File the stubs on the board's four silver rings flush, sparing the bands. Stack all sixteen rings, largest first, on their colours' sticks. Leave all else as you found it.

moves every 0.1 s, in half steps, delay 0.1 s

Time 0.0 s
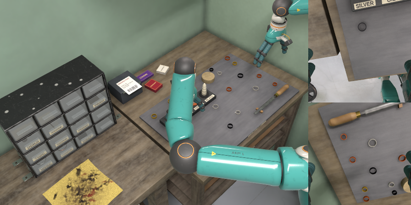C546 R606724520500600500411500454126t500425646i512574647m488574647e671650486 L510728444500600499588500547126t500575645i512426647m488426647e507686372

hold
B501501501
B502505504
B504511508
B506517512
B509521516
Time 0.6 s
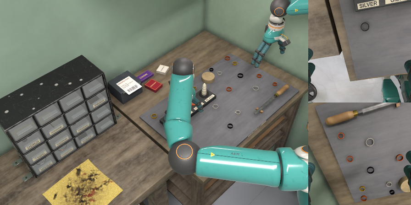C546 R603724519500600500412500453126t500425646i512574647m488574647e667650486 L508728442500600499588500548126t500575645i512426647m488426647e505686370

B510525520
B511529522
B512532524
B513534526
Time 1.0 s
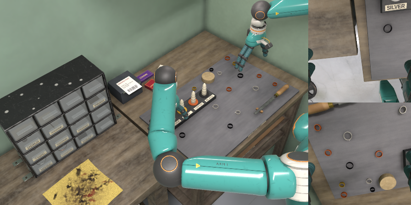C546 R580724515500600500415500447126t500425646i512574647m488574647e644650485 L490728431500600499584500554126t500575645i512426647m488426647e491686358

B514536527
B514536527
B514536528
B513534527
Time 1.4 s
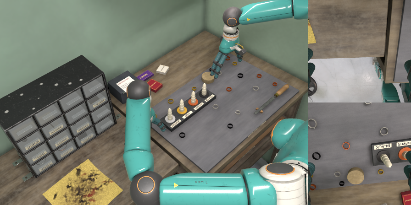C546 R555724508500600500420500441126t500425646i512574647m488574647e624650483 L472728418500600500580500560126t500575645i512426647m488426647e479686346

B512532525
B512530523
B511527520
B509523517
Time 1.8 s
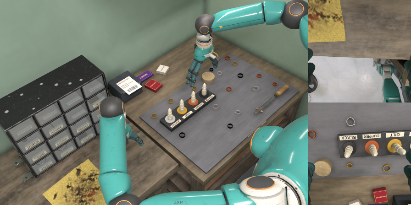C546 R527724497500600501425500434126t500425646i512574647m488574647e596650479 L452728401500600500575500567126t500575645i512426647m488426647e465686329

B507518514
B505513510
B503507506
hold
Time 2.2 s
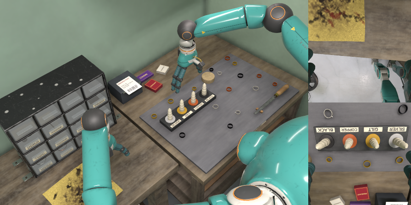C546 R515724491500600501428501431126t500425646i512574647m488574647e586650476 L443728392501600500572500569126t500575645i512426647m488426647e460686322

hold
hold
hold
hold
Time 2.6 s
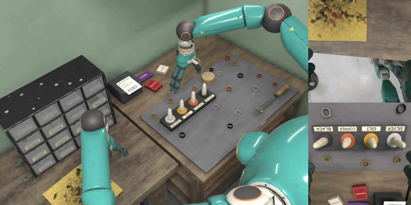C546 R515724492500600500428500431126t500425646i512574647m488574647e587650477 L444728392500600499572500570126t500575645i512426647m488426647e460686322

R500498500 L500498500
R500494500 L500496500
R500494500e504498510 L500494500e493504499
Re506500520 Le486512497
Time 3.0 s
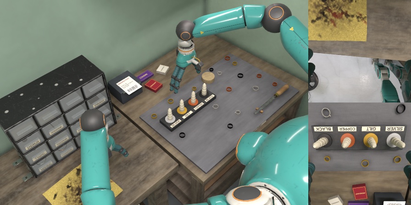C546 R515723492500600500428500431126t500425646i512574647m488574647e587650476 L444728392500600499572500570126t500575645i512426647m488426647e460686322

R501502501e507508527 L500502500500500500500e482520499
R499488501501500501500e512506523 Le483518500
Re510512521 Le484522502
Re506520520 Le484526504
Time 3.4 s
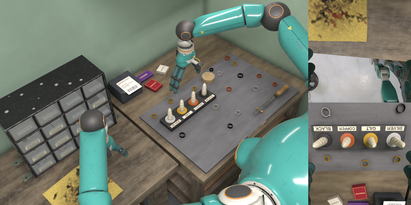C546 R515724492500600500428500431126t500425646i512574647m488574647e588653482 L443728392500600500572500569126t500575645i512426647m488426647e456691323

R500496500e506524517 Le485528507
R500496500e504524513 L500496500e487528507
Re504524510 L500500500e489528509
R500496500e501520507 Le492522509
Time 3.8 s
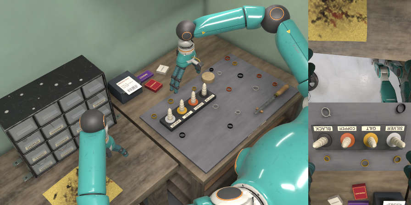C546 R515724492500600500428500431126t500425646i512574647m488574647e589657485 L444728392500600500572500570126t500575645i512426647m488426647e453696324

R500502500e500520506 L500502500e494520509
R499504501e497514503 Le496514504
Re497510503 L500504500
R500500500
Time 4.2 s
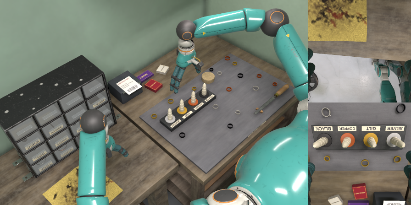C546 R515724492500600501428500431126t500425646i512574647m488574647e590661487 L444728392500600500572500569126t500575645i512426647m488426647e452700325

hold
hold
hold
hold
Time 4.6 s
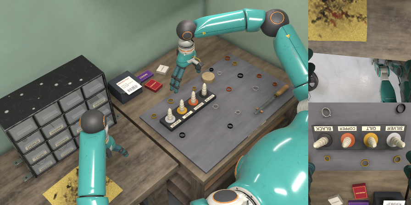C546 R515723492500600501428500431126t500425646i512574647m488574647e590661487 L444728392500600500572500569126t500575645i512426647m488426647e452700325

hold
hold
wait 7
R516506501500492500500t500502501i500499501m500499501 L507496504503484494500t500498501i500502501m500502501e503486491
R530512501500486500500t500507503i500495502m500495502 L513490510507470490500t500493503i500506502m500506502e504474490
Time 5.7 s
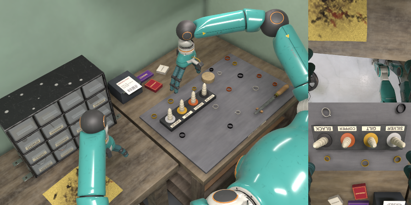C546 R515724492500600501428500430126t500425646i512574647m488574647e590661487 L444728392501600500571500571126t500575645i512426647m488426647e452700325

R540514502500482500500t500504500i500498500m500498500 L517486514508460489500t500496501i500502501m500502501e506466489
R542514502500480500500t500508503i500493502m500493502 L520486514508456486500t500491503i500507502m500507502e506472489
R542512502500480500500t500498498i500500499m500500499 L520486514508454486500t500501498i500500499m500500499
R541514501499480499500t500501499i500498499m500498499 L520488514507454484500t500500498i500502499m500502499
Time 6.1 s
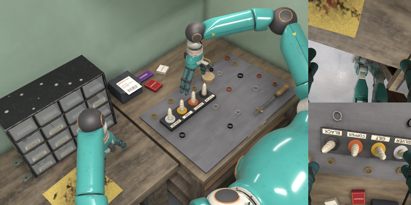C546 R525727492499600501440500420119t500432648i512568648m488568648e600662490 L448725396510599509541488591119t500568648i512432648m488432648e453694322

R541516501499480499500 L520486514505454483500t500501497i500500498m500500498
R542514502500480500500t500505499i500494499m500494499 L520486514505454480500t500498499i500506499m500506499
R542514502500480500500t500503499i500497499m500497499 L521486515505454480500t500496499i500503499m500503499
R542514502501480499500t500506499i500496499m500496499 L520486514503454480500t500496500i500504500m500504500
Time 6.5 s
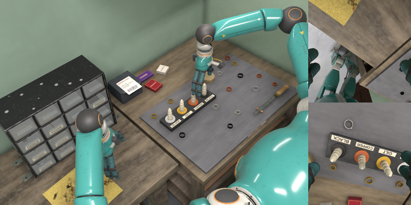C546 R534730492500600500454500411113t500434646i512564647m488564647e609664493 L453722399519597518505481598114t500567646i512436647m488436647e454693321

R542514502501480499500t500502500i500496500m500496500 L520486514501456479500t500496500i500504500m500504500
R542514502500480500500t500506500i500495500m500495500 L520486514501456479500t500493500i500505500m500505500
R542514502500480500500t500502500i500495500m500495500 L520486514500456477500t500492500
R542514500499480499500t500506500i500495500m500495500 L521486515500458475500t500494500i500505500m500505500
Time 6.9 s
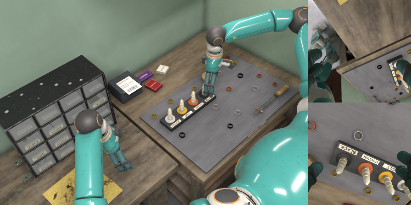C546 R544733493499600501468501405103t500440646i512559647m488559647e618666494 L458718403526593526469483593102t500560646i512440647m488440647e454693320

R541514501499480499500t500507500i500495500m500495500 L521486515498458473500t500494500i500505500m500505500
R542514502500480500500t500506500i500495500m500495500 L520488514495458473500i500505500m500505500
R542514502500480500500t500506500i500495500m500495500 L520488514495458473500t500494500i500505500m500505500
R541514501500480500500i500495500m500495500 L521486515495458473500t500496500i500505500m500505500
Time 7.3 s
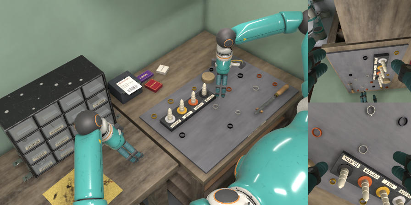C546 R553737493500600500483500401091t500446646i512554646m488554646e628669495 L463715406535587534438494578091t500554646i512446647m488446647e455692319

R542514502501480499500t500505500i500495500m500495500 L521486515494460472500t500495500i500505500m500505500
R542514502500480497500i500495500m500495500 L520486514494462469500i500505500m500505500
R542514502499480499500t500501500i500495500m500495500 L520488514493462468500t500498500i500505500m500505500
R541514501500480500500t500504500i500495500m500495500 L520488514491462469500t500496500i500505500m500505500
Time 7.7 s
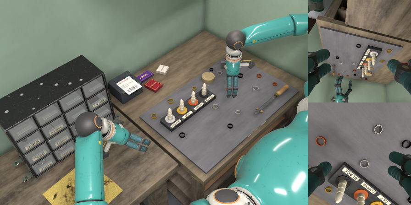C546 R563740494500600500499500400081t500450646i512548646m488548646e637672494 L467712410543580542418515556081t500549646i512451647m488451647e455692317

R541514501500480500500t500505498i500495499m500495499 L521486515491464469500t500494500i500505500m500505500
R542514502500480500500t500506498i500495497m500495497 L521486515490464468500i500505500m500505500e504492493
R542514502500480500500t500506495i500494494m500494494e541510487 L520486514488466466500t500493500i500505500m500505500e504490493
R542514502500480500500i500495493m500495493 L520486514488468466500t500496500i500505500m500505500
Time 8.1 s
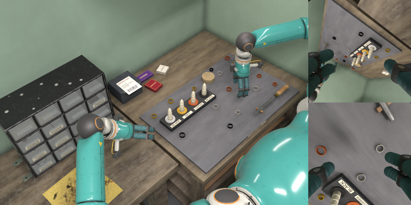C546 R571743494500600500512501401070t500456644i512542645m488542645e644674492 L472709413548574547413536533071t500544646i512456647m488456647e456691316

R540514502500480500500t500505494i500495493m500495493 L521486515488468463500t500496500i500505500m500505500
R542516502499480499500t500506497i500498500m500498500 L521488515487468462500t500496500i500505500m500505500
R542514502500480500500t500512497i500493500m500493500 L520488514485470463500t500495500i500505500m500505500
R542514502501480499500t500501497i500496493m500496493 L520486514485470463500t500495500i500505500m500505500
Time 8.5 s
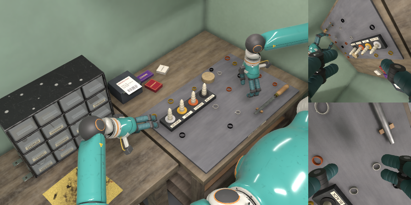C546 R580746494500600500527500404058t500462639i512537639m488537639e653678489 L476706416555564553421561508060t500539646i512462647m488462647e456690315

R542514500501480499500t500500495i500497493m500497493 L523486514485472463500t500495500i500505500m500505500
R541514501500482500500t500500492i500500493m500500493 L521488515484474462500t500495500i500505500m500505500
R542514502500480500500t500501495i500498497m500498497 L521488515483474461500t500495500i500505500m500505500
R542514502500480500500t500505496i500496498m500496498 L521488515483476461500t500495500i500505500m500505500
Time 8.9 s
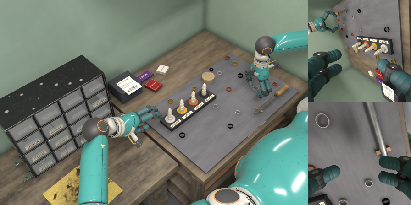C546 R591749495500600501544501410048t500467631i512532632m488532632e664683484 L482703420561553559446582481048t500532646i512468647m488468647e456690314

R542512502500480500500t500506499i500496499m500496499 L519488513486480466500t500495500i500505500m500505500
R542514502499480499500i500495499m500495499 L514490511488484472500t500498500i500502500m500502500
R541514501499480499500t500506500i500495500m500495500 L509494506494490483500t500492498i500506499m500506499
R540514502501480499500t500506500i500495500m500495500 Lt500499500i500503500m500503500
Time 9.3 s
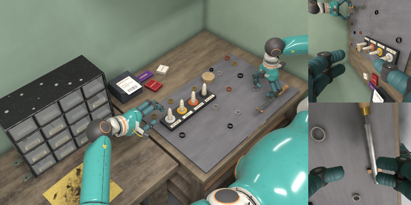C546 R599752495500600500555500417038t500472630i512528630m488528630e671686479 L485700423563546562466589469040t500528646i512471647m488471647e456690314

R537512502501482499500t500504500i500495500m500495500 Lt500495499i500504499m500504499
R533510501500486500500i500496500m500496500 Lt500502500i500500501m500500501
R518506501500492500500t500501500i500497500m500497500 Lt500502500i500499500m500499500
R507502501t500499499i500499500m500499500
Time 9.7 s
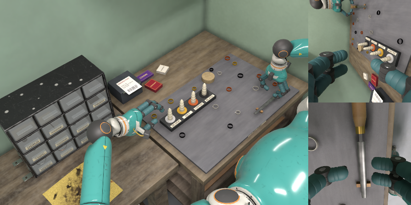C546 R607754495500600500566500424028t500477630i512522630m488522630e677689472 L485700422563545563467589468035t500526645i512474647m488474647e456690314

Rt500503498i500496499m500496499 Lt500501501
R500500500500500500500t500500499i500499500m500499500
R499504499t500501500
R500520497t500500501e501506501
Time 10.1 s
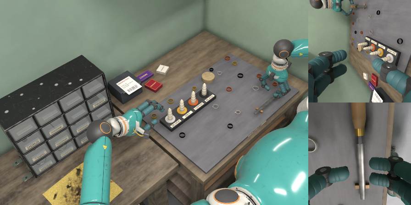C546 R607755496500600500566500425025t500478628i512520630m488520630e678689472 L485700422563545563467589468036t500527646i512474646m488474646e456690314

R499538496e499506504
R499544496
R501544496
R500536497499500501500
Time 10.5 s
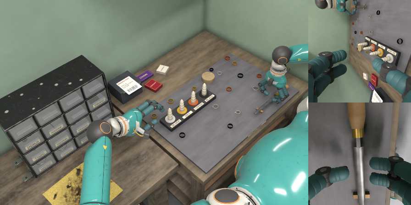C546 R607763495500600500566500425025t500478629i512520630m488520630e677689473 L485700423563545563467589468036t500527646i512474646m488474646e456690314

R499526499
R500514500
hold
hold
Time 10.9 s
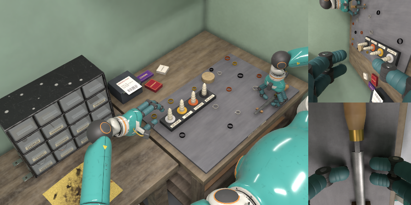C546 R607768494500600500566500425025t500478629i512520630m488520630e676689474 L485700422563545563467589468036t500527646i512474646m488474646e456690314

Rt500504500i500496500m500496500
Rt500505500i500495500m500495500
Rt500505500
Rt500504500i500495500m500495500
Ri500495500m500495500
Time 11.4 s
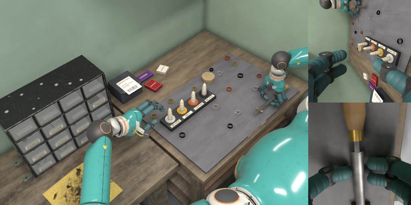C546 R607768494500600500566500425017t500482629i512516630m488516630e676689474 L485700423563545563467589468036t500527646i512474646m488474646e456690314

Rt500503500i500495500m500495500
Rt500503500i500495500m500495500
Rt500499500i500495500m500495500
Rt500502498i500498499m500498499
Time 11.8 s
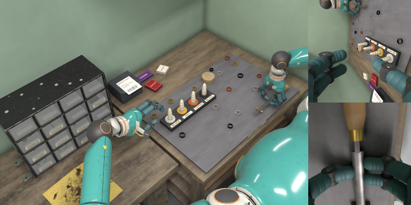C546 R607767494500600500566500425010t500485630i512512631m488512631e676689474 L485700422563545563467589468036t500527646i512474646m488474646e456690314

hold
Rt500505498i500498499m500498499
Ri500497499m500498499
hold
Ri500497498
hold
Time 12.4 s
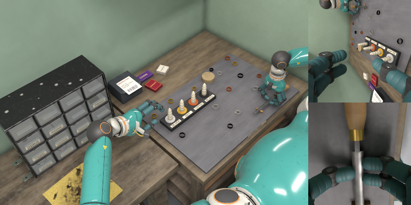C546 R607767494500600500566500425007t500486629i512510630m488510630e676689474 L485700422563545563467589468036t500527646i512474646m488474646e456690314

R499500499
R487488496500494500500
R473472490499484501500
R455452481499476501500
R440440475497466503500
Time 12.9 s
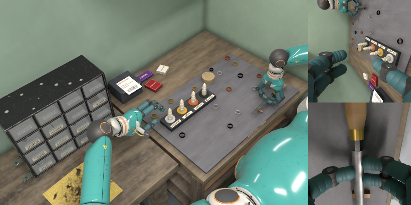C546 R601761492499600499573500432007t500486629i512510630m488510630e673687477 L485700423563545563467589468036t500527646i512474646m488474646e456690314

R435442472497448506500
R435452472496432507500
R435460472497418509500
R433468474499412513500
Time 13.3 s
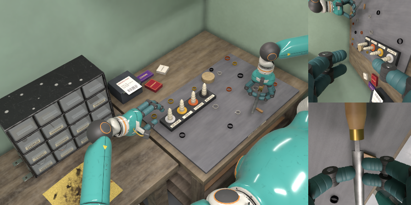C546 R588751487496600496594502467007t500486629i512510630m488510630e666683483 L485700423563545563467589468036t500527646i512474646m488474646e456690314

R433472474499410516500
R432472472499408516500e446470523
R433474471502408516500e446468520
R432472472504408518500e446472518
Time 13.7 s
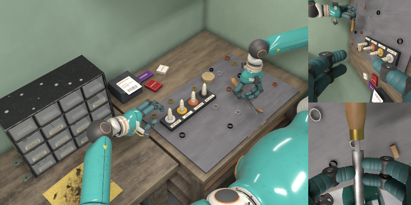C546 R571744480489599490589514543007t500486629i512510630m488510630e651676490 L485700423563545563467589468036t500527646i512474646m488474646e457690314

R432474472504410521500e448480516
R432472472504410521500e446480515 L500500500
R435474472506410523500e446482512
R435474472509410525500e446486509 L501502501
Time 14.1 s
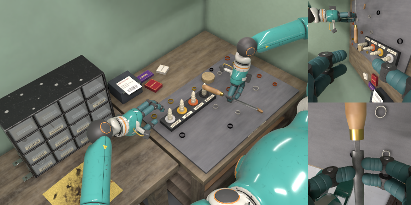C546 R558739474484597484547521586007t500486629i512510630m488510630e642672492 L485700423563545563467589468036t500527646i512474646m488474646e456690314

R432472472510410527500e446488509 L510506510
R432472472510412527500e444492509 L520512520
R433472474512412528500e448494508 L527514527500502500500
R433472474513416530500 L530516529
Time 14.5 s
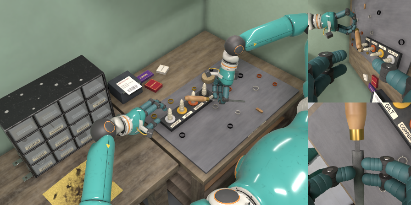C546 R543733468478595479479517596007t500486629i512510630m488510630e630669495 L488702425564546562467589468036t500527646i512474646m488474646e456691316

R429468470510432524500 L530518529
R426464467509450517500 L529518528
R439470474507466513500 L526516525499500499500
R460480483504478510500 L523512520
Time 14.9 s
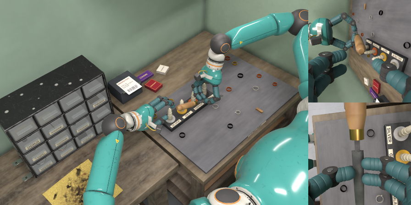C546 R526725461474593475434502575007t500486629i512510630m488510630e613668495 L495706432564546562467589468036t500527646i512474646m488474646e453694324

R480488492 L516506513
hold
hold
hold
hold
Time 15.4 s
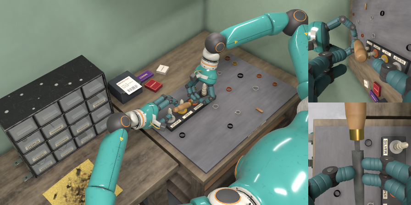C546 R523723460473593474431500572007t500486629i512510630m488510630e610668495 L497707434564546562468589468036t500527646i512474646m488474646e453694325

hold
R501502501
hold
R501500501
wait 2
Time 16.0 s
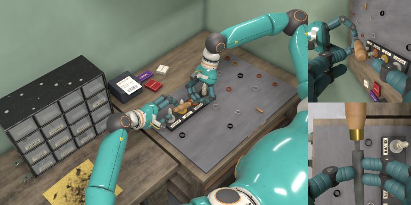C546 R523724460473593474431500572007t500486629i512510630m488510630e611668495 L497707434564546562468589468036t500527646i512474646m488474646e453694325

L510510507503500500500
L519522515506502500500
L530526527504502499500
L536522535
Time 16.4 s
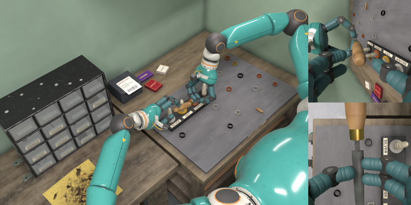C546 R523724460473593474431500572007t500486629i512510630m488510630e611668495 L500710436565544562467590470036t500527646i512474646m488474646e452695327

L543520539
L543522539
L539520535
L533516529t500498500i500503500m500502500
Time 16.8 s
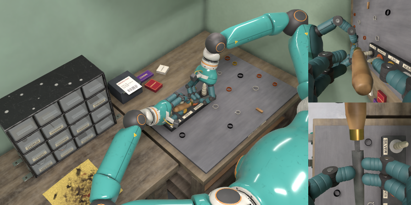C546 R523723460473593474431500572007t500486629i512510630m488510630e611668495 L509715445565544562468590470036t500527646i512474646m488474646e451698336

L524512521t500496499i500502500
L517508514t500496500i500503500m500503500
L511506511t500496499
L510506510t500491497i500507498m500507498
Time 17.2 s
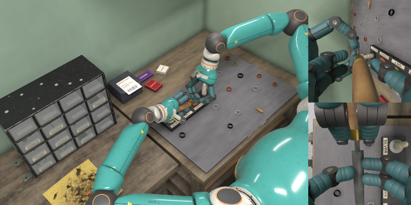C546 R523723460473593474431500572007t500486629i512510630m488510630e611668495 L514718450565544562468590471030t500523645i512476646m488476646e451698344

L507504507t500498500i500501500m500501500
Lt500494499i500505499m500505499
Lt500504502i500499501m500499501
Lt500499501i500502501m500502501
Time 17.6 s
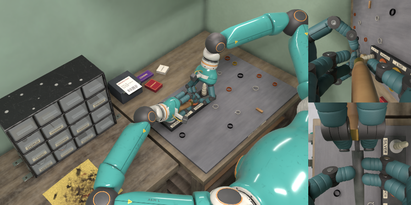C546 R523723460473593474431500572007t500486629i512510630m488510630e611668495 L515718451565544562468590470022t500518644i512480646m488480646e451698345

Lt500503501i500503501m500503501
Lt500501500
Li500505500m500505500
Li500505500m500505500
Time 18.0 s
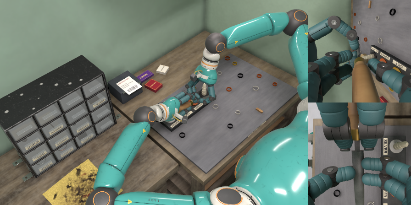C546 R523724460473593474431500572007t500486629i512510630m488510630e611668495 L515718450565544562468590470021t500521645i512482647m488482647e451698345

Li500505500m500505500
Li500505500m500505500
Li500505500m500505500
Li500505500m500505500
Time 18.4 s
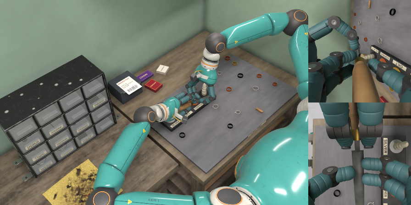C546 R523724460473593474431500572007t500486629i512510630m488510630e611668495 L515718450565544562468590470016t500521645i512488647m488488647e451698345

Li500505500m500505500
Li500506500m500505500
Lt500499500i500502499m500501499
Lt500493498i500505497m500504497
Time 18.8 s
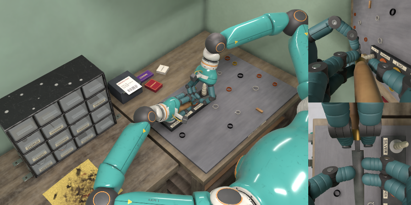C546 R523724460473593474431500572007t500486629i512511631m488510630e611668495 L515718450565544562468590470011t500520645i512492647m488493646e451698345

Lt500488496i500508496m500508496
Lt500487495i500510495m500509496
Li500510496m500509496
Lt500489496m500509496
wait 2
Rt500501500i500498499m500499500
Rt500499500i500499500m500499500 Lt500487495i500510495m500510496
Rt500498500i500502500m500502500 Lt500486494i500512494m500512495
Rt500497500i500503500m500503500 Lt500484493i500513494m500513494
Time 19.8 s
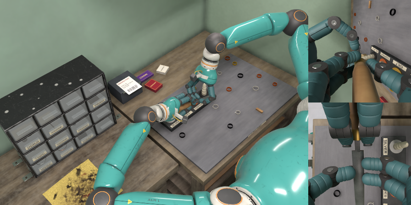C546 R523723460473593474431500572007t500486629i512511631m488510631e611668495 L515718451565544562468590471006t500517644i512494646m488494646e451698345

Rt500496500i500505500m500505500 Lt500486494i500511495m500511495
Rt500492500i500510500m500509500 Lt500490496i500508497m500508497
Rt500494500i500508500m500508500 Lm500507497
hold
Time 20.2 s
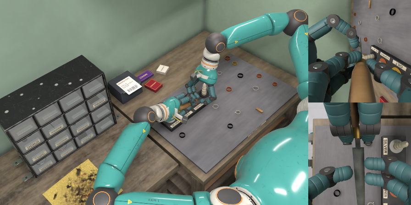C546 R523723460473593474431500572020t500480629i512517631m488517631e611668495 L515718450565544562468590470005t500517644i512495645m488495645e451698345

Rt500499500
hold
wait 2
R503492503
R506480506e508488494
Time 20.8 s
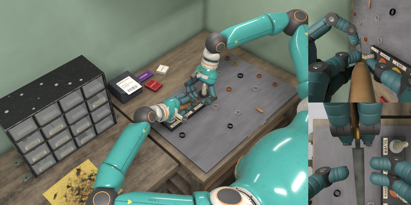C546 R523723460473593474431500572026t500478629i512521631m488521631e611668495 L515718450565544562468590470005t500517644i512495646m488495645e451698345

R509470508 L493496493
R509468508 L481490482
R513482510500504497500 L466482469
R521508513500514492500 L450476454
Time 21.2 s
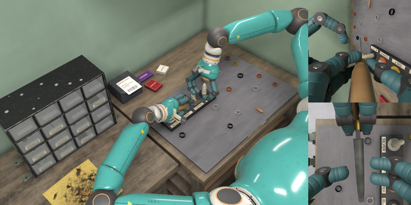C546 R525718461473593474431500572026t500478629i512521631m488521631e613666494 L513717449565544562468590471005t500517644i512495646m488495645e451698342

R537532517500528486500 L439468445t500487495i500509496m500508496
R553548524498540482500 L434462444499498496500t500486494i500510495m500510495
R564558529498550479500 L440462453496494476500t500484493i500511495m500511495
R568562530501554476500e545504500 L453470468491486446500
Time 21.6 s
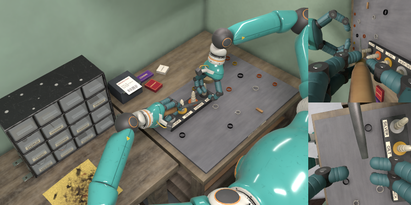C546 R533724465477595478446506584026t500478629i512521631m488521631e619667495 L500710437565543563469590470004t500517644i512495645m488495645e452697328

R570564532503556477500e542504497 L463476478487482428500i500511495
R570564532504556479500 L466476483484484425500t500484493
R571566530504556479500m500501500 L472478489487492436500
R571566530505558480500 L480484495492496453500
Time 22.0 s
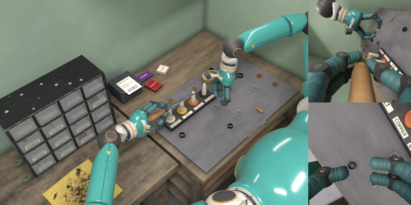C546 R550740473487599488493511599026t500478629i512521631m488521631e631670495 L491703431572513569523589460004t500516644i512495645m488496645e454702317

R567562532508556483500 L490490496495498473500
R564558529510554484500 L497496497497500489500
R555550523508546489500
R541538518506534491500
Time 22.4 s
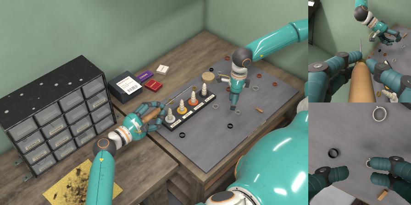C546 R564752479496600496531505595027t500478629i512521631m488522631e637674495 L488701431572502569538582457004t500516644i512495645m488496645e454704316

R523522511503520494500
R507508504503508497500
hold
R500500500
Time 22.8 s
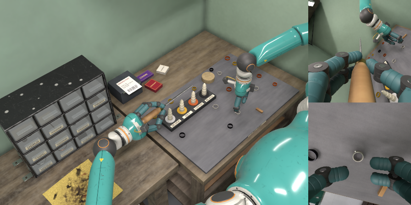C546 R570757482500600500547500588027t500478629i512521631m488522631e640676495 L488701431572502569538582457004t500516644i512495645m488496645e454704317

hold
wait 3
L501500501
hold
hold
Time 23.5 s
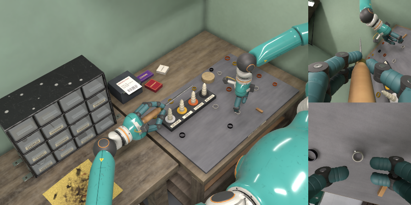C546 R570757482500600500547500588027t500478629i512521631m488522631e640676495 L489701431572502569538582457004t500516644i512495645m488496645e454704317

hold
R499518499e490496502
R497536497500498500500
R497540497
R497536497500498500500t500504500i500496500m500496500
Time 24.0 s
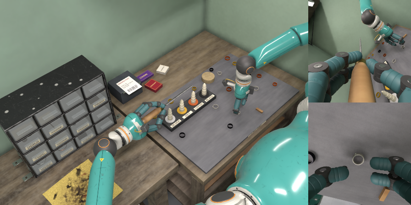C546 R569761482500600500546500589027t500478629i512521631m488522631e638676495 L489701431572502569538582457004t500516644i512495645m488496645e454704317

R499530499t500508500i500492500m500492500
R501524499t500502499i500498499m500498499
R501514499t500501500i500497500m500497500
Rt500502500i500495500m500495500
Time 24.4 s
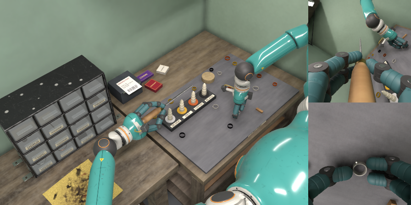C546 R569768482500600500545500589016t500483629i512516631m488517631e635678497 L489701431572502569538582457004t500516644i512495645m488496645e454704317

Ri500495500m500495500
Rt500504500i500495500m500495500
Rt500500499i500499500m500500499
Rt500501498i500498498m500499499
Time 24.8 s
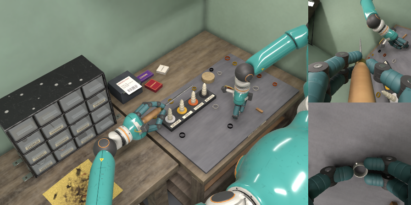C546 R569769481500600500545500589012t500484630i512513631m488513631e635678497 L489701431572502569538582457004t500516644i512495645m488496645e454704317

R500498500t500503497i500497497m500498498
R504486501500502500500t500505498i500496498m500497499
R516472501500508500500m500497499
R544472504500522500500i500495498
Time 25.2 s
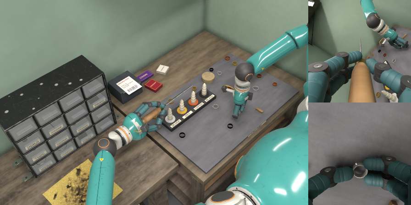C546 R570767482500600500546500589011t500484628i512513630m488513630e638678496 L489701431572502569538582457004t500516644i512495645m488496645e454704317

R571480505500534500500m500496499
R582486505500540500500t500502499i500496498m500497499
R579488505499540499500 Lt500483493i500510496
R564490504499530499500
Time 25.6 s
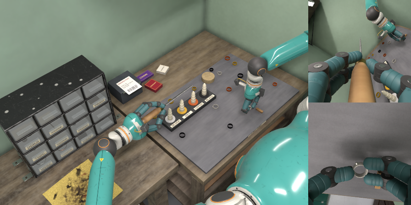C546 R583763482499600500565500576011t500485629i512513631m488513631e654680490 L489701431572502569538582457004t500516644i512495645m488496645e454704317

R542492502500520500500
R520496503501510499500
hold
R500500500
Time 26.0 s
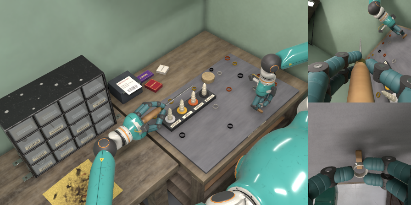C546 R593761483499600500577500564011t500484629i512513631m488512631e666684483 L489701431572502569538582457004t500516644i512495646m488495645e454704317

hold
hold
hold
R499514499506500497500
R497526500511502494500i500497498m500498499
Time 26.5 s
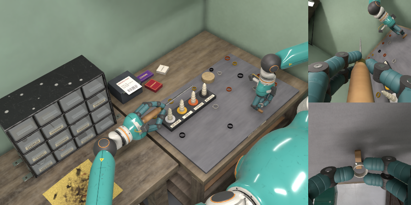C546 R593762483501600502577498564011t500484629i512513631m488512630e664684484 L489701431572502569538582457004t500516644i512495646m488495645e454704317

R497526500508502494500t500501500i500499500m500499500
R500520500t500499500i500501500m500501500
R500510500t500498500i500502500m500502500
Rt500496500i500504500m500504500
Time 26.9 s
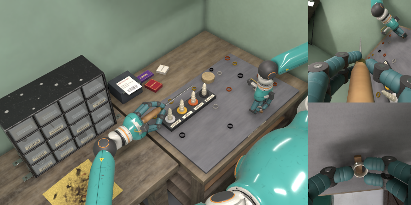C546 R593766483504600506577494563013t500483629i512514631m488513631e661683486 L489701431572502569538582457004t500516644i512495646m488495645e454704317

R500500500t500495500i500505500m500505500
Rt500495500i500507500m500508500
hold
hold
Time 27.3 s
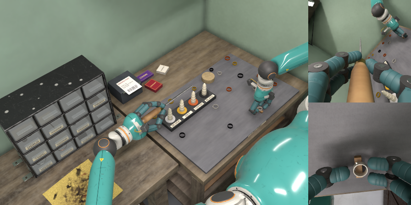C546 R593766483504600506577494563025t500478629i512520631m488520631e661683486 L489701431572502569538582457004t500516644i512495646m488495645e454704317

hold
hold
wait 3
R501506501494496503500
R501510501490494507500t500506501i500495500m500496500
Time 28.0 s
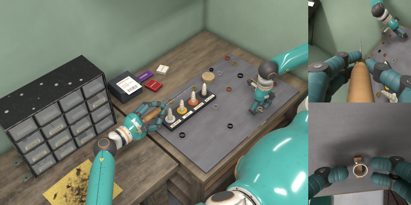C546 R593766483503600505577494564028t500477629i512522631m488522631e661683486 L489701431572502569538582457004t500516644i512495646m488495645e454704317

R501506501492498506500t500507501m500495500
Ri500494500m500495500
Ri500494500m500495500
Rt500502500i500494500m500495500
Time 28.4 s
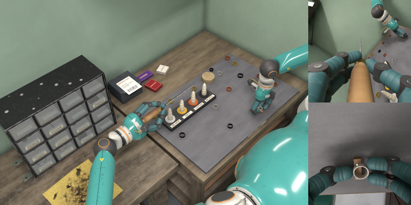C546 R593768483500600500576500565016t500484630i512516631m488517631e663684485 L489701431572502569538582457004t500516644i512495646m488495645e454704317

Ri500494500m500495500
Rt500498499i500500499m500495500
Rm500495500
Rt500503498i500497498m500498499
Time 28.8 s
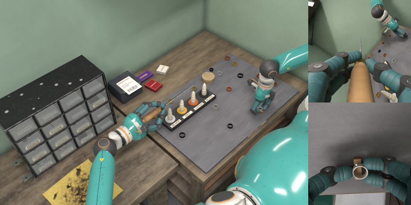C546 R593768483500600500576500565013t500483630i512513631m488512631e663684485 L489701431572502569538582457004t500516644i512495646m488495645e454704317

Rt500509496i500492497m500496497
Rt500510496
Rt500509495i500492496m500495496
Ri500491496m500495497
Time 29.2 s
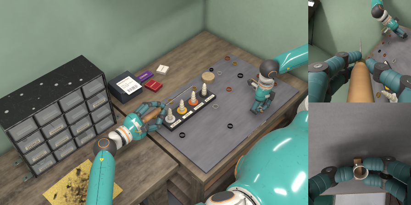C546 R593768483500600500576500565009t500485629i512512631m488511630e663684485 L489701431572502569538582457004t500516644i512495646m488495645e454704317

Rt500509496i500490495m500494497
hold
Rt500506497i500492496m500496498
Rt500502499i500497499m500499500
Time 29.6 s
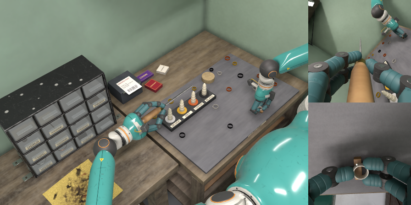C546 R593768483500600500576500565009t500486629i512512631m488511629e663684485 L489701431572502569538582457004t500516644i512495646m488495645e454704317

R499500501t500500499i500501500m500501500
Rt500498499i500502500m500502500
Rt500497500i500503500m500503500
Rt500496500i500504500m500504500
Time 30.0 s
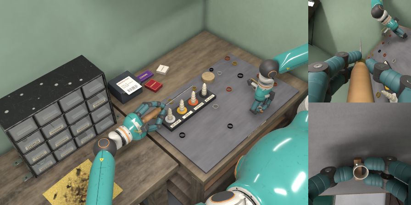C546 R593768483500600500576500565013t500483629i512515631m488513630e663684485 L489701431572502569538582457004t500516644i512495646m488495645e454704317

Rt500492501i500509499m500509500
Rt500495500i500507499 Lt500483492m500510496
hold
Ri500501500
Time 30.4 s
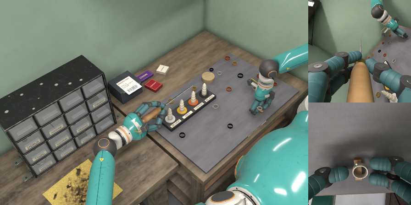C546 R593768483500600500576500565027t500477629i512522630m488520630e663684485 L489701431572502569538582457004t500516644i512495646m488495646e454704317

hold
Rt500500501m500501501
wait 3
Rt500505500i500496500m500496500
Ri500495500m500495500
R499500501499500501500t500505500m500495500
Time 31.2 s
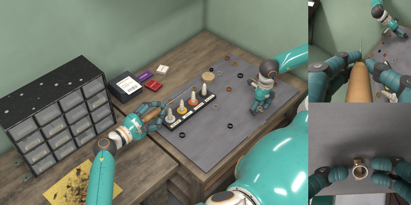C546 R593768483500600500576500565024t500479630i512520630m488521631e663684485 L489701431572502569538582457004t500515644i512495646m488495646e454704317

Rt500503500i500495500m500495500
Rt500502500i500495500m500495500
Rt500502500i500495500m500495500
Rt500503500i500495500m500495500
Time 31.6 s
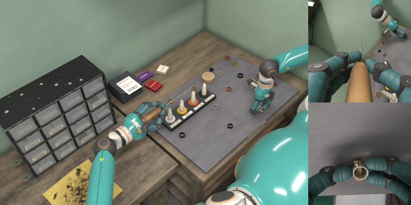C546 R593768483500600500576501565016t500483630i512515630m488516631e663684485 L489701431572502569538582457004t500515644i512495646m488495646e454704317

Rt500499500i500495500m500495500
Rt500502498i500498499m500498499
Rt500507495i500495497m500495496
Rt500513492i500492495m500492494
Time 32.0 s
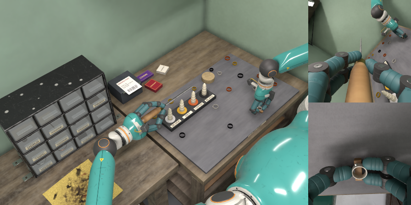C546 R593768483500600500576501565012t500482630i512512631m488512631e663684485 L489701431572502569538582457004t500515644i512495646m488495646e454704317

Rt500513492i500491494m500491494
Rt500513493i500489494m500490495
Rt500512494
Ri500488494m500491496
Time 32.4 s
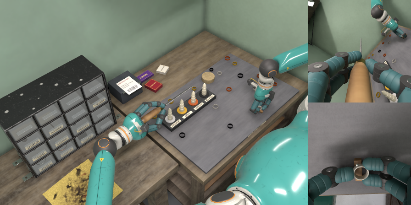C546 R593768483500600500576501565008t500486627i512512630m488510629e663684485 L489701431572502569538582457004t500515644i512495646m488495646e454704317

hold
hold
R500482500
R499460499499498501500
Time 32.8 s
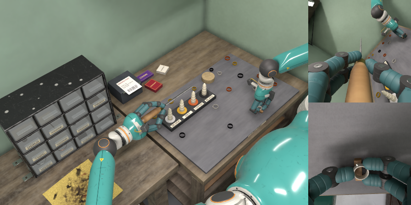C546 R593767483500600500576500565008t500486628i512512630m488510630e664684484 L489701431572502569538582457004t500515644i512495646m488495646e454704317

R484446496494494509500
R470440493486492517500
R450438488476486527500t500511494i500487492
R433440485469482534500
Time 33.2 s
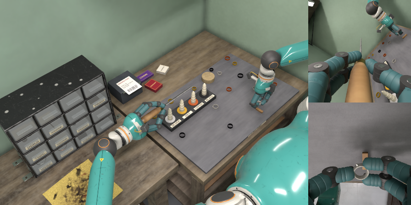C546 R589757482493600494573509568008t500486628i512512630m488510630e666684482 L489701431572502569538582457004t500515644i512495646m488495646e454704317

R426440484466480540500
R426440484468480544500
R428440482469482546500
R426440481472484546500
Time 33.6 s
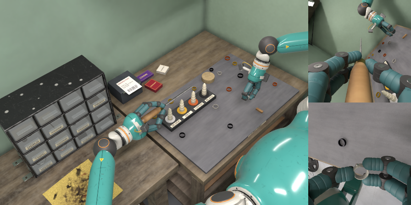C546 R573743478468589469555545571008t500486628i512512630m488510630e665683483 L489701431572502569538582457004t500515644i512495646m488495646e454704317

R426442481474484547500
R425442480472484548500
R425442480474486550500e466486517
R426442481475490551500
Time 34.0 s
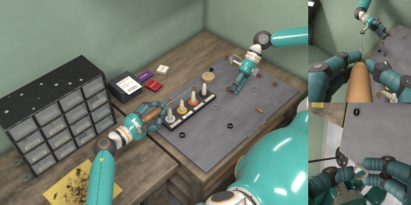C546 R554728473443561445521576562008t500486628i512512630m488510630e658680488 L489701431572502569538582457004t500515644i512495646m488495646e454704317

R426440481476492553500
R426444481475492551500 L501500501501500499500
R426444481476494550500 L511504514504496496500
R431450482479498547500 L521510527508492491500
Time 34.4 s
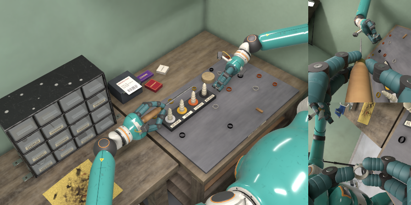C546 R539716469432530434490586550008t500486628i512512630m488510630e650679492 L489701431572502569538582458004t500515644i512495646m488495646e454704317

R449460486485500538500 L526510534510492490500
R467472490488500527500 L523510531508492491500
R483486495493500513500 L514506517506494494500
L504502504
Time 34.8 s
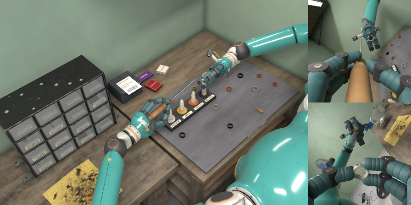C546 R527706466428502431465585539008t500486628i512512630m488510630e640682496 L494703438568493573546582465004t500515644i512495646m488495646e453711321

hold
hold
L511498508499504504500
L521498515499506507500
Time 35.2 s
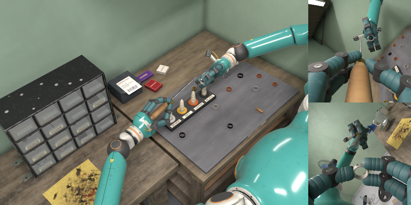C546 R527706466428500431464585538008t500486628i512512630m488510630e639682497 L494703438567491574547582467004t500515644i512495646m488495646e453713321

L524496521497508509500t500484492m500511495
L521496521493508510500
Rt500511495i500487491 L516500513487512513500
L510504504485516516500
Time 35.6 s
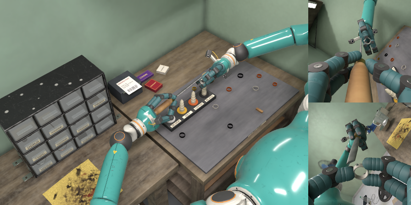C546 R527706466428501431464585538008t500486628i512512630m488510630e639682497 L499702442572499569539583461003t500515644i512495646m488495646e451708329

L504504501482518519500
R500498500 L506502506482518519500
Ri500488494 L526500522487512513500t500485494i500513494m500513494
L549502542
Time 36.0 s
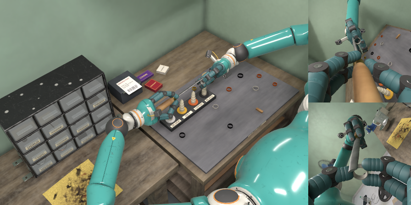C546 R527706466428501431464585538008t500485629i512511628m488510630e639682497 L500703443579514560525582448003t500514644i512494647m488494646e451702334

L560502553
L550502543
L489502486
L429502430
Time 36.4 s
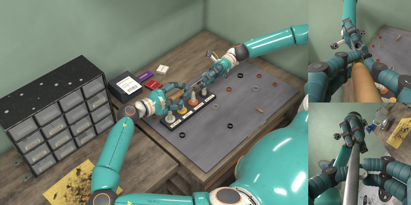C546 R527706466428500431464585538008t500485629i512511629m488510630e639682497 L510703453579517559523581446003t500513644i512493647m488494646e451701346

R497498497501500501500 L436502434
L477502472
hold
Rt500512492
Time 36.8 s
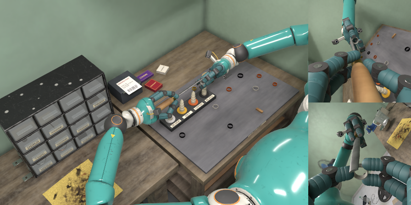C546 R526706465428500431463585539008t500485630i512511629m488510630e639682497 L500703442579516559523582447003t500513644i512493647m488493647e451701335

L503502500
L523504517499502501500
L547504538499500501500
R500498503 L560504550
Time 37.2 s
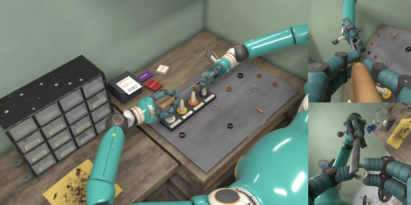C546 R527706465428500431463585539008t500486629i512511629m488510630e639682497 L503703446579516560524582447003t500513644i512493647m488493647e451701339

L551502542
L489502483
L433504431
L460502458
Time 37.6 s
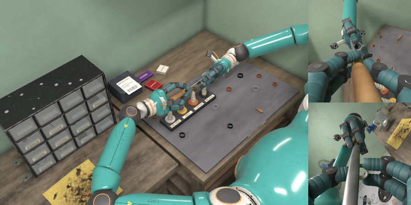C546 R527706466428500431463585539008t500486629i512511630m488510630e639682497 L506703448578516560524581447003t500513644i512493647m488493647e451701337

L524502518
L557502553
L553502546497502503500
L487502482
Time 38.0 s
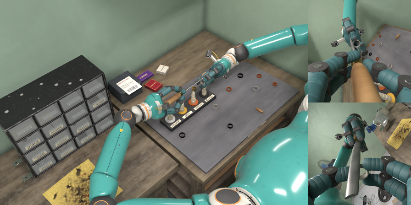C546 R527706466428500431463585539008t500486629i512511629m488510630e639682497 L508703450579516560524581447003t500513644i512493647m488493647e451701342

R499498496500500500500 L431502430
L460502458
L523502520
R501500507 L559502555
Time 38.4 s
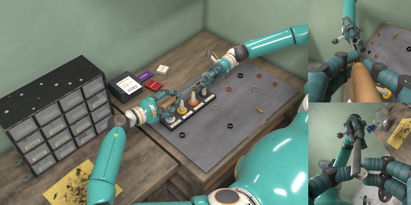C546 R526706465428500431463585539008t500486629i512511630m488510630e639682497 L503703445578516560524582447003t500513644i512493647m488493647e451701339

L551502545
L487502482
L431502430
L460502458
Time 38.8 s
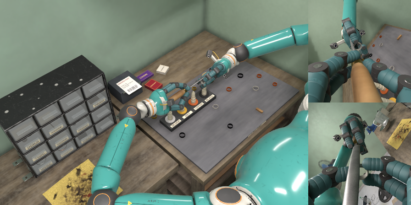C546 R527706466428500431463585538008t500486629i512511630m488510630e639682497 L508703450578517560523581447003t500513644i512493647m488493647e451701342

L523502520
L559502555
L551502545
L487502482
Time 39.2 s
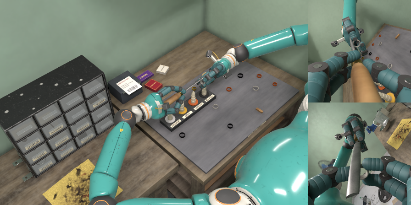C546 R527706466428500431463585538008t500486629i512511630m488510630e639682497 L508703450578516560524581447003t500513644i512493647m488493647e451701342

L431502430
L460502458
L523502520
L559502555
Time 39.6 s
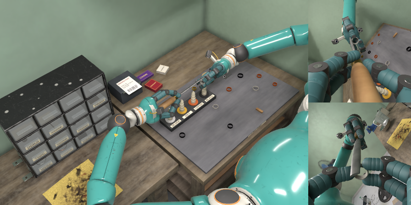C546 R526706465428500431463585539008t500486629i512511630m488510630e639682497 L503703445578516560524582447002t500512644i512493647m488493647e451701338

L553502546
L487502482
L431502430
L460502458
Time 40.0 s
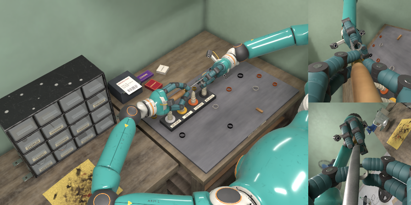C546 R527706466428500431463585538008t500486629i512511630m488510630e639682497 L508703450578517560523581447003t500513644i512493647m488493647e451701342

L523502520
L557502553
L551502545
L487502482
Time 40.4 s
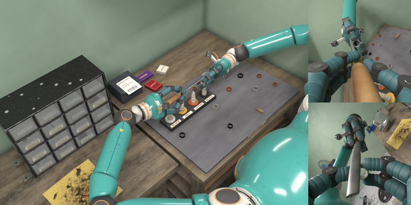C546 R527706466428500431463585538008t500486629i512511630m488510630e639682497 L508703450578516560524581447002t500512644i512493647m488493647e451701342

L431502430
L460502458
L523502520
L559502555
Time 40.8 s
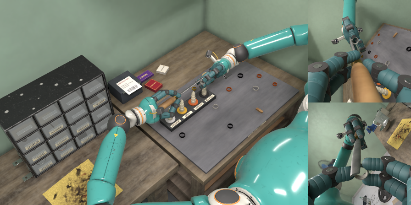C546 R526706465428500431463585539008t500486629i512511630m488510630e639682497 L502703444578516560524582447002t500512644i512493647m488493647e451701336

L551502545
L489500483
L431502430
L460502458
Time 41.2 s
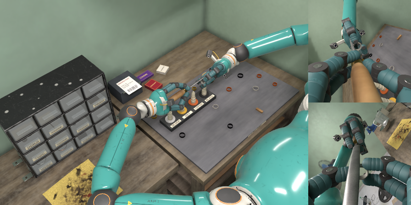C546 R527706466428500431463585538008t500486629i512511630m488510630e639682497 L506703448578517560523581447003t500512644i512493647m488493647e451701337

L523502520
L559502555
L553502546
L486502483
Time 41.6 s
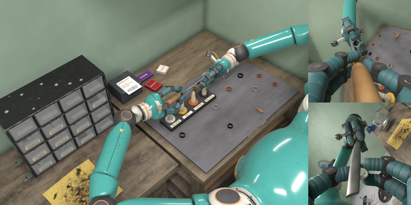C546 R527706466428500431463585539008t500486629i512511630m488510630e639682497 L508703450578516560524581447002t500512644i512493647m488493647e451701342

L431502430
L460502458
L524502518
L557502553
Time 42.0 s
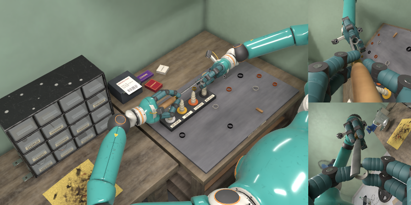C546 R526706465428500431463585539008t500486629i512511630m488510630e639682497 L503703445578516560524582447002t500512644i512493647m488493647e451701339

L550502546
L486500483
L431502430
L461502457
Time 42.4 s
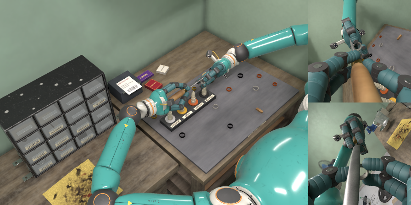C546 R527706466428500431463585538008t500486629i512511630m488510630e639682497 L508703450578517560523581447003t500513644i512493647m488493647e451701342

L524502518
L559502555
Rt500511494i500487492 L550502546
L486502483
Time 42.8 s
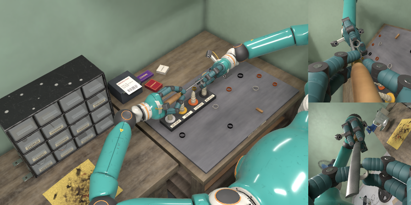C546 R527706466428500431463585539008t500486629i512511630m488510630e639682497 L508703450578516560524581447002t500512644i512493647m488493647e451701342

L431502430
L460502458
L524502518
L559500555
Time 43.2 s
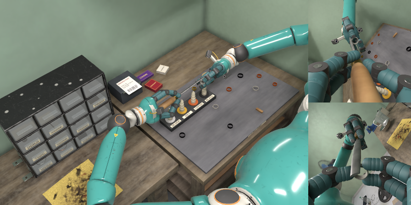C546 R526706465428500431463585539008t500486629i512511629m488510630e639682497 L502703444578516560524582447002t500512644i512493647m488493647e451701336

L551502548
L486502483
L431502430
L460502458
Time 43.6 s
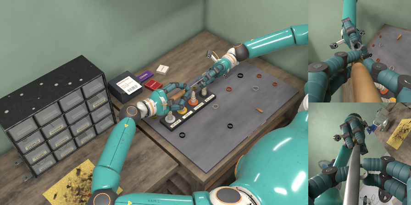C546 R527706466428500431463585538008t500485629i512511629m488510630e639682497 L508703450578517560523581447002t500512644i512493647m488493647e451701342

L523502517
L557500553
L551502548
L487502485
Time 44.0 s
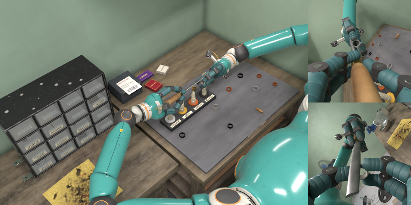C546 R527706466428500431463585538008t500485629i512511629m488510630e639682497 L510703451579517560523581447002t500512644i512493647m488493647e451701345

L431502430
L461502457
Rt500512493i500489494 L524502518
L557500553
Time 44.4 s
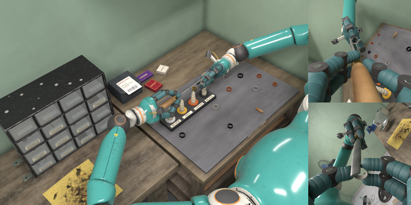C546 R526706465428500431463585539008t500485629i512511629m488510630e639682497 L502703444578516560524582447002t500512644i512493647m488493647e451701336

L551502548
L486502483
L427502426
L436502434
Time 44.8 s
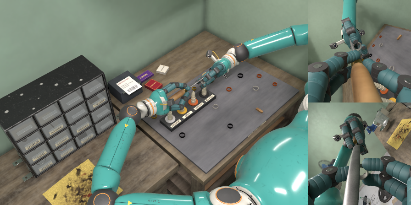C546 R527706466428500431463585538008t500486629i512511629m488510630e639682497 L508703450578517560523581447002t500512644i512493647m488493647e451701342

L477502475
hold
hold
L527502521496502501500
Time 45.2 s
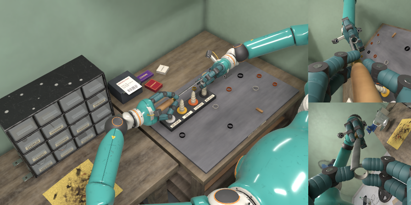C546 R527706466428500431463585538008t500486629i512511629m488510630e639682497 L500703442578516560524581447002t500512644i512493647m488493647e451701333

L551500545494504503500
L563500556
L551502545
L487504485
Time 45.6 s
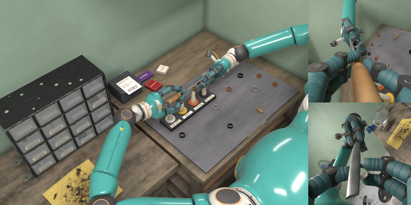C546 R527706466428500431463585539008t500486629i512511629m488510630e639682497 L508703450579517559523581446002t500512644i512493647m488493647e451701343

L433502431
L461502459
L524502518
L559502552
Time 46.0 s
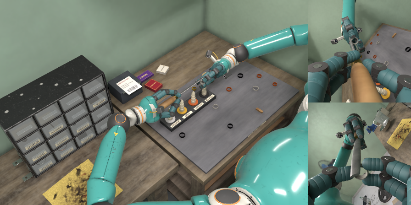C546 R526706465428500431463585539008t500486629i512511629m488510630e639682497 L502703444578517560523581446002t500512644i512493647m488493647e451700336

L553502546
L486502483
L431502430
L461502459
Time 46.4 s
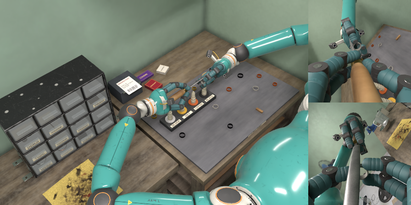C546 R527706466428500431463585538008t500486629i512511629m488510630e639682497 L506703448579518559523581445002t500512644i512493647m488493647e451700337

L524502518
L557502553
L553502546
L487502485
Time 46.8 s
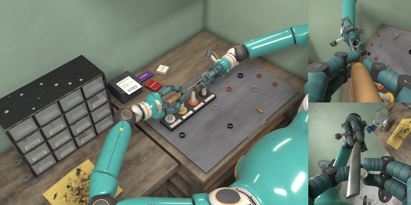C546 R527706466428500431463585538008t500486629i512511629m488510630e639682497 L508703450579517559523581446002t500512644i512493647m488493647e451701343

L431502430
L461502459
L524502518
L559502552
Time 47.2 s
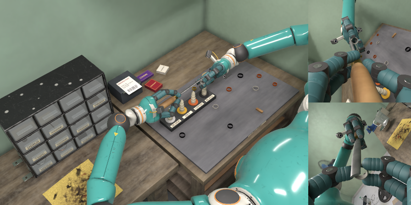C546 R526706465428500431463585539008t500486629i512511629m488510630e639682497 L503703445578517560523581446002t500512644i512493647m488493647e451701339

L551502545
L487502485e500504489
L433502431
L460502458
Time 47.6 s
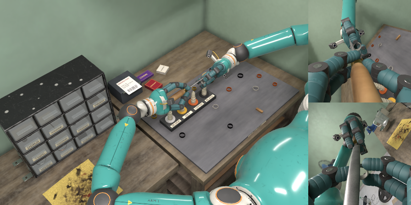C546 R527706466428500431463585538008t500486629i512511629m488510630e639682497 L509703450579518559523581445002t500512644i512493647m488493647e451701343

L523502517
L559502552
L551502545
L487502485
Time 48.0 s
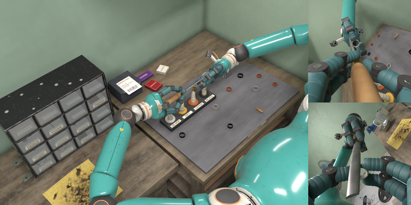C546 R527706466428500431463585538008t500486629i512511629m488510630e639682497 L510703451579518559523581445002t500512644i512493647m488493647e451701345

L431502433
L460502458
L524502518
L560502553
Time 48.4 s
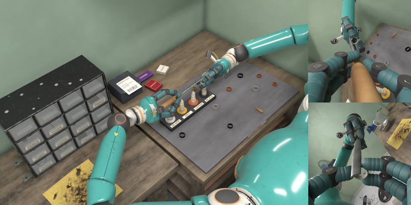C546 R526706465428500431463585539008t500486629i512511629m488510630e639682497 L502703444578517560523581446002t500512644i512493647m488493647e451701336

L551502545
L486502483
L431502430
L460502458
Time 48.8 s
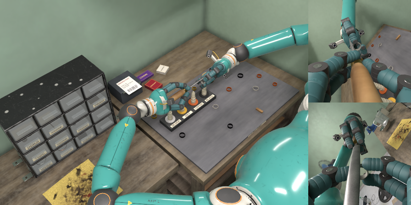C546 R527706466428500431463585538008t500486629i512511629m488510630e639682497 L508703450579518559523581445002t500512644i512493647m488493647e451701343

L526502520
L560502553
L551502545
L486502483
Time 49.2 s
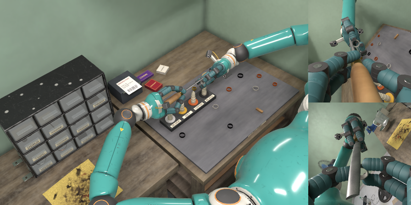C546 R527706466428500431463585538008t500486629i512511629m488510630e639682497 L508703450579517559523581446002t500512644i512493647m488493647e451701343

L430502431
L460502458
L524502518
L560502553
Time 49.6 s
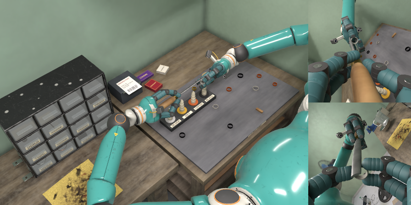C546 R526706465428500431463585539008t500486629i512511629m488510630e639682497 L502703444578517560523581446002t500512644i512493647m488493647e451701336

L553502546
L487500485
L431500430
L461502459
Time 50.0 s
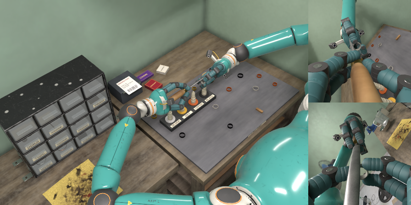C546 R527706466428500431463585538008t500486629i512511629m488510630e639682497 L506703448579518559523581445002t500512644i512493647m488493647e451701337

L524502518
L560502553
L551502545
L486502483
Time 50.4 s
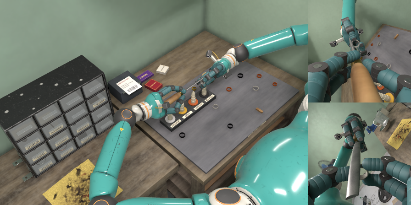C546 R527706466428500431463585538008t500486629i512511629m488510630e639682497 L508703450579518559523581446002t500512644i512493647m488493647e451701343

L430502431
Rt500513492i500489494m500491496 L461502459
L526502520
L559502552
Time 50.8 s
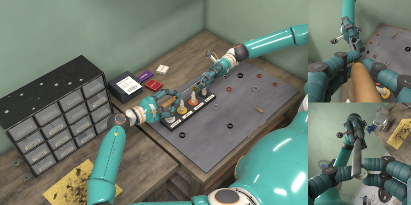C546 R526706465428500431463585539008t500486629i512511629m488510630e639682497 L503703445578517560523581446002t500512644i512493647m488493647e451701339

L551502545
L486500483
L433500431
L461502459
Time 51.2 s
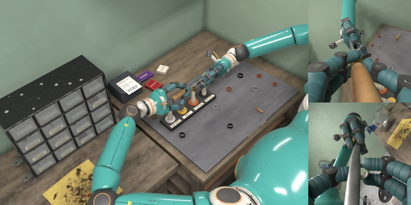C546 R527706466428500431463585538008t500486629i512512630m488510631e639682497 L506703448579518559523581445002t500512644i512493647m488493647e451701337

L523502520
L557502553
L551502545
L487502482
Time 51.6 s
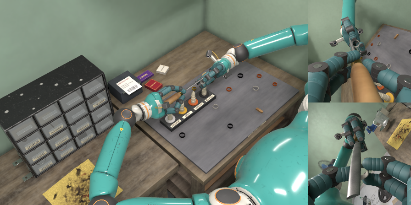C546 R527706466428500431463585539008t500486629i512512630m488511631e639682497 L508703450579518559523581445002t500512644i512493647m488493647e451701343

L433502431
L461500459
L524502521
L560502553
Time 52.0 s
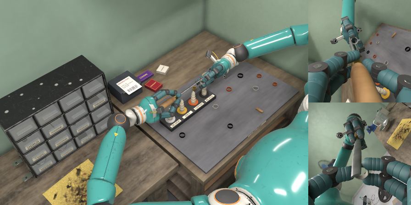C546 R526706465428500431463585539008t500486629i512512630m488511631e639682497 L502703444578517560523581446002t500512644i512493647m488493647e451701336

L551502545
L486500483
Rt500511493i500488493m500490494 L427502426500500500500
L434502433506494494500
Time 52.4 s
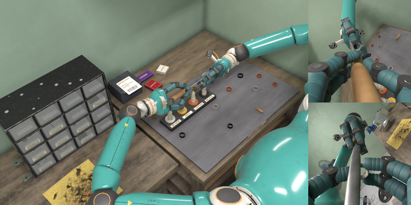C546 R527706466428500431463585538008t500486629i512512630m488511631e639682497 L508703450579518559523581445002t500512644i512493647m488493647e451701343

L473504468511488486500
L487502485514484483500
L481502482514484486500
L484500485508490491500
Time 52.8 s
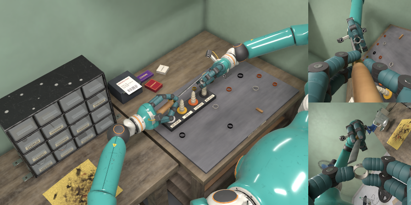C546 R527706466428500431463585539008t500486629i512512630m488510630e639682497 L499704440573505568536582455002t500513644i512494647m488494647e452707325

L493500493
hold
hold
L507492515490514510500
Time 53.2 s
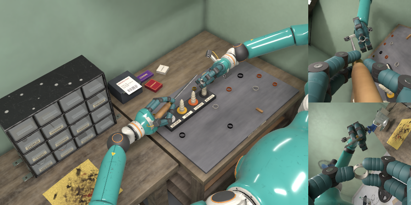C546 R527706466428500431463585539008t500486629i512512630m488510630e639682497 L497704439571501570539582458002t500513644i512494647m488494647e452708324

L513488527479524519500
L513494521480518520500
L514506514489510514500
L530506524
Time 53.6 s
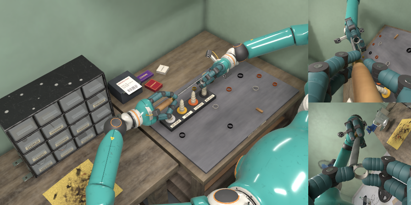C546 R527706466428500431463585538008t500486629i512512630m488510630e639682497 L500703443578517560524580445002t500513644i512494647m488494647e451701335

L551504542499502504500
L561502552
L550502543499502501500
L487502485
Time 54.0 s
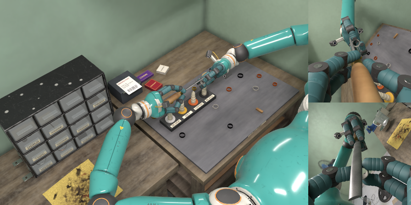C546 R527706466428500431463585538008t500486629i512512630m488510630e639682497 L509703452579519559522581445002t500512644i512493647m488493647e451701346

L431502433
L460502458e500506458
L523504517
L559504552
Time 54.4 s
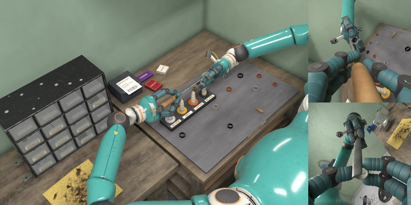C546 R526706465428500431463585539008t500486629i512512630m488510630e639682497 L502703445579518559523581445002t500512644i512493647m488493647e451701337

L551502545
L489502483
L430502431
L460502458
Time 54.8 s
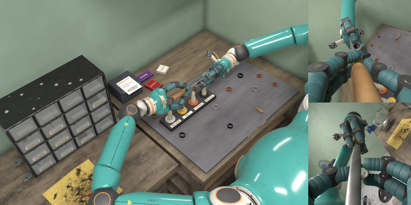C546 R527706466428500431463585538008t500486629i512512630m488510630e639682497 L508703451579518559522580445002t500512644i512493647m488493647e451702343

L524502518
L560504553
L551504545
L486502483
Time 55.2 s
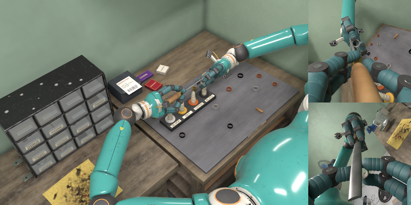C546 R527706466428500431463585538008t500486629i512512629m488510630e639682497 L508703451579518559522581445002t500512644i512493647m488493647e451702344

L430500431
L460502458
L523502517
L559504552
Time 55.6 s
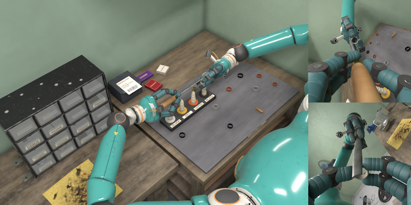C546 R526706465428500431463585539008t500486629i512512630m488510630e639682497 L502703445579518559523581445002t500512644i512493647m488493647e451702337

L553502546
L487502485
L430502431
L460502458
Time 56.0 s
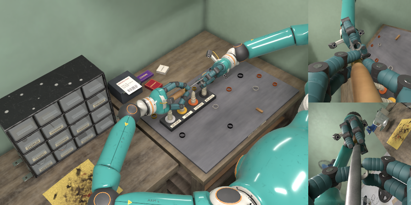C546 R527706466428500431463585538008t500486629i512512630m488510630e639682497 L506703449579518559522580445002t500512644i512493647m488493647e451702338

L524502518
L559502552
L551502545
Rt500511494 L486502483
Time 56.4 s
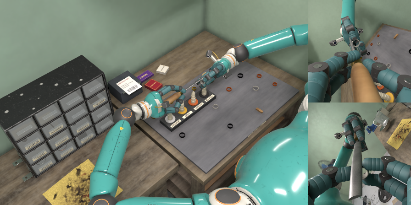C546 R527706466428500431463585538008t500486629i512512630m488510630e639682497 L510703452579518559522580445002t500512644i512493647m488493647e451702346

L430502431
L461502459
L526502520
L559504552
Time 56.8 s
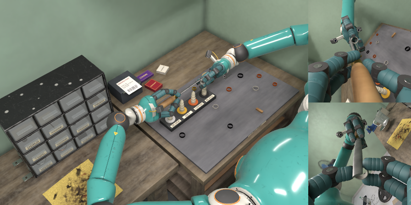C546 R526706465428500431463585539008t500486629i512511629m488510630e639682497 L503703446579518559523581445002t500512644i512493647m488493647e450702340

L551502545
L487502482
L431502430
L461502459
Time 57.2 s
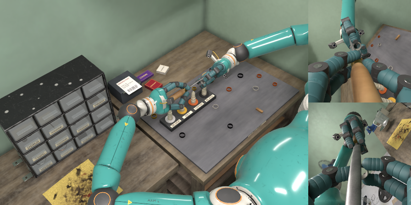C546 R527706466428500431463585538008t500486629i512511629m488510630e639682497 L508703451579518559522580445002t500512644i512493647m488493647e451702343

L524502518
L559502552
L551502545
L487502485
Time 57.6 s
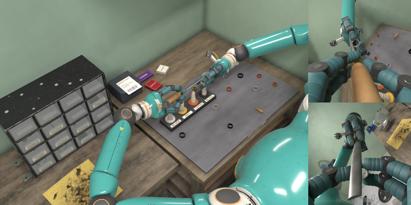C546 R527706466428500431463585538008t500486629i512511629m488510630e639682497 L508703451579518559522580445002t500512644i512493647m488493647e451702343

L430502431
L460502458
L524502518
L559504552
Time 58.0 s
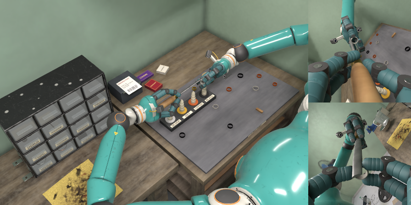C546 R526706465428500431463585539008t500486629i512511629m488510630e639682497 L503703446579518559523581445002t500512644i512493647m488493647e451702340

L551502545
L486502483
L430502431
L460502458
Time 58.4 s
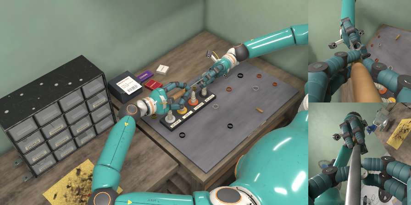C546 R527706466428500431463585538008t500486629i512511629m488510630e639682497 L506703448579518559522580445002t500512644i512493647m488493647e451702338

L524502518
L560502553
L553502546
L486502483
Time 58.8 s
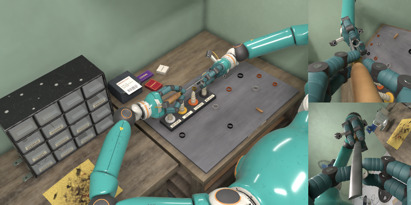C546 R527706466428500431463585538008t500486629i512511629m488510630e639682497 L510703452579518559522580445002t500512644i512493647m488493647e451701346

L430502431
L461502459e500506460
L524502518
L559502552
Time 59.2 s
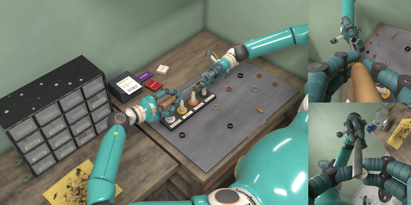C546 R526706465428500431463585539008t500486629i512511629m488510630e639682497 L502703445579518559523581445002t500512644i512493647m488493647e451702337

L551502545
L486502483
L430502431
L459502457
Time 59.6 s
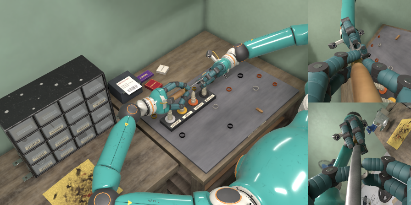C546 R527706466428500431463585538008t500486629i512511629m488510630e639682497 L509703451579519559522580445002t500512644i512493647m488493647e451702344

L524502518
L560502553
L551502545
L486502483
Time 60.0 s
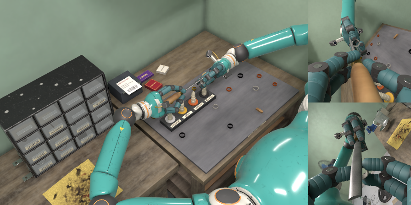C546 R527706466428500431463585538008t500486629i512511629m488510630e639682497 L510703452579518559522580445002t500512644i512493647m488493647e451702346

L430502431
L460502458
L523502517
L559504552
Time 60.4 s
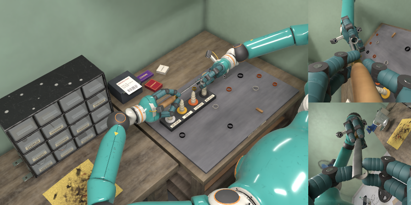C546 R526706465428500431463585539008t500486629i512511629m488510630e639682497 L503703446579518559523581445002t500512644i512493647m488493647e450702340

L551502545
L487502485
L426502427
L434502436
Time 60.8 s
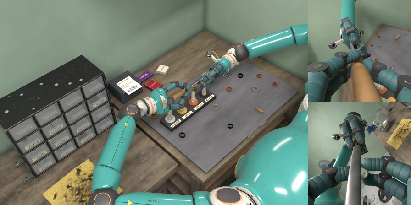C546 R527706466428500431463585538008t500486629i512511629m488510630e639682497 L506703448579518559522580445002t500512644i512493647m488493647e451702338

L477502475
hold
hold
L524502518497502503500
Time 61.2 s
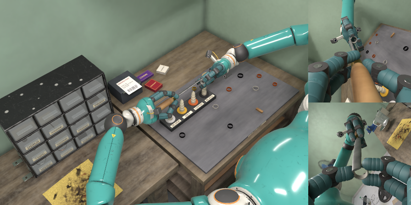C546 R527706466428500431463585538008t500486629i512511629m488510630e639682497 L500703443579518559523581445002t500512644i512493647m488493647e451702335

L550500541
L563502553
L551502545
L486502483497502503500
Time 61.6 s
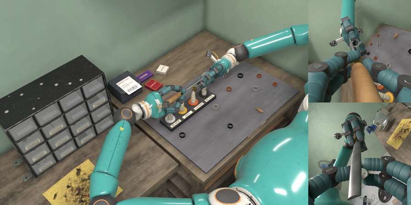C546 R527706466428500431463585539008t500486629i512511629m488510630e639682497 L508703450579518559522580445002t500512644i512493647m488493647e451702343

L431500433
L461502459
L524502518
L559502552
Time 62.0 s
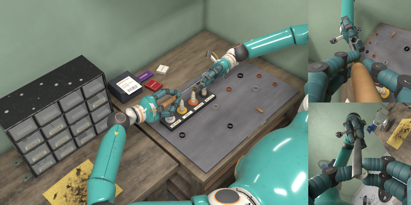C546 R526706465428500431463585539008t500486629i512511629m488510630e639682497 L503703445578519559522580445002t500512644i512493647m488493647e451702340

Rt500512493i500489495 L553502546
L486502483
L430502431
L460502458
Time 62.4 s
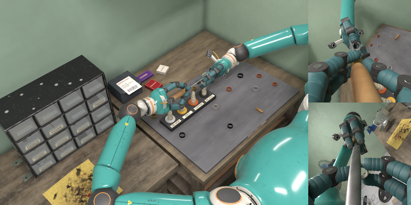C546 R527706466428500431463585538008t500486629i512512630m488510630e639682497 L508703450579519559522580444002t500512644i512493647m488493647e451702343

L524502518
L559502552
L553502546
L487502485
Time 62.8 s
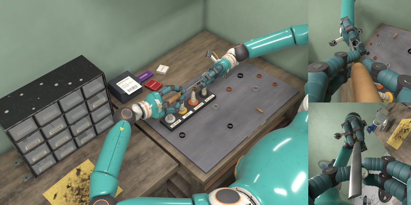C546 R527706466428500431463585538008t500486629i512512630m488510630e639682497 L508703450579519559522580444002t500512644i512493647m488493647e451702343

L430500431
L461502459
L524502518
L557502553
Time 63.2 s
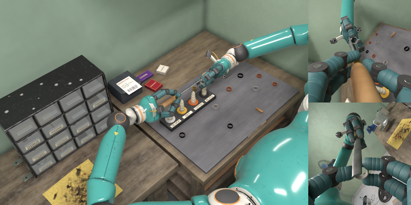C546 R526706465428500431463585539008t500486629i512512630m488510630e639682497 L503703445578519559522580445002t500512644i512493647m488493647e451702340

L550502546
L487502485
Ri500488493 L433500431
L460502458e500506460
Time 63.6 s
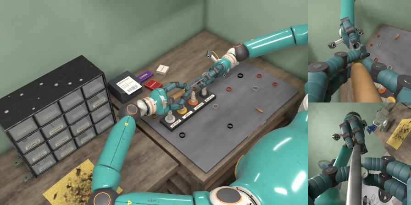C546 R527706466428500431463585538008t500486629i512512630m488510630e639682497 L506703448579519559522580444002t500512644i512493647m488493647e451701338

L523502517
L557504553
L551502545
L487502485
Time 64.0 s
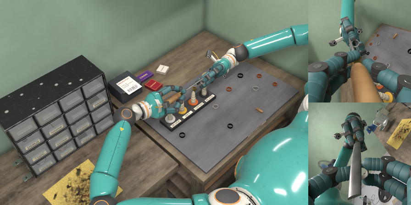C546 R527706466428500431463585538008t500486629i512512630m488510630e639682497 L510703452579519559522580444002t500512644i512493647m488493647e451702346

L430500431
L460500458
L524502518
L559504555
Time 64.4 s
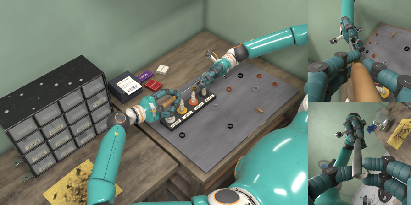C546 R526706465428500431463585539008t500486629i512512630m488510630e639682497 L503703445578519559522580445002t500512644i512493647m488493647e450702340

L553504546
L486502483
L430500431
L460500458
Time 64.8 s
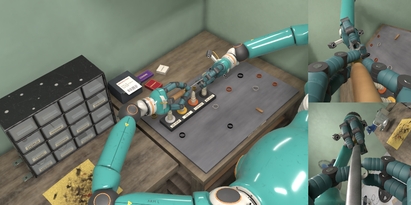C546 R527706466428500431463585538008t500486629i512512630m488510630e639682497 L506703448579519559522580444002t500512644i512493647m488493647e451702338

L526502520
L557504553
L551502545
L487500485
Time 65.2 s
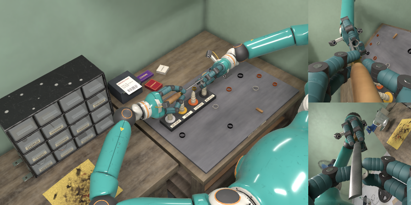C546 R527706466428500431463585538008t500486629i512512630m488510630e639682497 L510703452579519559522580444002t500512644i512493647m488493647e451702346

L431500433
L460502458
L523502517
L557502553
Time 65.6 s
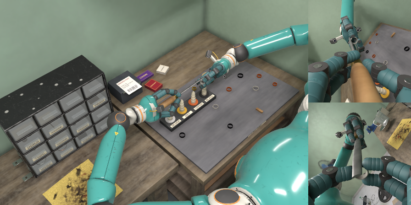C546 R526706465428500431463585539008t500486629i512512630m488510630e639682497 L502703444578519559522580445002t500512644i512493647m488493647e451702337

L551502545
L486502483
L430502431
L461500459
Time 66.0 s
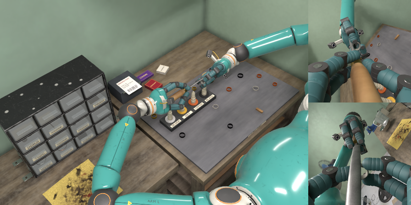C546 R527706466428500431463585538008t500486629i512512630m488510630e639682497 L506703448579519559522580444002t500512644i512493647m488493647e451702338

L524502518
L557504553
L553502546
L486500483
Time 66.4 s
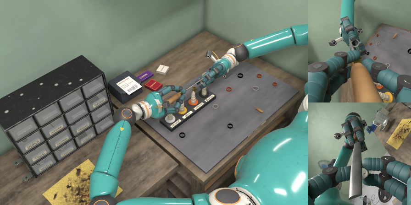C546 R527706466428500431463585539008t500486629i512512630m488510630e639682497 L508703450579519559522580445002t500512644i512493647m488493647e451702343

L430500431
L460502458
L524502518
L559502555
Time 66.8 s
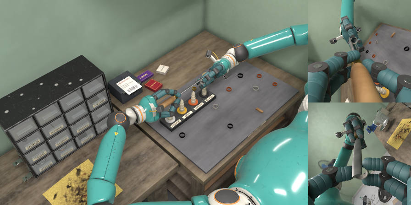C546 R526706465428500431463585539008t500486629i512512630m488510630e639682497 L503703445578519559522580445002t500512644i512493647m488493647e450702340

L553502546
L487502485
L430500431
L459500457
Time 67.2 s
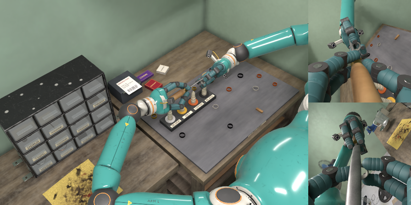C546 R527706466428500431463585538008t500486629i512512630m488510630e639682497 L509703451579519559522580444002t500512644i512493647m488493647e451702343

L523502517
L557504553
L551502548
R499498499 L487502485
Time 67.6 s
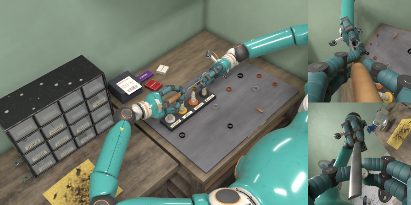C546 R527706466428500431463585538008t500486629i512512630m488510630e639682497 L510703452579519559522580444002t500512644i512493647m488493647e451702346

L430500431
L460500458
L524502518
L557504553e501506562
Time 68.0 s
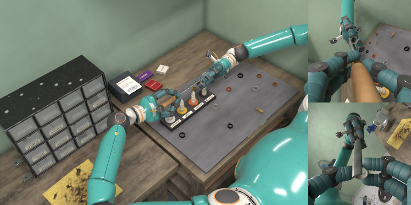C546 R526706465428500431463585539008t500486629i512512630m488510630e639682497 L503703445578519559522580445002t500512644i512493647m488493647e450702340

L551502545
L487502485
L430502431
L460500458
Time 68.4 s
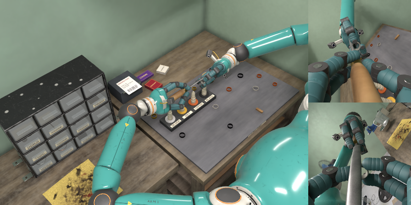C546 R527706466428500431463585538008t500486629i512512630m488510630e639682497 L508703450579519559522580444002t500512644i512493647m488493647e451703343

L524502518
L559502552
L551502545
L486502483
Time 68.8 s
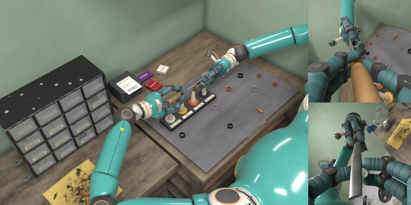C546 R527706466428500431463585538008t500486629i512512630m488510630e639682497 L508703450579519559522580444002t500512644i512493647m488493647e451703343

L427500429
L436500437
L477502475
hold
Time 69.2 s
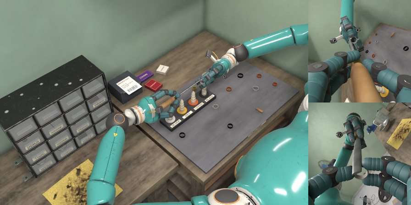C546 R526706465428500431463585539008t500486629i512512630m488510630e639682497 L500703442578519559522580445002t500512644i512493647m488493647e451703335

hold
L524504521496504501500
L549504542494504500500
L561504555
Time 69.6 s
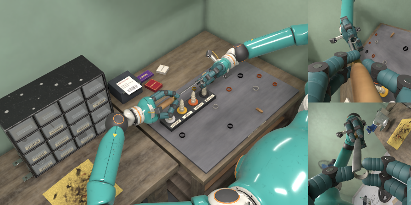C546 R527706465428500431463585539008t500486629i512512630m488510630e639682497 L503703445579519558523580444002t500512644i512493647m488493647e451703340

L551504545
L487502485
L431502433
L460502458
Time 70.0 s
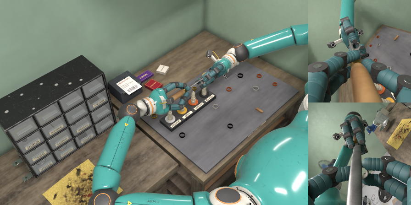C546 R527706466428500431463585538008t500486629i512512630m488510630e639682497 L508704451579519558522579443002t500512644i512493647m488493647e451703344

L524502518
L559502552
L551504545
L487502485
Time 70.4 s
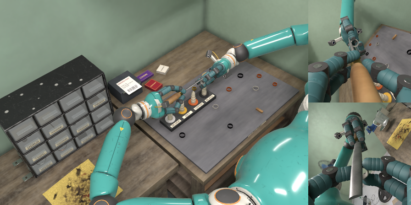C546 R527706466428500431463585538008t500486629i512512630m488510630e639682497 L508704450579519558523579443002t500512644i512492647m488493647e451703344

L430502431
L460502458
L523502517
L560502553
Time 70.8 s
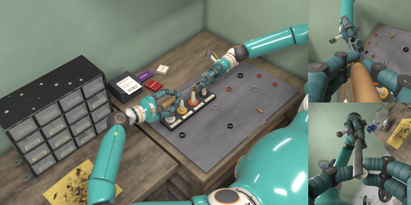C546 R526706465428500431463585539008t500486629i512512630m488510630e639682497 L502704444579519559523579444002t500512644i512492647m488493647e451703337

L553502546
L487502485
L430502431
L460502458
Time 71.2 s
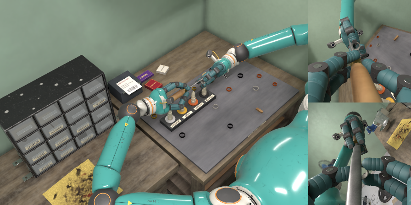C546 R527706466428500431463585538008t500486629i512512630m488510630e639682497 L508704450579519558522579443002t500512644i512492647m488493647e451703344

L524502518
L560502553
L553502546
L486502483
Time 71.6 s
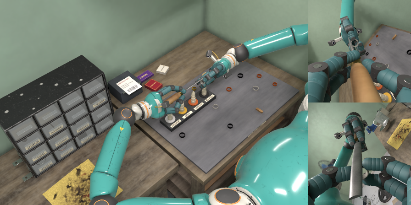C546 R527706466428500431463585538008t500486629i512512630m488510630e639682497 L508704450579519558523579443002t500512644i512492647m488493647e451703344

L430502431
L460502458
L523502517
L557502553
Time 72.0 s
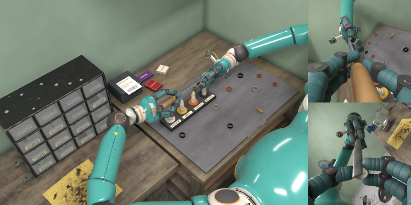C546 R526706465428500431463585539008t500486629i512512630m488510630e639682497 L503703445579519558523579444002t500511644i512492647m488493647e450703340

L550502546e502504558
L486502483
L431502430
L460502458
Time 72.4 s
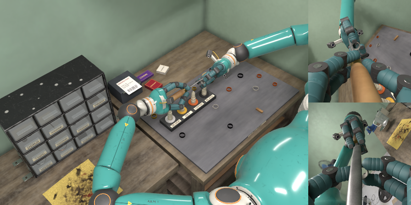C546 R527706466428500431463585538008t500486629i512512630m488510630e639682497 L508704451579519558522579443002t500512644i512492647m488493647e451704344

L524502518
L557502553
L553502546
L487502485
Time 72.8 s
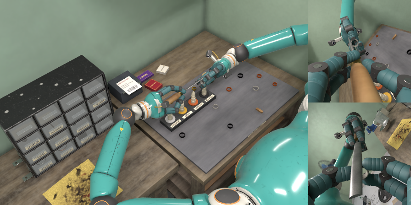C546 R527706466428500431463585539008t500486629i512512630m488510630e639682497 L508704450579519558523579443002t500512644i512492647m488493647e451704344

L430502431
Ri500488493m500492496 L461502459
L524502518
L559502552
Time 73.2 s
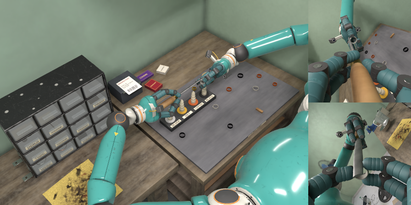C546 R526706465428500431463585539008t500486629i512512630m488510630e639682497 L502704444579519559523579444002t500511644i512492647m488493647e451704338

L551502545
L487502485
L426502427500500500500
L433502431506494494500
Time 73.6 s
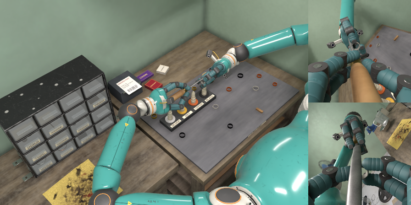C546 R527706466428500431463585538008t500486629i512511630m488510630e639682497 L506704448579519558523579443002t500512644i512492647m488493647e451704338

L471504466513488487500
L486504486515486484500
L481500485514486486500
L484500485508490491500
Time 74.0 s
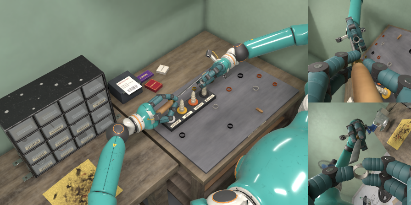C546 R527706466428500431463585539008t500486629i512512630m488510630e639682497 L498704440575506566535581453002t500513644i512493647m488494647e452710327

hold
hold
hold
hold
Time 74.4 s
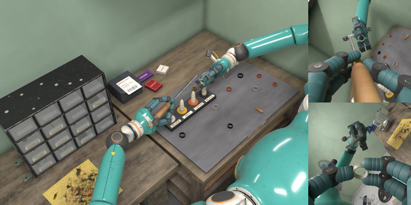C546 R527706466428500431463585539008t500486629i512512630m488510630e639682497 L497704439573503569538581456002t500513644i512493647m488494647e452710325

L510492513490512513500
L517486525480522523500
L514494522483518520500
L514506514490510513500
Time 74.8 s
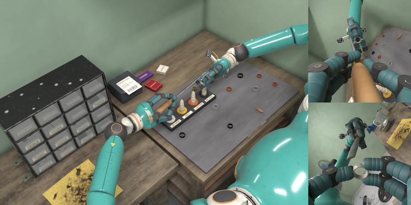C546 R527706466428500431463585539008t500486629i512512630m488510630e639682497 L499702442578516560525581446002t500513644i512494647m488494647e451704334

L529506522494504506500
L550504541
L563504553
L551504545
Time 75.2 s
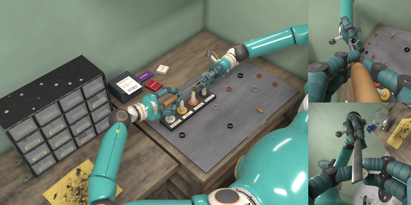C546 R527706465428500431463585539008t500486629i512511630m488510630e639682497 L505703447579520558521580444002t500512644i512493647m488493647e450703341

L487502485
L431502433
L461502459
L523502517
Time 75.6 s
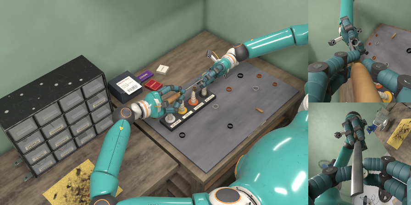C546 R527706466428500431463585538008t500486629i512511630m488510630e639682497 L504703446579520558522580444002t500512644i512493647m488493647e451703339

L559504552
L551504545
L486502483
L431500430
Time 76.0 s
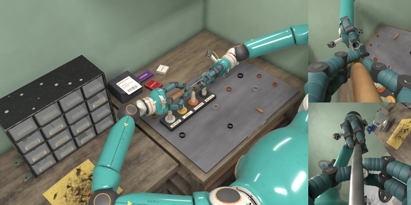C546 R527706466428500431463585538008t500486629i512511630m488510630e639682497 L511704453579520558521580443002t500512644i512493647m488493647e451703347

L461502459
L526504520
L559504552
L551504545
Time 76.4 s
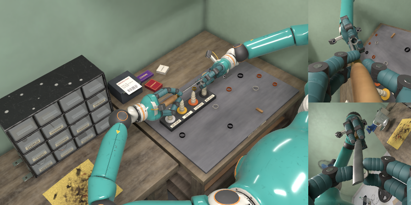C546 R527706465428500431463585539008t500486629i512511630m488510630e639682497 L505703447579519558522580444002t500512644i512493647m488493647e450703341

L486502483
Rm500491495 L430500431
L460502458
L523504517
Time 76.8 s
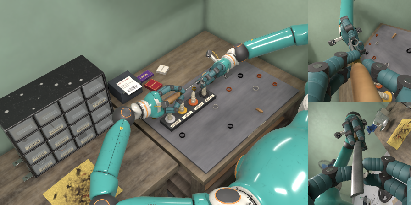C546 R527706466428500431463585538008t500486629i512511630m488510630e639682497 L504703446579520558522580444002t500512644i512493647m488493647e451703339

L560504553
L553504546
L487502482e500504489
L431500430
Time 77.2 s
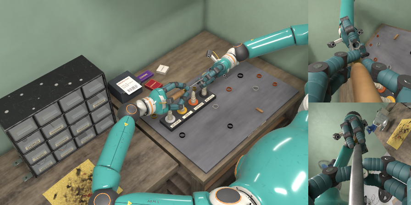C546 R527706466428500431463585538008t500486629i512511629m488510630e639682497 L511704453579520558521580444002t500512644i512493647m488493647e451703347

L460502458
L524504518
L559504552
L551504545
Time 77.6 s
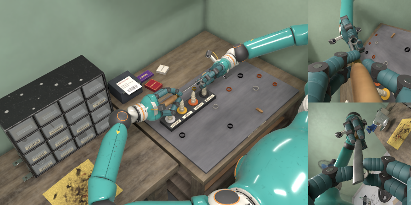C546 R527706465428500431463585539008t500486629i512511630m488510630e639682497 L505703447579519558522580444002t500512644i512493647m488493647e450704341

L486502483
L430500431
L461502459
L524504518
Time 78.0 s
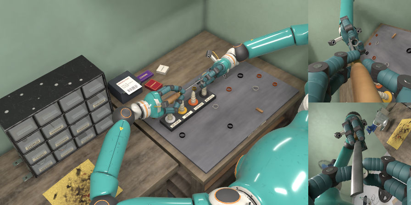C546 R527706466428500431463585538008t500486629i512511630m488510630e639682497 L503703446579520558522580444002t500512644i512493647m488493647e451703339

L560504553
L551502545
L486502483
L430502431
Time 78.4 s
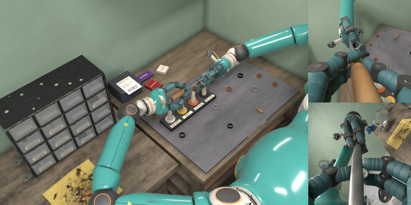C546 R527706466428500431463585538008t500486629i512511629m488510630e639682497 L511704453579520558521580443002t500512644i512493647m488493647e451703347

L460502458
L524502518
L560504553
L553504546
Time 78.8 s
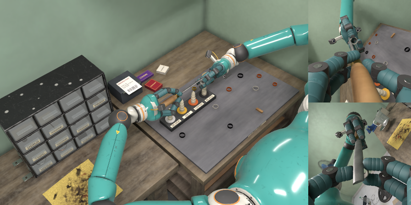C546 R527706466428500431463585539008t500486629i512511630m488510630e639682497 L507703449579520558522580444002t500512644i512493647m488493647e451703344

L487502482
L431500430
L460502458
L524504518
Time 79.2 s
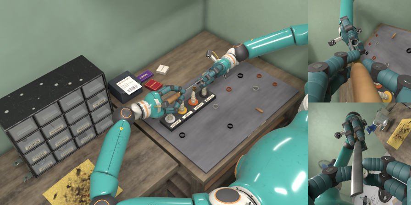C546 R527706466428500431463585538008t500486629i512511630m488510630e639682497 L504703446579520558522580444002t500512644i512493647m488493647e451703339

L559504552
L551502545
L486502483
L426502427
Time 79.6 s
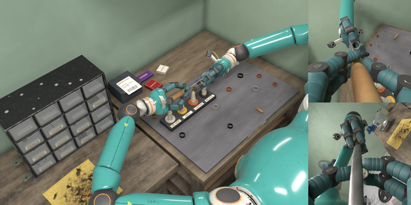C546 R527706466428500431463585538008t500486629i512511630m488510630e639682497 L511703453579520558521580443002t500512644i512493647m488493647e451703344

L434502433506494494500
L473504468514488486500
L487504485515486484500
L480502483514486486500
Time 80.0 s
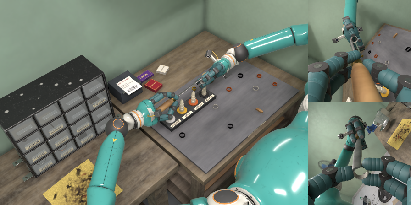C546 R527706466428500431463585539008t500486629i512511630m488510630e639682497 L500704442576510564530582451002t500513644i512493647m488494647e451708329

L484500485508492491500
hold
hold
L500500503500500500500
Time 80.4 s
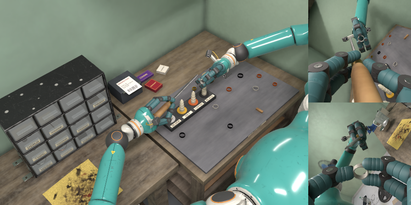C546 R527706466428500431463585539008t500486629i512511630m488510630e639682497 L497704439573503568537582457002t500513644i512493647m488494647e452710326

R501502501 L496500499
R511504508500500497500 L486496483499502501500
R521512518503500491500 L471494466494504506500
R519534515508502466500 L457490450490508507500
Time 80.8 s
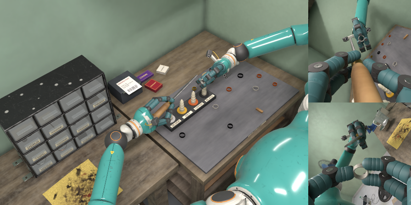C546 R528706467428501431465585539008t500486629i512511630m488510630e641682496 L495703437574504567536582455002t500513644i512493647m488494647e452708323

R510558504512504439500e500466489 L446488438489510509500
R501574493518510425500e483452489 L450490445490510507500
R498582490522516418500e463442489 L463494461493508507500
R497584492523522419500e442426485 L483496480
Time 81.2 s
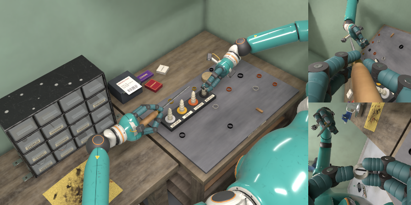C546 R530721468434540437507587548008t500486629i512511630m488510630e638673494 L485701425578513562528580448002t500513644i512493647m488494647e454702316

R499584493525528421500e421420481
R500582492528532426500e406424475
R498584490532536428500e384430467
R496586490536540432500e361436456
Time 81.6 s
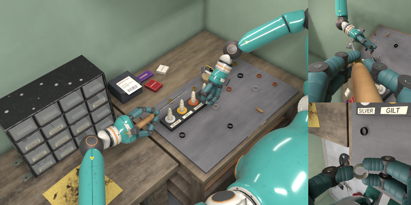C546 R531740466460583461562556555008t500486629i512511630m488510630e617656489 L484701424578515561526580447002t500513644i512493647m488494647e454701316

R496584490539542437500e347452445
R497578492536538449500e355476442
R499574493534532460500e374500449
R500560494521522476500e415520475
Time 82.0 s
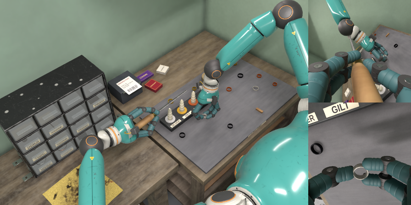C546 R531759465493600493591509541008t500486629i512511630m488510630e586651477 L484701423578515561526580447002t500513644i512493647m488494647e454701316

R499544496508510491500e462530505 L500498500
R501532499e487528516
R500522500t500511493i500490495m500492495e497520514
R500512500t500505497i500495498m500496498
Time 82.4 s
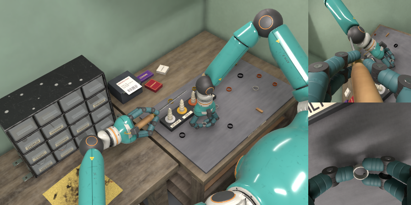C546 R531767465500600500594499535008t500486629i512511630m488510630e581656478 L484701424578515561526580447002t500513644i512493647m488494647e454701316

Rt500499500i500500501m500501500
Rt500498500i500501500m500502500
Rt500497500i500503499m500503500e504508510
Rt500496500i500504499m500504500
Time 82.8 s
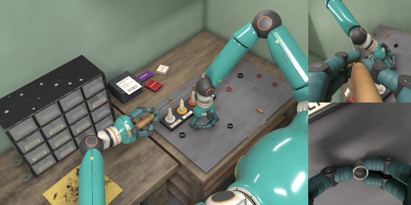C546 R531769465500600500594500535011t500484629i512513630m488511630e581657479 L484701423578515561526580447002t500513644i512493647m488494647e454701316

Rt500492501i500508500m500510500
Rt500493500i500508500m500510500
Rt500493501i500505501m500509501
Rm500503500
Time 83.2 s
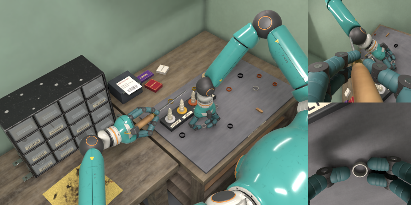C546 R531769465500600500594500535026t500477629i512520630m488520630e581658480 L484701424578515561526580447002t500513644i512493647m488494647e454701316

Rt500497501
hold
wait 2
R500480500t500500501e518500510
R501460507e538502521
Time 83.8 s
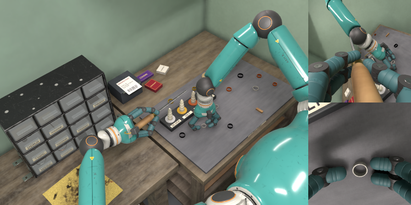C546 R531769465500600500594500535030t500474629i512521630m488522630e582658480 L484701424578515561526580447002t500513644i512493647m488494647e454701316

R510448532500506500500t500503500e563510536
R519446558500512500500e577520544
R525446578500514500500e580514536
R528448586500516500500e571502519
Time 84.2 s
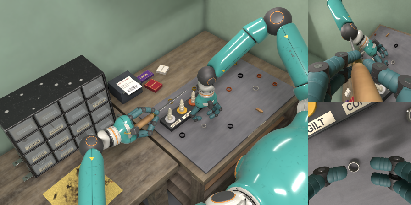C546 R533758472500600500595500531029t500476630i512521631m488522630e594660488 L484701423578515561526580447002t500513644i512493647m488494647e454701316

R528446586500516500500e564500512
R528446586500516500500e562514516
R531450589500518500500e554516514
R532462593501518499500i500501500
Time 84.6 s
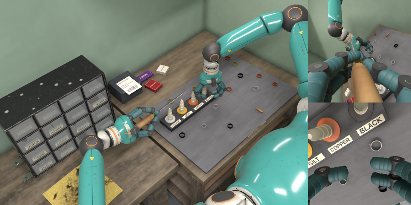C546 R540745493499600499598501517028t500477630i512521631m488522630e612663492 L483701423578515561526580447002t500513644i512493647m488494647e454701316

R531476597501518499500
R532498596501518499500
R532520596500518500500
R532534596500516500500
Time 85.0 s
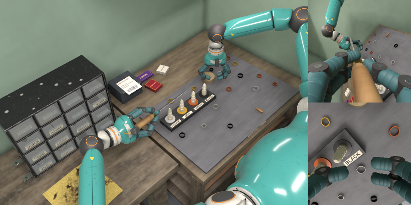C546 R546741511500600500600500505028t500477630i512522631m488522630e617665494 L484701423578515561526580447002t500513644i512493647m488494647e454701316

R531544594501516499500e490526513
R529546590503516500500t500499500m500501500
R526544587501516501500
R528542583500516500500
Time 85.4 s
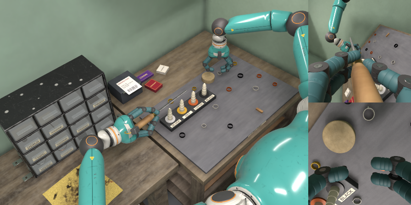C546 R554751534500600499600500491028t500477630i512522631m488522630e615674498 L483701423578515561526580447002t500513644i512493647m488494647e454701316

R522532563500512500500
R515522542503508500500
R506510523503504500500
hold
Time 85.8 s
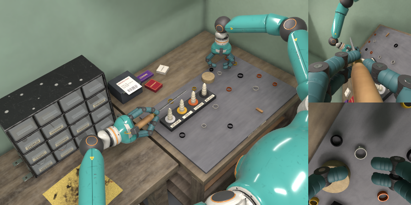C546 R559757546500600499599500483029t500476630i512522631m488523630e613679499 L484701424578515561526580447002t500513644i512493647m488494647e454701316

hold
hold
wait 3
R499498499
hold
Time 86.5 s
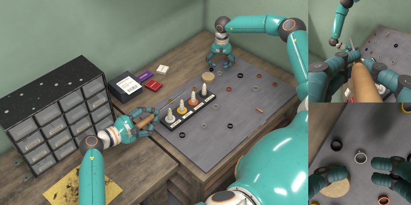C546 R559757547500600500599500483029t500476630i512522631m488523630e612679499 L484701424578515561526580447002t500513644i512493647m488494647e454701316

hold
hold
R501518499500504500500
R503536497500510500500
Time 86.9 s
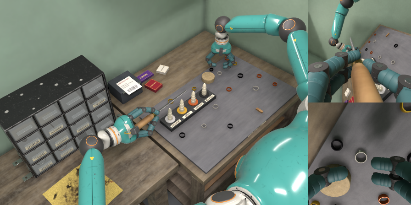C546 R559758547500600500598500482029t500476630i512522631m488523630e612680500 L484701423578515561526580447002t500513644i512493647m488494647e454701316

R504544499500510500500
R503538500500508500500t500505500i500496500m500496500
R500532500t500511500i500490500m500489500
R500524500t500502499i500498500m500499500
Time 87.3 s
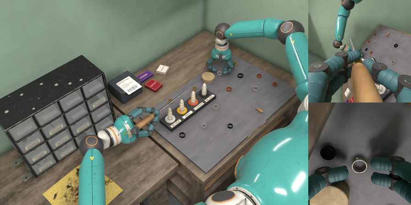C546 R559767547500600500597499476022t500480630i512519631m488519631e612683501 L484701424578515561526580447002t500513644i512493647m488494647e454701316

R500512500t500501500i500498500m500498500
Rt500497500i500499500m500499500
Rt500501499i500497499m500496499
Rt500503498i500495499m500495499
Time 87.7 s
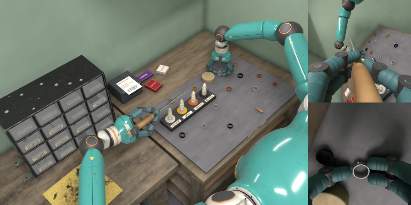C546 R559769547500600500597500476018t500481630i512516631m488516630e611684501 L484701424578515561526580447002t500513644i512493647m488494647e454701316

Rt500505497i500495498m500495498
Rt500504498
R500496500t500504499i500496499m500496499
R503480497
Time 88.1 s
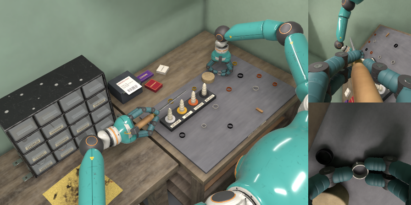C546 R559769547500600500597500476014t500483628i512514630m488514630e611684501 L484701424578515561526580447002t500513644i512493647m488494647e454701316

R506464489500498500500e515474493
R519464463500482500500t500504498i500495498m500495498
R535470433500466500500t500505498e578474489
R544474418499458501500
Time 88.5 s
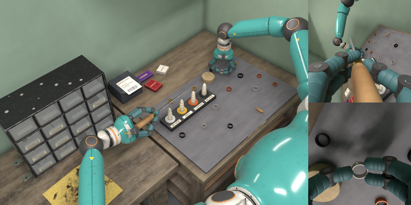C546 R562762541500600500599500485014t500483629i512514631m488514630e616679499 L483701424578515561526580447002t500513644i512493647m488494647e454701316

R549476413500456500500
R549480408500454500500
R547486406499456499500
R550494406499454499500
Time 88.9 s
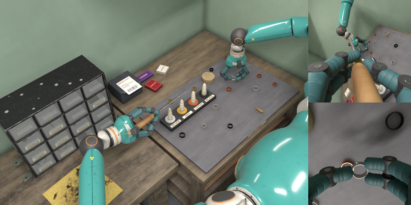C546 R572757521500600501598500519014t500483629i512514631m488514631e636676496 L483701424578515561526580447002t500513644i512493647m488494647e454701316

R549500408497454500500
R549506408497456500500
R549512408500456500500
R547514412499458499500
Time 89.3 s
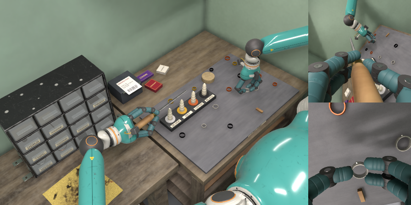C546 R583758501499600500586500551014t500483629i512514631m488514631e653679490 L484701424578515561526580447002t500513644i512493647m488494647e454701316

R544514418499460499500
R533512435499468499500
R522508457497480500500
R511504480497490500500
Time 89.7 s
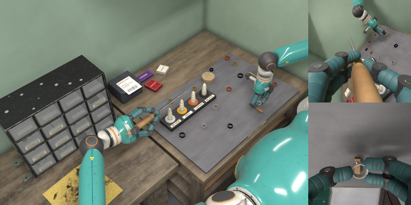C546 R592761484500600500568500573014t500483629i512514631m488514631e665684484 L484701423578515561526580447002t500513644i512493647m488494647e454701316

R504502493
hold
hold
R499514501507500496500
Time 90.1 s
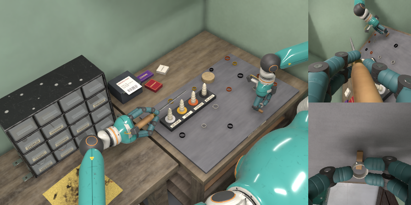C546 R593761483500600499567501574014t500483629i512514631m488514631e665684483 L483701424578515561526580447002t500513644i512493647m488494647e454701316

R499526501511500491500t500503499i500496498m500496498
R500526500508500494500t500501500i500499500m500499500
R500520500t500499500i500501500m500501500
Rt500498500i500502500m500502500
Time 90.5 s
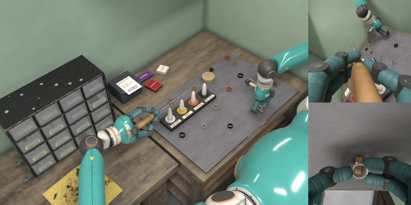C546 R593766483504600505567493574014t500483629i512514631m488514631e661683486 L483701424578515561526580447002t500513644i512493647m488494647e454701316

R501502501t500497500i500504500m500504500
Rt500495500i500505500m500505500
R500500500t500494500i500508500m500507500
Rt500496500
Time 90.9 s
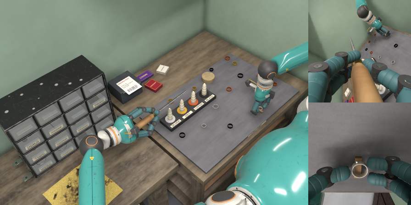C546 R593766483504600505567493574022t500479629i512518631m488518631e661683486 L484701424578515561526580447002t500513644i512493647m488494647e454701316

hold
Rm500502500
hold
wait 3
R500502500497508503500
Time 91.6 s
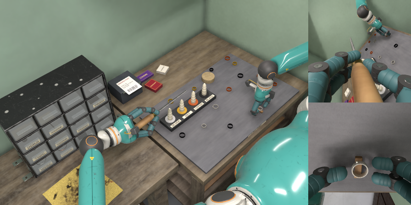C546 R593766483504600505567494574031t500476629i512523631m488523631e661683486 L484701424578515561526580447002t500513644i512493647m488494647e454701316

R500506500494514503500
R500506500493516504500
R500504500494514506500
R501502501497510503500
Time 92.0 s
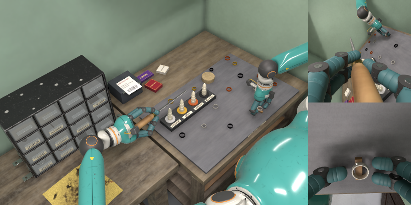C546 R593767483501600501574498567031t500476629i512523631m488523631e662683486 L483701424578515561526580447002t500513644i512493647m488494647e454701316

hold
R500500500500500500500
Rt500505500i500495499m500495499
Rt500506500
Ri500495500m500495500
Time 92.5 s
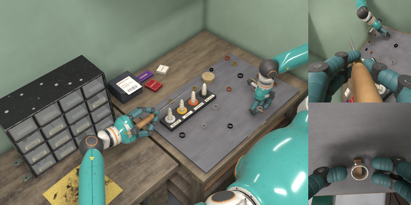C546 R593767483501600500576499565027t500478629i512522631m488521631e663684485 L483701424578515561526580447002t500513644i512493647m488494647e454701316

Rt500503500i500495500m500495500
Rt500502500i500495500m500495500
Rt500502500i500495500m500495500
Rt500503500i500495500m500495500
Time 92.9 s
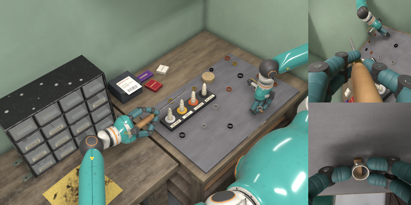C546 R593767483501600500576499565018t500482629i512517631m488516630e663684485 L484701424578515561526580447002t500513644i512493647m488494647e454701316

Rt500498500i500495500m500501500
Rt500502499i500498499m500498499
Rt500507495i500495496m500494496
Rt500511494i500494496m500492496
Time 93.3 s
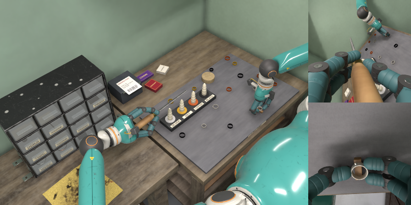C546 R593767483501600500576499565015t500481630i512513631m488514630e663684485 L484701424578515561526580447002t500513644i512493647m488494647e454701316

Rt500508496i500495497m500494497
Ri500494497
Rt500507497
Rm500494497
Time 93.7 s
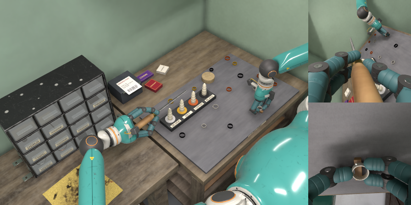C546 R593767483501600500576499565012t500484628i512513630m488513629e663684485 L484701424578515561526580447002t500513644i512493647m488494647e454701316

Rt500509496i500491496m500492497
hold
R500498500t500510495
R499482499i500491496
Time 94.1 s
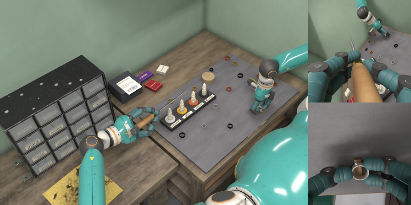C546 R593767483501600500576499565011t500484629i512513630m488512630e663684485 L484701424578515561526580447002t500513644i512493647m488494647e454701316

R496462499499500501500i500490495m500492496
R487448496493496507500t500511495
R473442493485490516500
R452438489476486527500t500511494m500491496
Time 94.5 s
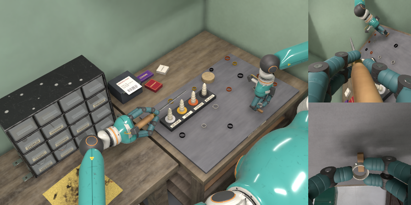C546 R590758483496600497574505567011t500484629i512513630m488512630e666684483 L484701423578515561526580447002t500513644i512493647m488494647e454701316

R436438485469482537500
R429440484468480541500t500512493i500488494m500491495
R428440482468480544500m500490495
R428440482468482544500
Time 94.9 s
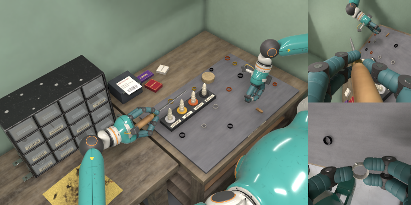C546 R578746479475594476561535571011t500484629i512513630m488512630e666683482 L484701424578515561526580447002t500513644i512493647m488494647e454701316

R428440482469484546500
R428442482472484548500
R429444481474484550500
R428442480474486550500
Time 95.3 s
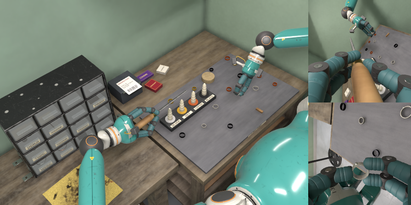C546 R559731474448569450529570565011t500484629i512513630m488511630e661681486 L484701424578515561526580447002t500513644i512493647m488494647e454701316

R428442480474490550500 L501500501
R428442480475492551500e456488522 L513502513501498499500
R426444481476492553500 L527506527504496496500
R429444484478496551500 L541508541506494491500
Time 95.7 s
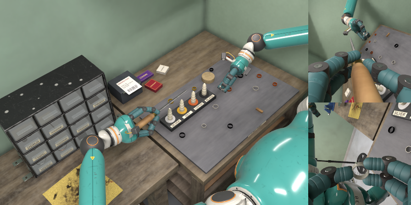C546 R542717469433535435494586551011t500484629i512513630m488511630e650679491 L486701425578514562527581448002t500513644i512493647m488494647e454703318

R435450484479498547500 L549510550507492490500
R449460486485500538500 L544508543507492493500
R467472490489500526500 L531504531504494496500
R483484495494500514500 L516502515
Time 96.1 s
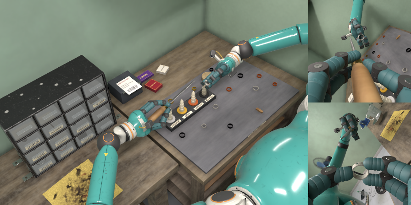C546 R530708467428506431469586540011t500484629i512513630m488511630e642681495 L494703434575507566534581453002t500513644i512493647m488494647e453707322

hold
hold
hold
hold
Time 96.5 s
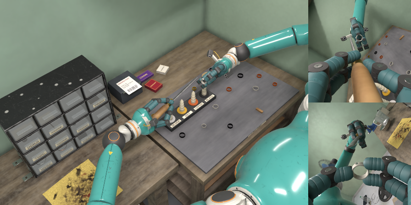C546 R528706466428500431463585538011t500484629i512513630m488511630e640682496 L496703436574506567536581453002t500513644i512493647m488494647e452708324

L510496513494504503500
L517494525487508504500
L520492528486508506500
L520496525490508507500
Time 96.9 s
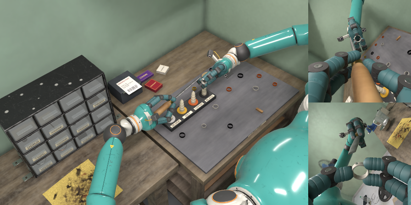C546 R528706466428500431463585538011t500484629i512513630m488511630e640682496 L498703440577511563532579448002t500513644i512493647m488494647e451706328

L516502515492508509500
L514506511492508509500
L530506524
L550504543
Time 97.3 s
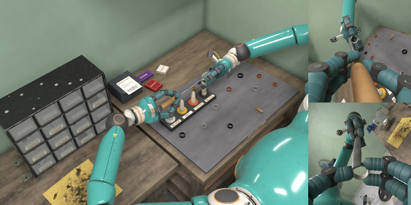C546 R528706466428500431463585538011t500484629i512513630m488511630e640682496 L502703444579518558525577442002t500512644i512493647m488493647e451703336

L560502553
L550502543
L487502485
L433502431
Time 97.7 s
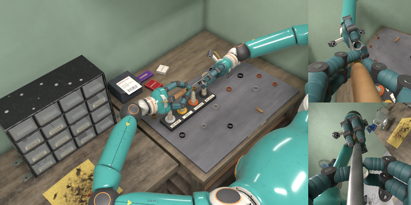C546 R528706466428500431463585538011t500484629i512513631m488511630e640682496 L510703451579519558525577441002t500512644i512493647m488493647e451703344

R497498497500500500500i500487493m500491495 L461502457
L523502517
L557504553
L551504548
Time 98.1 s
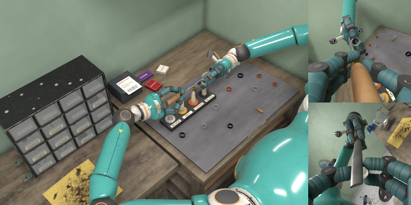C546 R528706466428500431463585538010t500484628i512513631m488511630e640682496 L509703451579518559525577442002t500512644i512493647m488493647e451703344

L489502483
L431502430
L460502458
L526502520
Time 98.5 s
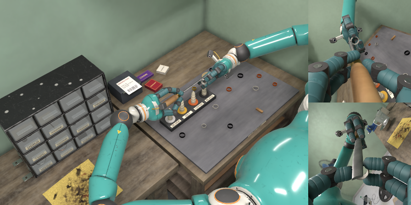C546 R528706465428500431463585538011t500484629i512513631m488511630e640682496 L503703445579518559526577442002t500512644i512493647m488493647e451703339

L560502553
L553502546
L486502483
L431502430
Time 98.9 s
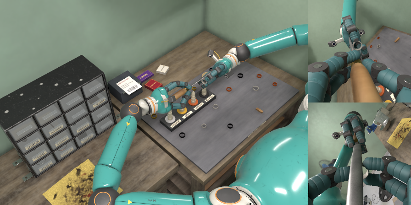C546 R528706466428500431463585538011t500484629i512513631m488511630e640682496 L509703451579519558525577442002t500512644i512493647m488493647e451703344

L463502458
L526502520
L559502555
R501500504 L550502546
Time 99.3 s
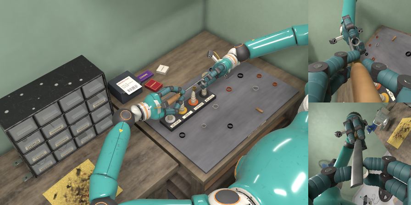C546 R528706466428500431463585538010t500484628i512513631m488511630e640682496 L508703449579518559526577442002t500512644i512493647m488493647e450703341

L487502485
L431502430
L461502457
Rt500512494i500487492 L526502520
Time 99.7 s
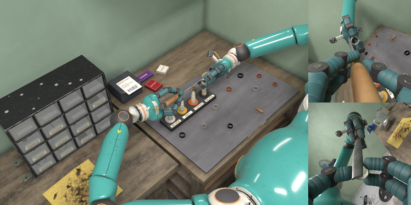C546 R528706465428500431463585538011t500484629i512513631m488511630e640682496 L503703445579518559526577442002t500512644i512493647m488493647e451703339

L559504555
L553502546
L487502485e500506489
L431502430
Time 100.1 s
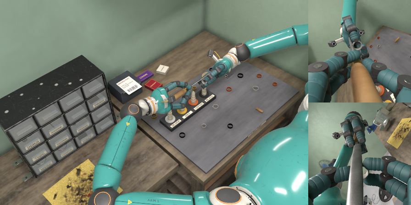C546 R528706466428500431463585538011t500484629i512512630m488511630e640682496 L509703451579518558525577442002t500512644i512493647m488493647e451703344

L461502459
L526502520
L560504553
L551502545
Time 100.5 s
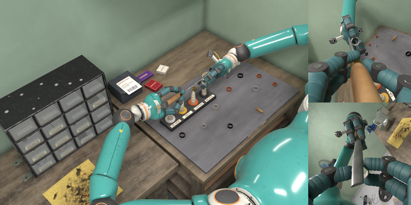C546 R528706466428500431463585538011t500484629i512512630m488511630e640682496 L508703449579518559525577442002t500512644i512493647m488493647e450704341

L487502485
L433502431
L461502459
L526502520
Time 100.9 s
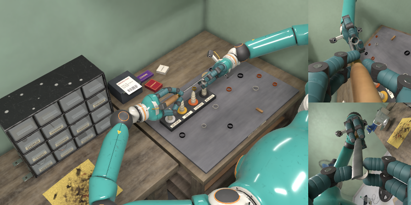C546 R528706465428500431463585538011t500484629i512512630m488511630e640682496 L503703445579518559526577442002t500512644i512493647m488493647e451704339

L559502555
L553502546
L487502485
L433502431
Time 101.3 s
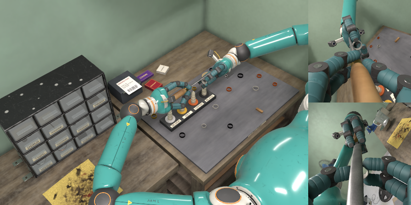C546 R528706466428500431463585538011t500484629i512512630m488511630e640682496 L509703451579519558525577441002t500512644i512493647m488493647e451703344

L461502459
L526502520
L560502553
L551502545
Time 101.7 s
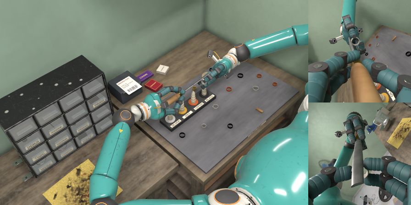C546 R528706466428500431463585538011t500484629i512512630m488511630e640682496 L509703451579518559525577442002t500512644i512493647m488493647e451703344

L486502483
L431502430
L463502461
L526502520
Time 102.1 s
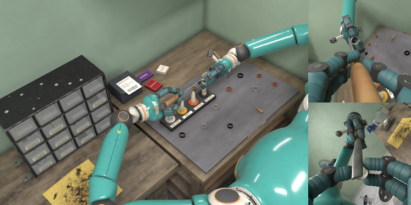C546 R528706465428500431463585538011t500484629i512512630m488511630e640682496 L503703445579518559526577442002t500512643i512493647m488493647e451703338

L560502553
L553502546
L487502485
L430502431
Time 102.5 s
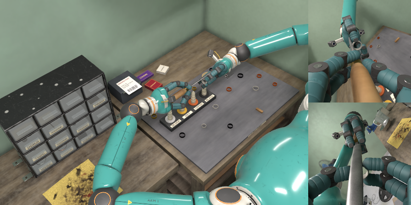C546 R529706466428500431463585538011t500484629i512512630m488511630e640682496 L512703453579518558525577441002t500512644i512493647m488493647e451703347

L460502458
L526502520
L560502553
L551502545
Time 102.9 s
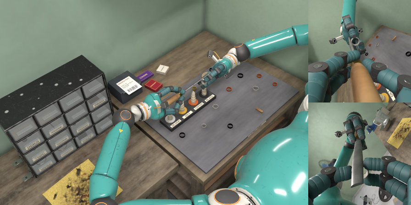C546 R528706466428500431463585538011t500484629i512512630m488511630e640682496 L508703449579518559525577442002t500512644i512493647m488493647e450703341

Rt500513492i500489494 L487502485e500506492
L433502431
L460502458
L524502518
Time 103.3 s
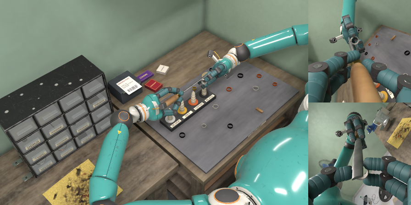C546 R528706465428500431463585538011t500484629i512512630m488511630e640681496 L503703445579518559526577442002t500512643i512493647m488493647e451704338

L559502555
L553502546
L487502485
L433502431
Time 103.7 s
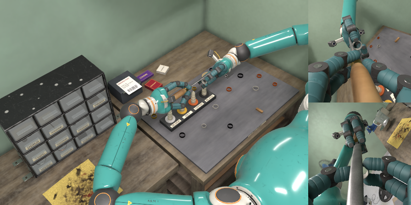C546 R529706466428500431463585538011t500484629i512513630m488511630e640682496 L512703453579518558525577441002t500512644i512493647m488493647e451704347

L461502459
L524502518
L560502553
L553502546
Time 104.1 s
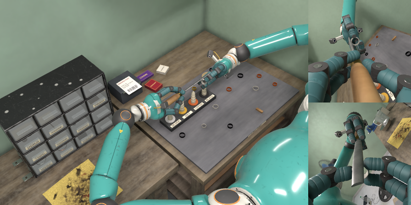C546 R528706466428500431463585538010t500484629i512513630m488511630e640682496 L508703449579518559525577442002t500512644i512493647m488493647e450704341

L487502485
L427502429
L439502437
L480502475
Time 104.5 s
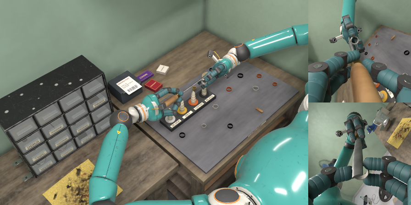C546 R528706465428500431463585538011t500484629i512513630m488511630e640682496 L502703444579518559526577442002t500512644i512493647m488493647e451704339

hold
L501502501
L504502501
L526502520499504504500
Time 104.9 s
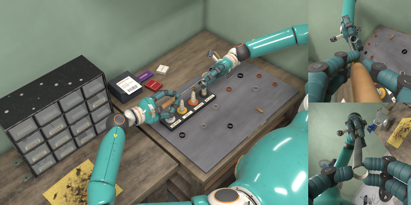C546 R528706466428500431463585538011t500484629i512513630m488511630e640682496 L501703443579518559526577442002t500512643i512493647m488493647e451704335

L550502541
L563502553
L553502543499504501500
L487502485
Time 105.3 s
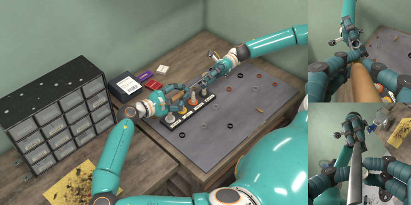C546 R528706466428500431463585538010t500484629i512513630m488511630e640682496 L511703452579519558524578442002t500511643i512493647m488493647e451704344

L431504433
L461502459
L526502520
L560504553
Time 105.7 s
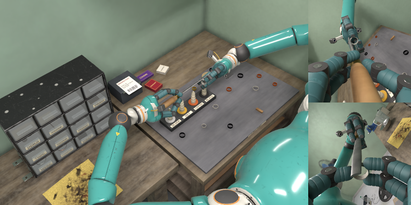C546 R528706465428500431463585538010t500484629i512513630m488511630e640682496 L505703445579518558525578442002t500511643i512492647m488493647e451704338

L553502546
L487502485
L431502430
Rt500512493i500488492 L460502458
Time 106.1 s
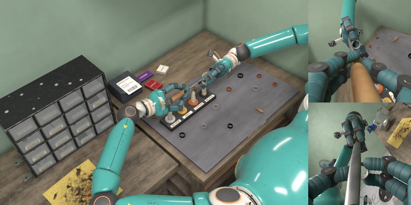C546 R528706466428500431463585538011t500484629i512513630m488511630e640682496 L507703448579518558524578442002t500511643i512492647m488493647e451704344

L526502520
L559504555
L553502546
L489502486e500504494
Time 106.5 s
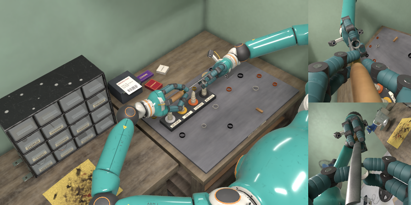C546 R528706466428500431463585538010t500484629i512513629m488511630e640682496 L511704452580518558524578442002t500511643i512492647m488493647e451704344

L433502431
L460504458
L526502520
L559502555
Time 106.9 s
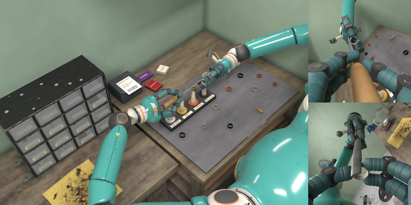C546 R528706465428500431463585538010t500484629i512513629m488511630e640682496 L504703445579518558525578442002t500511643i512492647m488493647e451705338

L553502546
L489502483
L433502431
L461502459
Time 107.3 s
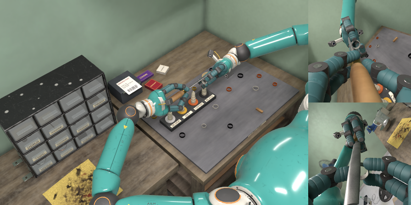C546 R528706466428500431463585538011t500484629i512513629m488511630e640682496 L505703446579518558524578442002t500511643i512492647m488493647e451704339

L523502520
Ri500488494 L559504555
L553504546
L489502483
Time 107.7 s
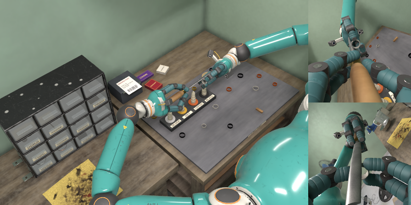C546 R528706466428500431463585538010t500484629i512513629m488511630e640682496 L512704453580518558524578442002t500511643i512492647m488493647e451704347

L431502430
L461502459
L524502521
L559502555
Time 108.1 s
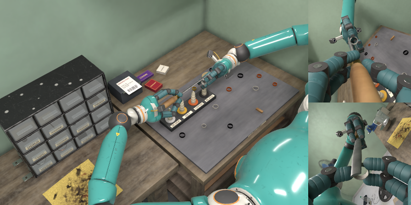C546 R528706465428500431463585538011t500484629i512513630m488511630e640682496 L504703445579518558525578442002t500511643i512492647m488493647e451704338

L553502546
L489502483
L433502431
L461502459
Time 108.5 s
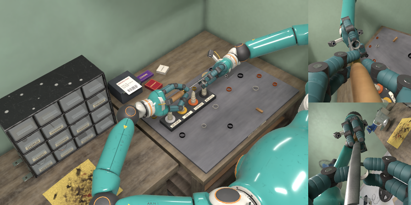C546 R528706466428500431463585538011t500484629i512513630m488511630e640682496 L505703446579518558524578442002t500511643i512492647m488493647e451704339

L523502520
L559504555
L553502546
L487502485
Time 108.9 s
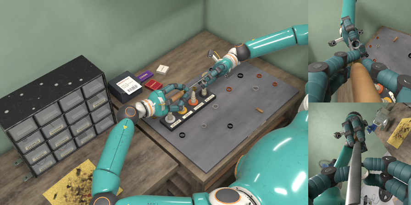C546 R528706466428500431463585538010t500484629i512513630m488511630e640682496 L512703453580518558524578442002t500511643i512492647m488493647e451704347

L431502430
L461502459
L524502518
L559504555e501504565
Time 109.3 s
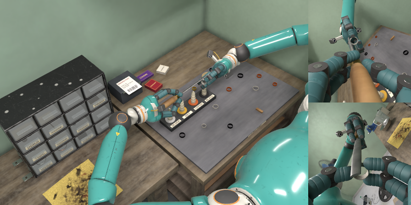C546 R528706465428500431463585538011t500484629i512513630m488511630e640682496 L505703445579518558525578442002t500511643i512492647m488493647e451704338

L551502548e502502558
L487502485e500500489
L433500431
L463504461
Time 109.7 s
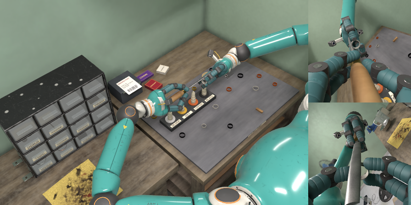C546 R528706466428500431463585538011t500484629i512513630m488511630e640682496 L505703446579518558524578442002t500511643i512492647m488493647e451705339

L523504520
L559502552
L553502546
L489502483
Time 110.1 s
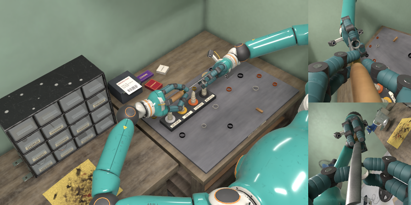C546 R528706466428500431463585538010t500485629i512513630m488511630e640682496 L511704452580518558524578442002t500511643i512492647m488493647e451705344

L433502431
L461502459
L523502520
L559502555
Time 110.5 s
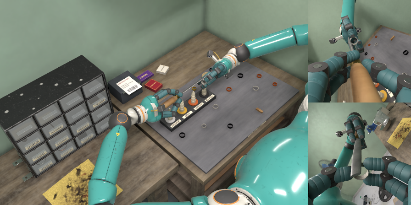C546 R528706465428500431463585538010t500485629i512513630m488511630e640682496 L506703447579518558525578442002t500511643i512492647m488493647e450705341

L553502546
L487502485
L430502431
L461502459
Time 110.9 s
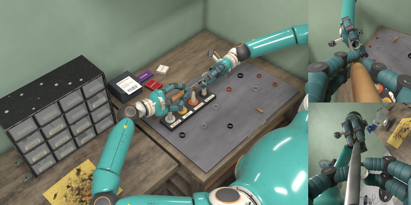C546 R528706466428500431463585538011t500484629i512513630m488511630e640682496 L507703448579518558524578442002t500511643i512492647m488493647e451705344

L526502520
L560502553
L551502545
L487502485
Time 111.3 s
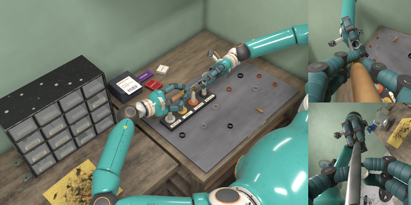C546 R528706466428500431463585538010t500485628i512513630m488511630e640682496 L511703452580518558524578442002t500511643i512492647m488493647e451704344

L431502433
L461502459
L524502518
L559504555
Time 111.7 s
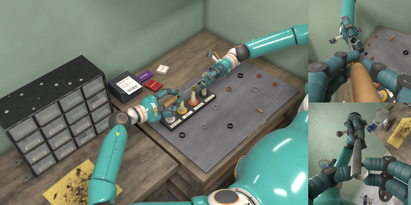C546 R528706465428500431463585538010t500485629i512513630m488511630e640682496 L505703445579518558525578442002t500511643i512492647m488493647e451704338

L551504548
L487502485e500504492
L433502431
L461502459
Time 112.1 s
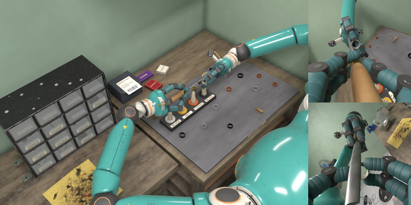C546 R528706466428500431463585538011t500484629i512513630m488511630e640682496 L507704448579518558524578442002t500511643i512492647m488493647e451705344

L526502520
L560502553
L553502546
L487502485
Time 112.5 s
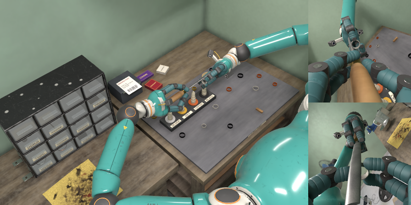C546 R528706466428500431463585538010t500485628i512513630m488511630e640682496 L512704453580518558524578442002t500511643i512492647m488493647e451705347

L427502429
L437502436
L477502475
hold
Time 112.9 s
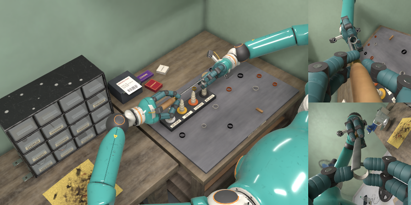C546 R528706465428500431463585538011t500484629i512513630m488511630e640682496 L501703442579518558525578442002t500511643i512492647m488493647e451705336

hold
L527502521
L551504545
L563504556
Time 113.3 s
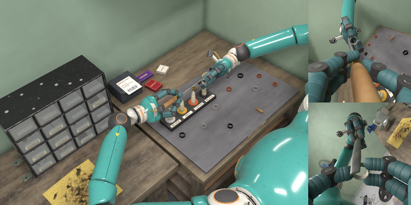C546 R528706466428500431463585538010t500485628i512513630m488511630e640682496 L506704447579518558525578442002t500511643i512492647m488493647e450705341

L550504543
L487502485
L434502433
L463502461497502503500
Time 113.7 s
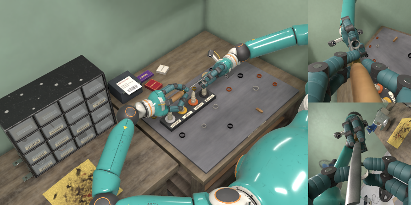C546 R528706466428500431463585538011t500484629i512513630m488511630e640682496 L507704448579518558524578442002t500511643i512492647m488493647e451705344

L526502520
Rt500512494i500488494m500490494 L557502553
L551504545
L489504483
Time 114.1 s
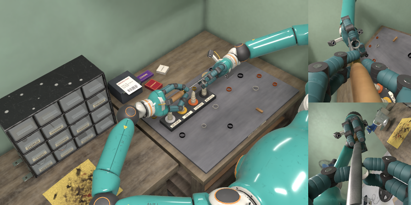C546 R528706466428500431463585538010t500485629i512513630m488511630e640682496 L511704452580519558524578442002t500511643i512492647m488493647e451705344

L433502431
L461502459
L524502518
L560504553
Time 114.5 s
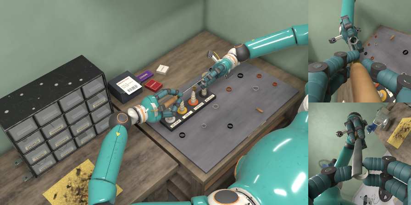C546 R528706465428500431463585538010t500484629i512513630m488511629e640682496 L506704447579518558525578442002t500511643i512492647m488493647e450705341

L551504545
L487502485e498506487
L433502431
Ri500488493m500491496 L463504461
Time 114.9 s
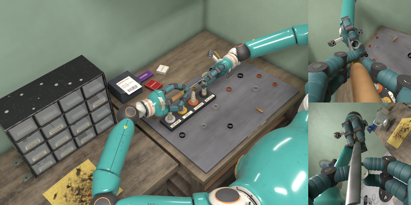C546 R528706466428500431463585538011t500484629i512513630m488511629e640682496 L507704448579519558524577442002t500511643i512492647m488493647e451705344

L526500520
L557502553
L551504545
L487504485
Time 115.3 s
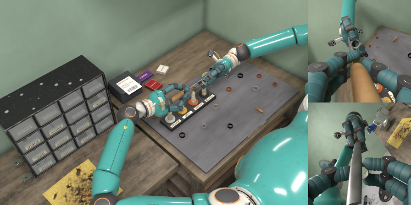C546 R528706466428500431463585538011t500484629i512513630m488511630e641682496 L511704452580519558524578442002t500511643i512492647m488493647e450705344

L433502431
L463502461
L524502518
L559502552
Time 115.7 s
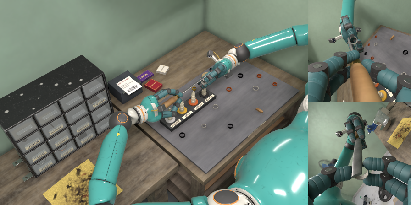C546 R528706465428500431463585538011t500484629i512513630m488511630e640682496 L505704445579518558525578442002t500511643i512492647m488493647e450705338

L553502546
L487502485
L431504433
L461504459
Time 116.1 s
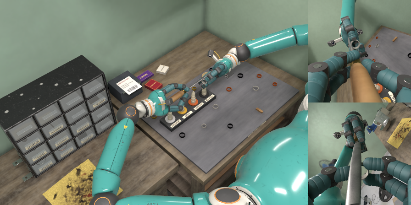C546 R528706466428500431463585538011t500484629i512513630m488511630e641682496 L507704448579519558524578442002t500511643i512492647m488493647e450705344

L524502518
L560502553
L553502546
L487502485
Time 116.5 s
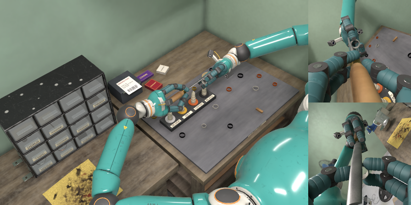C546 R528706466428500431463585538011t500484629i512513630m488511630e640682496 L511704452580519558524578442002t500511643i512492647m488493647e450705344

L433502431
L461502459
L524502518
L559504555
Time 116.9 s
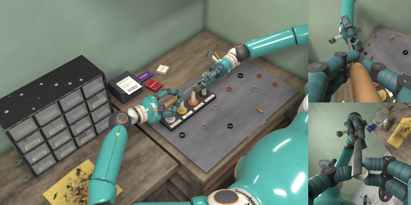C546 R528706465428500431463585538011t500484629i512513630m488511630e640682496 L505704445579518558524578442002t500511643i512492647m488493647e450705338

L553504546
L487502485
L433502431
Rt500513492 L461502459
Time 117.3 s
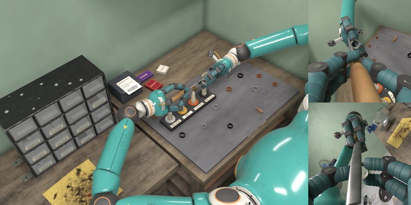C546 R528706466428500431463585538011t500484629i512513630m488511630e640682496 L505704446579519558524578442002t500511643i512492647m488492647e450705339

L526502520
L560502553
L553504546
L487502485e500506489
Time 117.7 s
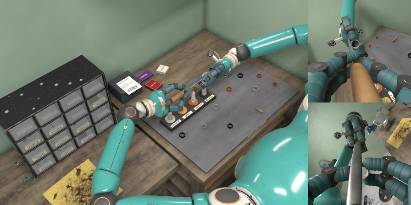C546 R528706466428500431463585538010t500485629i512513630m488511630e640682496 L511704452580519558524578442002t500511643i512492647m488493647e450705344

L431502433
L461502459
L524504518
L560502553
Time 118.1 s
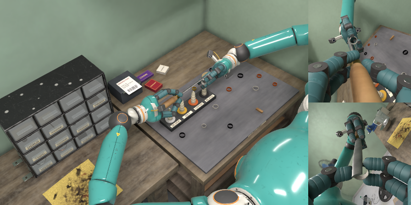C546 R528706465428500431463585538010t500485629i512513630m488511630e640682496 L506704447579518558524578442002t500511643i512492647m488493647e450706341

L553502546
L486502483
L430502431
L461502459
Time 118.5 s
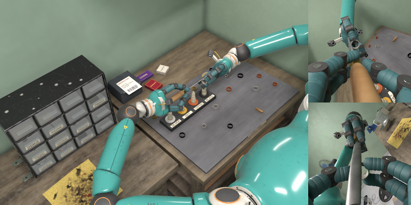C546 R528706466428500431463585538010t500485629i512513630m488511630e640682496 L507704448579519558524578442002t500511643i512492647m488493647e451706345

L526502520
L557504553
L551502545
L487502485
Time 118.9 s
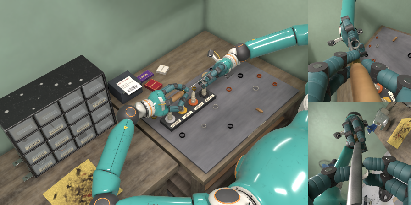C546 R528706466428500431463585538010t500485629i512513630m488511630e640682496 L511704452580519558524578442002t500511643i512492647m488493647e451706345

L433502431
L461502459
L524502518
L559504555
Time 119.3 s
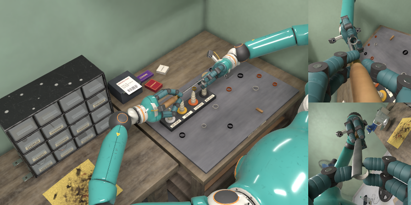C546 R528706465428500431463585538010t500485629i512513630m488511630e640682496 L505704445579518558524578442002t500511643i512492647m488493647e450705338

L551502545
L486502483
L433502431
L463502461
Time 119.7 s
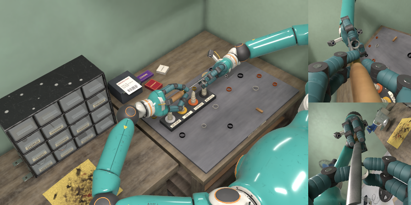C546 R528706466428500431463585538010t500485629i512513630m488511630e640682496 L505704446579519558524578442002t500511643i512492647m488492647e450705339

L524502518
L557502553
L553502546
L489502486
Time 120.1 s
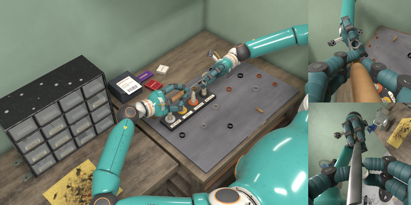C546 R528706466428500431463585538010t500485629i512513630m488511630e640682496 L511704452580519558524578442002t500511643i512492647m488493647e451705344

L431502433
L460502458e500506460
L524502518
L559504555
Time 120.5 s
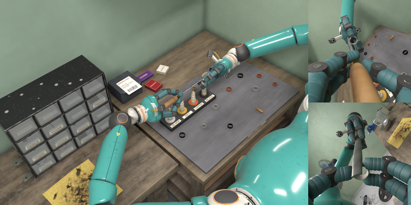C546 R528706465428500431463585538010t500485629i512513630m488511630e640682496 L505704445579519558524578442002t500511643i512492647m488493647e450706338

L551504548
L487502485
L429502427
L437502436
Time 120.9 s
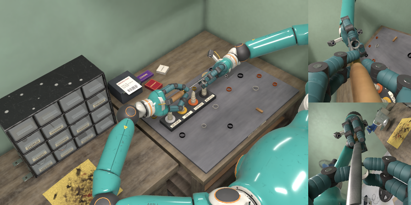C546 R528706466428500431463585538010t500485629i512513630m488511630e640682496 L507704448579519558524578442002t500511643i512492647m488492647e451706345

L477502475
hold
hold
L527504521
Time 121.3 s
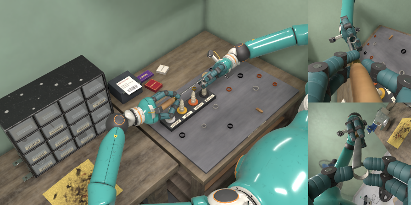C546 R528706466428500431463585538010t500485629i512513630m488511630e640681496 L502704443579519558524578442002t500511643i512492647m488492647e451706336

L553504543497504500500
L564504555
L551504545
L487502485497502503500
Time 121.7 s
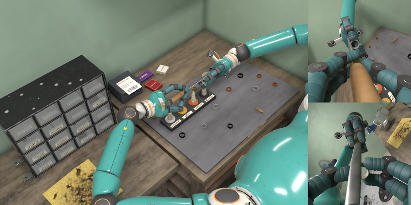C546 R528706466428500431463585538010t500485629i512513630m488511630e640682496 L512704452580518557525577442002t500511643i512492647m488492647e451706347

L431502433
L463502461
L526502520
L559504552
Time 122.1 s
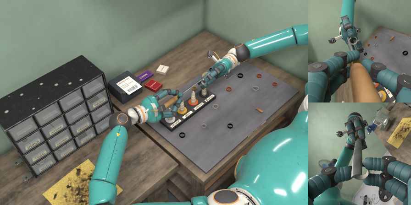C546 R528706465428500431463585538010t500485629i512513630m488511630e640681496 L505704445579518558525577442002t500511643i512492647m488492647e451706338

L551504545
L487502485
L433502431
L464502459
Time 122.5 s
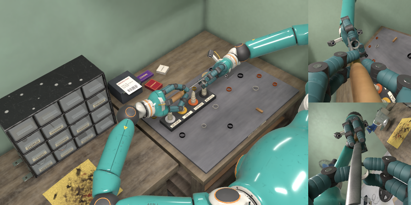C546 R528706466428500431463585538010t500485629i512513630m488511630e640682496 L507704448580518558525577441002t500511643i512492647m488492647e451706344

L524502518
L559504555
L550504546
L487502485
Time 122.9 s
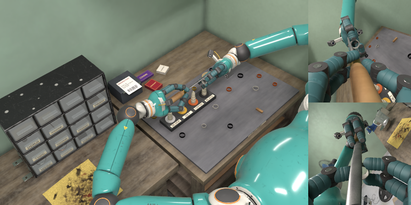C546 R528706466428500431463585538010t500485629i512513630m488511630e640682496 L511704452580518558525577441002t500511643i512492647m488492647e451706345

L433502431e498504431
L463502458
L524502518
L560502553
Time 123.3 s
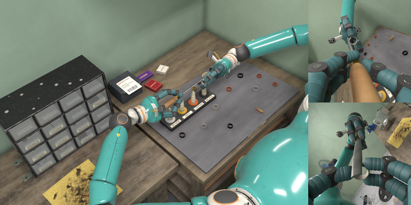C546 R528706465428500431463585538010t500485629i512513630m488511630e640682496 L505704445579518558525577442002t500511643i512492647m488492647e450707338

L553504546
L487502485
L431502433
L461502459
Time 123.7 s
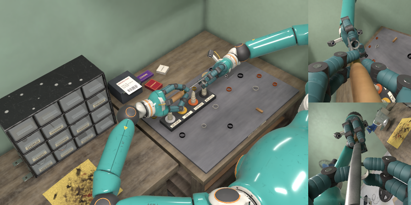C546 R528706466428500431463585538010t500485629i512513630m488511630e640682496 L507704448580518558525577441002t500511643i512492647m488492647e451706345

L524502518
L560504553
L553504546
L487502485
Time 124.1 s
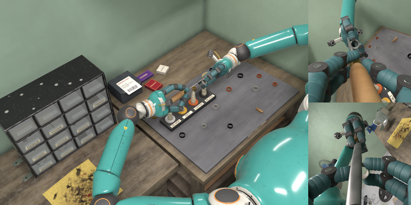C546 R529706466428500431463585538010t500485629i512513630m488511630e640682496 L512704453580518558525577441002t500511643i512492647m488492647e451706347

L433502431
L461502459
L526502520
L557502553
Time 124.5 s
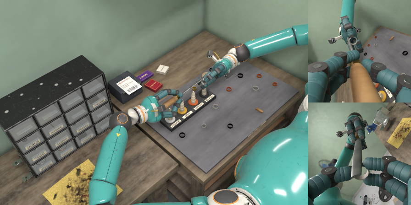C546 R528706465428500431463585538010t500485629i512513630m488511630e640682496 L505704445579518558525577442002t500511643i512492647m488492647e450706338

L551502545
L487502485
L433504431
L461504459
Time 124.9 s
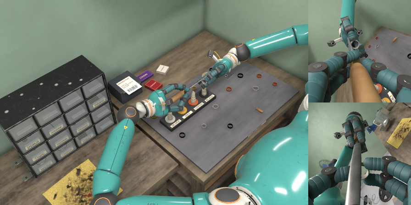C546 R528706466428500431463585538010t500485629i512513630m488511630e640682496 L505704446580518558525577442002t500511643i512492647m488492647e450706339

L524502518
L559502555
L553502546
L487502485e500504492
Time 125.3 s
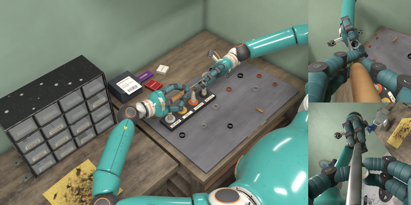C546 R528706466428500431463585538010t500485629i512513630m488511630e640682496 L511704452580518557525577441002t500511643i512492647m488492647e451706345

L433502431
L461504459
L524502518
L559502552
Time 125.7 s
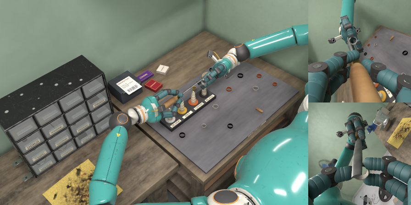C546 R528706465428500431463585538010t500485629i512513630m488511630e640682496 L505704445579518558525577442002t500511643i512492647m488492647e450707338

L553502546
L487502485
L427504429499500501500
L434504433506494494500
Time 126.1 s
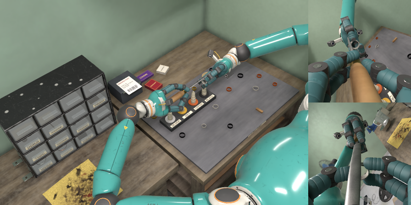C546 R528706466428500431463585538010t500485629i512513630m488511630e640682496 L507704448580518558525577441002t500511643i512492647m488492647e451707345

L473504468513488487500
L487502485513484484500
L483500483514484486500
L486500486
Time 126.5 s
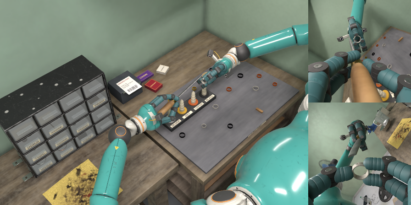C546 R528706466428500431463585538010t500485629i512513630m488511630e640682496 L500704440573504568539579453002t500512644i512493647m488494647e452712327

L494500494503498497500
L499500501
hold
L500498503499502501500
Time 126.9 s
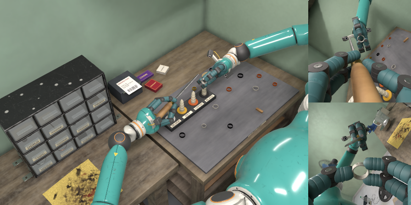C546 R528706466428500431463585538010t500485629i512513630m488511630e640682496 L499704439573502568541579454002t500512644i512493647m488494647e452713326

L507492513490512513500
L516490524482520524500
L514496520485518521500
L514504511489512511500
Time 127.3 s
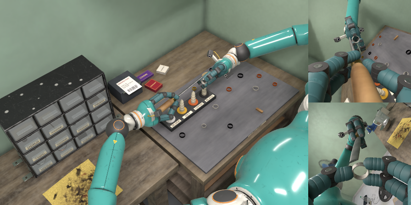C546 R528706466428500431463585538010t500485629i512513630m488511630e640682496 L501703442578516560527579445002t500512644i512493647m488494647e451708333

L530506521
L551504542
L563504553
L550502543
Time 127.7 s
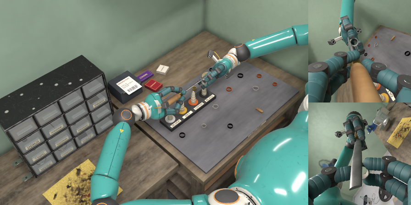C546 R528706466428500431463585538010t500485629i512513630m488511630e640682496 L508704449580519558523578442002t500511643i512492647m488493647e450706342

L487502485
L431502433
L461502459
L524502518
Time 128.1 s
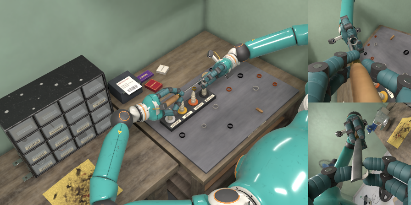C546 R528706465428500431463585538010t500485629i512513630m488511630e640682496 L503704445579519558524578442002t500511643i512492647m488493647e450706340

L559504552
L553504546
L489502483
L431502430e498506431
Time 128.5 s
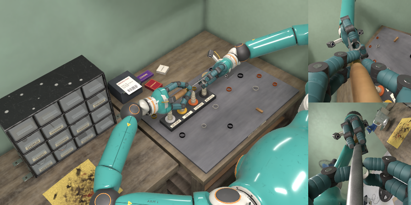C546 R529706466428500431463585538010t500485629i512513630m488511630e640682496 L510704451580519558523578442002t500511643i512492647m488493647e451705345

L460502458
L524504518
L560502553
L553502546
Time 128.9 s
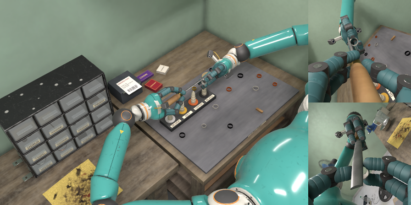C546 R528706466428500431463585538010t500485629i512513630m488511630e640682496 L510704451579519558524578442002t500511643i512492647m488493647e451706345

L486502483
L431502430
L463502458
L524504518
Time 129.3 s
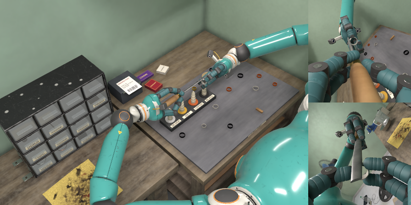C546 R528706465428500431463585538010t500485629i512513630m488511630e640682496 L504704445579519558524578442002t500511643i512492647m488493647e450706339

L559504552
L553502546
L487502485
L431502433
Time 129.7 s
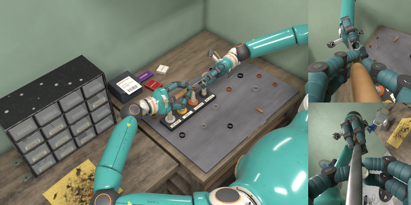C546 R528706466428500431463585538010t500485629i512513630m488511630e640682496 L510704451580519557523578442002t500511643i512492647m488493647e451706345

L460502458
L524504518
L559504552
L551502545
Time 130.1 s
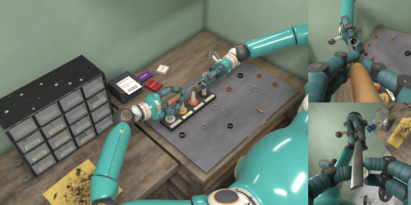C546 R528706466428500431463585538010t500485629i512513630m488511630e640682496 L508704449579519558524578442002t500511643i512492647m488493647e450706342

L489502483
L433502431
L461502459
L524502518
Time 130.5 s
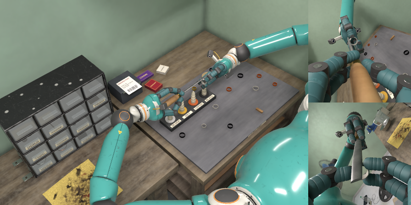C546 R528706465428500431463585538010t500485629i512513630m488511630e640682496 L504704445579519558524578442002t500511643i512492647m488493647e450706339

L559504552
L551504545
L489502483e500506489
L433502431
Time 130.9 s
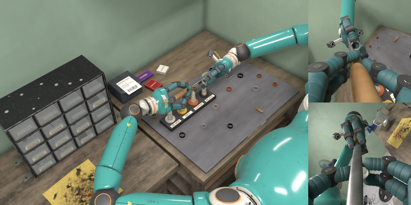C546 R528706466428500431463585538010t500485629i512513630m488511630e640682496 L510704451580519558523578442002t500511643i512492647m488493647e451706345

L460504458
L524502518
L560502553
L553502546
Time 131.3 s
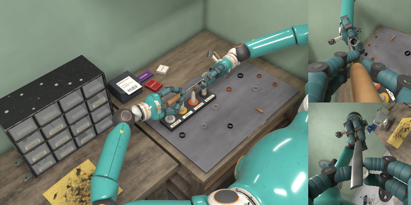C546 R528706466428500431463585538010t500485629i512513630m488511630e640682496 L510704451579519558524578442002t500511643i512492647m488493647e451707345

L487502485
L431502430
L460504458
L524504518
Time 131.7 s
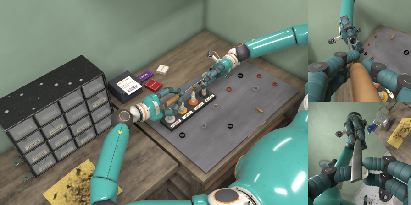C546 R528706465428500431463585538010t500485629i512513630m488511630e640682496 L504704445579519558524578442002t500511643i512492647m488493647e451706340

L560504553
L551502545
L486502483
L431502430
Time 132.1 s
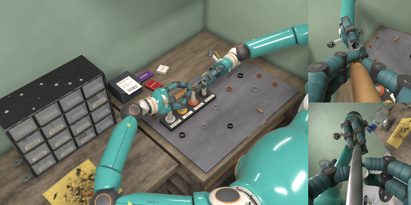C546 R528706466428500431463585538010t500485629i512513630m488511630e640682496 L510704451580519558523578442002t500511643i512492647m488493647e451706345

L463502458
L526502520
L560504553
L551504545
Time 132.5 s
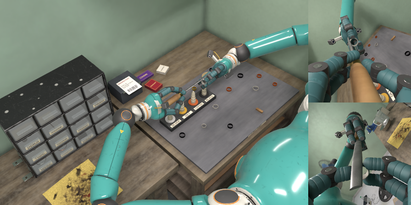C546 R528706466428500431463585538010t500485629i512513630m488511630e640682496 L508704449579519558524578442002t500511643i512492647m488493647e450706341

L487502485
L430502431
L461502459
L524502518
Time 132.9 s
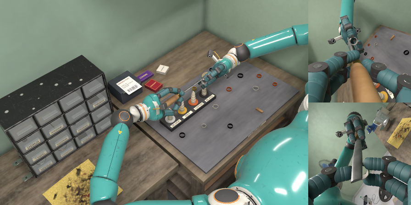C546 R528706465428500431463585538010t500485629i512513630m488511630e640682496 L504704445579519558524578442002t500511643i512492647m488493647e451706339

L560504553
L553504546
L489502483e498506487
L431502430
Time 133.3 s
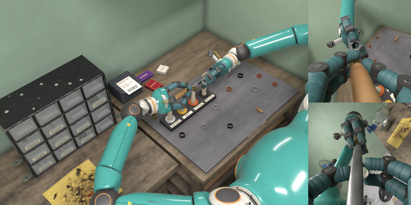C546 R528706466428500431463585538010t500485629i512513630m488511630e640682496 L510704451580519558523578442002t500511643i512492647m488493647e451707345

L460502458
L526500520
L560504553
L551504545
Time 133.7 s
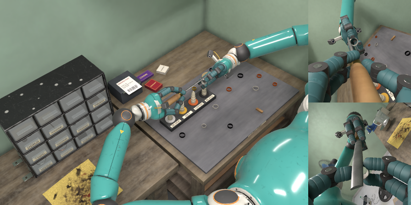C546 R528706466428500431463585538010t500485629i512513630m488511630e640682496 L510704451579519558524578442002t500511643i512492647m488493647e451707345

L486502483
L433502431
L463502458
L524502518
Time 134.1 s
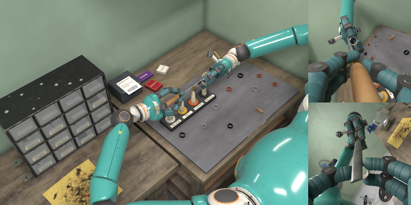C546 R528706465428500431463585538010t500485629i512513630m488511630e640682496 L504704445579519558524578442002t500511643i512492647m488493647e450707339

L559504552
L551502545
L487502485
L427502429
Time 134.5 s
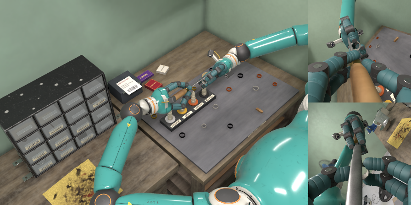C546 R529706466428500431463585538010t500485629i512513630m488511630e641682496 L512704453580519557523578442002t500511643i512492647m488493647e451706348

L437502436
L479502473
hold
hold
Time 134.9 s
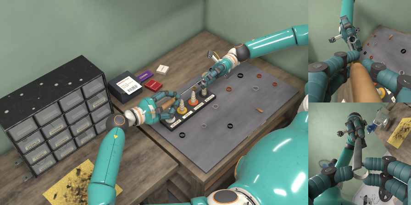C546 R528706466428500431463585538010t500485629i512513630m488511630e640682496 L502704443579519558524578442002t500511643i512492647m488493647e450706336

L526504520
L550504541500504503500
L563502553
L551502545
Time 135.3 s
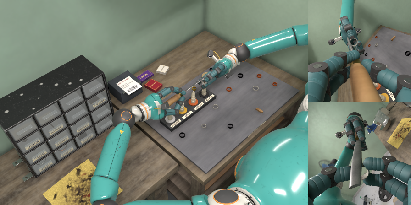C546 R528706466428500431463585538010t500485629i512513630m488511630e640682496 L508704449580518558523579443002t500511643i512492647m488493647e450707341

L487502485
L431504433
Rt500512493i500487492m500492496 L460504458
L523502517
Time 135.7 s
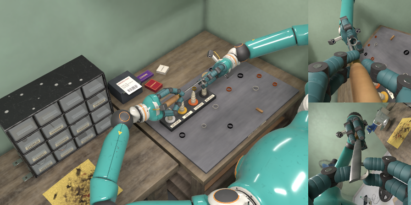C546 R528706465428500431463585538010t500485629i512513630m488511630e640682496 L504704444579518558523579443002t500511643i512492647m488492647e450707339

L559502552e502502564
L553502546
L487502485
L430502431
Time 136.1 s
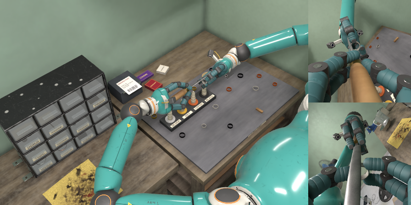C546 R528706466428500431463585538010t500484629i512513630m488511630e640682496 L510704451580519557523578442002t500511643i512492647m488492647e451707345

L460504458
L524504518
L559502552
L553502546
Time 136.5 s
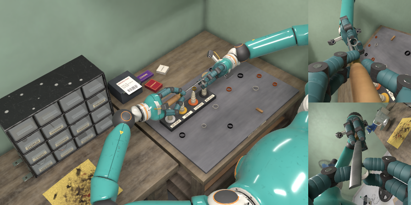C546 R528706466428500431463585538010t500485629i512513630m488511630e640682496 L508704449580518558523579443002t500511643i512492647m488492647e450707341

L487502485
L430502431
L460502458
L524502518
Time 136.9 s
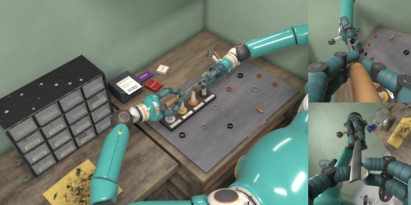C546 R528706465428500431463585538010t500485629i512513630m488511630e640682496 L504704444579518558523579443002t500511643i512492647m488492647e450707339

L560504553
L553504546
L486502483
L430502431
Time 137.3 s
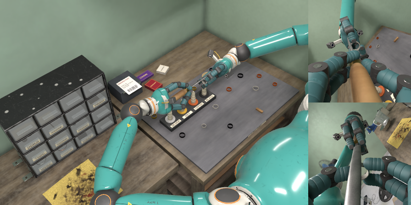C546 R529706466428500431463585538010t500484629i512513630m488511630e641682496 L512704452580519557523578442002t500511643i512492647m488492647e451707347

L460502458
L524502518
Ri500488494 L560502553e502504564
L553502546
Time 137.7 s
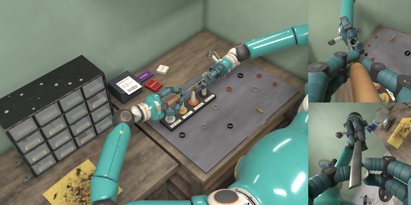C546 R528706466428500431463585538010t500485629i512513630m488511630e640682496 L508704448580519558523579443002t500511643i512492647m488493647e450707341

L487504485
L431502433
L460502458
L523502517
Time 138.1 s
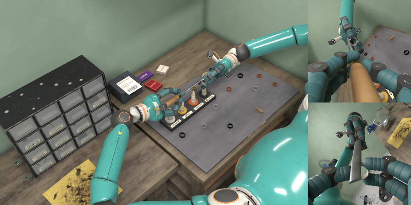C546 R528706465428500431463585538010t500485629i512513630m488511630e640682496 L504704444579519558523579443002t500511643i512492647m488492647e450708340

L559504552
L551504545
L487502485
L427502429499500501500
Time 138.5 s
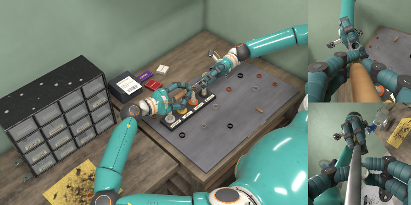C546 R529706466428500431463585538010t500485629i512513630m488511630e640682496 L512704452580519557523578442002t500511643i512492647m488492647e451707347

L433502431506494494500
L473504468513488487500
L487504485514484486500
L483502483514486486500
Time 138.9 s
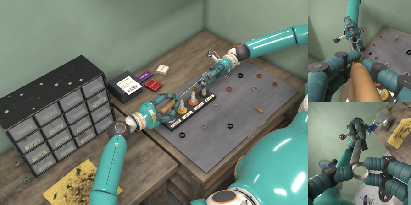C546 R528706466428500431463585538010t500485629i512513630m488511630e640682496 L501705441575508565534580451002t500512643i512493647m488493647e451712330

L486500486508492491500
hold
hold
hold
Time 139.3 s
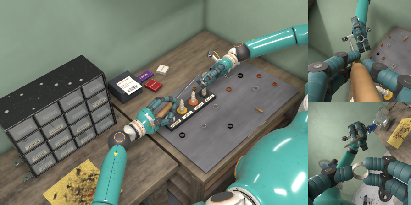C546 R528706466428500431463585538010t500485629i512513630m488511630e640682496 L499704439573503568538581455002t500512643i512493647m488493647e452714326

hold
R511504508500500497500 L484496485
R521514515503500491500 L469490469499502501500
R514536503508502466500 L451486452496504504500
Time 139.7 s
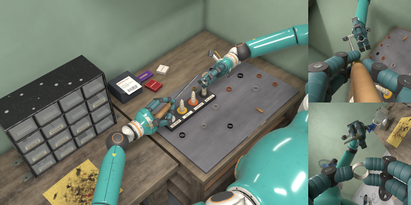C546 R530707467428502431465585538010t500485629i512513630m488511630e641682496 L496704437573503568538581455002t500512643i512493647m488493647e452714325

R500558483514504438500e493464490 L439482440496506507500
R490574470519510423500e473446490 L430482431494508509500
R486582466522516418500e449430489 L427482429494508509500
R486582466522522421500e421412481 L431480433496506507500
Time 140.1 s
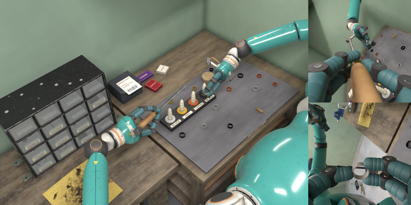C546 R530721463435541437508587549010t500485629i512513630m488511630e640675494 L483700423576510564532581450002t500512643i512493647m488493647e454707315

R486582466525528423500e394400469 L436482437494506506500
R486582466529534425500e369398453 L449486450494506506500
R486582466532536430500e347408434 L463490466
R486584466535538433500e329422411 L480496483499502501500
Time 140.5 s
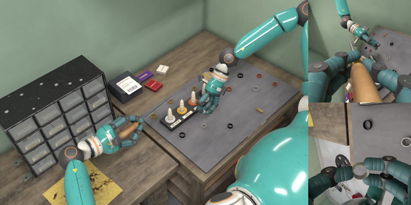C546 R527743456464586465567550554010t500485629i512513630m488511630e609650484 L470696410578515561526580446002t500512643i512493647m488493647e457700309

R487582468538540439500e325448393
R487578470536538449500e339478393
R490572473532532461500e366510411
R493560482522522474500e410526449
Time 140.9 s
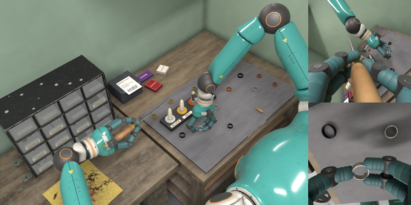C546 R525758451493599493590510542010t500485629i512513630m488511630e581644467 L469696409578516560525580446002t500512643i512493647m488493647e457701309

R499546493e453532491
R501534499e480526512
R500522500m500491495e492518514
R501514499t500506497i500494497m500496498e494512509
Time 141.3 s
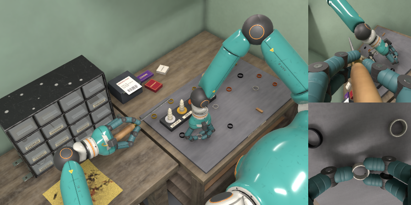C546 R524768449500600500593500536010t500485629i512513630m488511630e568650462 L469696410578516560525580446002t500512643i512493647m488493647e457700309

Rt500499500i500499500m500500501e500504503 L499500499
Rt500498500i500501500m500502500
Rt500497500i500503500m500503500e503504508
Rt500497500i500504500m500504500
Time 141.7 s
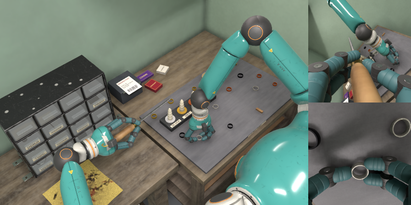C546 R524769449500600500593500536015t500482630i512515631m488513631e568651464 L469696409578515560526580446002t500512643i512493647m488493647e457700309

Rt500493501i500509500m500510500
Rt500493501i500509500m500510500
Rt500493501i500508500
Rt500495501i500503500m500503500
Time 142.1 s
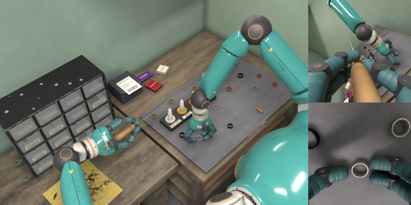C546 R524769449500600500593500536028t500476630i512522631m488521631e568652464 L469696409578515560526580446002t500512643i512493647m488493647e457700309

Ri500499500
Rt500498500
Ri500499500
hold
Rt500502500
Rt500503499i500499499m500498499
R500490500t500505499i500497499m500497499e510500510
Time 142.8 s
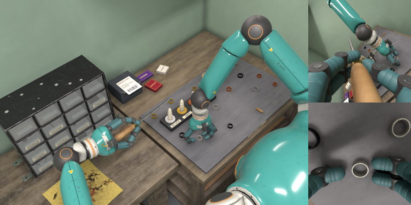C546 R524769449500600500593500536032t500474630i512523630m488523631e568652464 L469696409578515560526580446002t500512643i512493647m488493647e457700309

R500472503t500505498m500497499e524496521
R506466514500518500500t500501501i500501501m500501501e536498532
R514472525500544500500t500499501e543504542
R523484539501566499500m500502501e547514552
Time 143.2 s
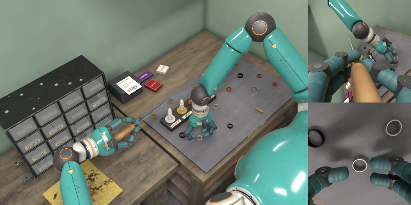C546 R525764450500600500595500530026t500478628i512521630m488521630e573651468 L469696409578515560526580446002t500512643i512493647m488493647e457700309

R527488552501580499500e554520556
R527492555500584500500t500499500e560526559
R529496556500586500500e563534559
R529494556500588500500e561536552
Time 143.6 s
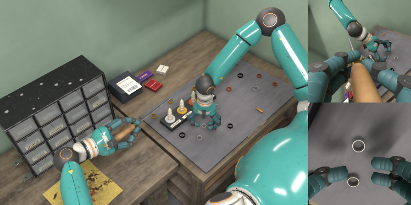C546 R531761462500600500594500467029t500476629i512523631m488523631e589657483 L469696409578515560526580446002t500512643i512493647m488493647e457700309

R530494555499588499500e560530542
R527492555500588500500i500501500m500501500e554522531
R527494555501586499500e550518524
R529494556501588499500
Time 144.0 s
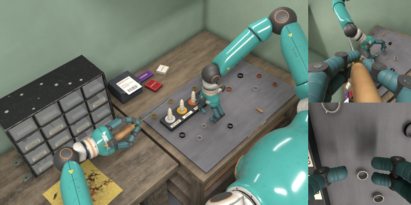C546 R537759473500600499560500420030t500476629i512523631m488523631e598662490 L469696410578516560526580446002t500512643i512493647m488493647e457700309

R529494556500588500500e545514514
R529494553500584500500e544514512
R527496549499580499500e538512510
R522494541500566500500e534512508
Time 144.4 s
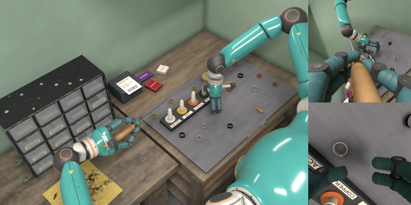C546 R544758487500600499491499400031t500476629i512523631m488524631e611665494 L469696410578515560526580446002t500512643i512493647m488493647e457700309

R516496530501546499500e524512507
R509498517501526499500
R501500507500510500500
hold
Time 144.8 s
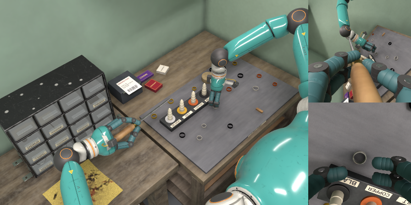C546 R547757492500600500461500408031t500476629i512523631m488524631e615667495 L469696410578516560526580446002t500512643i512493647m488493647e457701309

hold
R499502499
R500518497
R500534497
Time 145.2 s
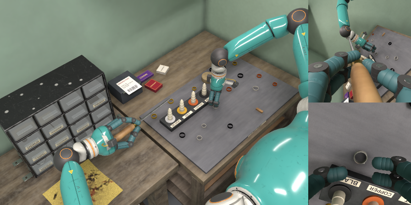C546 R547758492500600500461500408031t500476629i512523631m488524631e614667495 L469696409578516560526580446002t500512643i512493647m488493647e457701309

R499540499
R499536499t500504500i500496500m500495500
R499530499t500505500i500490500m500490500
R499524499t500505500i500495500m500495500
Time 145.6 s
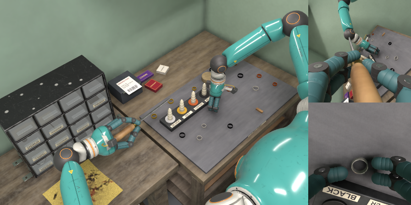C546 R547767492500600500461500408024t500478629i512520631m488520631e611670496 L469696410578516560526580446002t500512643i512493647m488493647e457701309

R500514500i500495500m500495500
Rt500502500i500496500m500496500
Rt500502500
Rt500499499i500499499m500499499
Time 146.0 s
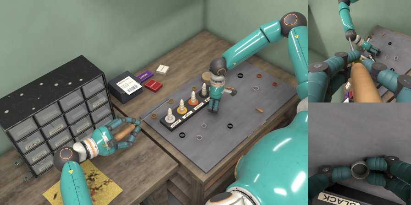C546 R547769492500600500461500408017t500481630i512515631m488515631e610671496 L469696409578516560526580446002t500512643i512493647m488493647e457701309

Rt500501498i500498498m500498498
Rt500503497i500497497m500497497
R501498501i500498498
R507486499t500505498i500496499m500496499
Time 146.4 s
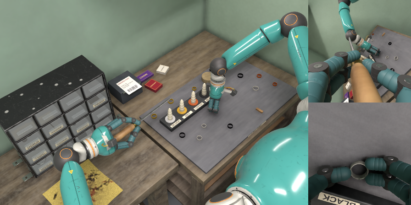C546 R547769492500600500461500408017t500481628i512515630m488515630e610671496 L469696410578515560526580446002t500512643i512493647m488493647e457701309

R517474497500504500500
R545476491501514499500e555500501
R573486485501522499500i500495498
R589490484500526500500
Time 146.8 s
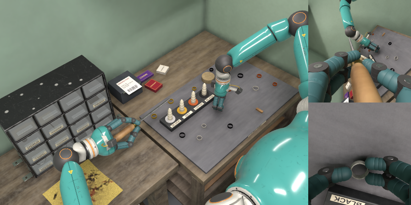C546 R554764490500600500454500411016t500481628i512515631m488514631e617670496 L469696409578515560526580446002t500512643i512493647m488493647e457700309

R592492484500526500500e607522490
R595492483500526500500
R595492483500528500500
R590492482500526500500
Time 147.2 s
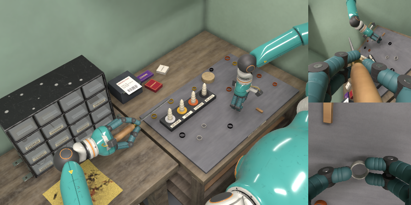C546 R575762487499600500437500422016t500481628i512515631m488514631e640675494 L469696410578515560526580446002t500512643i512493647m488493647e457701309

R583492484500524497500
R564494489500518497500
R541496493500512500500 L500500500
R521498496
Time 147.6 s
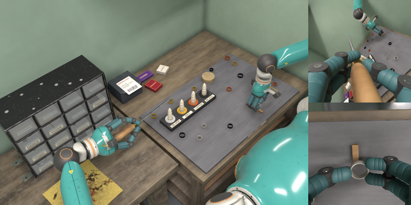C546 R591761484500600500426500433016t500481628i512515631m488514631e662682486 L469696409578515560526580446002t500512643i512493647m488493647e457701309

hold
R500500500500500497500
hold
hold
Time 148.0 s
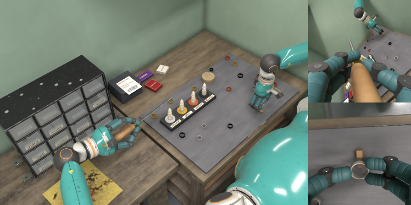C546 R592761483500600500425501434016t500481628i512515631m488514631e665684484 L469696409578515560526580446002t500512643i512493647m488493647e457700309

R501514501493500504500
R503528500490502507500t500503499i500496498
R504528499492502506500t500501500i500499500m500499500
R501518499t500499500i500501500m500501500
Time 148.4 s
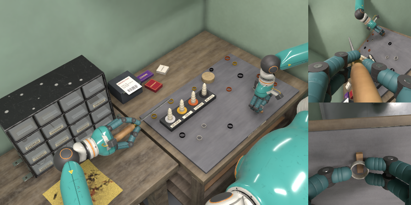C546 R593765483497600495424495435016t500481629i512515631m488514631e666685483 L469696410578516560526580446002t500512643i512493647m488493647e457700309

R500510500t500498500i500502500m500502500
Rt500496500i500504500m500504500
Rt500495500i500505500m500505500
Rt500495500i500508500m500508500
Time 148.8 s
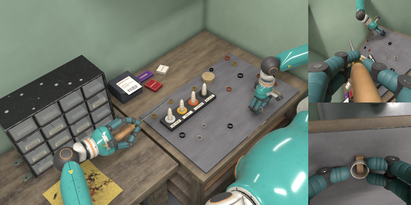C546 R593766483497600495424494435022t500478629i512517631m488517631e666685483 L469696409578516560526580446002t500512643i512493647m488493647e457700309

hold
R500500500
Rt500500501
hold
hold
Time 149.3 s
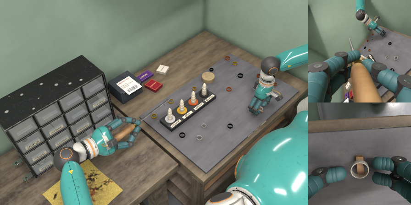C546 R593766483497600495424494435033t500474629i512524631m488524631e666685483 L469696409578516560526580446002t500512643i512493647m488493647e457700309

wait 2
R500492500500494500500
R500486500501484501500
R500488500501464501500
R500496500503442503500
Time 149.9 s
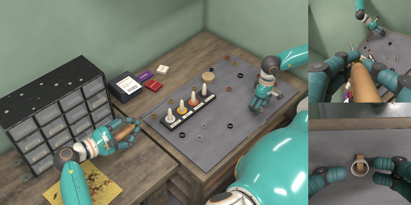C546 R593765483497600495431494428032t500475630i512524631m488524631e666685483 L469696409578515560526580446002t500512643i512493647m488493647e457700309

R500500500503424503500
R499500499504414501500
R499500499504412501500
R501500499503410503500
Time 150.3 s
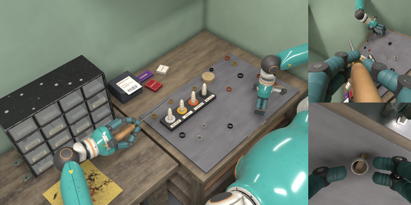C546 R593764483498600496474495404032t500475630i512524631m488524631e666685483 L469696409578516560526580446002t500512643i512493647m488493647e457700309

R501500499503410503500
R500500500503410503500
R500500500503410503500
R500500500503410503500
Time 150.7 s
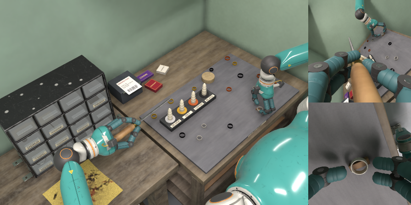C546 R593764483498600497549498413032t500475630i512524631m488524631e665684483 L469696409578516560526580446002t500512643i512493647m488493647e457700309

R500500500504410501500
R500500500504410501500
R500500500503410500500
R500500500503410500500
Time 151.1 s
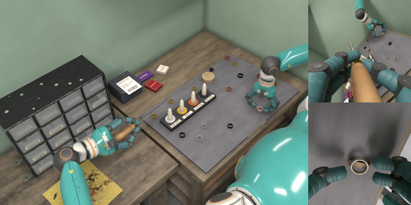C546 R593764483499600498589500455032t500475630i512524631m488524631e665684483 L469696409578516560526580446002t500512643i512493647m488493647e457700309

R499500499501410501500
R500500500501410501500
R500500500503416500500
R500500500501422499500
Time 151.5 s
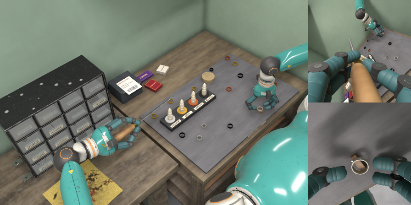C546 R593764483499600499598501522032t500475630i512524631m488524631e665684484 L469696409578516560526580446002t500512643i512493647m488493647e457700309

R500500500500440500500
R500500500500458500500
R501500499500478500500
hold
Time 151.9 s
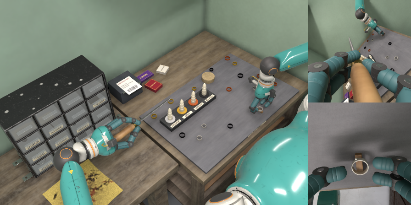C546 R593764483500600500577500564032t500475630i512524631m488524631e664684484 L469696409578516560526580446002t500512643i512493647m488493647e457700309

hold
R500508500500506500500
R500514500503510500500
R500516500503510500500
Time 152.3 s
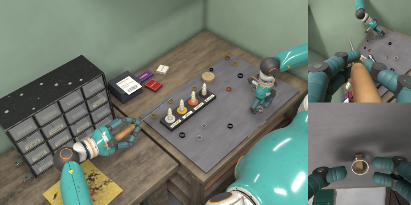C546 R593765483500600500577500564032t500475630i512524631m488524631e664684484 L469696409578516560526580446002t500512643i512493647m488493647e457700309

R500514500500508500500
R500508500500506500500
hold
R500500500500500500500
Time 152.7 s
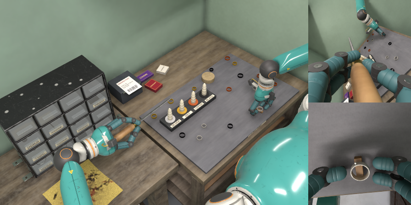C546 R593768483500600501580499560032t500475630i512524631m488524631e663684485 L469696409578516560526580446002t500512643i512493647m488493647e457700309

Rt500505500i500495500m500495500
Rt500506500
Ri500494500m500494500
Rt500503500i500494500m500494500
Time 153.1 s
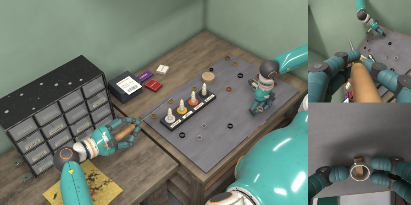C546 R593768483500600501580499560023t500480630i512520631m488520631e663684485 L469696409578516560526580446002t500512643i512493647m488493647e457700309

Rt500502500i500494500m500494500
Rt500502500i500494500m500494500
Rt500498499i500497499m500494499
Rt500503497i500496497m500496497
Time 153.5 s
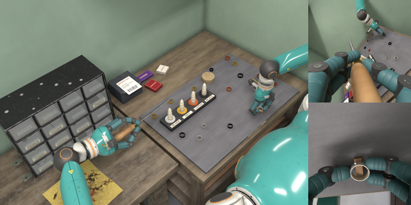C546 R593768483500600501580499560017t500481630i512515632m488515632e663684485 L469696409578516560526580446002t500512643i512493647m488493647e457700309

Rt500509494i500493495m500493495
Rt500511494
Rt500509496i500494498m500495498
Rt500509497i500493498m500494498
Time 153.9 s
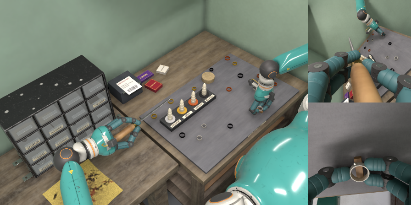C546 R593768483500600501580499560014t500482628i512514630m488513630e663684485 L469696409578515560526580446002t500512643i512493647m488493647e457700309

Ri500492497
Rm500493497
hold
R500496500
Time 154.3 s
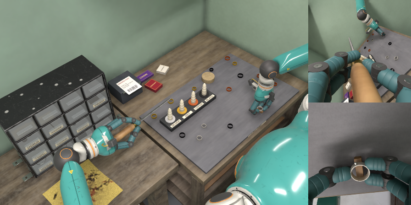C546 R593768483500600501580499560014t500482629i512514631m488513630e663684485 L469696409578515560526580446002t500512643i512493647m488493647e457700309

R500480500
R496462499499500501500
R484448496493496507500
R470440493485490516500
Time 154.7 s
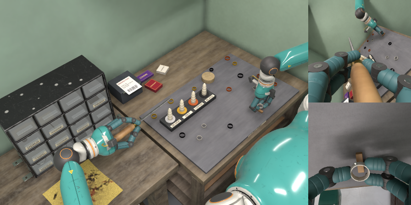C546 R591760482498600498579503561014t500482629i512514631m488513630e665683483 L469696409578515560526580446002t500512643i512493647m488493647e457700309

R453438491476484527500
R436438485469480537500
R429440484468478541500t500509495i500491495m500493496
R426440484468478544500t500510495i500490495m500492496
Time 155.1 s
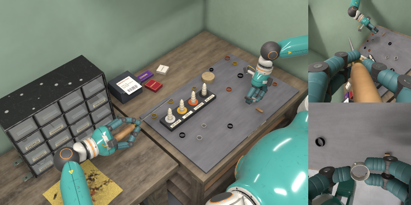C546 R580748479478595479568530567014t500482629i512514631m488513630e666683482 L469696409578515560526580446002t500512643i512493647m488493647e457700309

R428440485469480546500t500511494i500489494m500491495
R428440482472482548500t500512494i500488494m500490495 L501500501
R429442481474482550500 L513502513
R428442482474484550500 L527506527503498500500
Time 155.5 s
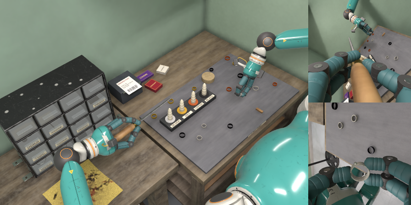C546 R563734475452576455541564565013t500483629i512514630m488512630e664682484 L470696410578516560526580446002t500512643i512493647m488493647e457701309

R428442482474486550500 L543512542504496499500
R426442481476486553500 L556516555504496496500
R426442481478488554500e456494524 L563516562504496496500
R426442481478492554500 L566518564504494496500
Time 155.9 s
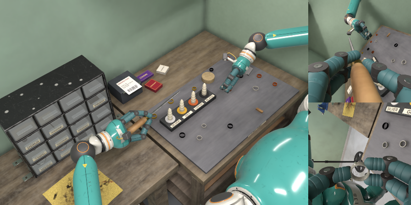C546 R545719470434539436500585552013t500483629i512514630m488512630e654681490 L482700422577512563529581449002t500512643i512493647m488493647e455705314

R428442482479496553500 L566516564504494496500
R435450484481498548500 L560516559504496496500
R449460486485498538500 L546512545506496497500
R467474490489500526500 L529508531
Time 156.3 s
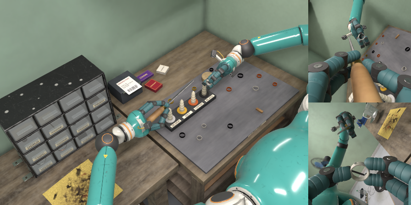C546 R531709467428509431471587541013t500483629i512514630m488512630e645682495 L493703434576508565532582452002t500512643i512493647m488493647e453710321

R486484494494500514500 L514504514
R496494499 L506500503
hold
hold
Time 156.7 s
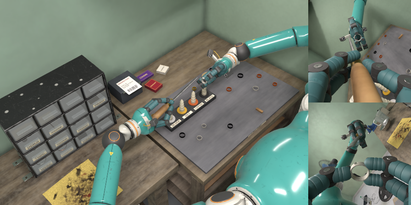C546 R528705466428500431464585538013t500483629i512514630m488512630e641684497 L496704436575507566533582454002t500512643i512493647m488493647e452712325

L511496517493504501500
L522494532489508503500
L524494532489508506500
L520496525490508507500
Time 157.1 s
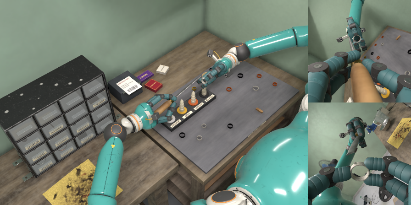C546 R528705466428500431464585538013t500483629i512514630m488512630e641684497 L499703441577511562530580448002t500512643i512493647m488493647e451710330

L516500513493508507500
L513506507492508506500
L529506522
L549504542
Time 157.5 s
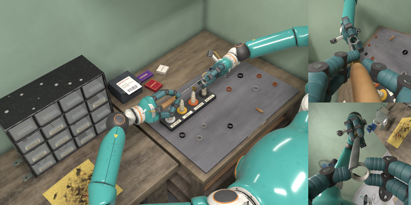C546 R528706466428500431464585538013t500483629i512514630m488512630e641684497 L502703444580518558524578442002t500511643i512492647m488493647e450708337

L560502553
L550502543
L487502485
R499498499 L433504431
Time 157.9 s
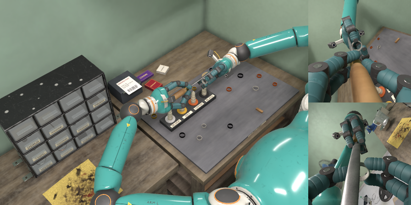C546 R528706466428500431464585538013t500483629i512514630m488512630e641684497 L512703453580518557524578442002t500511643i512492647m488493647e451707348

L461502457
L524502518
L557502553
L550502546
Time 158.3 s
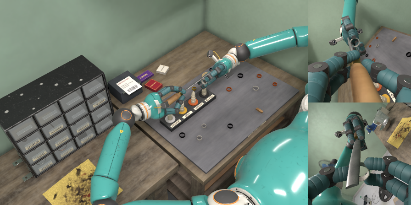C546 R528706466428500431464585538013t500483629i512514630m488512630e641684497 L508703449580518558525578442002t500511643i512492647m488493647e450707342

L487502485
L431504430
L461504457
L526502520
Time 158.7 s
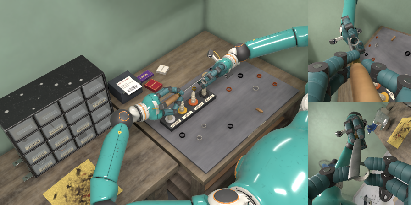C546 R528705465428500431464585538013t500483629i512514630m488512630e641684497 L504703445579517558525578443002t500511643i512492647m488493647e450707339

L557502553e502504564
L550502546
L486502483
L431502430
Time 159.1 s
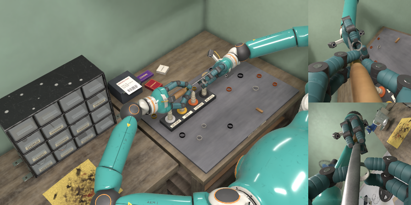C546 R528706466428500431464585538013t500483629i512514630m488512630e641684497 L512703453580518557524578442002t500511643i512492647m488493647e451708348

L463502458
L524502518
L557502553
L551502545
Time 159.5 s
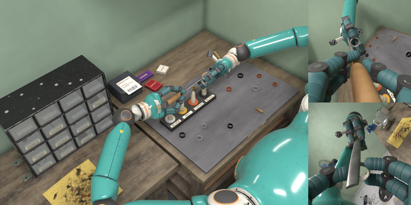C546 R528706466428500431464585538013t500483629i512514630m488512630e641684497 L508703449580518558525578442002t500511643i512492647m488493647e450708342

L489502483
L427504426
L437504436
Ri500488492m500491495 L477502475
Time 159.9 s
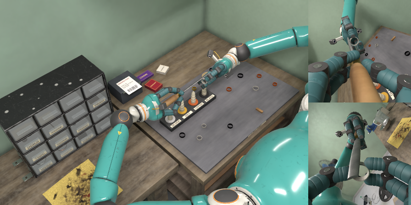C546 R528706465428500431464585538013t500483629i512514631m488512630e641684497 L503703444579518558525578443002t500511643i512492647m488493647e450708340

hold
hold
L524504518
L547504541497502503500
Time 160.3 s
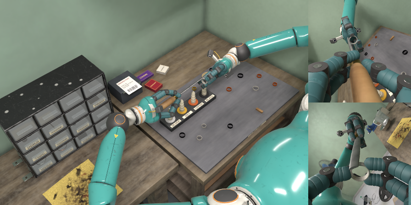C546 R528706466428500431464585538013t500483629i512514630m488512630e641684497 L502703444580517558525578443002t500511643i512492647m488493647e450708337

L561502555
Ri500489495 L551502545
L487502485
L433502431
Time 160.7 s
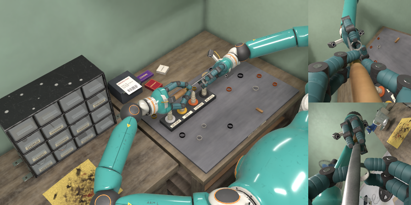C546 R529706466428500431464585538013t500483629i512514629m488512630e641684497 L512703453580518558524578442002t500511643i512492647m488492647e451707348

L463502458
L524502518
L557502553
L550502546e503502557
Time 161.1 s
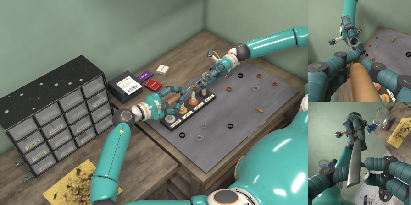C546 R528706466428500431464585538013t500483629i512514630m488512630e641684497 L508703449579518558525578442001t500511643i512492647m488492647e450707341

L486502483
R497498497500500500500 L431502430
R497498497 L461502459
L526502520
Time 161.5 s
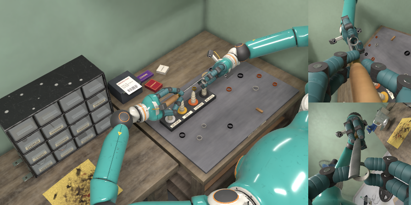C546 R528705465428500431464585538013t500483629i512514630m488512630e641684497 L504703445579518558525578443001t500511643i512492647m488492647e450708339

L559502555
L551502545
L487502482
L431502430
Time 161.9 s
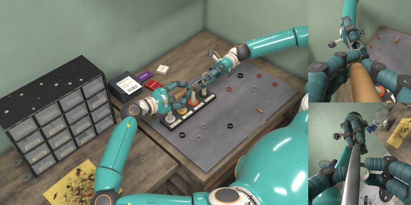C546 R528706466428500431464585538013t500483629i512514630m488512630e641684497 L510703451580518558524578442002t500511643i512492648m488492647e451708345

L461502459
L523502520
L557502553
L551502545
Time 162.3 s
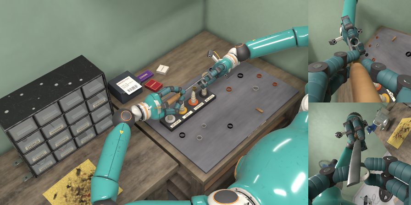C546 R528706466428500431464585538013t500483629i512514630m488512630e641684497 L510703451579518558525578442001t500511643i512492648m488492647e451708345

L487502482
L433502431
L461502459
L523502520
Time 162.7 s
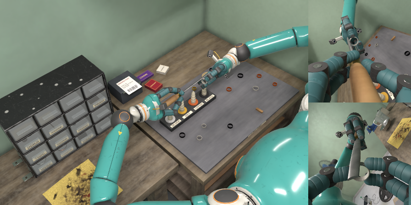C546 R528706465428500431464585538013t500483629i512514630m488512630e641684497 L504703445579518558525578442002t500511643i512492648m488492647e450707340

L557502553
L551502545
L486502483e500504489
L433502431
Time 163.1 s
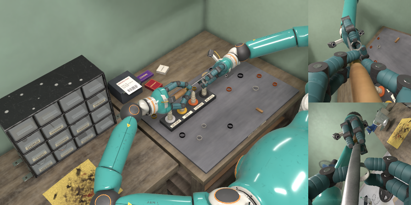C546 R528706466428500431464585538013t500483629i512514630m488512630e641684497 L512703453580518558524578442002t500511643i512492648m488492647e451707348

L460504458
L524502518
L557502553
L553502546
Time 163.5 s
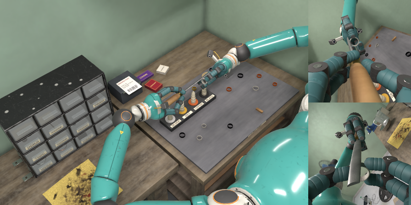C546 R528706466428500431464585538013t500483629i512514630m488512630e641684497 L508703449579518558525578442001t500511643i512492648m488492647e450708342

L486502483
L431502430
L461502459
L524502518
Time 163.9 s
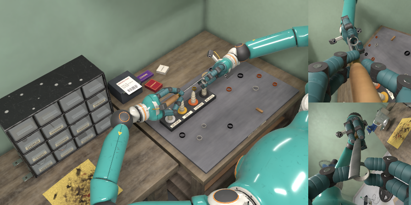C546 R528705465428500431464585538013t500483629i512514630m488512630e641684497 L504703445579518558525578442001t500511643i512492648m488492647e450708339

L557502553
L551502545
L487502485
L433502431
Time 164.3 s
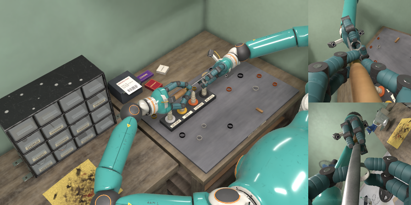C546 R528706466428500431464585538013t500483629i512514630m488512630e641684497 L512703453580518558524578442001t500511643i512492648m488492647e451708348

L460502458
L524502518
L557502553
L551502545
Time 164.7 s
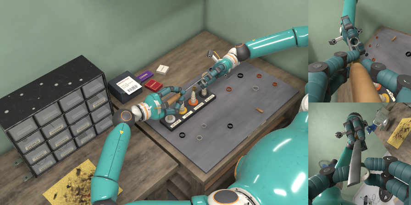C546 R528706466428500431464585538013t500483629i512514630m488512630e641684497 L510704451579518558525578442001t500511643i512492648m488492647e451708345

L486502483e500504489
L431502430
L461502459
L524502518
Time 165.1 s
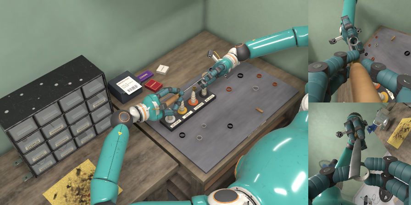C546 R528705465428500431464585538013t500483629i512514630m488512630e641684497 L504703445579518558525578443001t500511643i512492648m488492647e450708339

L559502555
L550502546
L486502483
L431502430
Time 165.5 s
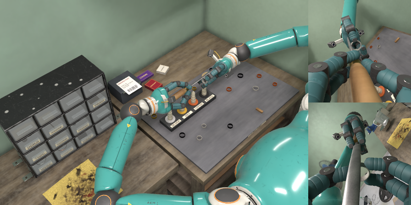C546 R528706466428500431464585538013t500483629i512514630m488512630e641684497 L510704451580518558524578442001t500511643i512492648m488492647e451708345

L463502458
L526502520
L559502555
L551500548
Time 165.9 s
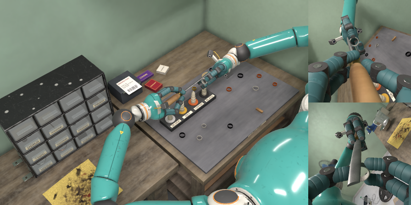C546 R528706466428500431464585538013t500483629i512514630m488512630e641684497 L508703449579518558525578442001t500511643i512492648m488492647e450708341

L486502483
L431502430
L460502458
L526502520
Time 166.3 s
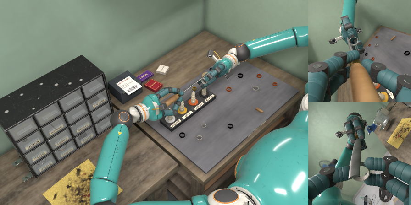C546 R528705465428500431464585538013t500483629i512514630m488512630e641684497 L504703445579518558525578442001t500511643i512492648m488492647e450708339

L559502555
L553502546
L487502485e500504492
L431502430
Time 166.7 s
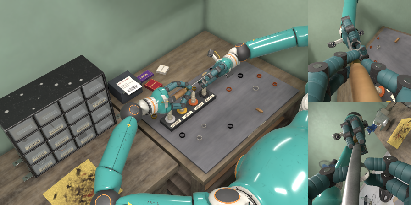C546 R528706466428500431464585538013t500483629i512514630m488512630e641684497 L510703451580518558524578442001t500511643i512492648m488492647e451708345

L460502458
L524502518
L559502555
L550502546
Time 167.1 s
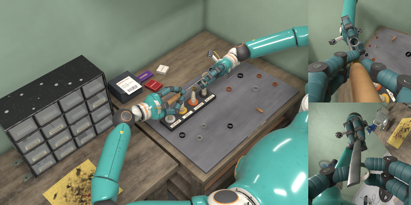C546 R528706466428500431464585538013t500483629i512514630m488512630e641684497 L510704451580518558525578442001t500511643i512492648m488492647e451708345

L486502483
L431502430
L463502458
L524502518
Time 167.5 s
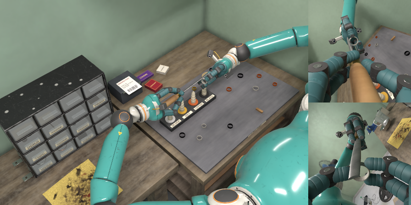C546 R528705465428500431464585538013t500483629i512514630m488512630e641684497 L504703445579518558525578443001t500511643i512492648m488492647e450708339

L557502553
L550500546
L487500485
L429502427
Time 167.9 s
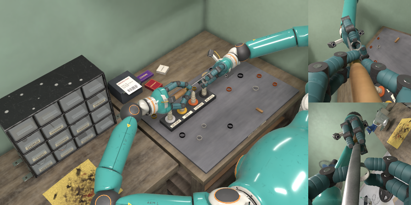C546 R528706466428500431464585538013t500483629i512514630m488512630e641684497 L512703453580518558524578442001t500511643i512492648m488492647e451708348

L437502436
L476502473
hold
hold
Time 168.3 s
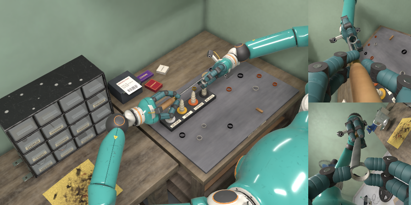C546 R528706466428500431464585538013t500483629i512514630m488512630e641684497 L502703443579518558525578442001t500511643i512492648m488492647e451708336

L526502522497504503500
L551502545
L563502556
L551502545e503498557
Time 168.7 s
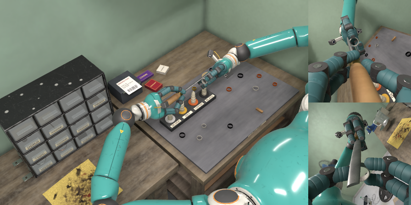C546 R528706466428500431464585538013t500483629i512514630m488512630e641684497 L510704451580518558524578442001t500511643i512492648m488492647e451708346

L489500486497502503500e498502487
L433502431
L460502458
L524502518
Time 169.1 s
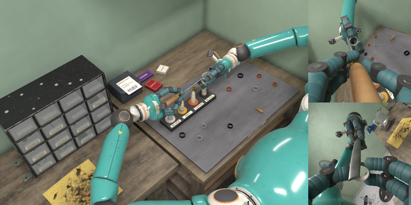C546 R528706465428500431464585538013t500483629i512514630m488512630e641684497 L504703445579518558524578442001t500511643i512492648m488492647e450708340

L559502555
L551502545
L486502483
L431502430
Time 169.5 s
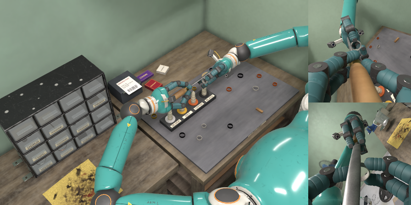C546 R529706466428500431464585538013t500483629i512514630m488512630e641684497 L512703453580519557524578442001t500511643i512492648m488492647e451708348

L461502459
L524502518
L559502552
L551502545
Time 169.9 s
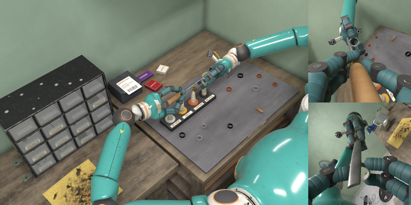C546 R528706466428500431464585538013t500483629i512514630m488512630e641684497 L510703451580519558524578442001t500511643i512492648m488492647e451708346

L486502483
L431502433
L461502459
L524502518
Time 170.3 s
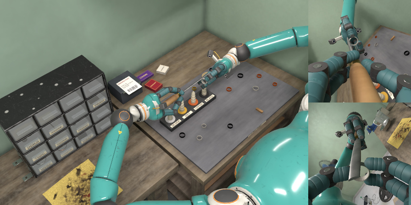C546 R528706465428500431464585538013t500483629i512514630m488512630e641684497 L504703445579519558524578442001t500511643i512492648m488492647e450708340

L559502552
L551502545
L487502485e500504489
L431502433
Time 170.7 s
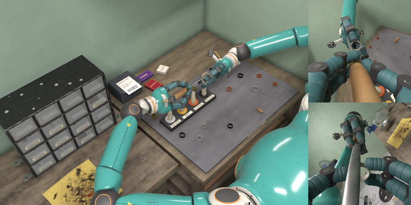C546 R529706466428500431464585538013t500483629i512514630m488512630e641684497 L512703453580519557524578442001t500511643i512492648m488492647e451707348

L460502458
L523502517
L559502552
L551502545
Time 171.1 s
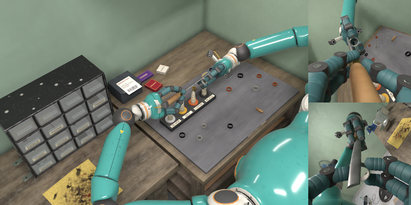C546 R528706466428500431464585538013t500483629i512514630m488512630e641684497 L508703449580519558524578442001t500511643i512492648m488492647e450708342

L487502485
L431502433
L461502459
L524502518
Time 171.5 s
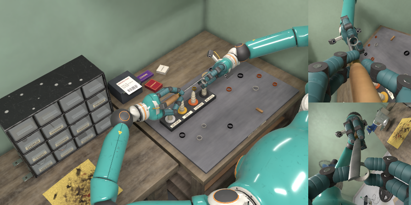C546 R528705465428500431464585538013t500483629i512514630m488512630e641684497 L504703445579519558524578442001t500511643i512492648m488492647e450708340

L557502553
L553502546
L487502485
L430502431
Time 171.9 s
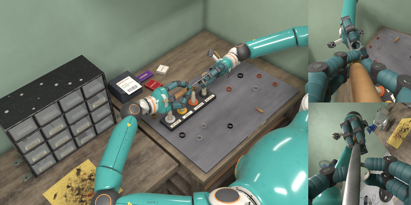C546 R528706466428500431464585538013t500483629i512514630m488512630e641684497 L510703451580519557524578442001t500511643i512492648m488492647e451708346

L461502459
L524502518
L559502552
L551502545e503502557
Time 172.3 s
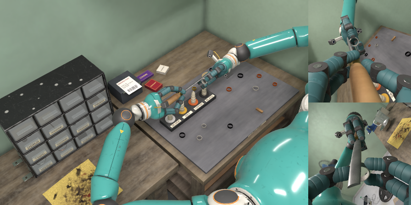C546 R528706466428500431464585538013t500483629i512514630m488512630e641684497 L510703451580519558524578442001t500511643i512492648m488492647e451708346

L487502485
L430502431
L461500459
L524502518
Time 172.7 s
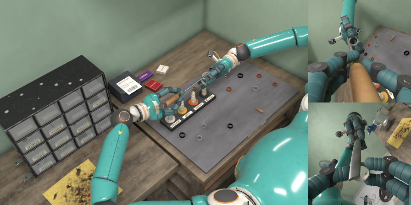C546 R528705465428500431464585538013t500483629i512514630m488512630e641684497 L504703445579519558524578442001t500511643i512492648m488492647e450708340

L560502553
L553502546
L486502483
L430502431
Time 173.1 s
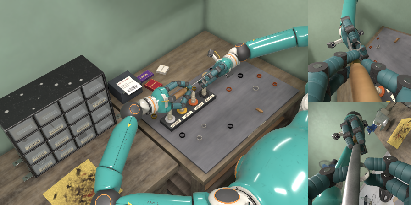C546 R529706466428500431464585538013t500483629i512514630m488512630e641684497 L512703453580519557524578441001t500511643i512492648m488492647e451708348

L461502459
L524502518
L557502553
L551502545
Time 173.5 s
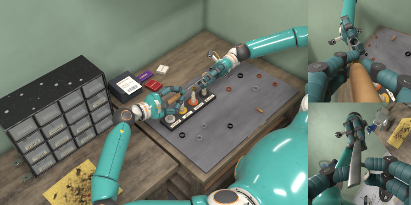C546 R528706466428500431464585538013t500483629i512514630m488512630e641684497 L508703449580519558524578442001t500511643i512492648m488492647e450708342

Rt500512493i500489496 L486502483
L433502431
L461502459
Ri500488493 L526502520
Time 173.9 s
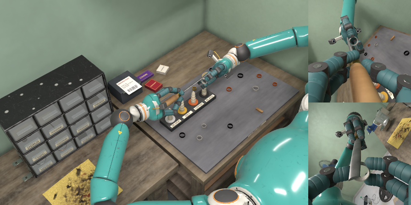C546 R528705465428500431464585538013t500483628i512514631m488512630e641684497 L504703445579519558524578442001t500510643i512492648m488492647e450708340

L557502553
L551502545
L487502485e500504489
L431502433
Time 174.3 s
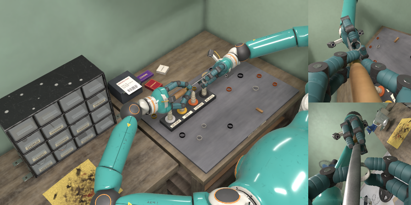C546 R528706466428500431464585538013t500483628i512514631m488513630e641684497 L512703453580519557524578442001t500510643i512492648m488492647e451708348

L460502458
L524502518
L559502552
L551502545
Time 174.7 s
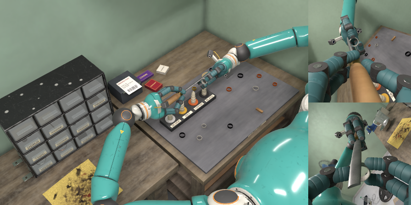C546 R528706466428500431464585538013t500483628i512514631m488513630e641684497 L510704451580519558524578442001t500511643i512492648m488492647e451708346

L487502485
L430502431
L460502458
L524502518
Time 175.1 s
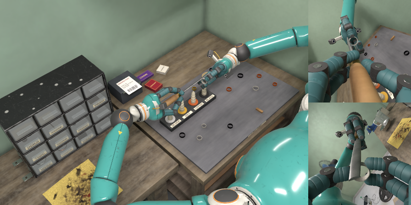C546 R528706466428500431464585538013t500483628i512514631m488513630e641684497 L503703445579519558524578442001t500511643i512492648m488492647e450708340

L559502555
L553502546
L487502485
L430502431
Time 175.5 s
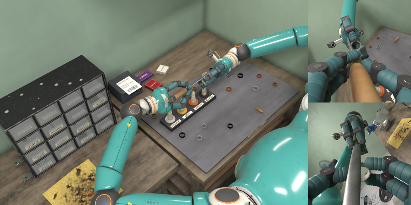C546 R528706466428500431464585538013t500483628i512514631m488513630e641684497 L512703453580519557524578442001t500510643i512492648m488492647e451708348

L460500458
L524502518
L560502553e502504564
L553502546
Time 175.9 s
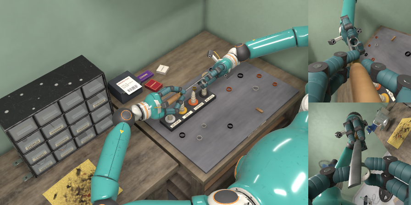C546 R528706466428500431464585538013t500483628i512514630m488513630e641684497 L510704451580519558524578442001t500511643i512492648m488492647e451709346

Rt500511495i500488493 L486502483
L426500427
L436502434
L477502475
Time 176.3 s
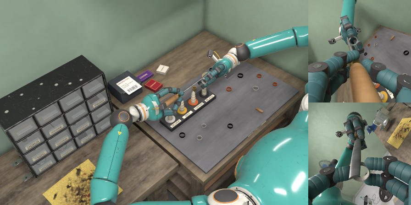C546 R528706466428500431464585538013t500483629i512514631m488512630e641684497 L503703444579519558524578442001t500511643i512492648m488492647e450709340

hold
hold
L526502520
L550502543497504503500
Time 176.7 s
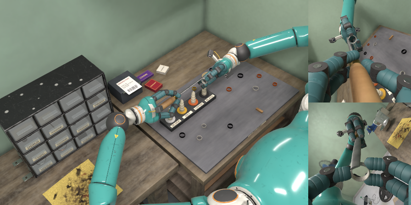C546 R528706466428500431464585538013t500483629i512514630m488512630e641684497 L504703445579518558524578442001t500510643i512492648m488492647e450709339

L561502555
L551502545
L487502485
L431502433
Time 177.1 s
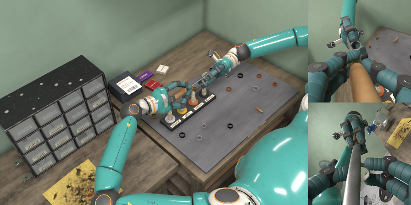C546 R528706466428500431464585538013t500483629i512514630m488512630e641684497 L512703453580519557523578441001t500510643i512492648m488492647e451708349

L460502458
L523502517
L559502552
L553502546
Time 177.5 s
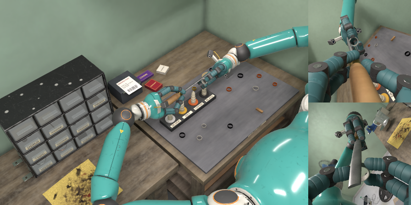C546 R528706466428500431464585538013t500483629i512514630m488512630e641684497 L508703449580519557524578441001t500510643i512492648m488492647e450708343

L487502485
L431502430
L461502457
L524502518
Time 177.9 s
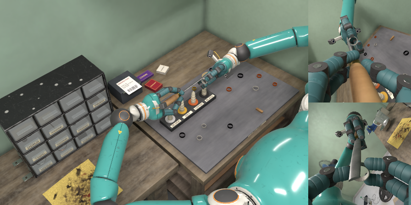C546 R528706465428500431464585538013t500483629i512514630m488512630e641684497 L504703445580519557524578442001t500510643i512492648m488492647e450708340

L559502555e502502561
L553502546e505502558
L486502483
L431502430
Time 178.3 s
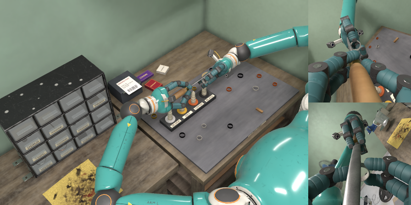C546 R529706466428500431463585538013t500483629i512514630m488512630e641684497 L512703453580519557523578441001t500510643i512492648m488492647e451709349

Rt500512493 L460504458
L526502520
R503500506 L560502553
L551502545
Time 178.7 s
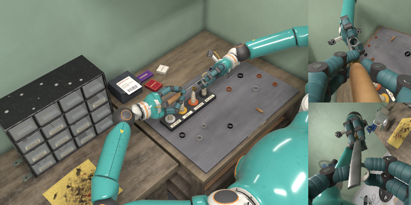C546 R528706466428500431464585538013t500483629i512514630m488512630e641684497 L508704449580519557524578441001t500510643i512492648m488492647e451709343

L486502483
L430502431
L460502458
L524502518
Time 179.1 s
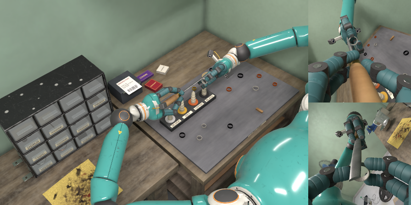C546 R528705465428500431464585538013t500483629i512514630m488512630e641684497 L504703445580519557524578442001t500510643i512492648m488492647e451708340

L559502552
L553502546
L487502485e498482487
L430502431
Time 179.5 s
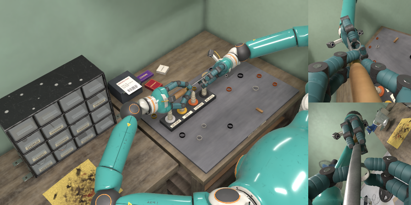C546 R529706466428500431464585538013t500483629i512514630m488512630e641684497 L512704453580519557523577441001t500510643i512492648m488492647e451708349

L463502458
L524502518
L557502553
L551502545
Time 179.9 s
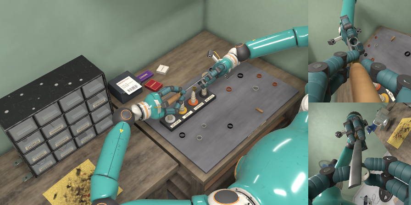C546 R528706466428500431464585538013t500483629i512514630m488512630e641684497 L508704449580519557524578442001t500510643i512492648m488492647e450707342

L489502483
L433502431
L460502458
L524502518
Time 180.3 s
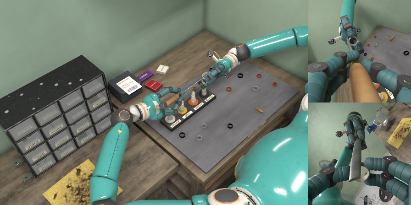C546 R528706465428500431464585538013t500483629i512514630m488512630e641684497 L504704445579519558524578442001t500510643i512492648m488492647e450706340

L557502553
Rt500512493i500489495 L550502546
L487502485
L431500430
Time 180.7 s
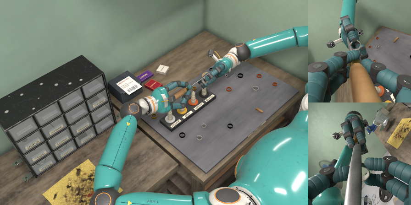C546 R529706466428500431464585538013t500483629i512514630m488512630e642684497 L512704453580519557523578441001t500510643i512492648m488492647e451706348

L461502457
L526502520
L559502555
L551502548
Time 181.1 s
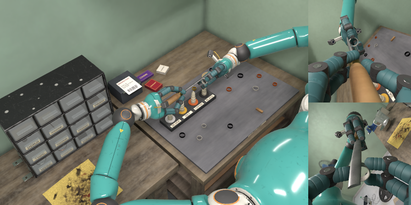C546 R528706466428500431464585538013t500483628i512514630m488512630e641684497 L508703449580519557523578441001t500510643i512492648m488492647e450706342

L486502483
L431502430
L461502459
L524502518
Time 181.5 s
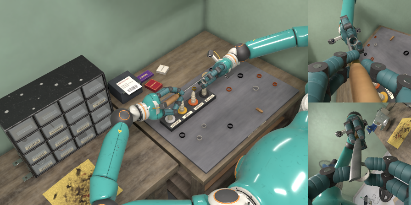C546 R528706465428500431464585538013t500483629i512514631m488512630e641684497 L504704445580519558524578442001t500510643i512492648m488492647e450706340

L559502552e502502561
L551502545e503502557
L486502483
L430502431
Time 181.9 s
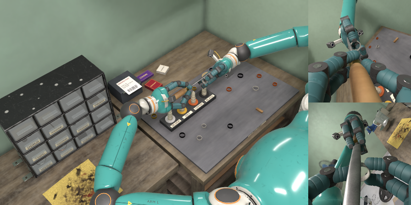C546 R529706466428500431464585538013t500483628i512514631m488512630e642684497 L512704453580519557523577441001t500510643i512492648m488492647e451707348

L461500459
Ri500488493 L526502520
L559502552
L551502545
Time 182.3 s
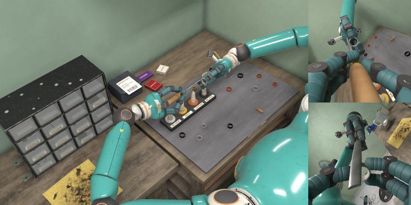C546 R528706466428500431464585538013t500483628i512514630m488512630e641684497 L508704449580519557523578441001t500510643i512492648m488492647e450707342

L487502485
L430502431
L460502458
L524502518
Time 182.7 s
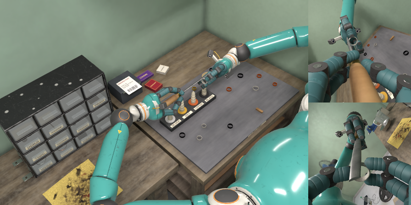C546 R528706465428500431464585538013t500483629i512514630m488512630e641684497 L503704445580519558524578441001t500510643i512492648m488492647e450706340

L560502553
L551502548
L487502485
L431502430
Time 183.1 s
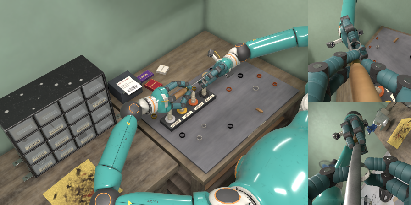C546 R529706466428500431464585538013t500483629i512514630m488512630e642684497 L510704451580519557523577441001t500510643i512492648m488492647e451706346

L461502459
L521502518
L557502553
L551502545
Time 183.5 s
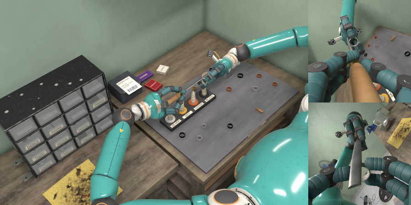C546 R528706466428500431464585538013t500483628i512514630m488512630e641684497 L508704449580519557523578441001t500510643i512492648m488492647e450706342

L486500483
L431500430
L461502459
L524502518e502506530
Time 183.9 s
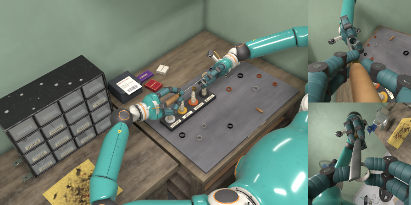C546 R528705465428500431464585538013t500483628i512514630m488512630e641684497 L504703445580519557524578442001t500510643i512492648m488492647e450706339

L559502555
L551502548
L487504485
L427502426
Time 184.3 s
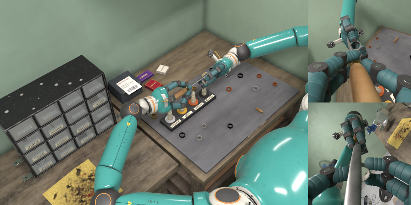C546 R529706466428500431464585538013t500483628i512514630m488512630e641684497 L512704453580519557523577441001t500510643i512492648m488492647e451707349

L437500436
L479500476
L500502497
hold
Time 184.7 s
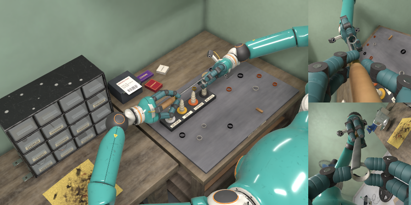C546 R528706466428500431464585538013t500483629i512514630m488512630e641684497 L502703443580519557523578441001t500510643i512492648m488492647e451707337

L504502501
L524502521
L549502542
L561502555496504504500
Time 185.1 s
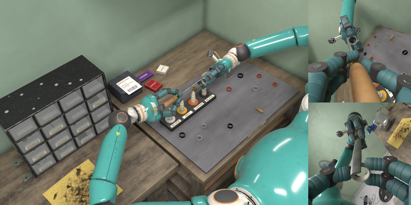C546 R528706466428500431464585538013t500483628i512514630m488512630e641684497 L507704448580519557524578442001t500510643i512492648m488492647e450707342

L551502545
L487502485
L433502431
L463502458
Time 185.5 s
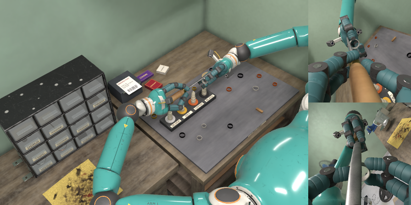C546 R528706466428500431464585538013t500483629i512514630m488512630e641684497 L508704449580520557523577441001t500510643i512492648m488492647e451706346

L523502517499502501500
L559504552
L551502545
L487500485
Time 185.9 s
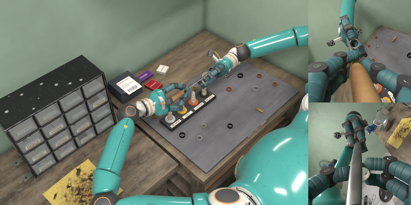C546 R529706466428500431464585538013t500483628i512514630m488513630e641684497 L512704453580520557523577441001t500510643i512492648m488492647e451706348

L431502433
L461502459
L524502518
L559502552
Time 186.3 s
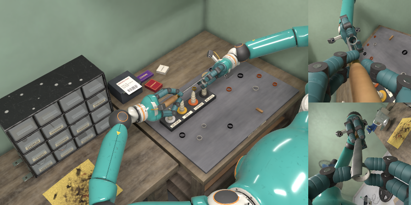C546 R528705465428500431464585538013t500483628i512514630m488512630e641684497 L505703446580519557523577441001t500510643i512492648m488492647e450706340

L551502545
L486502483
L427502429499500501500e496508424
L434502433506494494500e501518419
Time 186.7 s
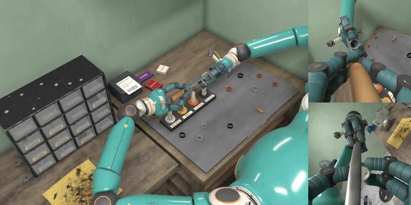C546 R528706466428500431464585538013t500483629i512514630m488512630e641684497 L505704446579520557523577441001t500510643i512492648m488492647e450707340

L471504466511488489500
L486500486514486486500
L481502485513486484500
L486500486508490491500
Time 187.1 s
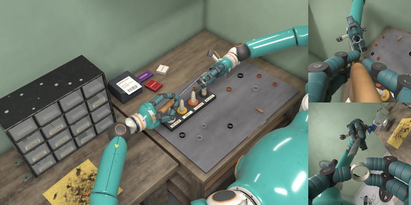C546 R528706466428500431464585538013t500483629i512514630m488512630e641684497 L500704441574506566537579452001t500511643i512493647m488493647e452713329

hold
hold
Rt500511495i500487493
L500498503499502501500
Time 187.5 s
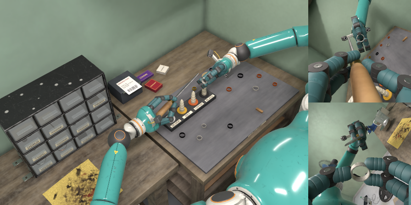C546 R528706466428500431464585538013t500483629i512514630m488512630e641684497 L499704440573504568539580453001t500511643i512493647m488493647e452713327

L507494513493512513500
L514490522485522524500
L516494518485518521500
L514504511489510511500
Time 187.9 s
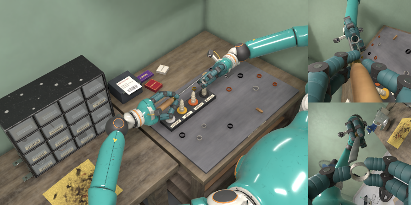C546 R528705466428500431464585538013t500483629i512514630m488512630e641684497 L501703443579517559524580445001t500511643i512493647m488493647e451709334

L530506521
L550506541
L561504552
Rt500512493m500492496 L551504542
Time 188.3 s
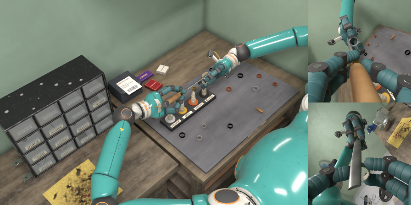C546 R528706466428500431464585538013t500483629i512514630m488512630e641684497 L510703451580520557522579442001t500511643i512492648m488492647e451706346

L489502483
L431502433
L461502459
L524502518
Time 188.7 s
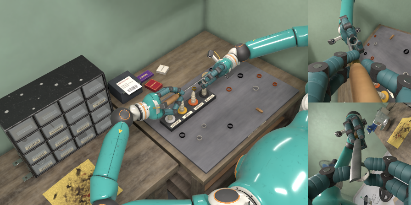C546 R528706465428500431464585538013t500483629i512514630m488512630e641684497 L504703445579520558522579442001t500510643i512492648m488492647e451706341

L559504552
L553504546
L487502482
L431502430
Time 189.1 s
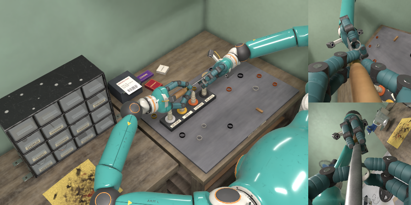C546 R529706466428500431464585538013t500483629i512514630m488512630e641684497 L510703451580520557521578442001t500510643i512492648m488492647e451706346

L460502458
L526502520
L559504552
L551504545
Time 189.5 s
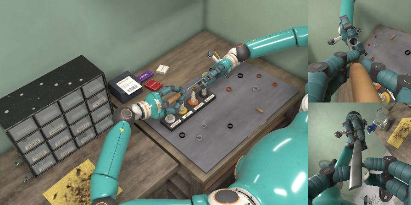C546 R528706466428500431464585538013t500483629i512514630m488512630e641684497 L510704451580520557522579442001t500510643i512492648m488492647e451706346

L487502485
L431502430e496506429
L463502458
L524502518
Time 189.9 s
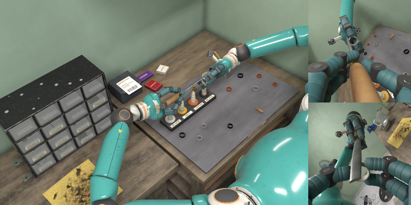C546 R528706465428500431464585538013t500483629i512514630m488512630e641684497 L504704445579520558522579442001t500510643i512492648m488492647e450707340

L559502552
L551504545
L486502483
L431502430
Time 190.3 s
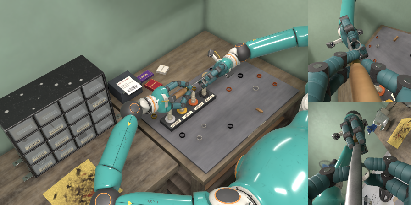C546 R529706466428500431464585538013t500483629i512514630m488512630e641684497 L512703453580520557521579442001t500510643i512492648m488492647e451706349

L460502458
L524502518
L560504553
L551504545
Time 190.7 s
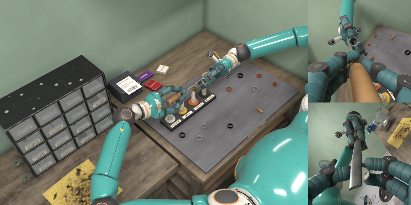C546 R528706466428500431464585538013t500483629i512514630m488512630e641684497 L508703449580520557522579442001t500510643i512492648m488492647e450706342

L487502482
L431502430
L461502459
L524504518
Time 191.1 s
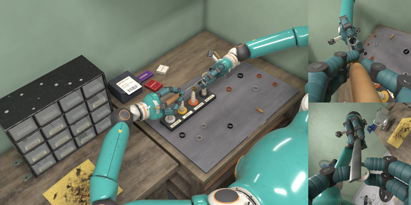C546 R528705465428500431464585538013t500483629i512514630m488512630e641684497 L504703445579520558522579442001t500510643i512492648m488492647e450706340

L560504553
L553502546
L486502483
L431502430
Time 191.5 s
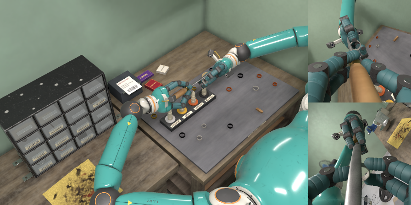C546 R529706466428500431464585538013t500483629i512514630m488512630e641684497 L512703453580520557521579442001t500510643i512492648m488492647e451706349

L461502459
L524502518
L559504552e502504561
L551504545
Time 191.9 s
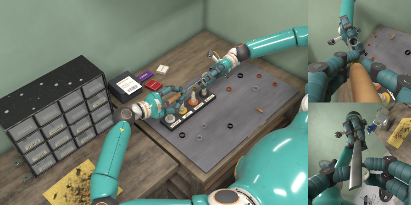C546 R528706466428500431464585538013t500483629i512514630m488512630e641684497 L510704451580520557522579442001t500510643i512492648m488492647e451706346

L486502483
L431500430
L463502458
L526504520
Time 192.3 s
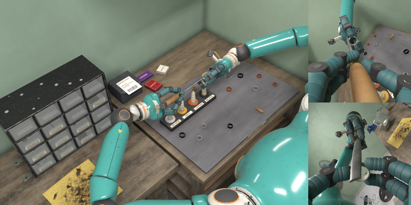C546 R528706465428500431464585538013t500483629i512514630m488512630e641684497 L504703445579520558522579442001t500510643i512492648m488492647e450707341

L559504552
L551504545
L486502483
L431502430
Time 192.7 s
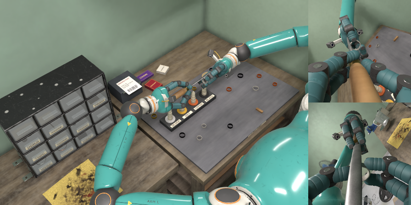C546 R529706466428500431464585538013t500483629i512514630m488512630e642684497 L512704453580520557521579442001t500510643i512492648m488492647e451706348

L460502458
L526502520
L560504553
L551504545
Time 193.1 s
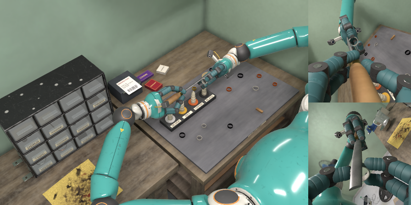C546 R528706466428500431464585538013t500483629i512514630m488512630e641684497 L508703449580520557522579442001t500510643i512492648m488492647e450706343

L487502482
L431502430
L461502459
L524502518
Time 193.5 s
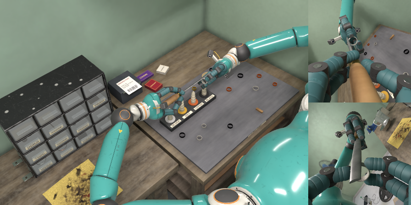C546 R528706465428500431464585538013t500483629i512514630m488512630e641684497 L504703445579520558522579442001t500510643i512492648m488492647e450706341

L559504552e503504565
Rt500512493i500489494 L551504545
L486502483
L431502430
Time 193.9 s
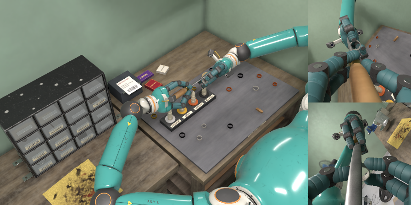C546 R528706466428500431464585538013t500483629i512514630m488512630e641684497 L510704451580520557522578442001t500510643i512492648m488492647e451707346

L463502458
L526502520
L559504552
L551504545
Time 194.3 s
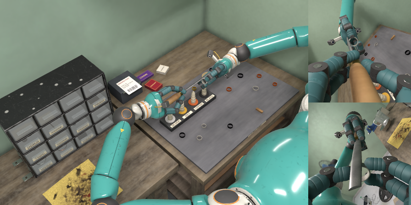C546 R528706466428500431464585538013t500483629i512514630m488512630e641684497 L508703449580520557522579442001t500510643i512492648m488492647e450707343

L486502483
L431502430
L461502459
L524502518
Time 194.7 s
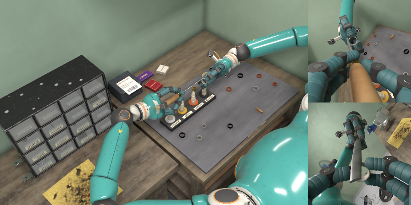C546 R528705465428500431464585538013t500483629i512514630m488512630e641684497 L504703445579520557522579442001t500510643i512492648m488492647e450707340

L559504552
L551504545
L487502485
L429502427
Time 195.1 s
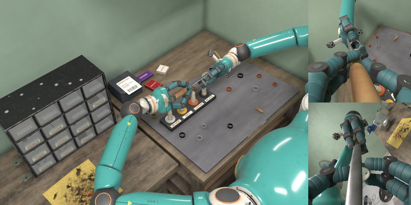C546 R529706466428500431464585538013t500483629i512514630m488512630e641684497 L512704453580520557521578442001t500510643i512492648m488492647e451706349

L437502436
L477502472
hold
hold
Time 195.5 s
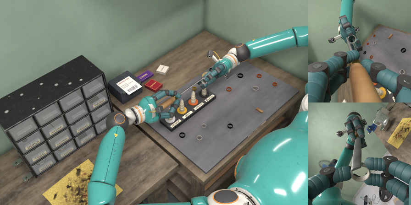C546 R528706466428500431464585538013t500483629i512514630m488512630e641684497 L502703443579520557522579442001t500510643i512492648m488492647e451706337

L526502520496504501500
L549502542
L561502555497504503500
L551504542
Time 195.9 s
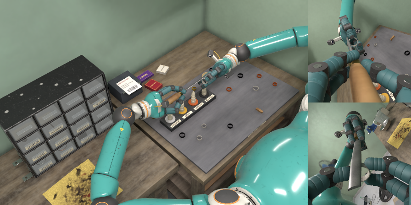C546 R528706466428500431464585538013t500483628i512514630m488512630e641684497 L508703449580520557522578441001t500510643i512492648m488492647e450706343

L489502483e500504492
L431502433
L461502459
L524504518
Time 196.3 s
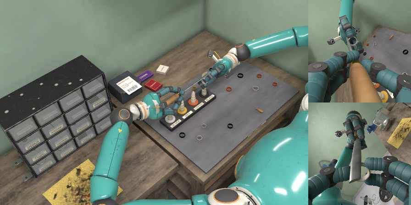C546 R528706465428500431464585538013t500483629i512514630m488512630e641684497 L504703445580521557522578441001t500510643i512492648m488492647e450707341

L560504550
L553504543
L489502483
L430502431
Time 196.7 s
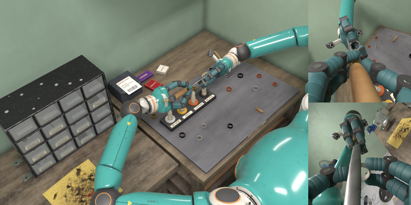C546 R529706466428500431464585538013t500483628i512514630m488513630e641684497 L512703453580521556521578441001t500510643i512492648m488492647e451707349

L461502459
L524502518
L560504550
Rt500511494i500488494m500490495 L553504543
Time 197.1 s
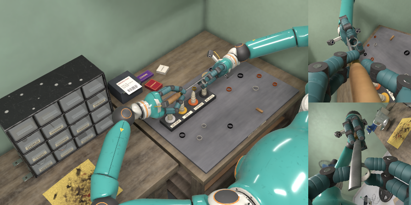C546 R528706466428500431464585538013t500483628i512514630m488513630e641684497 L508703449580520557521578441001t500510643i512492648m488492647e450707343

L487502485
L431502433
L460502458
L523502517
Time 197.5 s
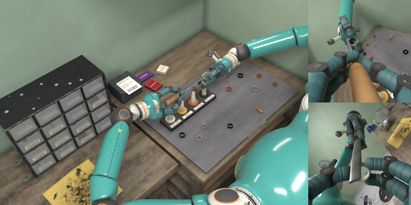C546 R528706465428500431464585538013t500483629i512514630m488512630e641684497 L504703445580521557522578442001t500510643i512492648m488492647e450706341

L560504550
L554504545
L489502483
L431502433e496504432
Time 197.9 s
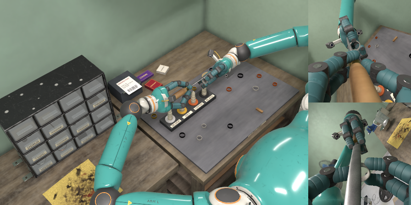C546 R529706466428500431464585538013t500483629i512514630m488512630e641684497 L512703453580521556521578441001t500510643i512492648m488492647e451706349

L460502458e498504462
L524504518e500500525
L560504550e503496562
L554504545e505496558
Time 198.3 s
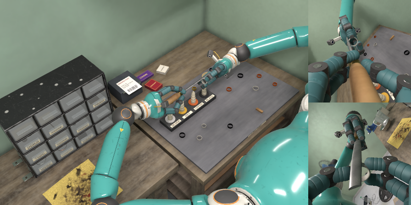C546 R528706466428500431464585538013t500483628i512514630m488512630e641684497 L510704451580521556521578441001t500510643i512492648m488492647e451707346

L489502483
L430502431
L461502459
L524502518
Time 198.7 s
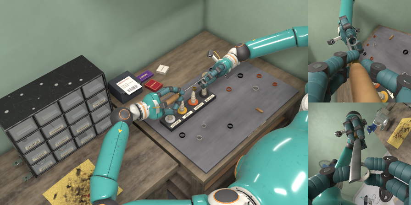C546 R528705465428500431464585538013t500483629i512514630m488512630e641684497 L504703445580520557522578442001t500510643i512492648m488492647e450707340

L559504552
L553504543
L489502483
L431500430
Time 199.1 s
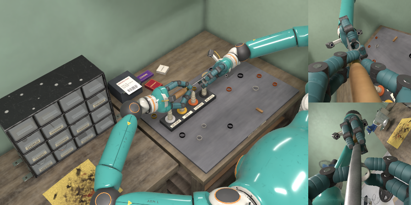C546 R529706466428500431464585538013t500483629i512514630m488512630e641684497 L510703451580521556521578441001t500510643i512492648m488492647e451707346

L460502458
L524504518
L560504553
L553504546
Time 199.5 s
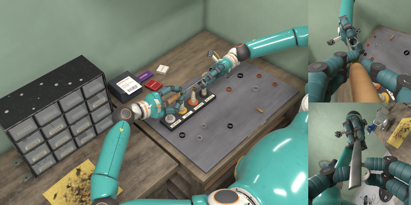C546 R528706466428500431464585538013t500483628i512514630m488512630e641684497 L508703449580520557521578441001t500510643i512492648m488492647e450707343

L486502483497502503500
L427502426499500501500
L433502431506494494500
L473504468513490487500
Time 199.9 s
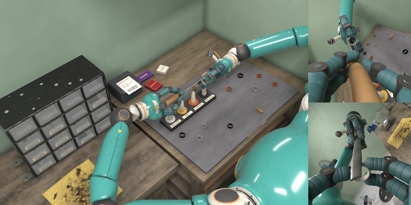C546 R528705465428500431464585538013t500483629i512514630m488512630e641684497 L502703443579518559524579443001t500510643i512492648m488492647e451707336

L487502485514486486500
L483500483514486486500
L484500485508490491500
hold
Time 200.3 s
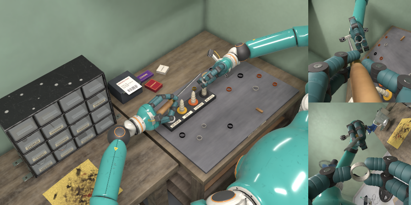C546 R528705466428500431464585538013t500483629i512514630m488512630e641684497 L499704440574505567536581453001t500511643i512493647m488493647e451712329

L499500501500500500500
hold
L503500503499502501500
L510494513490512513500e495484537
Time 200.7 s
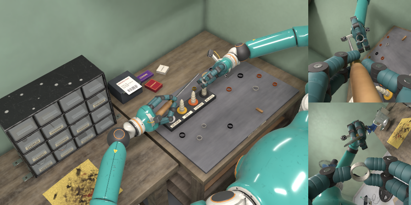C546 R528706466428500431464585538013t500483629i512514630m488512630e641684497 L499704440574505567536581453001t500511643i512493647m488493647e452713328

L516490524482520521500e491464564
L514496520483518517500
L513506510489510509500
L530504521494504503500
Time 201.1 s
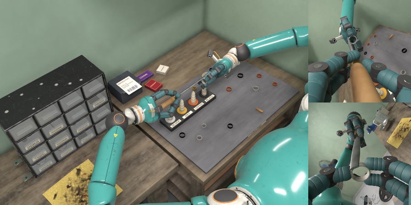C546 R528706466428500431464585538013t500483629i512514630m488512630e641684497 L502703444580520557522579442001t500511643i512492648m488493647e450708337

L551506539
L561506552
L553504543
L489502483
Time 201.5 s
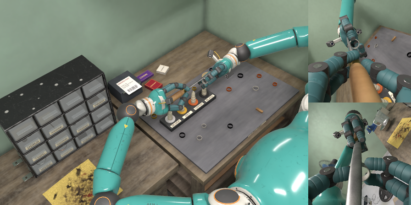C546 R528706466428500431464585538013t500483629i512514630m488512630e642684497 L511704452580520556522578441001t500510643i512492648m488492647e451707347

L433502431
L461502459
L523502517
L559504552
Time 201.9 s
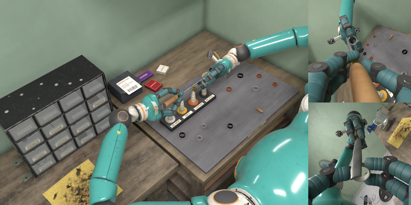C546 R528706465428500431464585538013t500483629i512514630m488512630e641684497 L505703446580520557522578441001t500510643i512492648m488492647e450707340

L553504546
L487502485
L427502426
L433504431506494494500
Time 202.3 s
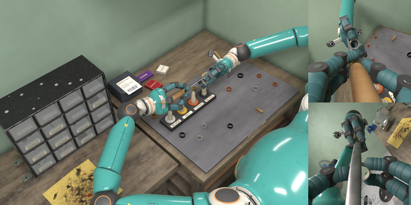C546 R528706466428500431464585538013t500483629i512514630m488512630e642684497 L508703449580521556522578441001t500510643i512492648m488492647e451707347

L474504469513488487500
L487504485515486484500
L483500483514486486500
L484500485508490491500
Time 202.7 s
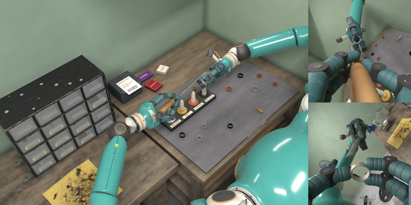C546 R528706466428500431464585538013t500483629i512514630m488512630e641684497 L500704441576508565534580451001t500511643i512493647m488493647e451711332

hold
hold
hold
hold
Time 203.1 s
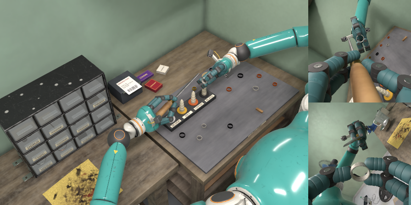C546 R528706466428500431464585538013t500483629i512514630m488512630e641684497 L499704440574504567537581454001t500511643i512493647m488493647e452714327

L509494514490512513500
L516490527482522524500
L516494521482518519500
L514506508487510510500
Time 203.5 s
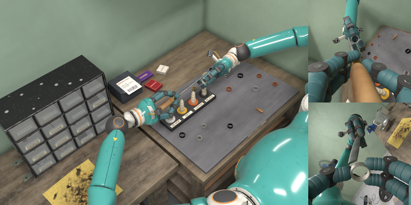C546 R528706466428500431464585538013t500483629i512514630m488512630e641684497 L502703444580519557522579443001t500511643i512493647m488493647e450707337

L528506520
L550504541
L561504552
L553504543
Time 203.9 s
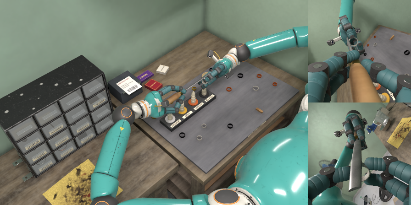C546 R528706466428500431464585538013t500483629i512514630m488512630e641684497 L510704451580521556521578441001t500510643i512492648m488492647e451706347

L489502483
L431502433e496506426
L460502458e500506463
Rt500511495i500487493m500490494 L523504517
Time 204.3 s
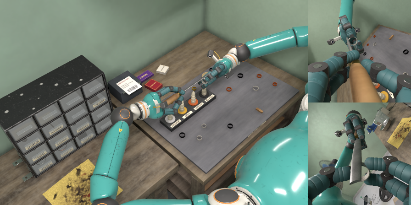C546 R528706465428500431464585538013t500483629i512514630m488512630e641684497 L504703445580521557521578442001t500510643i512492648m488492647e450707342

L559504552
L553506543
L489502483
L427502426499500499500
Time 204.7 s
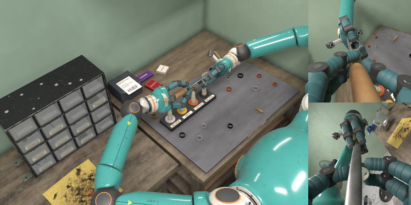C546 R529706466428500431464585538013t500482629i512514630m488512630e641684497 L513704453580521556521578441001t500510643i512492648m488492647e451707349

L433502431504494493500
L473504468511488489500
Rt500512493i500488494m500492496 L487504485514486486500
L483502483514486486500
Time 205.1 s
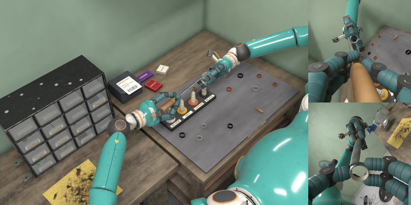C546 R528705466428500431464585538013t500482630i512514630m488511629e641684497 L501704442577512563530580447001t500511643i512493647m488493647e451709334

L486500486510490490500
L494500494
hold
hold
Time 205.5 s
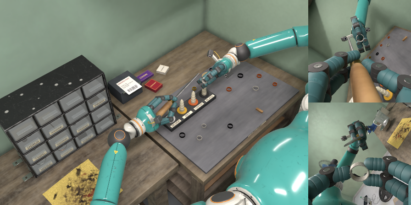C546 R528705466428500431464585538013t500482630i512514630m488511629e641684497 L499704440574504567538580454001t500511643i512493647m488493647e452714328

R513504510 L490496490499504504500
R526512522503500494500 L481492479496508507500
R530534527508502469500 L473490468492510511500
R530556521514504440500 L469490464492510514500
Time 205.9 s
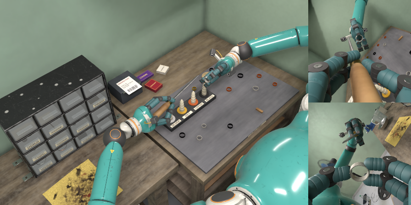C546 R532708469428505431468586539013t500482630i512514630m488511629e643684496 L497703437576508564533581451001t500511643i512493647m488493647e452712327

R527572518519510423500 L471490466493508513500
R526582517520516416500e496466490 L479494476494506509500
R527586518522522418500e480462495 L489498489
R527588518526528419500e466460498 L497500497499502501500
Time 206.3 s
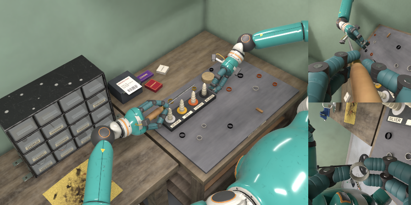C546 R538726473439552441522583551013t500482630i512514630m488511629e646678493 L491702430578517560524580445001t500511643i512493647m488493647e452706323

R527588518530534423500e452460500
R524590518535538425500e432458504 L500500500
R524588518539540429500t500513492m500493497e415464507
R524590515540542436500e401480509
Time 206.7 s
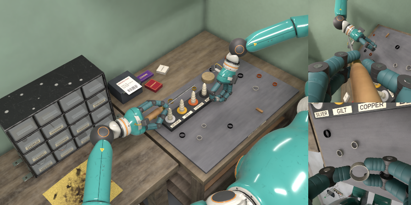C546 R545746478469590470574542553013t500482630i512514630m488511629e636670493 L491701430579518559523580445001t500511643i512493647m488493647e452706324

R520580514538538450500e400488505
R514570511531530463500e410496504
R509554506518518479500e442516508
R503540503
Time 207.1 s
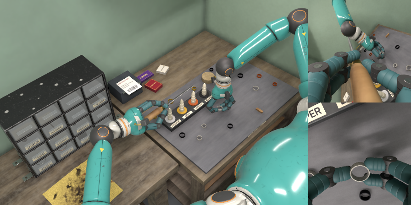C546 R549763481499600498593502537013t500483629i512514630m488512630e615667495 L491701430579518559523580445001t500511643i512493647m488493647e452706324

R501530501
R500518500t500510494i500491495m500494497
R501510499t500503498i500497498m500498499
Rt500499500i500501500m500501500
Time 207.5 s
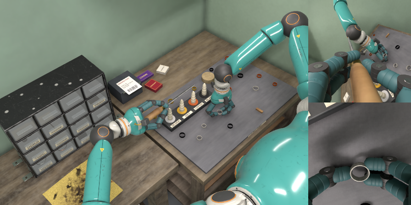C546 R550769481500600500593500536013t500482629i512514630m488512630e611670496 L491701430579518559523580445001t500511643i512493647m488493647e452706324

R500500500t500498500i500502500m500502500
Rt500497500i500503500m500503500
Rt500496500i500504500m500504500
Rt500492501i500508500m500511500
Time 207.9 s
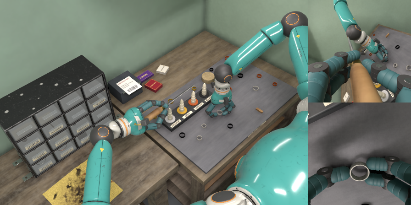C546 R550769481500600500593500536020t500479630i512517630m488515630e611671496 L491701430579518559523580445001t500511643i512493647m488493647e452706324

Rt500495500
Rt500497501m500507500
Ri500502500m500502500
Rt500501500
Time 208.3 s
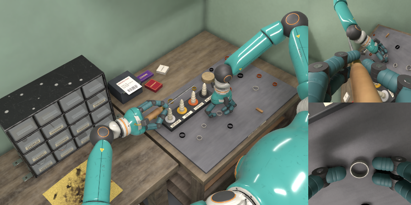C546 R550769481500600500593500536032t500475630i512524631m488524630e611671496 L491702430579518559523580445001t500511643i512493647m488493647e452706324

hold
Rt500501499
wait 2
R501480501
R507464504
R531464522
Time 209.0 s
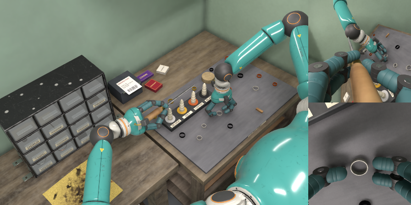C546 R550766482500600500593500536032t500475629i512524631m488524630e612670496 L491702430579518559523580445001t500511643i512493647m488493647e452706324

R556474543m500501500
R570484554
R577490561
R580492564503500500500
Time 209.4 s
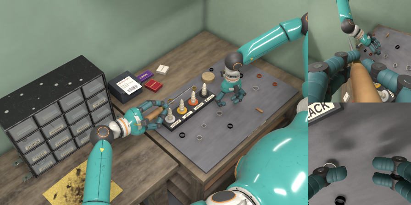C546 R565761493500600499593501536032t500475629i512524631m488524630e633672495 L491701430579518559523580445001t500511643i512493647m488493647e452706324

R581492566t500499500
R581490563
R581490563
R577492561
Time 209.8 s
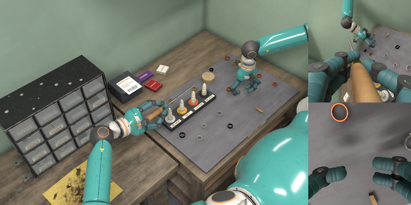C546 R583759507499600500593501536033t500474629i512524631m488525630e653679490 L491701430579518559523580445001t500511643i512493647m488493647e452706324

R571494556i500501500
R556494543
R536496529
R519498515
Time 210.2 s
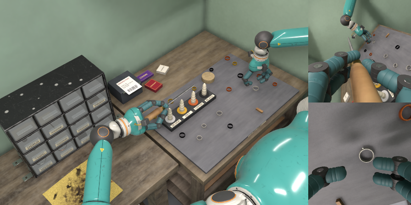C546 R595757516500600500593500536033t500474629i512525631m488525630e661682486 L491701430579518559523580445001t500511643i512493647m488493647e452706324

hold
hold
hold
R499518499
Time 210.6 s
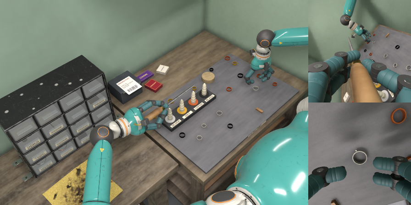C546 R596757517500600500593500536033t500474629i512525631m488525630e662683485 L491701430579518559523580445001t500511643i512493647m488493647e452706324

R499536499
R499542499
R500538500t500504500i500496500m500496500
R501532499t500508500i500492500m500493500
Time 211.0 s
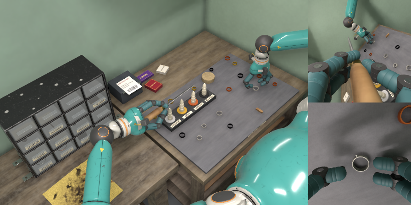C546 R596766517500600500593500536032t500475629i512525631m488524630e660683487 L491701430579518559523580445001t500511643i512493647m488493647e452706324

R501526499t500502500i500498500m500499500
R500514500t500501500i500497500m500498500
Rt500501500i500495500m500495500
R500500500i500495500m500495500
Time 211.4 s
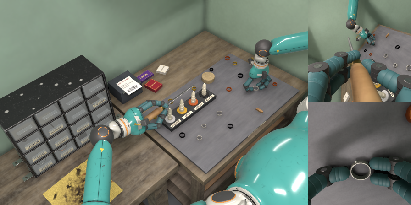C546 R596769517500600500593500536024t500479629i512519631m488520630e659683487 L491701430579518559523580445001t500511643i512493647m488493647e452706324

Rt500504500i500495500m500495500
Rt500499500i500500499m500500499
Rt500502499i500499499m500499499
R499498499t500503497i500497498m500497498
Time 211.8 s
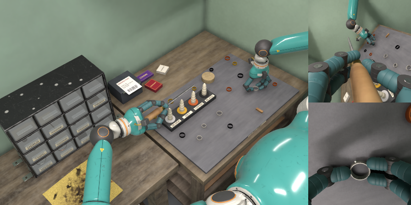C546 R596769517500600500593500536021t500479630i512517631m488517630e659683487 L491701430579518559523580445001t500511643i512493647m488493647e452706324

R500486494t500505498
R500472486500496500500t500505498i500496499m500496499
R497474458500486500500
R492484428499476499500i500495499
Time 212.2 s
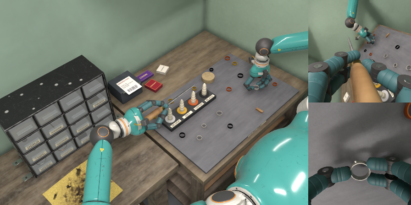C546 R596765512500600500591500540019t500481628i512517631m488517630e662684486 L491701430579518559523580445001t500511643i512493647m488493647e452706324

R492488414499472499500i500495498m500495498
R492488408500470500500
R492488411500472500500
R494490421499474499500
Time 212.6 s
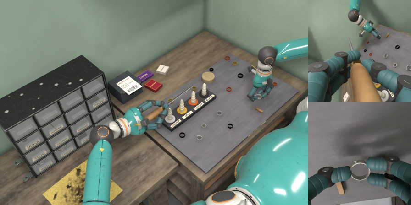C546 R594762493500600501580499559019t500481629i512516631m488517630e665684483 L491701430579518559523580445001t500511643i512493647m488493647e452706324

R494492441499480499500
R497496460497488500500
R498498479499494501500
hold
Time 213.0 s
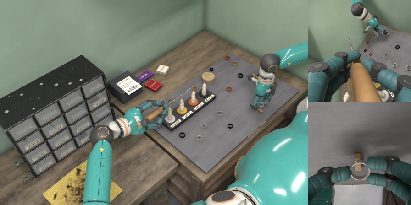C546 R593761483500600500574500568019t500481629i512516631m488517630e665684483 L491701430579518559523580445001t500511643i512493647m488493647e452706324

hold
hold
R500514500504500499500
R500528500508498497500t500503499i500496498m500497499
R500526500507498499500t500501500i500499500m500499500
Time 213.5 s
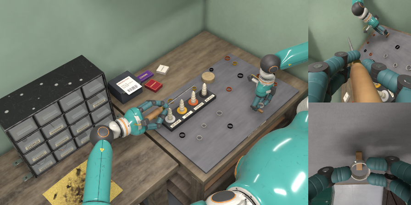C546 R593762483501600502574498568019t500481629i512516631m488517630e664684484 L491701430579518559523580445001t500511643i512493647m488493647e452706324

R500520503t500499500i500501500m500501500
R501510501t500498500i500502500m500502500
Rt500497500i500504500m500504500
R500500500t500495501i500505500m500505500
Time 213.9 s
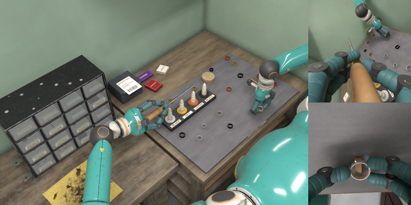C546 R593766483501600505573496568022t500479629i512518631m488518631e663684485 L491701430579518559523580445001t500511643i512493647m488493647e452706324

Rt500495500i500507500m500506500
Rt500496500m500505500
hold
hold
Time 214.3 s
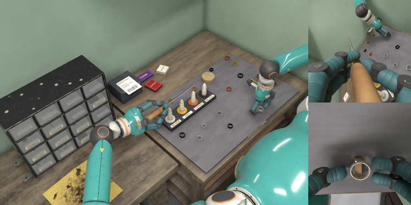C546 R593766483501600505573496568032t500475629i512524631m488524631e663684485 L491701430579518559523580445001t500511643i512493647m488493647e452706324

hold
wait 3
R500504500496506501500
R500508500492510503500t500506500i500495499m500495499
R503506500493506501500t500507500i500494499
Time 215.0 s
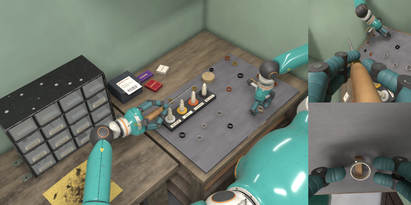C546 R593767483501600503575498566034t500474629i512525631m488525631e663684485 L491701430579518559523580445001t500511643i512493647m488493647e452706324

Rm500495500
Ri500495500m500495500
Ri500495500m500495500
Rt500501500i500495500m500495500
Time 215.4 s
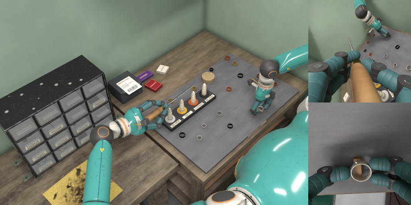C546 R593768483500600500576500565022t500480629i512519630m488519630e663684485 L491701430579518559523580445001t500511643i512493647m488493647e452706324

Rt500497500i500499500m500495500
Rt500503498i500497499m500497499
Rt500509494i500493496m500494496
Rt500512493i500491495m500494495
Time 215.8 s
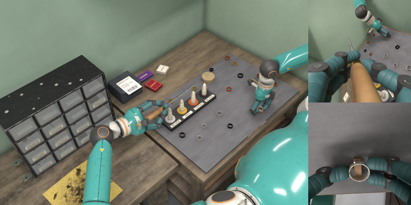C546 R593768483500600500576500565021t500479629i512517631m488516631e663684485 L491701430579518559523580445001t500511643i512493647m488493647e452706324

Rt500508496i500494497m500495497
Rt500509497i500492497m500493497
hold
hold
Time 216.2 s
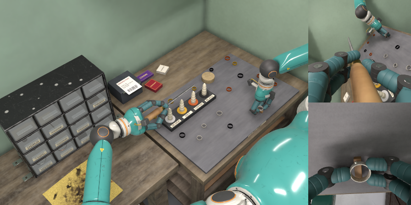C546 R593768483500600500576500565017t500482628i512516630m488516629e663684485 L491701430579518559523580445001t500511643i512493647m488493647e452706324

Rt500509496i500491496m500492497
R500496500t500510496
R500482500
R496464499499500501500t500510495i500490495m500491496
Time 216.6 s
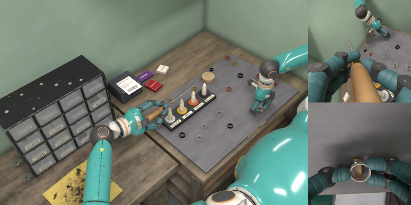C546 R593767483500600500576500565017t500482628i512516630m488516630e663684485 L491701430579518559523580445001t500511643i512493647m488493647e452706324

R484448496492496509500
R470440493485492516500t500511494
R452438489476486527500
R436440485471482536500i500489495
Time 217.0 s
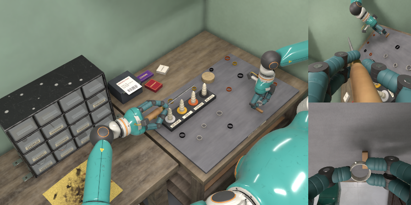C546 R589757482494600494574508567017t500482629i512516630m488515630e666684482 L491701430579518559523580445001t500511643i512493647m488493647e452706324

R429440484468480541500t500512493i500488494m500490495
R429438484468480544500
R428438482469482546500
R426440481469484546500t500512494
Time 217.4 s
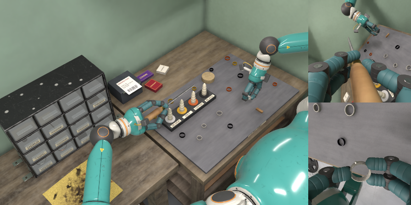C546 R572741478465587466552548570016t500482628i512516630m488515630e665683483 L491701430579518559523580445001t500511643i512493647m488493647e452706324

R426442481471484547500
R428444482472486548500
R429442481474488550500e468486516
R428442480475488551500e461482520
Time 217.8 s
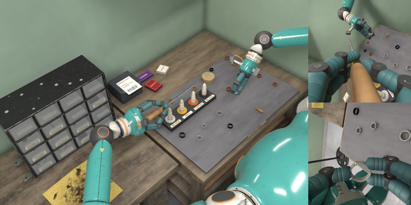C546 R557729474445565447526573563016t500482628i512516630m488515630e661682486 L491702430579518559523580445001t500511643i512493647m488493647e452706324

R426442481475490551500e455484523
R426444481475494551500 L500502503501500499500
R428444482478496551500 L511504514504496496500
R435450484479498547500 L521508524507492490500
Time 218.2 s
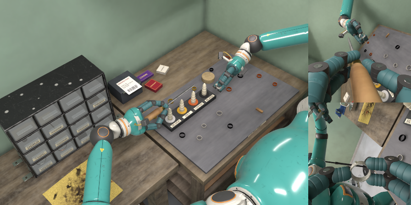C546 R538714468430525433487587547016t500482628i512516630m488515630e647679493 L491702431579517560524581446001t500511643i512493647m488493647e452707324

R449460486483500537500 L524510527508490489500
R466472492489500526500 L520508525508490491500
R484484496494500514500 L513504515506494494500
R497494497497500506500 L506502506
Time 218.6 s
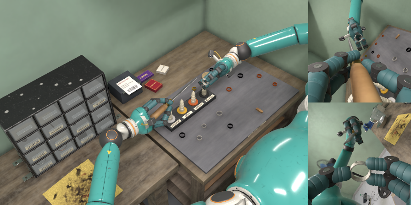C546 R529706466428502431466586538016t500482628i512516630m488515630e641680496 L496703436576508565532582452001t500511643i512493647m488493647e452711325

hold
hold
L510498513489506500500
L517494525479510499500
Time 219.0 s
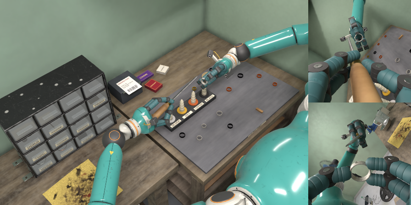C546 R528706466428500431464586537016t500482628i512516630m488515630e640681496 L496704437575508565534581452001t500511643i512493647m488493647e452711327

L522494529482510502500
L521498524489508506500
L516502513492506506500
L513506504493506504500
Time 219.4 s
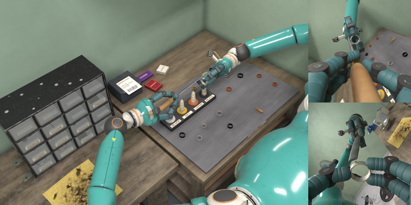C546 R528706466428500431464586537016t500482628i512516630m488515630e640681496 L501703443580516558528575440001t500511643i512493647m488493647e451707336

L530506521
L550506543
L560502553
R499498501 L551502542
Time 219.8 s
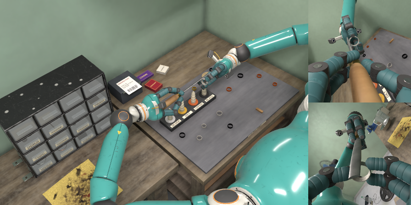C546 R528706466428500431464586537016t500482628i512515630m488516630e640681496 L508704449580518557527574439001t500510643i512492648m488492647e451707346

L489502483e498486482
L433502431e498486425
L460502458e500494460
L524502518e500498525
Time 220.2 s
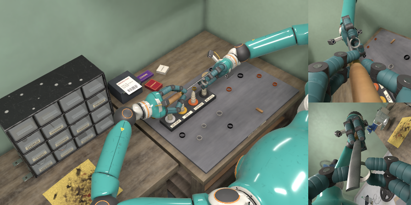C546 R528706465428500431464586537016t500482629i512515630m488516630e640680496 L504703445580518557527574439001t500510643i512492648m488492647e450706339

L559504555e501498559
L551502548
L489502486
L433502431
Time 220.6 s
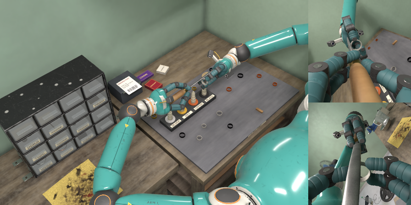C546 R529706466428500431464586537016t500482629i512515630m488516630e640681496 L512704453580518557527574439001t500510643i512492648m488492647e451706348

L461502459
L526502520
L559502555
L553502546
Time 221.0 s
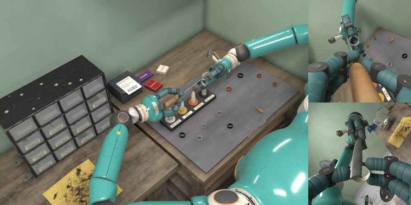C546 R528706466428500431464586537016t500482629i512515630m488516630e640681496 L508704449580518557527574439001t500510643i512492648m488492647e450706345

L489500486
L433500431
L461502459
L527502521
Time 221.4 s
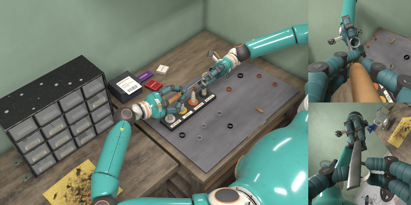C546 R528706466428500431464586537016t500482629i512515630m488516630e640681496 L505704446580518557527574439001t500510643i512492648m488492647e450705340

L560502556
L551502548
L489502486
R497498497 L430502429
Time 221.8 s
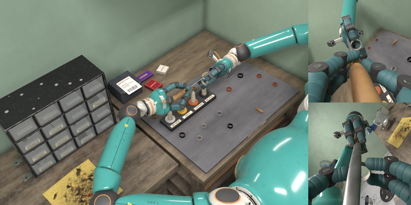C546 R529706466428499431464586537016t500482629i512515630m488516630e640681496 L512704453580518557527574439001t500510643i512492648m488492647e451705348

L439502437
L479502476
L501502499
hold
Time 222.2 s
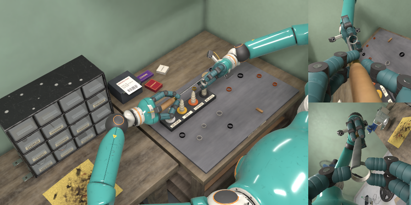C546 R528706465428500431464586537016t500482629i512515630m488516630e640681496 L502704442580517557527574439001t500510643i512492648m488492647e450705336

L504500501
L526500520
L549502542
Rt500512494i500490495m500489494 L561502555
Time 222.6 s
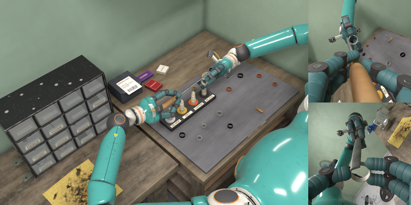C546 R528706466428500431464586537016t500482629i512515630m488516630e640681496 L503704444580518557527574439001t500510643i512492648m488492647e450705338

L551502545499502504500
L489502486
L434502433499502501500
L463502461
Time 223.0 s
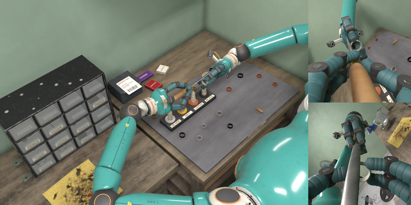C546 R528706466428499431464586537016t500482629i512515630m488515630e640681496 L510704450580518557527575439001t500510643i512492648m488492647e450705344

L524500521
L559500555
L551502548
L487502485e500506489
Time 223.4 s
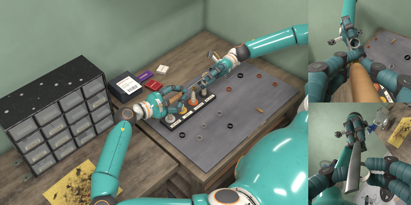C546 R528706466428500431464586537016t500482629i512515630m488515630e640681496 L510704450580518557527575439001t500510643i512492648m488492647e450705345

L433502431
L461502459
L524502521
L560502556
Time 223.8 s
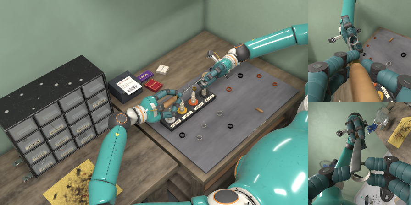C546 R528706465428500431464586537016t500482629i512515630m488515630e640681496 L504704444580518558527575439001t500510643i512492648m488492647e450706338

L551502548
L487500485
L433500431
L464502459
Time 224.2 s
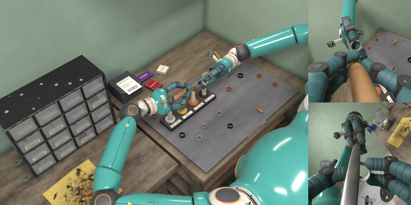C546 R528706466428499431464586537016t500482629i512515630m488515629e640681496 L507704448580518557527575439001t500510643i512492648m488492647e450706339

L526502522
L559502555
L551502548
L487502485
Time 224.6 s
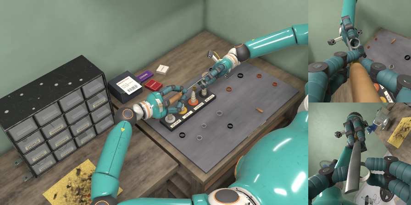C546 R528706466428500431464586537016t500482629i512515630m488515630e640681496 L510704450580518557527575439001t500510643i512492648m488492647e451706345

L433502431
L463500461
L524500521
L559502555
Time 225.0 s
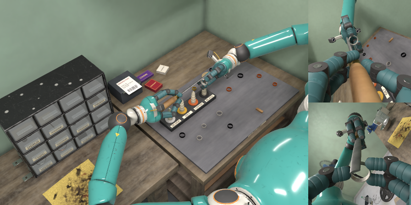C546 R528706465428500431464586537016t500482629i512515630m488515630e640681496 L504704444580518558527575439001t500510643i512492648m488492647e450705338

L551502548
L489502486
L434502433
L463502461
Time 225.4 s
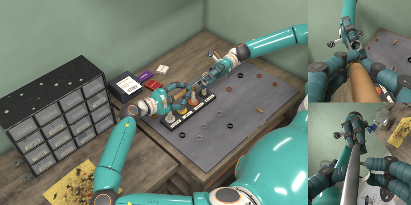C546 R528706466428500431464586537016t500482629i512515630m488515629e640681496 L507704448580518557527574439001t500510643i512492648m488492647e450705339

L524500521
L559500555
L553502546
L487502485
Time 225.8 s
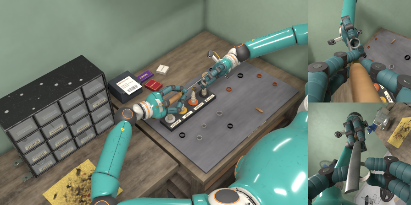C546 R528706466428500431464586537016t500482629i512515630m488515630e640681496 L510704450580518557527575439001t500510643i512492648m488492647e451705345

L433502431e498504431
L463502461
L526502522
L560500556
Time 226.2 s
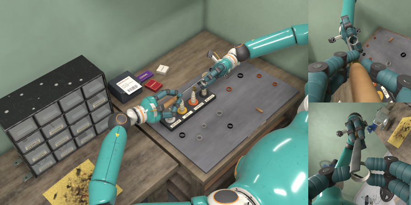C546 R528706465428500431464586537016t500482629i512515630m488515630e640681496 L504704444580518558527575439001t500510643i512492648m488492647e450706338

L551500548
L489502486
L433502431
L463502461
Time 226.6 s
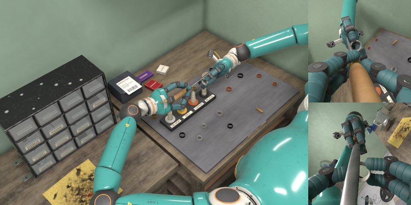C546 R528706466428499431464586537016t500482629i512515630m488515629e640681496 L510704450580518557527574439001t500510643i512492648m488492647e450706345

L524500521
L559502555
L551502548
L487502485
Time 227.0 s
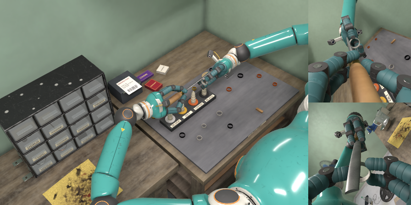C546 R528706466428500431464586537016t500482629i512515630m488515629e640681496 L510704450580518557527575439001t500510643i512492648m488492647e450706345

L434502433
L463500461
L524500521
L559502555
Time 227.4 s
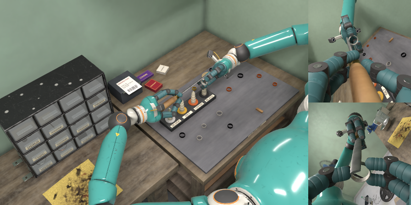C546 R528706465428500431464586537016t500482629i512515630m488515629e640681496 L505704445580518557527575439001t500510643i512492648m488492647e450706341

L551502548
L487500485
L433502431
L461502459
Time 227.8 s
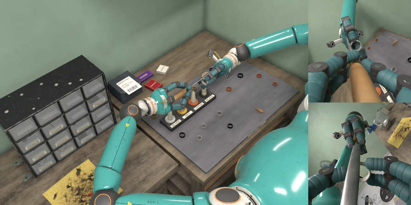C546 R528706466428499431464586537016t500482629i512515630m488515629e640681496 L507704448580518557527574439001t500510643i512492648m488492647e450705339

L526502522
L560502556
L551500548e503502557
L487500485
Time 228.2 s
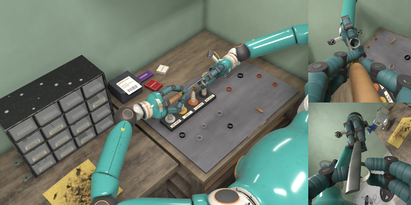C546 R528706466428499431464586537016t500482629i512515629m488515629e640681496 L511704452580518557527575439001t500510643i512492648m488492647e451706347

L433502431
L463502461
Rt500513493i500490496m500490496 L524500521
L559502555
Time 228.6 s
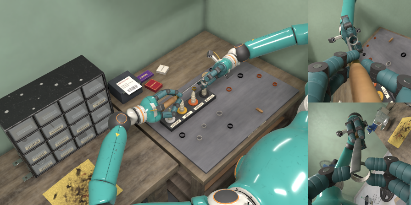C546 R528706465428500431464586537016t500482629i512515630m488515629e640681496 L504704444580518557527575439001t500510643i512492648m488492647e450706338

L551502548
L489500486
L433500431
L461502459
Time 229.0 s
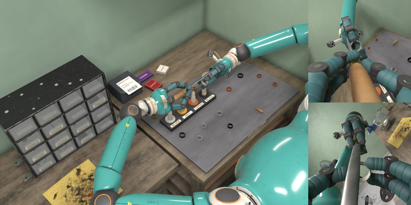C546 R528706466428499431464586537016t500482629i512515631m488516630e640681496 L510704450580518557527574439001t500510643i512492648m488492647e451706345

L524502521
Rt500512493i500489494m500488494 L560502556
L551500548
L489500486
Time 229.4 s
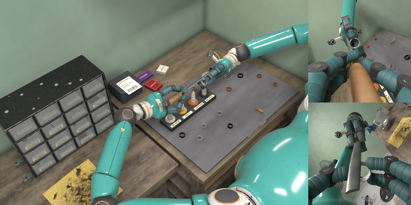C546 R528706466428500431464586537016t500482629i512515631m488516631e640681496 L510704450580518557527575439001t500510643i512492648m488492647e451706345

L433502431
L463502461
L526500522
L560502556
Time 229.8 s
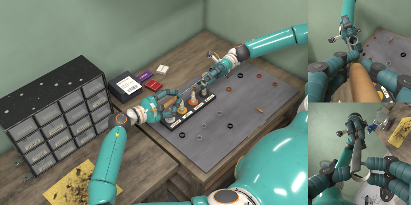C546 R528706465428500431464586537016t500482629i512515630m488516631e640681496 L505704445580518557527575439001t500510643i512492648m488492647e450706341

L553502549
L489500486
L427500429e498504425
L437502436
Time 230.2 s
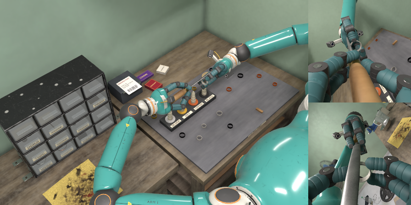C546 R528706466428499431464586537016t500482629i512515631m488516630e640681496 L510704450580518557527574439001t500510643i512492648m488492647e451706345

L480502478
hold
hold
L526502522
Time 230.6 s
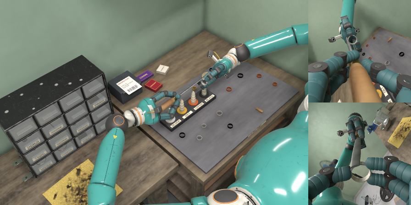C546 R528706466428500431464586537016t500482629i512515631m488516630e640681496 L502704442580518557527575439001t500510643i512492648m488492647e451706336

L550502546
L563502559499504504500
L550502546
L490500487
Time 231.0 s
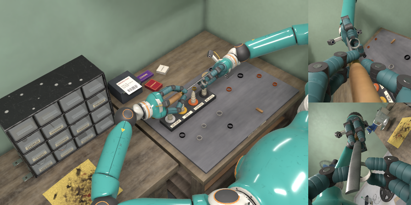C546 R528706466428500431464586537016t500482629i512515630m488516631e640681496 L511704452580518557526575439001t500510643i512492648m488492647e451706347

L433502434
L461502459
L526502520
L559502555
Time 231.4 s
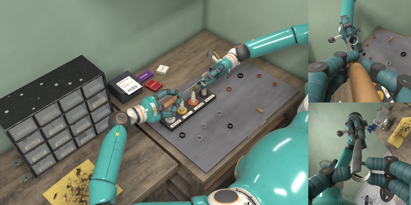C546 R528706465428500431464586537016t500482629i512515630m488516631e640681496 L504704444580518557526575439001t500510643i512492648m488492647e450706339

L553502549
L489502486
L433500431
L461500459
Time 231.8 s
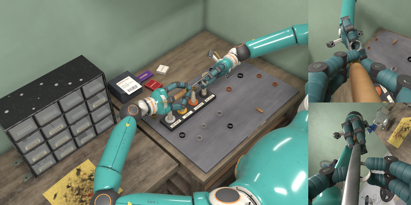C546 R529706466428499431464586537016t500482629i512515631m488516630e640681496 L510704450580519557526575439001t500510643i512492648m488492647e451706345

L524502521
L559502557
L551502548
Rt500511495m500488493 L487502485
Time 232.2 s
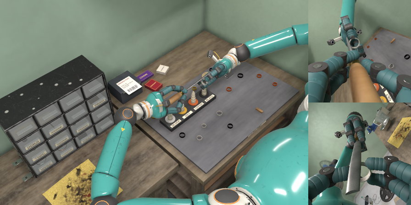C546 R528706466428500431464586537016t500482629i512515630m488516631e640681496 L511704452580518557526575439001t500510643i512492648m488492647e451706348

L433502431
L463502461
L526502522
Rt500512493 L559502555e502504566
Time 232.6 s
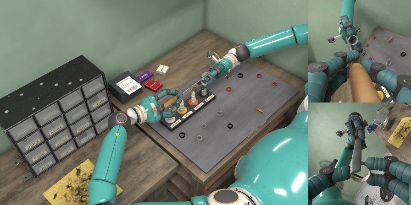C546 R528706465428500431464586537016t500482629i512515630m488515630e640681496 L505704445580518557526575440001t500510643i512492648m488492647e450706341

L551500548
L487500485
L433502431
L463502461
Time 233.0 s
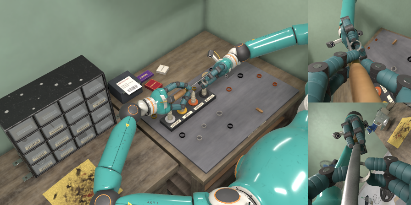C546 R528706466428499431464586537016t500482629i512515630m488515629e640681496 L510704450580519557526575439001t500510643i512492648m488492647e451706345

L526502522
L559502557
L551502548
L487502485
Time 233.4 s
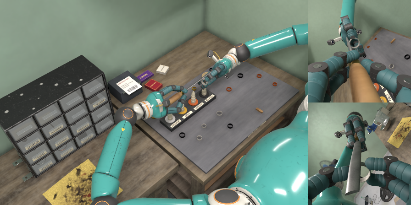C546 R528706466428499431464586537016t500482629i512515630m488515629e640681496 L511704452580518557526575439001t500510643i512492648m488492647e451706348

L433502431
L461500459
L526500522
L560502556
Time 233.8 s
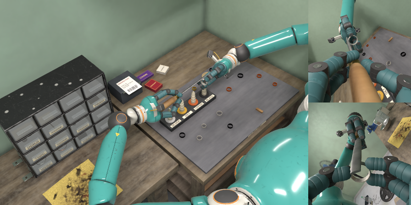C546 R528706465428500431464586537016t500482629i512515630m488515629e640681496 L505704445580518557526575439001t500510643i512492648m488492647e450706341

L551502548
L487502485
L431502433
L461502459
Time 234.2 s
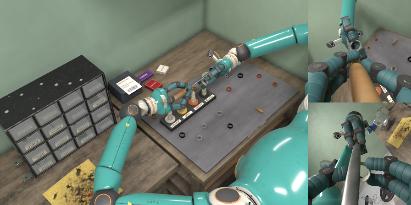C546 R528706466428500431464586537016t500482629i512515630m488515629e640681496 L507704448580519557526575439001t500510643i512492648m488492647e450706340

Rt500513492i500490495m500490495 L524502521
L560502556
L553500549
L487500485
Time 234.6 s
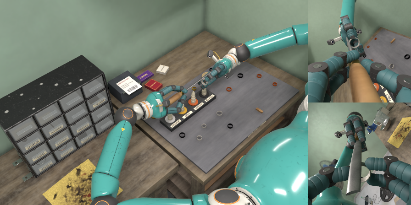C546 R528706466428499431464586537016t500482629i512515630m488516630e640681496 L511704452580518557526575439001t500510643i512492648m488492647e451706348

L433502431e498504428
L461502459
L524502521
L560502556
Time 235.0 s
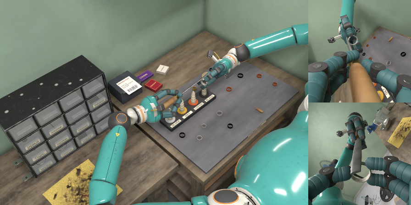C546 R528706465428500431464586537016t500482629i512515630m488516630e640681496 L504704444580518557526575440001t500510643i512492648m488492647e450707339

L551502548
L487500485
L431502433
L461502459
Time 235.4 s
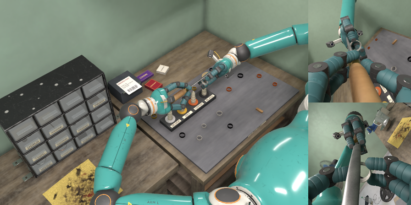C546 R528706466428499431464586537016t500483629i512515631m488516630e640681496 L510704450580519557526575439001t500510643i512492648m488492647e451707345

L524502521
Rt500511494i500489494m500488495 L559500555
L551500548
L487502485
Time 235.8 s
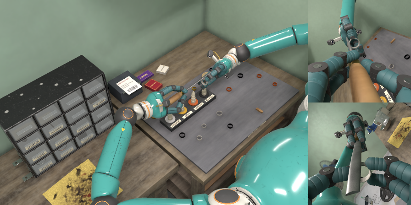C546 R528706466428500431464586537016t500483628i512515630m488516630e640681496 L510704450580518557526575439001t500510643i512492648m488492647e451706345

L431502433
L463502461
L526502522
L559502555
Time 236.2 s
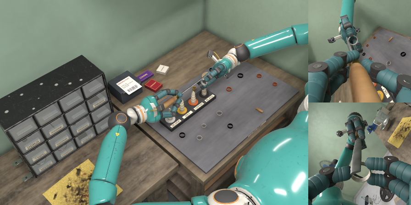C546 R528706465428500431464586537016t500482629i512515630m488516630e640681496 L504704444580518557526575439001t500510643i512492648m488492647e450706339

L551500548
L487500485
L431502433e498506431
L463502461
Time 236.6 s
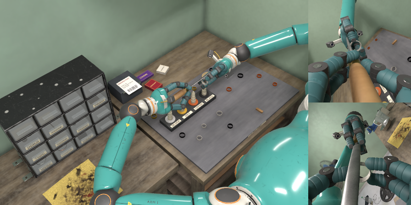C546 R528706466428499431464586537016t500482629i512515630m488516630e640681496 L510704450580519557526575439001t500510643i512492648m488492647e451706345

L524502521
L559502555
L551502548
L489500486
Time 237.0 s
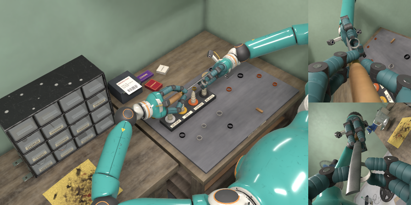C546 R528706466428500431464586537016t500482629i512515630m488516630e640681496 L510704450580518557526575439001t500510643i512492648m488492647e451707345

L431500433
L461502459
L526502522
L560502556
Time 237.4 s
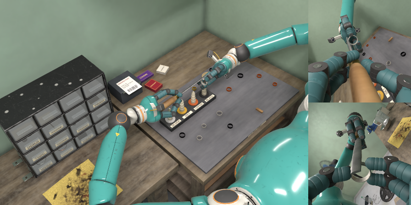C546 R528706465428500431464586537016t500482629i512515630m488516630e640681496 L504704444580518557526575439001t500510643i512492648m488492647e450707339

L551502548
L487500485
L431502433
L463502461
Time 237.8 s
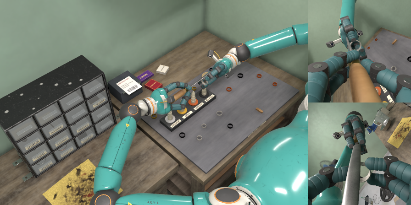C546 R528706466428500431464586537016t500482629i512515630m488516630e640681496 L507704448580519557526575439001t500510643i512492648m488492647e450707340

L524502521
L559500555
L553500549
L489502486
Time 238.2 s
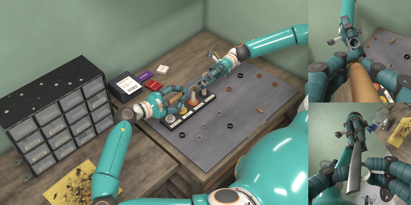C546 R528706466428500431464586537016t500482629i512515630m488516630e640681496 L510704450580518557526575439001t500510643i512492648m488492647e451707345

Ri500490495m500488493 L427502429
L436502437
L479502476
hold
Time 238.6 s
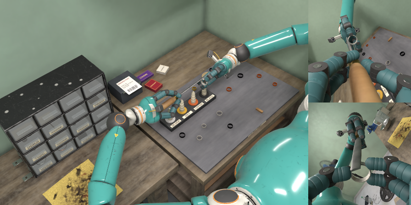C546 R528706465428500431464586537016t500482629i512515630m488516630e640681496 L502704442580518557526575439001t500510643i512492648m488492647e451706336

hold
L526500522
L551500545496502501500
L563502556
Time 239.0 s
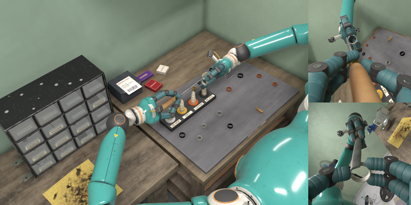C546 R528706466428500431464586537016t500482629i512515630m488516630e640681496 L503704444580518557526575439001t500510643i512492648m488492647e451706338

L550502546e503502559
L487502487
L433502434
L461500459
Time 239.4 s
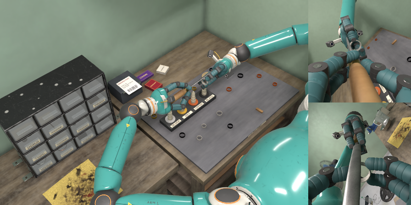C546 R528706466428499431464586537016t500482629i512515630m488516630e640681496 L510704451580519557526574438001t500510643i512492648m488492647e451707345

L524500518
L559502555
L551502548e503486557
L487502485e500480489
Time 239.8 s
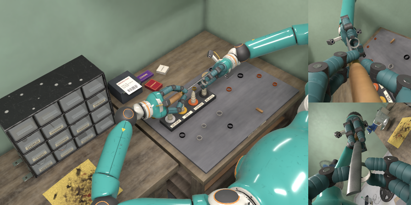C546 R528706466428500431464586537016t500482629i512515630m488516630e640681496 L510704450580519557526574439001t500510643i512492648m488492647e451707345

L433502431
L461502459
L523502520
L559500555
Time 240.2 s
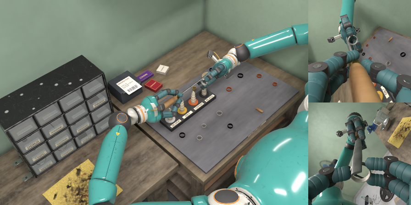C546 R528706465428500431464586537016t500482629i512515630m488516630e640681496 L505704445580518557527575439001t500510643i512492648m488492647e450705341

L553502549
L489502486
L431502433
L461500459
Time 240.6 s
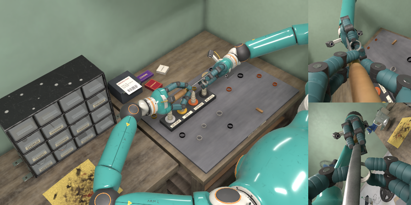C546 R529706466428499431464586537016t500482629i512515630m488516629e640681496 L510704451580519557526574438001t500510643i512492648m488492647e451705345

L524500521
L559502555
L551502548
L487502485
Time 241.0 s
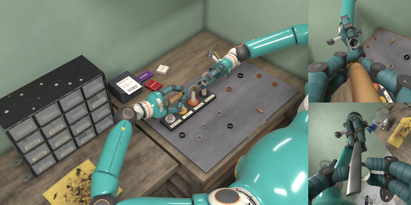C546 R528706466428499431464586537016t500482629i512515630m488516629e640681496 L511704452580519557526574438001t500510643i512492648m488492647e451704347

L431502433
L461502459
L523500520
L559502555
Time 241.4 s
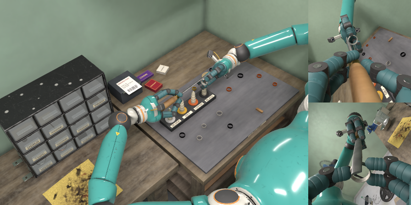C546 R528706465428500431464586537016t500482629i512515630m488516629e640681496 L504704444580519557527575439001t500510643i512492648m488492647e450704338

L551502548
L487502485
L431502433
L461500459
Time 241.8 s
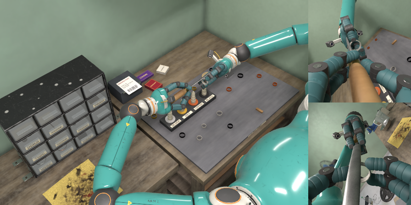C546 R528706466428499431464586537016t500482629i512515630m488516629e640681496 L508704448580519557526574438001t500510643i512492648m488492647e450704340

L523500520
L559502555
L551502548
L489502486
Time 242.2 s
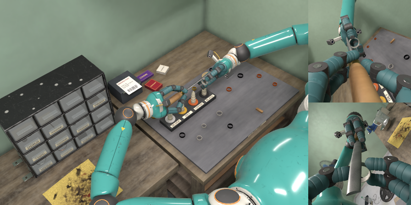C546 R528706466428500431464586537016t500482629i512515630m488516629e640681496 L510704450580519557526574438001t500510643i512492648m488492647e451704345

L431502433
Rm500489495 L461502459
L523500520
L559500555
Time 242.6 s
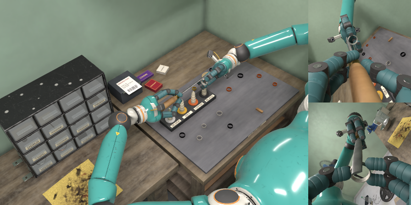C546 R528706465428500431464586537016t500482629i512515630m488516630e640681496 L505704445580518557527574439001t500510643i512492648m488492647e450704341

L551502548
L487502485e500504492
L431502433
L463502461
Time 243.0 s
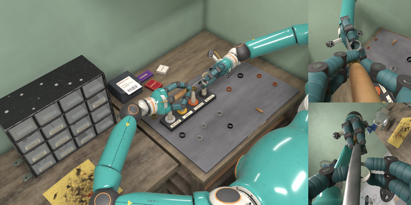C546 R528706466428499431464586537016t500482629i512515630m488516630e640681496 L507704448580519557526574438001t500510643i512492648m488492647e450705339

L526500522
L559500555
L550502546
L487502485
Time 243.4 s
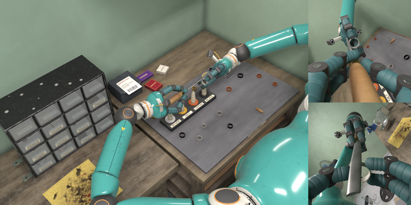C546 R528706466428500431464586537016t500482629i512515630m488516630e640681496 L510704450580519557526574439001t500510643i512492648m488492647e451705345

L431502433
L461502459
L524500521
L559500555
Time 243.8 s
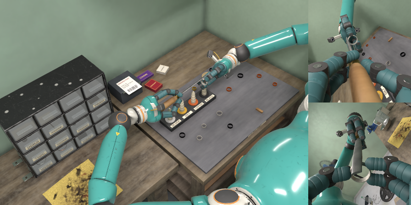C546 R528706465428500431464586537016t500482629i512515630m488516630e640681496 L504704444580519557527574439001t500510643i512492648m488492647e450705338

L551502548
L486502486
L431502433
L460502458
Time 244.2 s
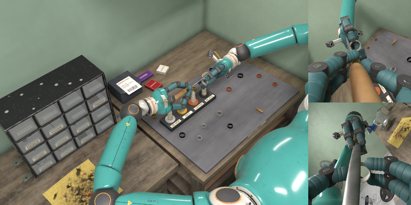C546 R528706466428499431464586537016t500482629i512515630m488516630e640681496 L508704448580519557526574438001t500510643i512492648m488492647e450704340

L524500521
L559502555
L551502548
L487500485
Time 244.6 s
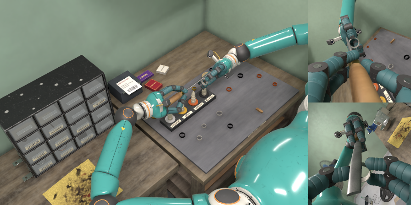C546 R528706466428500431464586537016t500482629i512515630m488516630e640681496 L510704450580519557526574439001t500510643i512492648m488492647e451704345

L431500433
L461502459
L523502520
L559502555
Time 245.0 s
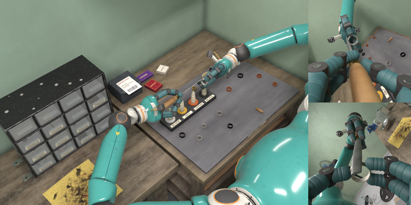C546 R528706465428500431464586537016t500482629i512515630m488516630e640681496 L505704445580519557527574439001t500510643i512492648m488492647e450704341

L551500548
L487500485
L431502433e498506431
L463502461
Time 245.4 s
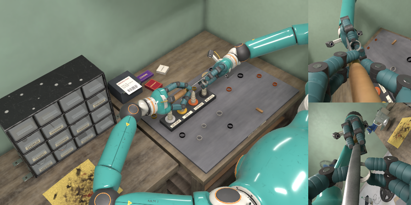C546 R528706466428499431464586537016t500482629i512515630m488516630e640681496 L510704450580519557526574438001t500510643i512492648m488492647e451704345

L524502521
L559500555
L551502548
L486502486
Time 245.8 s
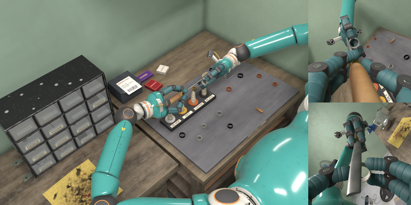C546 R528706466428499431464586537016t500482629i512515630m488516630e640681496 L511704452580519557526574438001t500510643i512492648m488492647e451705347

L431502433
L461502459
L524500521
L559500555
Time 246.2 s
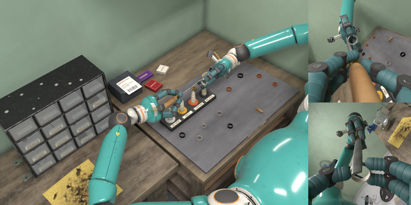C546 R528706465428500431464586537016t500482629i512515630m488516630e640681496 L504704444580519557527574439001t500510643i512492648m488492647e450705339

L551502548
L486502486
L427502429
L437502436
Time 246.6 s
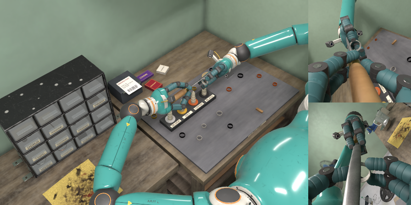C546 R528706466428499431464586537016t500482629i512515630m488516630e640681496 L507704448580519557526574438001t500510643i512492648m488492647e450705339

L477500475
hold
hold
L499502496504496496500
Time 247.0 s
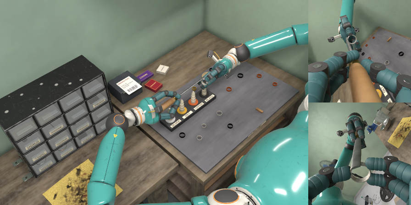C546 R528706466428500431464586537016t500482629i512515630m488516630e640681496 L502704443580519557526574439001t500510643i512492648m488492647e451705336

L494504492511488491500
L487502487514484489500
L483500483513486487500
L487500487508492491500
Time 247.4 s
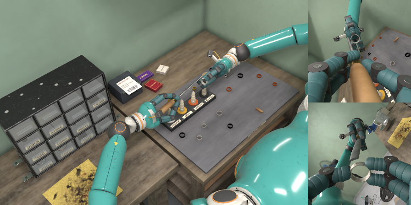C546 R528706466428500431464586537016t500482629i512515630m488516630e640681496 L500704440575508565537577448001t500511643i512493648m488493647e452710328

L494500494
hold
hold
L507494513486512506500
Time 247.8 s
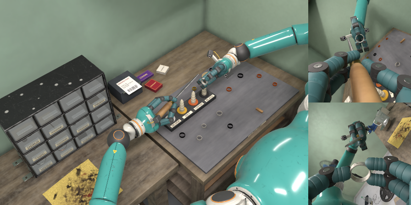C546 R528706466428500431464586537016t500482629i512515630m488516630e640681496 L499704439574505567540577451001t500511643i512493648m488493647e452710326

L516490524476522513500
L516496521480520514500
L514506514489512509500
L529506522496504504500
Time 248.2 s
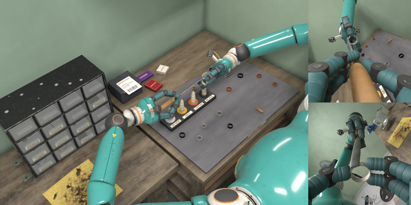C546 R528706466428500431464586537016t500482629i512515630m488516630e640681496 L502703443581518556527573437001t500510643i512492648m488493647e451705336

L550504541
L563502553
L551502545
L487502485
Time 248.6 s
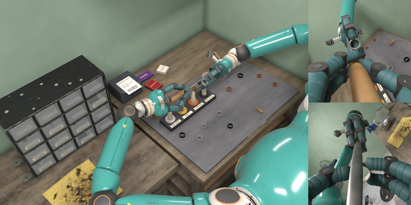C546 R528706466428500431464586537016t500482629i512515630m488516630e640681496 L511704452581519556527572436001t500510643i512492648m488492647e451705346

L431502430
L461502457
L524502518
L560502553
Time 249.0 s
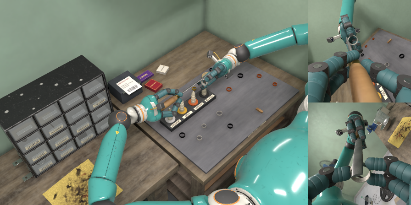C546 R528706465428500431464586537016t500482629i512515630m488516630e640681496 L505704446581519556527573437001t500510643i512492648m488492647e450704339

L553502546
L487502485e498506487
L433502431
L464502459
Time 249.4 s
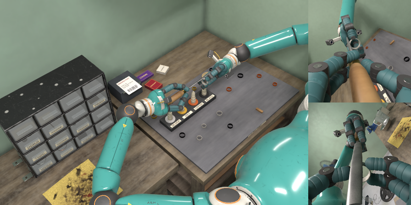C546 R528706466428500431464586537016t500482629i512515630m488516630e640681496 L507704448581519556527572436001t500510643i512492648m488492647e451705346

L527500521
L560502553
L553504546
L487502485
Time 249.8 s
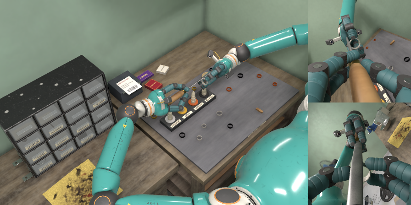C546 R528706466428500431464586537016t500482629i512515630m488516630e640681496 L511704452581519556527572436001t500510643i512492648m488492647e451705346

L433502431
L464502459
L527502521
L560502556
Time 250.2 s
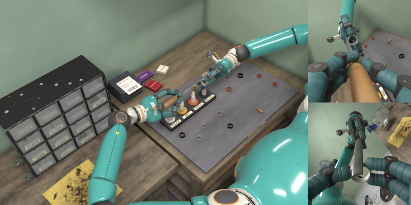C546 R528706465428500431464586537016t500482629i512515630m488516630e640681496 L506704447581519556527573437001t500510643i512492648m488492647e450705342

L553502546
L490502485
L433502431
L461502459
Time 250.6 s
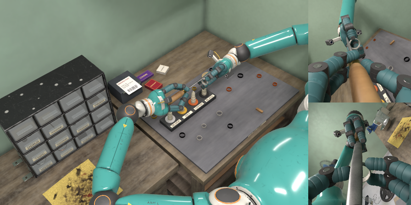C546 R528706466428500431464586537016t500482629i512515630m488516630e640681496 L507704448581519556527572436001t500510643i512492648m488492647e451705346

L526502520
L561502555
L554502548
L487502485
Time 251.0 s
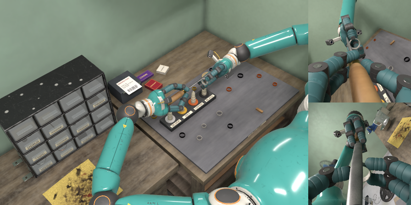C546 R529706466428499431464586537016t500482629i512515630m488516630e640681496 L512704453581519556527572436001t500510643i512492648m488492647e451705348

L433502431
L464502459
L527502521
L560502556
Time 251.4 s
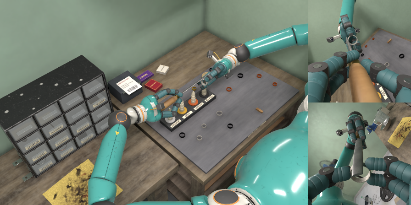C546 R528706465428500431464586537016t500482629i512515630m488516630e640681496 L505704445581518556527573437001t500510643i512492648m488492647e450705339

L554502548
L490502485
L433500431e498506431
L461500459e500506466
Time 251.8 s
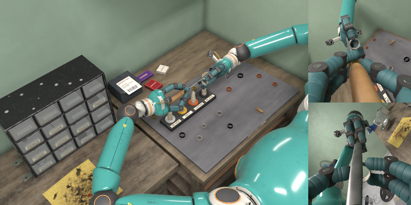C546 R528706466428499431464586537016t500482629i512515630m488516630e640681496 L507704448581519556527572437001t500510643i512492648m488492647e451705346

L526502522
L560504556
L553502546
L489502483
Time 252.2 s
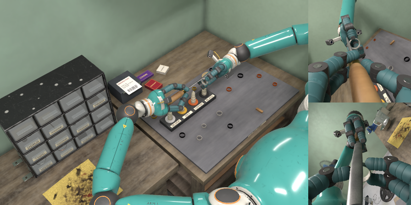C546 R528706466428499431464586537016t500482629i512515630m488516630e640681496 L512704453581519556527572436001t500510643i512492648m488492647e451706348

L433502431
L463502461
L527502521
L561502555
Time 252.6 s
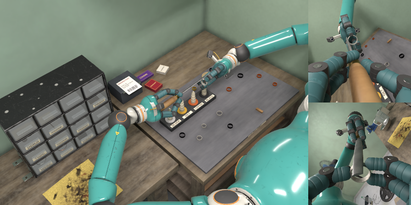C546 R528706465428500431464586537016t500482629i512515630m488516630e640681496 L505704446581519556527573437001t500510643i512492648m488492647e450706339

L553502546
L487502485
L434502433
L463502461
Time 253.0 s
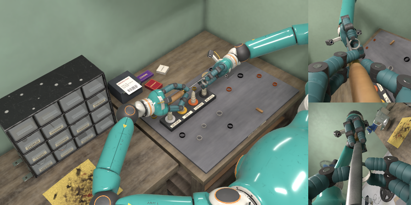C546 R528706466428500431464586537016t500482629i512515630m488516630e640681496 L507704448581519556527572436001t500510643i512492648m488492647e451705346

L526502520
L560502553
L553502546
L489500486
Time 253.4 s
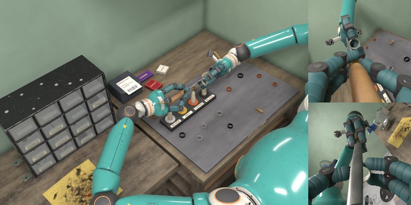C546 R528706466428500431464586537016t500482629i512515630m488516630e640681496 L511704452581519556527572436001t500510643i512492648m488492647e451705346

L434502433
L463502461
L527502521
L561502555
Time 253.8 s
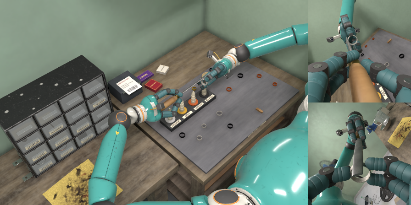C546 R528706465428500431464586537016t500482629i512515630m488516630e640681496 L505704445581519556527573437001t500510643i512492648m488492647e450705339

L553502546
L489502486
L429502430
L436502434504494496500
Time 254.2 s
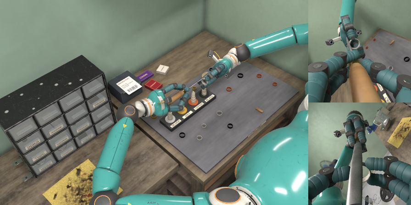C546 R528706466428499431464586537016t500482629i512515630m488516630e640681496 L507704448581519556527572436001t500510643i512492648m488492647e451705346

L476502471511488489500
L489502486514484486500
L483502483513482487500
L486500486507490493500
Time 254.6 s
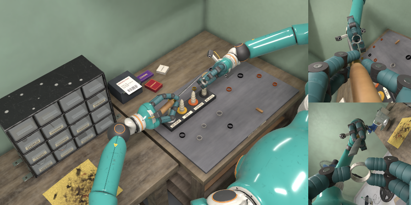C546 R528706466428500431464586537016t500482629i512515630m488516630e640681496 L500705440575506566541575447001t500511643i512493648m488493647e452710328

L496500496503498497500
hold
hold
L509492511490514510500
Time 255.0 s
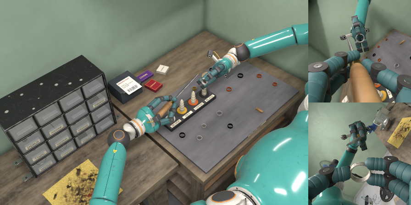C546 R528706466428500431464586537016t500482629i512515630m488516630e640681496 L499705440574504567542575449001t500511643i512493648m488493647e452711327

L516488521482524519500
L514494520483520517500
L513506513490510510500e498492534
L529506522496504504500
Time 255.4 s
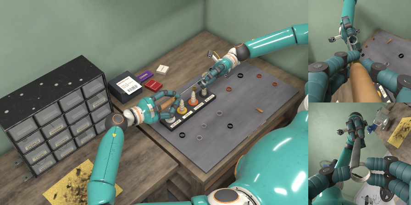C546 R528706466428500431464586537016t500482629i512515630m488516630e640681496 L502703443581518556527573437001t500511643i512492648m488493647e451705336

L550504541
L561500555
Ri500491496m500488493 L551502545
L487502485
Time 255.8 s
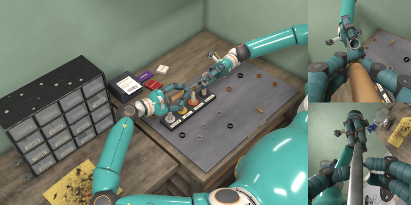C546 R528706466428500431464586537016t500482629i512515630m488516630e640681496 L511704452581519555527572436001t500510643i512492648m488492647e451706346

L430502431
L461502457
L527502518
L560502553
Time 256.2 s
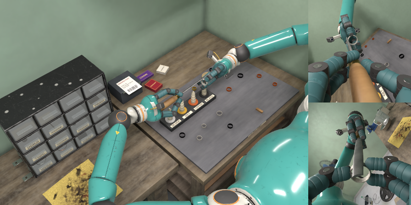C546 R528706465428500431464586537016t500482629i512515630m488516629e640681496 L505704446581519556527572437001t500510643i512492648m488492647e450705340

L553502546
L487502485
L431502433
L463500461
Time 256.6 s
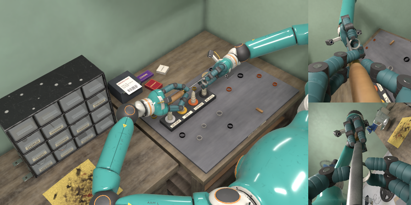C546 R528706466428500431464586537016t500482629i512515630m488515629e640681496 L507704448581519556527572436001t500510643i512492648m488492647e451705346

L526500520
L560502553
L553502546
L489502483
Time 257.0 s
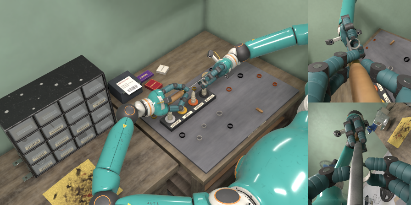C546 R528706466428500431464586537016t500482629i512515630m488516629e640681496 L511704452581519555527572436001t500510643i512492648m488492647e451705346

L433502431
Rt500512493i500490495m500489495 L461502459
L526502520
L560502553
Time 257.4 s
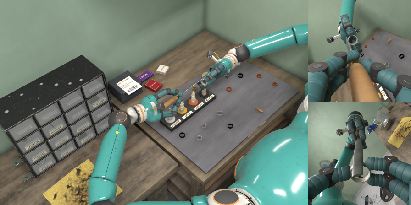C546 R528706465428500431464586537016t500482629i512515630m488516630e640681496 L506704447581519556527572437001t500510643i512492648m488492647e450705342

L553502546e505504558
L487500485
L433500431
L463502461
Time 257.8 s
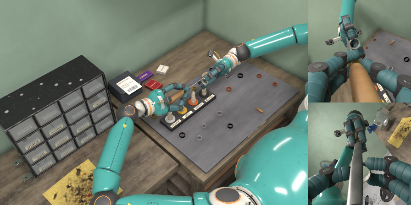C546 R528706466428500431464586537016t500482629i512515630m488516630e640681496 L505704446581519556527572436001t500510643i512492648m488492647e450706341

L526502520
L561502555
L554502548
L489502486
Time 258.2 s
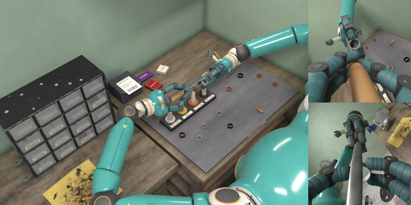C546 R528706466428499431464586537016t500482629i512515630m488516630e640681496 L512704453581519556527572436001t500510643i512492648m488492647e451706348

L433500434
L461500459
L524502518
L561502555
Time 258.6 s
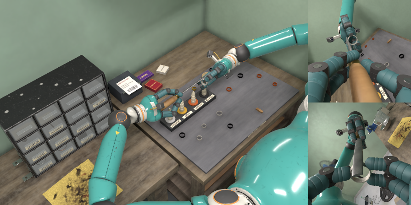C546 R528706465428500431464586537016t500482629i512515630m488516630e640681496 L506704447581519556527572437001t500510643i512492648m488492647e450706342

L554502548
L489500486
L431500433
L461502459
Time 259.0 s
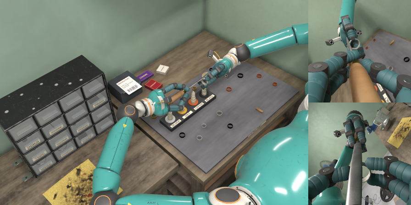C546 R528706466428500431464586537016t500482629i512515630m488516630e640681496 L505704446581519556527572436001t500510643i512492648m488492647e450705341

L526502520
L561502555
L554502548
L489500486
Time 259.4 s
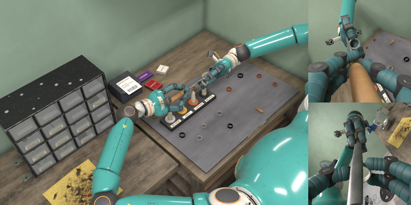C546 R528706466428500431464586537016t500482629i512515630m488516630e640681496 L511704452581519556527572436001t500510643i512492648m488492647e451705346

L433500434
L464502462
L527502521
L561502555e502506566
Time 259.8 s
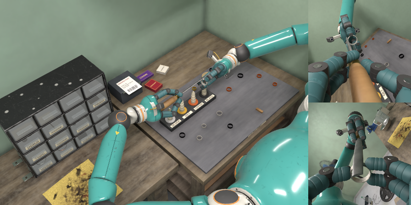C546 R528706465428500431464586537016t500482629i512515630m488516630e640681496 L506704447581519556527572437001t500510643i512492648m488492647e450705342

L554502548
L489500486
L434498433
L464502462
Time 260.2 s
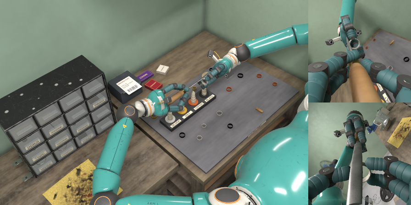C546 R528706466428500431464586537016t500482629i512515630m488516630e640681496 L505704446581519556527572436001t500510643i512492648m488492647e450706340

L526502522
L560502556
L554502548
L491500486
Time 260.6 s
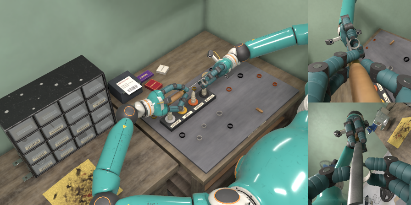C546 R528706466428500431464586537016t500482629i512515630m488516630e640681496 L511704452581519556527572436001t500510643i512492648m488492647e451706346

L434500433
L464500462
L526502522
L561502557
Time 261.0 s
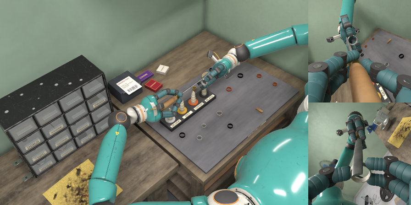C546 R528706465428500431464586537016t500482629i512515630m488516630e640681496 L505704445581519556527572437001t500510643i512492648m488492647e450706339

L554502548
L489500486e500482489
L434500433
L463502461
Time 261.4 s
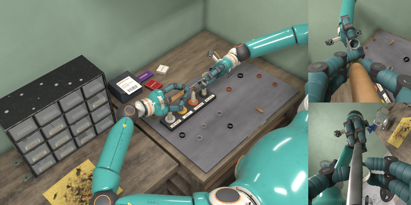C546 R528706466428499431464586537016t500482629i512515630m488516630e640681496 L507704448581519556527572436001t500510643i512492648m488492647e451705346

L527502524
L561500557
L554502548
L490502485
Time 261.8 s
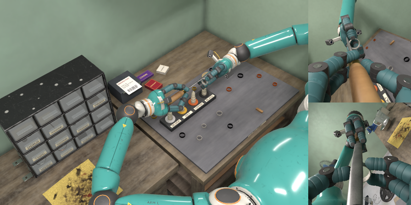C546 R528706466428499431464586537016t500482629i512515630m488516630e640681496 L511704452581519555527572436001t500510643i512492648m488492647e451704346

L434500433
L463500461
L527502524
L561502557
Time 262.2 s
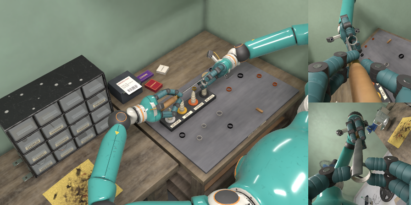C546 R528706465428500431464586537016t500482629i512515630m488516630e640681496 L506704447581519556527572437001t500510643i512492648m488492647e450704342

L556502549
L490500487
L429500430
L439500437
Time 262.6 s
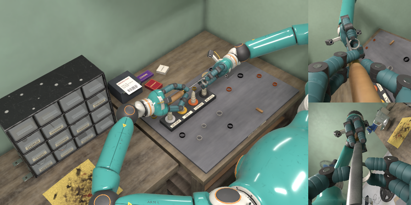C546 R528706466428499431464586537016t500482629i512515630m488516630e640681496 L507704448581519556527572436001t500510643i512492648m488492647e451704345

hold
hold
L503502503
L506502503
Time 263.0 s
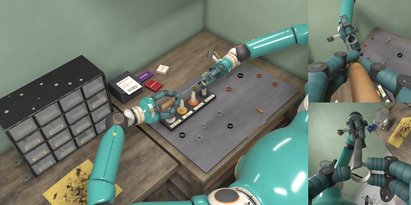C546 R528706466428500431464586537016t500482629i512515630m488516630e640681496 L502704443581519556527572437001t500510643i512492648m488492648e451703337

L527502521
L551502545
L564502557
L553502546
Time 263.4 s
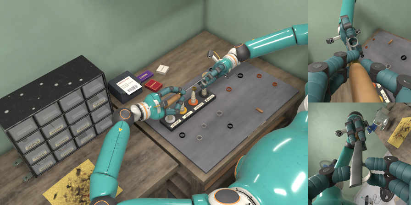C546 R528706466428500431464586537016t500482629i512515630m488516630e640681496 L508704449581519556527572436001t500510643i512492648m488492648e450704342

L490500487
L434500436
L463500461
L526502520
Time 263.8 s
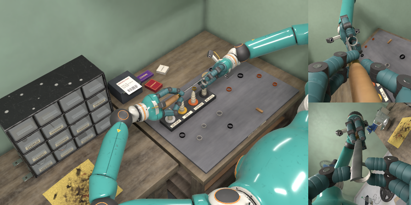C546 R528706465428500431464586537016t500482629i512515630m488516630e640681496 L504704444581519556527572437001t500510643i512492648m488492648e450703339

L560502556
L554502550
L489502486
L430500429
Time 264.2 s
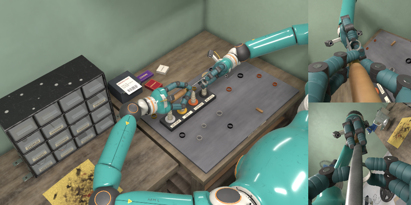C546 R529706466428499431464586537016t500482629i512515630m488516630e640681496 L512704453581519555527572436001t500510643i512492648m488492648e451704348

L436502434504494496500
L474502469511488489500
L487502487514484486500
L483500486513484487500
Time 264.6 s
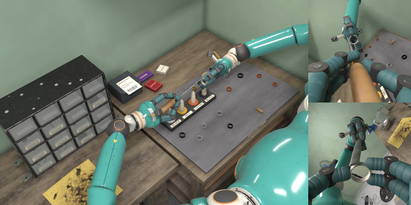C546 R528706466428500431464586537016t500482629i512515630m488516630e640681496 L501704441577509563537574444001t500511643i512492648m488493647e451707330

L487500487507490493500
L494500494
hold
hold
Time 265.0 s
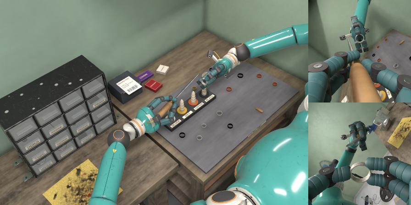C546 R528706466428500431464586537016t500482629i512515630m488516630e640681496 L499704439574505567542575448001t500511643i512492648m488493647e452709327

hold
R509504511500500497500 L491496492500502506500
R514508522500500489500 L481492479500506511500
R500518520495502462500t500511494i500489494 L473488471500510517500
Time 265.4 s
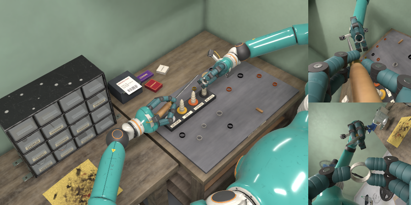C546 R529706468428501431466586537016t500482629i512515630m488516630e640681496 L498704438575507566539576448001t500511643i512493648m488493647e452708326

R477528512492506434500e474460495 L467488465500512520500
R462536505492514419500e453444493 L470490468500510517500
R456540505493520415500e435432489 L479494476500508511500
R456542505493528415500e419426482 L490496490
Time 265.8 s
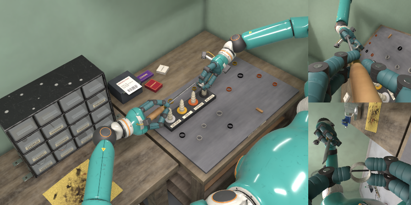C546 R523715470433538436522592532016t500482629i512515630m488516630e632670494 L491702430579517559524580445001t500511643i512493648m488493647e452702323

R453542505495534417500e412432478 L496498499499500501500
R455544503498540419500e405442474
R455544503502546424500e402450468
R453544502508554426500e394456460
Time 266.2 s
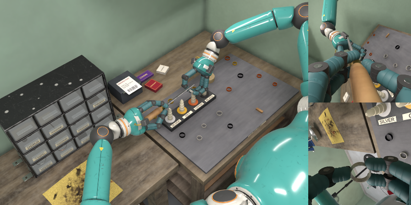C546 R515724472448569450572567518016t500482629i512515630m488516630e617659490 L491702430579518559524580445001t500511643i512493648m488493647e452702323

R453544502512558431500e388464454
R453544502515562436500e382478449
R452546500519564440500e379496446
R456546502524564447500e385514449 L500502500
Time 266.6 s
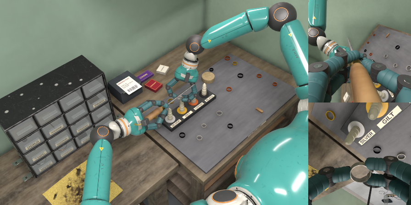C546 R505734473474593475596522483016t500482629i512515630m488516630e592652481 L491702430579518559524580445001t500511643i512493648m488493647e453702323

R458538500526560456500e396526452
R469532500522546469500e422530463
R480522500515532481500e446526475
R490510499508518491500e473512485
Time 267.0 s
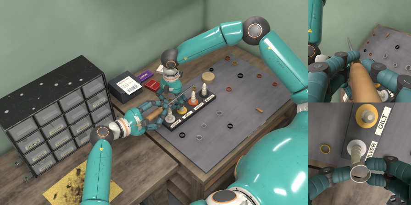C546 R497743474499600499584500446016t500482629i512515630m488516630e567658470 L491702430579518559524580445001t500511643i512493648m488493647e452702323

Re491502494
hold
hold
hold
hold
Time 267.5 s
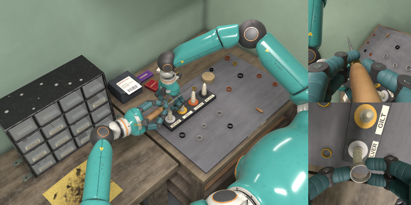C546 R497743473500600500583500444016t500482629i512515630m488516630e566658469 L491702430579518559524580445001t500511643i512493648m488493647e453702323

R497514503497500494500t500509496i500491495m500491495e492524511
R494530506494500492500t500507497i500493496m500492496e480544517
R496540504497500494500t500506498i500494497m500493497e486538514
R499542501i500495498m500494498e489526509
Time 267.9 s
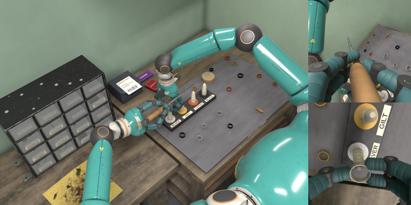C546 R496748474504600498583496444017t500481629i512515630m488515630e564663471 L491702430579518559524580445001t500511643i512493648m488493647e453702323

R500540497t500506497i500496498m500495498e489518503
R501542499t500505497
R500540500m500496498
R499534501t500504498i500497499m500497499
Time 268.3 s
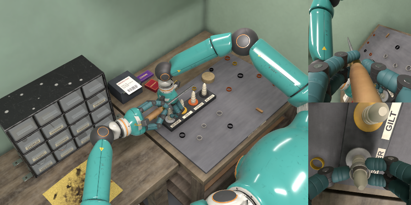C546 R496757474504600498583496444017t500481630i512515630m488515630e562668472 L491702430579518559524580445001t500511643i512493648m488493647e453702323

R500528500t500502500i500499500m500499500
R500522500t500499500i500501500m500501500
R500514500t500498500i500502500m500502500
Rt500497500i500504500m500503500
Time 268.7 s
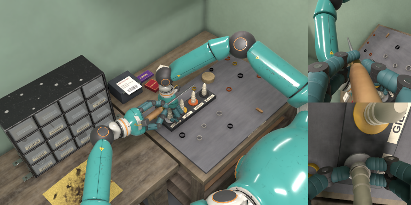C546 R496762474504600498583496444019t500480630i512516630m488517630e561671473 L491702430579518559524580445001t500511643i512493648m488493647e453702323

Rt500495501i500505500m500504500
Rt500494501i500506500m500505500
hold
Rt500496501
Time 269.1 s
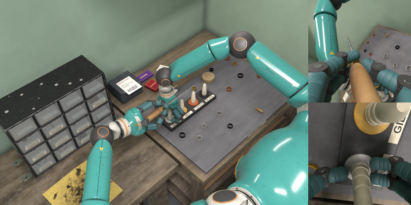C546 R496762474504600498583496444029t500476629i512522630m488522630e561672473 L491702430579518559524580445001t500511643i512493648m488493647e453702323

Rt500497501i500501500
hold
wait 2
R500482500
R500460500
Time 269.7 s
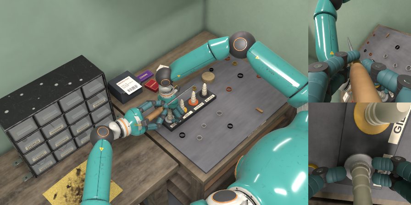C546 R496762474504600498583496444032t500474629i512523630m488523630e561672473 L491702430579518559524580445001t500511643i512493648m488493647e453702323

R500442500t500502500
R501436501
R507436499499494501500
R514442497499484501500
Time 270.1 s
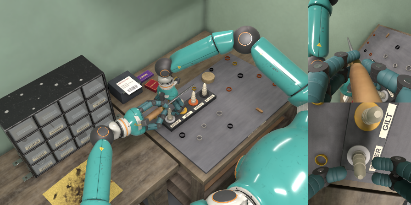C546 R496749474504600498583496445031t500475630i512523630m488523630e564666472 L491702430579518559524580445001t500511643i512493648m488493647e453702323

R520452497496458504500
R524460496492432509500e544482524 L501502501500500503500
R532466495493416513500t500501500m500499500e555484532 L513508510504500510500
R535466495493412516500e560490536 L526514520506502520500
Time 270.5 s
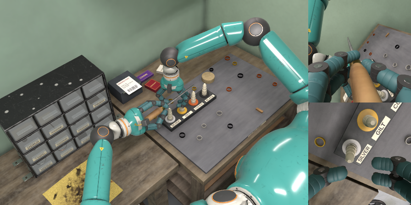C546 R502738473499600494599501489030t500476630i512523630m488523630e575660477 L492703431578519559521581446001t500511643i512493648m488493647e452702323

R538464495495410517500 L541522535509502531500
R540466494497410517500 L554532545510504541500
R540466494499410518500i500499500 L563538550512506548500
R540468494500412520500e560504528 L566540553513506549500
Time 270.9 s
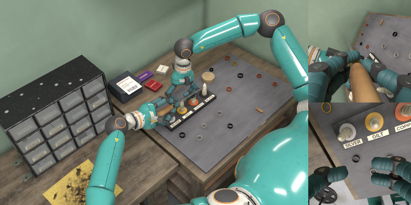C546 R510731472491599489583513554029t500476630i512523630m488522630e588660485 L503710440572537559495588452001t500511643i512493648m488493647e451700333

R538468495502412521500e560504525 L563538550512508548500
R538466495503412523500e558510523 L556532543509510545500e504476571
R540466494506412523500t500501500e560512522 L544524535507508535500e505480561
R540468494507414524500e557514519 L527520524503506523500
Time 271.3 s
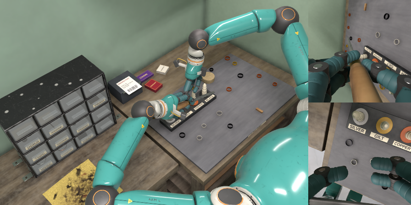C546 R518724470485598484537521590029t500476630i512522630m488522630e599661489 L514717449562553558466585459001t500511643i512493648m488493647e451696345

R538464493509414525500 L514508511502504513500
R538468493510416527500
R537470494512416528500t500502499i500498500m500498500
R534470494512420528500t500500499i500500501m500500501e548514508
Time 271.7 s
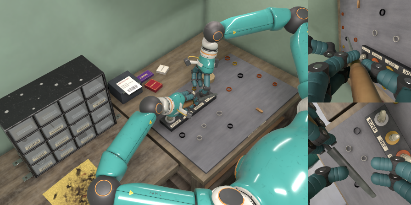C546 R526717469477595479471514595028t500477630i512522630m488522630e611664493 L517719451559557557458582461001t500511643i512493648m488493647e452694351

R523478488510434521500t500502499i500499500m500499500e533508504
R508488483509452517500t500499500e511506503
R490504479503474508500t500500501e493502501
R480510478500492503500
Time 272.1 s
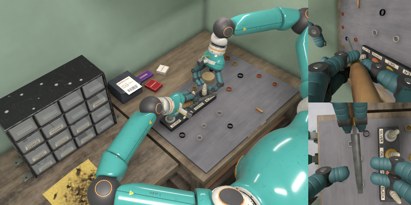C546 R530713466473593475432500573026t500478629i512521631m488521631e619667495 L517719451559557557458582461001t500511643i512493648m488493647e452694351

R486510486
hold
hold
hold
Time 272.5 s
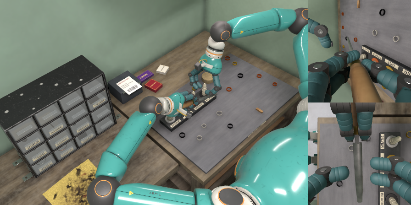C546 R527714463473593474431500572026t500478630i512521631m488521630e616667495 L516719451559557557458582461001t500511643i512493648m488493647e452694351

R494514494500502500500
R491528489500504500500
R491532489
R491528489
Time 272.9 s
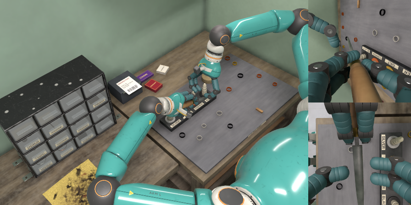C546 R526718462472593475432500573026t500478630i512521631m488521630e615667495 L516719451559557557458582461001t500511643i512493648m488493647e452694351

R494524492
R494520494
R497512497
R499504499
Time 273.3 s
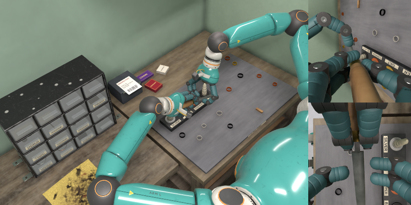C546 R525723460472593475432500573026t500478630i512521631m488521630e613669496 L516719451559557557458582461001t500511643i512493648m488493647e452694351

hold
Rt500504500i500496500m500496500
Rt500505500i500495500m500495500
Ri500495500m500495500
Rt500503500i500495500m500495500
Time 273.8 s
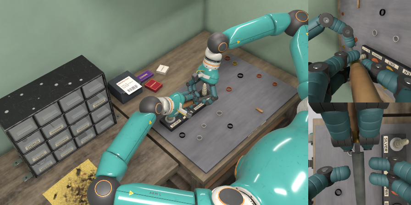C546 R525723460472593475432500573019t500481630i512518631m488518630e612669496 L516719451559557557458582461001t500511643i512493648m488493647e452694351

Rt500503500i500495500m500495500
Ri500495500m500495500
Rt500504499i500495500m500495500
Rt500499499i500495500m500495500
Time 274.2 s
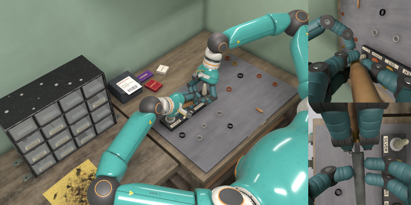C546 R525723460472593475432500573012t500484630i512513631m488513631e612669496 L516719451559557557458582461001t500511643i512493648m488493647e452694351

Rt500502498i500498499m500498499
Rt500508495i500494496m500494496
Rt500514491i500490493m500491493
Rt500511494i500492495m500492495
Rt500509496i500493497m500493496
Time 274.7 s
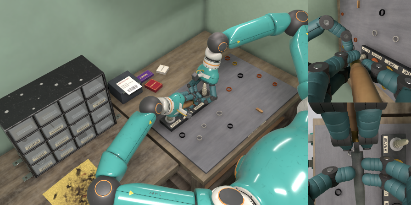C546 R525723460472593475432500573007t500486628i512510630m488510630e613669496 L517719451559557557458582461001t500511643i512493648m488493647e452694351

Rt500506498i500495498m500495498
Rt500503499i500497499m500496499
Rt500502500i500498500m500498499
hold
Lt500490495i500514492
Lt500496497i500506495m500506495
Lt500508501i500491499m500490499
Lt500516502i500483499m500480499
Lt500517502i500484499m500480499
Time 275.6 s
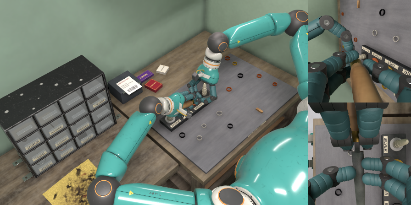C546 R525723460472593475432500573007t500487629i512511630m488511631e613669496 L516719451559557557458582461009t500515643i512489647m488489646e452694351

Lt500515502i500482499m500483500
Lt500510501i500490500m500493500
Lt500507501i500496501
Ri500497499m500497498 L499502499t500503500
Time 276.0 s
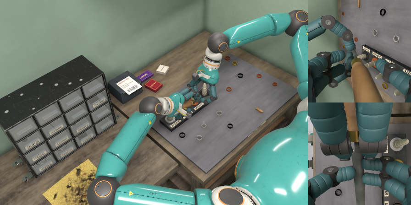C546 R525723460472593475432500573007t500487629i512511630m488511631e613669496 L516719451559557557459582461044t500533646i512471646m488471646e452694351

L489500489
L474498478t500499500i500501500
L460488464t500497500
L450478454t500496500
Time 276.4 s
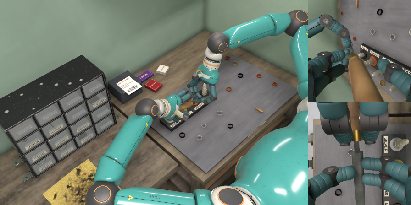C546 R525723460472593475432500573007t500486630i512510631m488510630e612669496 L511717447559557557459582461045t500534646i512472647m488471646e451694344

L443472447t500496500
R504500501500502500500 L441470445t500497500
R518508507497510497500 L453476457
R537516517496522493500 L466484469
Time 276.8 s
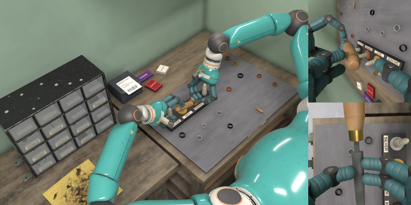C546 R526724461472593475434501575007t500486630i512510631m488510630e614669496 L499711435559557557458582461041t500530646i512472647m488471646e452692331

R560524528493536487500 L474488469501500499500
R575530532490550482500e574504496 L478492462
R577532530488568477500e572502492 L477494452501500499500
R572528529487584473500e562504491 L473494445501500496500
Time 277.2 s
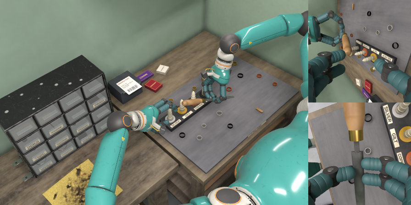C546 R539730466475594478461511591007t500486630i512510631m488510630e625670496 L495710429560556558459583462041t500530646i512472647m488471646e453692324

R570528529486592472500e556508491 L470492442503500494500
R570530529487592473500e555510490 L470494442
R570528529488592475500 L471494444503500497500
R570528529490594476500 L473494442503500497500
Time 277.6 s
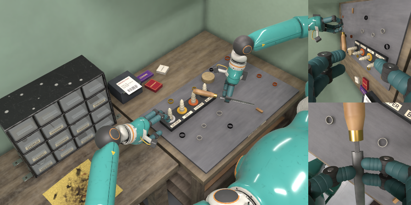C546 R557737474481597484539522589007t500486630i512510631m488510630e641673493 L488708414561552559462585464041t500530646i512472647m488471646e460687307

R571530530493594476500 L471492441503500497500
R570530529494594477500 L471492441503502497500
R567528529497594480500 L471494444501502496500
R568528530498594482500 L471494444501500496500
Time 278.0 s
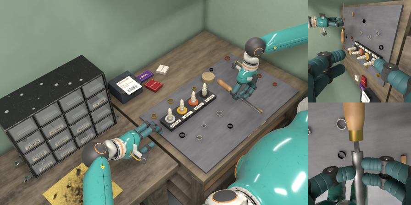C546 R571743479487599489587516547007t500486630i512510631m488510630e651677490 L482706403562550560464587466041t500530646i512472647m488471646e467682298

R570528529497594483500 L470494442
R568528528498594484500 L470492442501500499500
R570528529503596486500 L473494442503500497500e531486474
R570528529504592487500 L473494445503500497500e527490479
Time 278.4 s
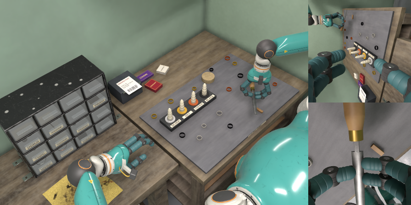C546 R586749486494600494597505477007t500486630i512510631m488510630e662681485 L476704390563547561466588467041t500530646i512472647m488471646e475676291

R575532532504578490500e552528461 L475494451501502496500
R575532535504560493500e549528458 L481496462
R563526528503544494500e541522464 L490498479
R545518519501528496500 L497500494500500500500
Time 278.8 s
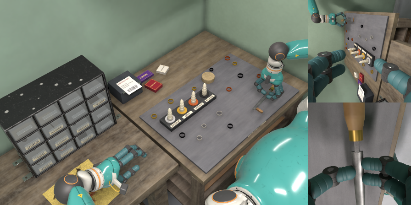C546 R603756493499600499571500430007t500486630i512510631m488510630e674687476 L471703381564545562468589469041t500530646i512472647m488471646e480674287

R521508510501512499500
R506502503501502499500
hold
hold
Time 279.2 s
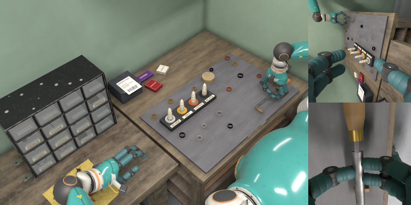C546 R607758495500600500565500424007t500486630i512510631m488510630e678689472 L471703380564545562468589469041t500530646i512472647m488471646e480673287

R500518497501500499500
R499536496504500499500
R500534497
R500526500
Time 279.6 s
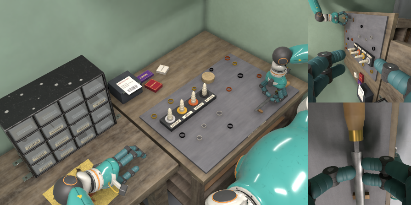C546 R607763494500600501565501424007t500486630i512510631m488510630e677688473 L471703380564545562468589469041t500530646i512472647m488471646e480673287

R500522500501500499500
R500516500t500501499i500498498
R499508499t500501500i500499500m500499500
R500502500t500499500i500501500m500501500
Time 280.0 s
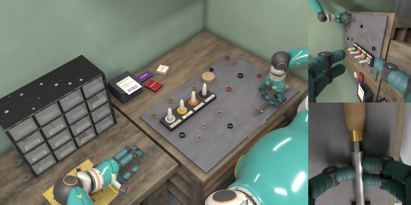C546 R607767494501600502565501424007t500486629i512510631m488510630e676687474 L471703380564545562468589469041t500530646i512472647m488471646e480673287

R500502500t500498500i500503500m500503500
Rt500496500i500504500m500504500
Rt500495500i500505500m500505500
Rt500492500i500509500m500509500
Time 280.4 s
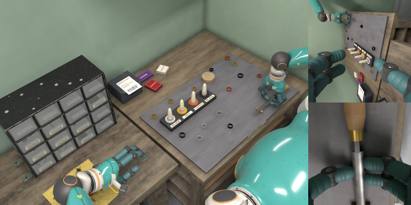C546 R607767494501600502565501424014t500483629i512514631m488514630e676687474 L471703380564545562468589469041t500530646i512472647m488471646e480673287

Rt500495500m500507500
hold
hold
hold
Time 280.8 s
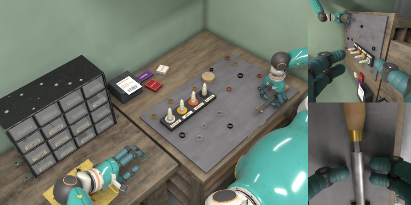C546 R607767494501600502565501424026t500478629i512521631m488520630e676687475 L471703380564545562468589469041t500530646i512472647m488471646e480673287

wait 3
R497480506
R493462516500498500500t500499500i500501500m500501500
R476464544499492501500
R461476574497486500500t500498500i500502500m500502500
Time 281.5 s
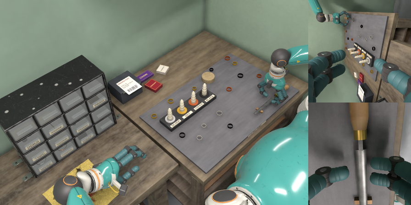C546 R606763496501600502566501425026t500478629i512521631m488521630e676687474 L471703380564545562468589469041t500530646i512472647m488471646e480673287

R451480592499484499500i500501500 L499500501
R449480595500484500500t500498500i500502500m500502500
R449484595499484501500i500501500
R450488594499484501500t500498500i500502500m500502500
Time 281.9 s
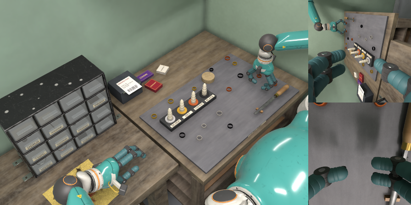C546 R595758517501600500575500434030t500476629i512523631m488523631e659682487 L471703380564545562468589469041t500530646i512472647m488471646e480673287

R450494594500484500500e418486540
R456502588501486501500e423488533
R465502570501490501500m500501500
R476504547501492501500
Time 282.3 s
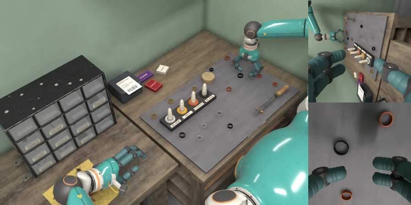C546 R585757537500600499582500442033t500474629i512525631m488524631e642680495 L471703380564545562468589469041t500530646i512472647m488471646e480674287

R488504524
hold
hold
hold
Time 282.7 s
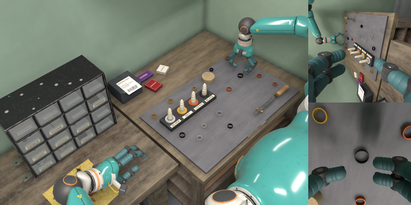C546 R583757541500600500583500445034t500474629i512525631m488525631e639680496 L471703380564545562468589469041t500530646i512472647m488471646e480674287

R503518497
R503538497
R504544499
R503538497501500499500t500505500i500495500m500496500
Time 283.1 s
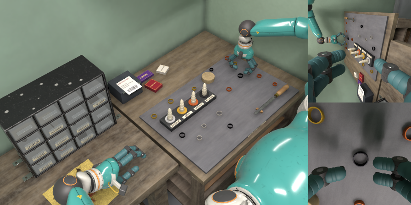C546 R583762541500600500583500445034t500474629i512525631m488525631e639682497 L471703380564545562468589469041t500530646i512472647m488471646e480674287

R501530499t500508500i500492500m500492500
R501524499t500502499i500498499m500498499
R503514500t500501500i500497500m500497500
Rt500497500i500495500m500495500
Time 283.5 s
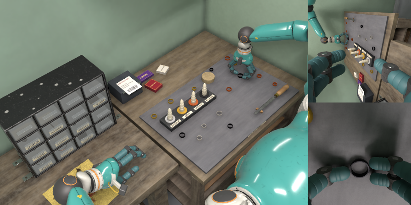C546 R583768540500600501583500445023t500479629i512519631m488520631e638683497 L471703380564545562468589469041t500530646i512472647m488471646e480674287

R500500500i500495500m500495500
Rt500498500i500495500m500495500
Rt500503499i500499499m500499499
Rt500506499i500498499m500499499
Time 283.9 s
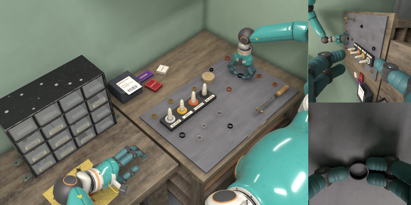C546 R584769540500600501583500445022t500477629i512516631m488516630e638683497 L471703380564545562468589469041t500530646i512472647m488471646e480674287

R497498500t500508498i500497498m500497498
R493484496
R483468489i500495498m500495498
R460460472
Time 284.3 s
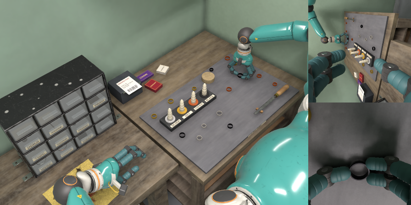C546 R582767540500600501583500445019t500480629i512516630m488516630e638683497 L471703380564545562468589469041t500530646i512472647m488471646e480674287

R437460458
R425458451499500499500e460478503
R422456448e453472502
R422456448
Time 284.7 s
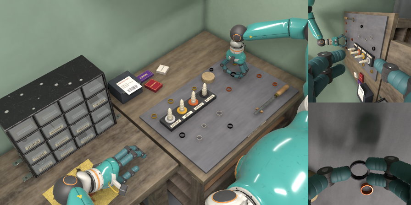C546 R568757531501600500583500445019t500480629i512516631m488516630e631678498 L471703380564545562468589469041t500530646i512472647m488471646e480674287

R420456447499500501500
R422458446
R422458448
R423462450e439478494
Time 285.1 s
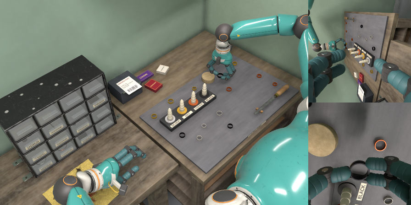C546 R551748519500600500583500445019t500480629i512516631m488516630e619674498 L471703380564545562468589469041t500530646i512472647m488471646e480673287

R429470453e439478491
R444484462
R463498475
R481504487
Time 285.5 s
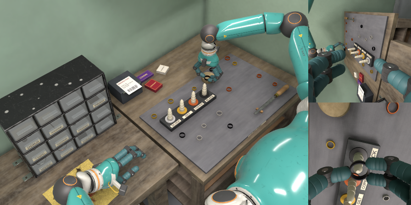C546 R537742510500600500583500445019t500480629i512516631m488516630e608671496 L471703380564545562468589469041t500530646i512472647m488471646e480674287

hold
hold
hold
R501514499500500497500
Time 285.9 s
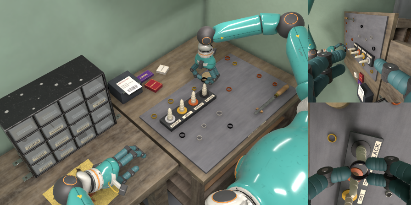C546 R535743509500600500583500445019t500480629i512516631m488516630e608671496 L471703380564545562468589469041t500530646i512472647m488471646e480674287

R504530496500500494500
R503540497
R501542499
R501544499
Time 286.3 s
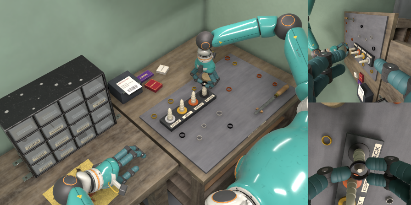C546 R536750508503600500583498445019t500480629i512516631m488516630e606673497 L471703380564545562468589469041t500530646i512472647m488471646e480674287

R500544500
R500540500
R500536500t500504499i500496498m500497499
R500528500t500501500i500499500m500499500
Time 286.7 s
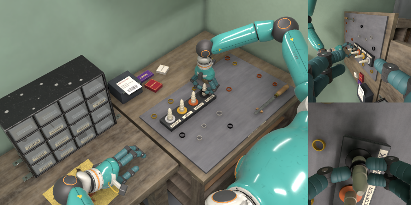C546 R536760508503600500583498445019t500480629i512516631m488516630e605677498 L471703380564545562468589469041t500530646i512472647m488471646e480674287

R500522500t500499500i500501500m500501500
R500512500t500498500i500502500m500502500
Rt500496500i500504500m500504500
Rt500495500i500505500m500505500
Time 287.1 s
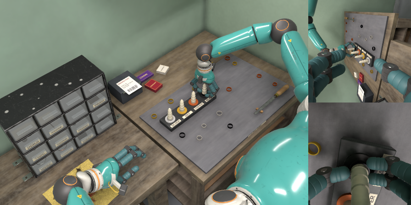C546 R536763508503600500583498445022t500479629i512517631m488517631e604679499 L471703380564545562468589469041t500530646i512472647m488471646e480674287

hold
hold
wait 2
Rt500501500i500501500m500501500
Rt500502500
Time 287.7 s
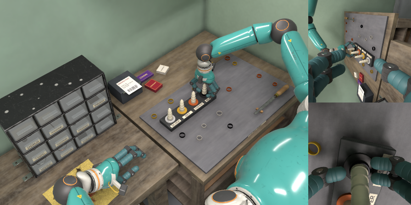C546 R536763508503600500583498445030t500475629i512522631m488523631e604679499 L471703380564545562468589469041t500530646i512472647m488471646e480674287

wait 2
R500482500
R500464500e504478493
R500448500
R500440500
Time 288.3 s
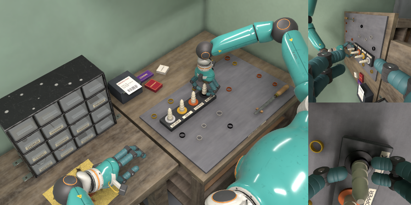C546 R536757508502600500583498445030t500476629i512522631m488523631e605675497 L471703380564545562468589469041t500530646i512472647m488471646e480674287

R494438500
R482442499500496500500i500501500m500501500
R455456495500480500500
R428472494500466500500t500499501
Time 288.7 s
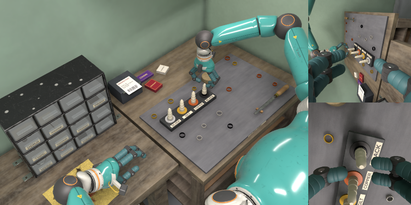C546 R534746508502600500584498446030t500476629i512523631m488523631e605672496 L471703380564545562468589469041t500530646i512472647m488471646e480674287

R411488491500460500500t500499500
R407500490499460501500i500501500m500501500
R408518491500458503500
R415536492500456503500t500499500
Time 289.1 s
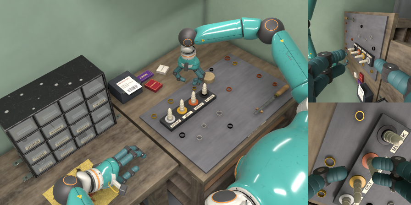C546 R516742506502600500596498471031t500475629i512523631m488524631e588674493 L471703380564545562468589469041t500530646i512472647m488471646e480674287

R429552492500458503500i500501499
R446560495500464503500
R463552498501472501500
R477538497501482501500
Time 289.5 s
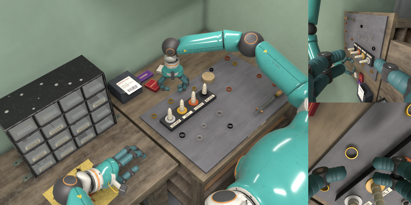C546 R500752505501600500600499502033t500474629i512524631m488524631e572685488 L471703380564545562468589469041t500530646i512472647m488471646e480674287

R489518500501492501500
R497506500
hold
hold
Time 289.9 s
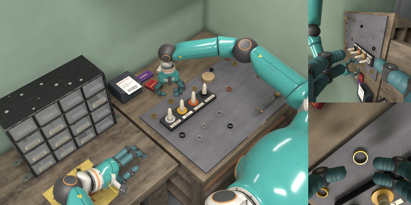C546 R497757504501600500599499511033t500474629i512525630m488524631e569688487 L471703380564545562468589469041t500530646i512472647m488471646e480674287

R500518500499500501500e500502500
R501536501
R503542500
R501538499t500505500i500496500m500495499
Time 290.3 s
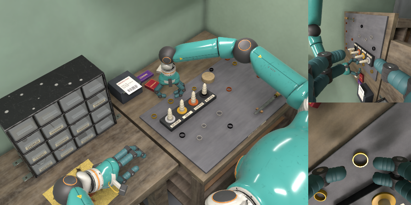C546 R497762504500600500599500510033t500474629i512525630m488524631e569691487 L471703380564545562468589469041t500530646i512472647m488471646e480674287

R500530500i500490500
R501524501t500505500m500495500
R501512501t500503500i500495500m500495500
Rt500502500i500497500m500495500
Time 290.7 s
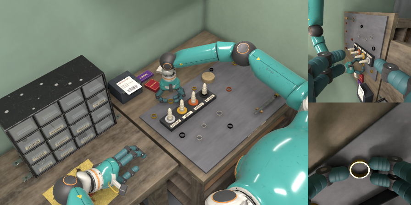C546 R498768504500600500599500511023t500479629i512518630m488520630e568693487 L471703380564545562468589469041t500530646i512472647m488471646e480674287

Rt500497500i500500501m500498500
Rt500499499i500498499
Rt500502498i500497499m500498499
Rt500504498i500496498m500497498
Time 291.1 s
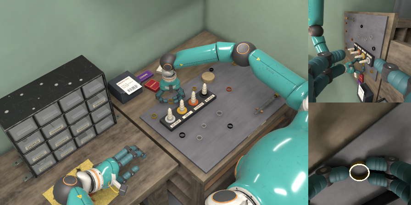C546 R498769504500600500599500510022t500478629i512515630m488518631e568693487 L471703380564545562468589469041t500530646i512472647m488471646e480674287

R500498500
R500482497500504500500t500504499i500497499m500496499
R501460496500508500500
R507436490500522500500
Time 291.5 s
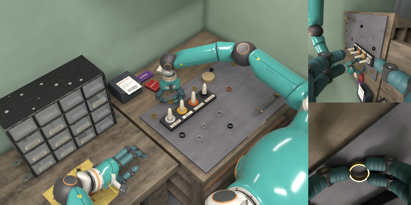C546 R498767504500600500600500509019t500479629i512514630m488517630e569692487 L471703380564545562468589469041t500530646i512472647m488471646e480674287

R513420481500538500500
R518414470500550500500
R526422459499554499500
R535444444499554499500
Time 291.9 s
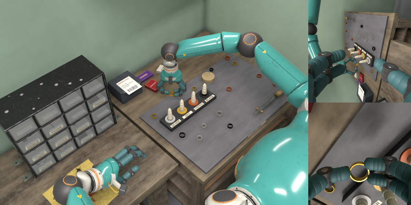C546 R501749499499600500598501478018t500480629i512513630m488517631e576678488 L471703380564545562468589469041t500530646i512472647m488471646e480674287

R540470436499552499500i500497499m500496498e540446500
R535488444500540500500t500504499m500495498
R525498463500524500500
R513504481499512499500m500496498
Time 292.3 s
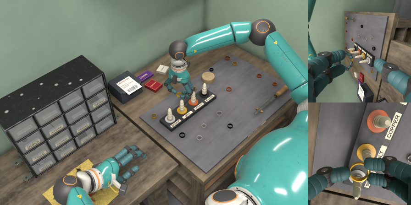C546 R509743487499600501585501447018t500480629i512513630m488517631e583669488 L471703380564545562468589469041t500530646i512472647m488471646e480673287

Rt500503498i500498499
hold
hold
R501512501510500490500t500503499
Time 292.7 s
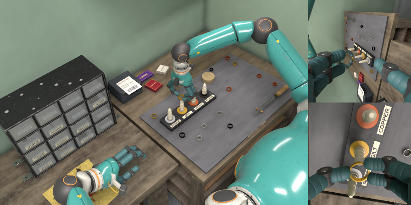C546 R509743485500600500583500445018t500480629i512513630m488517631e583669488 L471703380564545562468589469041t500530646i512472647m488471646e480673287

R501524501517500483500
R499534501513500487500
R500540500
R501546501
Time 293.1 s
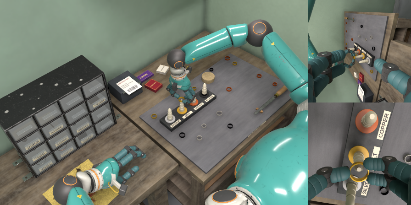C546 R510749486508599508583498444018t500480629i512513630m488517631e576671486 L471703380564545562468589469041t500530646i512472647m488471646e480673287

R500544500
R500542500
R499538499t500502499i500499499m500497499
R500532500t500501500i500499500m500499500
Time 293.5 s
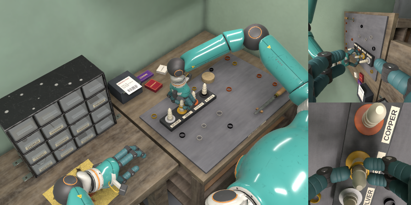C546 R510757486508599508583498444018t500480629i512513630m488517631e575675486 L471703380564545562468589469041t500530646i512472647m488471646e480673287

R500522500t500499500i500501500m500501500
R500512500t500498500i500502500m500502500
Rt500496500i500504500m500504500
Rt500495500i500505500m500505500
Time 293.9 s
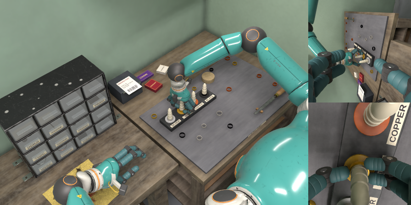C546 R510762486508599508583498444020t500478629i512514630m488518631e574677487 L471703380564545562468589469041t500530646i512472647m488471646e480673287

Ri500508500m500506500
Rt500497501m500506501
hold
Rt500499501m500501501
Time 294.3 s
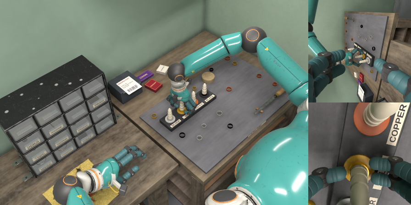C546 R510763486508599508583498444031t500474629i512522630m488524631e574677487 L471703380564545562468589469041t500530646i512472647m488471646e480673287

Rm500499500
hold
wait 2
R500482500
R500460500m500498499
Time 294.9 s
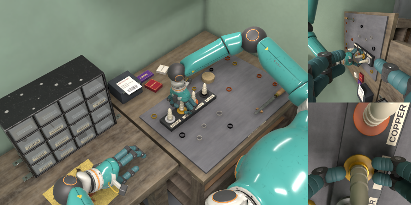C546 R510761486508599508583498444033t500474630i512523630m488524631e575677487 L471703380564545562468589469041t500530646i512472647m488471646e480673287

R500442500t500502500m500499500
R501436501
R510436513500498500500e520464494
R526446528e533470504
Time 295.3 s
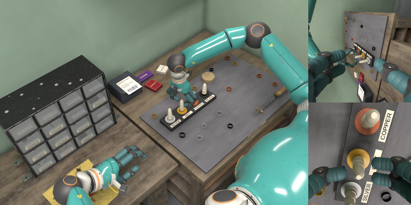C546 R510749486508599508583498445031t500475630i512523630m488523631e577672486 L471703380564545562468589469041t500530646i512472647m488471646e480673287

R546464548497494500500e553486521
R561482566496492501500m500501500e570494529
R573496574497492500500
R571498576499492501500
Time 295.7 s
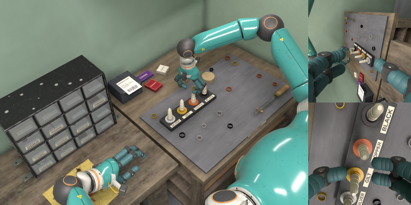C546 R523743500507600507586498449030t500475630i512523630m488523631e592668491 L471703380564545562468589469041t500530646i512472647m488471646e480674287

R573502574499492501500
R571506573497492500500i500501501
R570510574496492501500
R570516574497492503500
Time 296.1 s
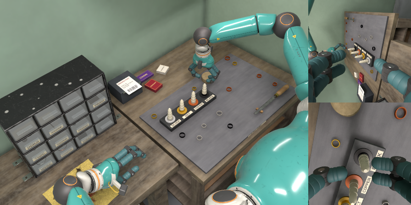C546 R539744516505600505589497455031t500476630i512523631m488524631e607672496 L471703380564545562468589469041t500530646i512472647m488471646e480674287

R570520574499490501500e552514509
R570520574499490501500t500499500i500501500m500501500
R567520571499492501500
R571522573499492501500
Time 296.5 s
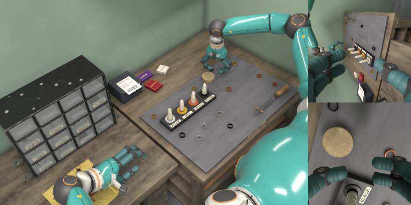C546 R555748532504600503592498461032t500475630i512524631m488524631e619676498 L471703380564545562468589469041t500530646i512472647m488471646e480673287

R569520573499492501500
R569520573499492501500
R569520573499492501500
R569520573497492503500
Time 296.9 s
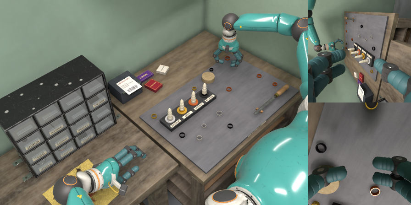C546 R571753549502600502594499467033t500475630i512524631m488524631e625681500 L471703380564545562468589469041t500530646i512472647m488471646e480673287

R566520570497492503500e503518503
R561518563499492501500
R549514550
R533510535500496500500
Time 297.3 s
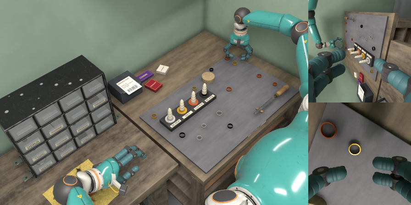C546 R583756561501600500596499471033t500475630i512524631m488524631e625684500 L471703380564545562468589469041t500530646i512472647m488471646e480674287

R516504518
hold
hold
B500499501
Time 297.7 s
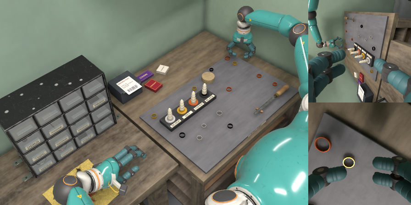C546 R586757564501600500596499473033t500475630i512524631m488524631e624687501 L471703380564545562468589469041t500530646i512472647m488471646e480673287

B500497511
B501495528
R500502500 B502493540
B502492541
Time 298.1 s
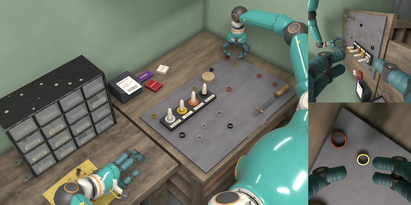C546 R573757565501600500598499480033t500475630i512524631m488524631e615687505 L471703374560545566470589466041t500530646i512472647m488471646e487673281

B501494529
hold
hold
hold
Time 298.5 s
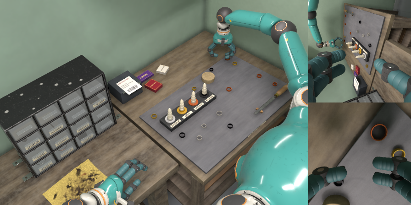C546 R564757566501600500599499485033t500475630i512524631m488524631e609687508 L472703369556545569472589465041t500530646i512472647m488471646e493673277

hold
hold
hold
hold
R509500511
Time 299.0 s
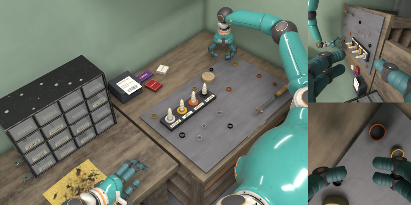C546 R564757566501600500599499485033t500475630i512524631m488524631e609687508 L472703369556545569472589465041t500530646i512472647m488471646e493673277

R519500524
R529500534
R534500539
R530500535
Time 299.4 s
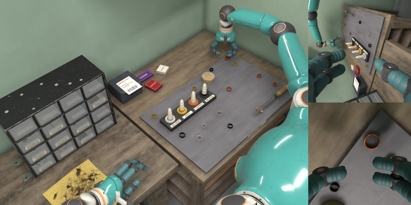C546 R568757570501600500599499485033t500475630i512524631m488524631e608689508 L472703369556545569472589465041t500530646i512472647m488471646e493673277

R520500525500500503500
R510500513
R504500504
hold
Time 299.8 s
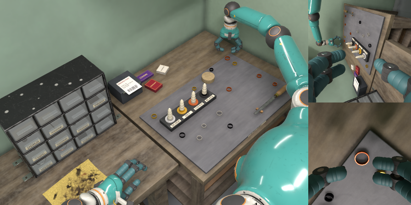C546 R573757576499600500599501485033t500475630i512524631m488524631e605693508 L472703369556545569472589465041t500530646i512472647m488471646e493673277

hold
R501518499500500497500
R503536497
R501542496
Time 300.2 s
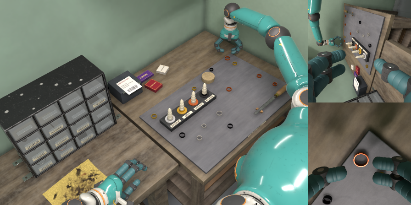C546 R573760576500600500599500485033t500475630i512524631m488524631e604693508 L472703369556545569472589465041t500530646i512472647m488471646e493673277

R501538496t500505500i500495500m500495500
R501532499t500506500
R501524499i500494500m500495500
R499514499i500494500m500495500
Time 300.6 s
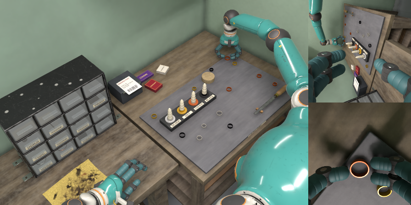C546 R573768575501600500599499485023t500480630i512520631m488520631e605697509 L472703369556545569472589465041t500530646i512472647m488471646e493673277

Rt500502500i500494500m500495500
Rt500499500m500495500
Rt500499499i500499499m500499499
Rt500502498i500499498m500498498
Rt500504497i500498498m500498498
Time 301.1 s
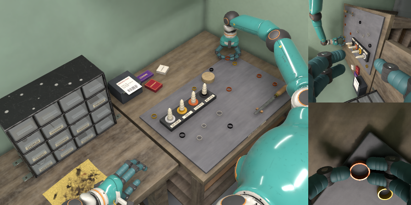C546 R573769575501600500599499485021t500479630i512517631m488517631e606697509 L472703369556545569472589465041t500530646i512472647m488471646e493674277

R499498499
R496486493t500505498i500496499m500496499
R489470483500504500500
R474464458500508500500t500504499
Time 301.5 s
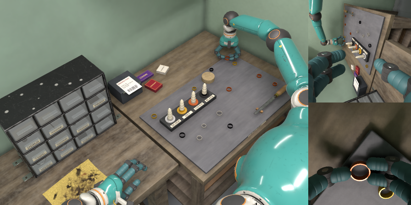C546 R572767574500600500599500484019t500481628i512517630m488517630e607694509 L472703369556545569472589465041t500530646i512472647m488471646e493674277

R458464434500510500500m500495498
R450464423500512500500e528450488
R448464418500514500500i500496498
R448464418499514499500
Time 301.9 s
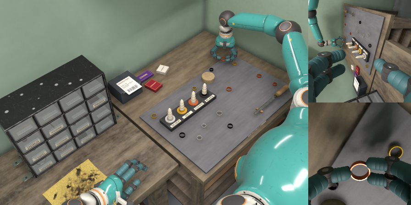C546 R564760562500600500597500478019t500481629i512516630m488517631e613686507 L472703369556545569472589465041t500530646i512472647m488471646e493674277

R448464418499514499500
R447464417500512500500
R448464418499512501500
R448466418497514500500
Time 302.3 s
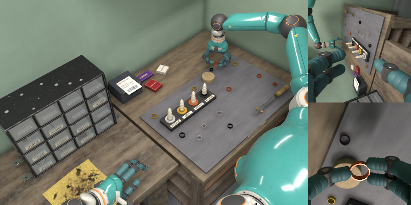C546 R551751541501600501594500467019t500481629i512516630m488517631e615678505 L472703369556545569472589465041t500530646i512472647m488471646e493674277

R447468420497514500500e477474492
R444472417500514500500
R445476416500514500500
R447486414497514500500
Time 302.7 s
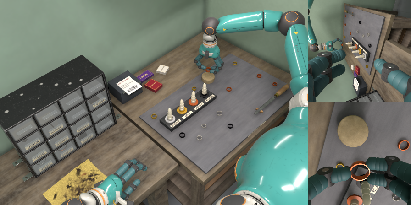C546 R541745525500600500591500458019t500481629i512516630m488517631e611674504 L472703369556545569472589465041t500530646i512472647m488471646e493674277

R445492416497514500500
R447500420500512500500e452484489
R450502423500512500500e452482486
R463504441499510501500e463488489
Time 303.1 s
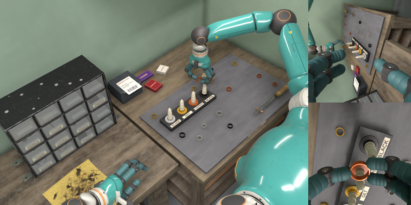C546 R527743505500600500585500448019t500481629i512516630m488517631e599670501 L472703369556545569472589465041t500530646i512472647m488471646e493673277

R476504459499506501500
R487500479
hold
hold
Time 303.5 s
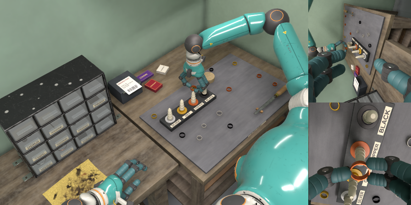C546 R522743497500600500583500445019t500481629i512516630m488517631e595669500 L472703369556545569472589465041t500530646i512472647m488471646e493673277

hold
R501516501497500497500
R500532500494500494500
R500540500
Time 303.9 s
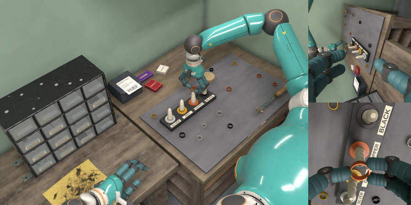C546 R523746497502600498583497445019t500481629i512516630m488517631e594671500 L472703369556545569472589465041t500530646i512472647m488471646e493673277

R500542500
R501544499
R500542500
R500540500
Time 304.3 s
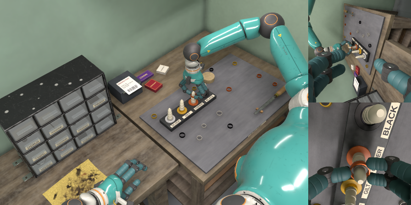C546 R523755497502600497583496445019t500481629i512516630m488517631e593674501 L472703369556545569472589465041t500530646i512472647m488471646e493673277

R500534500t500503500i500497499m500496498
R500528500t500501500i500499500m500499500
R500522500t500499500i500501500m500501500
R500512500t500498499i500502500m500502500
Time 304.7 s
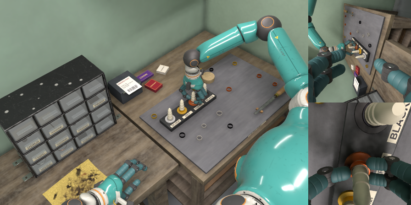C546 R523762497502600497583496445019t500480629i512516631m488517631e591677502 L472703369556545569472589465041t500530646i512472647m488471646e493673277

Rt500497500i500504500m500504500
Rt500496501i500504500m500504500
Rt500497500
Rt500497500
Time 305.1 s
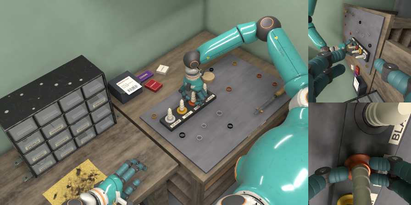C546 R523763497502600497583497445026t500477629i512520631m488521631e591678502 L472703369556545569472589465041t500530646i512472647m488471646e493673277

Rt500497500
Rt500499500i500502500m500501500
hold
Rt500501500
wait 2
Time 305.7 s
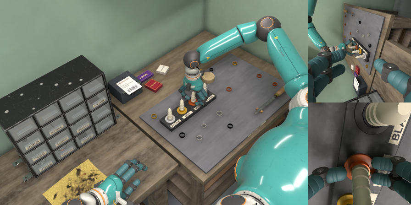C546 R523763497502600497583497445030t500475629i512523631m488522631e591678502 L472703369556545569472589465041t500530646i512472647m488471646e493673277

R500482500t500501501
R500464500
R500448500e510474493
R500440500e514470491
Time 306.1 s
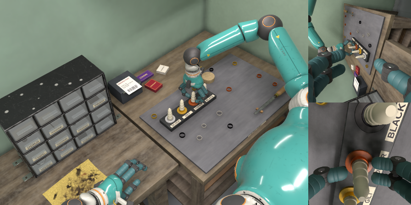C546 R523758497502600497583496445029t500476630i512523631m488522631e592676502 L472703369556545569472589465041t500530646i512472647m488471646e493673277

R506436497e515474493
R514442491e520476494
R538460478
R562484465501500501500t500499500m500501500
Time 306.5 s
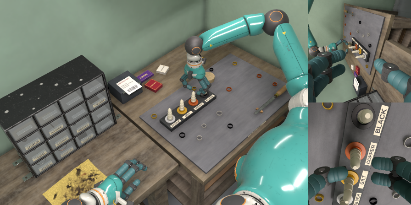C546 R525744495502600497583497445029t500476630i512523631m488522631e595670501 L472703369556545569472589465041t500530646i512472647m488471646e493674277

R573518460
R572544458501500501500
R565552463501500501500
R559550465
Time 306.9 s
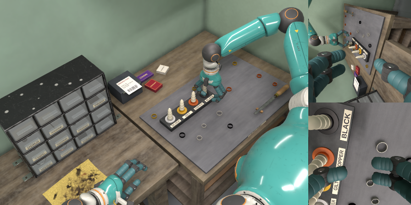C546 R540750487501600499583499445031t500475630i512523631m488523631e609670502 L472703369556545569472589465041t500530646i512472647m488471646e493674277

R546538473500500500500e527506501
R530526481
R514512491
R506504497
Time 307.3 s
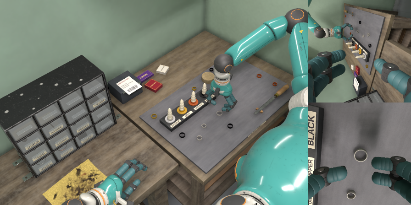C546 R549757481500600499583500445031t500475630i512523631m488523631e616672503 L472703369556545569472589465041t500530646i512472647m488471646e493674277

hold
hold
R499518501
R499538501503500500500
R499544501
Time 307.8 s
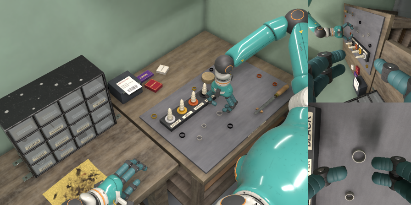C546 R549759481500600499583499445031t500475630i512523631m488523631e615673503 L472703369556545569472589465041t500530646i512472647m488471646e493674277

R499538501t500505500i500495500m500495500
R501530501
R501524501t500505500i500495500m500494500
R500514500t500503500i500495500m500494500
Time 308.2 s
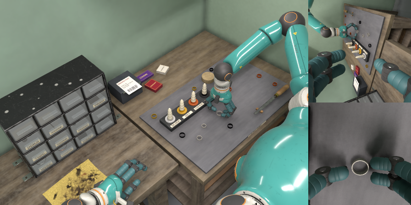C546 R549767482500600500583500445025t500479630i512520631m488520631e612676504 L472703369556545569472589465041t500530646i512472647m488471646e493674277

Rt500502500i500495500m500494500
Rt500503500m500495500
Rt500499499i500499499m500499499
Rt500501498i500499498m500498498
Rt500503498i500497498m500497498
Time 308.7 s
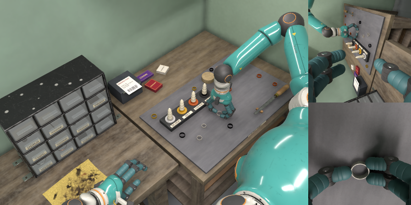C546 R549769482500600500583500445018t500481630i512516631m488516631e611676505 L472703369556545569472589465041t500530646i512472647m488471646e493674277

R500498500t500504498
R499480501t500505498i500496499m500496499
R493460499
R470450496m500495499e486476492
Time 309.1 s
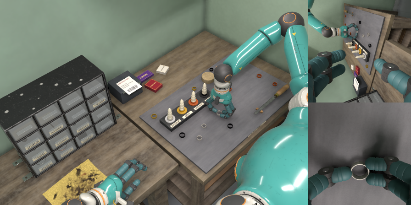C546 R549767482500600500583500445017t500482629i512515630m488515630e612676504 L472703369556545569472589465041t500530646i512472647m488471646e493674277

R445448493i500495498m500495498e457472489
R424450489e438472486
R415452487
R409450487
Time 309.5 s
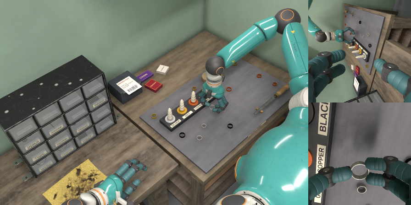C546 R536755480500600500583500445016t500482629i512515631m488515631e600669501 L472703369556545569472589465041t500530646i512472647m488471646e493673277

R407452487500502500500
R405460485
R405470485
R405484485
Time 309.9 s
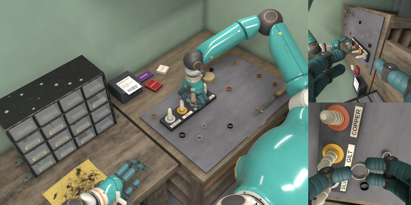C546 R518746477501600500583500444016t500482629i512515631m488515631e587667497 L472703369556545569472589465041t500530646i512472647m488471646e493673277

R409494487
R428502491
R453504493
R476504496500500503500e483502489
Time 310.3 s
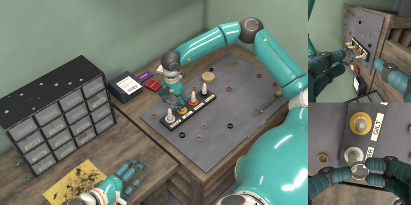C546 R499744474501600500583499444016t500482629i512515631m488515631e570670490 L472703369556545569472589465041t500530646i512472647m488471646e493673277

Re494496494
hold
hold
R501516501496500496500
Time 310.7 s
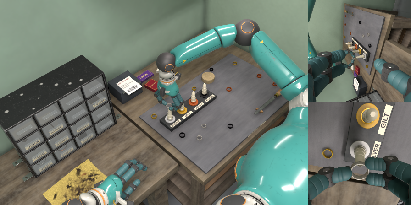C546 R496744474500600500583500444016t500482629i512515631m488515631e567670488 L472703369556545569472589465041t500530646i512472647m488471646e493674277

R501532501493500490500
R500540500
R500542500
R500540500500500500500
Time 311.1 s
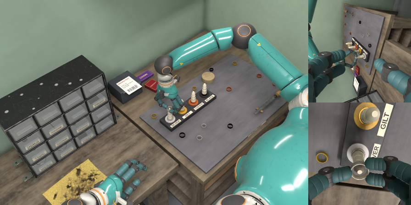C546 R496750474504600497583495444016t500482629i512515631m488515631e565674488 L472703369556545569472589465041t500530646i512472647m488471646e493674277

R500538500t500503499i500496498m500496498
R500530500t500501500i500499500m500499500
R500524500t500499500i500501500m500501500
R500512500t500498500i500502500m500502500
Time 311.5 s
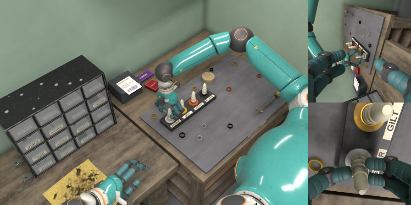C546 R496759474504600497583495444017t500481629i512515631m488515631e563679489 L472703369556545569472589465041t500530646i512472647m488471646e493674277

Rt500497500i500504500m500504500
Rt500495501i500505500m500505500
Rt500496500
Rt500499500i500504500m500504500
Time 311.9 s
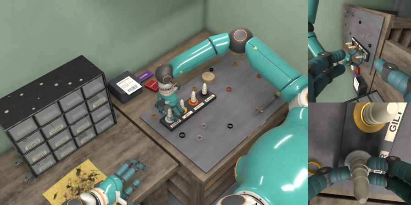C546 R496760474504600497583495444025t500477629i512519631m488519631e563679489 L472703369556545569472589465041t500530646i512472647m488471646e493674277

R500500500i500502500
hold
hold
hold
R500482500m500500499
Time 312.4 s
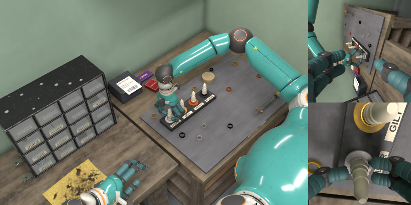C546 R496760474504600497583495444028t500477629i512521631m488522631e563679489 L472703369556545569472589465041t500530646i512472647m488471646e493674277

R500464500
R500448500
R499444501499498499500
R489446506500488500500
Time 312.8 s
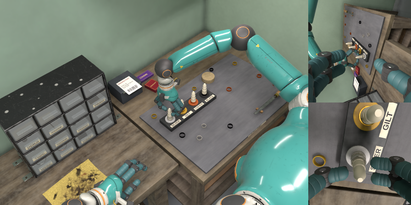C546 R496751474504600497583495444027t500477629i512521631m488522630e565676489 L472703369556545569472589465041t500530646i512472647m488471646e493674277

R479456510500474500500t500499500i500501499
R462474516500448503500e476504482
R449496523500426506500i500502500m500501500e466520481
R451524525500418506500
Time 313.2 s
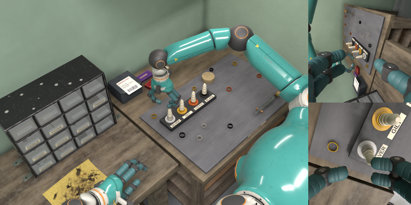C546 R490743477504600498595496470028t500477629i512522630m488522630e562674486 L472703369556545569472589465041t500530646i512472647m488471646e493673277

R458546520500416506500t500499500
R466552517501422504500m500501500
R470548516501430504500
R477540512501444504500
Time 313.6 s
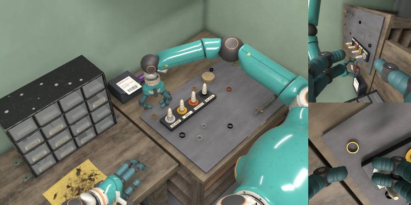C546 R481752481502600499595498530030t500476629i512523631m488523630e555684483 L472703369556545569472589465041t500530646i512472647m488471646e493673277

R483528506500462503500
R492514503501480501500
hold
hold
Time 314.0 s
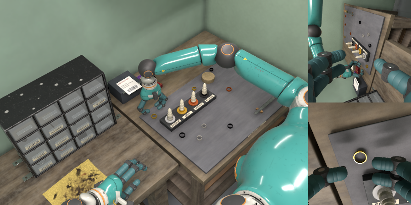C546 R478757483501600500585499552031t500476629i512523631m488524630e552689482 L472703369556545569472589465041t500530646i512472647m488471646e493673277

R501516501
R501534501
R501542501499500501500
R500536500t500504500i500496500m500496500
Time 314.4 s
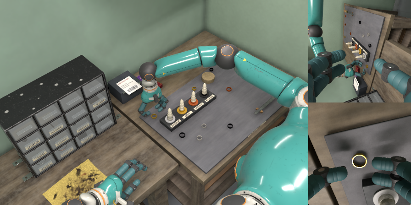C546 R478762483500600500585500552031t500476629i512523631m488524630e552691482 L472703369556545569472589465041t500530646i512472647m488471646e493673277

R500530500t500505500i500490500m500490500
R501524499i500495500m500490500
R501514499t500503500i500495500m500495500
R500504500t500502500i500496500m500497500
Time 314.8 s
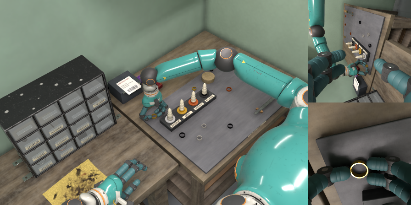C546 R479769483500600500585500552019t500480629i512517631m488515631e552695483 L472703369556545569472589465041t500530646i512472647m488471646e493673277

Rt500498500i500499500m500499500
Rt500500499i500498499m500498499
hold
Rt500502499
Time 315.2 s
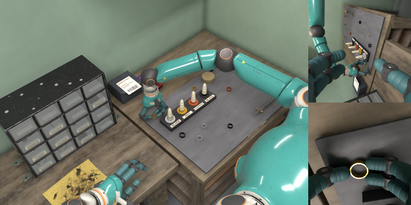C546 R479768483500600500585500552018t500480629i512515630m488514630e552695483 L472703369556545569472589465041t500530646i512472647m488471646e493673277

R500498500t500504499i500496499m500496499
R500484500
R503466500500504500500
R513450501500518500500t500504499m500496499
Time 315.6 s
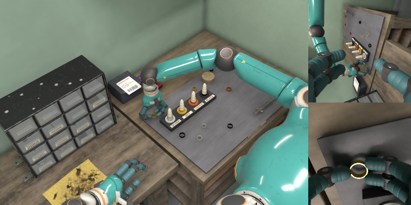C546 R479765483500600500586500551016t500480629i512514631m488514631e552693483 L472703369556545569472589465041t500530646i512472647m488471646e493673277

R527440504500534500500i500496498
R542432505500554500500e540438522
R557432505500570497500m500496498
R565438505500578497500t500504498
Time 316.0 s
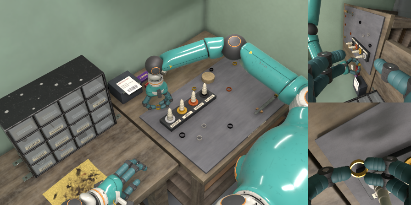C546 R486752484499600500598500522016t500481629i512514631m488513631e558684487 L472703369556545569472589465041t500530646i512472647m488471646e493673277

R574452508499580499500t500505498i500495498m500495498
R576472508500576500500
R575490506500570500500
R558500504499552499500m500495497
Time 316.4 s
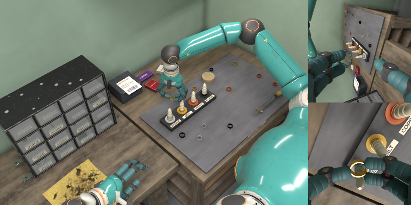C546 R504744485499600501591501459016t500481629i512514631m488513631e577672495 L472703369556545569472589465041t500530646i512472647m488471646e493673277

R540504502499536499500
R520504503500518497500
hold
hold
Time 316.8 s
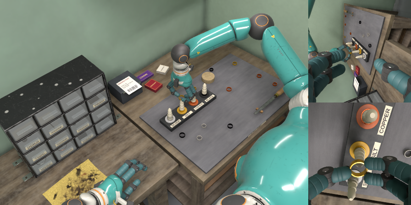C546 R509744486500600500583500444015t500481629i512514631m488513631e581670496 L472703369556545569472589465041t500530646i512472647m488471646e493673277

hold
R500512497490500493500
R499524496483500489500
R497536497487500493500e483520500
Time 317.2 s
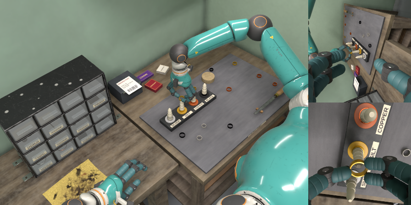C546 R509747485505600494583492444016t500481629i512514631m488513631e579673496 L472703369556545569472589465041t500530646i512472647m488471646e493673277

R499542499
R501538499
R500534500t500504498i500497498m500496498
R500532500t500501499i500499499m500499499
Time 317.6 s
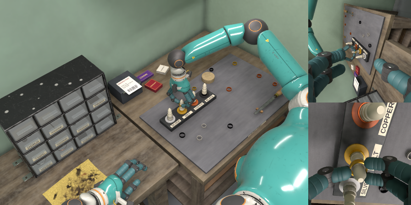C546 R509754485506599492583491445016t500481629i512514631m488513631e578676497 L472703369556545569472589465041t500530646i512472647m488471646e493674277

R500524500t500499500i500501500m500501500
R500512500t500497500i500502500m500502500
Rt500496500i500504500m500504500
Rt500495500i500505500m500505500
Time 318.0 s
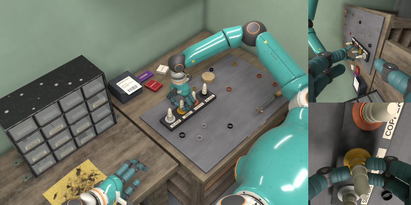C546 R509759485506599492583491445020t500478629i512516631m488515631e577678497 L472703369556545569472589465041t500530646i512472647m488471646e493674277

Rt500497500i500506500m500508500
Rt500499500m500506500
Rt500501500
hold
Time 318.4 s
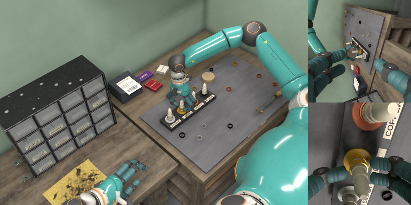C546 R509759485506599492583491445028t500476629i512522631m488522631e577678497 L472703369556545569472589465041t500530646i512472647m488471646e493674277

hold
Rm500500499
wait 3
R500480500
R499458499
R500444494
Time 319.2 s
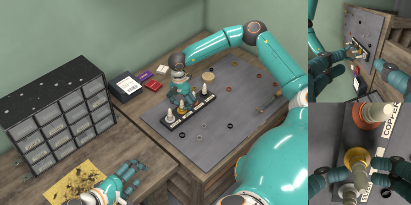C546 R509754485505600492583491445028t500477629i512522631m488522630e578676497 L472703369556545569472589465041t500530646i512472647m488471646e493674277

R500440486500498500500
R498450459501486501500
R496466432504474504500t500499500i500501499m500501500e490470482
R496492412506468506500e483476480
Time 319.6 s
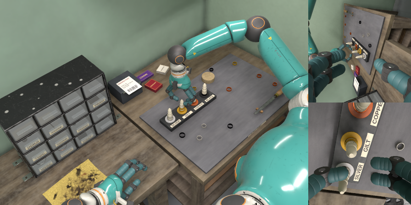C546 R509744476504600494588493453028t500477629i512522631m488522630e578670494 L472703369556545569472589465041t500530646i512472647m488471646e493674277

R496516404506464506500i500502499m500502500e469488478
R495544417506466506500i500501500
R495560434504468504500
R498556456501474504500
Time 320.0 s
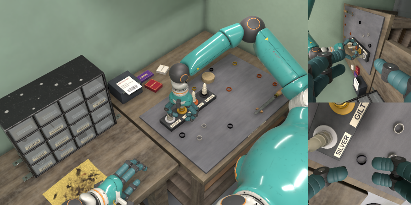C546 R508752458502600499597498477030t500476629i512523630m488524630e570670490 L472703369556545569472589465041t500530646i512472647m488471646e493673277

R500540475501484504500
R500522489501492501500
hold
R500500500
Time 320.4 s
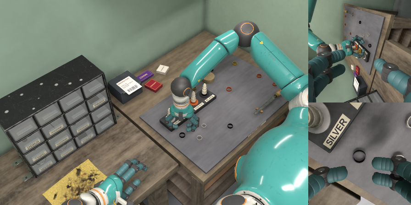C546 R507757455500600500599500485031t500476629i512523630m488524630e568673490 L472703369556545569472589465041t500530646i512472647m488471646e493673277

hold
R500502500
R500518500
R500536500
R500542500
R500538500499500501500t500505500i500496500m500496500
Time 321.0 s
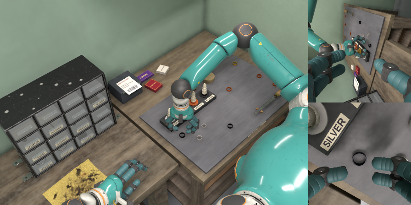C546 R507761455500600500599500485031t500476629i512523630m488524630e567675490 L472703369556545569472589465041t500530646i512472647m488471646e493673277

R499530501i500490500m500489500
R500524500t500505500
R500514500i500495500m500495500
Rt500502500i500497500m500497500
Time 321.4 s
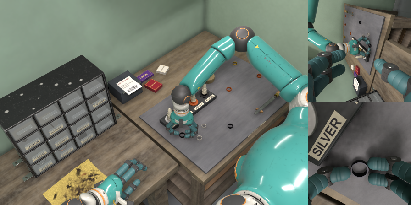C546 R507768455500600500599500485019t500480629i512516630m488516631e565679490 L472703369556545569472589465041t500530646i512472647m488471646e493673277

Rt500499500i500500499m500499500
Rt500500499i500498499m500498499
Rt500502498i500497498m500496498
Rt500503498i500497499m500497498
R500498500t500505498i500496499m500495498
R500482503e503486497
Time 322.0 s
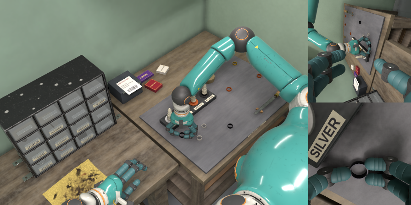C546 R507769455500600500599500485016t500481628i512514630m488514630e565679491 L472703369556545569472589465041t500530646i512472647m488471646e493673277

R503464508500502500500i500496499e513476498
R513452527500508500500
R529450548499512499500i500495498
R533440563500516500500
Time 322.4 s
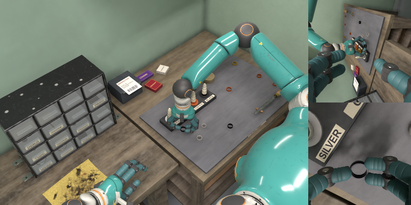C546 R510761459500600500598500481016t500481628i512514631m488514631e569675491 L472703369556545569472589465041t500530646i512472647m488471646e493674277

R536444569501518499500
R536446569501518499500
R538450573500518500500
R540460579500518500500e567486515
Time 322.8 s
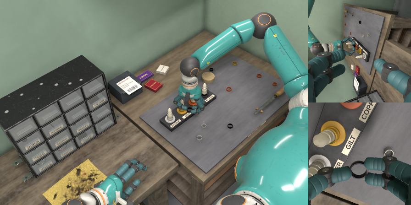C546 R519747476500600500594500466016t500481628i512514631m488514631e588670498 L472703369556545569472589465041t500530646i512472647m488471646e493673277

R543472582501520499500
R545486583501520499500
R543496584500518500500
R543504582500516500500
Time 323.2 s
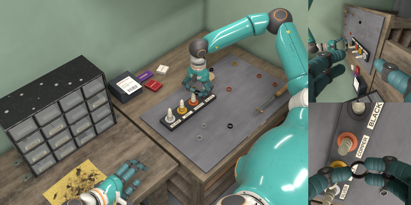C546 R529743495500600499588500453016t500481628i512514631m488514631e602670502 L472703369556545569472589465041t500530646i512472647m488471646e493674277

R539506575501516499500
R530506558501512499500
R520504539500508500500e518500501
R510502518500504500500
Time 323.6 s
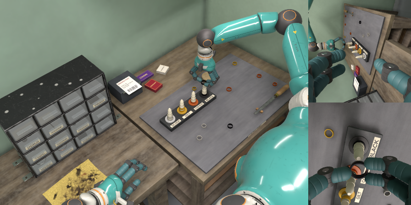C546 R535744507500600500584500446016t500481628i512514631m488514631e608672503 L472703369556545569472589465041t500530646i512472647m488471646e493674277

hold
R500502500
hold
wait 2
R500514497503500497500
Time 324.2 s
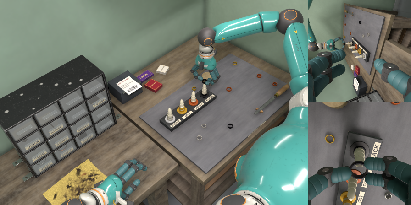C546 R536745508500600500583500445016t500481628i512514631m488514631e609672503 L472703369556545569472589465041t500530646i512472647m488471646e493673277

R499530496504500496500
R500540497
R499542499
R500538500
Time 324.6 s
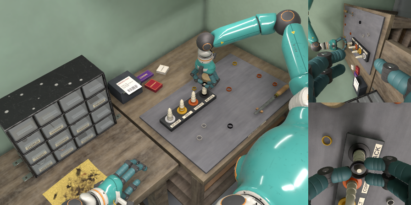C546 R536750508502600502583499445016t500481628i512514631m488514631e607673503 L472703369556545569472589465041t500530646i512472647m488471646e493673277

R500536500t500503499i500496498m500496498
R500528500t500501500i500499500m500499500
R500522500t500499500i500501500m500501500
R500512500t500498500i500502500m500502500
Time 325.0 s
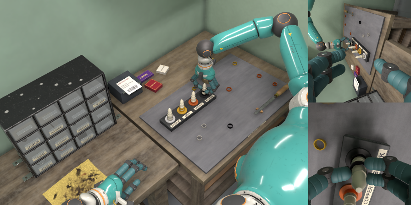C546 R536758508502600501583499445017t500480629i512514631m488514631e606676504 L472703369556545569472589465041t500530646i512472647m488471646e493673277

Rt500496500i500504500m500504500
Rt500495501i500505500m500505500
Rt500496500i500506500m500506500
R500500500t500500501
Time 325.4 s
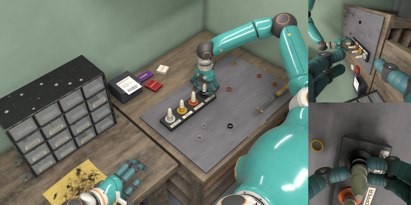C546 R536759508502600502583499445025t500476629i512518631m488518631e605677505 L472703369556545569472589465041t500530646i512472647m488471646e493673277

Rt500501500
hold
Rt500501500
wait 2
R500480500
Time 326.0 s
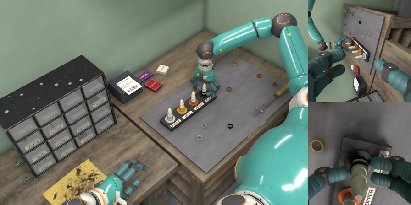C546 R536759508502600502583499445028t500477629i512522631m488522631e605677505 L472703369556545569472589465041t500530646i512472647m488471646e493673277

R500460500
R500442500
R504438501
R524462510e528484494
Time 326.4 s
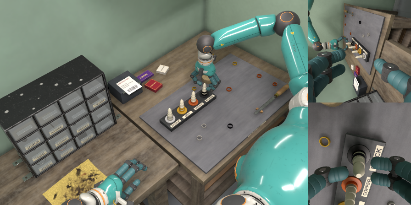C546 R536750508502600502583499445028t500477630i512522631m488522631e607674504 L472703369556545569472589465041t500530646i512472647m488471646e493673277

R550492518t500499500i500501500m500501500
R572518526497500500500
R584534532t500498500i500502500m500502500
R585540533499500501500t500499500
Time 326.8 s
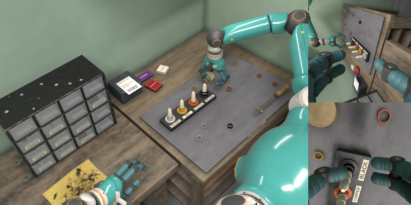C546 R548749512502600500583499444029t500476630i512523631m488522631e618674503 L472703369556545569472589465041t500530646i512472647m488471646e493673277

R581538532
R564528523
R543520514500500500500
R521510507
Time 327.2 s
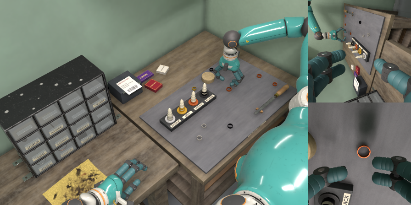C546 R565757518501600500583500445031t500476629i512524631m488524631e635680502 L472703369556545569472589465041t500530646i512472647m488471646e493673277

hold
hold
hold
hold
R500520500
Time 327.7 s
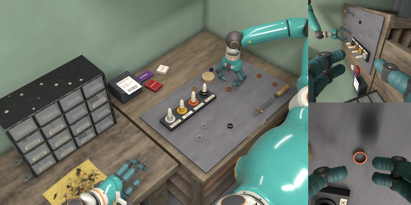C546 R566757519501600500583499445031t500476629i512524631m488524631e636680502 L472703369556545569472589465041t500530646i512472647m488471646e493673277

R500538500499500501500
R500542497
R499538499t500505500i500495500m500496500
R500532500t500506500i500489500m500489500
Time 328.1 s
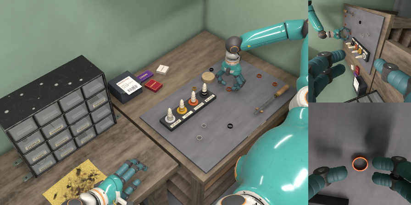C546 R566766518500600499583499445030t500476630i512523631m488523631e634681503 L472703369556545569472589465041t500530646i512472647m488471646e493673277

R500524500i500494500m500495500
Rt500503500i500494499m500495500e497496500
R500504500t500502500i500496499m500496499
Rt500498499i500498499m500498499
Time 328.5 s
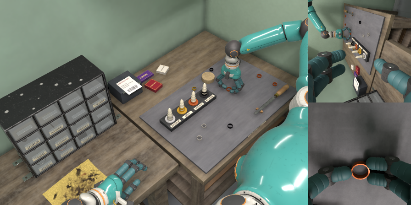C546 R566769518500600500583500445018t500481630i512516631m488516631e633681503 L472703369556545569472589465041t500530646i512472647m488471646e493673277

Rt500500498i500497498m500497498
Rt500502498i500496498m500496498
R500500500i500497499m500497499
R500496500t500505498i500496499m500496499
R499482499
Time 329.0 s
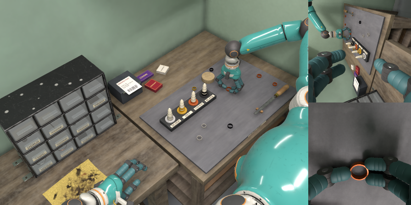C546 R566769518500600499583500445017t500480628i512514630m488515630e633681503 L472703369556545569472589465041t500530646i512472647m488471646e493673277

R496464499t500505499i500496499m500496499
R482448490m500495498
R464440482i500495498
R447438474500500500500
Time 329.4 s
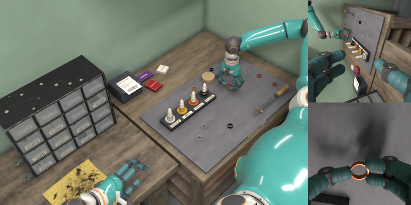C546 R564762518500600500583500445016t500481629i512514631m488515631e633680502 L472703369556545569472589465041t500530646i512472647m488471646e493673277

R436440468e451472502
R429444464
R425450463
R418464458
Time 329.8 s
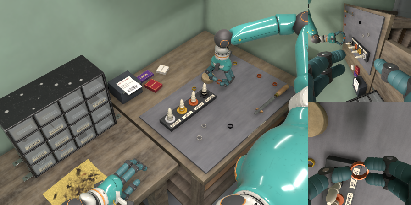C546 R548747510500600500583500444016t500481629i512514631m488515631e619673503 L472703369556545569472589465041t500530646i512472647m488471646e493674277

R415480458
R418494458501500501500
R423504461e424488489
R440506469
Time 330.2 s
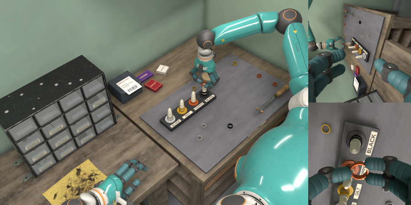C546 R532743502500600500583500444016t500481629i512514631m488515631e606671502 L472703369556545569472589465041t500530646i512472647m488471646e493674277

R460506481
R482504490
hold
R500500500
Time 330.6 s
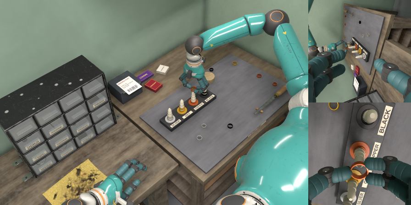C546 R523744497500600500583501444016t500481629i512514631m488515631e596670501 L472703369556545569472589465041t500530646i512472647m488471646e493674277

hold
R500502500
R500514500497502497500
R500530500496502493500
R500540500497500494500
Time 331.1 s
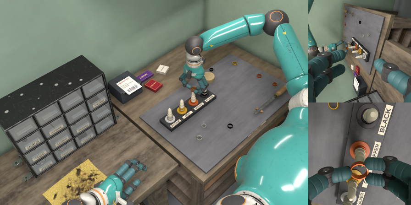C546 R523747497501600499583499444016t500481629i512514631m488515631e594672501 L472703369556545569472589465041t500530646i512472647m488471646e493674277

R500542500
R500540500
R501536499t500503499i500497499m500496498
R500528500t500501500i500499500m500499500
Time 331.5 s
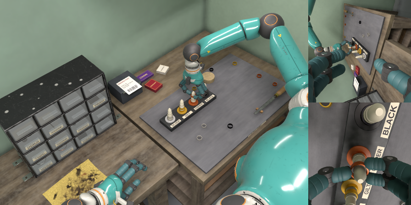C546 R523755497503600498583497444016t500481629i512514631m488515631e592675502 L472703369556545569472589465041t500530646i512472647m488471646e493674277

R500522500t500499500i500501500m500501500
R500512500t500498500i500502500m500502500
R500504500t500497500i500504500m500504500
Rt500495500i500505500m500505500
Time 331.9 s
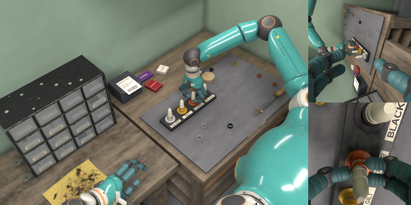C546 R523759497503600498583497444019t500480629i512516631m488516631e592677502 L472703369556545569472589465041t500530646i512472647m488471646e493674277

Rt500496500i500506500m500505500
Rt500499500
hold
Ri500501499
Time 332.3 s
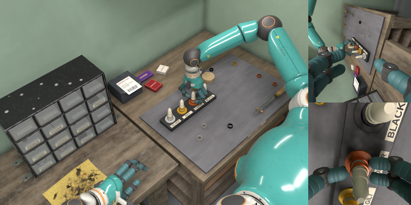C546 R523760497503600498583497444028t500476629i512522631m488521631e592677502 L472703369556545569472589465041t500530646i512472647m488471646e493674277

hold
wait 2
R500480500
R500458500
R500442500e508472491
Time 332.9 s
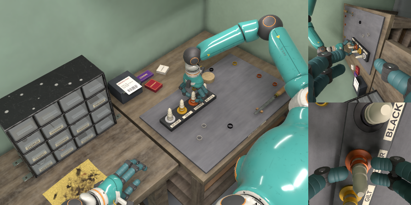C546 R523755497502600498583497444028t500477629i512522630m488521631e593675502 L472703369556545569472589465041t500530646i512472647m488471646e493674277

R506436503
R527444515
R553460526
R574482536
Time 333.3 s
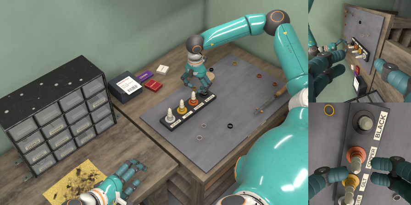C546 R529743500502600498583497444028t500477629i512522630m488521631e601670502 L472703369556545569472589465041t500530646i512472647m488471646e493673277

R587504546
R592516549500500500500
R591518547m500501499
R594520547501500501500e588516493
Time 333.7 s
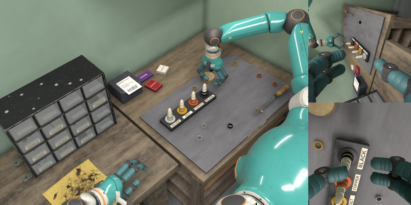C546 R546745509502600498583498444028t500477629i512522630m488521631e615673503 L472703369556545569472589465041t500530646i512472647m488471646e493673277

R591520547
R590518546
R594520547
R591520547
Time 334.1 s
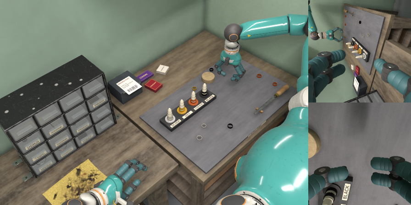C546 R566749519501600499583498444028t500477629i512522630m488522630e635678501 L472703369556545569472589465041t500530646i512472647m488471646e493674277

R591520547503500500500i500501500
R591518547
R591518547
R587518546500498500500
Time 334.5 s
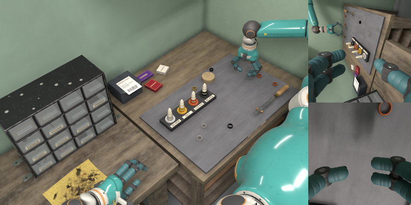C546 R587753529501600500583499444029t500477629i512523630m488522630e650683496 L472703369556545569472589465041t500530646i512472647m488471646e493674277

R581518543
R564514535501500501500
R544508524
R521504513
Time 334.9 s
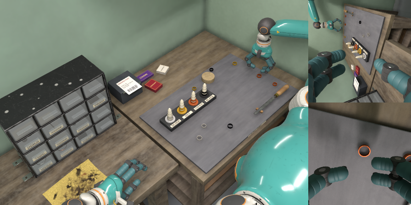C546 R604757538500600500583500445029t500477629i512523630m488522630e660686490 L472703369556545569472589465041t500530646i512472647m488471646e493674277

hold
R499500499
hold
hold
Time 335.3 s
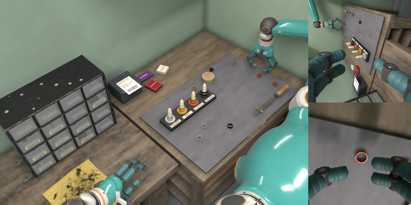C546 R604757538500600500583500445029t500477629i512523630m488522630e660686490 L472703369556545569472589465041t500530646i512472647m488471646e493674277

R500500500
R501510499
R501528499
R503540497
R503542497
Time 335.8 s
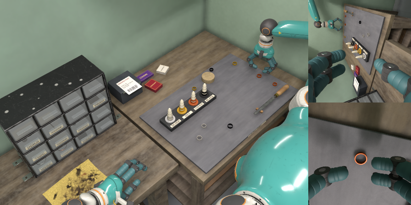C546 R605761538500600500583500445029t500477629i512523630m488522630e660686490 L472703369556545569472589465041t500530646i512472647m488471646e493674277

R501536499t500508500i500492500m500492500
R500530500t500501500i500499500m500499500
R500520500t500502499i500498499m500498499
Rt500502500i500495500m500495500
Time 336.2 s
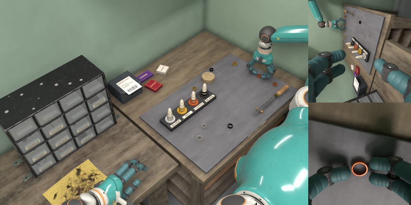C546 R605769538500600500583500445022t500480629i512519630m488519630e658686492 L472703369556545569472589465041t500530646i512472647m488471646e493674277

Ri500495500m500496500
Rm500496501
Rt500503500i500495500m500495500
Rt500499500i500499500m500499500
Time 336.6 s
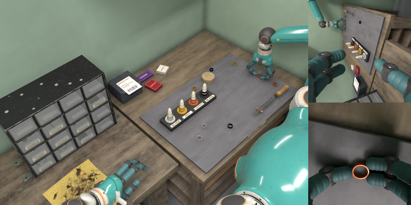C546 R605769538500600500583500445016t500482629i512515630m488516631e658686491 L472703369556545569472589465041t500530646i512472647m488471646e493674277

Rt500501499i500499499m500499499
R496494499t500503497i500498498m500498498
R489478494t500505497m500497498e503506500
R469468483t500505498i500496499m500496499
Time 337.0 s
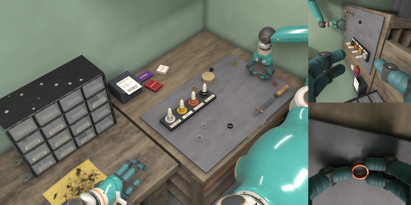C546 R604767537500600500583500445014t500483628i512514630m488515630e659686491 L472703369556545569472589465041t500530646i512472647m488471646e493674277

R442466471
R423466461
R416464457499500499500m500495498
R415464456i500496498
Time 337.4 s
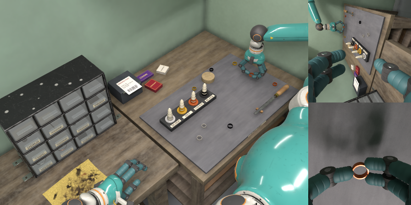C546 R589759530500600500583500445014t500483628i512514631m488514631e652684495 L472703369556545569472589465041t500530646i512472647m488471646e493674277

R413464457
R415464458
R413464457e439472519
R415466456e434468516
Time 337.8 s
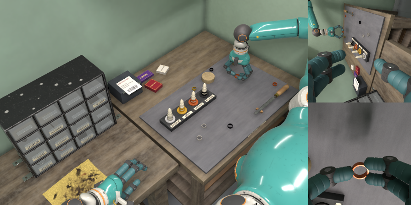C546 R572752521501600500583499445014t500483629i512514631m488514631e643681499 L472703369556545569472589465041t500530646i512472647m488471646e493674277

R416464457
R416470457
R412476456
R409484456
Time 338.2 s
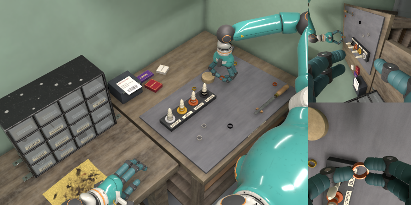C546 R550744510501600500583499445014t500483629i512514631m488514631e623674503 L472703369556545569472589465041t500530646i512472647m488471646e493673277

R409492456e409476498
R412498456
R413504457
R427508463
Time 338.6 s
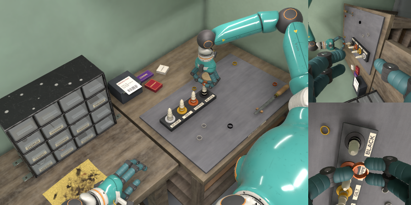C546 R530744501501600500583499445014t500483629i512514631m488514631e603670502 L472703369556545569472589465041t500530646i512472647m488471646e493674277

R449506475
R470504485
R489502494
R499500499
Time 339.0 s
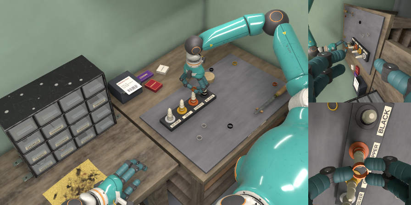C546 R523745497500600500583500445014t500483629i512514631m488514631e595670501 L472703369556545569472589465041t500530646i512472647m488471646e493674277

hold
hold
R499512501496500493500
R499524501491500489500
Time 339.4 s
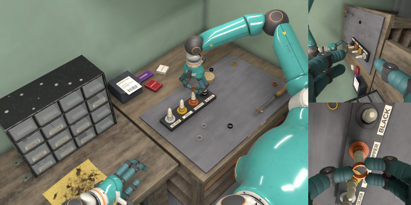C546 R523745497501600499583499445014t500483629i512514631m488514631e595670501 L472703369556545569472589465041t500530646i512472647m488471646e493674277

R499532501
R500532500
R500530500500500500500
R500524500t500503500m500496498
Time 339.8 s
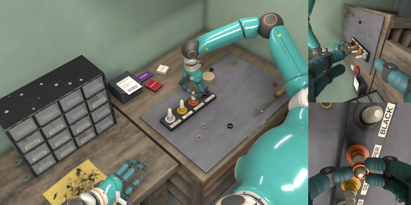C546 R523752497505600496583493445014t500483629i512514631m488514631e592673501 L472703369556545569472589465041t500530646i512472647m488471646e493674277

R500520500t500501500i500499499m500499499
R500518500t500499500i500501500m500501500
Rt500498499i500502500m500502500
Rt500497499i500504500m500504500
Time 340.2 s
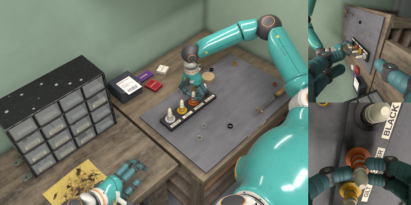C546 R523756497505600496583493445016t500482629i512515631m488515631e591676502 L472703369556545569472589465041t500530646i512472647m488471646e493674277

R500500500t500496500i500505500m500505500
Ri500505500
Rm500503500
hold
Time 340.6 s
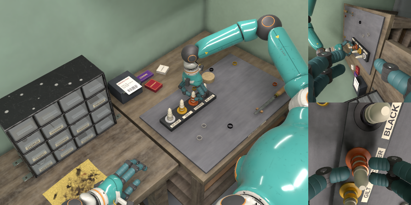C546 R523756497505600496583493445024t500479629i512520631m488520631e591676502 L472703369556545569472589465041t500530646i512472647m488471646e493674277

hold
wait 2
R500480500e504486496
R501458499e504478493
R504442496e513474493
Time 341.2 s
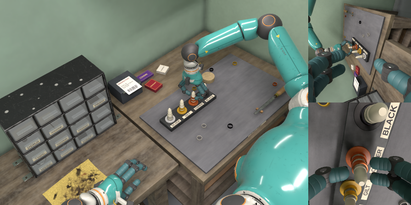C546 R523753497505600496583493445026t500478629i512521631m488521631e591675501 L472703369556545569472589465041t500530646i512472647m488471646e493674277

R513444490
R534464469501500501500
R557496447501500501500t500499501i500501500m500501500
R569518436503500503500
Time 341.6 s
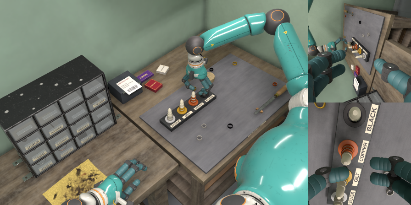C546 R528744492505600497583494445026t500478629i512521631m488521631e596669500 L472703369556545569472589465041t500530646i512472647m488471646e493673277

R571530433e552496504
R574536433501500501500e548498502
R574534433501500501500t500499500i500501500m500501500e544504504
R571534433500500503500e538506504
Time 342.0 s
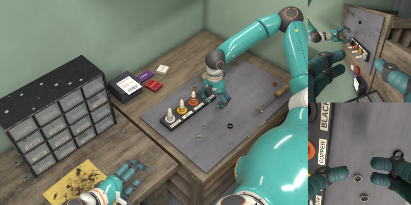C546 R546751475502600499583498444028t500477630i512522631m488522631e610669502 L472703369556545569472589465041t500530646i512472647m488471646e493674277

R566532439500500503500e530504501
R550524454501500501500e518506501
R534516469e509506503
R517508483e506502503
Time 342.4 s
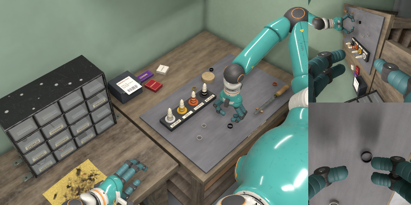C546 R557757465500600500583500444029t500476630i512522631m488522631e615670502 L472703369556545569472589465041t500530646i512472647m488471646e493674277

hold
R500502500500500500500
hold
R500500500
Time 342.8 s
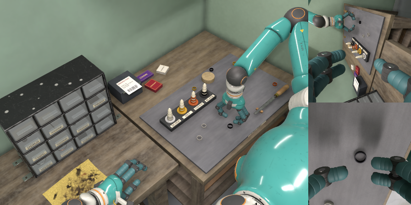C546 R558757464500600500583500444029t500476630i512522631m488522631e615670502 L472703369556545569472589465041t500530646i512472647m488471646e493674277

R500504500
R501518499
R501534499
R501542499
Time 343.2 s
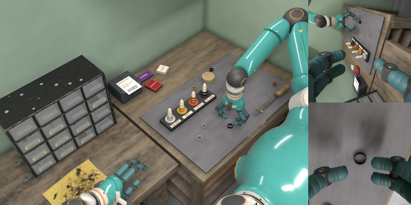C546 R558761464500600500583500444029t500476630i512522631m488522631e613672503 L472703369556545569472589465041t500530646i512472647m488471646e493674277

R500540497t500505500i500496500m500495500
R499532499t500508500i500492500m500492500
R500524500t500503499i500498499m500498499
R500514500t500501500i500497500m500497500
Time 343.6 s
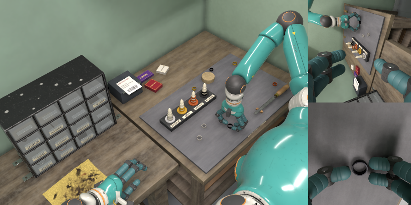C546 R558769463500600500583500444018t500482630i512517631m488517631e609675504 L472703369556545569472589465041t500530646i512472647m488471646e493674277

Rt500502500i500495500m500495500
R500500500i500495500m500495500
Rt500503500i500495500m500495500
Rt500500499i500500499m500500499
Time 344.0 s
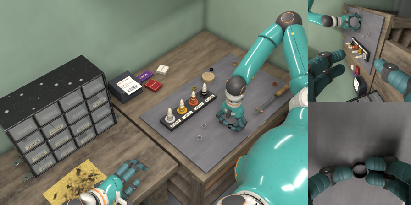C546 R558769463500600500583500444015t500482630i512515631m488515631e609675504 L472703369556545569472589465041t500530646i512472647m488471646e493674277

Rt500502498i500499499m500498499
R499498501t500504497i500497498m500497498
R496484510e510488496
R489466523t500505498i500496498m500496498e523482494
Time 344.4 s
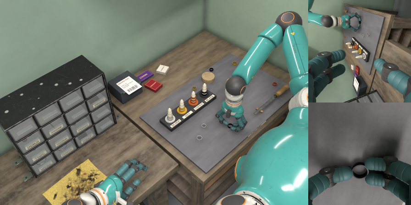C546 R558768464500600500583500444014t500483628i512514630m488514630e610674504 L472703369556545569472589465041t500530646i512472647m488471646e493674277

R475456548m500495498e530488495
R464452574t500504499e530490495
R458450585e523492497
R457448587e508492497
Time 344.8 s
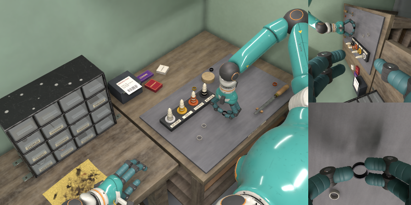C546 R551757478500600500583500444014t500483629i512514630m488514631e616672503 L472703369556545569472589465041t500530646i512472647m488471646e493674277

R457448587500500500500e497492497
R456450585e489492497
R457454584e479494499
R458462582e475498500
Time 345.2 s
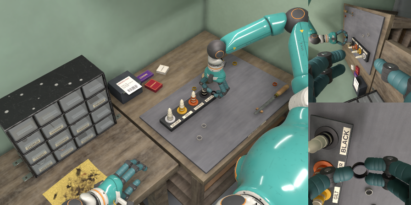C546 R542747495500600499583499444014t500483629i512514630m488514631e615671502 L472703369556545569472589465041t500530646i512472647m488471646e493674277

R468484567e472500500
R478506545
R489508523501500501500
R496504507
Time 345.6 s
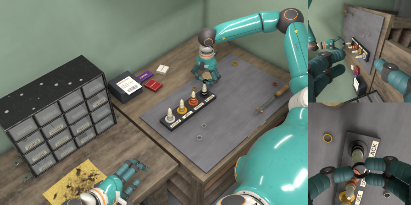C546 R536745508500600499583499444014t500483629i512514630m488514631e609671503 L472703369556545569472589465041t500530646i512472647m488471646e493674277

hold
hold
R499512499496500496500
R497524497494500492500
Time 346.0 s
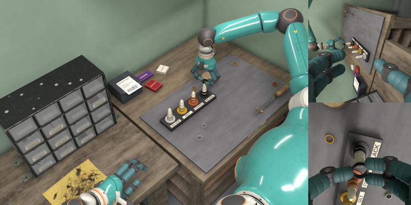C546 R536746508501600498583498444014t500483629i512514630m488514631e608672503 L472703369556545569472589465041t500530646i512472647m488471646e493674277

R497532497496500493500
R500532500
R503530500
R501524499
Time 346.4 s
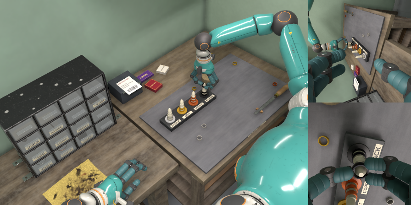C546 R536752508504600496583494444014t500483629i512514630m488514631e605673503 L472703369556545569472589465041t500530646i512472647m488471646e493674277

R499520499t500503500i500497499m500496498
R500518500t500502500i500498500m500498499
R500510500t500501500i500499500m500499500
R500502500t500500499i500501500m500501500
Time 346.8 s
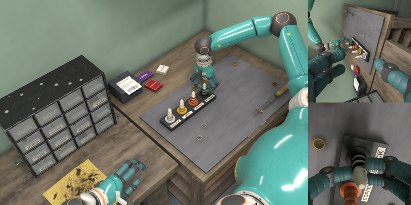C546 R536756508504600496583494445014t500483629i512514631m488514631e604675504 L472703369556545569472589465041t500530646i512472647m488471646e493674277

Rt500498499i500502499m500502500
Rt500497500i500504500m500504500
Rt500496501i500505500m500504500
Rt500497500
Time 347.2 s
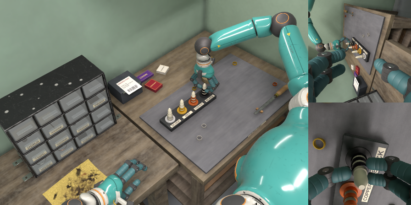C546 R536756508504600496583494445020t500480629i512518631m488517631e604675504 L472703369556545569472589465041t500530646i512472647m488471646e493674277

R500500500m500503500
hold
Ri500501500
hold
Rt500500501
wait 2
R500482500
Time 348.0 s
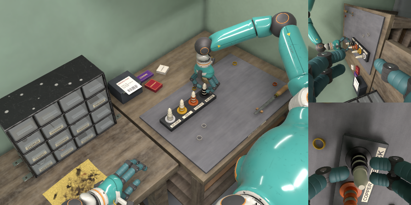C546 R536756508504600496583494445025t500478630i512521631m488520631e604675504 L472703369556545569472589465041t500530646i512472647m488471646e493674277

R501462501
R507450510
R517452522m500501500
R536474546e535494498
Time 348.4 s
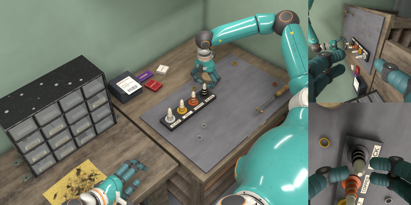C546 R537748509504600496583495444025t500478630i512521631m488520631e606673503 L472703369556545569472589465041t500530646i512472647m488471646e493674277

R553500566e542506502
R560514576501500501500e547512504
R560518579t500499500i500501500
R559520577501500501500
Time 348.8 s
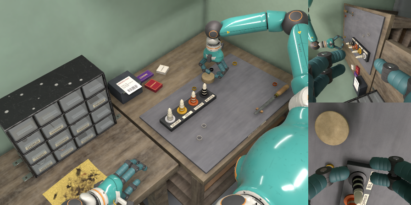C546 R548748524503600497583495444026t500478630i512521631m488521631e615674504 L472703369556545569472589465041t500530646i512472647m488471646e493673277

R560520579503500503500
R560518579
R560518576t500499500i500501500m500501500
R560518576501500501500
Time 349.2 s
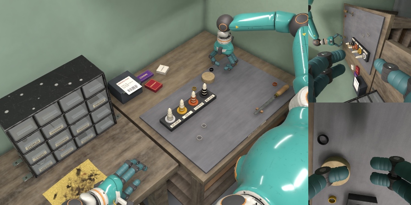C546 R562752541502600497583497444027t500477630i512521631m488521631e623678504 L472703369556545569472589465041t500530646i512472647m488471646e493673277

R560518579503500503500
R557518576e500510503
R552518567503500500500
R539512552503500500500
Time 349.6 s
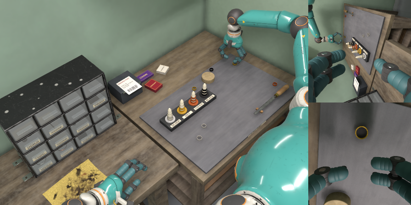C546 R576756559501600499583499445028t500477630i512522631m488522631e624682505 L472703369556545569472589465041t500530646i512472647m488471646e493673277

R527508535
R513504518
hold
R500500500
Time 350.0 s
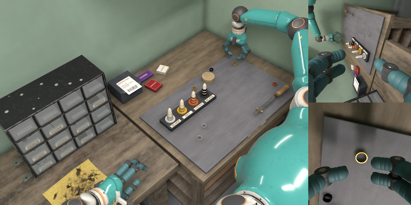C546 R580757564500600499583499445028t500477630i512522631m488522631e623684506 L472703369556545569472589465041t500530646i512472647m488471646e493673277

hold
R500504500
R500518497
R501534496501500501500
R504540496
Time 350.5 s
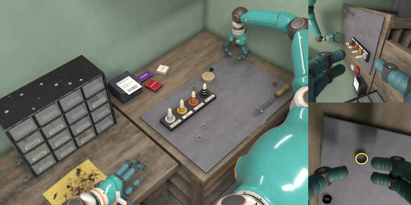C546 R580760564500600499583499445028t500477630i512522631m488522631e624685506 L472703369556545569472589465041t500530646i512472647m488471646e493673277

R504538499t500505500i500495500m500495500
R501532499t500506500i500489500
R499524499i500495500m500494500
R500514500t500503500i500494500m500494500
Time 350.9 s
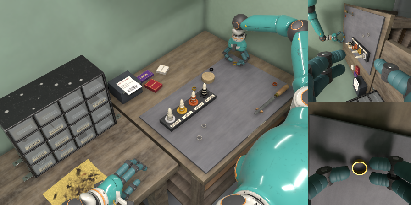C546 R581767564500600500583500444022t500480630i512518631m488519631e624687507 L472703369556545569472589465041t500530646i512472647m488471646e493673277

Rt500502500i500497500m500494500
Rt500498499i500499499m500499499
Rt500500498i500498498m500499498
Rt500503497i500497498m500498498
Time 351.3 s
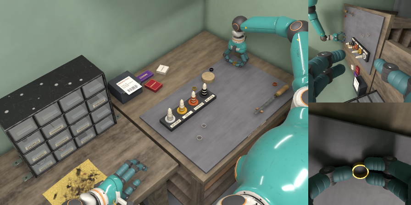C546 R581769563500600500583500445016t500481630i512514631m488515631e623687507 L472703369556545569472589465041t500530646i512472647m488471646e493673277

Rm500497499
R499496499t500505498i500496499m500496499
R493484493t500504499
R483472483t500502500i500498499
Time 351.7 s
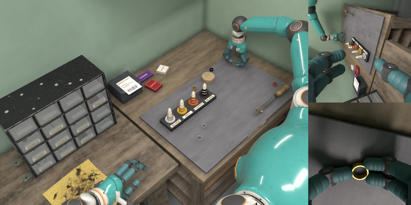C546 R581769563500600500583500445014t500483628i512513630m488515630e623687507 L472703369556545569472589465041t500530646i512472647m488471646e493673277

R464466462
R446464441
R436464431e496472493
R431466430
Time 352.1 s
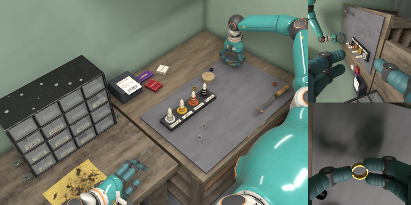C546 R573762556500600500583500444014t500482629i512513630m488515631e625684506 L472703369556545569472589465041t500530646i512472647m488471646e493673277

R430466429
R433466429
R433464429
R434464430
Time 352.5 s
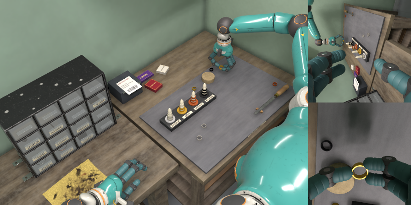C546 R556753538500600500583500444014t500482629i512513630m488514631e620678505 L472703369556545569472589465041t500530646i512472647m488471646e493673277

R433466429e463476495
R431468430e453474493
R431470427e449476492
R433476426
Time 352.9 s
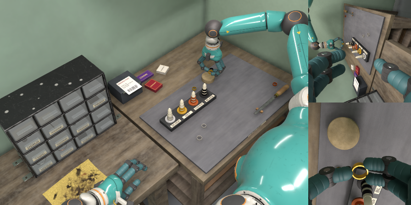C546 R543747524500600500583500444014t500482629i512513630m488514631e613674504 L472703369556545569472589465041t500530646i512472647m488471646e493674277

R433484426
R431492421
R433500420
R434504421
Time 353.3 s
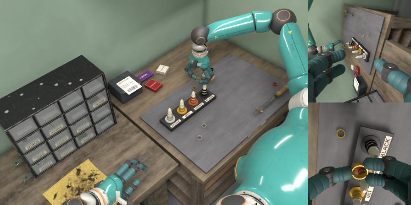C546 R526743505500600500583500444014t500482629i512513630m488514631e597670501 L472703369556545569472589465041t500530646i512472647m488471646e493674277

R436506423e432488478
R441506428
R456504445
R470506462
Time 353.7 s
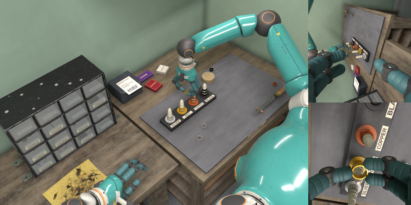C546 R512744489500600500583500444014t500482629i512513630m488514631e584668496 L472703369556545569472589465041t500530646i512472647m488471646e493673277

R484502482
hold
hold
R501512501497500497500
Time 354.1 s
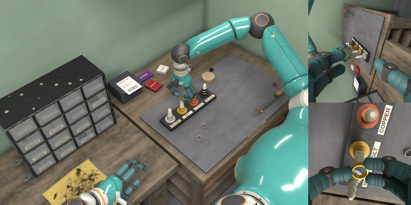C546 R509744485500600500583500444014t500482629i512513630m488514631e581668495 L472703369556545569472589465041t500530646i512472647m488471646e493673277

R500524503494500494500
R499532501494500494500
R500534500
R500530500
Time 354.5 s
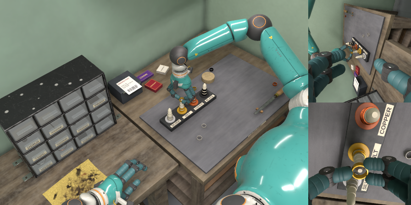C546 R509749486503600497583496444014t500482629i512513630m488514631e579671496 L472703369556545569472589465041t500530646i512472647m488471646e493673277

R500524500m500497499
R500520500t500501500i500499500m500499500
R500518500t500499500i500501500m500501500
R500510500t500498500i500502500m500502500
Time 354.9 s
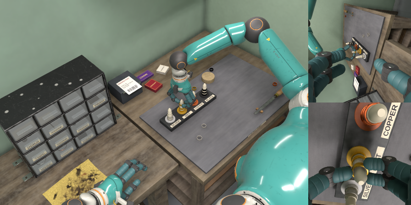C546 R509754486503600497583496444014t500482629i512513630m488515631e578674496 L472703369556545569472589465041t500530646i512472647m488471646e493673277

R500502500t500496500i500504500m500504500
Rt500495501i500505500m500505500
R500500500t500497500i500506500
Rt500499500
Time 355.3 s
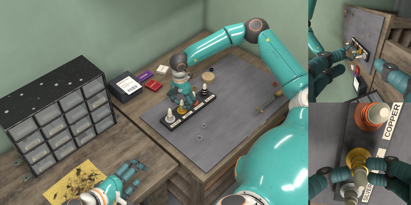C546 R509756486503600497583496444021t500479629i512516631m488518631e578674497 L472703369556545569472589465041t500530646i512472647m488471646e493673277

hold
Rt500501500
hold
hold
R500478500
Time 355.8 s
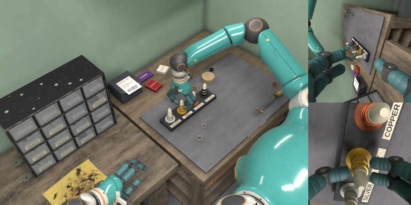C546 R509756486503600497583496444025t500478629i512521631m488520631e578674497 L472703369556545569472589465041t500530646i512472647m488471646e493673277

R501456499
R503440494e510468490
R508442483t500499500i500501500m500501499
R521472453501500501500
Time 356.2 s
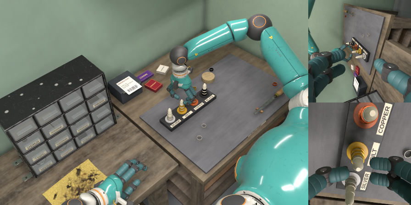C546 R510744484503600497583496444025t500478629i512521631m488521631e581669495 L472703369556545569472589465041t500530646i512472647m488471646e493674277

R532510422m500501500
R537534408503500500500
R539540406504500501500t500499500i500501500m500501500
R539542409m500501500e484490487
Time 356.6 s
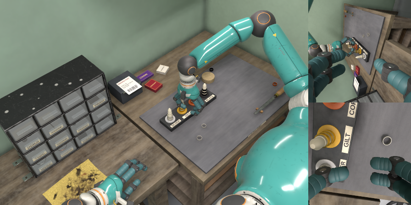C546 R517748468502600499583498444027t500478629i512521631m488521631e582666494 L472703369556545569472589465041t500530646i512472647m488471646e493674277

R536542415500500503500e477490483
R528532435
R518520456
R510510476
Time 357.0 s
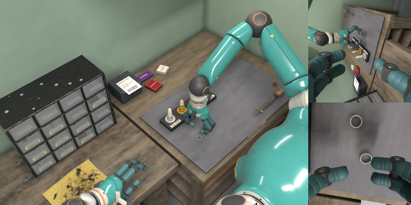C546 R523756451500600500583500444028t500477629i512522631m488522631e577664491 L472703369556545569472589465041t500530646i512472647m488471646e493673277

R504504493
hold
hold
hold
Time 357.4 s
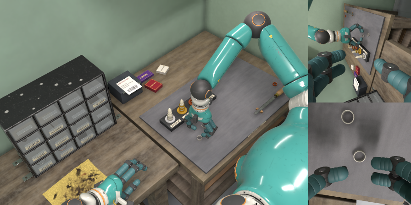C546 R524757449500600500583500444028t500477629i512522631m488522631e576664490 L472703369556545569472589465041t500530646i512472647m488471646e493674277

hold
R499500501
R497500500
hold
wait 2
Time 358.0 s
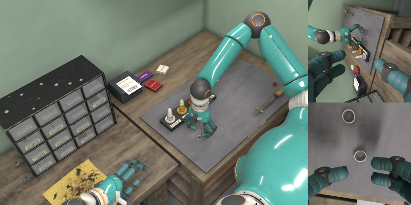C546 R524757449500600500583500444028t500477629i512522631m488522631e576664490 L472703369556545569472589465041t500530646i512472647m488471646e493674277

R501518501
R501536501
R503542500
R503540500t500504500i500496500m500496500
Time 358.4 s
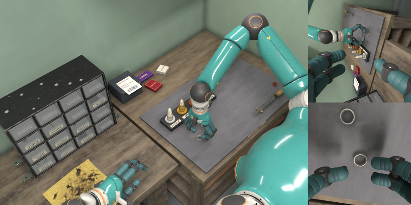C546 R524762450500600500583500444028t500477629i512522631m488522631e575666491 L472703369556545569472589465041t500530646i512472647m488471646e493673277

R501532501t500508500i500492500m500492500
R501524501t500502499i500498499m500498499
R500514500t500501500i500497500m500497500
Rt500502501i500495500m500495500
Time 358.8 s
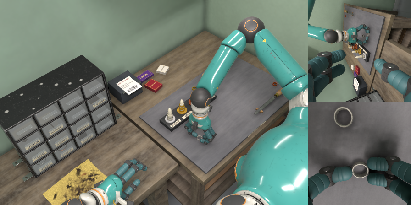C546 R524769450500600500583500444020t500481629i512518630m488518630e572670491 L472703369556545569472589465041t500530646i512472647m488471646e493673277

Rt500502501i500495500m500496500
Rt500504500i500495500m500495500
Rt500500499i500500499m500500499
Rt500502498i500499499m500498499
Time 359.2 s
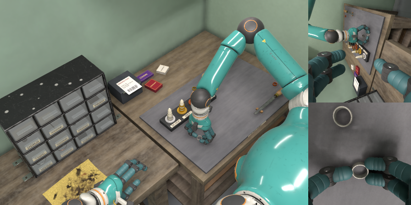C546 R524769450500600500583500444015t500482630i512514631m488514631e572670491 L472703369556545569472589465041t500530646i512472647m488471646e493673277

R500498500t500504497i500498498m500497498
R496484504
R489468509t500505498i500496498m500495498e508480494
R473454521
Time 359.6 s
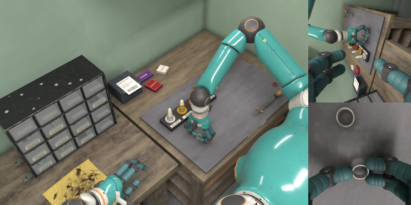C546 R524767450500600500583500444014t500483628i512514630m488515630e573670491 L472703369556545569472589465041t500530646i512472647m488471646e493674277

R458444534t500504499
R450440543501500499500
R447438546
R444440546
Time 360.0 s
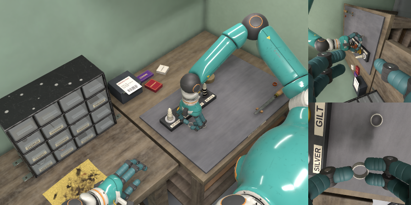C546 R513752459501600500583500444014t500483629i512514630m488514631e575666490 L472703369556545569472589465041t500530646i512472647m488471646e493673277

R442446547
R443464550
R441482552
R452498540501498501500
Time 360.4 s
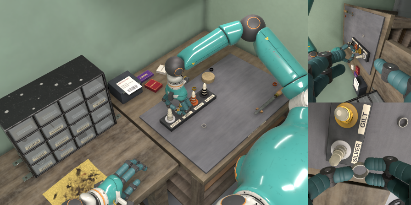C546 R500744470501600500583499444014t500483629i512514630m488514631e570668489 L472703369556545569472589465041t500530646i512472647m488471646e493673277

R468504527
R485502513
R496502504
R500502500
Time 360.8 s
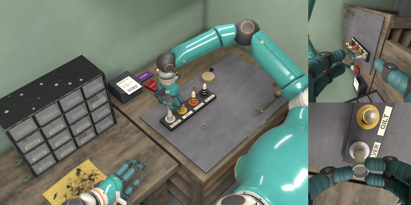C546 R496744474500600501584500445014t500483629i512514630m488514630e567670488 L472703369556545569472589465041t500530646i512472647m488471646e493673277

hold
hold
hold
R500512500494500497500
R499524499491500494500
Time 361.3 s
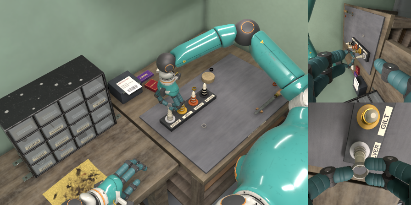C546 R496745474500600500584500445014t500483629i512514630m488514630e567671488 L472703369556545569472589465041t500530646i512472647m488471646e493673277

R497532500493500496500e487516499
R499534499
R500528500
R500524500
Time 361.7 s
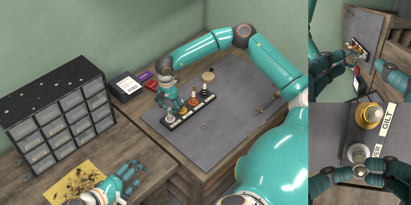C546 R496752474503600496584495445014t500483629i512514630m488514630e565674488 L472703369556545569472589465041t500530646i512472647m488471646e493674277

R500522500t500503499i500497499m500496498
R500518500t500502500i500498500m500497499
R500510500t500501500i500499500m500499500
Rt500499500i500501500m500501500
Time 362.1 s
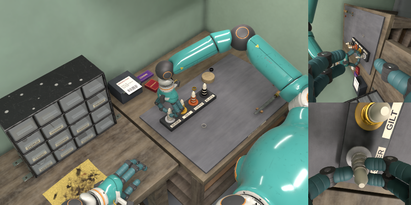C546 R496756474503600496584496445014t500483629i512514630m488514631e564676489 L472703369556545569472589465041t500530646i512472647m488471646e493674277

Rt500498500i500502500m500502500
Rt500497500i500504500m500504500
Rt500496500i500504500m500504500
Ri500504500m500505500
hold
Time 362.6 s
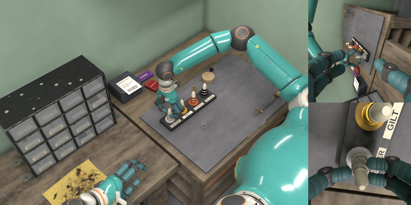C546 R496756474503600496584496445022t500479629i512518631m488518631e564676489 L472703369556545569472589465041t500530646i512472647m488471646e493674277

hold
Ri500501500
hold
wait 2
R500480500
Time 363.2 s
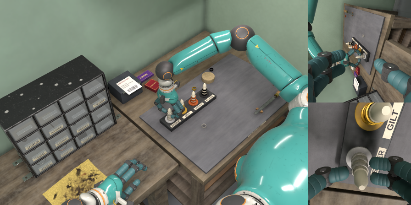C546 R496756474503600496584496445026t500478629i512520631m488521631e564676489 L472703369556545569472589465041t500530646i512472647m488471646e493674277

R501460501
R509446511
R517446525
R533462552
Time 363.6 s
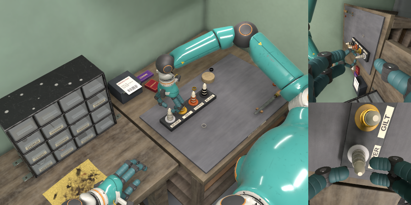C546 R497747476503600496583496445026t500478629i512520631m488521631e567673489 L472703369556545569472589465041t500530646i512472647m488471646e493674277

R547482574
R556492586
R559496589503502500500e561498529
R557498587e561496523
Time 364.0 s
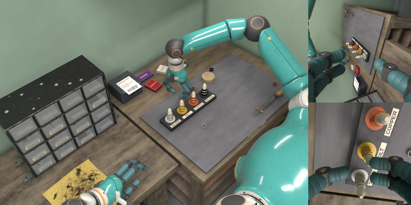C546 R508743492503600496583496445026t500478629i512520631m488521631e578671495 L472703369556545569472589465041t500530646i512472647m488471646e493674277

R556496586501500501500
R557502587
R557508587503500500500
R556514586
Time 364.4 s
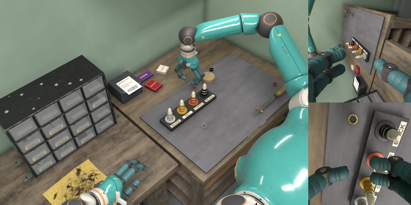C546 R521743511502600497583497445026t500478629i512520631m488521631e591672500 L472703369556545569472589465041t500530646i512472647m488471646e493673277

R555520584
R555526584501500501500
R555530584i500501500e530516510
R553532583
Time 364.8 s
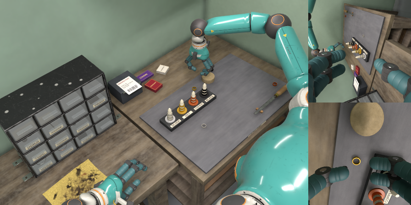C546 R533748530501600498583498445026t500478629i512520631m488521631e600677504 L472703369556545569472589465041t500530646i512472647m488471646e493673277

R555532581503500500500
R552530579
R549528576501502501500
R537522559
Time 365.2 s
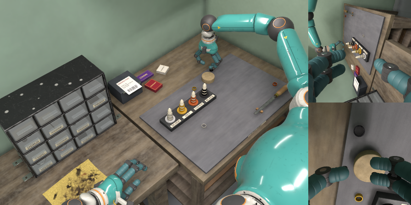C546 R545754548501600499583499444026t500478629i512521631m488521631e604681506 L472703369556545569472589465041t500530646i512472647m488471646e493673277

R526514539
R513508518
hold
hold
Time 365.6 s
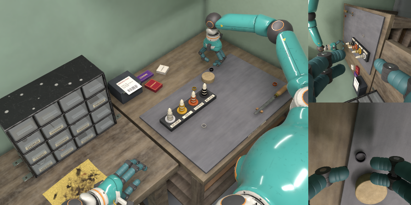C546 R550757555501600499583499444026t500478629i512521631m488521631e604685507 L472703369556545569472589465041t500530646i512472647m488471646e493673277

R500498500
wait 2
R500518500501500501500
R500536497
R503542497
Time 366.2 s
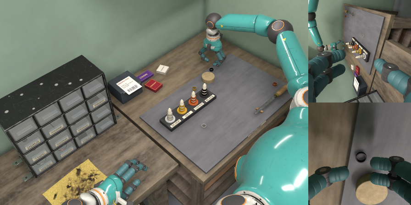C546 R550759555500600500583500444026t500478629i512521631m488521631e605686507 L472703369556545569472589465041t500530646i512472647m488471646e493673277

R501538499t500504500i500495500m500495500
R499532499t500508500i500492500m500492500
R499524499t500502499i500498499m500498499
R500512500t500501500i500497499m500497499
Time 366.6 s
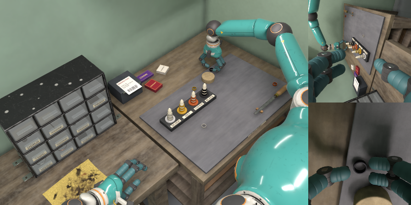C546 R550768555500600500583500444017t500483629i512517631m488516631e604689508 L472703369556545569472589465041t500530646i512472647m488471646e493673277

Rt500502500i500495500m500495500
Ri500495500m500495500
Rt500504500i500495500m500495500
Rt500500499i500500499m500500499
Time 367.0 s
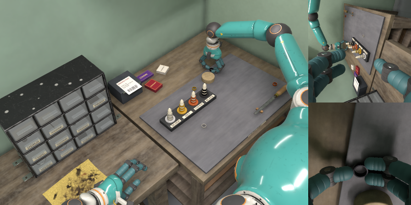C546 R550769555500600500583500444013t500483630i512513631m488513631e604690508 L472703369556545569472589465041t500530646i512472647m488471646e493673277

R500502500t500502498i500499498m500499498
Rt500504497i500497498m500497498
hold
R500490500i500496499m500496499
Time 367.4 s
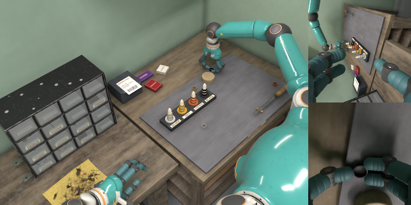C546 R550769555500600500583500444012t500484628i512513630m488513630e604690508 L472703369556545569472589465041t500530646i512472647m488471646e493673277

R500474500t500504499
R496458487m500495498e510472496
R490448468e517462491 Le501496501
R484446445
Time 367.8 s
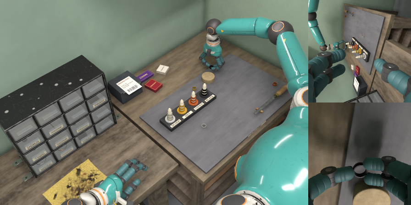C546 R549762553500600500583500444011t500484629i512513630m488513631e606687507 L472703369556545569472589465041t500530646i512472647m488471646e493673277

R481452428
R475448422500498500500
R477452421
R475456417500500500500
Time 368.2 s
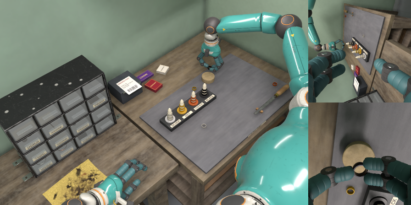C546 R545751537500600500583500445011t500484629i512512630m488513631e611679505 L472703369556545569472589465041t500530646i512472647m488471646e493673277

R475462414
R475474414e496474490
R475488417
R478498428
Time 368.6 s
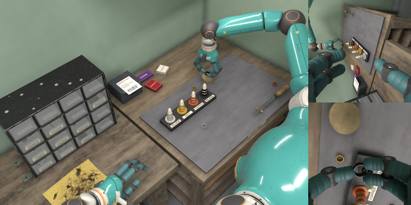C546 R539744518500600501583501444011t500484629i512512630m488513631e612673503 L472703369556545569472589465041t500530646i512472647m488471646e493673277

R484504448
R491506469
hold
hold
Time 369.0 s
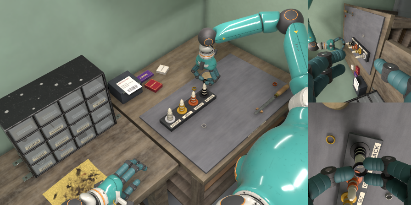C546 R536744508500600501583501444011t500484629i512512630m488513631e609672503 L472703369556545569472589465041t500530646i512472647m488471646e493673277

R500500500
hold
R497506500496500493500
R497514500489500483500
R496522499489498483500
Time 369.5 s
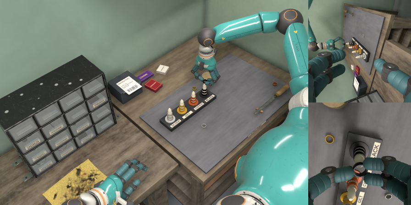C546 R536745508502600499583498444011t500484629i512512630m488513631e608672503 L472703369556545569472589465041t500530646i512472647m488471646e493673277

R497526500494498492500
R500526500t500502499i500498499m500498499
R500524500t500499500i500499500m500499500
R500518500t500498500i500502500m500502500
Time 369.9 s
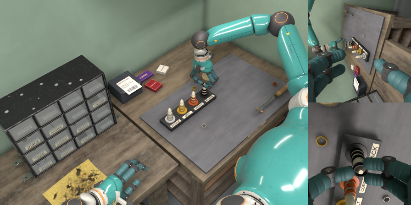C546 R536751508510599494583489445011t500484629i512513631m488513631e602675504 L472703369556545569472589465041t500530646i512472647m488471646e493673277

Rt500497500i500503500m500503500
R500502500t500496500i500505500m500505500
Rt500496500i500506500m500506500
Rt500498500
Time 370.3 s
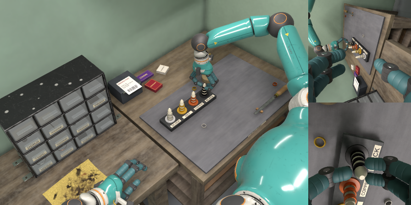C546 R536752508510599494583489445018t500481629i512516631m488516631e602675504 L472703369556545569472589465041t500530646i512472647m488471646e493673277

hold
Ri500501500m500501500
hold
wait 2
R500482500
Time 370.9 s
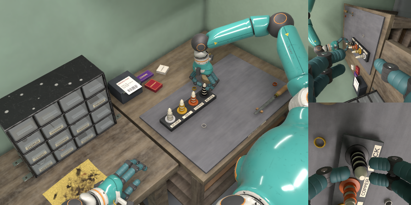C546 R536752508509599494583489445023t500479629i512520631m488520631e602675504 L472703369556545569472589465041t500530646i512472647m488471646e493673277

R503462500
R520454503500494500500
R543458508499486501500
R569476512499478504500e574494499
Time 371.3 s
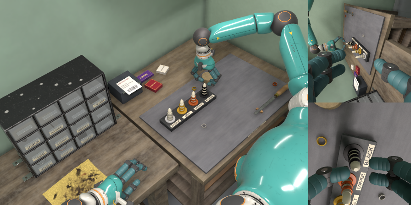C546 R539745508509599494585489448023t500479629i512520631m488520631e605673503 L472703369556545569472589465041t500530646i512472647m488471646e493673277

R589498515499472504500e592504498
R595512517500468503500e598514495
R595518517500468503500t500499500i500501500m500501500
R595520517499468504500
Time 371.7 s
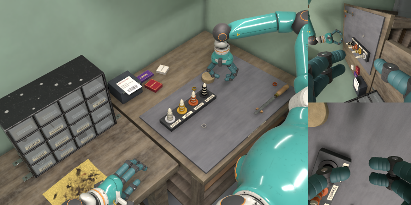C546 R560745512507600496595492471023t500479629i512520631m488520631e629675502 L472703369556545569472589465041t500530646i512472647m488471646e493673277

R598520517500468503500
R598520517501468504500
R596520516501468504500
R596520516500468503500
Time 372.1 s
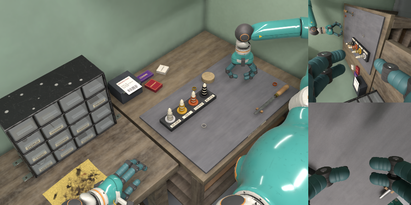C546 R582750516504600497600496495025t500478629i512520631m488520631e651683496 L472703369556545569472589465041t500530646i512472647m488471646e493673277

R595520517500468503500
R596520519503468503500e574536450
R594518516503468503500t500499501i500501500m500501500e569538447
R592518515500470503500e562532446
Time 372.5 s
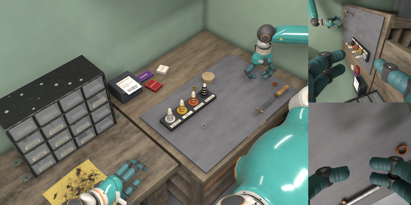C546 R603754520502600499598498519025t500478629i512521631m488521631e667690484 L472703369556545569472589465041t500530646i512472647m488471646e493673277

R585518516501472501500t500499500e550526449
R564514512501478501500
R543508508501486501500
R521502504
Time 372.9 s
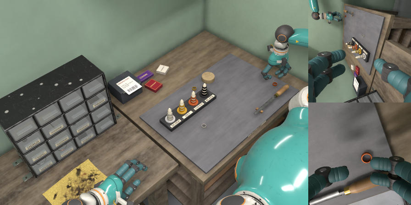C546 R617757522500600500594500534027t500477629i512521631m488521631e675694477 L472703369556545569472589465041t500530646i512472647m488471646e493673277

R507502501501498499500
hold
hold
R500518500
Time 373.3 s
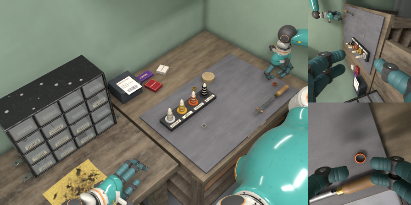C546 R619757522500600501593499536027t500477629i512521631m488521631e676695475 L472703369556545569472589465041t500530646i512472647m488471646e493673277

R501536499499500501500
R500542497
R500540497t500505500i500496500m500495500
R501534499t500508500i500492500m500492500
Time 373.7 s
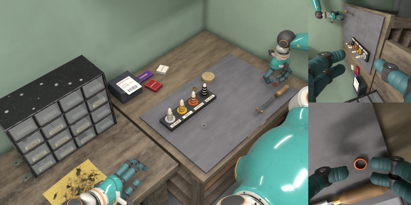C546 R619765522500600500593500536027t500477629i512521631m488521631e676694475 L472703369556545569472589465041t500530646i512472647m488471646e493673277

R501524499t500502499i500498499m500498499
R500512500t500501500i500497500m500497500
R500504500t500502500i500495500m500495500
Ri500495500m500495500
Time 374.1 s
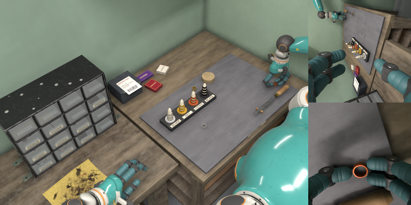C546 R619769522500600500593500536018t500482629i512517630m488516631e675694476 L472703369556545569472589465041t500530646i512472647m488471646e493673277

Rt500504500i500495500m500495500
Rt500500499i500500499m500499500
Rt500501499i500499499m500498499
R497498500t500503498i500497498m500496498
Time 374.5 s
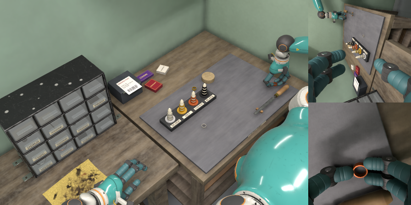C546 R619769522500600500593500536013t500483629i512513630m488513631e675694476 L472703369556545569472589465041t500530646i512472647m488471646e493673277

R489486497500502500500t500505497m500496497
R473474493500508500500t500505498i500496499m500495498
R445470485499516499500t500505498
R418472478499524499500m500495498
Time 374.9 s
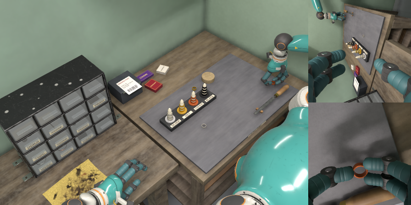C546 R613764520500600500595500530011t500484629i512512631m488513631e673692479 L472703369556545569472589465041t500530646i512472647m488471646e493673277

R402472474500528500500i500496498m500495497
R398472473500528500500
R401472473499528501500
R398472473499530501500
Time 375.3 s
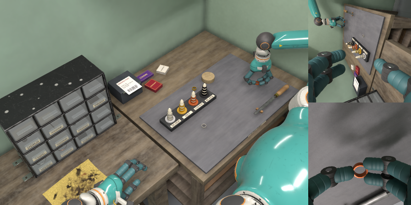C546 R593759515501600500599499512011t500485629i512512631m488513631e664688487 L472703369556545569472589465041t500530646i512472647m488471646e493673277

R398472473500530500500
R399472474500530500500
R399472474499530501500e408464533
R398472473499530501500
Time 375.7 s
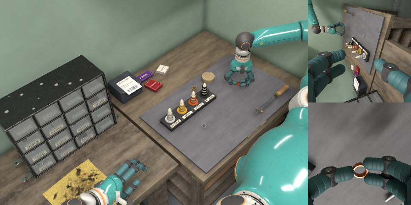C546 R571753509500600499599499489011t500485629i512512631m488513631e646682498 L472703369556545569472589465041t500530646i512472647m488471646e493673277

R399470474501528501500
R401474473500528500500
R398472473500530500500
R401476473500530500500e401472498
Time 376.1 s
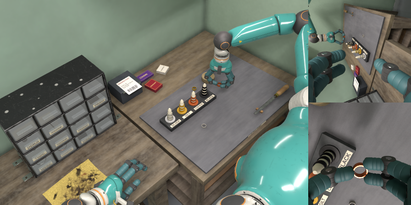C546 R548746503501600500595499468011t500485629i512512631m488513631e624674503 L472703369556545569472589465041t500530646i512472647m488471646e493673277

R402484474499528501500e402474491
R406494475501526501500e409486490
R426504481501520501500e428496491
R452508486499514501500
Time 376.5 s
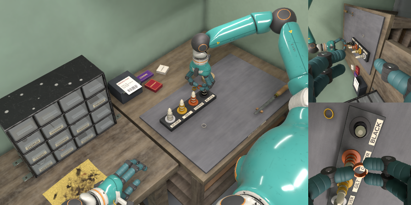C546 R527744498500600500586500449011t500485629i512512631m488513631e602669501 L472703369556545569472589465041t500530646i512472647m488471646e493673277

R477506495499508501500
hold
hold
hold
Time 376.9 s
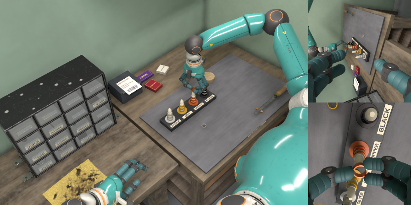C546 R523745497500600499583500444011t500485629i512512631m488513631e595669500 L472703369556545569472589465041t500530646i512472647m488471646e493673277

hold
hold
R497512500497500492500
R496522501494500486500
R497526500494500489500
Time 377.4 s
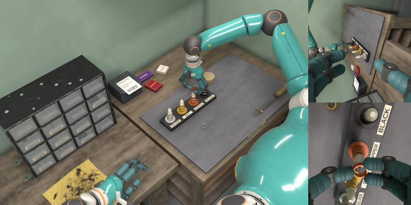C546 R523746497504600498583496445011t500485629i512512631m488513631e594670500 L472703369556545569472589465041t500530646i512472647m488471646e493673277

R499526501499500496500t500503499i500497498
R501524501t500501500i500499500m500498499
R500520500t500499500i500501500m500501500
Rt500498500i500503500m500502500
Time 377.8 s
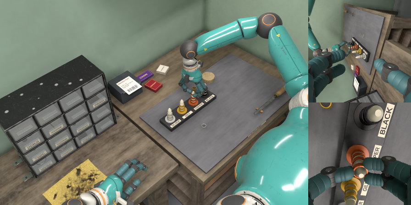C546 R522752497507600496583492445011t500484629i512513631m488513631e590673500 L472703369556545569472589465041t500530646i512472647m488471646e493673277

Rt500496500i500504500m500504500
R500500500t500495500i500505500m500505500
Ri500505500m500505500
Rt500499501
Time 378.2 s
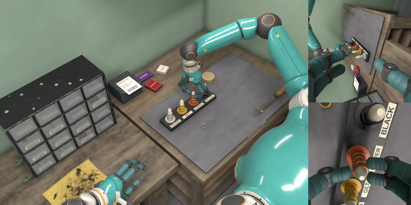C546 R522752497507600496583492445020t500480629i512517631m488517631e590673501 L472703369556545569472589465041t500530646i512472647m488471646e493673277

hold
hold
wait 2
R500480500
R500460506500496500500t500499500
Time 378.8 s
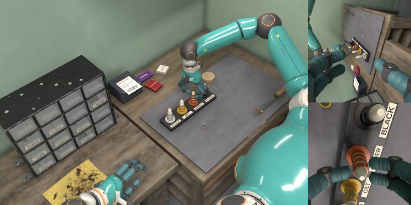C546 R522752497507600496583492445023t500480630i512520631m488520631e590673500 L472703369556545569472589465041t500530646i512472647m488471646e493673277

R503456528500476503500
R509464554499454504500i500501500
R512484576499430507500e521510510
R511510586499414507500t500499500m500501500e517520511
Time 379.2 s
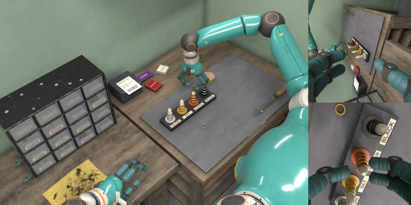C546 R523744503506600497592493461024t500479630i512520631m488520631e593672501 L472703369556545569472589465041t500530646i512472647m488471646e493673277

R511540578500410508500i500501500
R509562559501414507500
R507560541503432506500
R503542523501454504500
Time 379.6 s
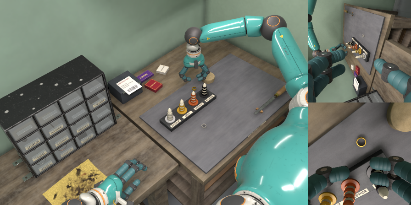C546 R526753521502600499595499530025t500478630i512521631m488521631e596681505 L472703369556545569472589465041t500530646i512472647m488471646e493673277

R502522510501476501500m500501499
hold
R500500500
hold
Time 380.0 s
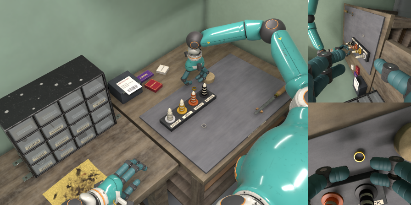C546 R526757523501600500589499545026t500478630i512521631m488521630e597682505 L472703369556545569472589465041t500530646i512472647m488471646e493673277

R500502500
R500518500
R499536501
R499540501499500501500
R499536501t500504500i500495500m500496500
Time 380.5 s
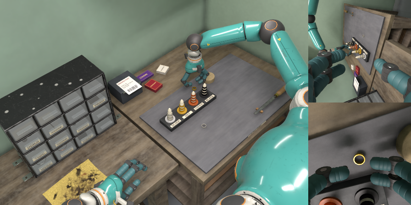C546 R526762523501600500590500544026t500478630i512521631m488522630e596685506 L472703369556545569472589465041t500530646i512472647m488471646e493673277

R500532500t500510500i500489500m500489500
R500526500t500502499i500498499m500499500e494506500
R499514499t500501500i500497500m500498500e496498499
Ri500496500m500495500
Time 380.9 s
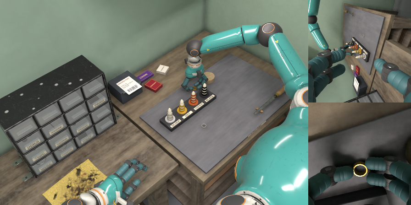C546 R526768523500600500590500544014t500484630i512514631m488515631e595687506 L472703369556545569472589465041t500530646i512472647m488471646e493673277

Rt500500499i500497499m500497499
Rt500502498i500496498m500496498
Rt500505497i500496498m500496498
R500500500m500497499
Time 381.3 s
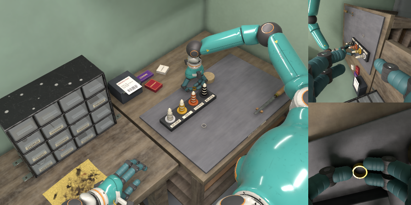C546 R526769523500600500590500544013t500483629i512512630m488513630e595686506 L472703369556545569472589465041t500530646i512472647m488471646e493673277

R500496500m500497499
R500478500i500496499m500496499
R499456496500504500500
R493436482500520500500t500504499m500495498
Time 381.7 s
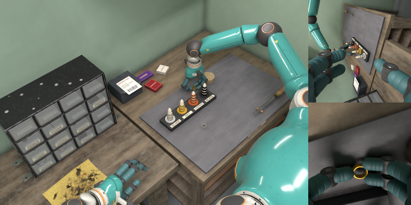C546 R526766523500600500590500544011t500484628i512511630m488513630e595685506 L472703369556545569472589465041t500530646i512472647m488471646e493673277

R487422468500540500500i500496498
R478416451501556499500
R471422438501564499500
R464446420500570500500e471456478
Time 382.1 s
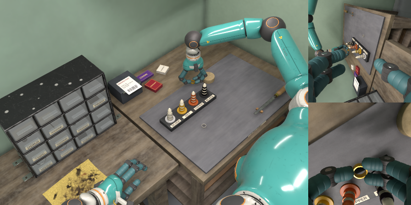C546 R522749514500600500599500513011t500484629i512511630m488513631e594676503 L472703369556545569472589465041t500530646i512472647m488471646e493673277

R461472408499572499500
R459492407499566499500
R460506410500560500500
R468508430500546500500
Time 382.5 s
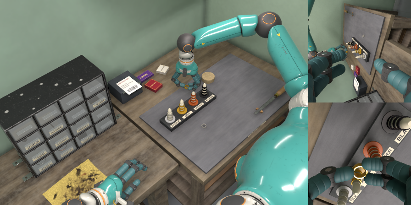C546 R513743495500600501593500463011t500484629i512511630m488513631e585670498 L472703369556545569472589465041t500530646i512472647m488471646e493673277

R478504451500532500500
R490502476500518500500
hold
R500500500497500500500
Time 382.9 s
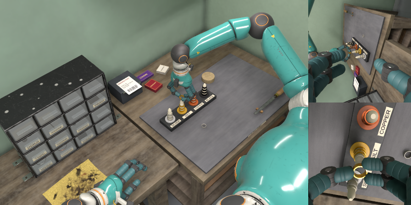C546 R509744485500600501583500444011t500484629i512511630m488513631e581669495 L472703369556545569472589465041t500530646i512472647m488471646e493673277

hold
hold
R499510501494500492500
R499522501491500483500
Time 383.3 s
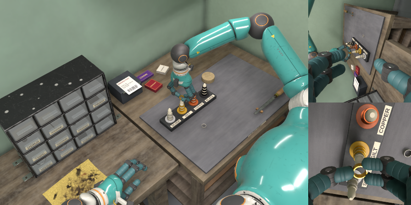C546 R509744485500600500583500444011t500484629i512511630m488513631e581669496 L472703369556545569472589465041t500530646i512472647m488471646e493673277

R500528500493500487500
R500528500t500503499i500497499m500496498
R500524500t500501500i500499500m500499500
R500520500t500499500i500501500m500501500
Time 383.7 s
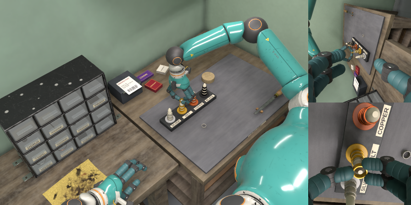C546 R509750486509600495583490444011t500484629i512511630m488513631e577673495 L472703369556545569472589465041t500530646i512472647m488471646e493673277

R500512500t500498500i500502500m500502500
Rt500496500i500504500m500504500
R500500500t500495500i500505500m500505500
Ri500507500m500505500
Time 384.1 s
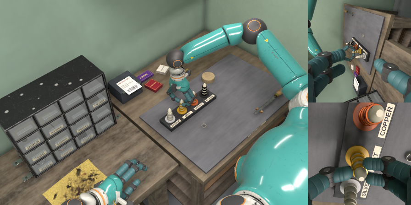C546 R509752485508600495583490445016t500481629i512513631m488516631e576674496 L472703369556545569472589465041t500530646i512472647m488471646e493673277

Rt500499500m500503500
hold
hold
hold
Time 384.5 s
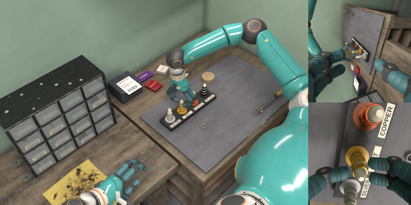C546 R509752486508600495583490445023t500479629i512519631m488519631e576674496 L472703369556545569472589465041t500530646i512472647m488471646e493673277

hold
R500478500e501482493
R503458497e508472491
R515450484e520472497
R532460470501500501500t500499500i500501500m500501500
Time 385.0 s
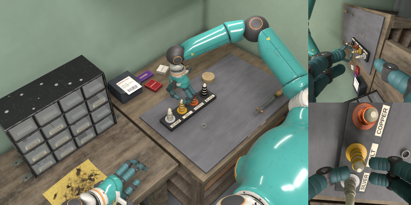C546 R511745484508600495583491444023t500479629i512519631m488519631e578670495 L472703369556545569472589465041t500530646i512472647m488471646e493673277

R549494453503500506500
R564534440504500507500i500502500m500502500
R567554437504500507500t500499500i500501500
R562558440503500506500
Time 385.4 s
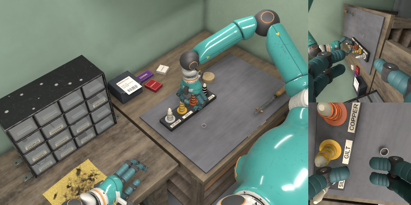C546 R521748474504600498583496444025t500478629i512521631m488521631e586667496 L472703369556545569472589465041t500530646i512472647m488471646e493673277

R546546456501500504500e511500503
R532532470500500503500
R515516484
R504504496500500500500
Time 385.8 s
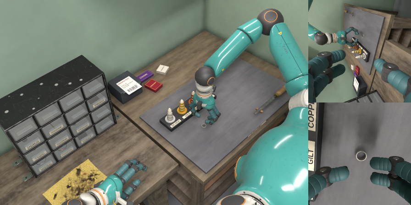C546 R530757465500600500583499444026t500478629i512521631m488521631e590667498 L472703369556545569472589465041t500530646i512472647m488471646e493673277

R500500500
hold
R500504500
R499518501
R500536503
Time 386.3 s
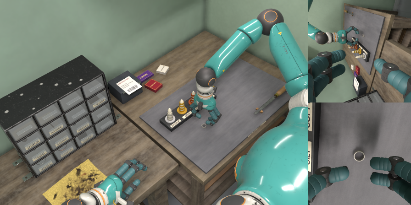C546 R531758465500600500583499444026t500478629i512521631m488521631e589667498 L472703369556545569472589465041t500530646i512472647m488471646e493673277

R500542503
R501540501t500505501i500496500m500495500
R501532501501500501500t500508501i500492500m500492500
R500524500t500502499i500498499m500498499
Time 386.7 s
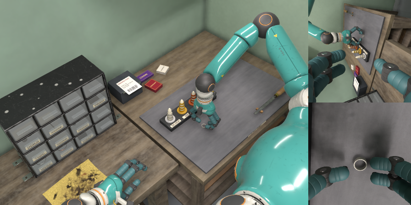C546 R531766465501600500583499444025t500479629i512520631m488521631e587671499 L472703369556545569472589465041t500530646i512472647m488471646e493673277

R500514500t500501500i500497500m500497500
R500504500t500502500i500495500m500495500
Ri500496500m500495500
Rt500504500i500495500m500495500
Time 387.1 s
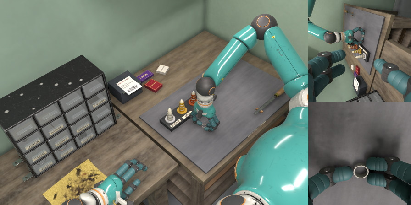C546 R531769465500600500583500444014t500483630i512514631m488515631e586673499 L472703369556545569472589465041t500530646i512472647m488471646e493673277

Rt500500499i500500499m500500499
Rt500502498i500498499m500498499
R500500500t500504497i500497498m500497498
R496486501
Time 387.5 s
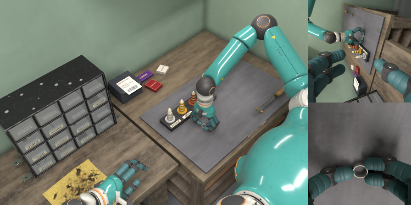C546 R531769465500600500583500444013t500484629i512513630m488514630e586673499 L472703369556545569472589465041t500530646i512472647m488471646e493673277

R489468503t500505498i500496498m500496498
R470454507
R451446513e483478483
R438440515
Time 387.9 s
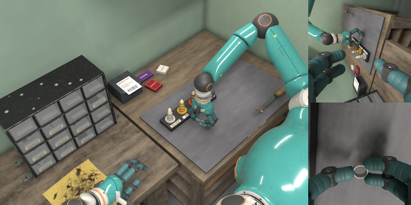C546 R527763466500600500583500444011t500485628i512513630m488513630e586671498 L472703369556545569472589465041t500530646i512472647m488471646e493673277

R435438515i500495498
R431438516
R429444518
R427462518
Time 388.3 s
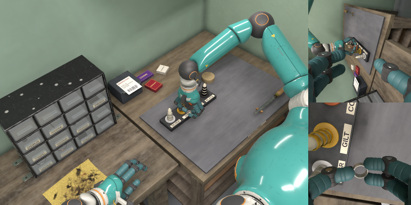C546 R513749470500600500583500444011t500485629i512513631m488513630e580667494 L472703369556545569472589465041t500530646i512472647m488471646e493673277

R429484518
R441498515500500500500
R459504510
R482504504
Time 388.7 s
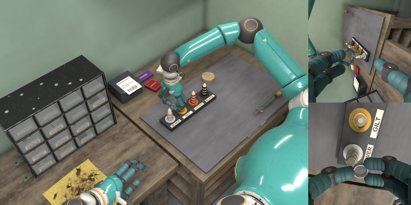C546 R497744474501600500583499444011t500485629i512513631m488513630e568670489 L472703369556545569472589465041t500530646i512472647m488471646e493673277

R496500501
hold
hold
R499512501499500493500
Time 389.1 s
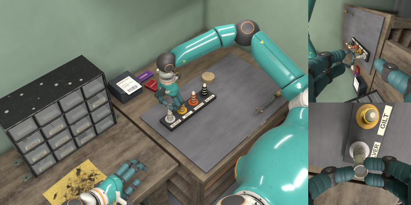C546 R496744474500600500583500444011t500485629i512513631m488513630e567670488 L472703369556545569472589465041t500530646i512472647m488471646e493673277

R497524500498500484500
R497528500498500487500
R499526499t500503499
R500522500t500502500i500496498
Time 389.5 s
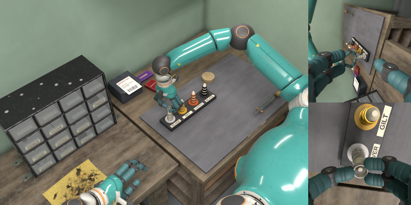C546 R496749474508600499583493445011t500485629i512513631m488513630e563674487 L472703369556545569472589465041t500530646i512472647m488471646e493673277

R500518500t500501500i500497498m500497499
R500512500t500501500i500499500m500499500
Rt500500499i500501500m500501500
Rt500498499i500503500m500503500
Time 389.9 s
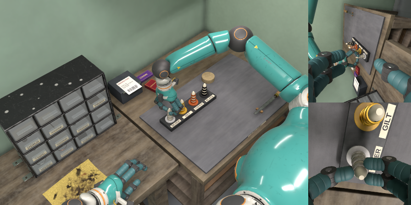C546 R496752474508600499583493445012t500484629i512513631m488513631e562676487 L472703369556545569472589465041t500530646i512472647m488471646e493673277

Rt500497500i500504500m500504500
Rt500496500i500504500m500505500
Ri500504500
hold
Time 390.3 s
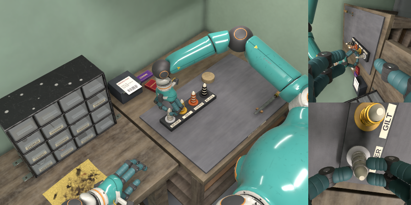C546 R496752474508600499583493445019t500481629i512517631m488518631e562676487 L472703369556545569472589465041t500530646i512472647m488471646e493673277

Rt500499501
hold
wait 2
R500480500e503484494
R504460499t500498500i500502500m500502500
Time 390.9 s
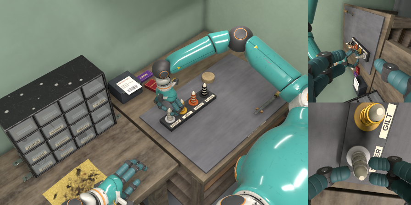C546 R496752474508600499583493445023t500479630i512519631m488519631e562676487 L472703369556545569472589465041t500530646i512472647m488471646e493673277

R520452494
R538454487t500497500i500503500m500504500
R559460482t500497500i500503500
R573472477t500497500i500503500m500503500
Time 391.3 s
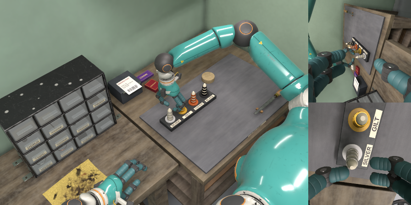C546 R502742472508600499583493445027t500477630i512522631m488522631e570667489 L472703369556545569472589465041t500530646i512472647m488471646e493673277

R578476475t500496500i500504500m500504500
R576476474m500503500
R576476474t500495500i500505500m500505500e558472509
R578476475t500497500i500503500m500502500
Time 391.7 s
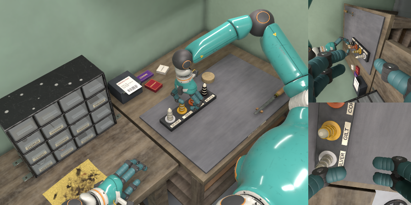C546 R519736466507600499583493445035t500473629i512525631m488526631e584661492 L472703369556545569472589465041t500530646i512472647m488471646e493673277

R578476475t500494501i500506500m500505500
R575478475t500498500i500502500m500502500
R559482480t500496501i500505501m500505501
R541488487i500503501
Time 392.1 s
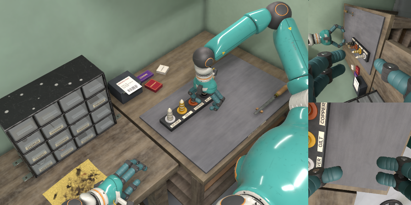C546 R533732461507600499583493445044t500469630i512530631m488530631e595658494 L472703369556545569472589465041t500530646i512472647m488471646e493673277

R521494493
hold
hold
hold
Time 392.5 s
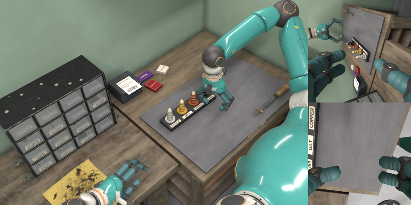C546 R539730459508600499583493445049t500467631i512533632m488533632e599658495 L472703369556545569472589465041t500530646i512472647m488471646e493673277

hold
hold
hold
hold
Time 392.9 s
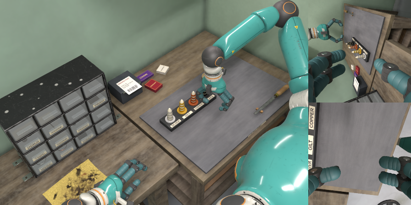C546 R539730459508600499583493445049t500467631i512533632m488533632e599658495 L472703369556545569472589465041t500530646i512472647m488471646e493673277

hold
hold
hold
hold
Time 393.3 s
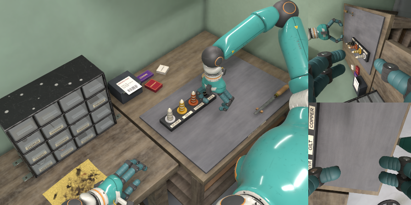C546 R539730459508600499583493445049t500467631i512533632m488533632e599658495 L472703369556545569472589465041t500530646i512472647m488471646e493673277

done
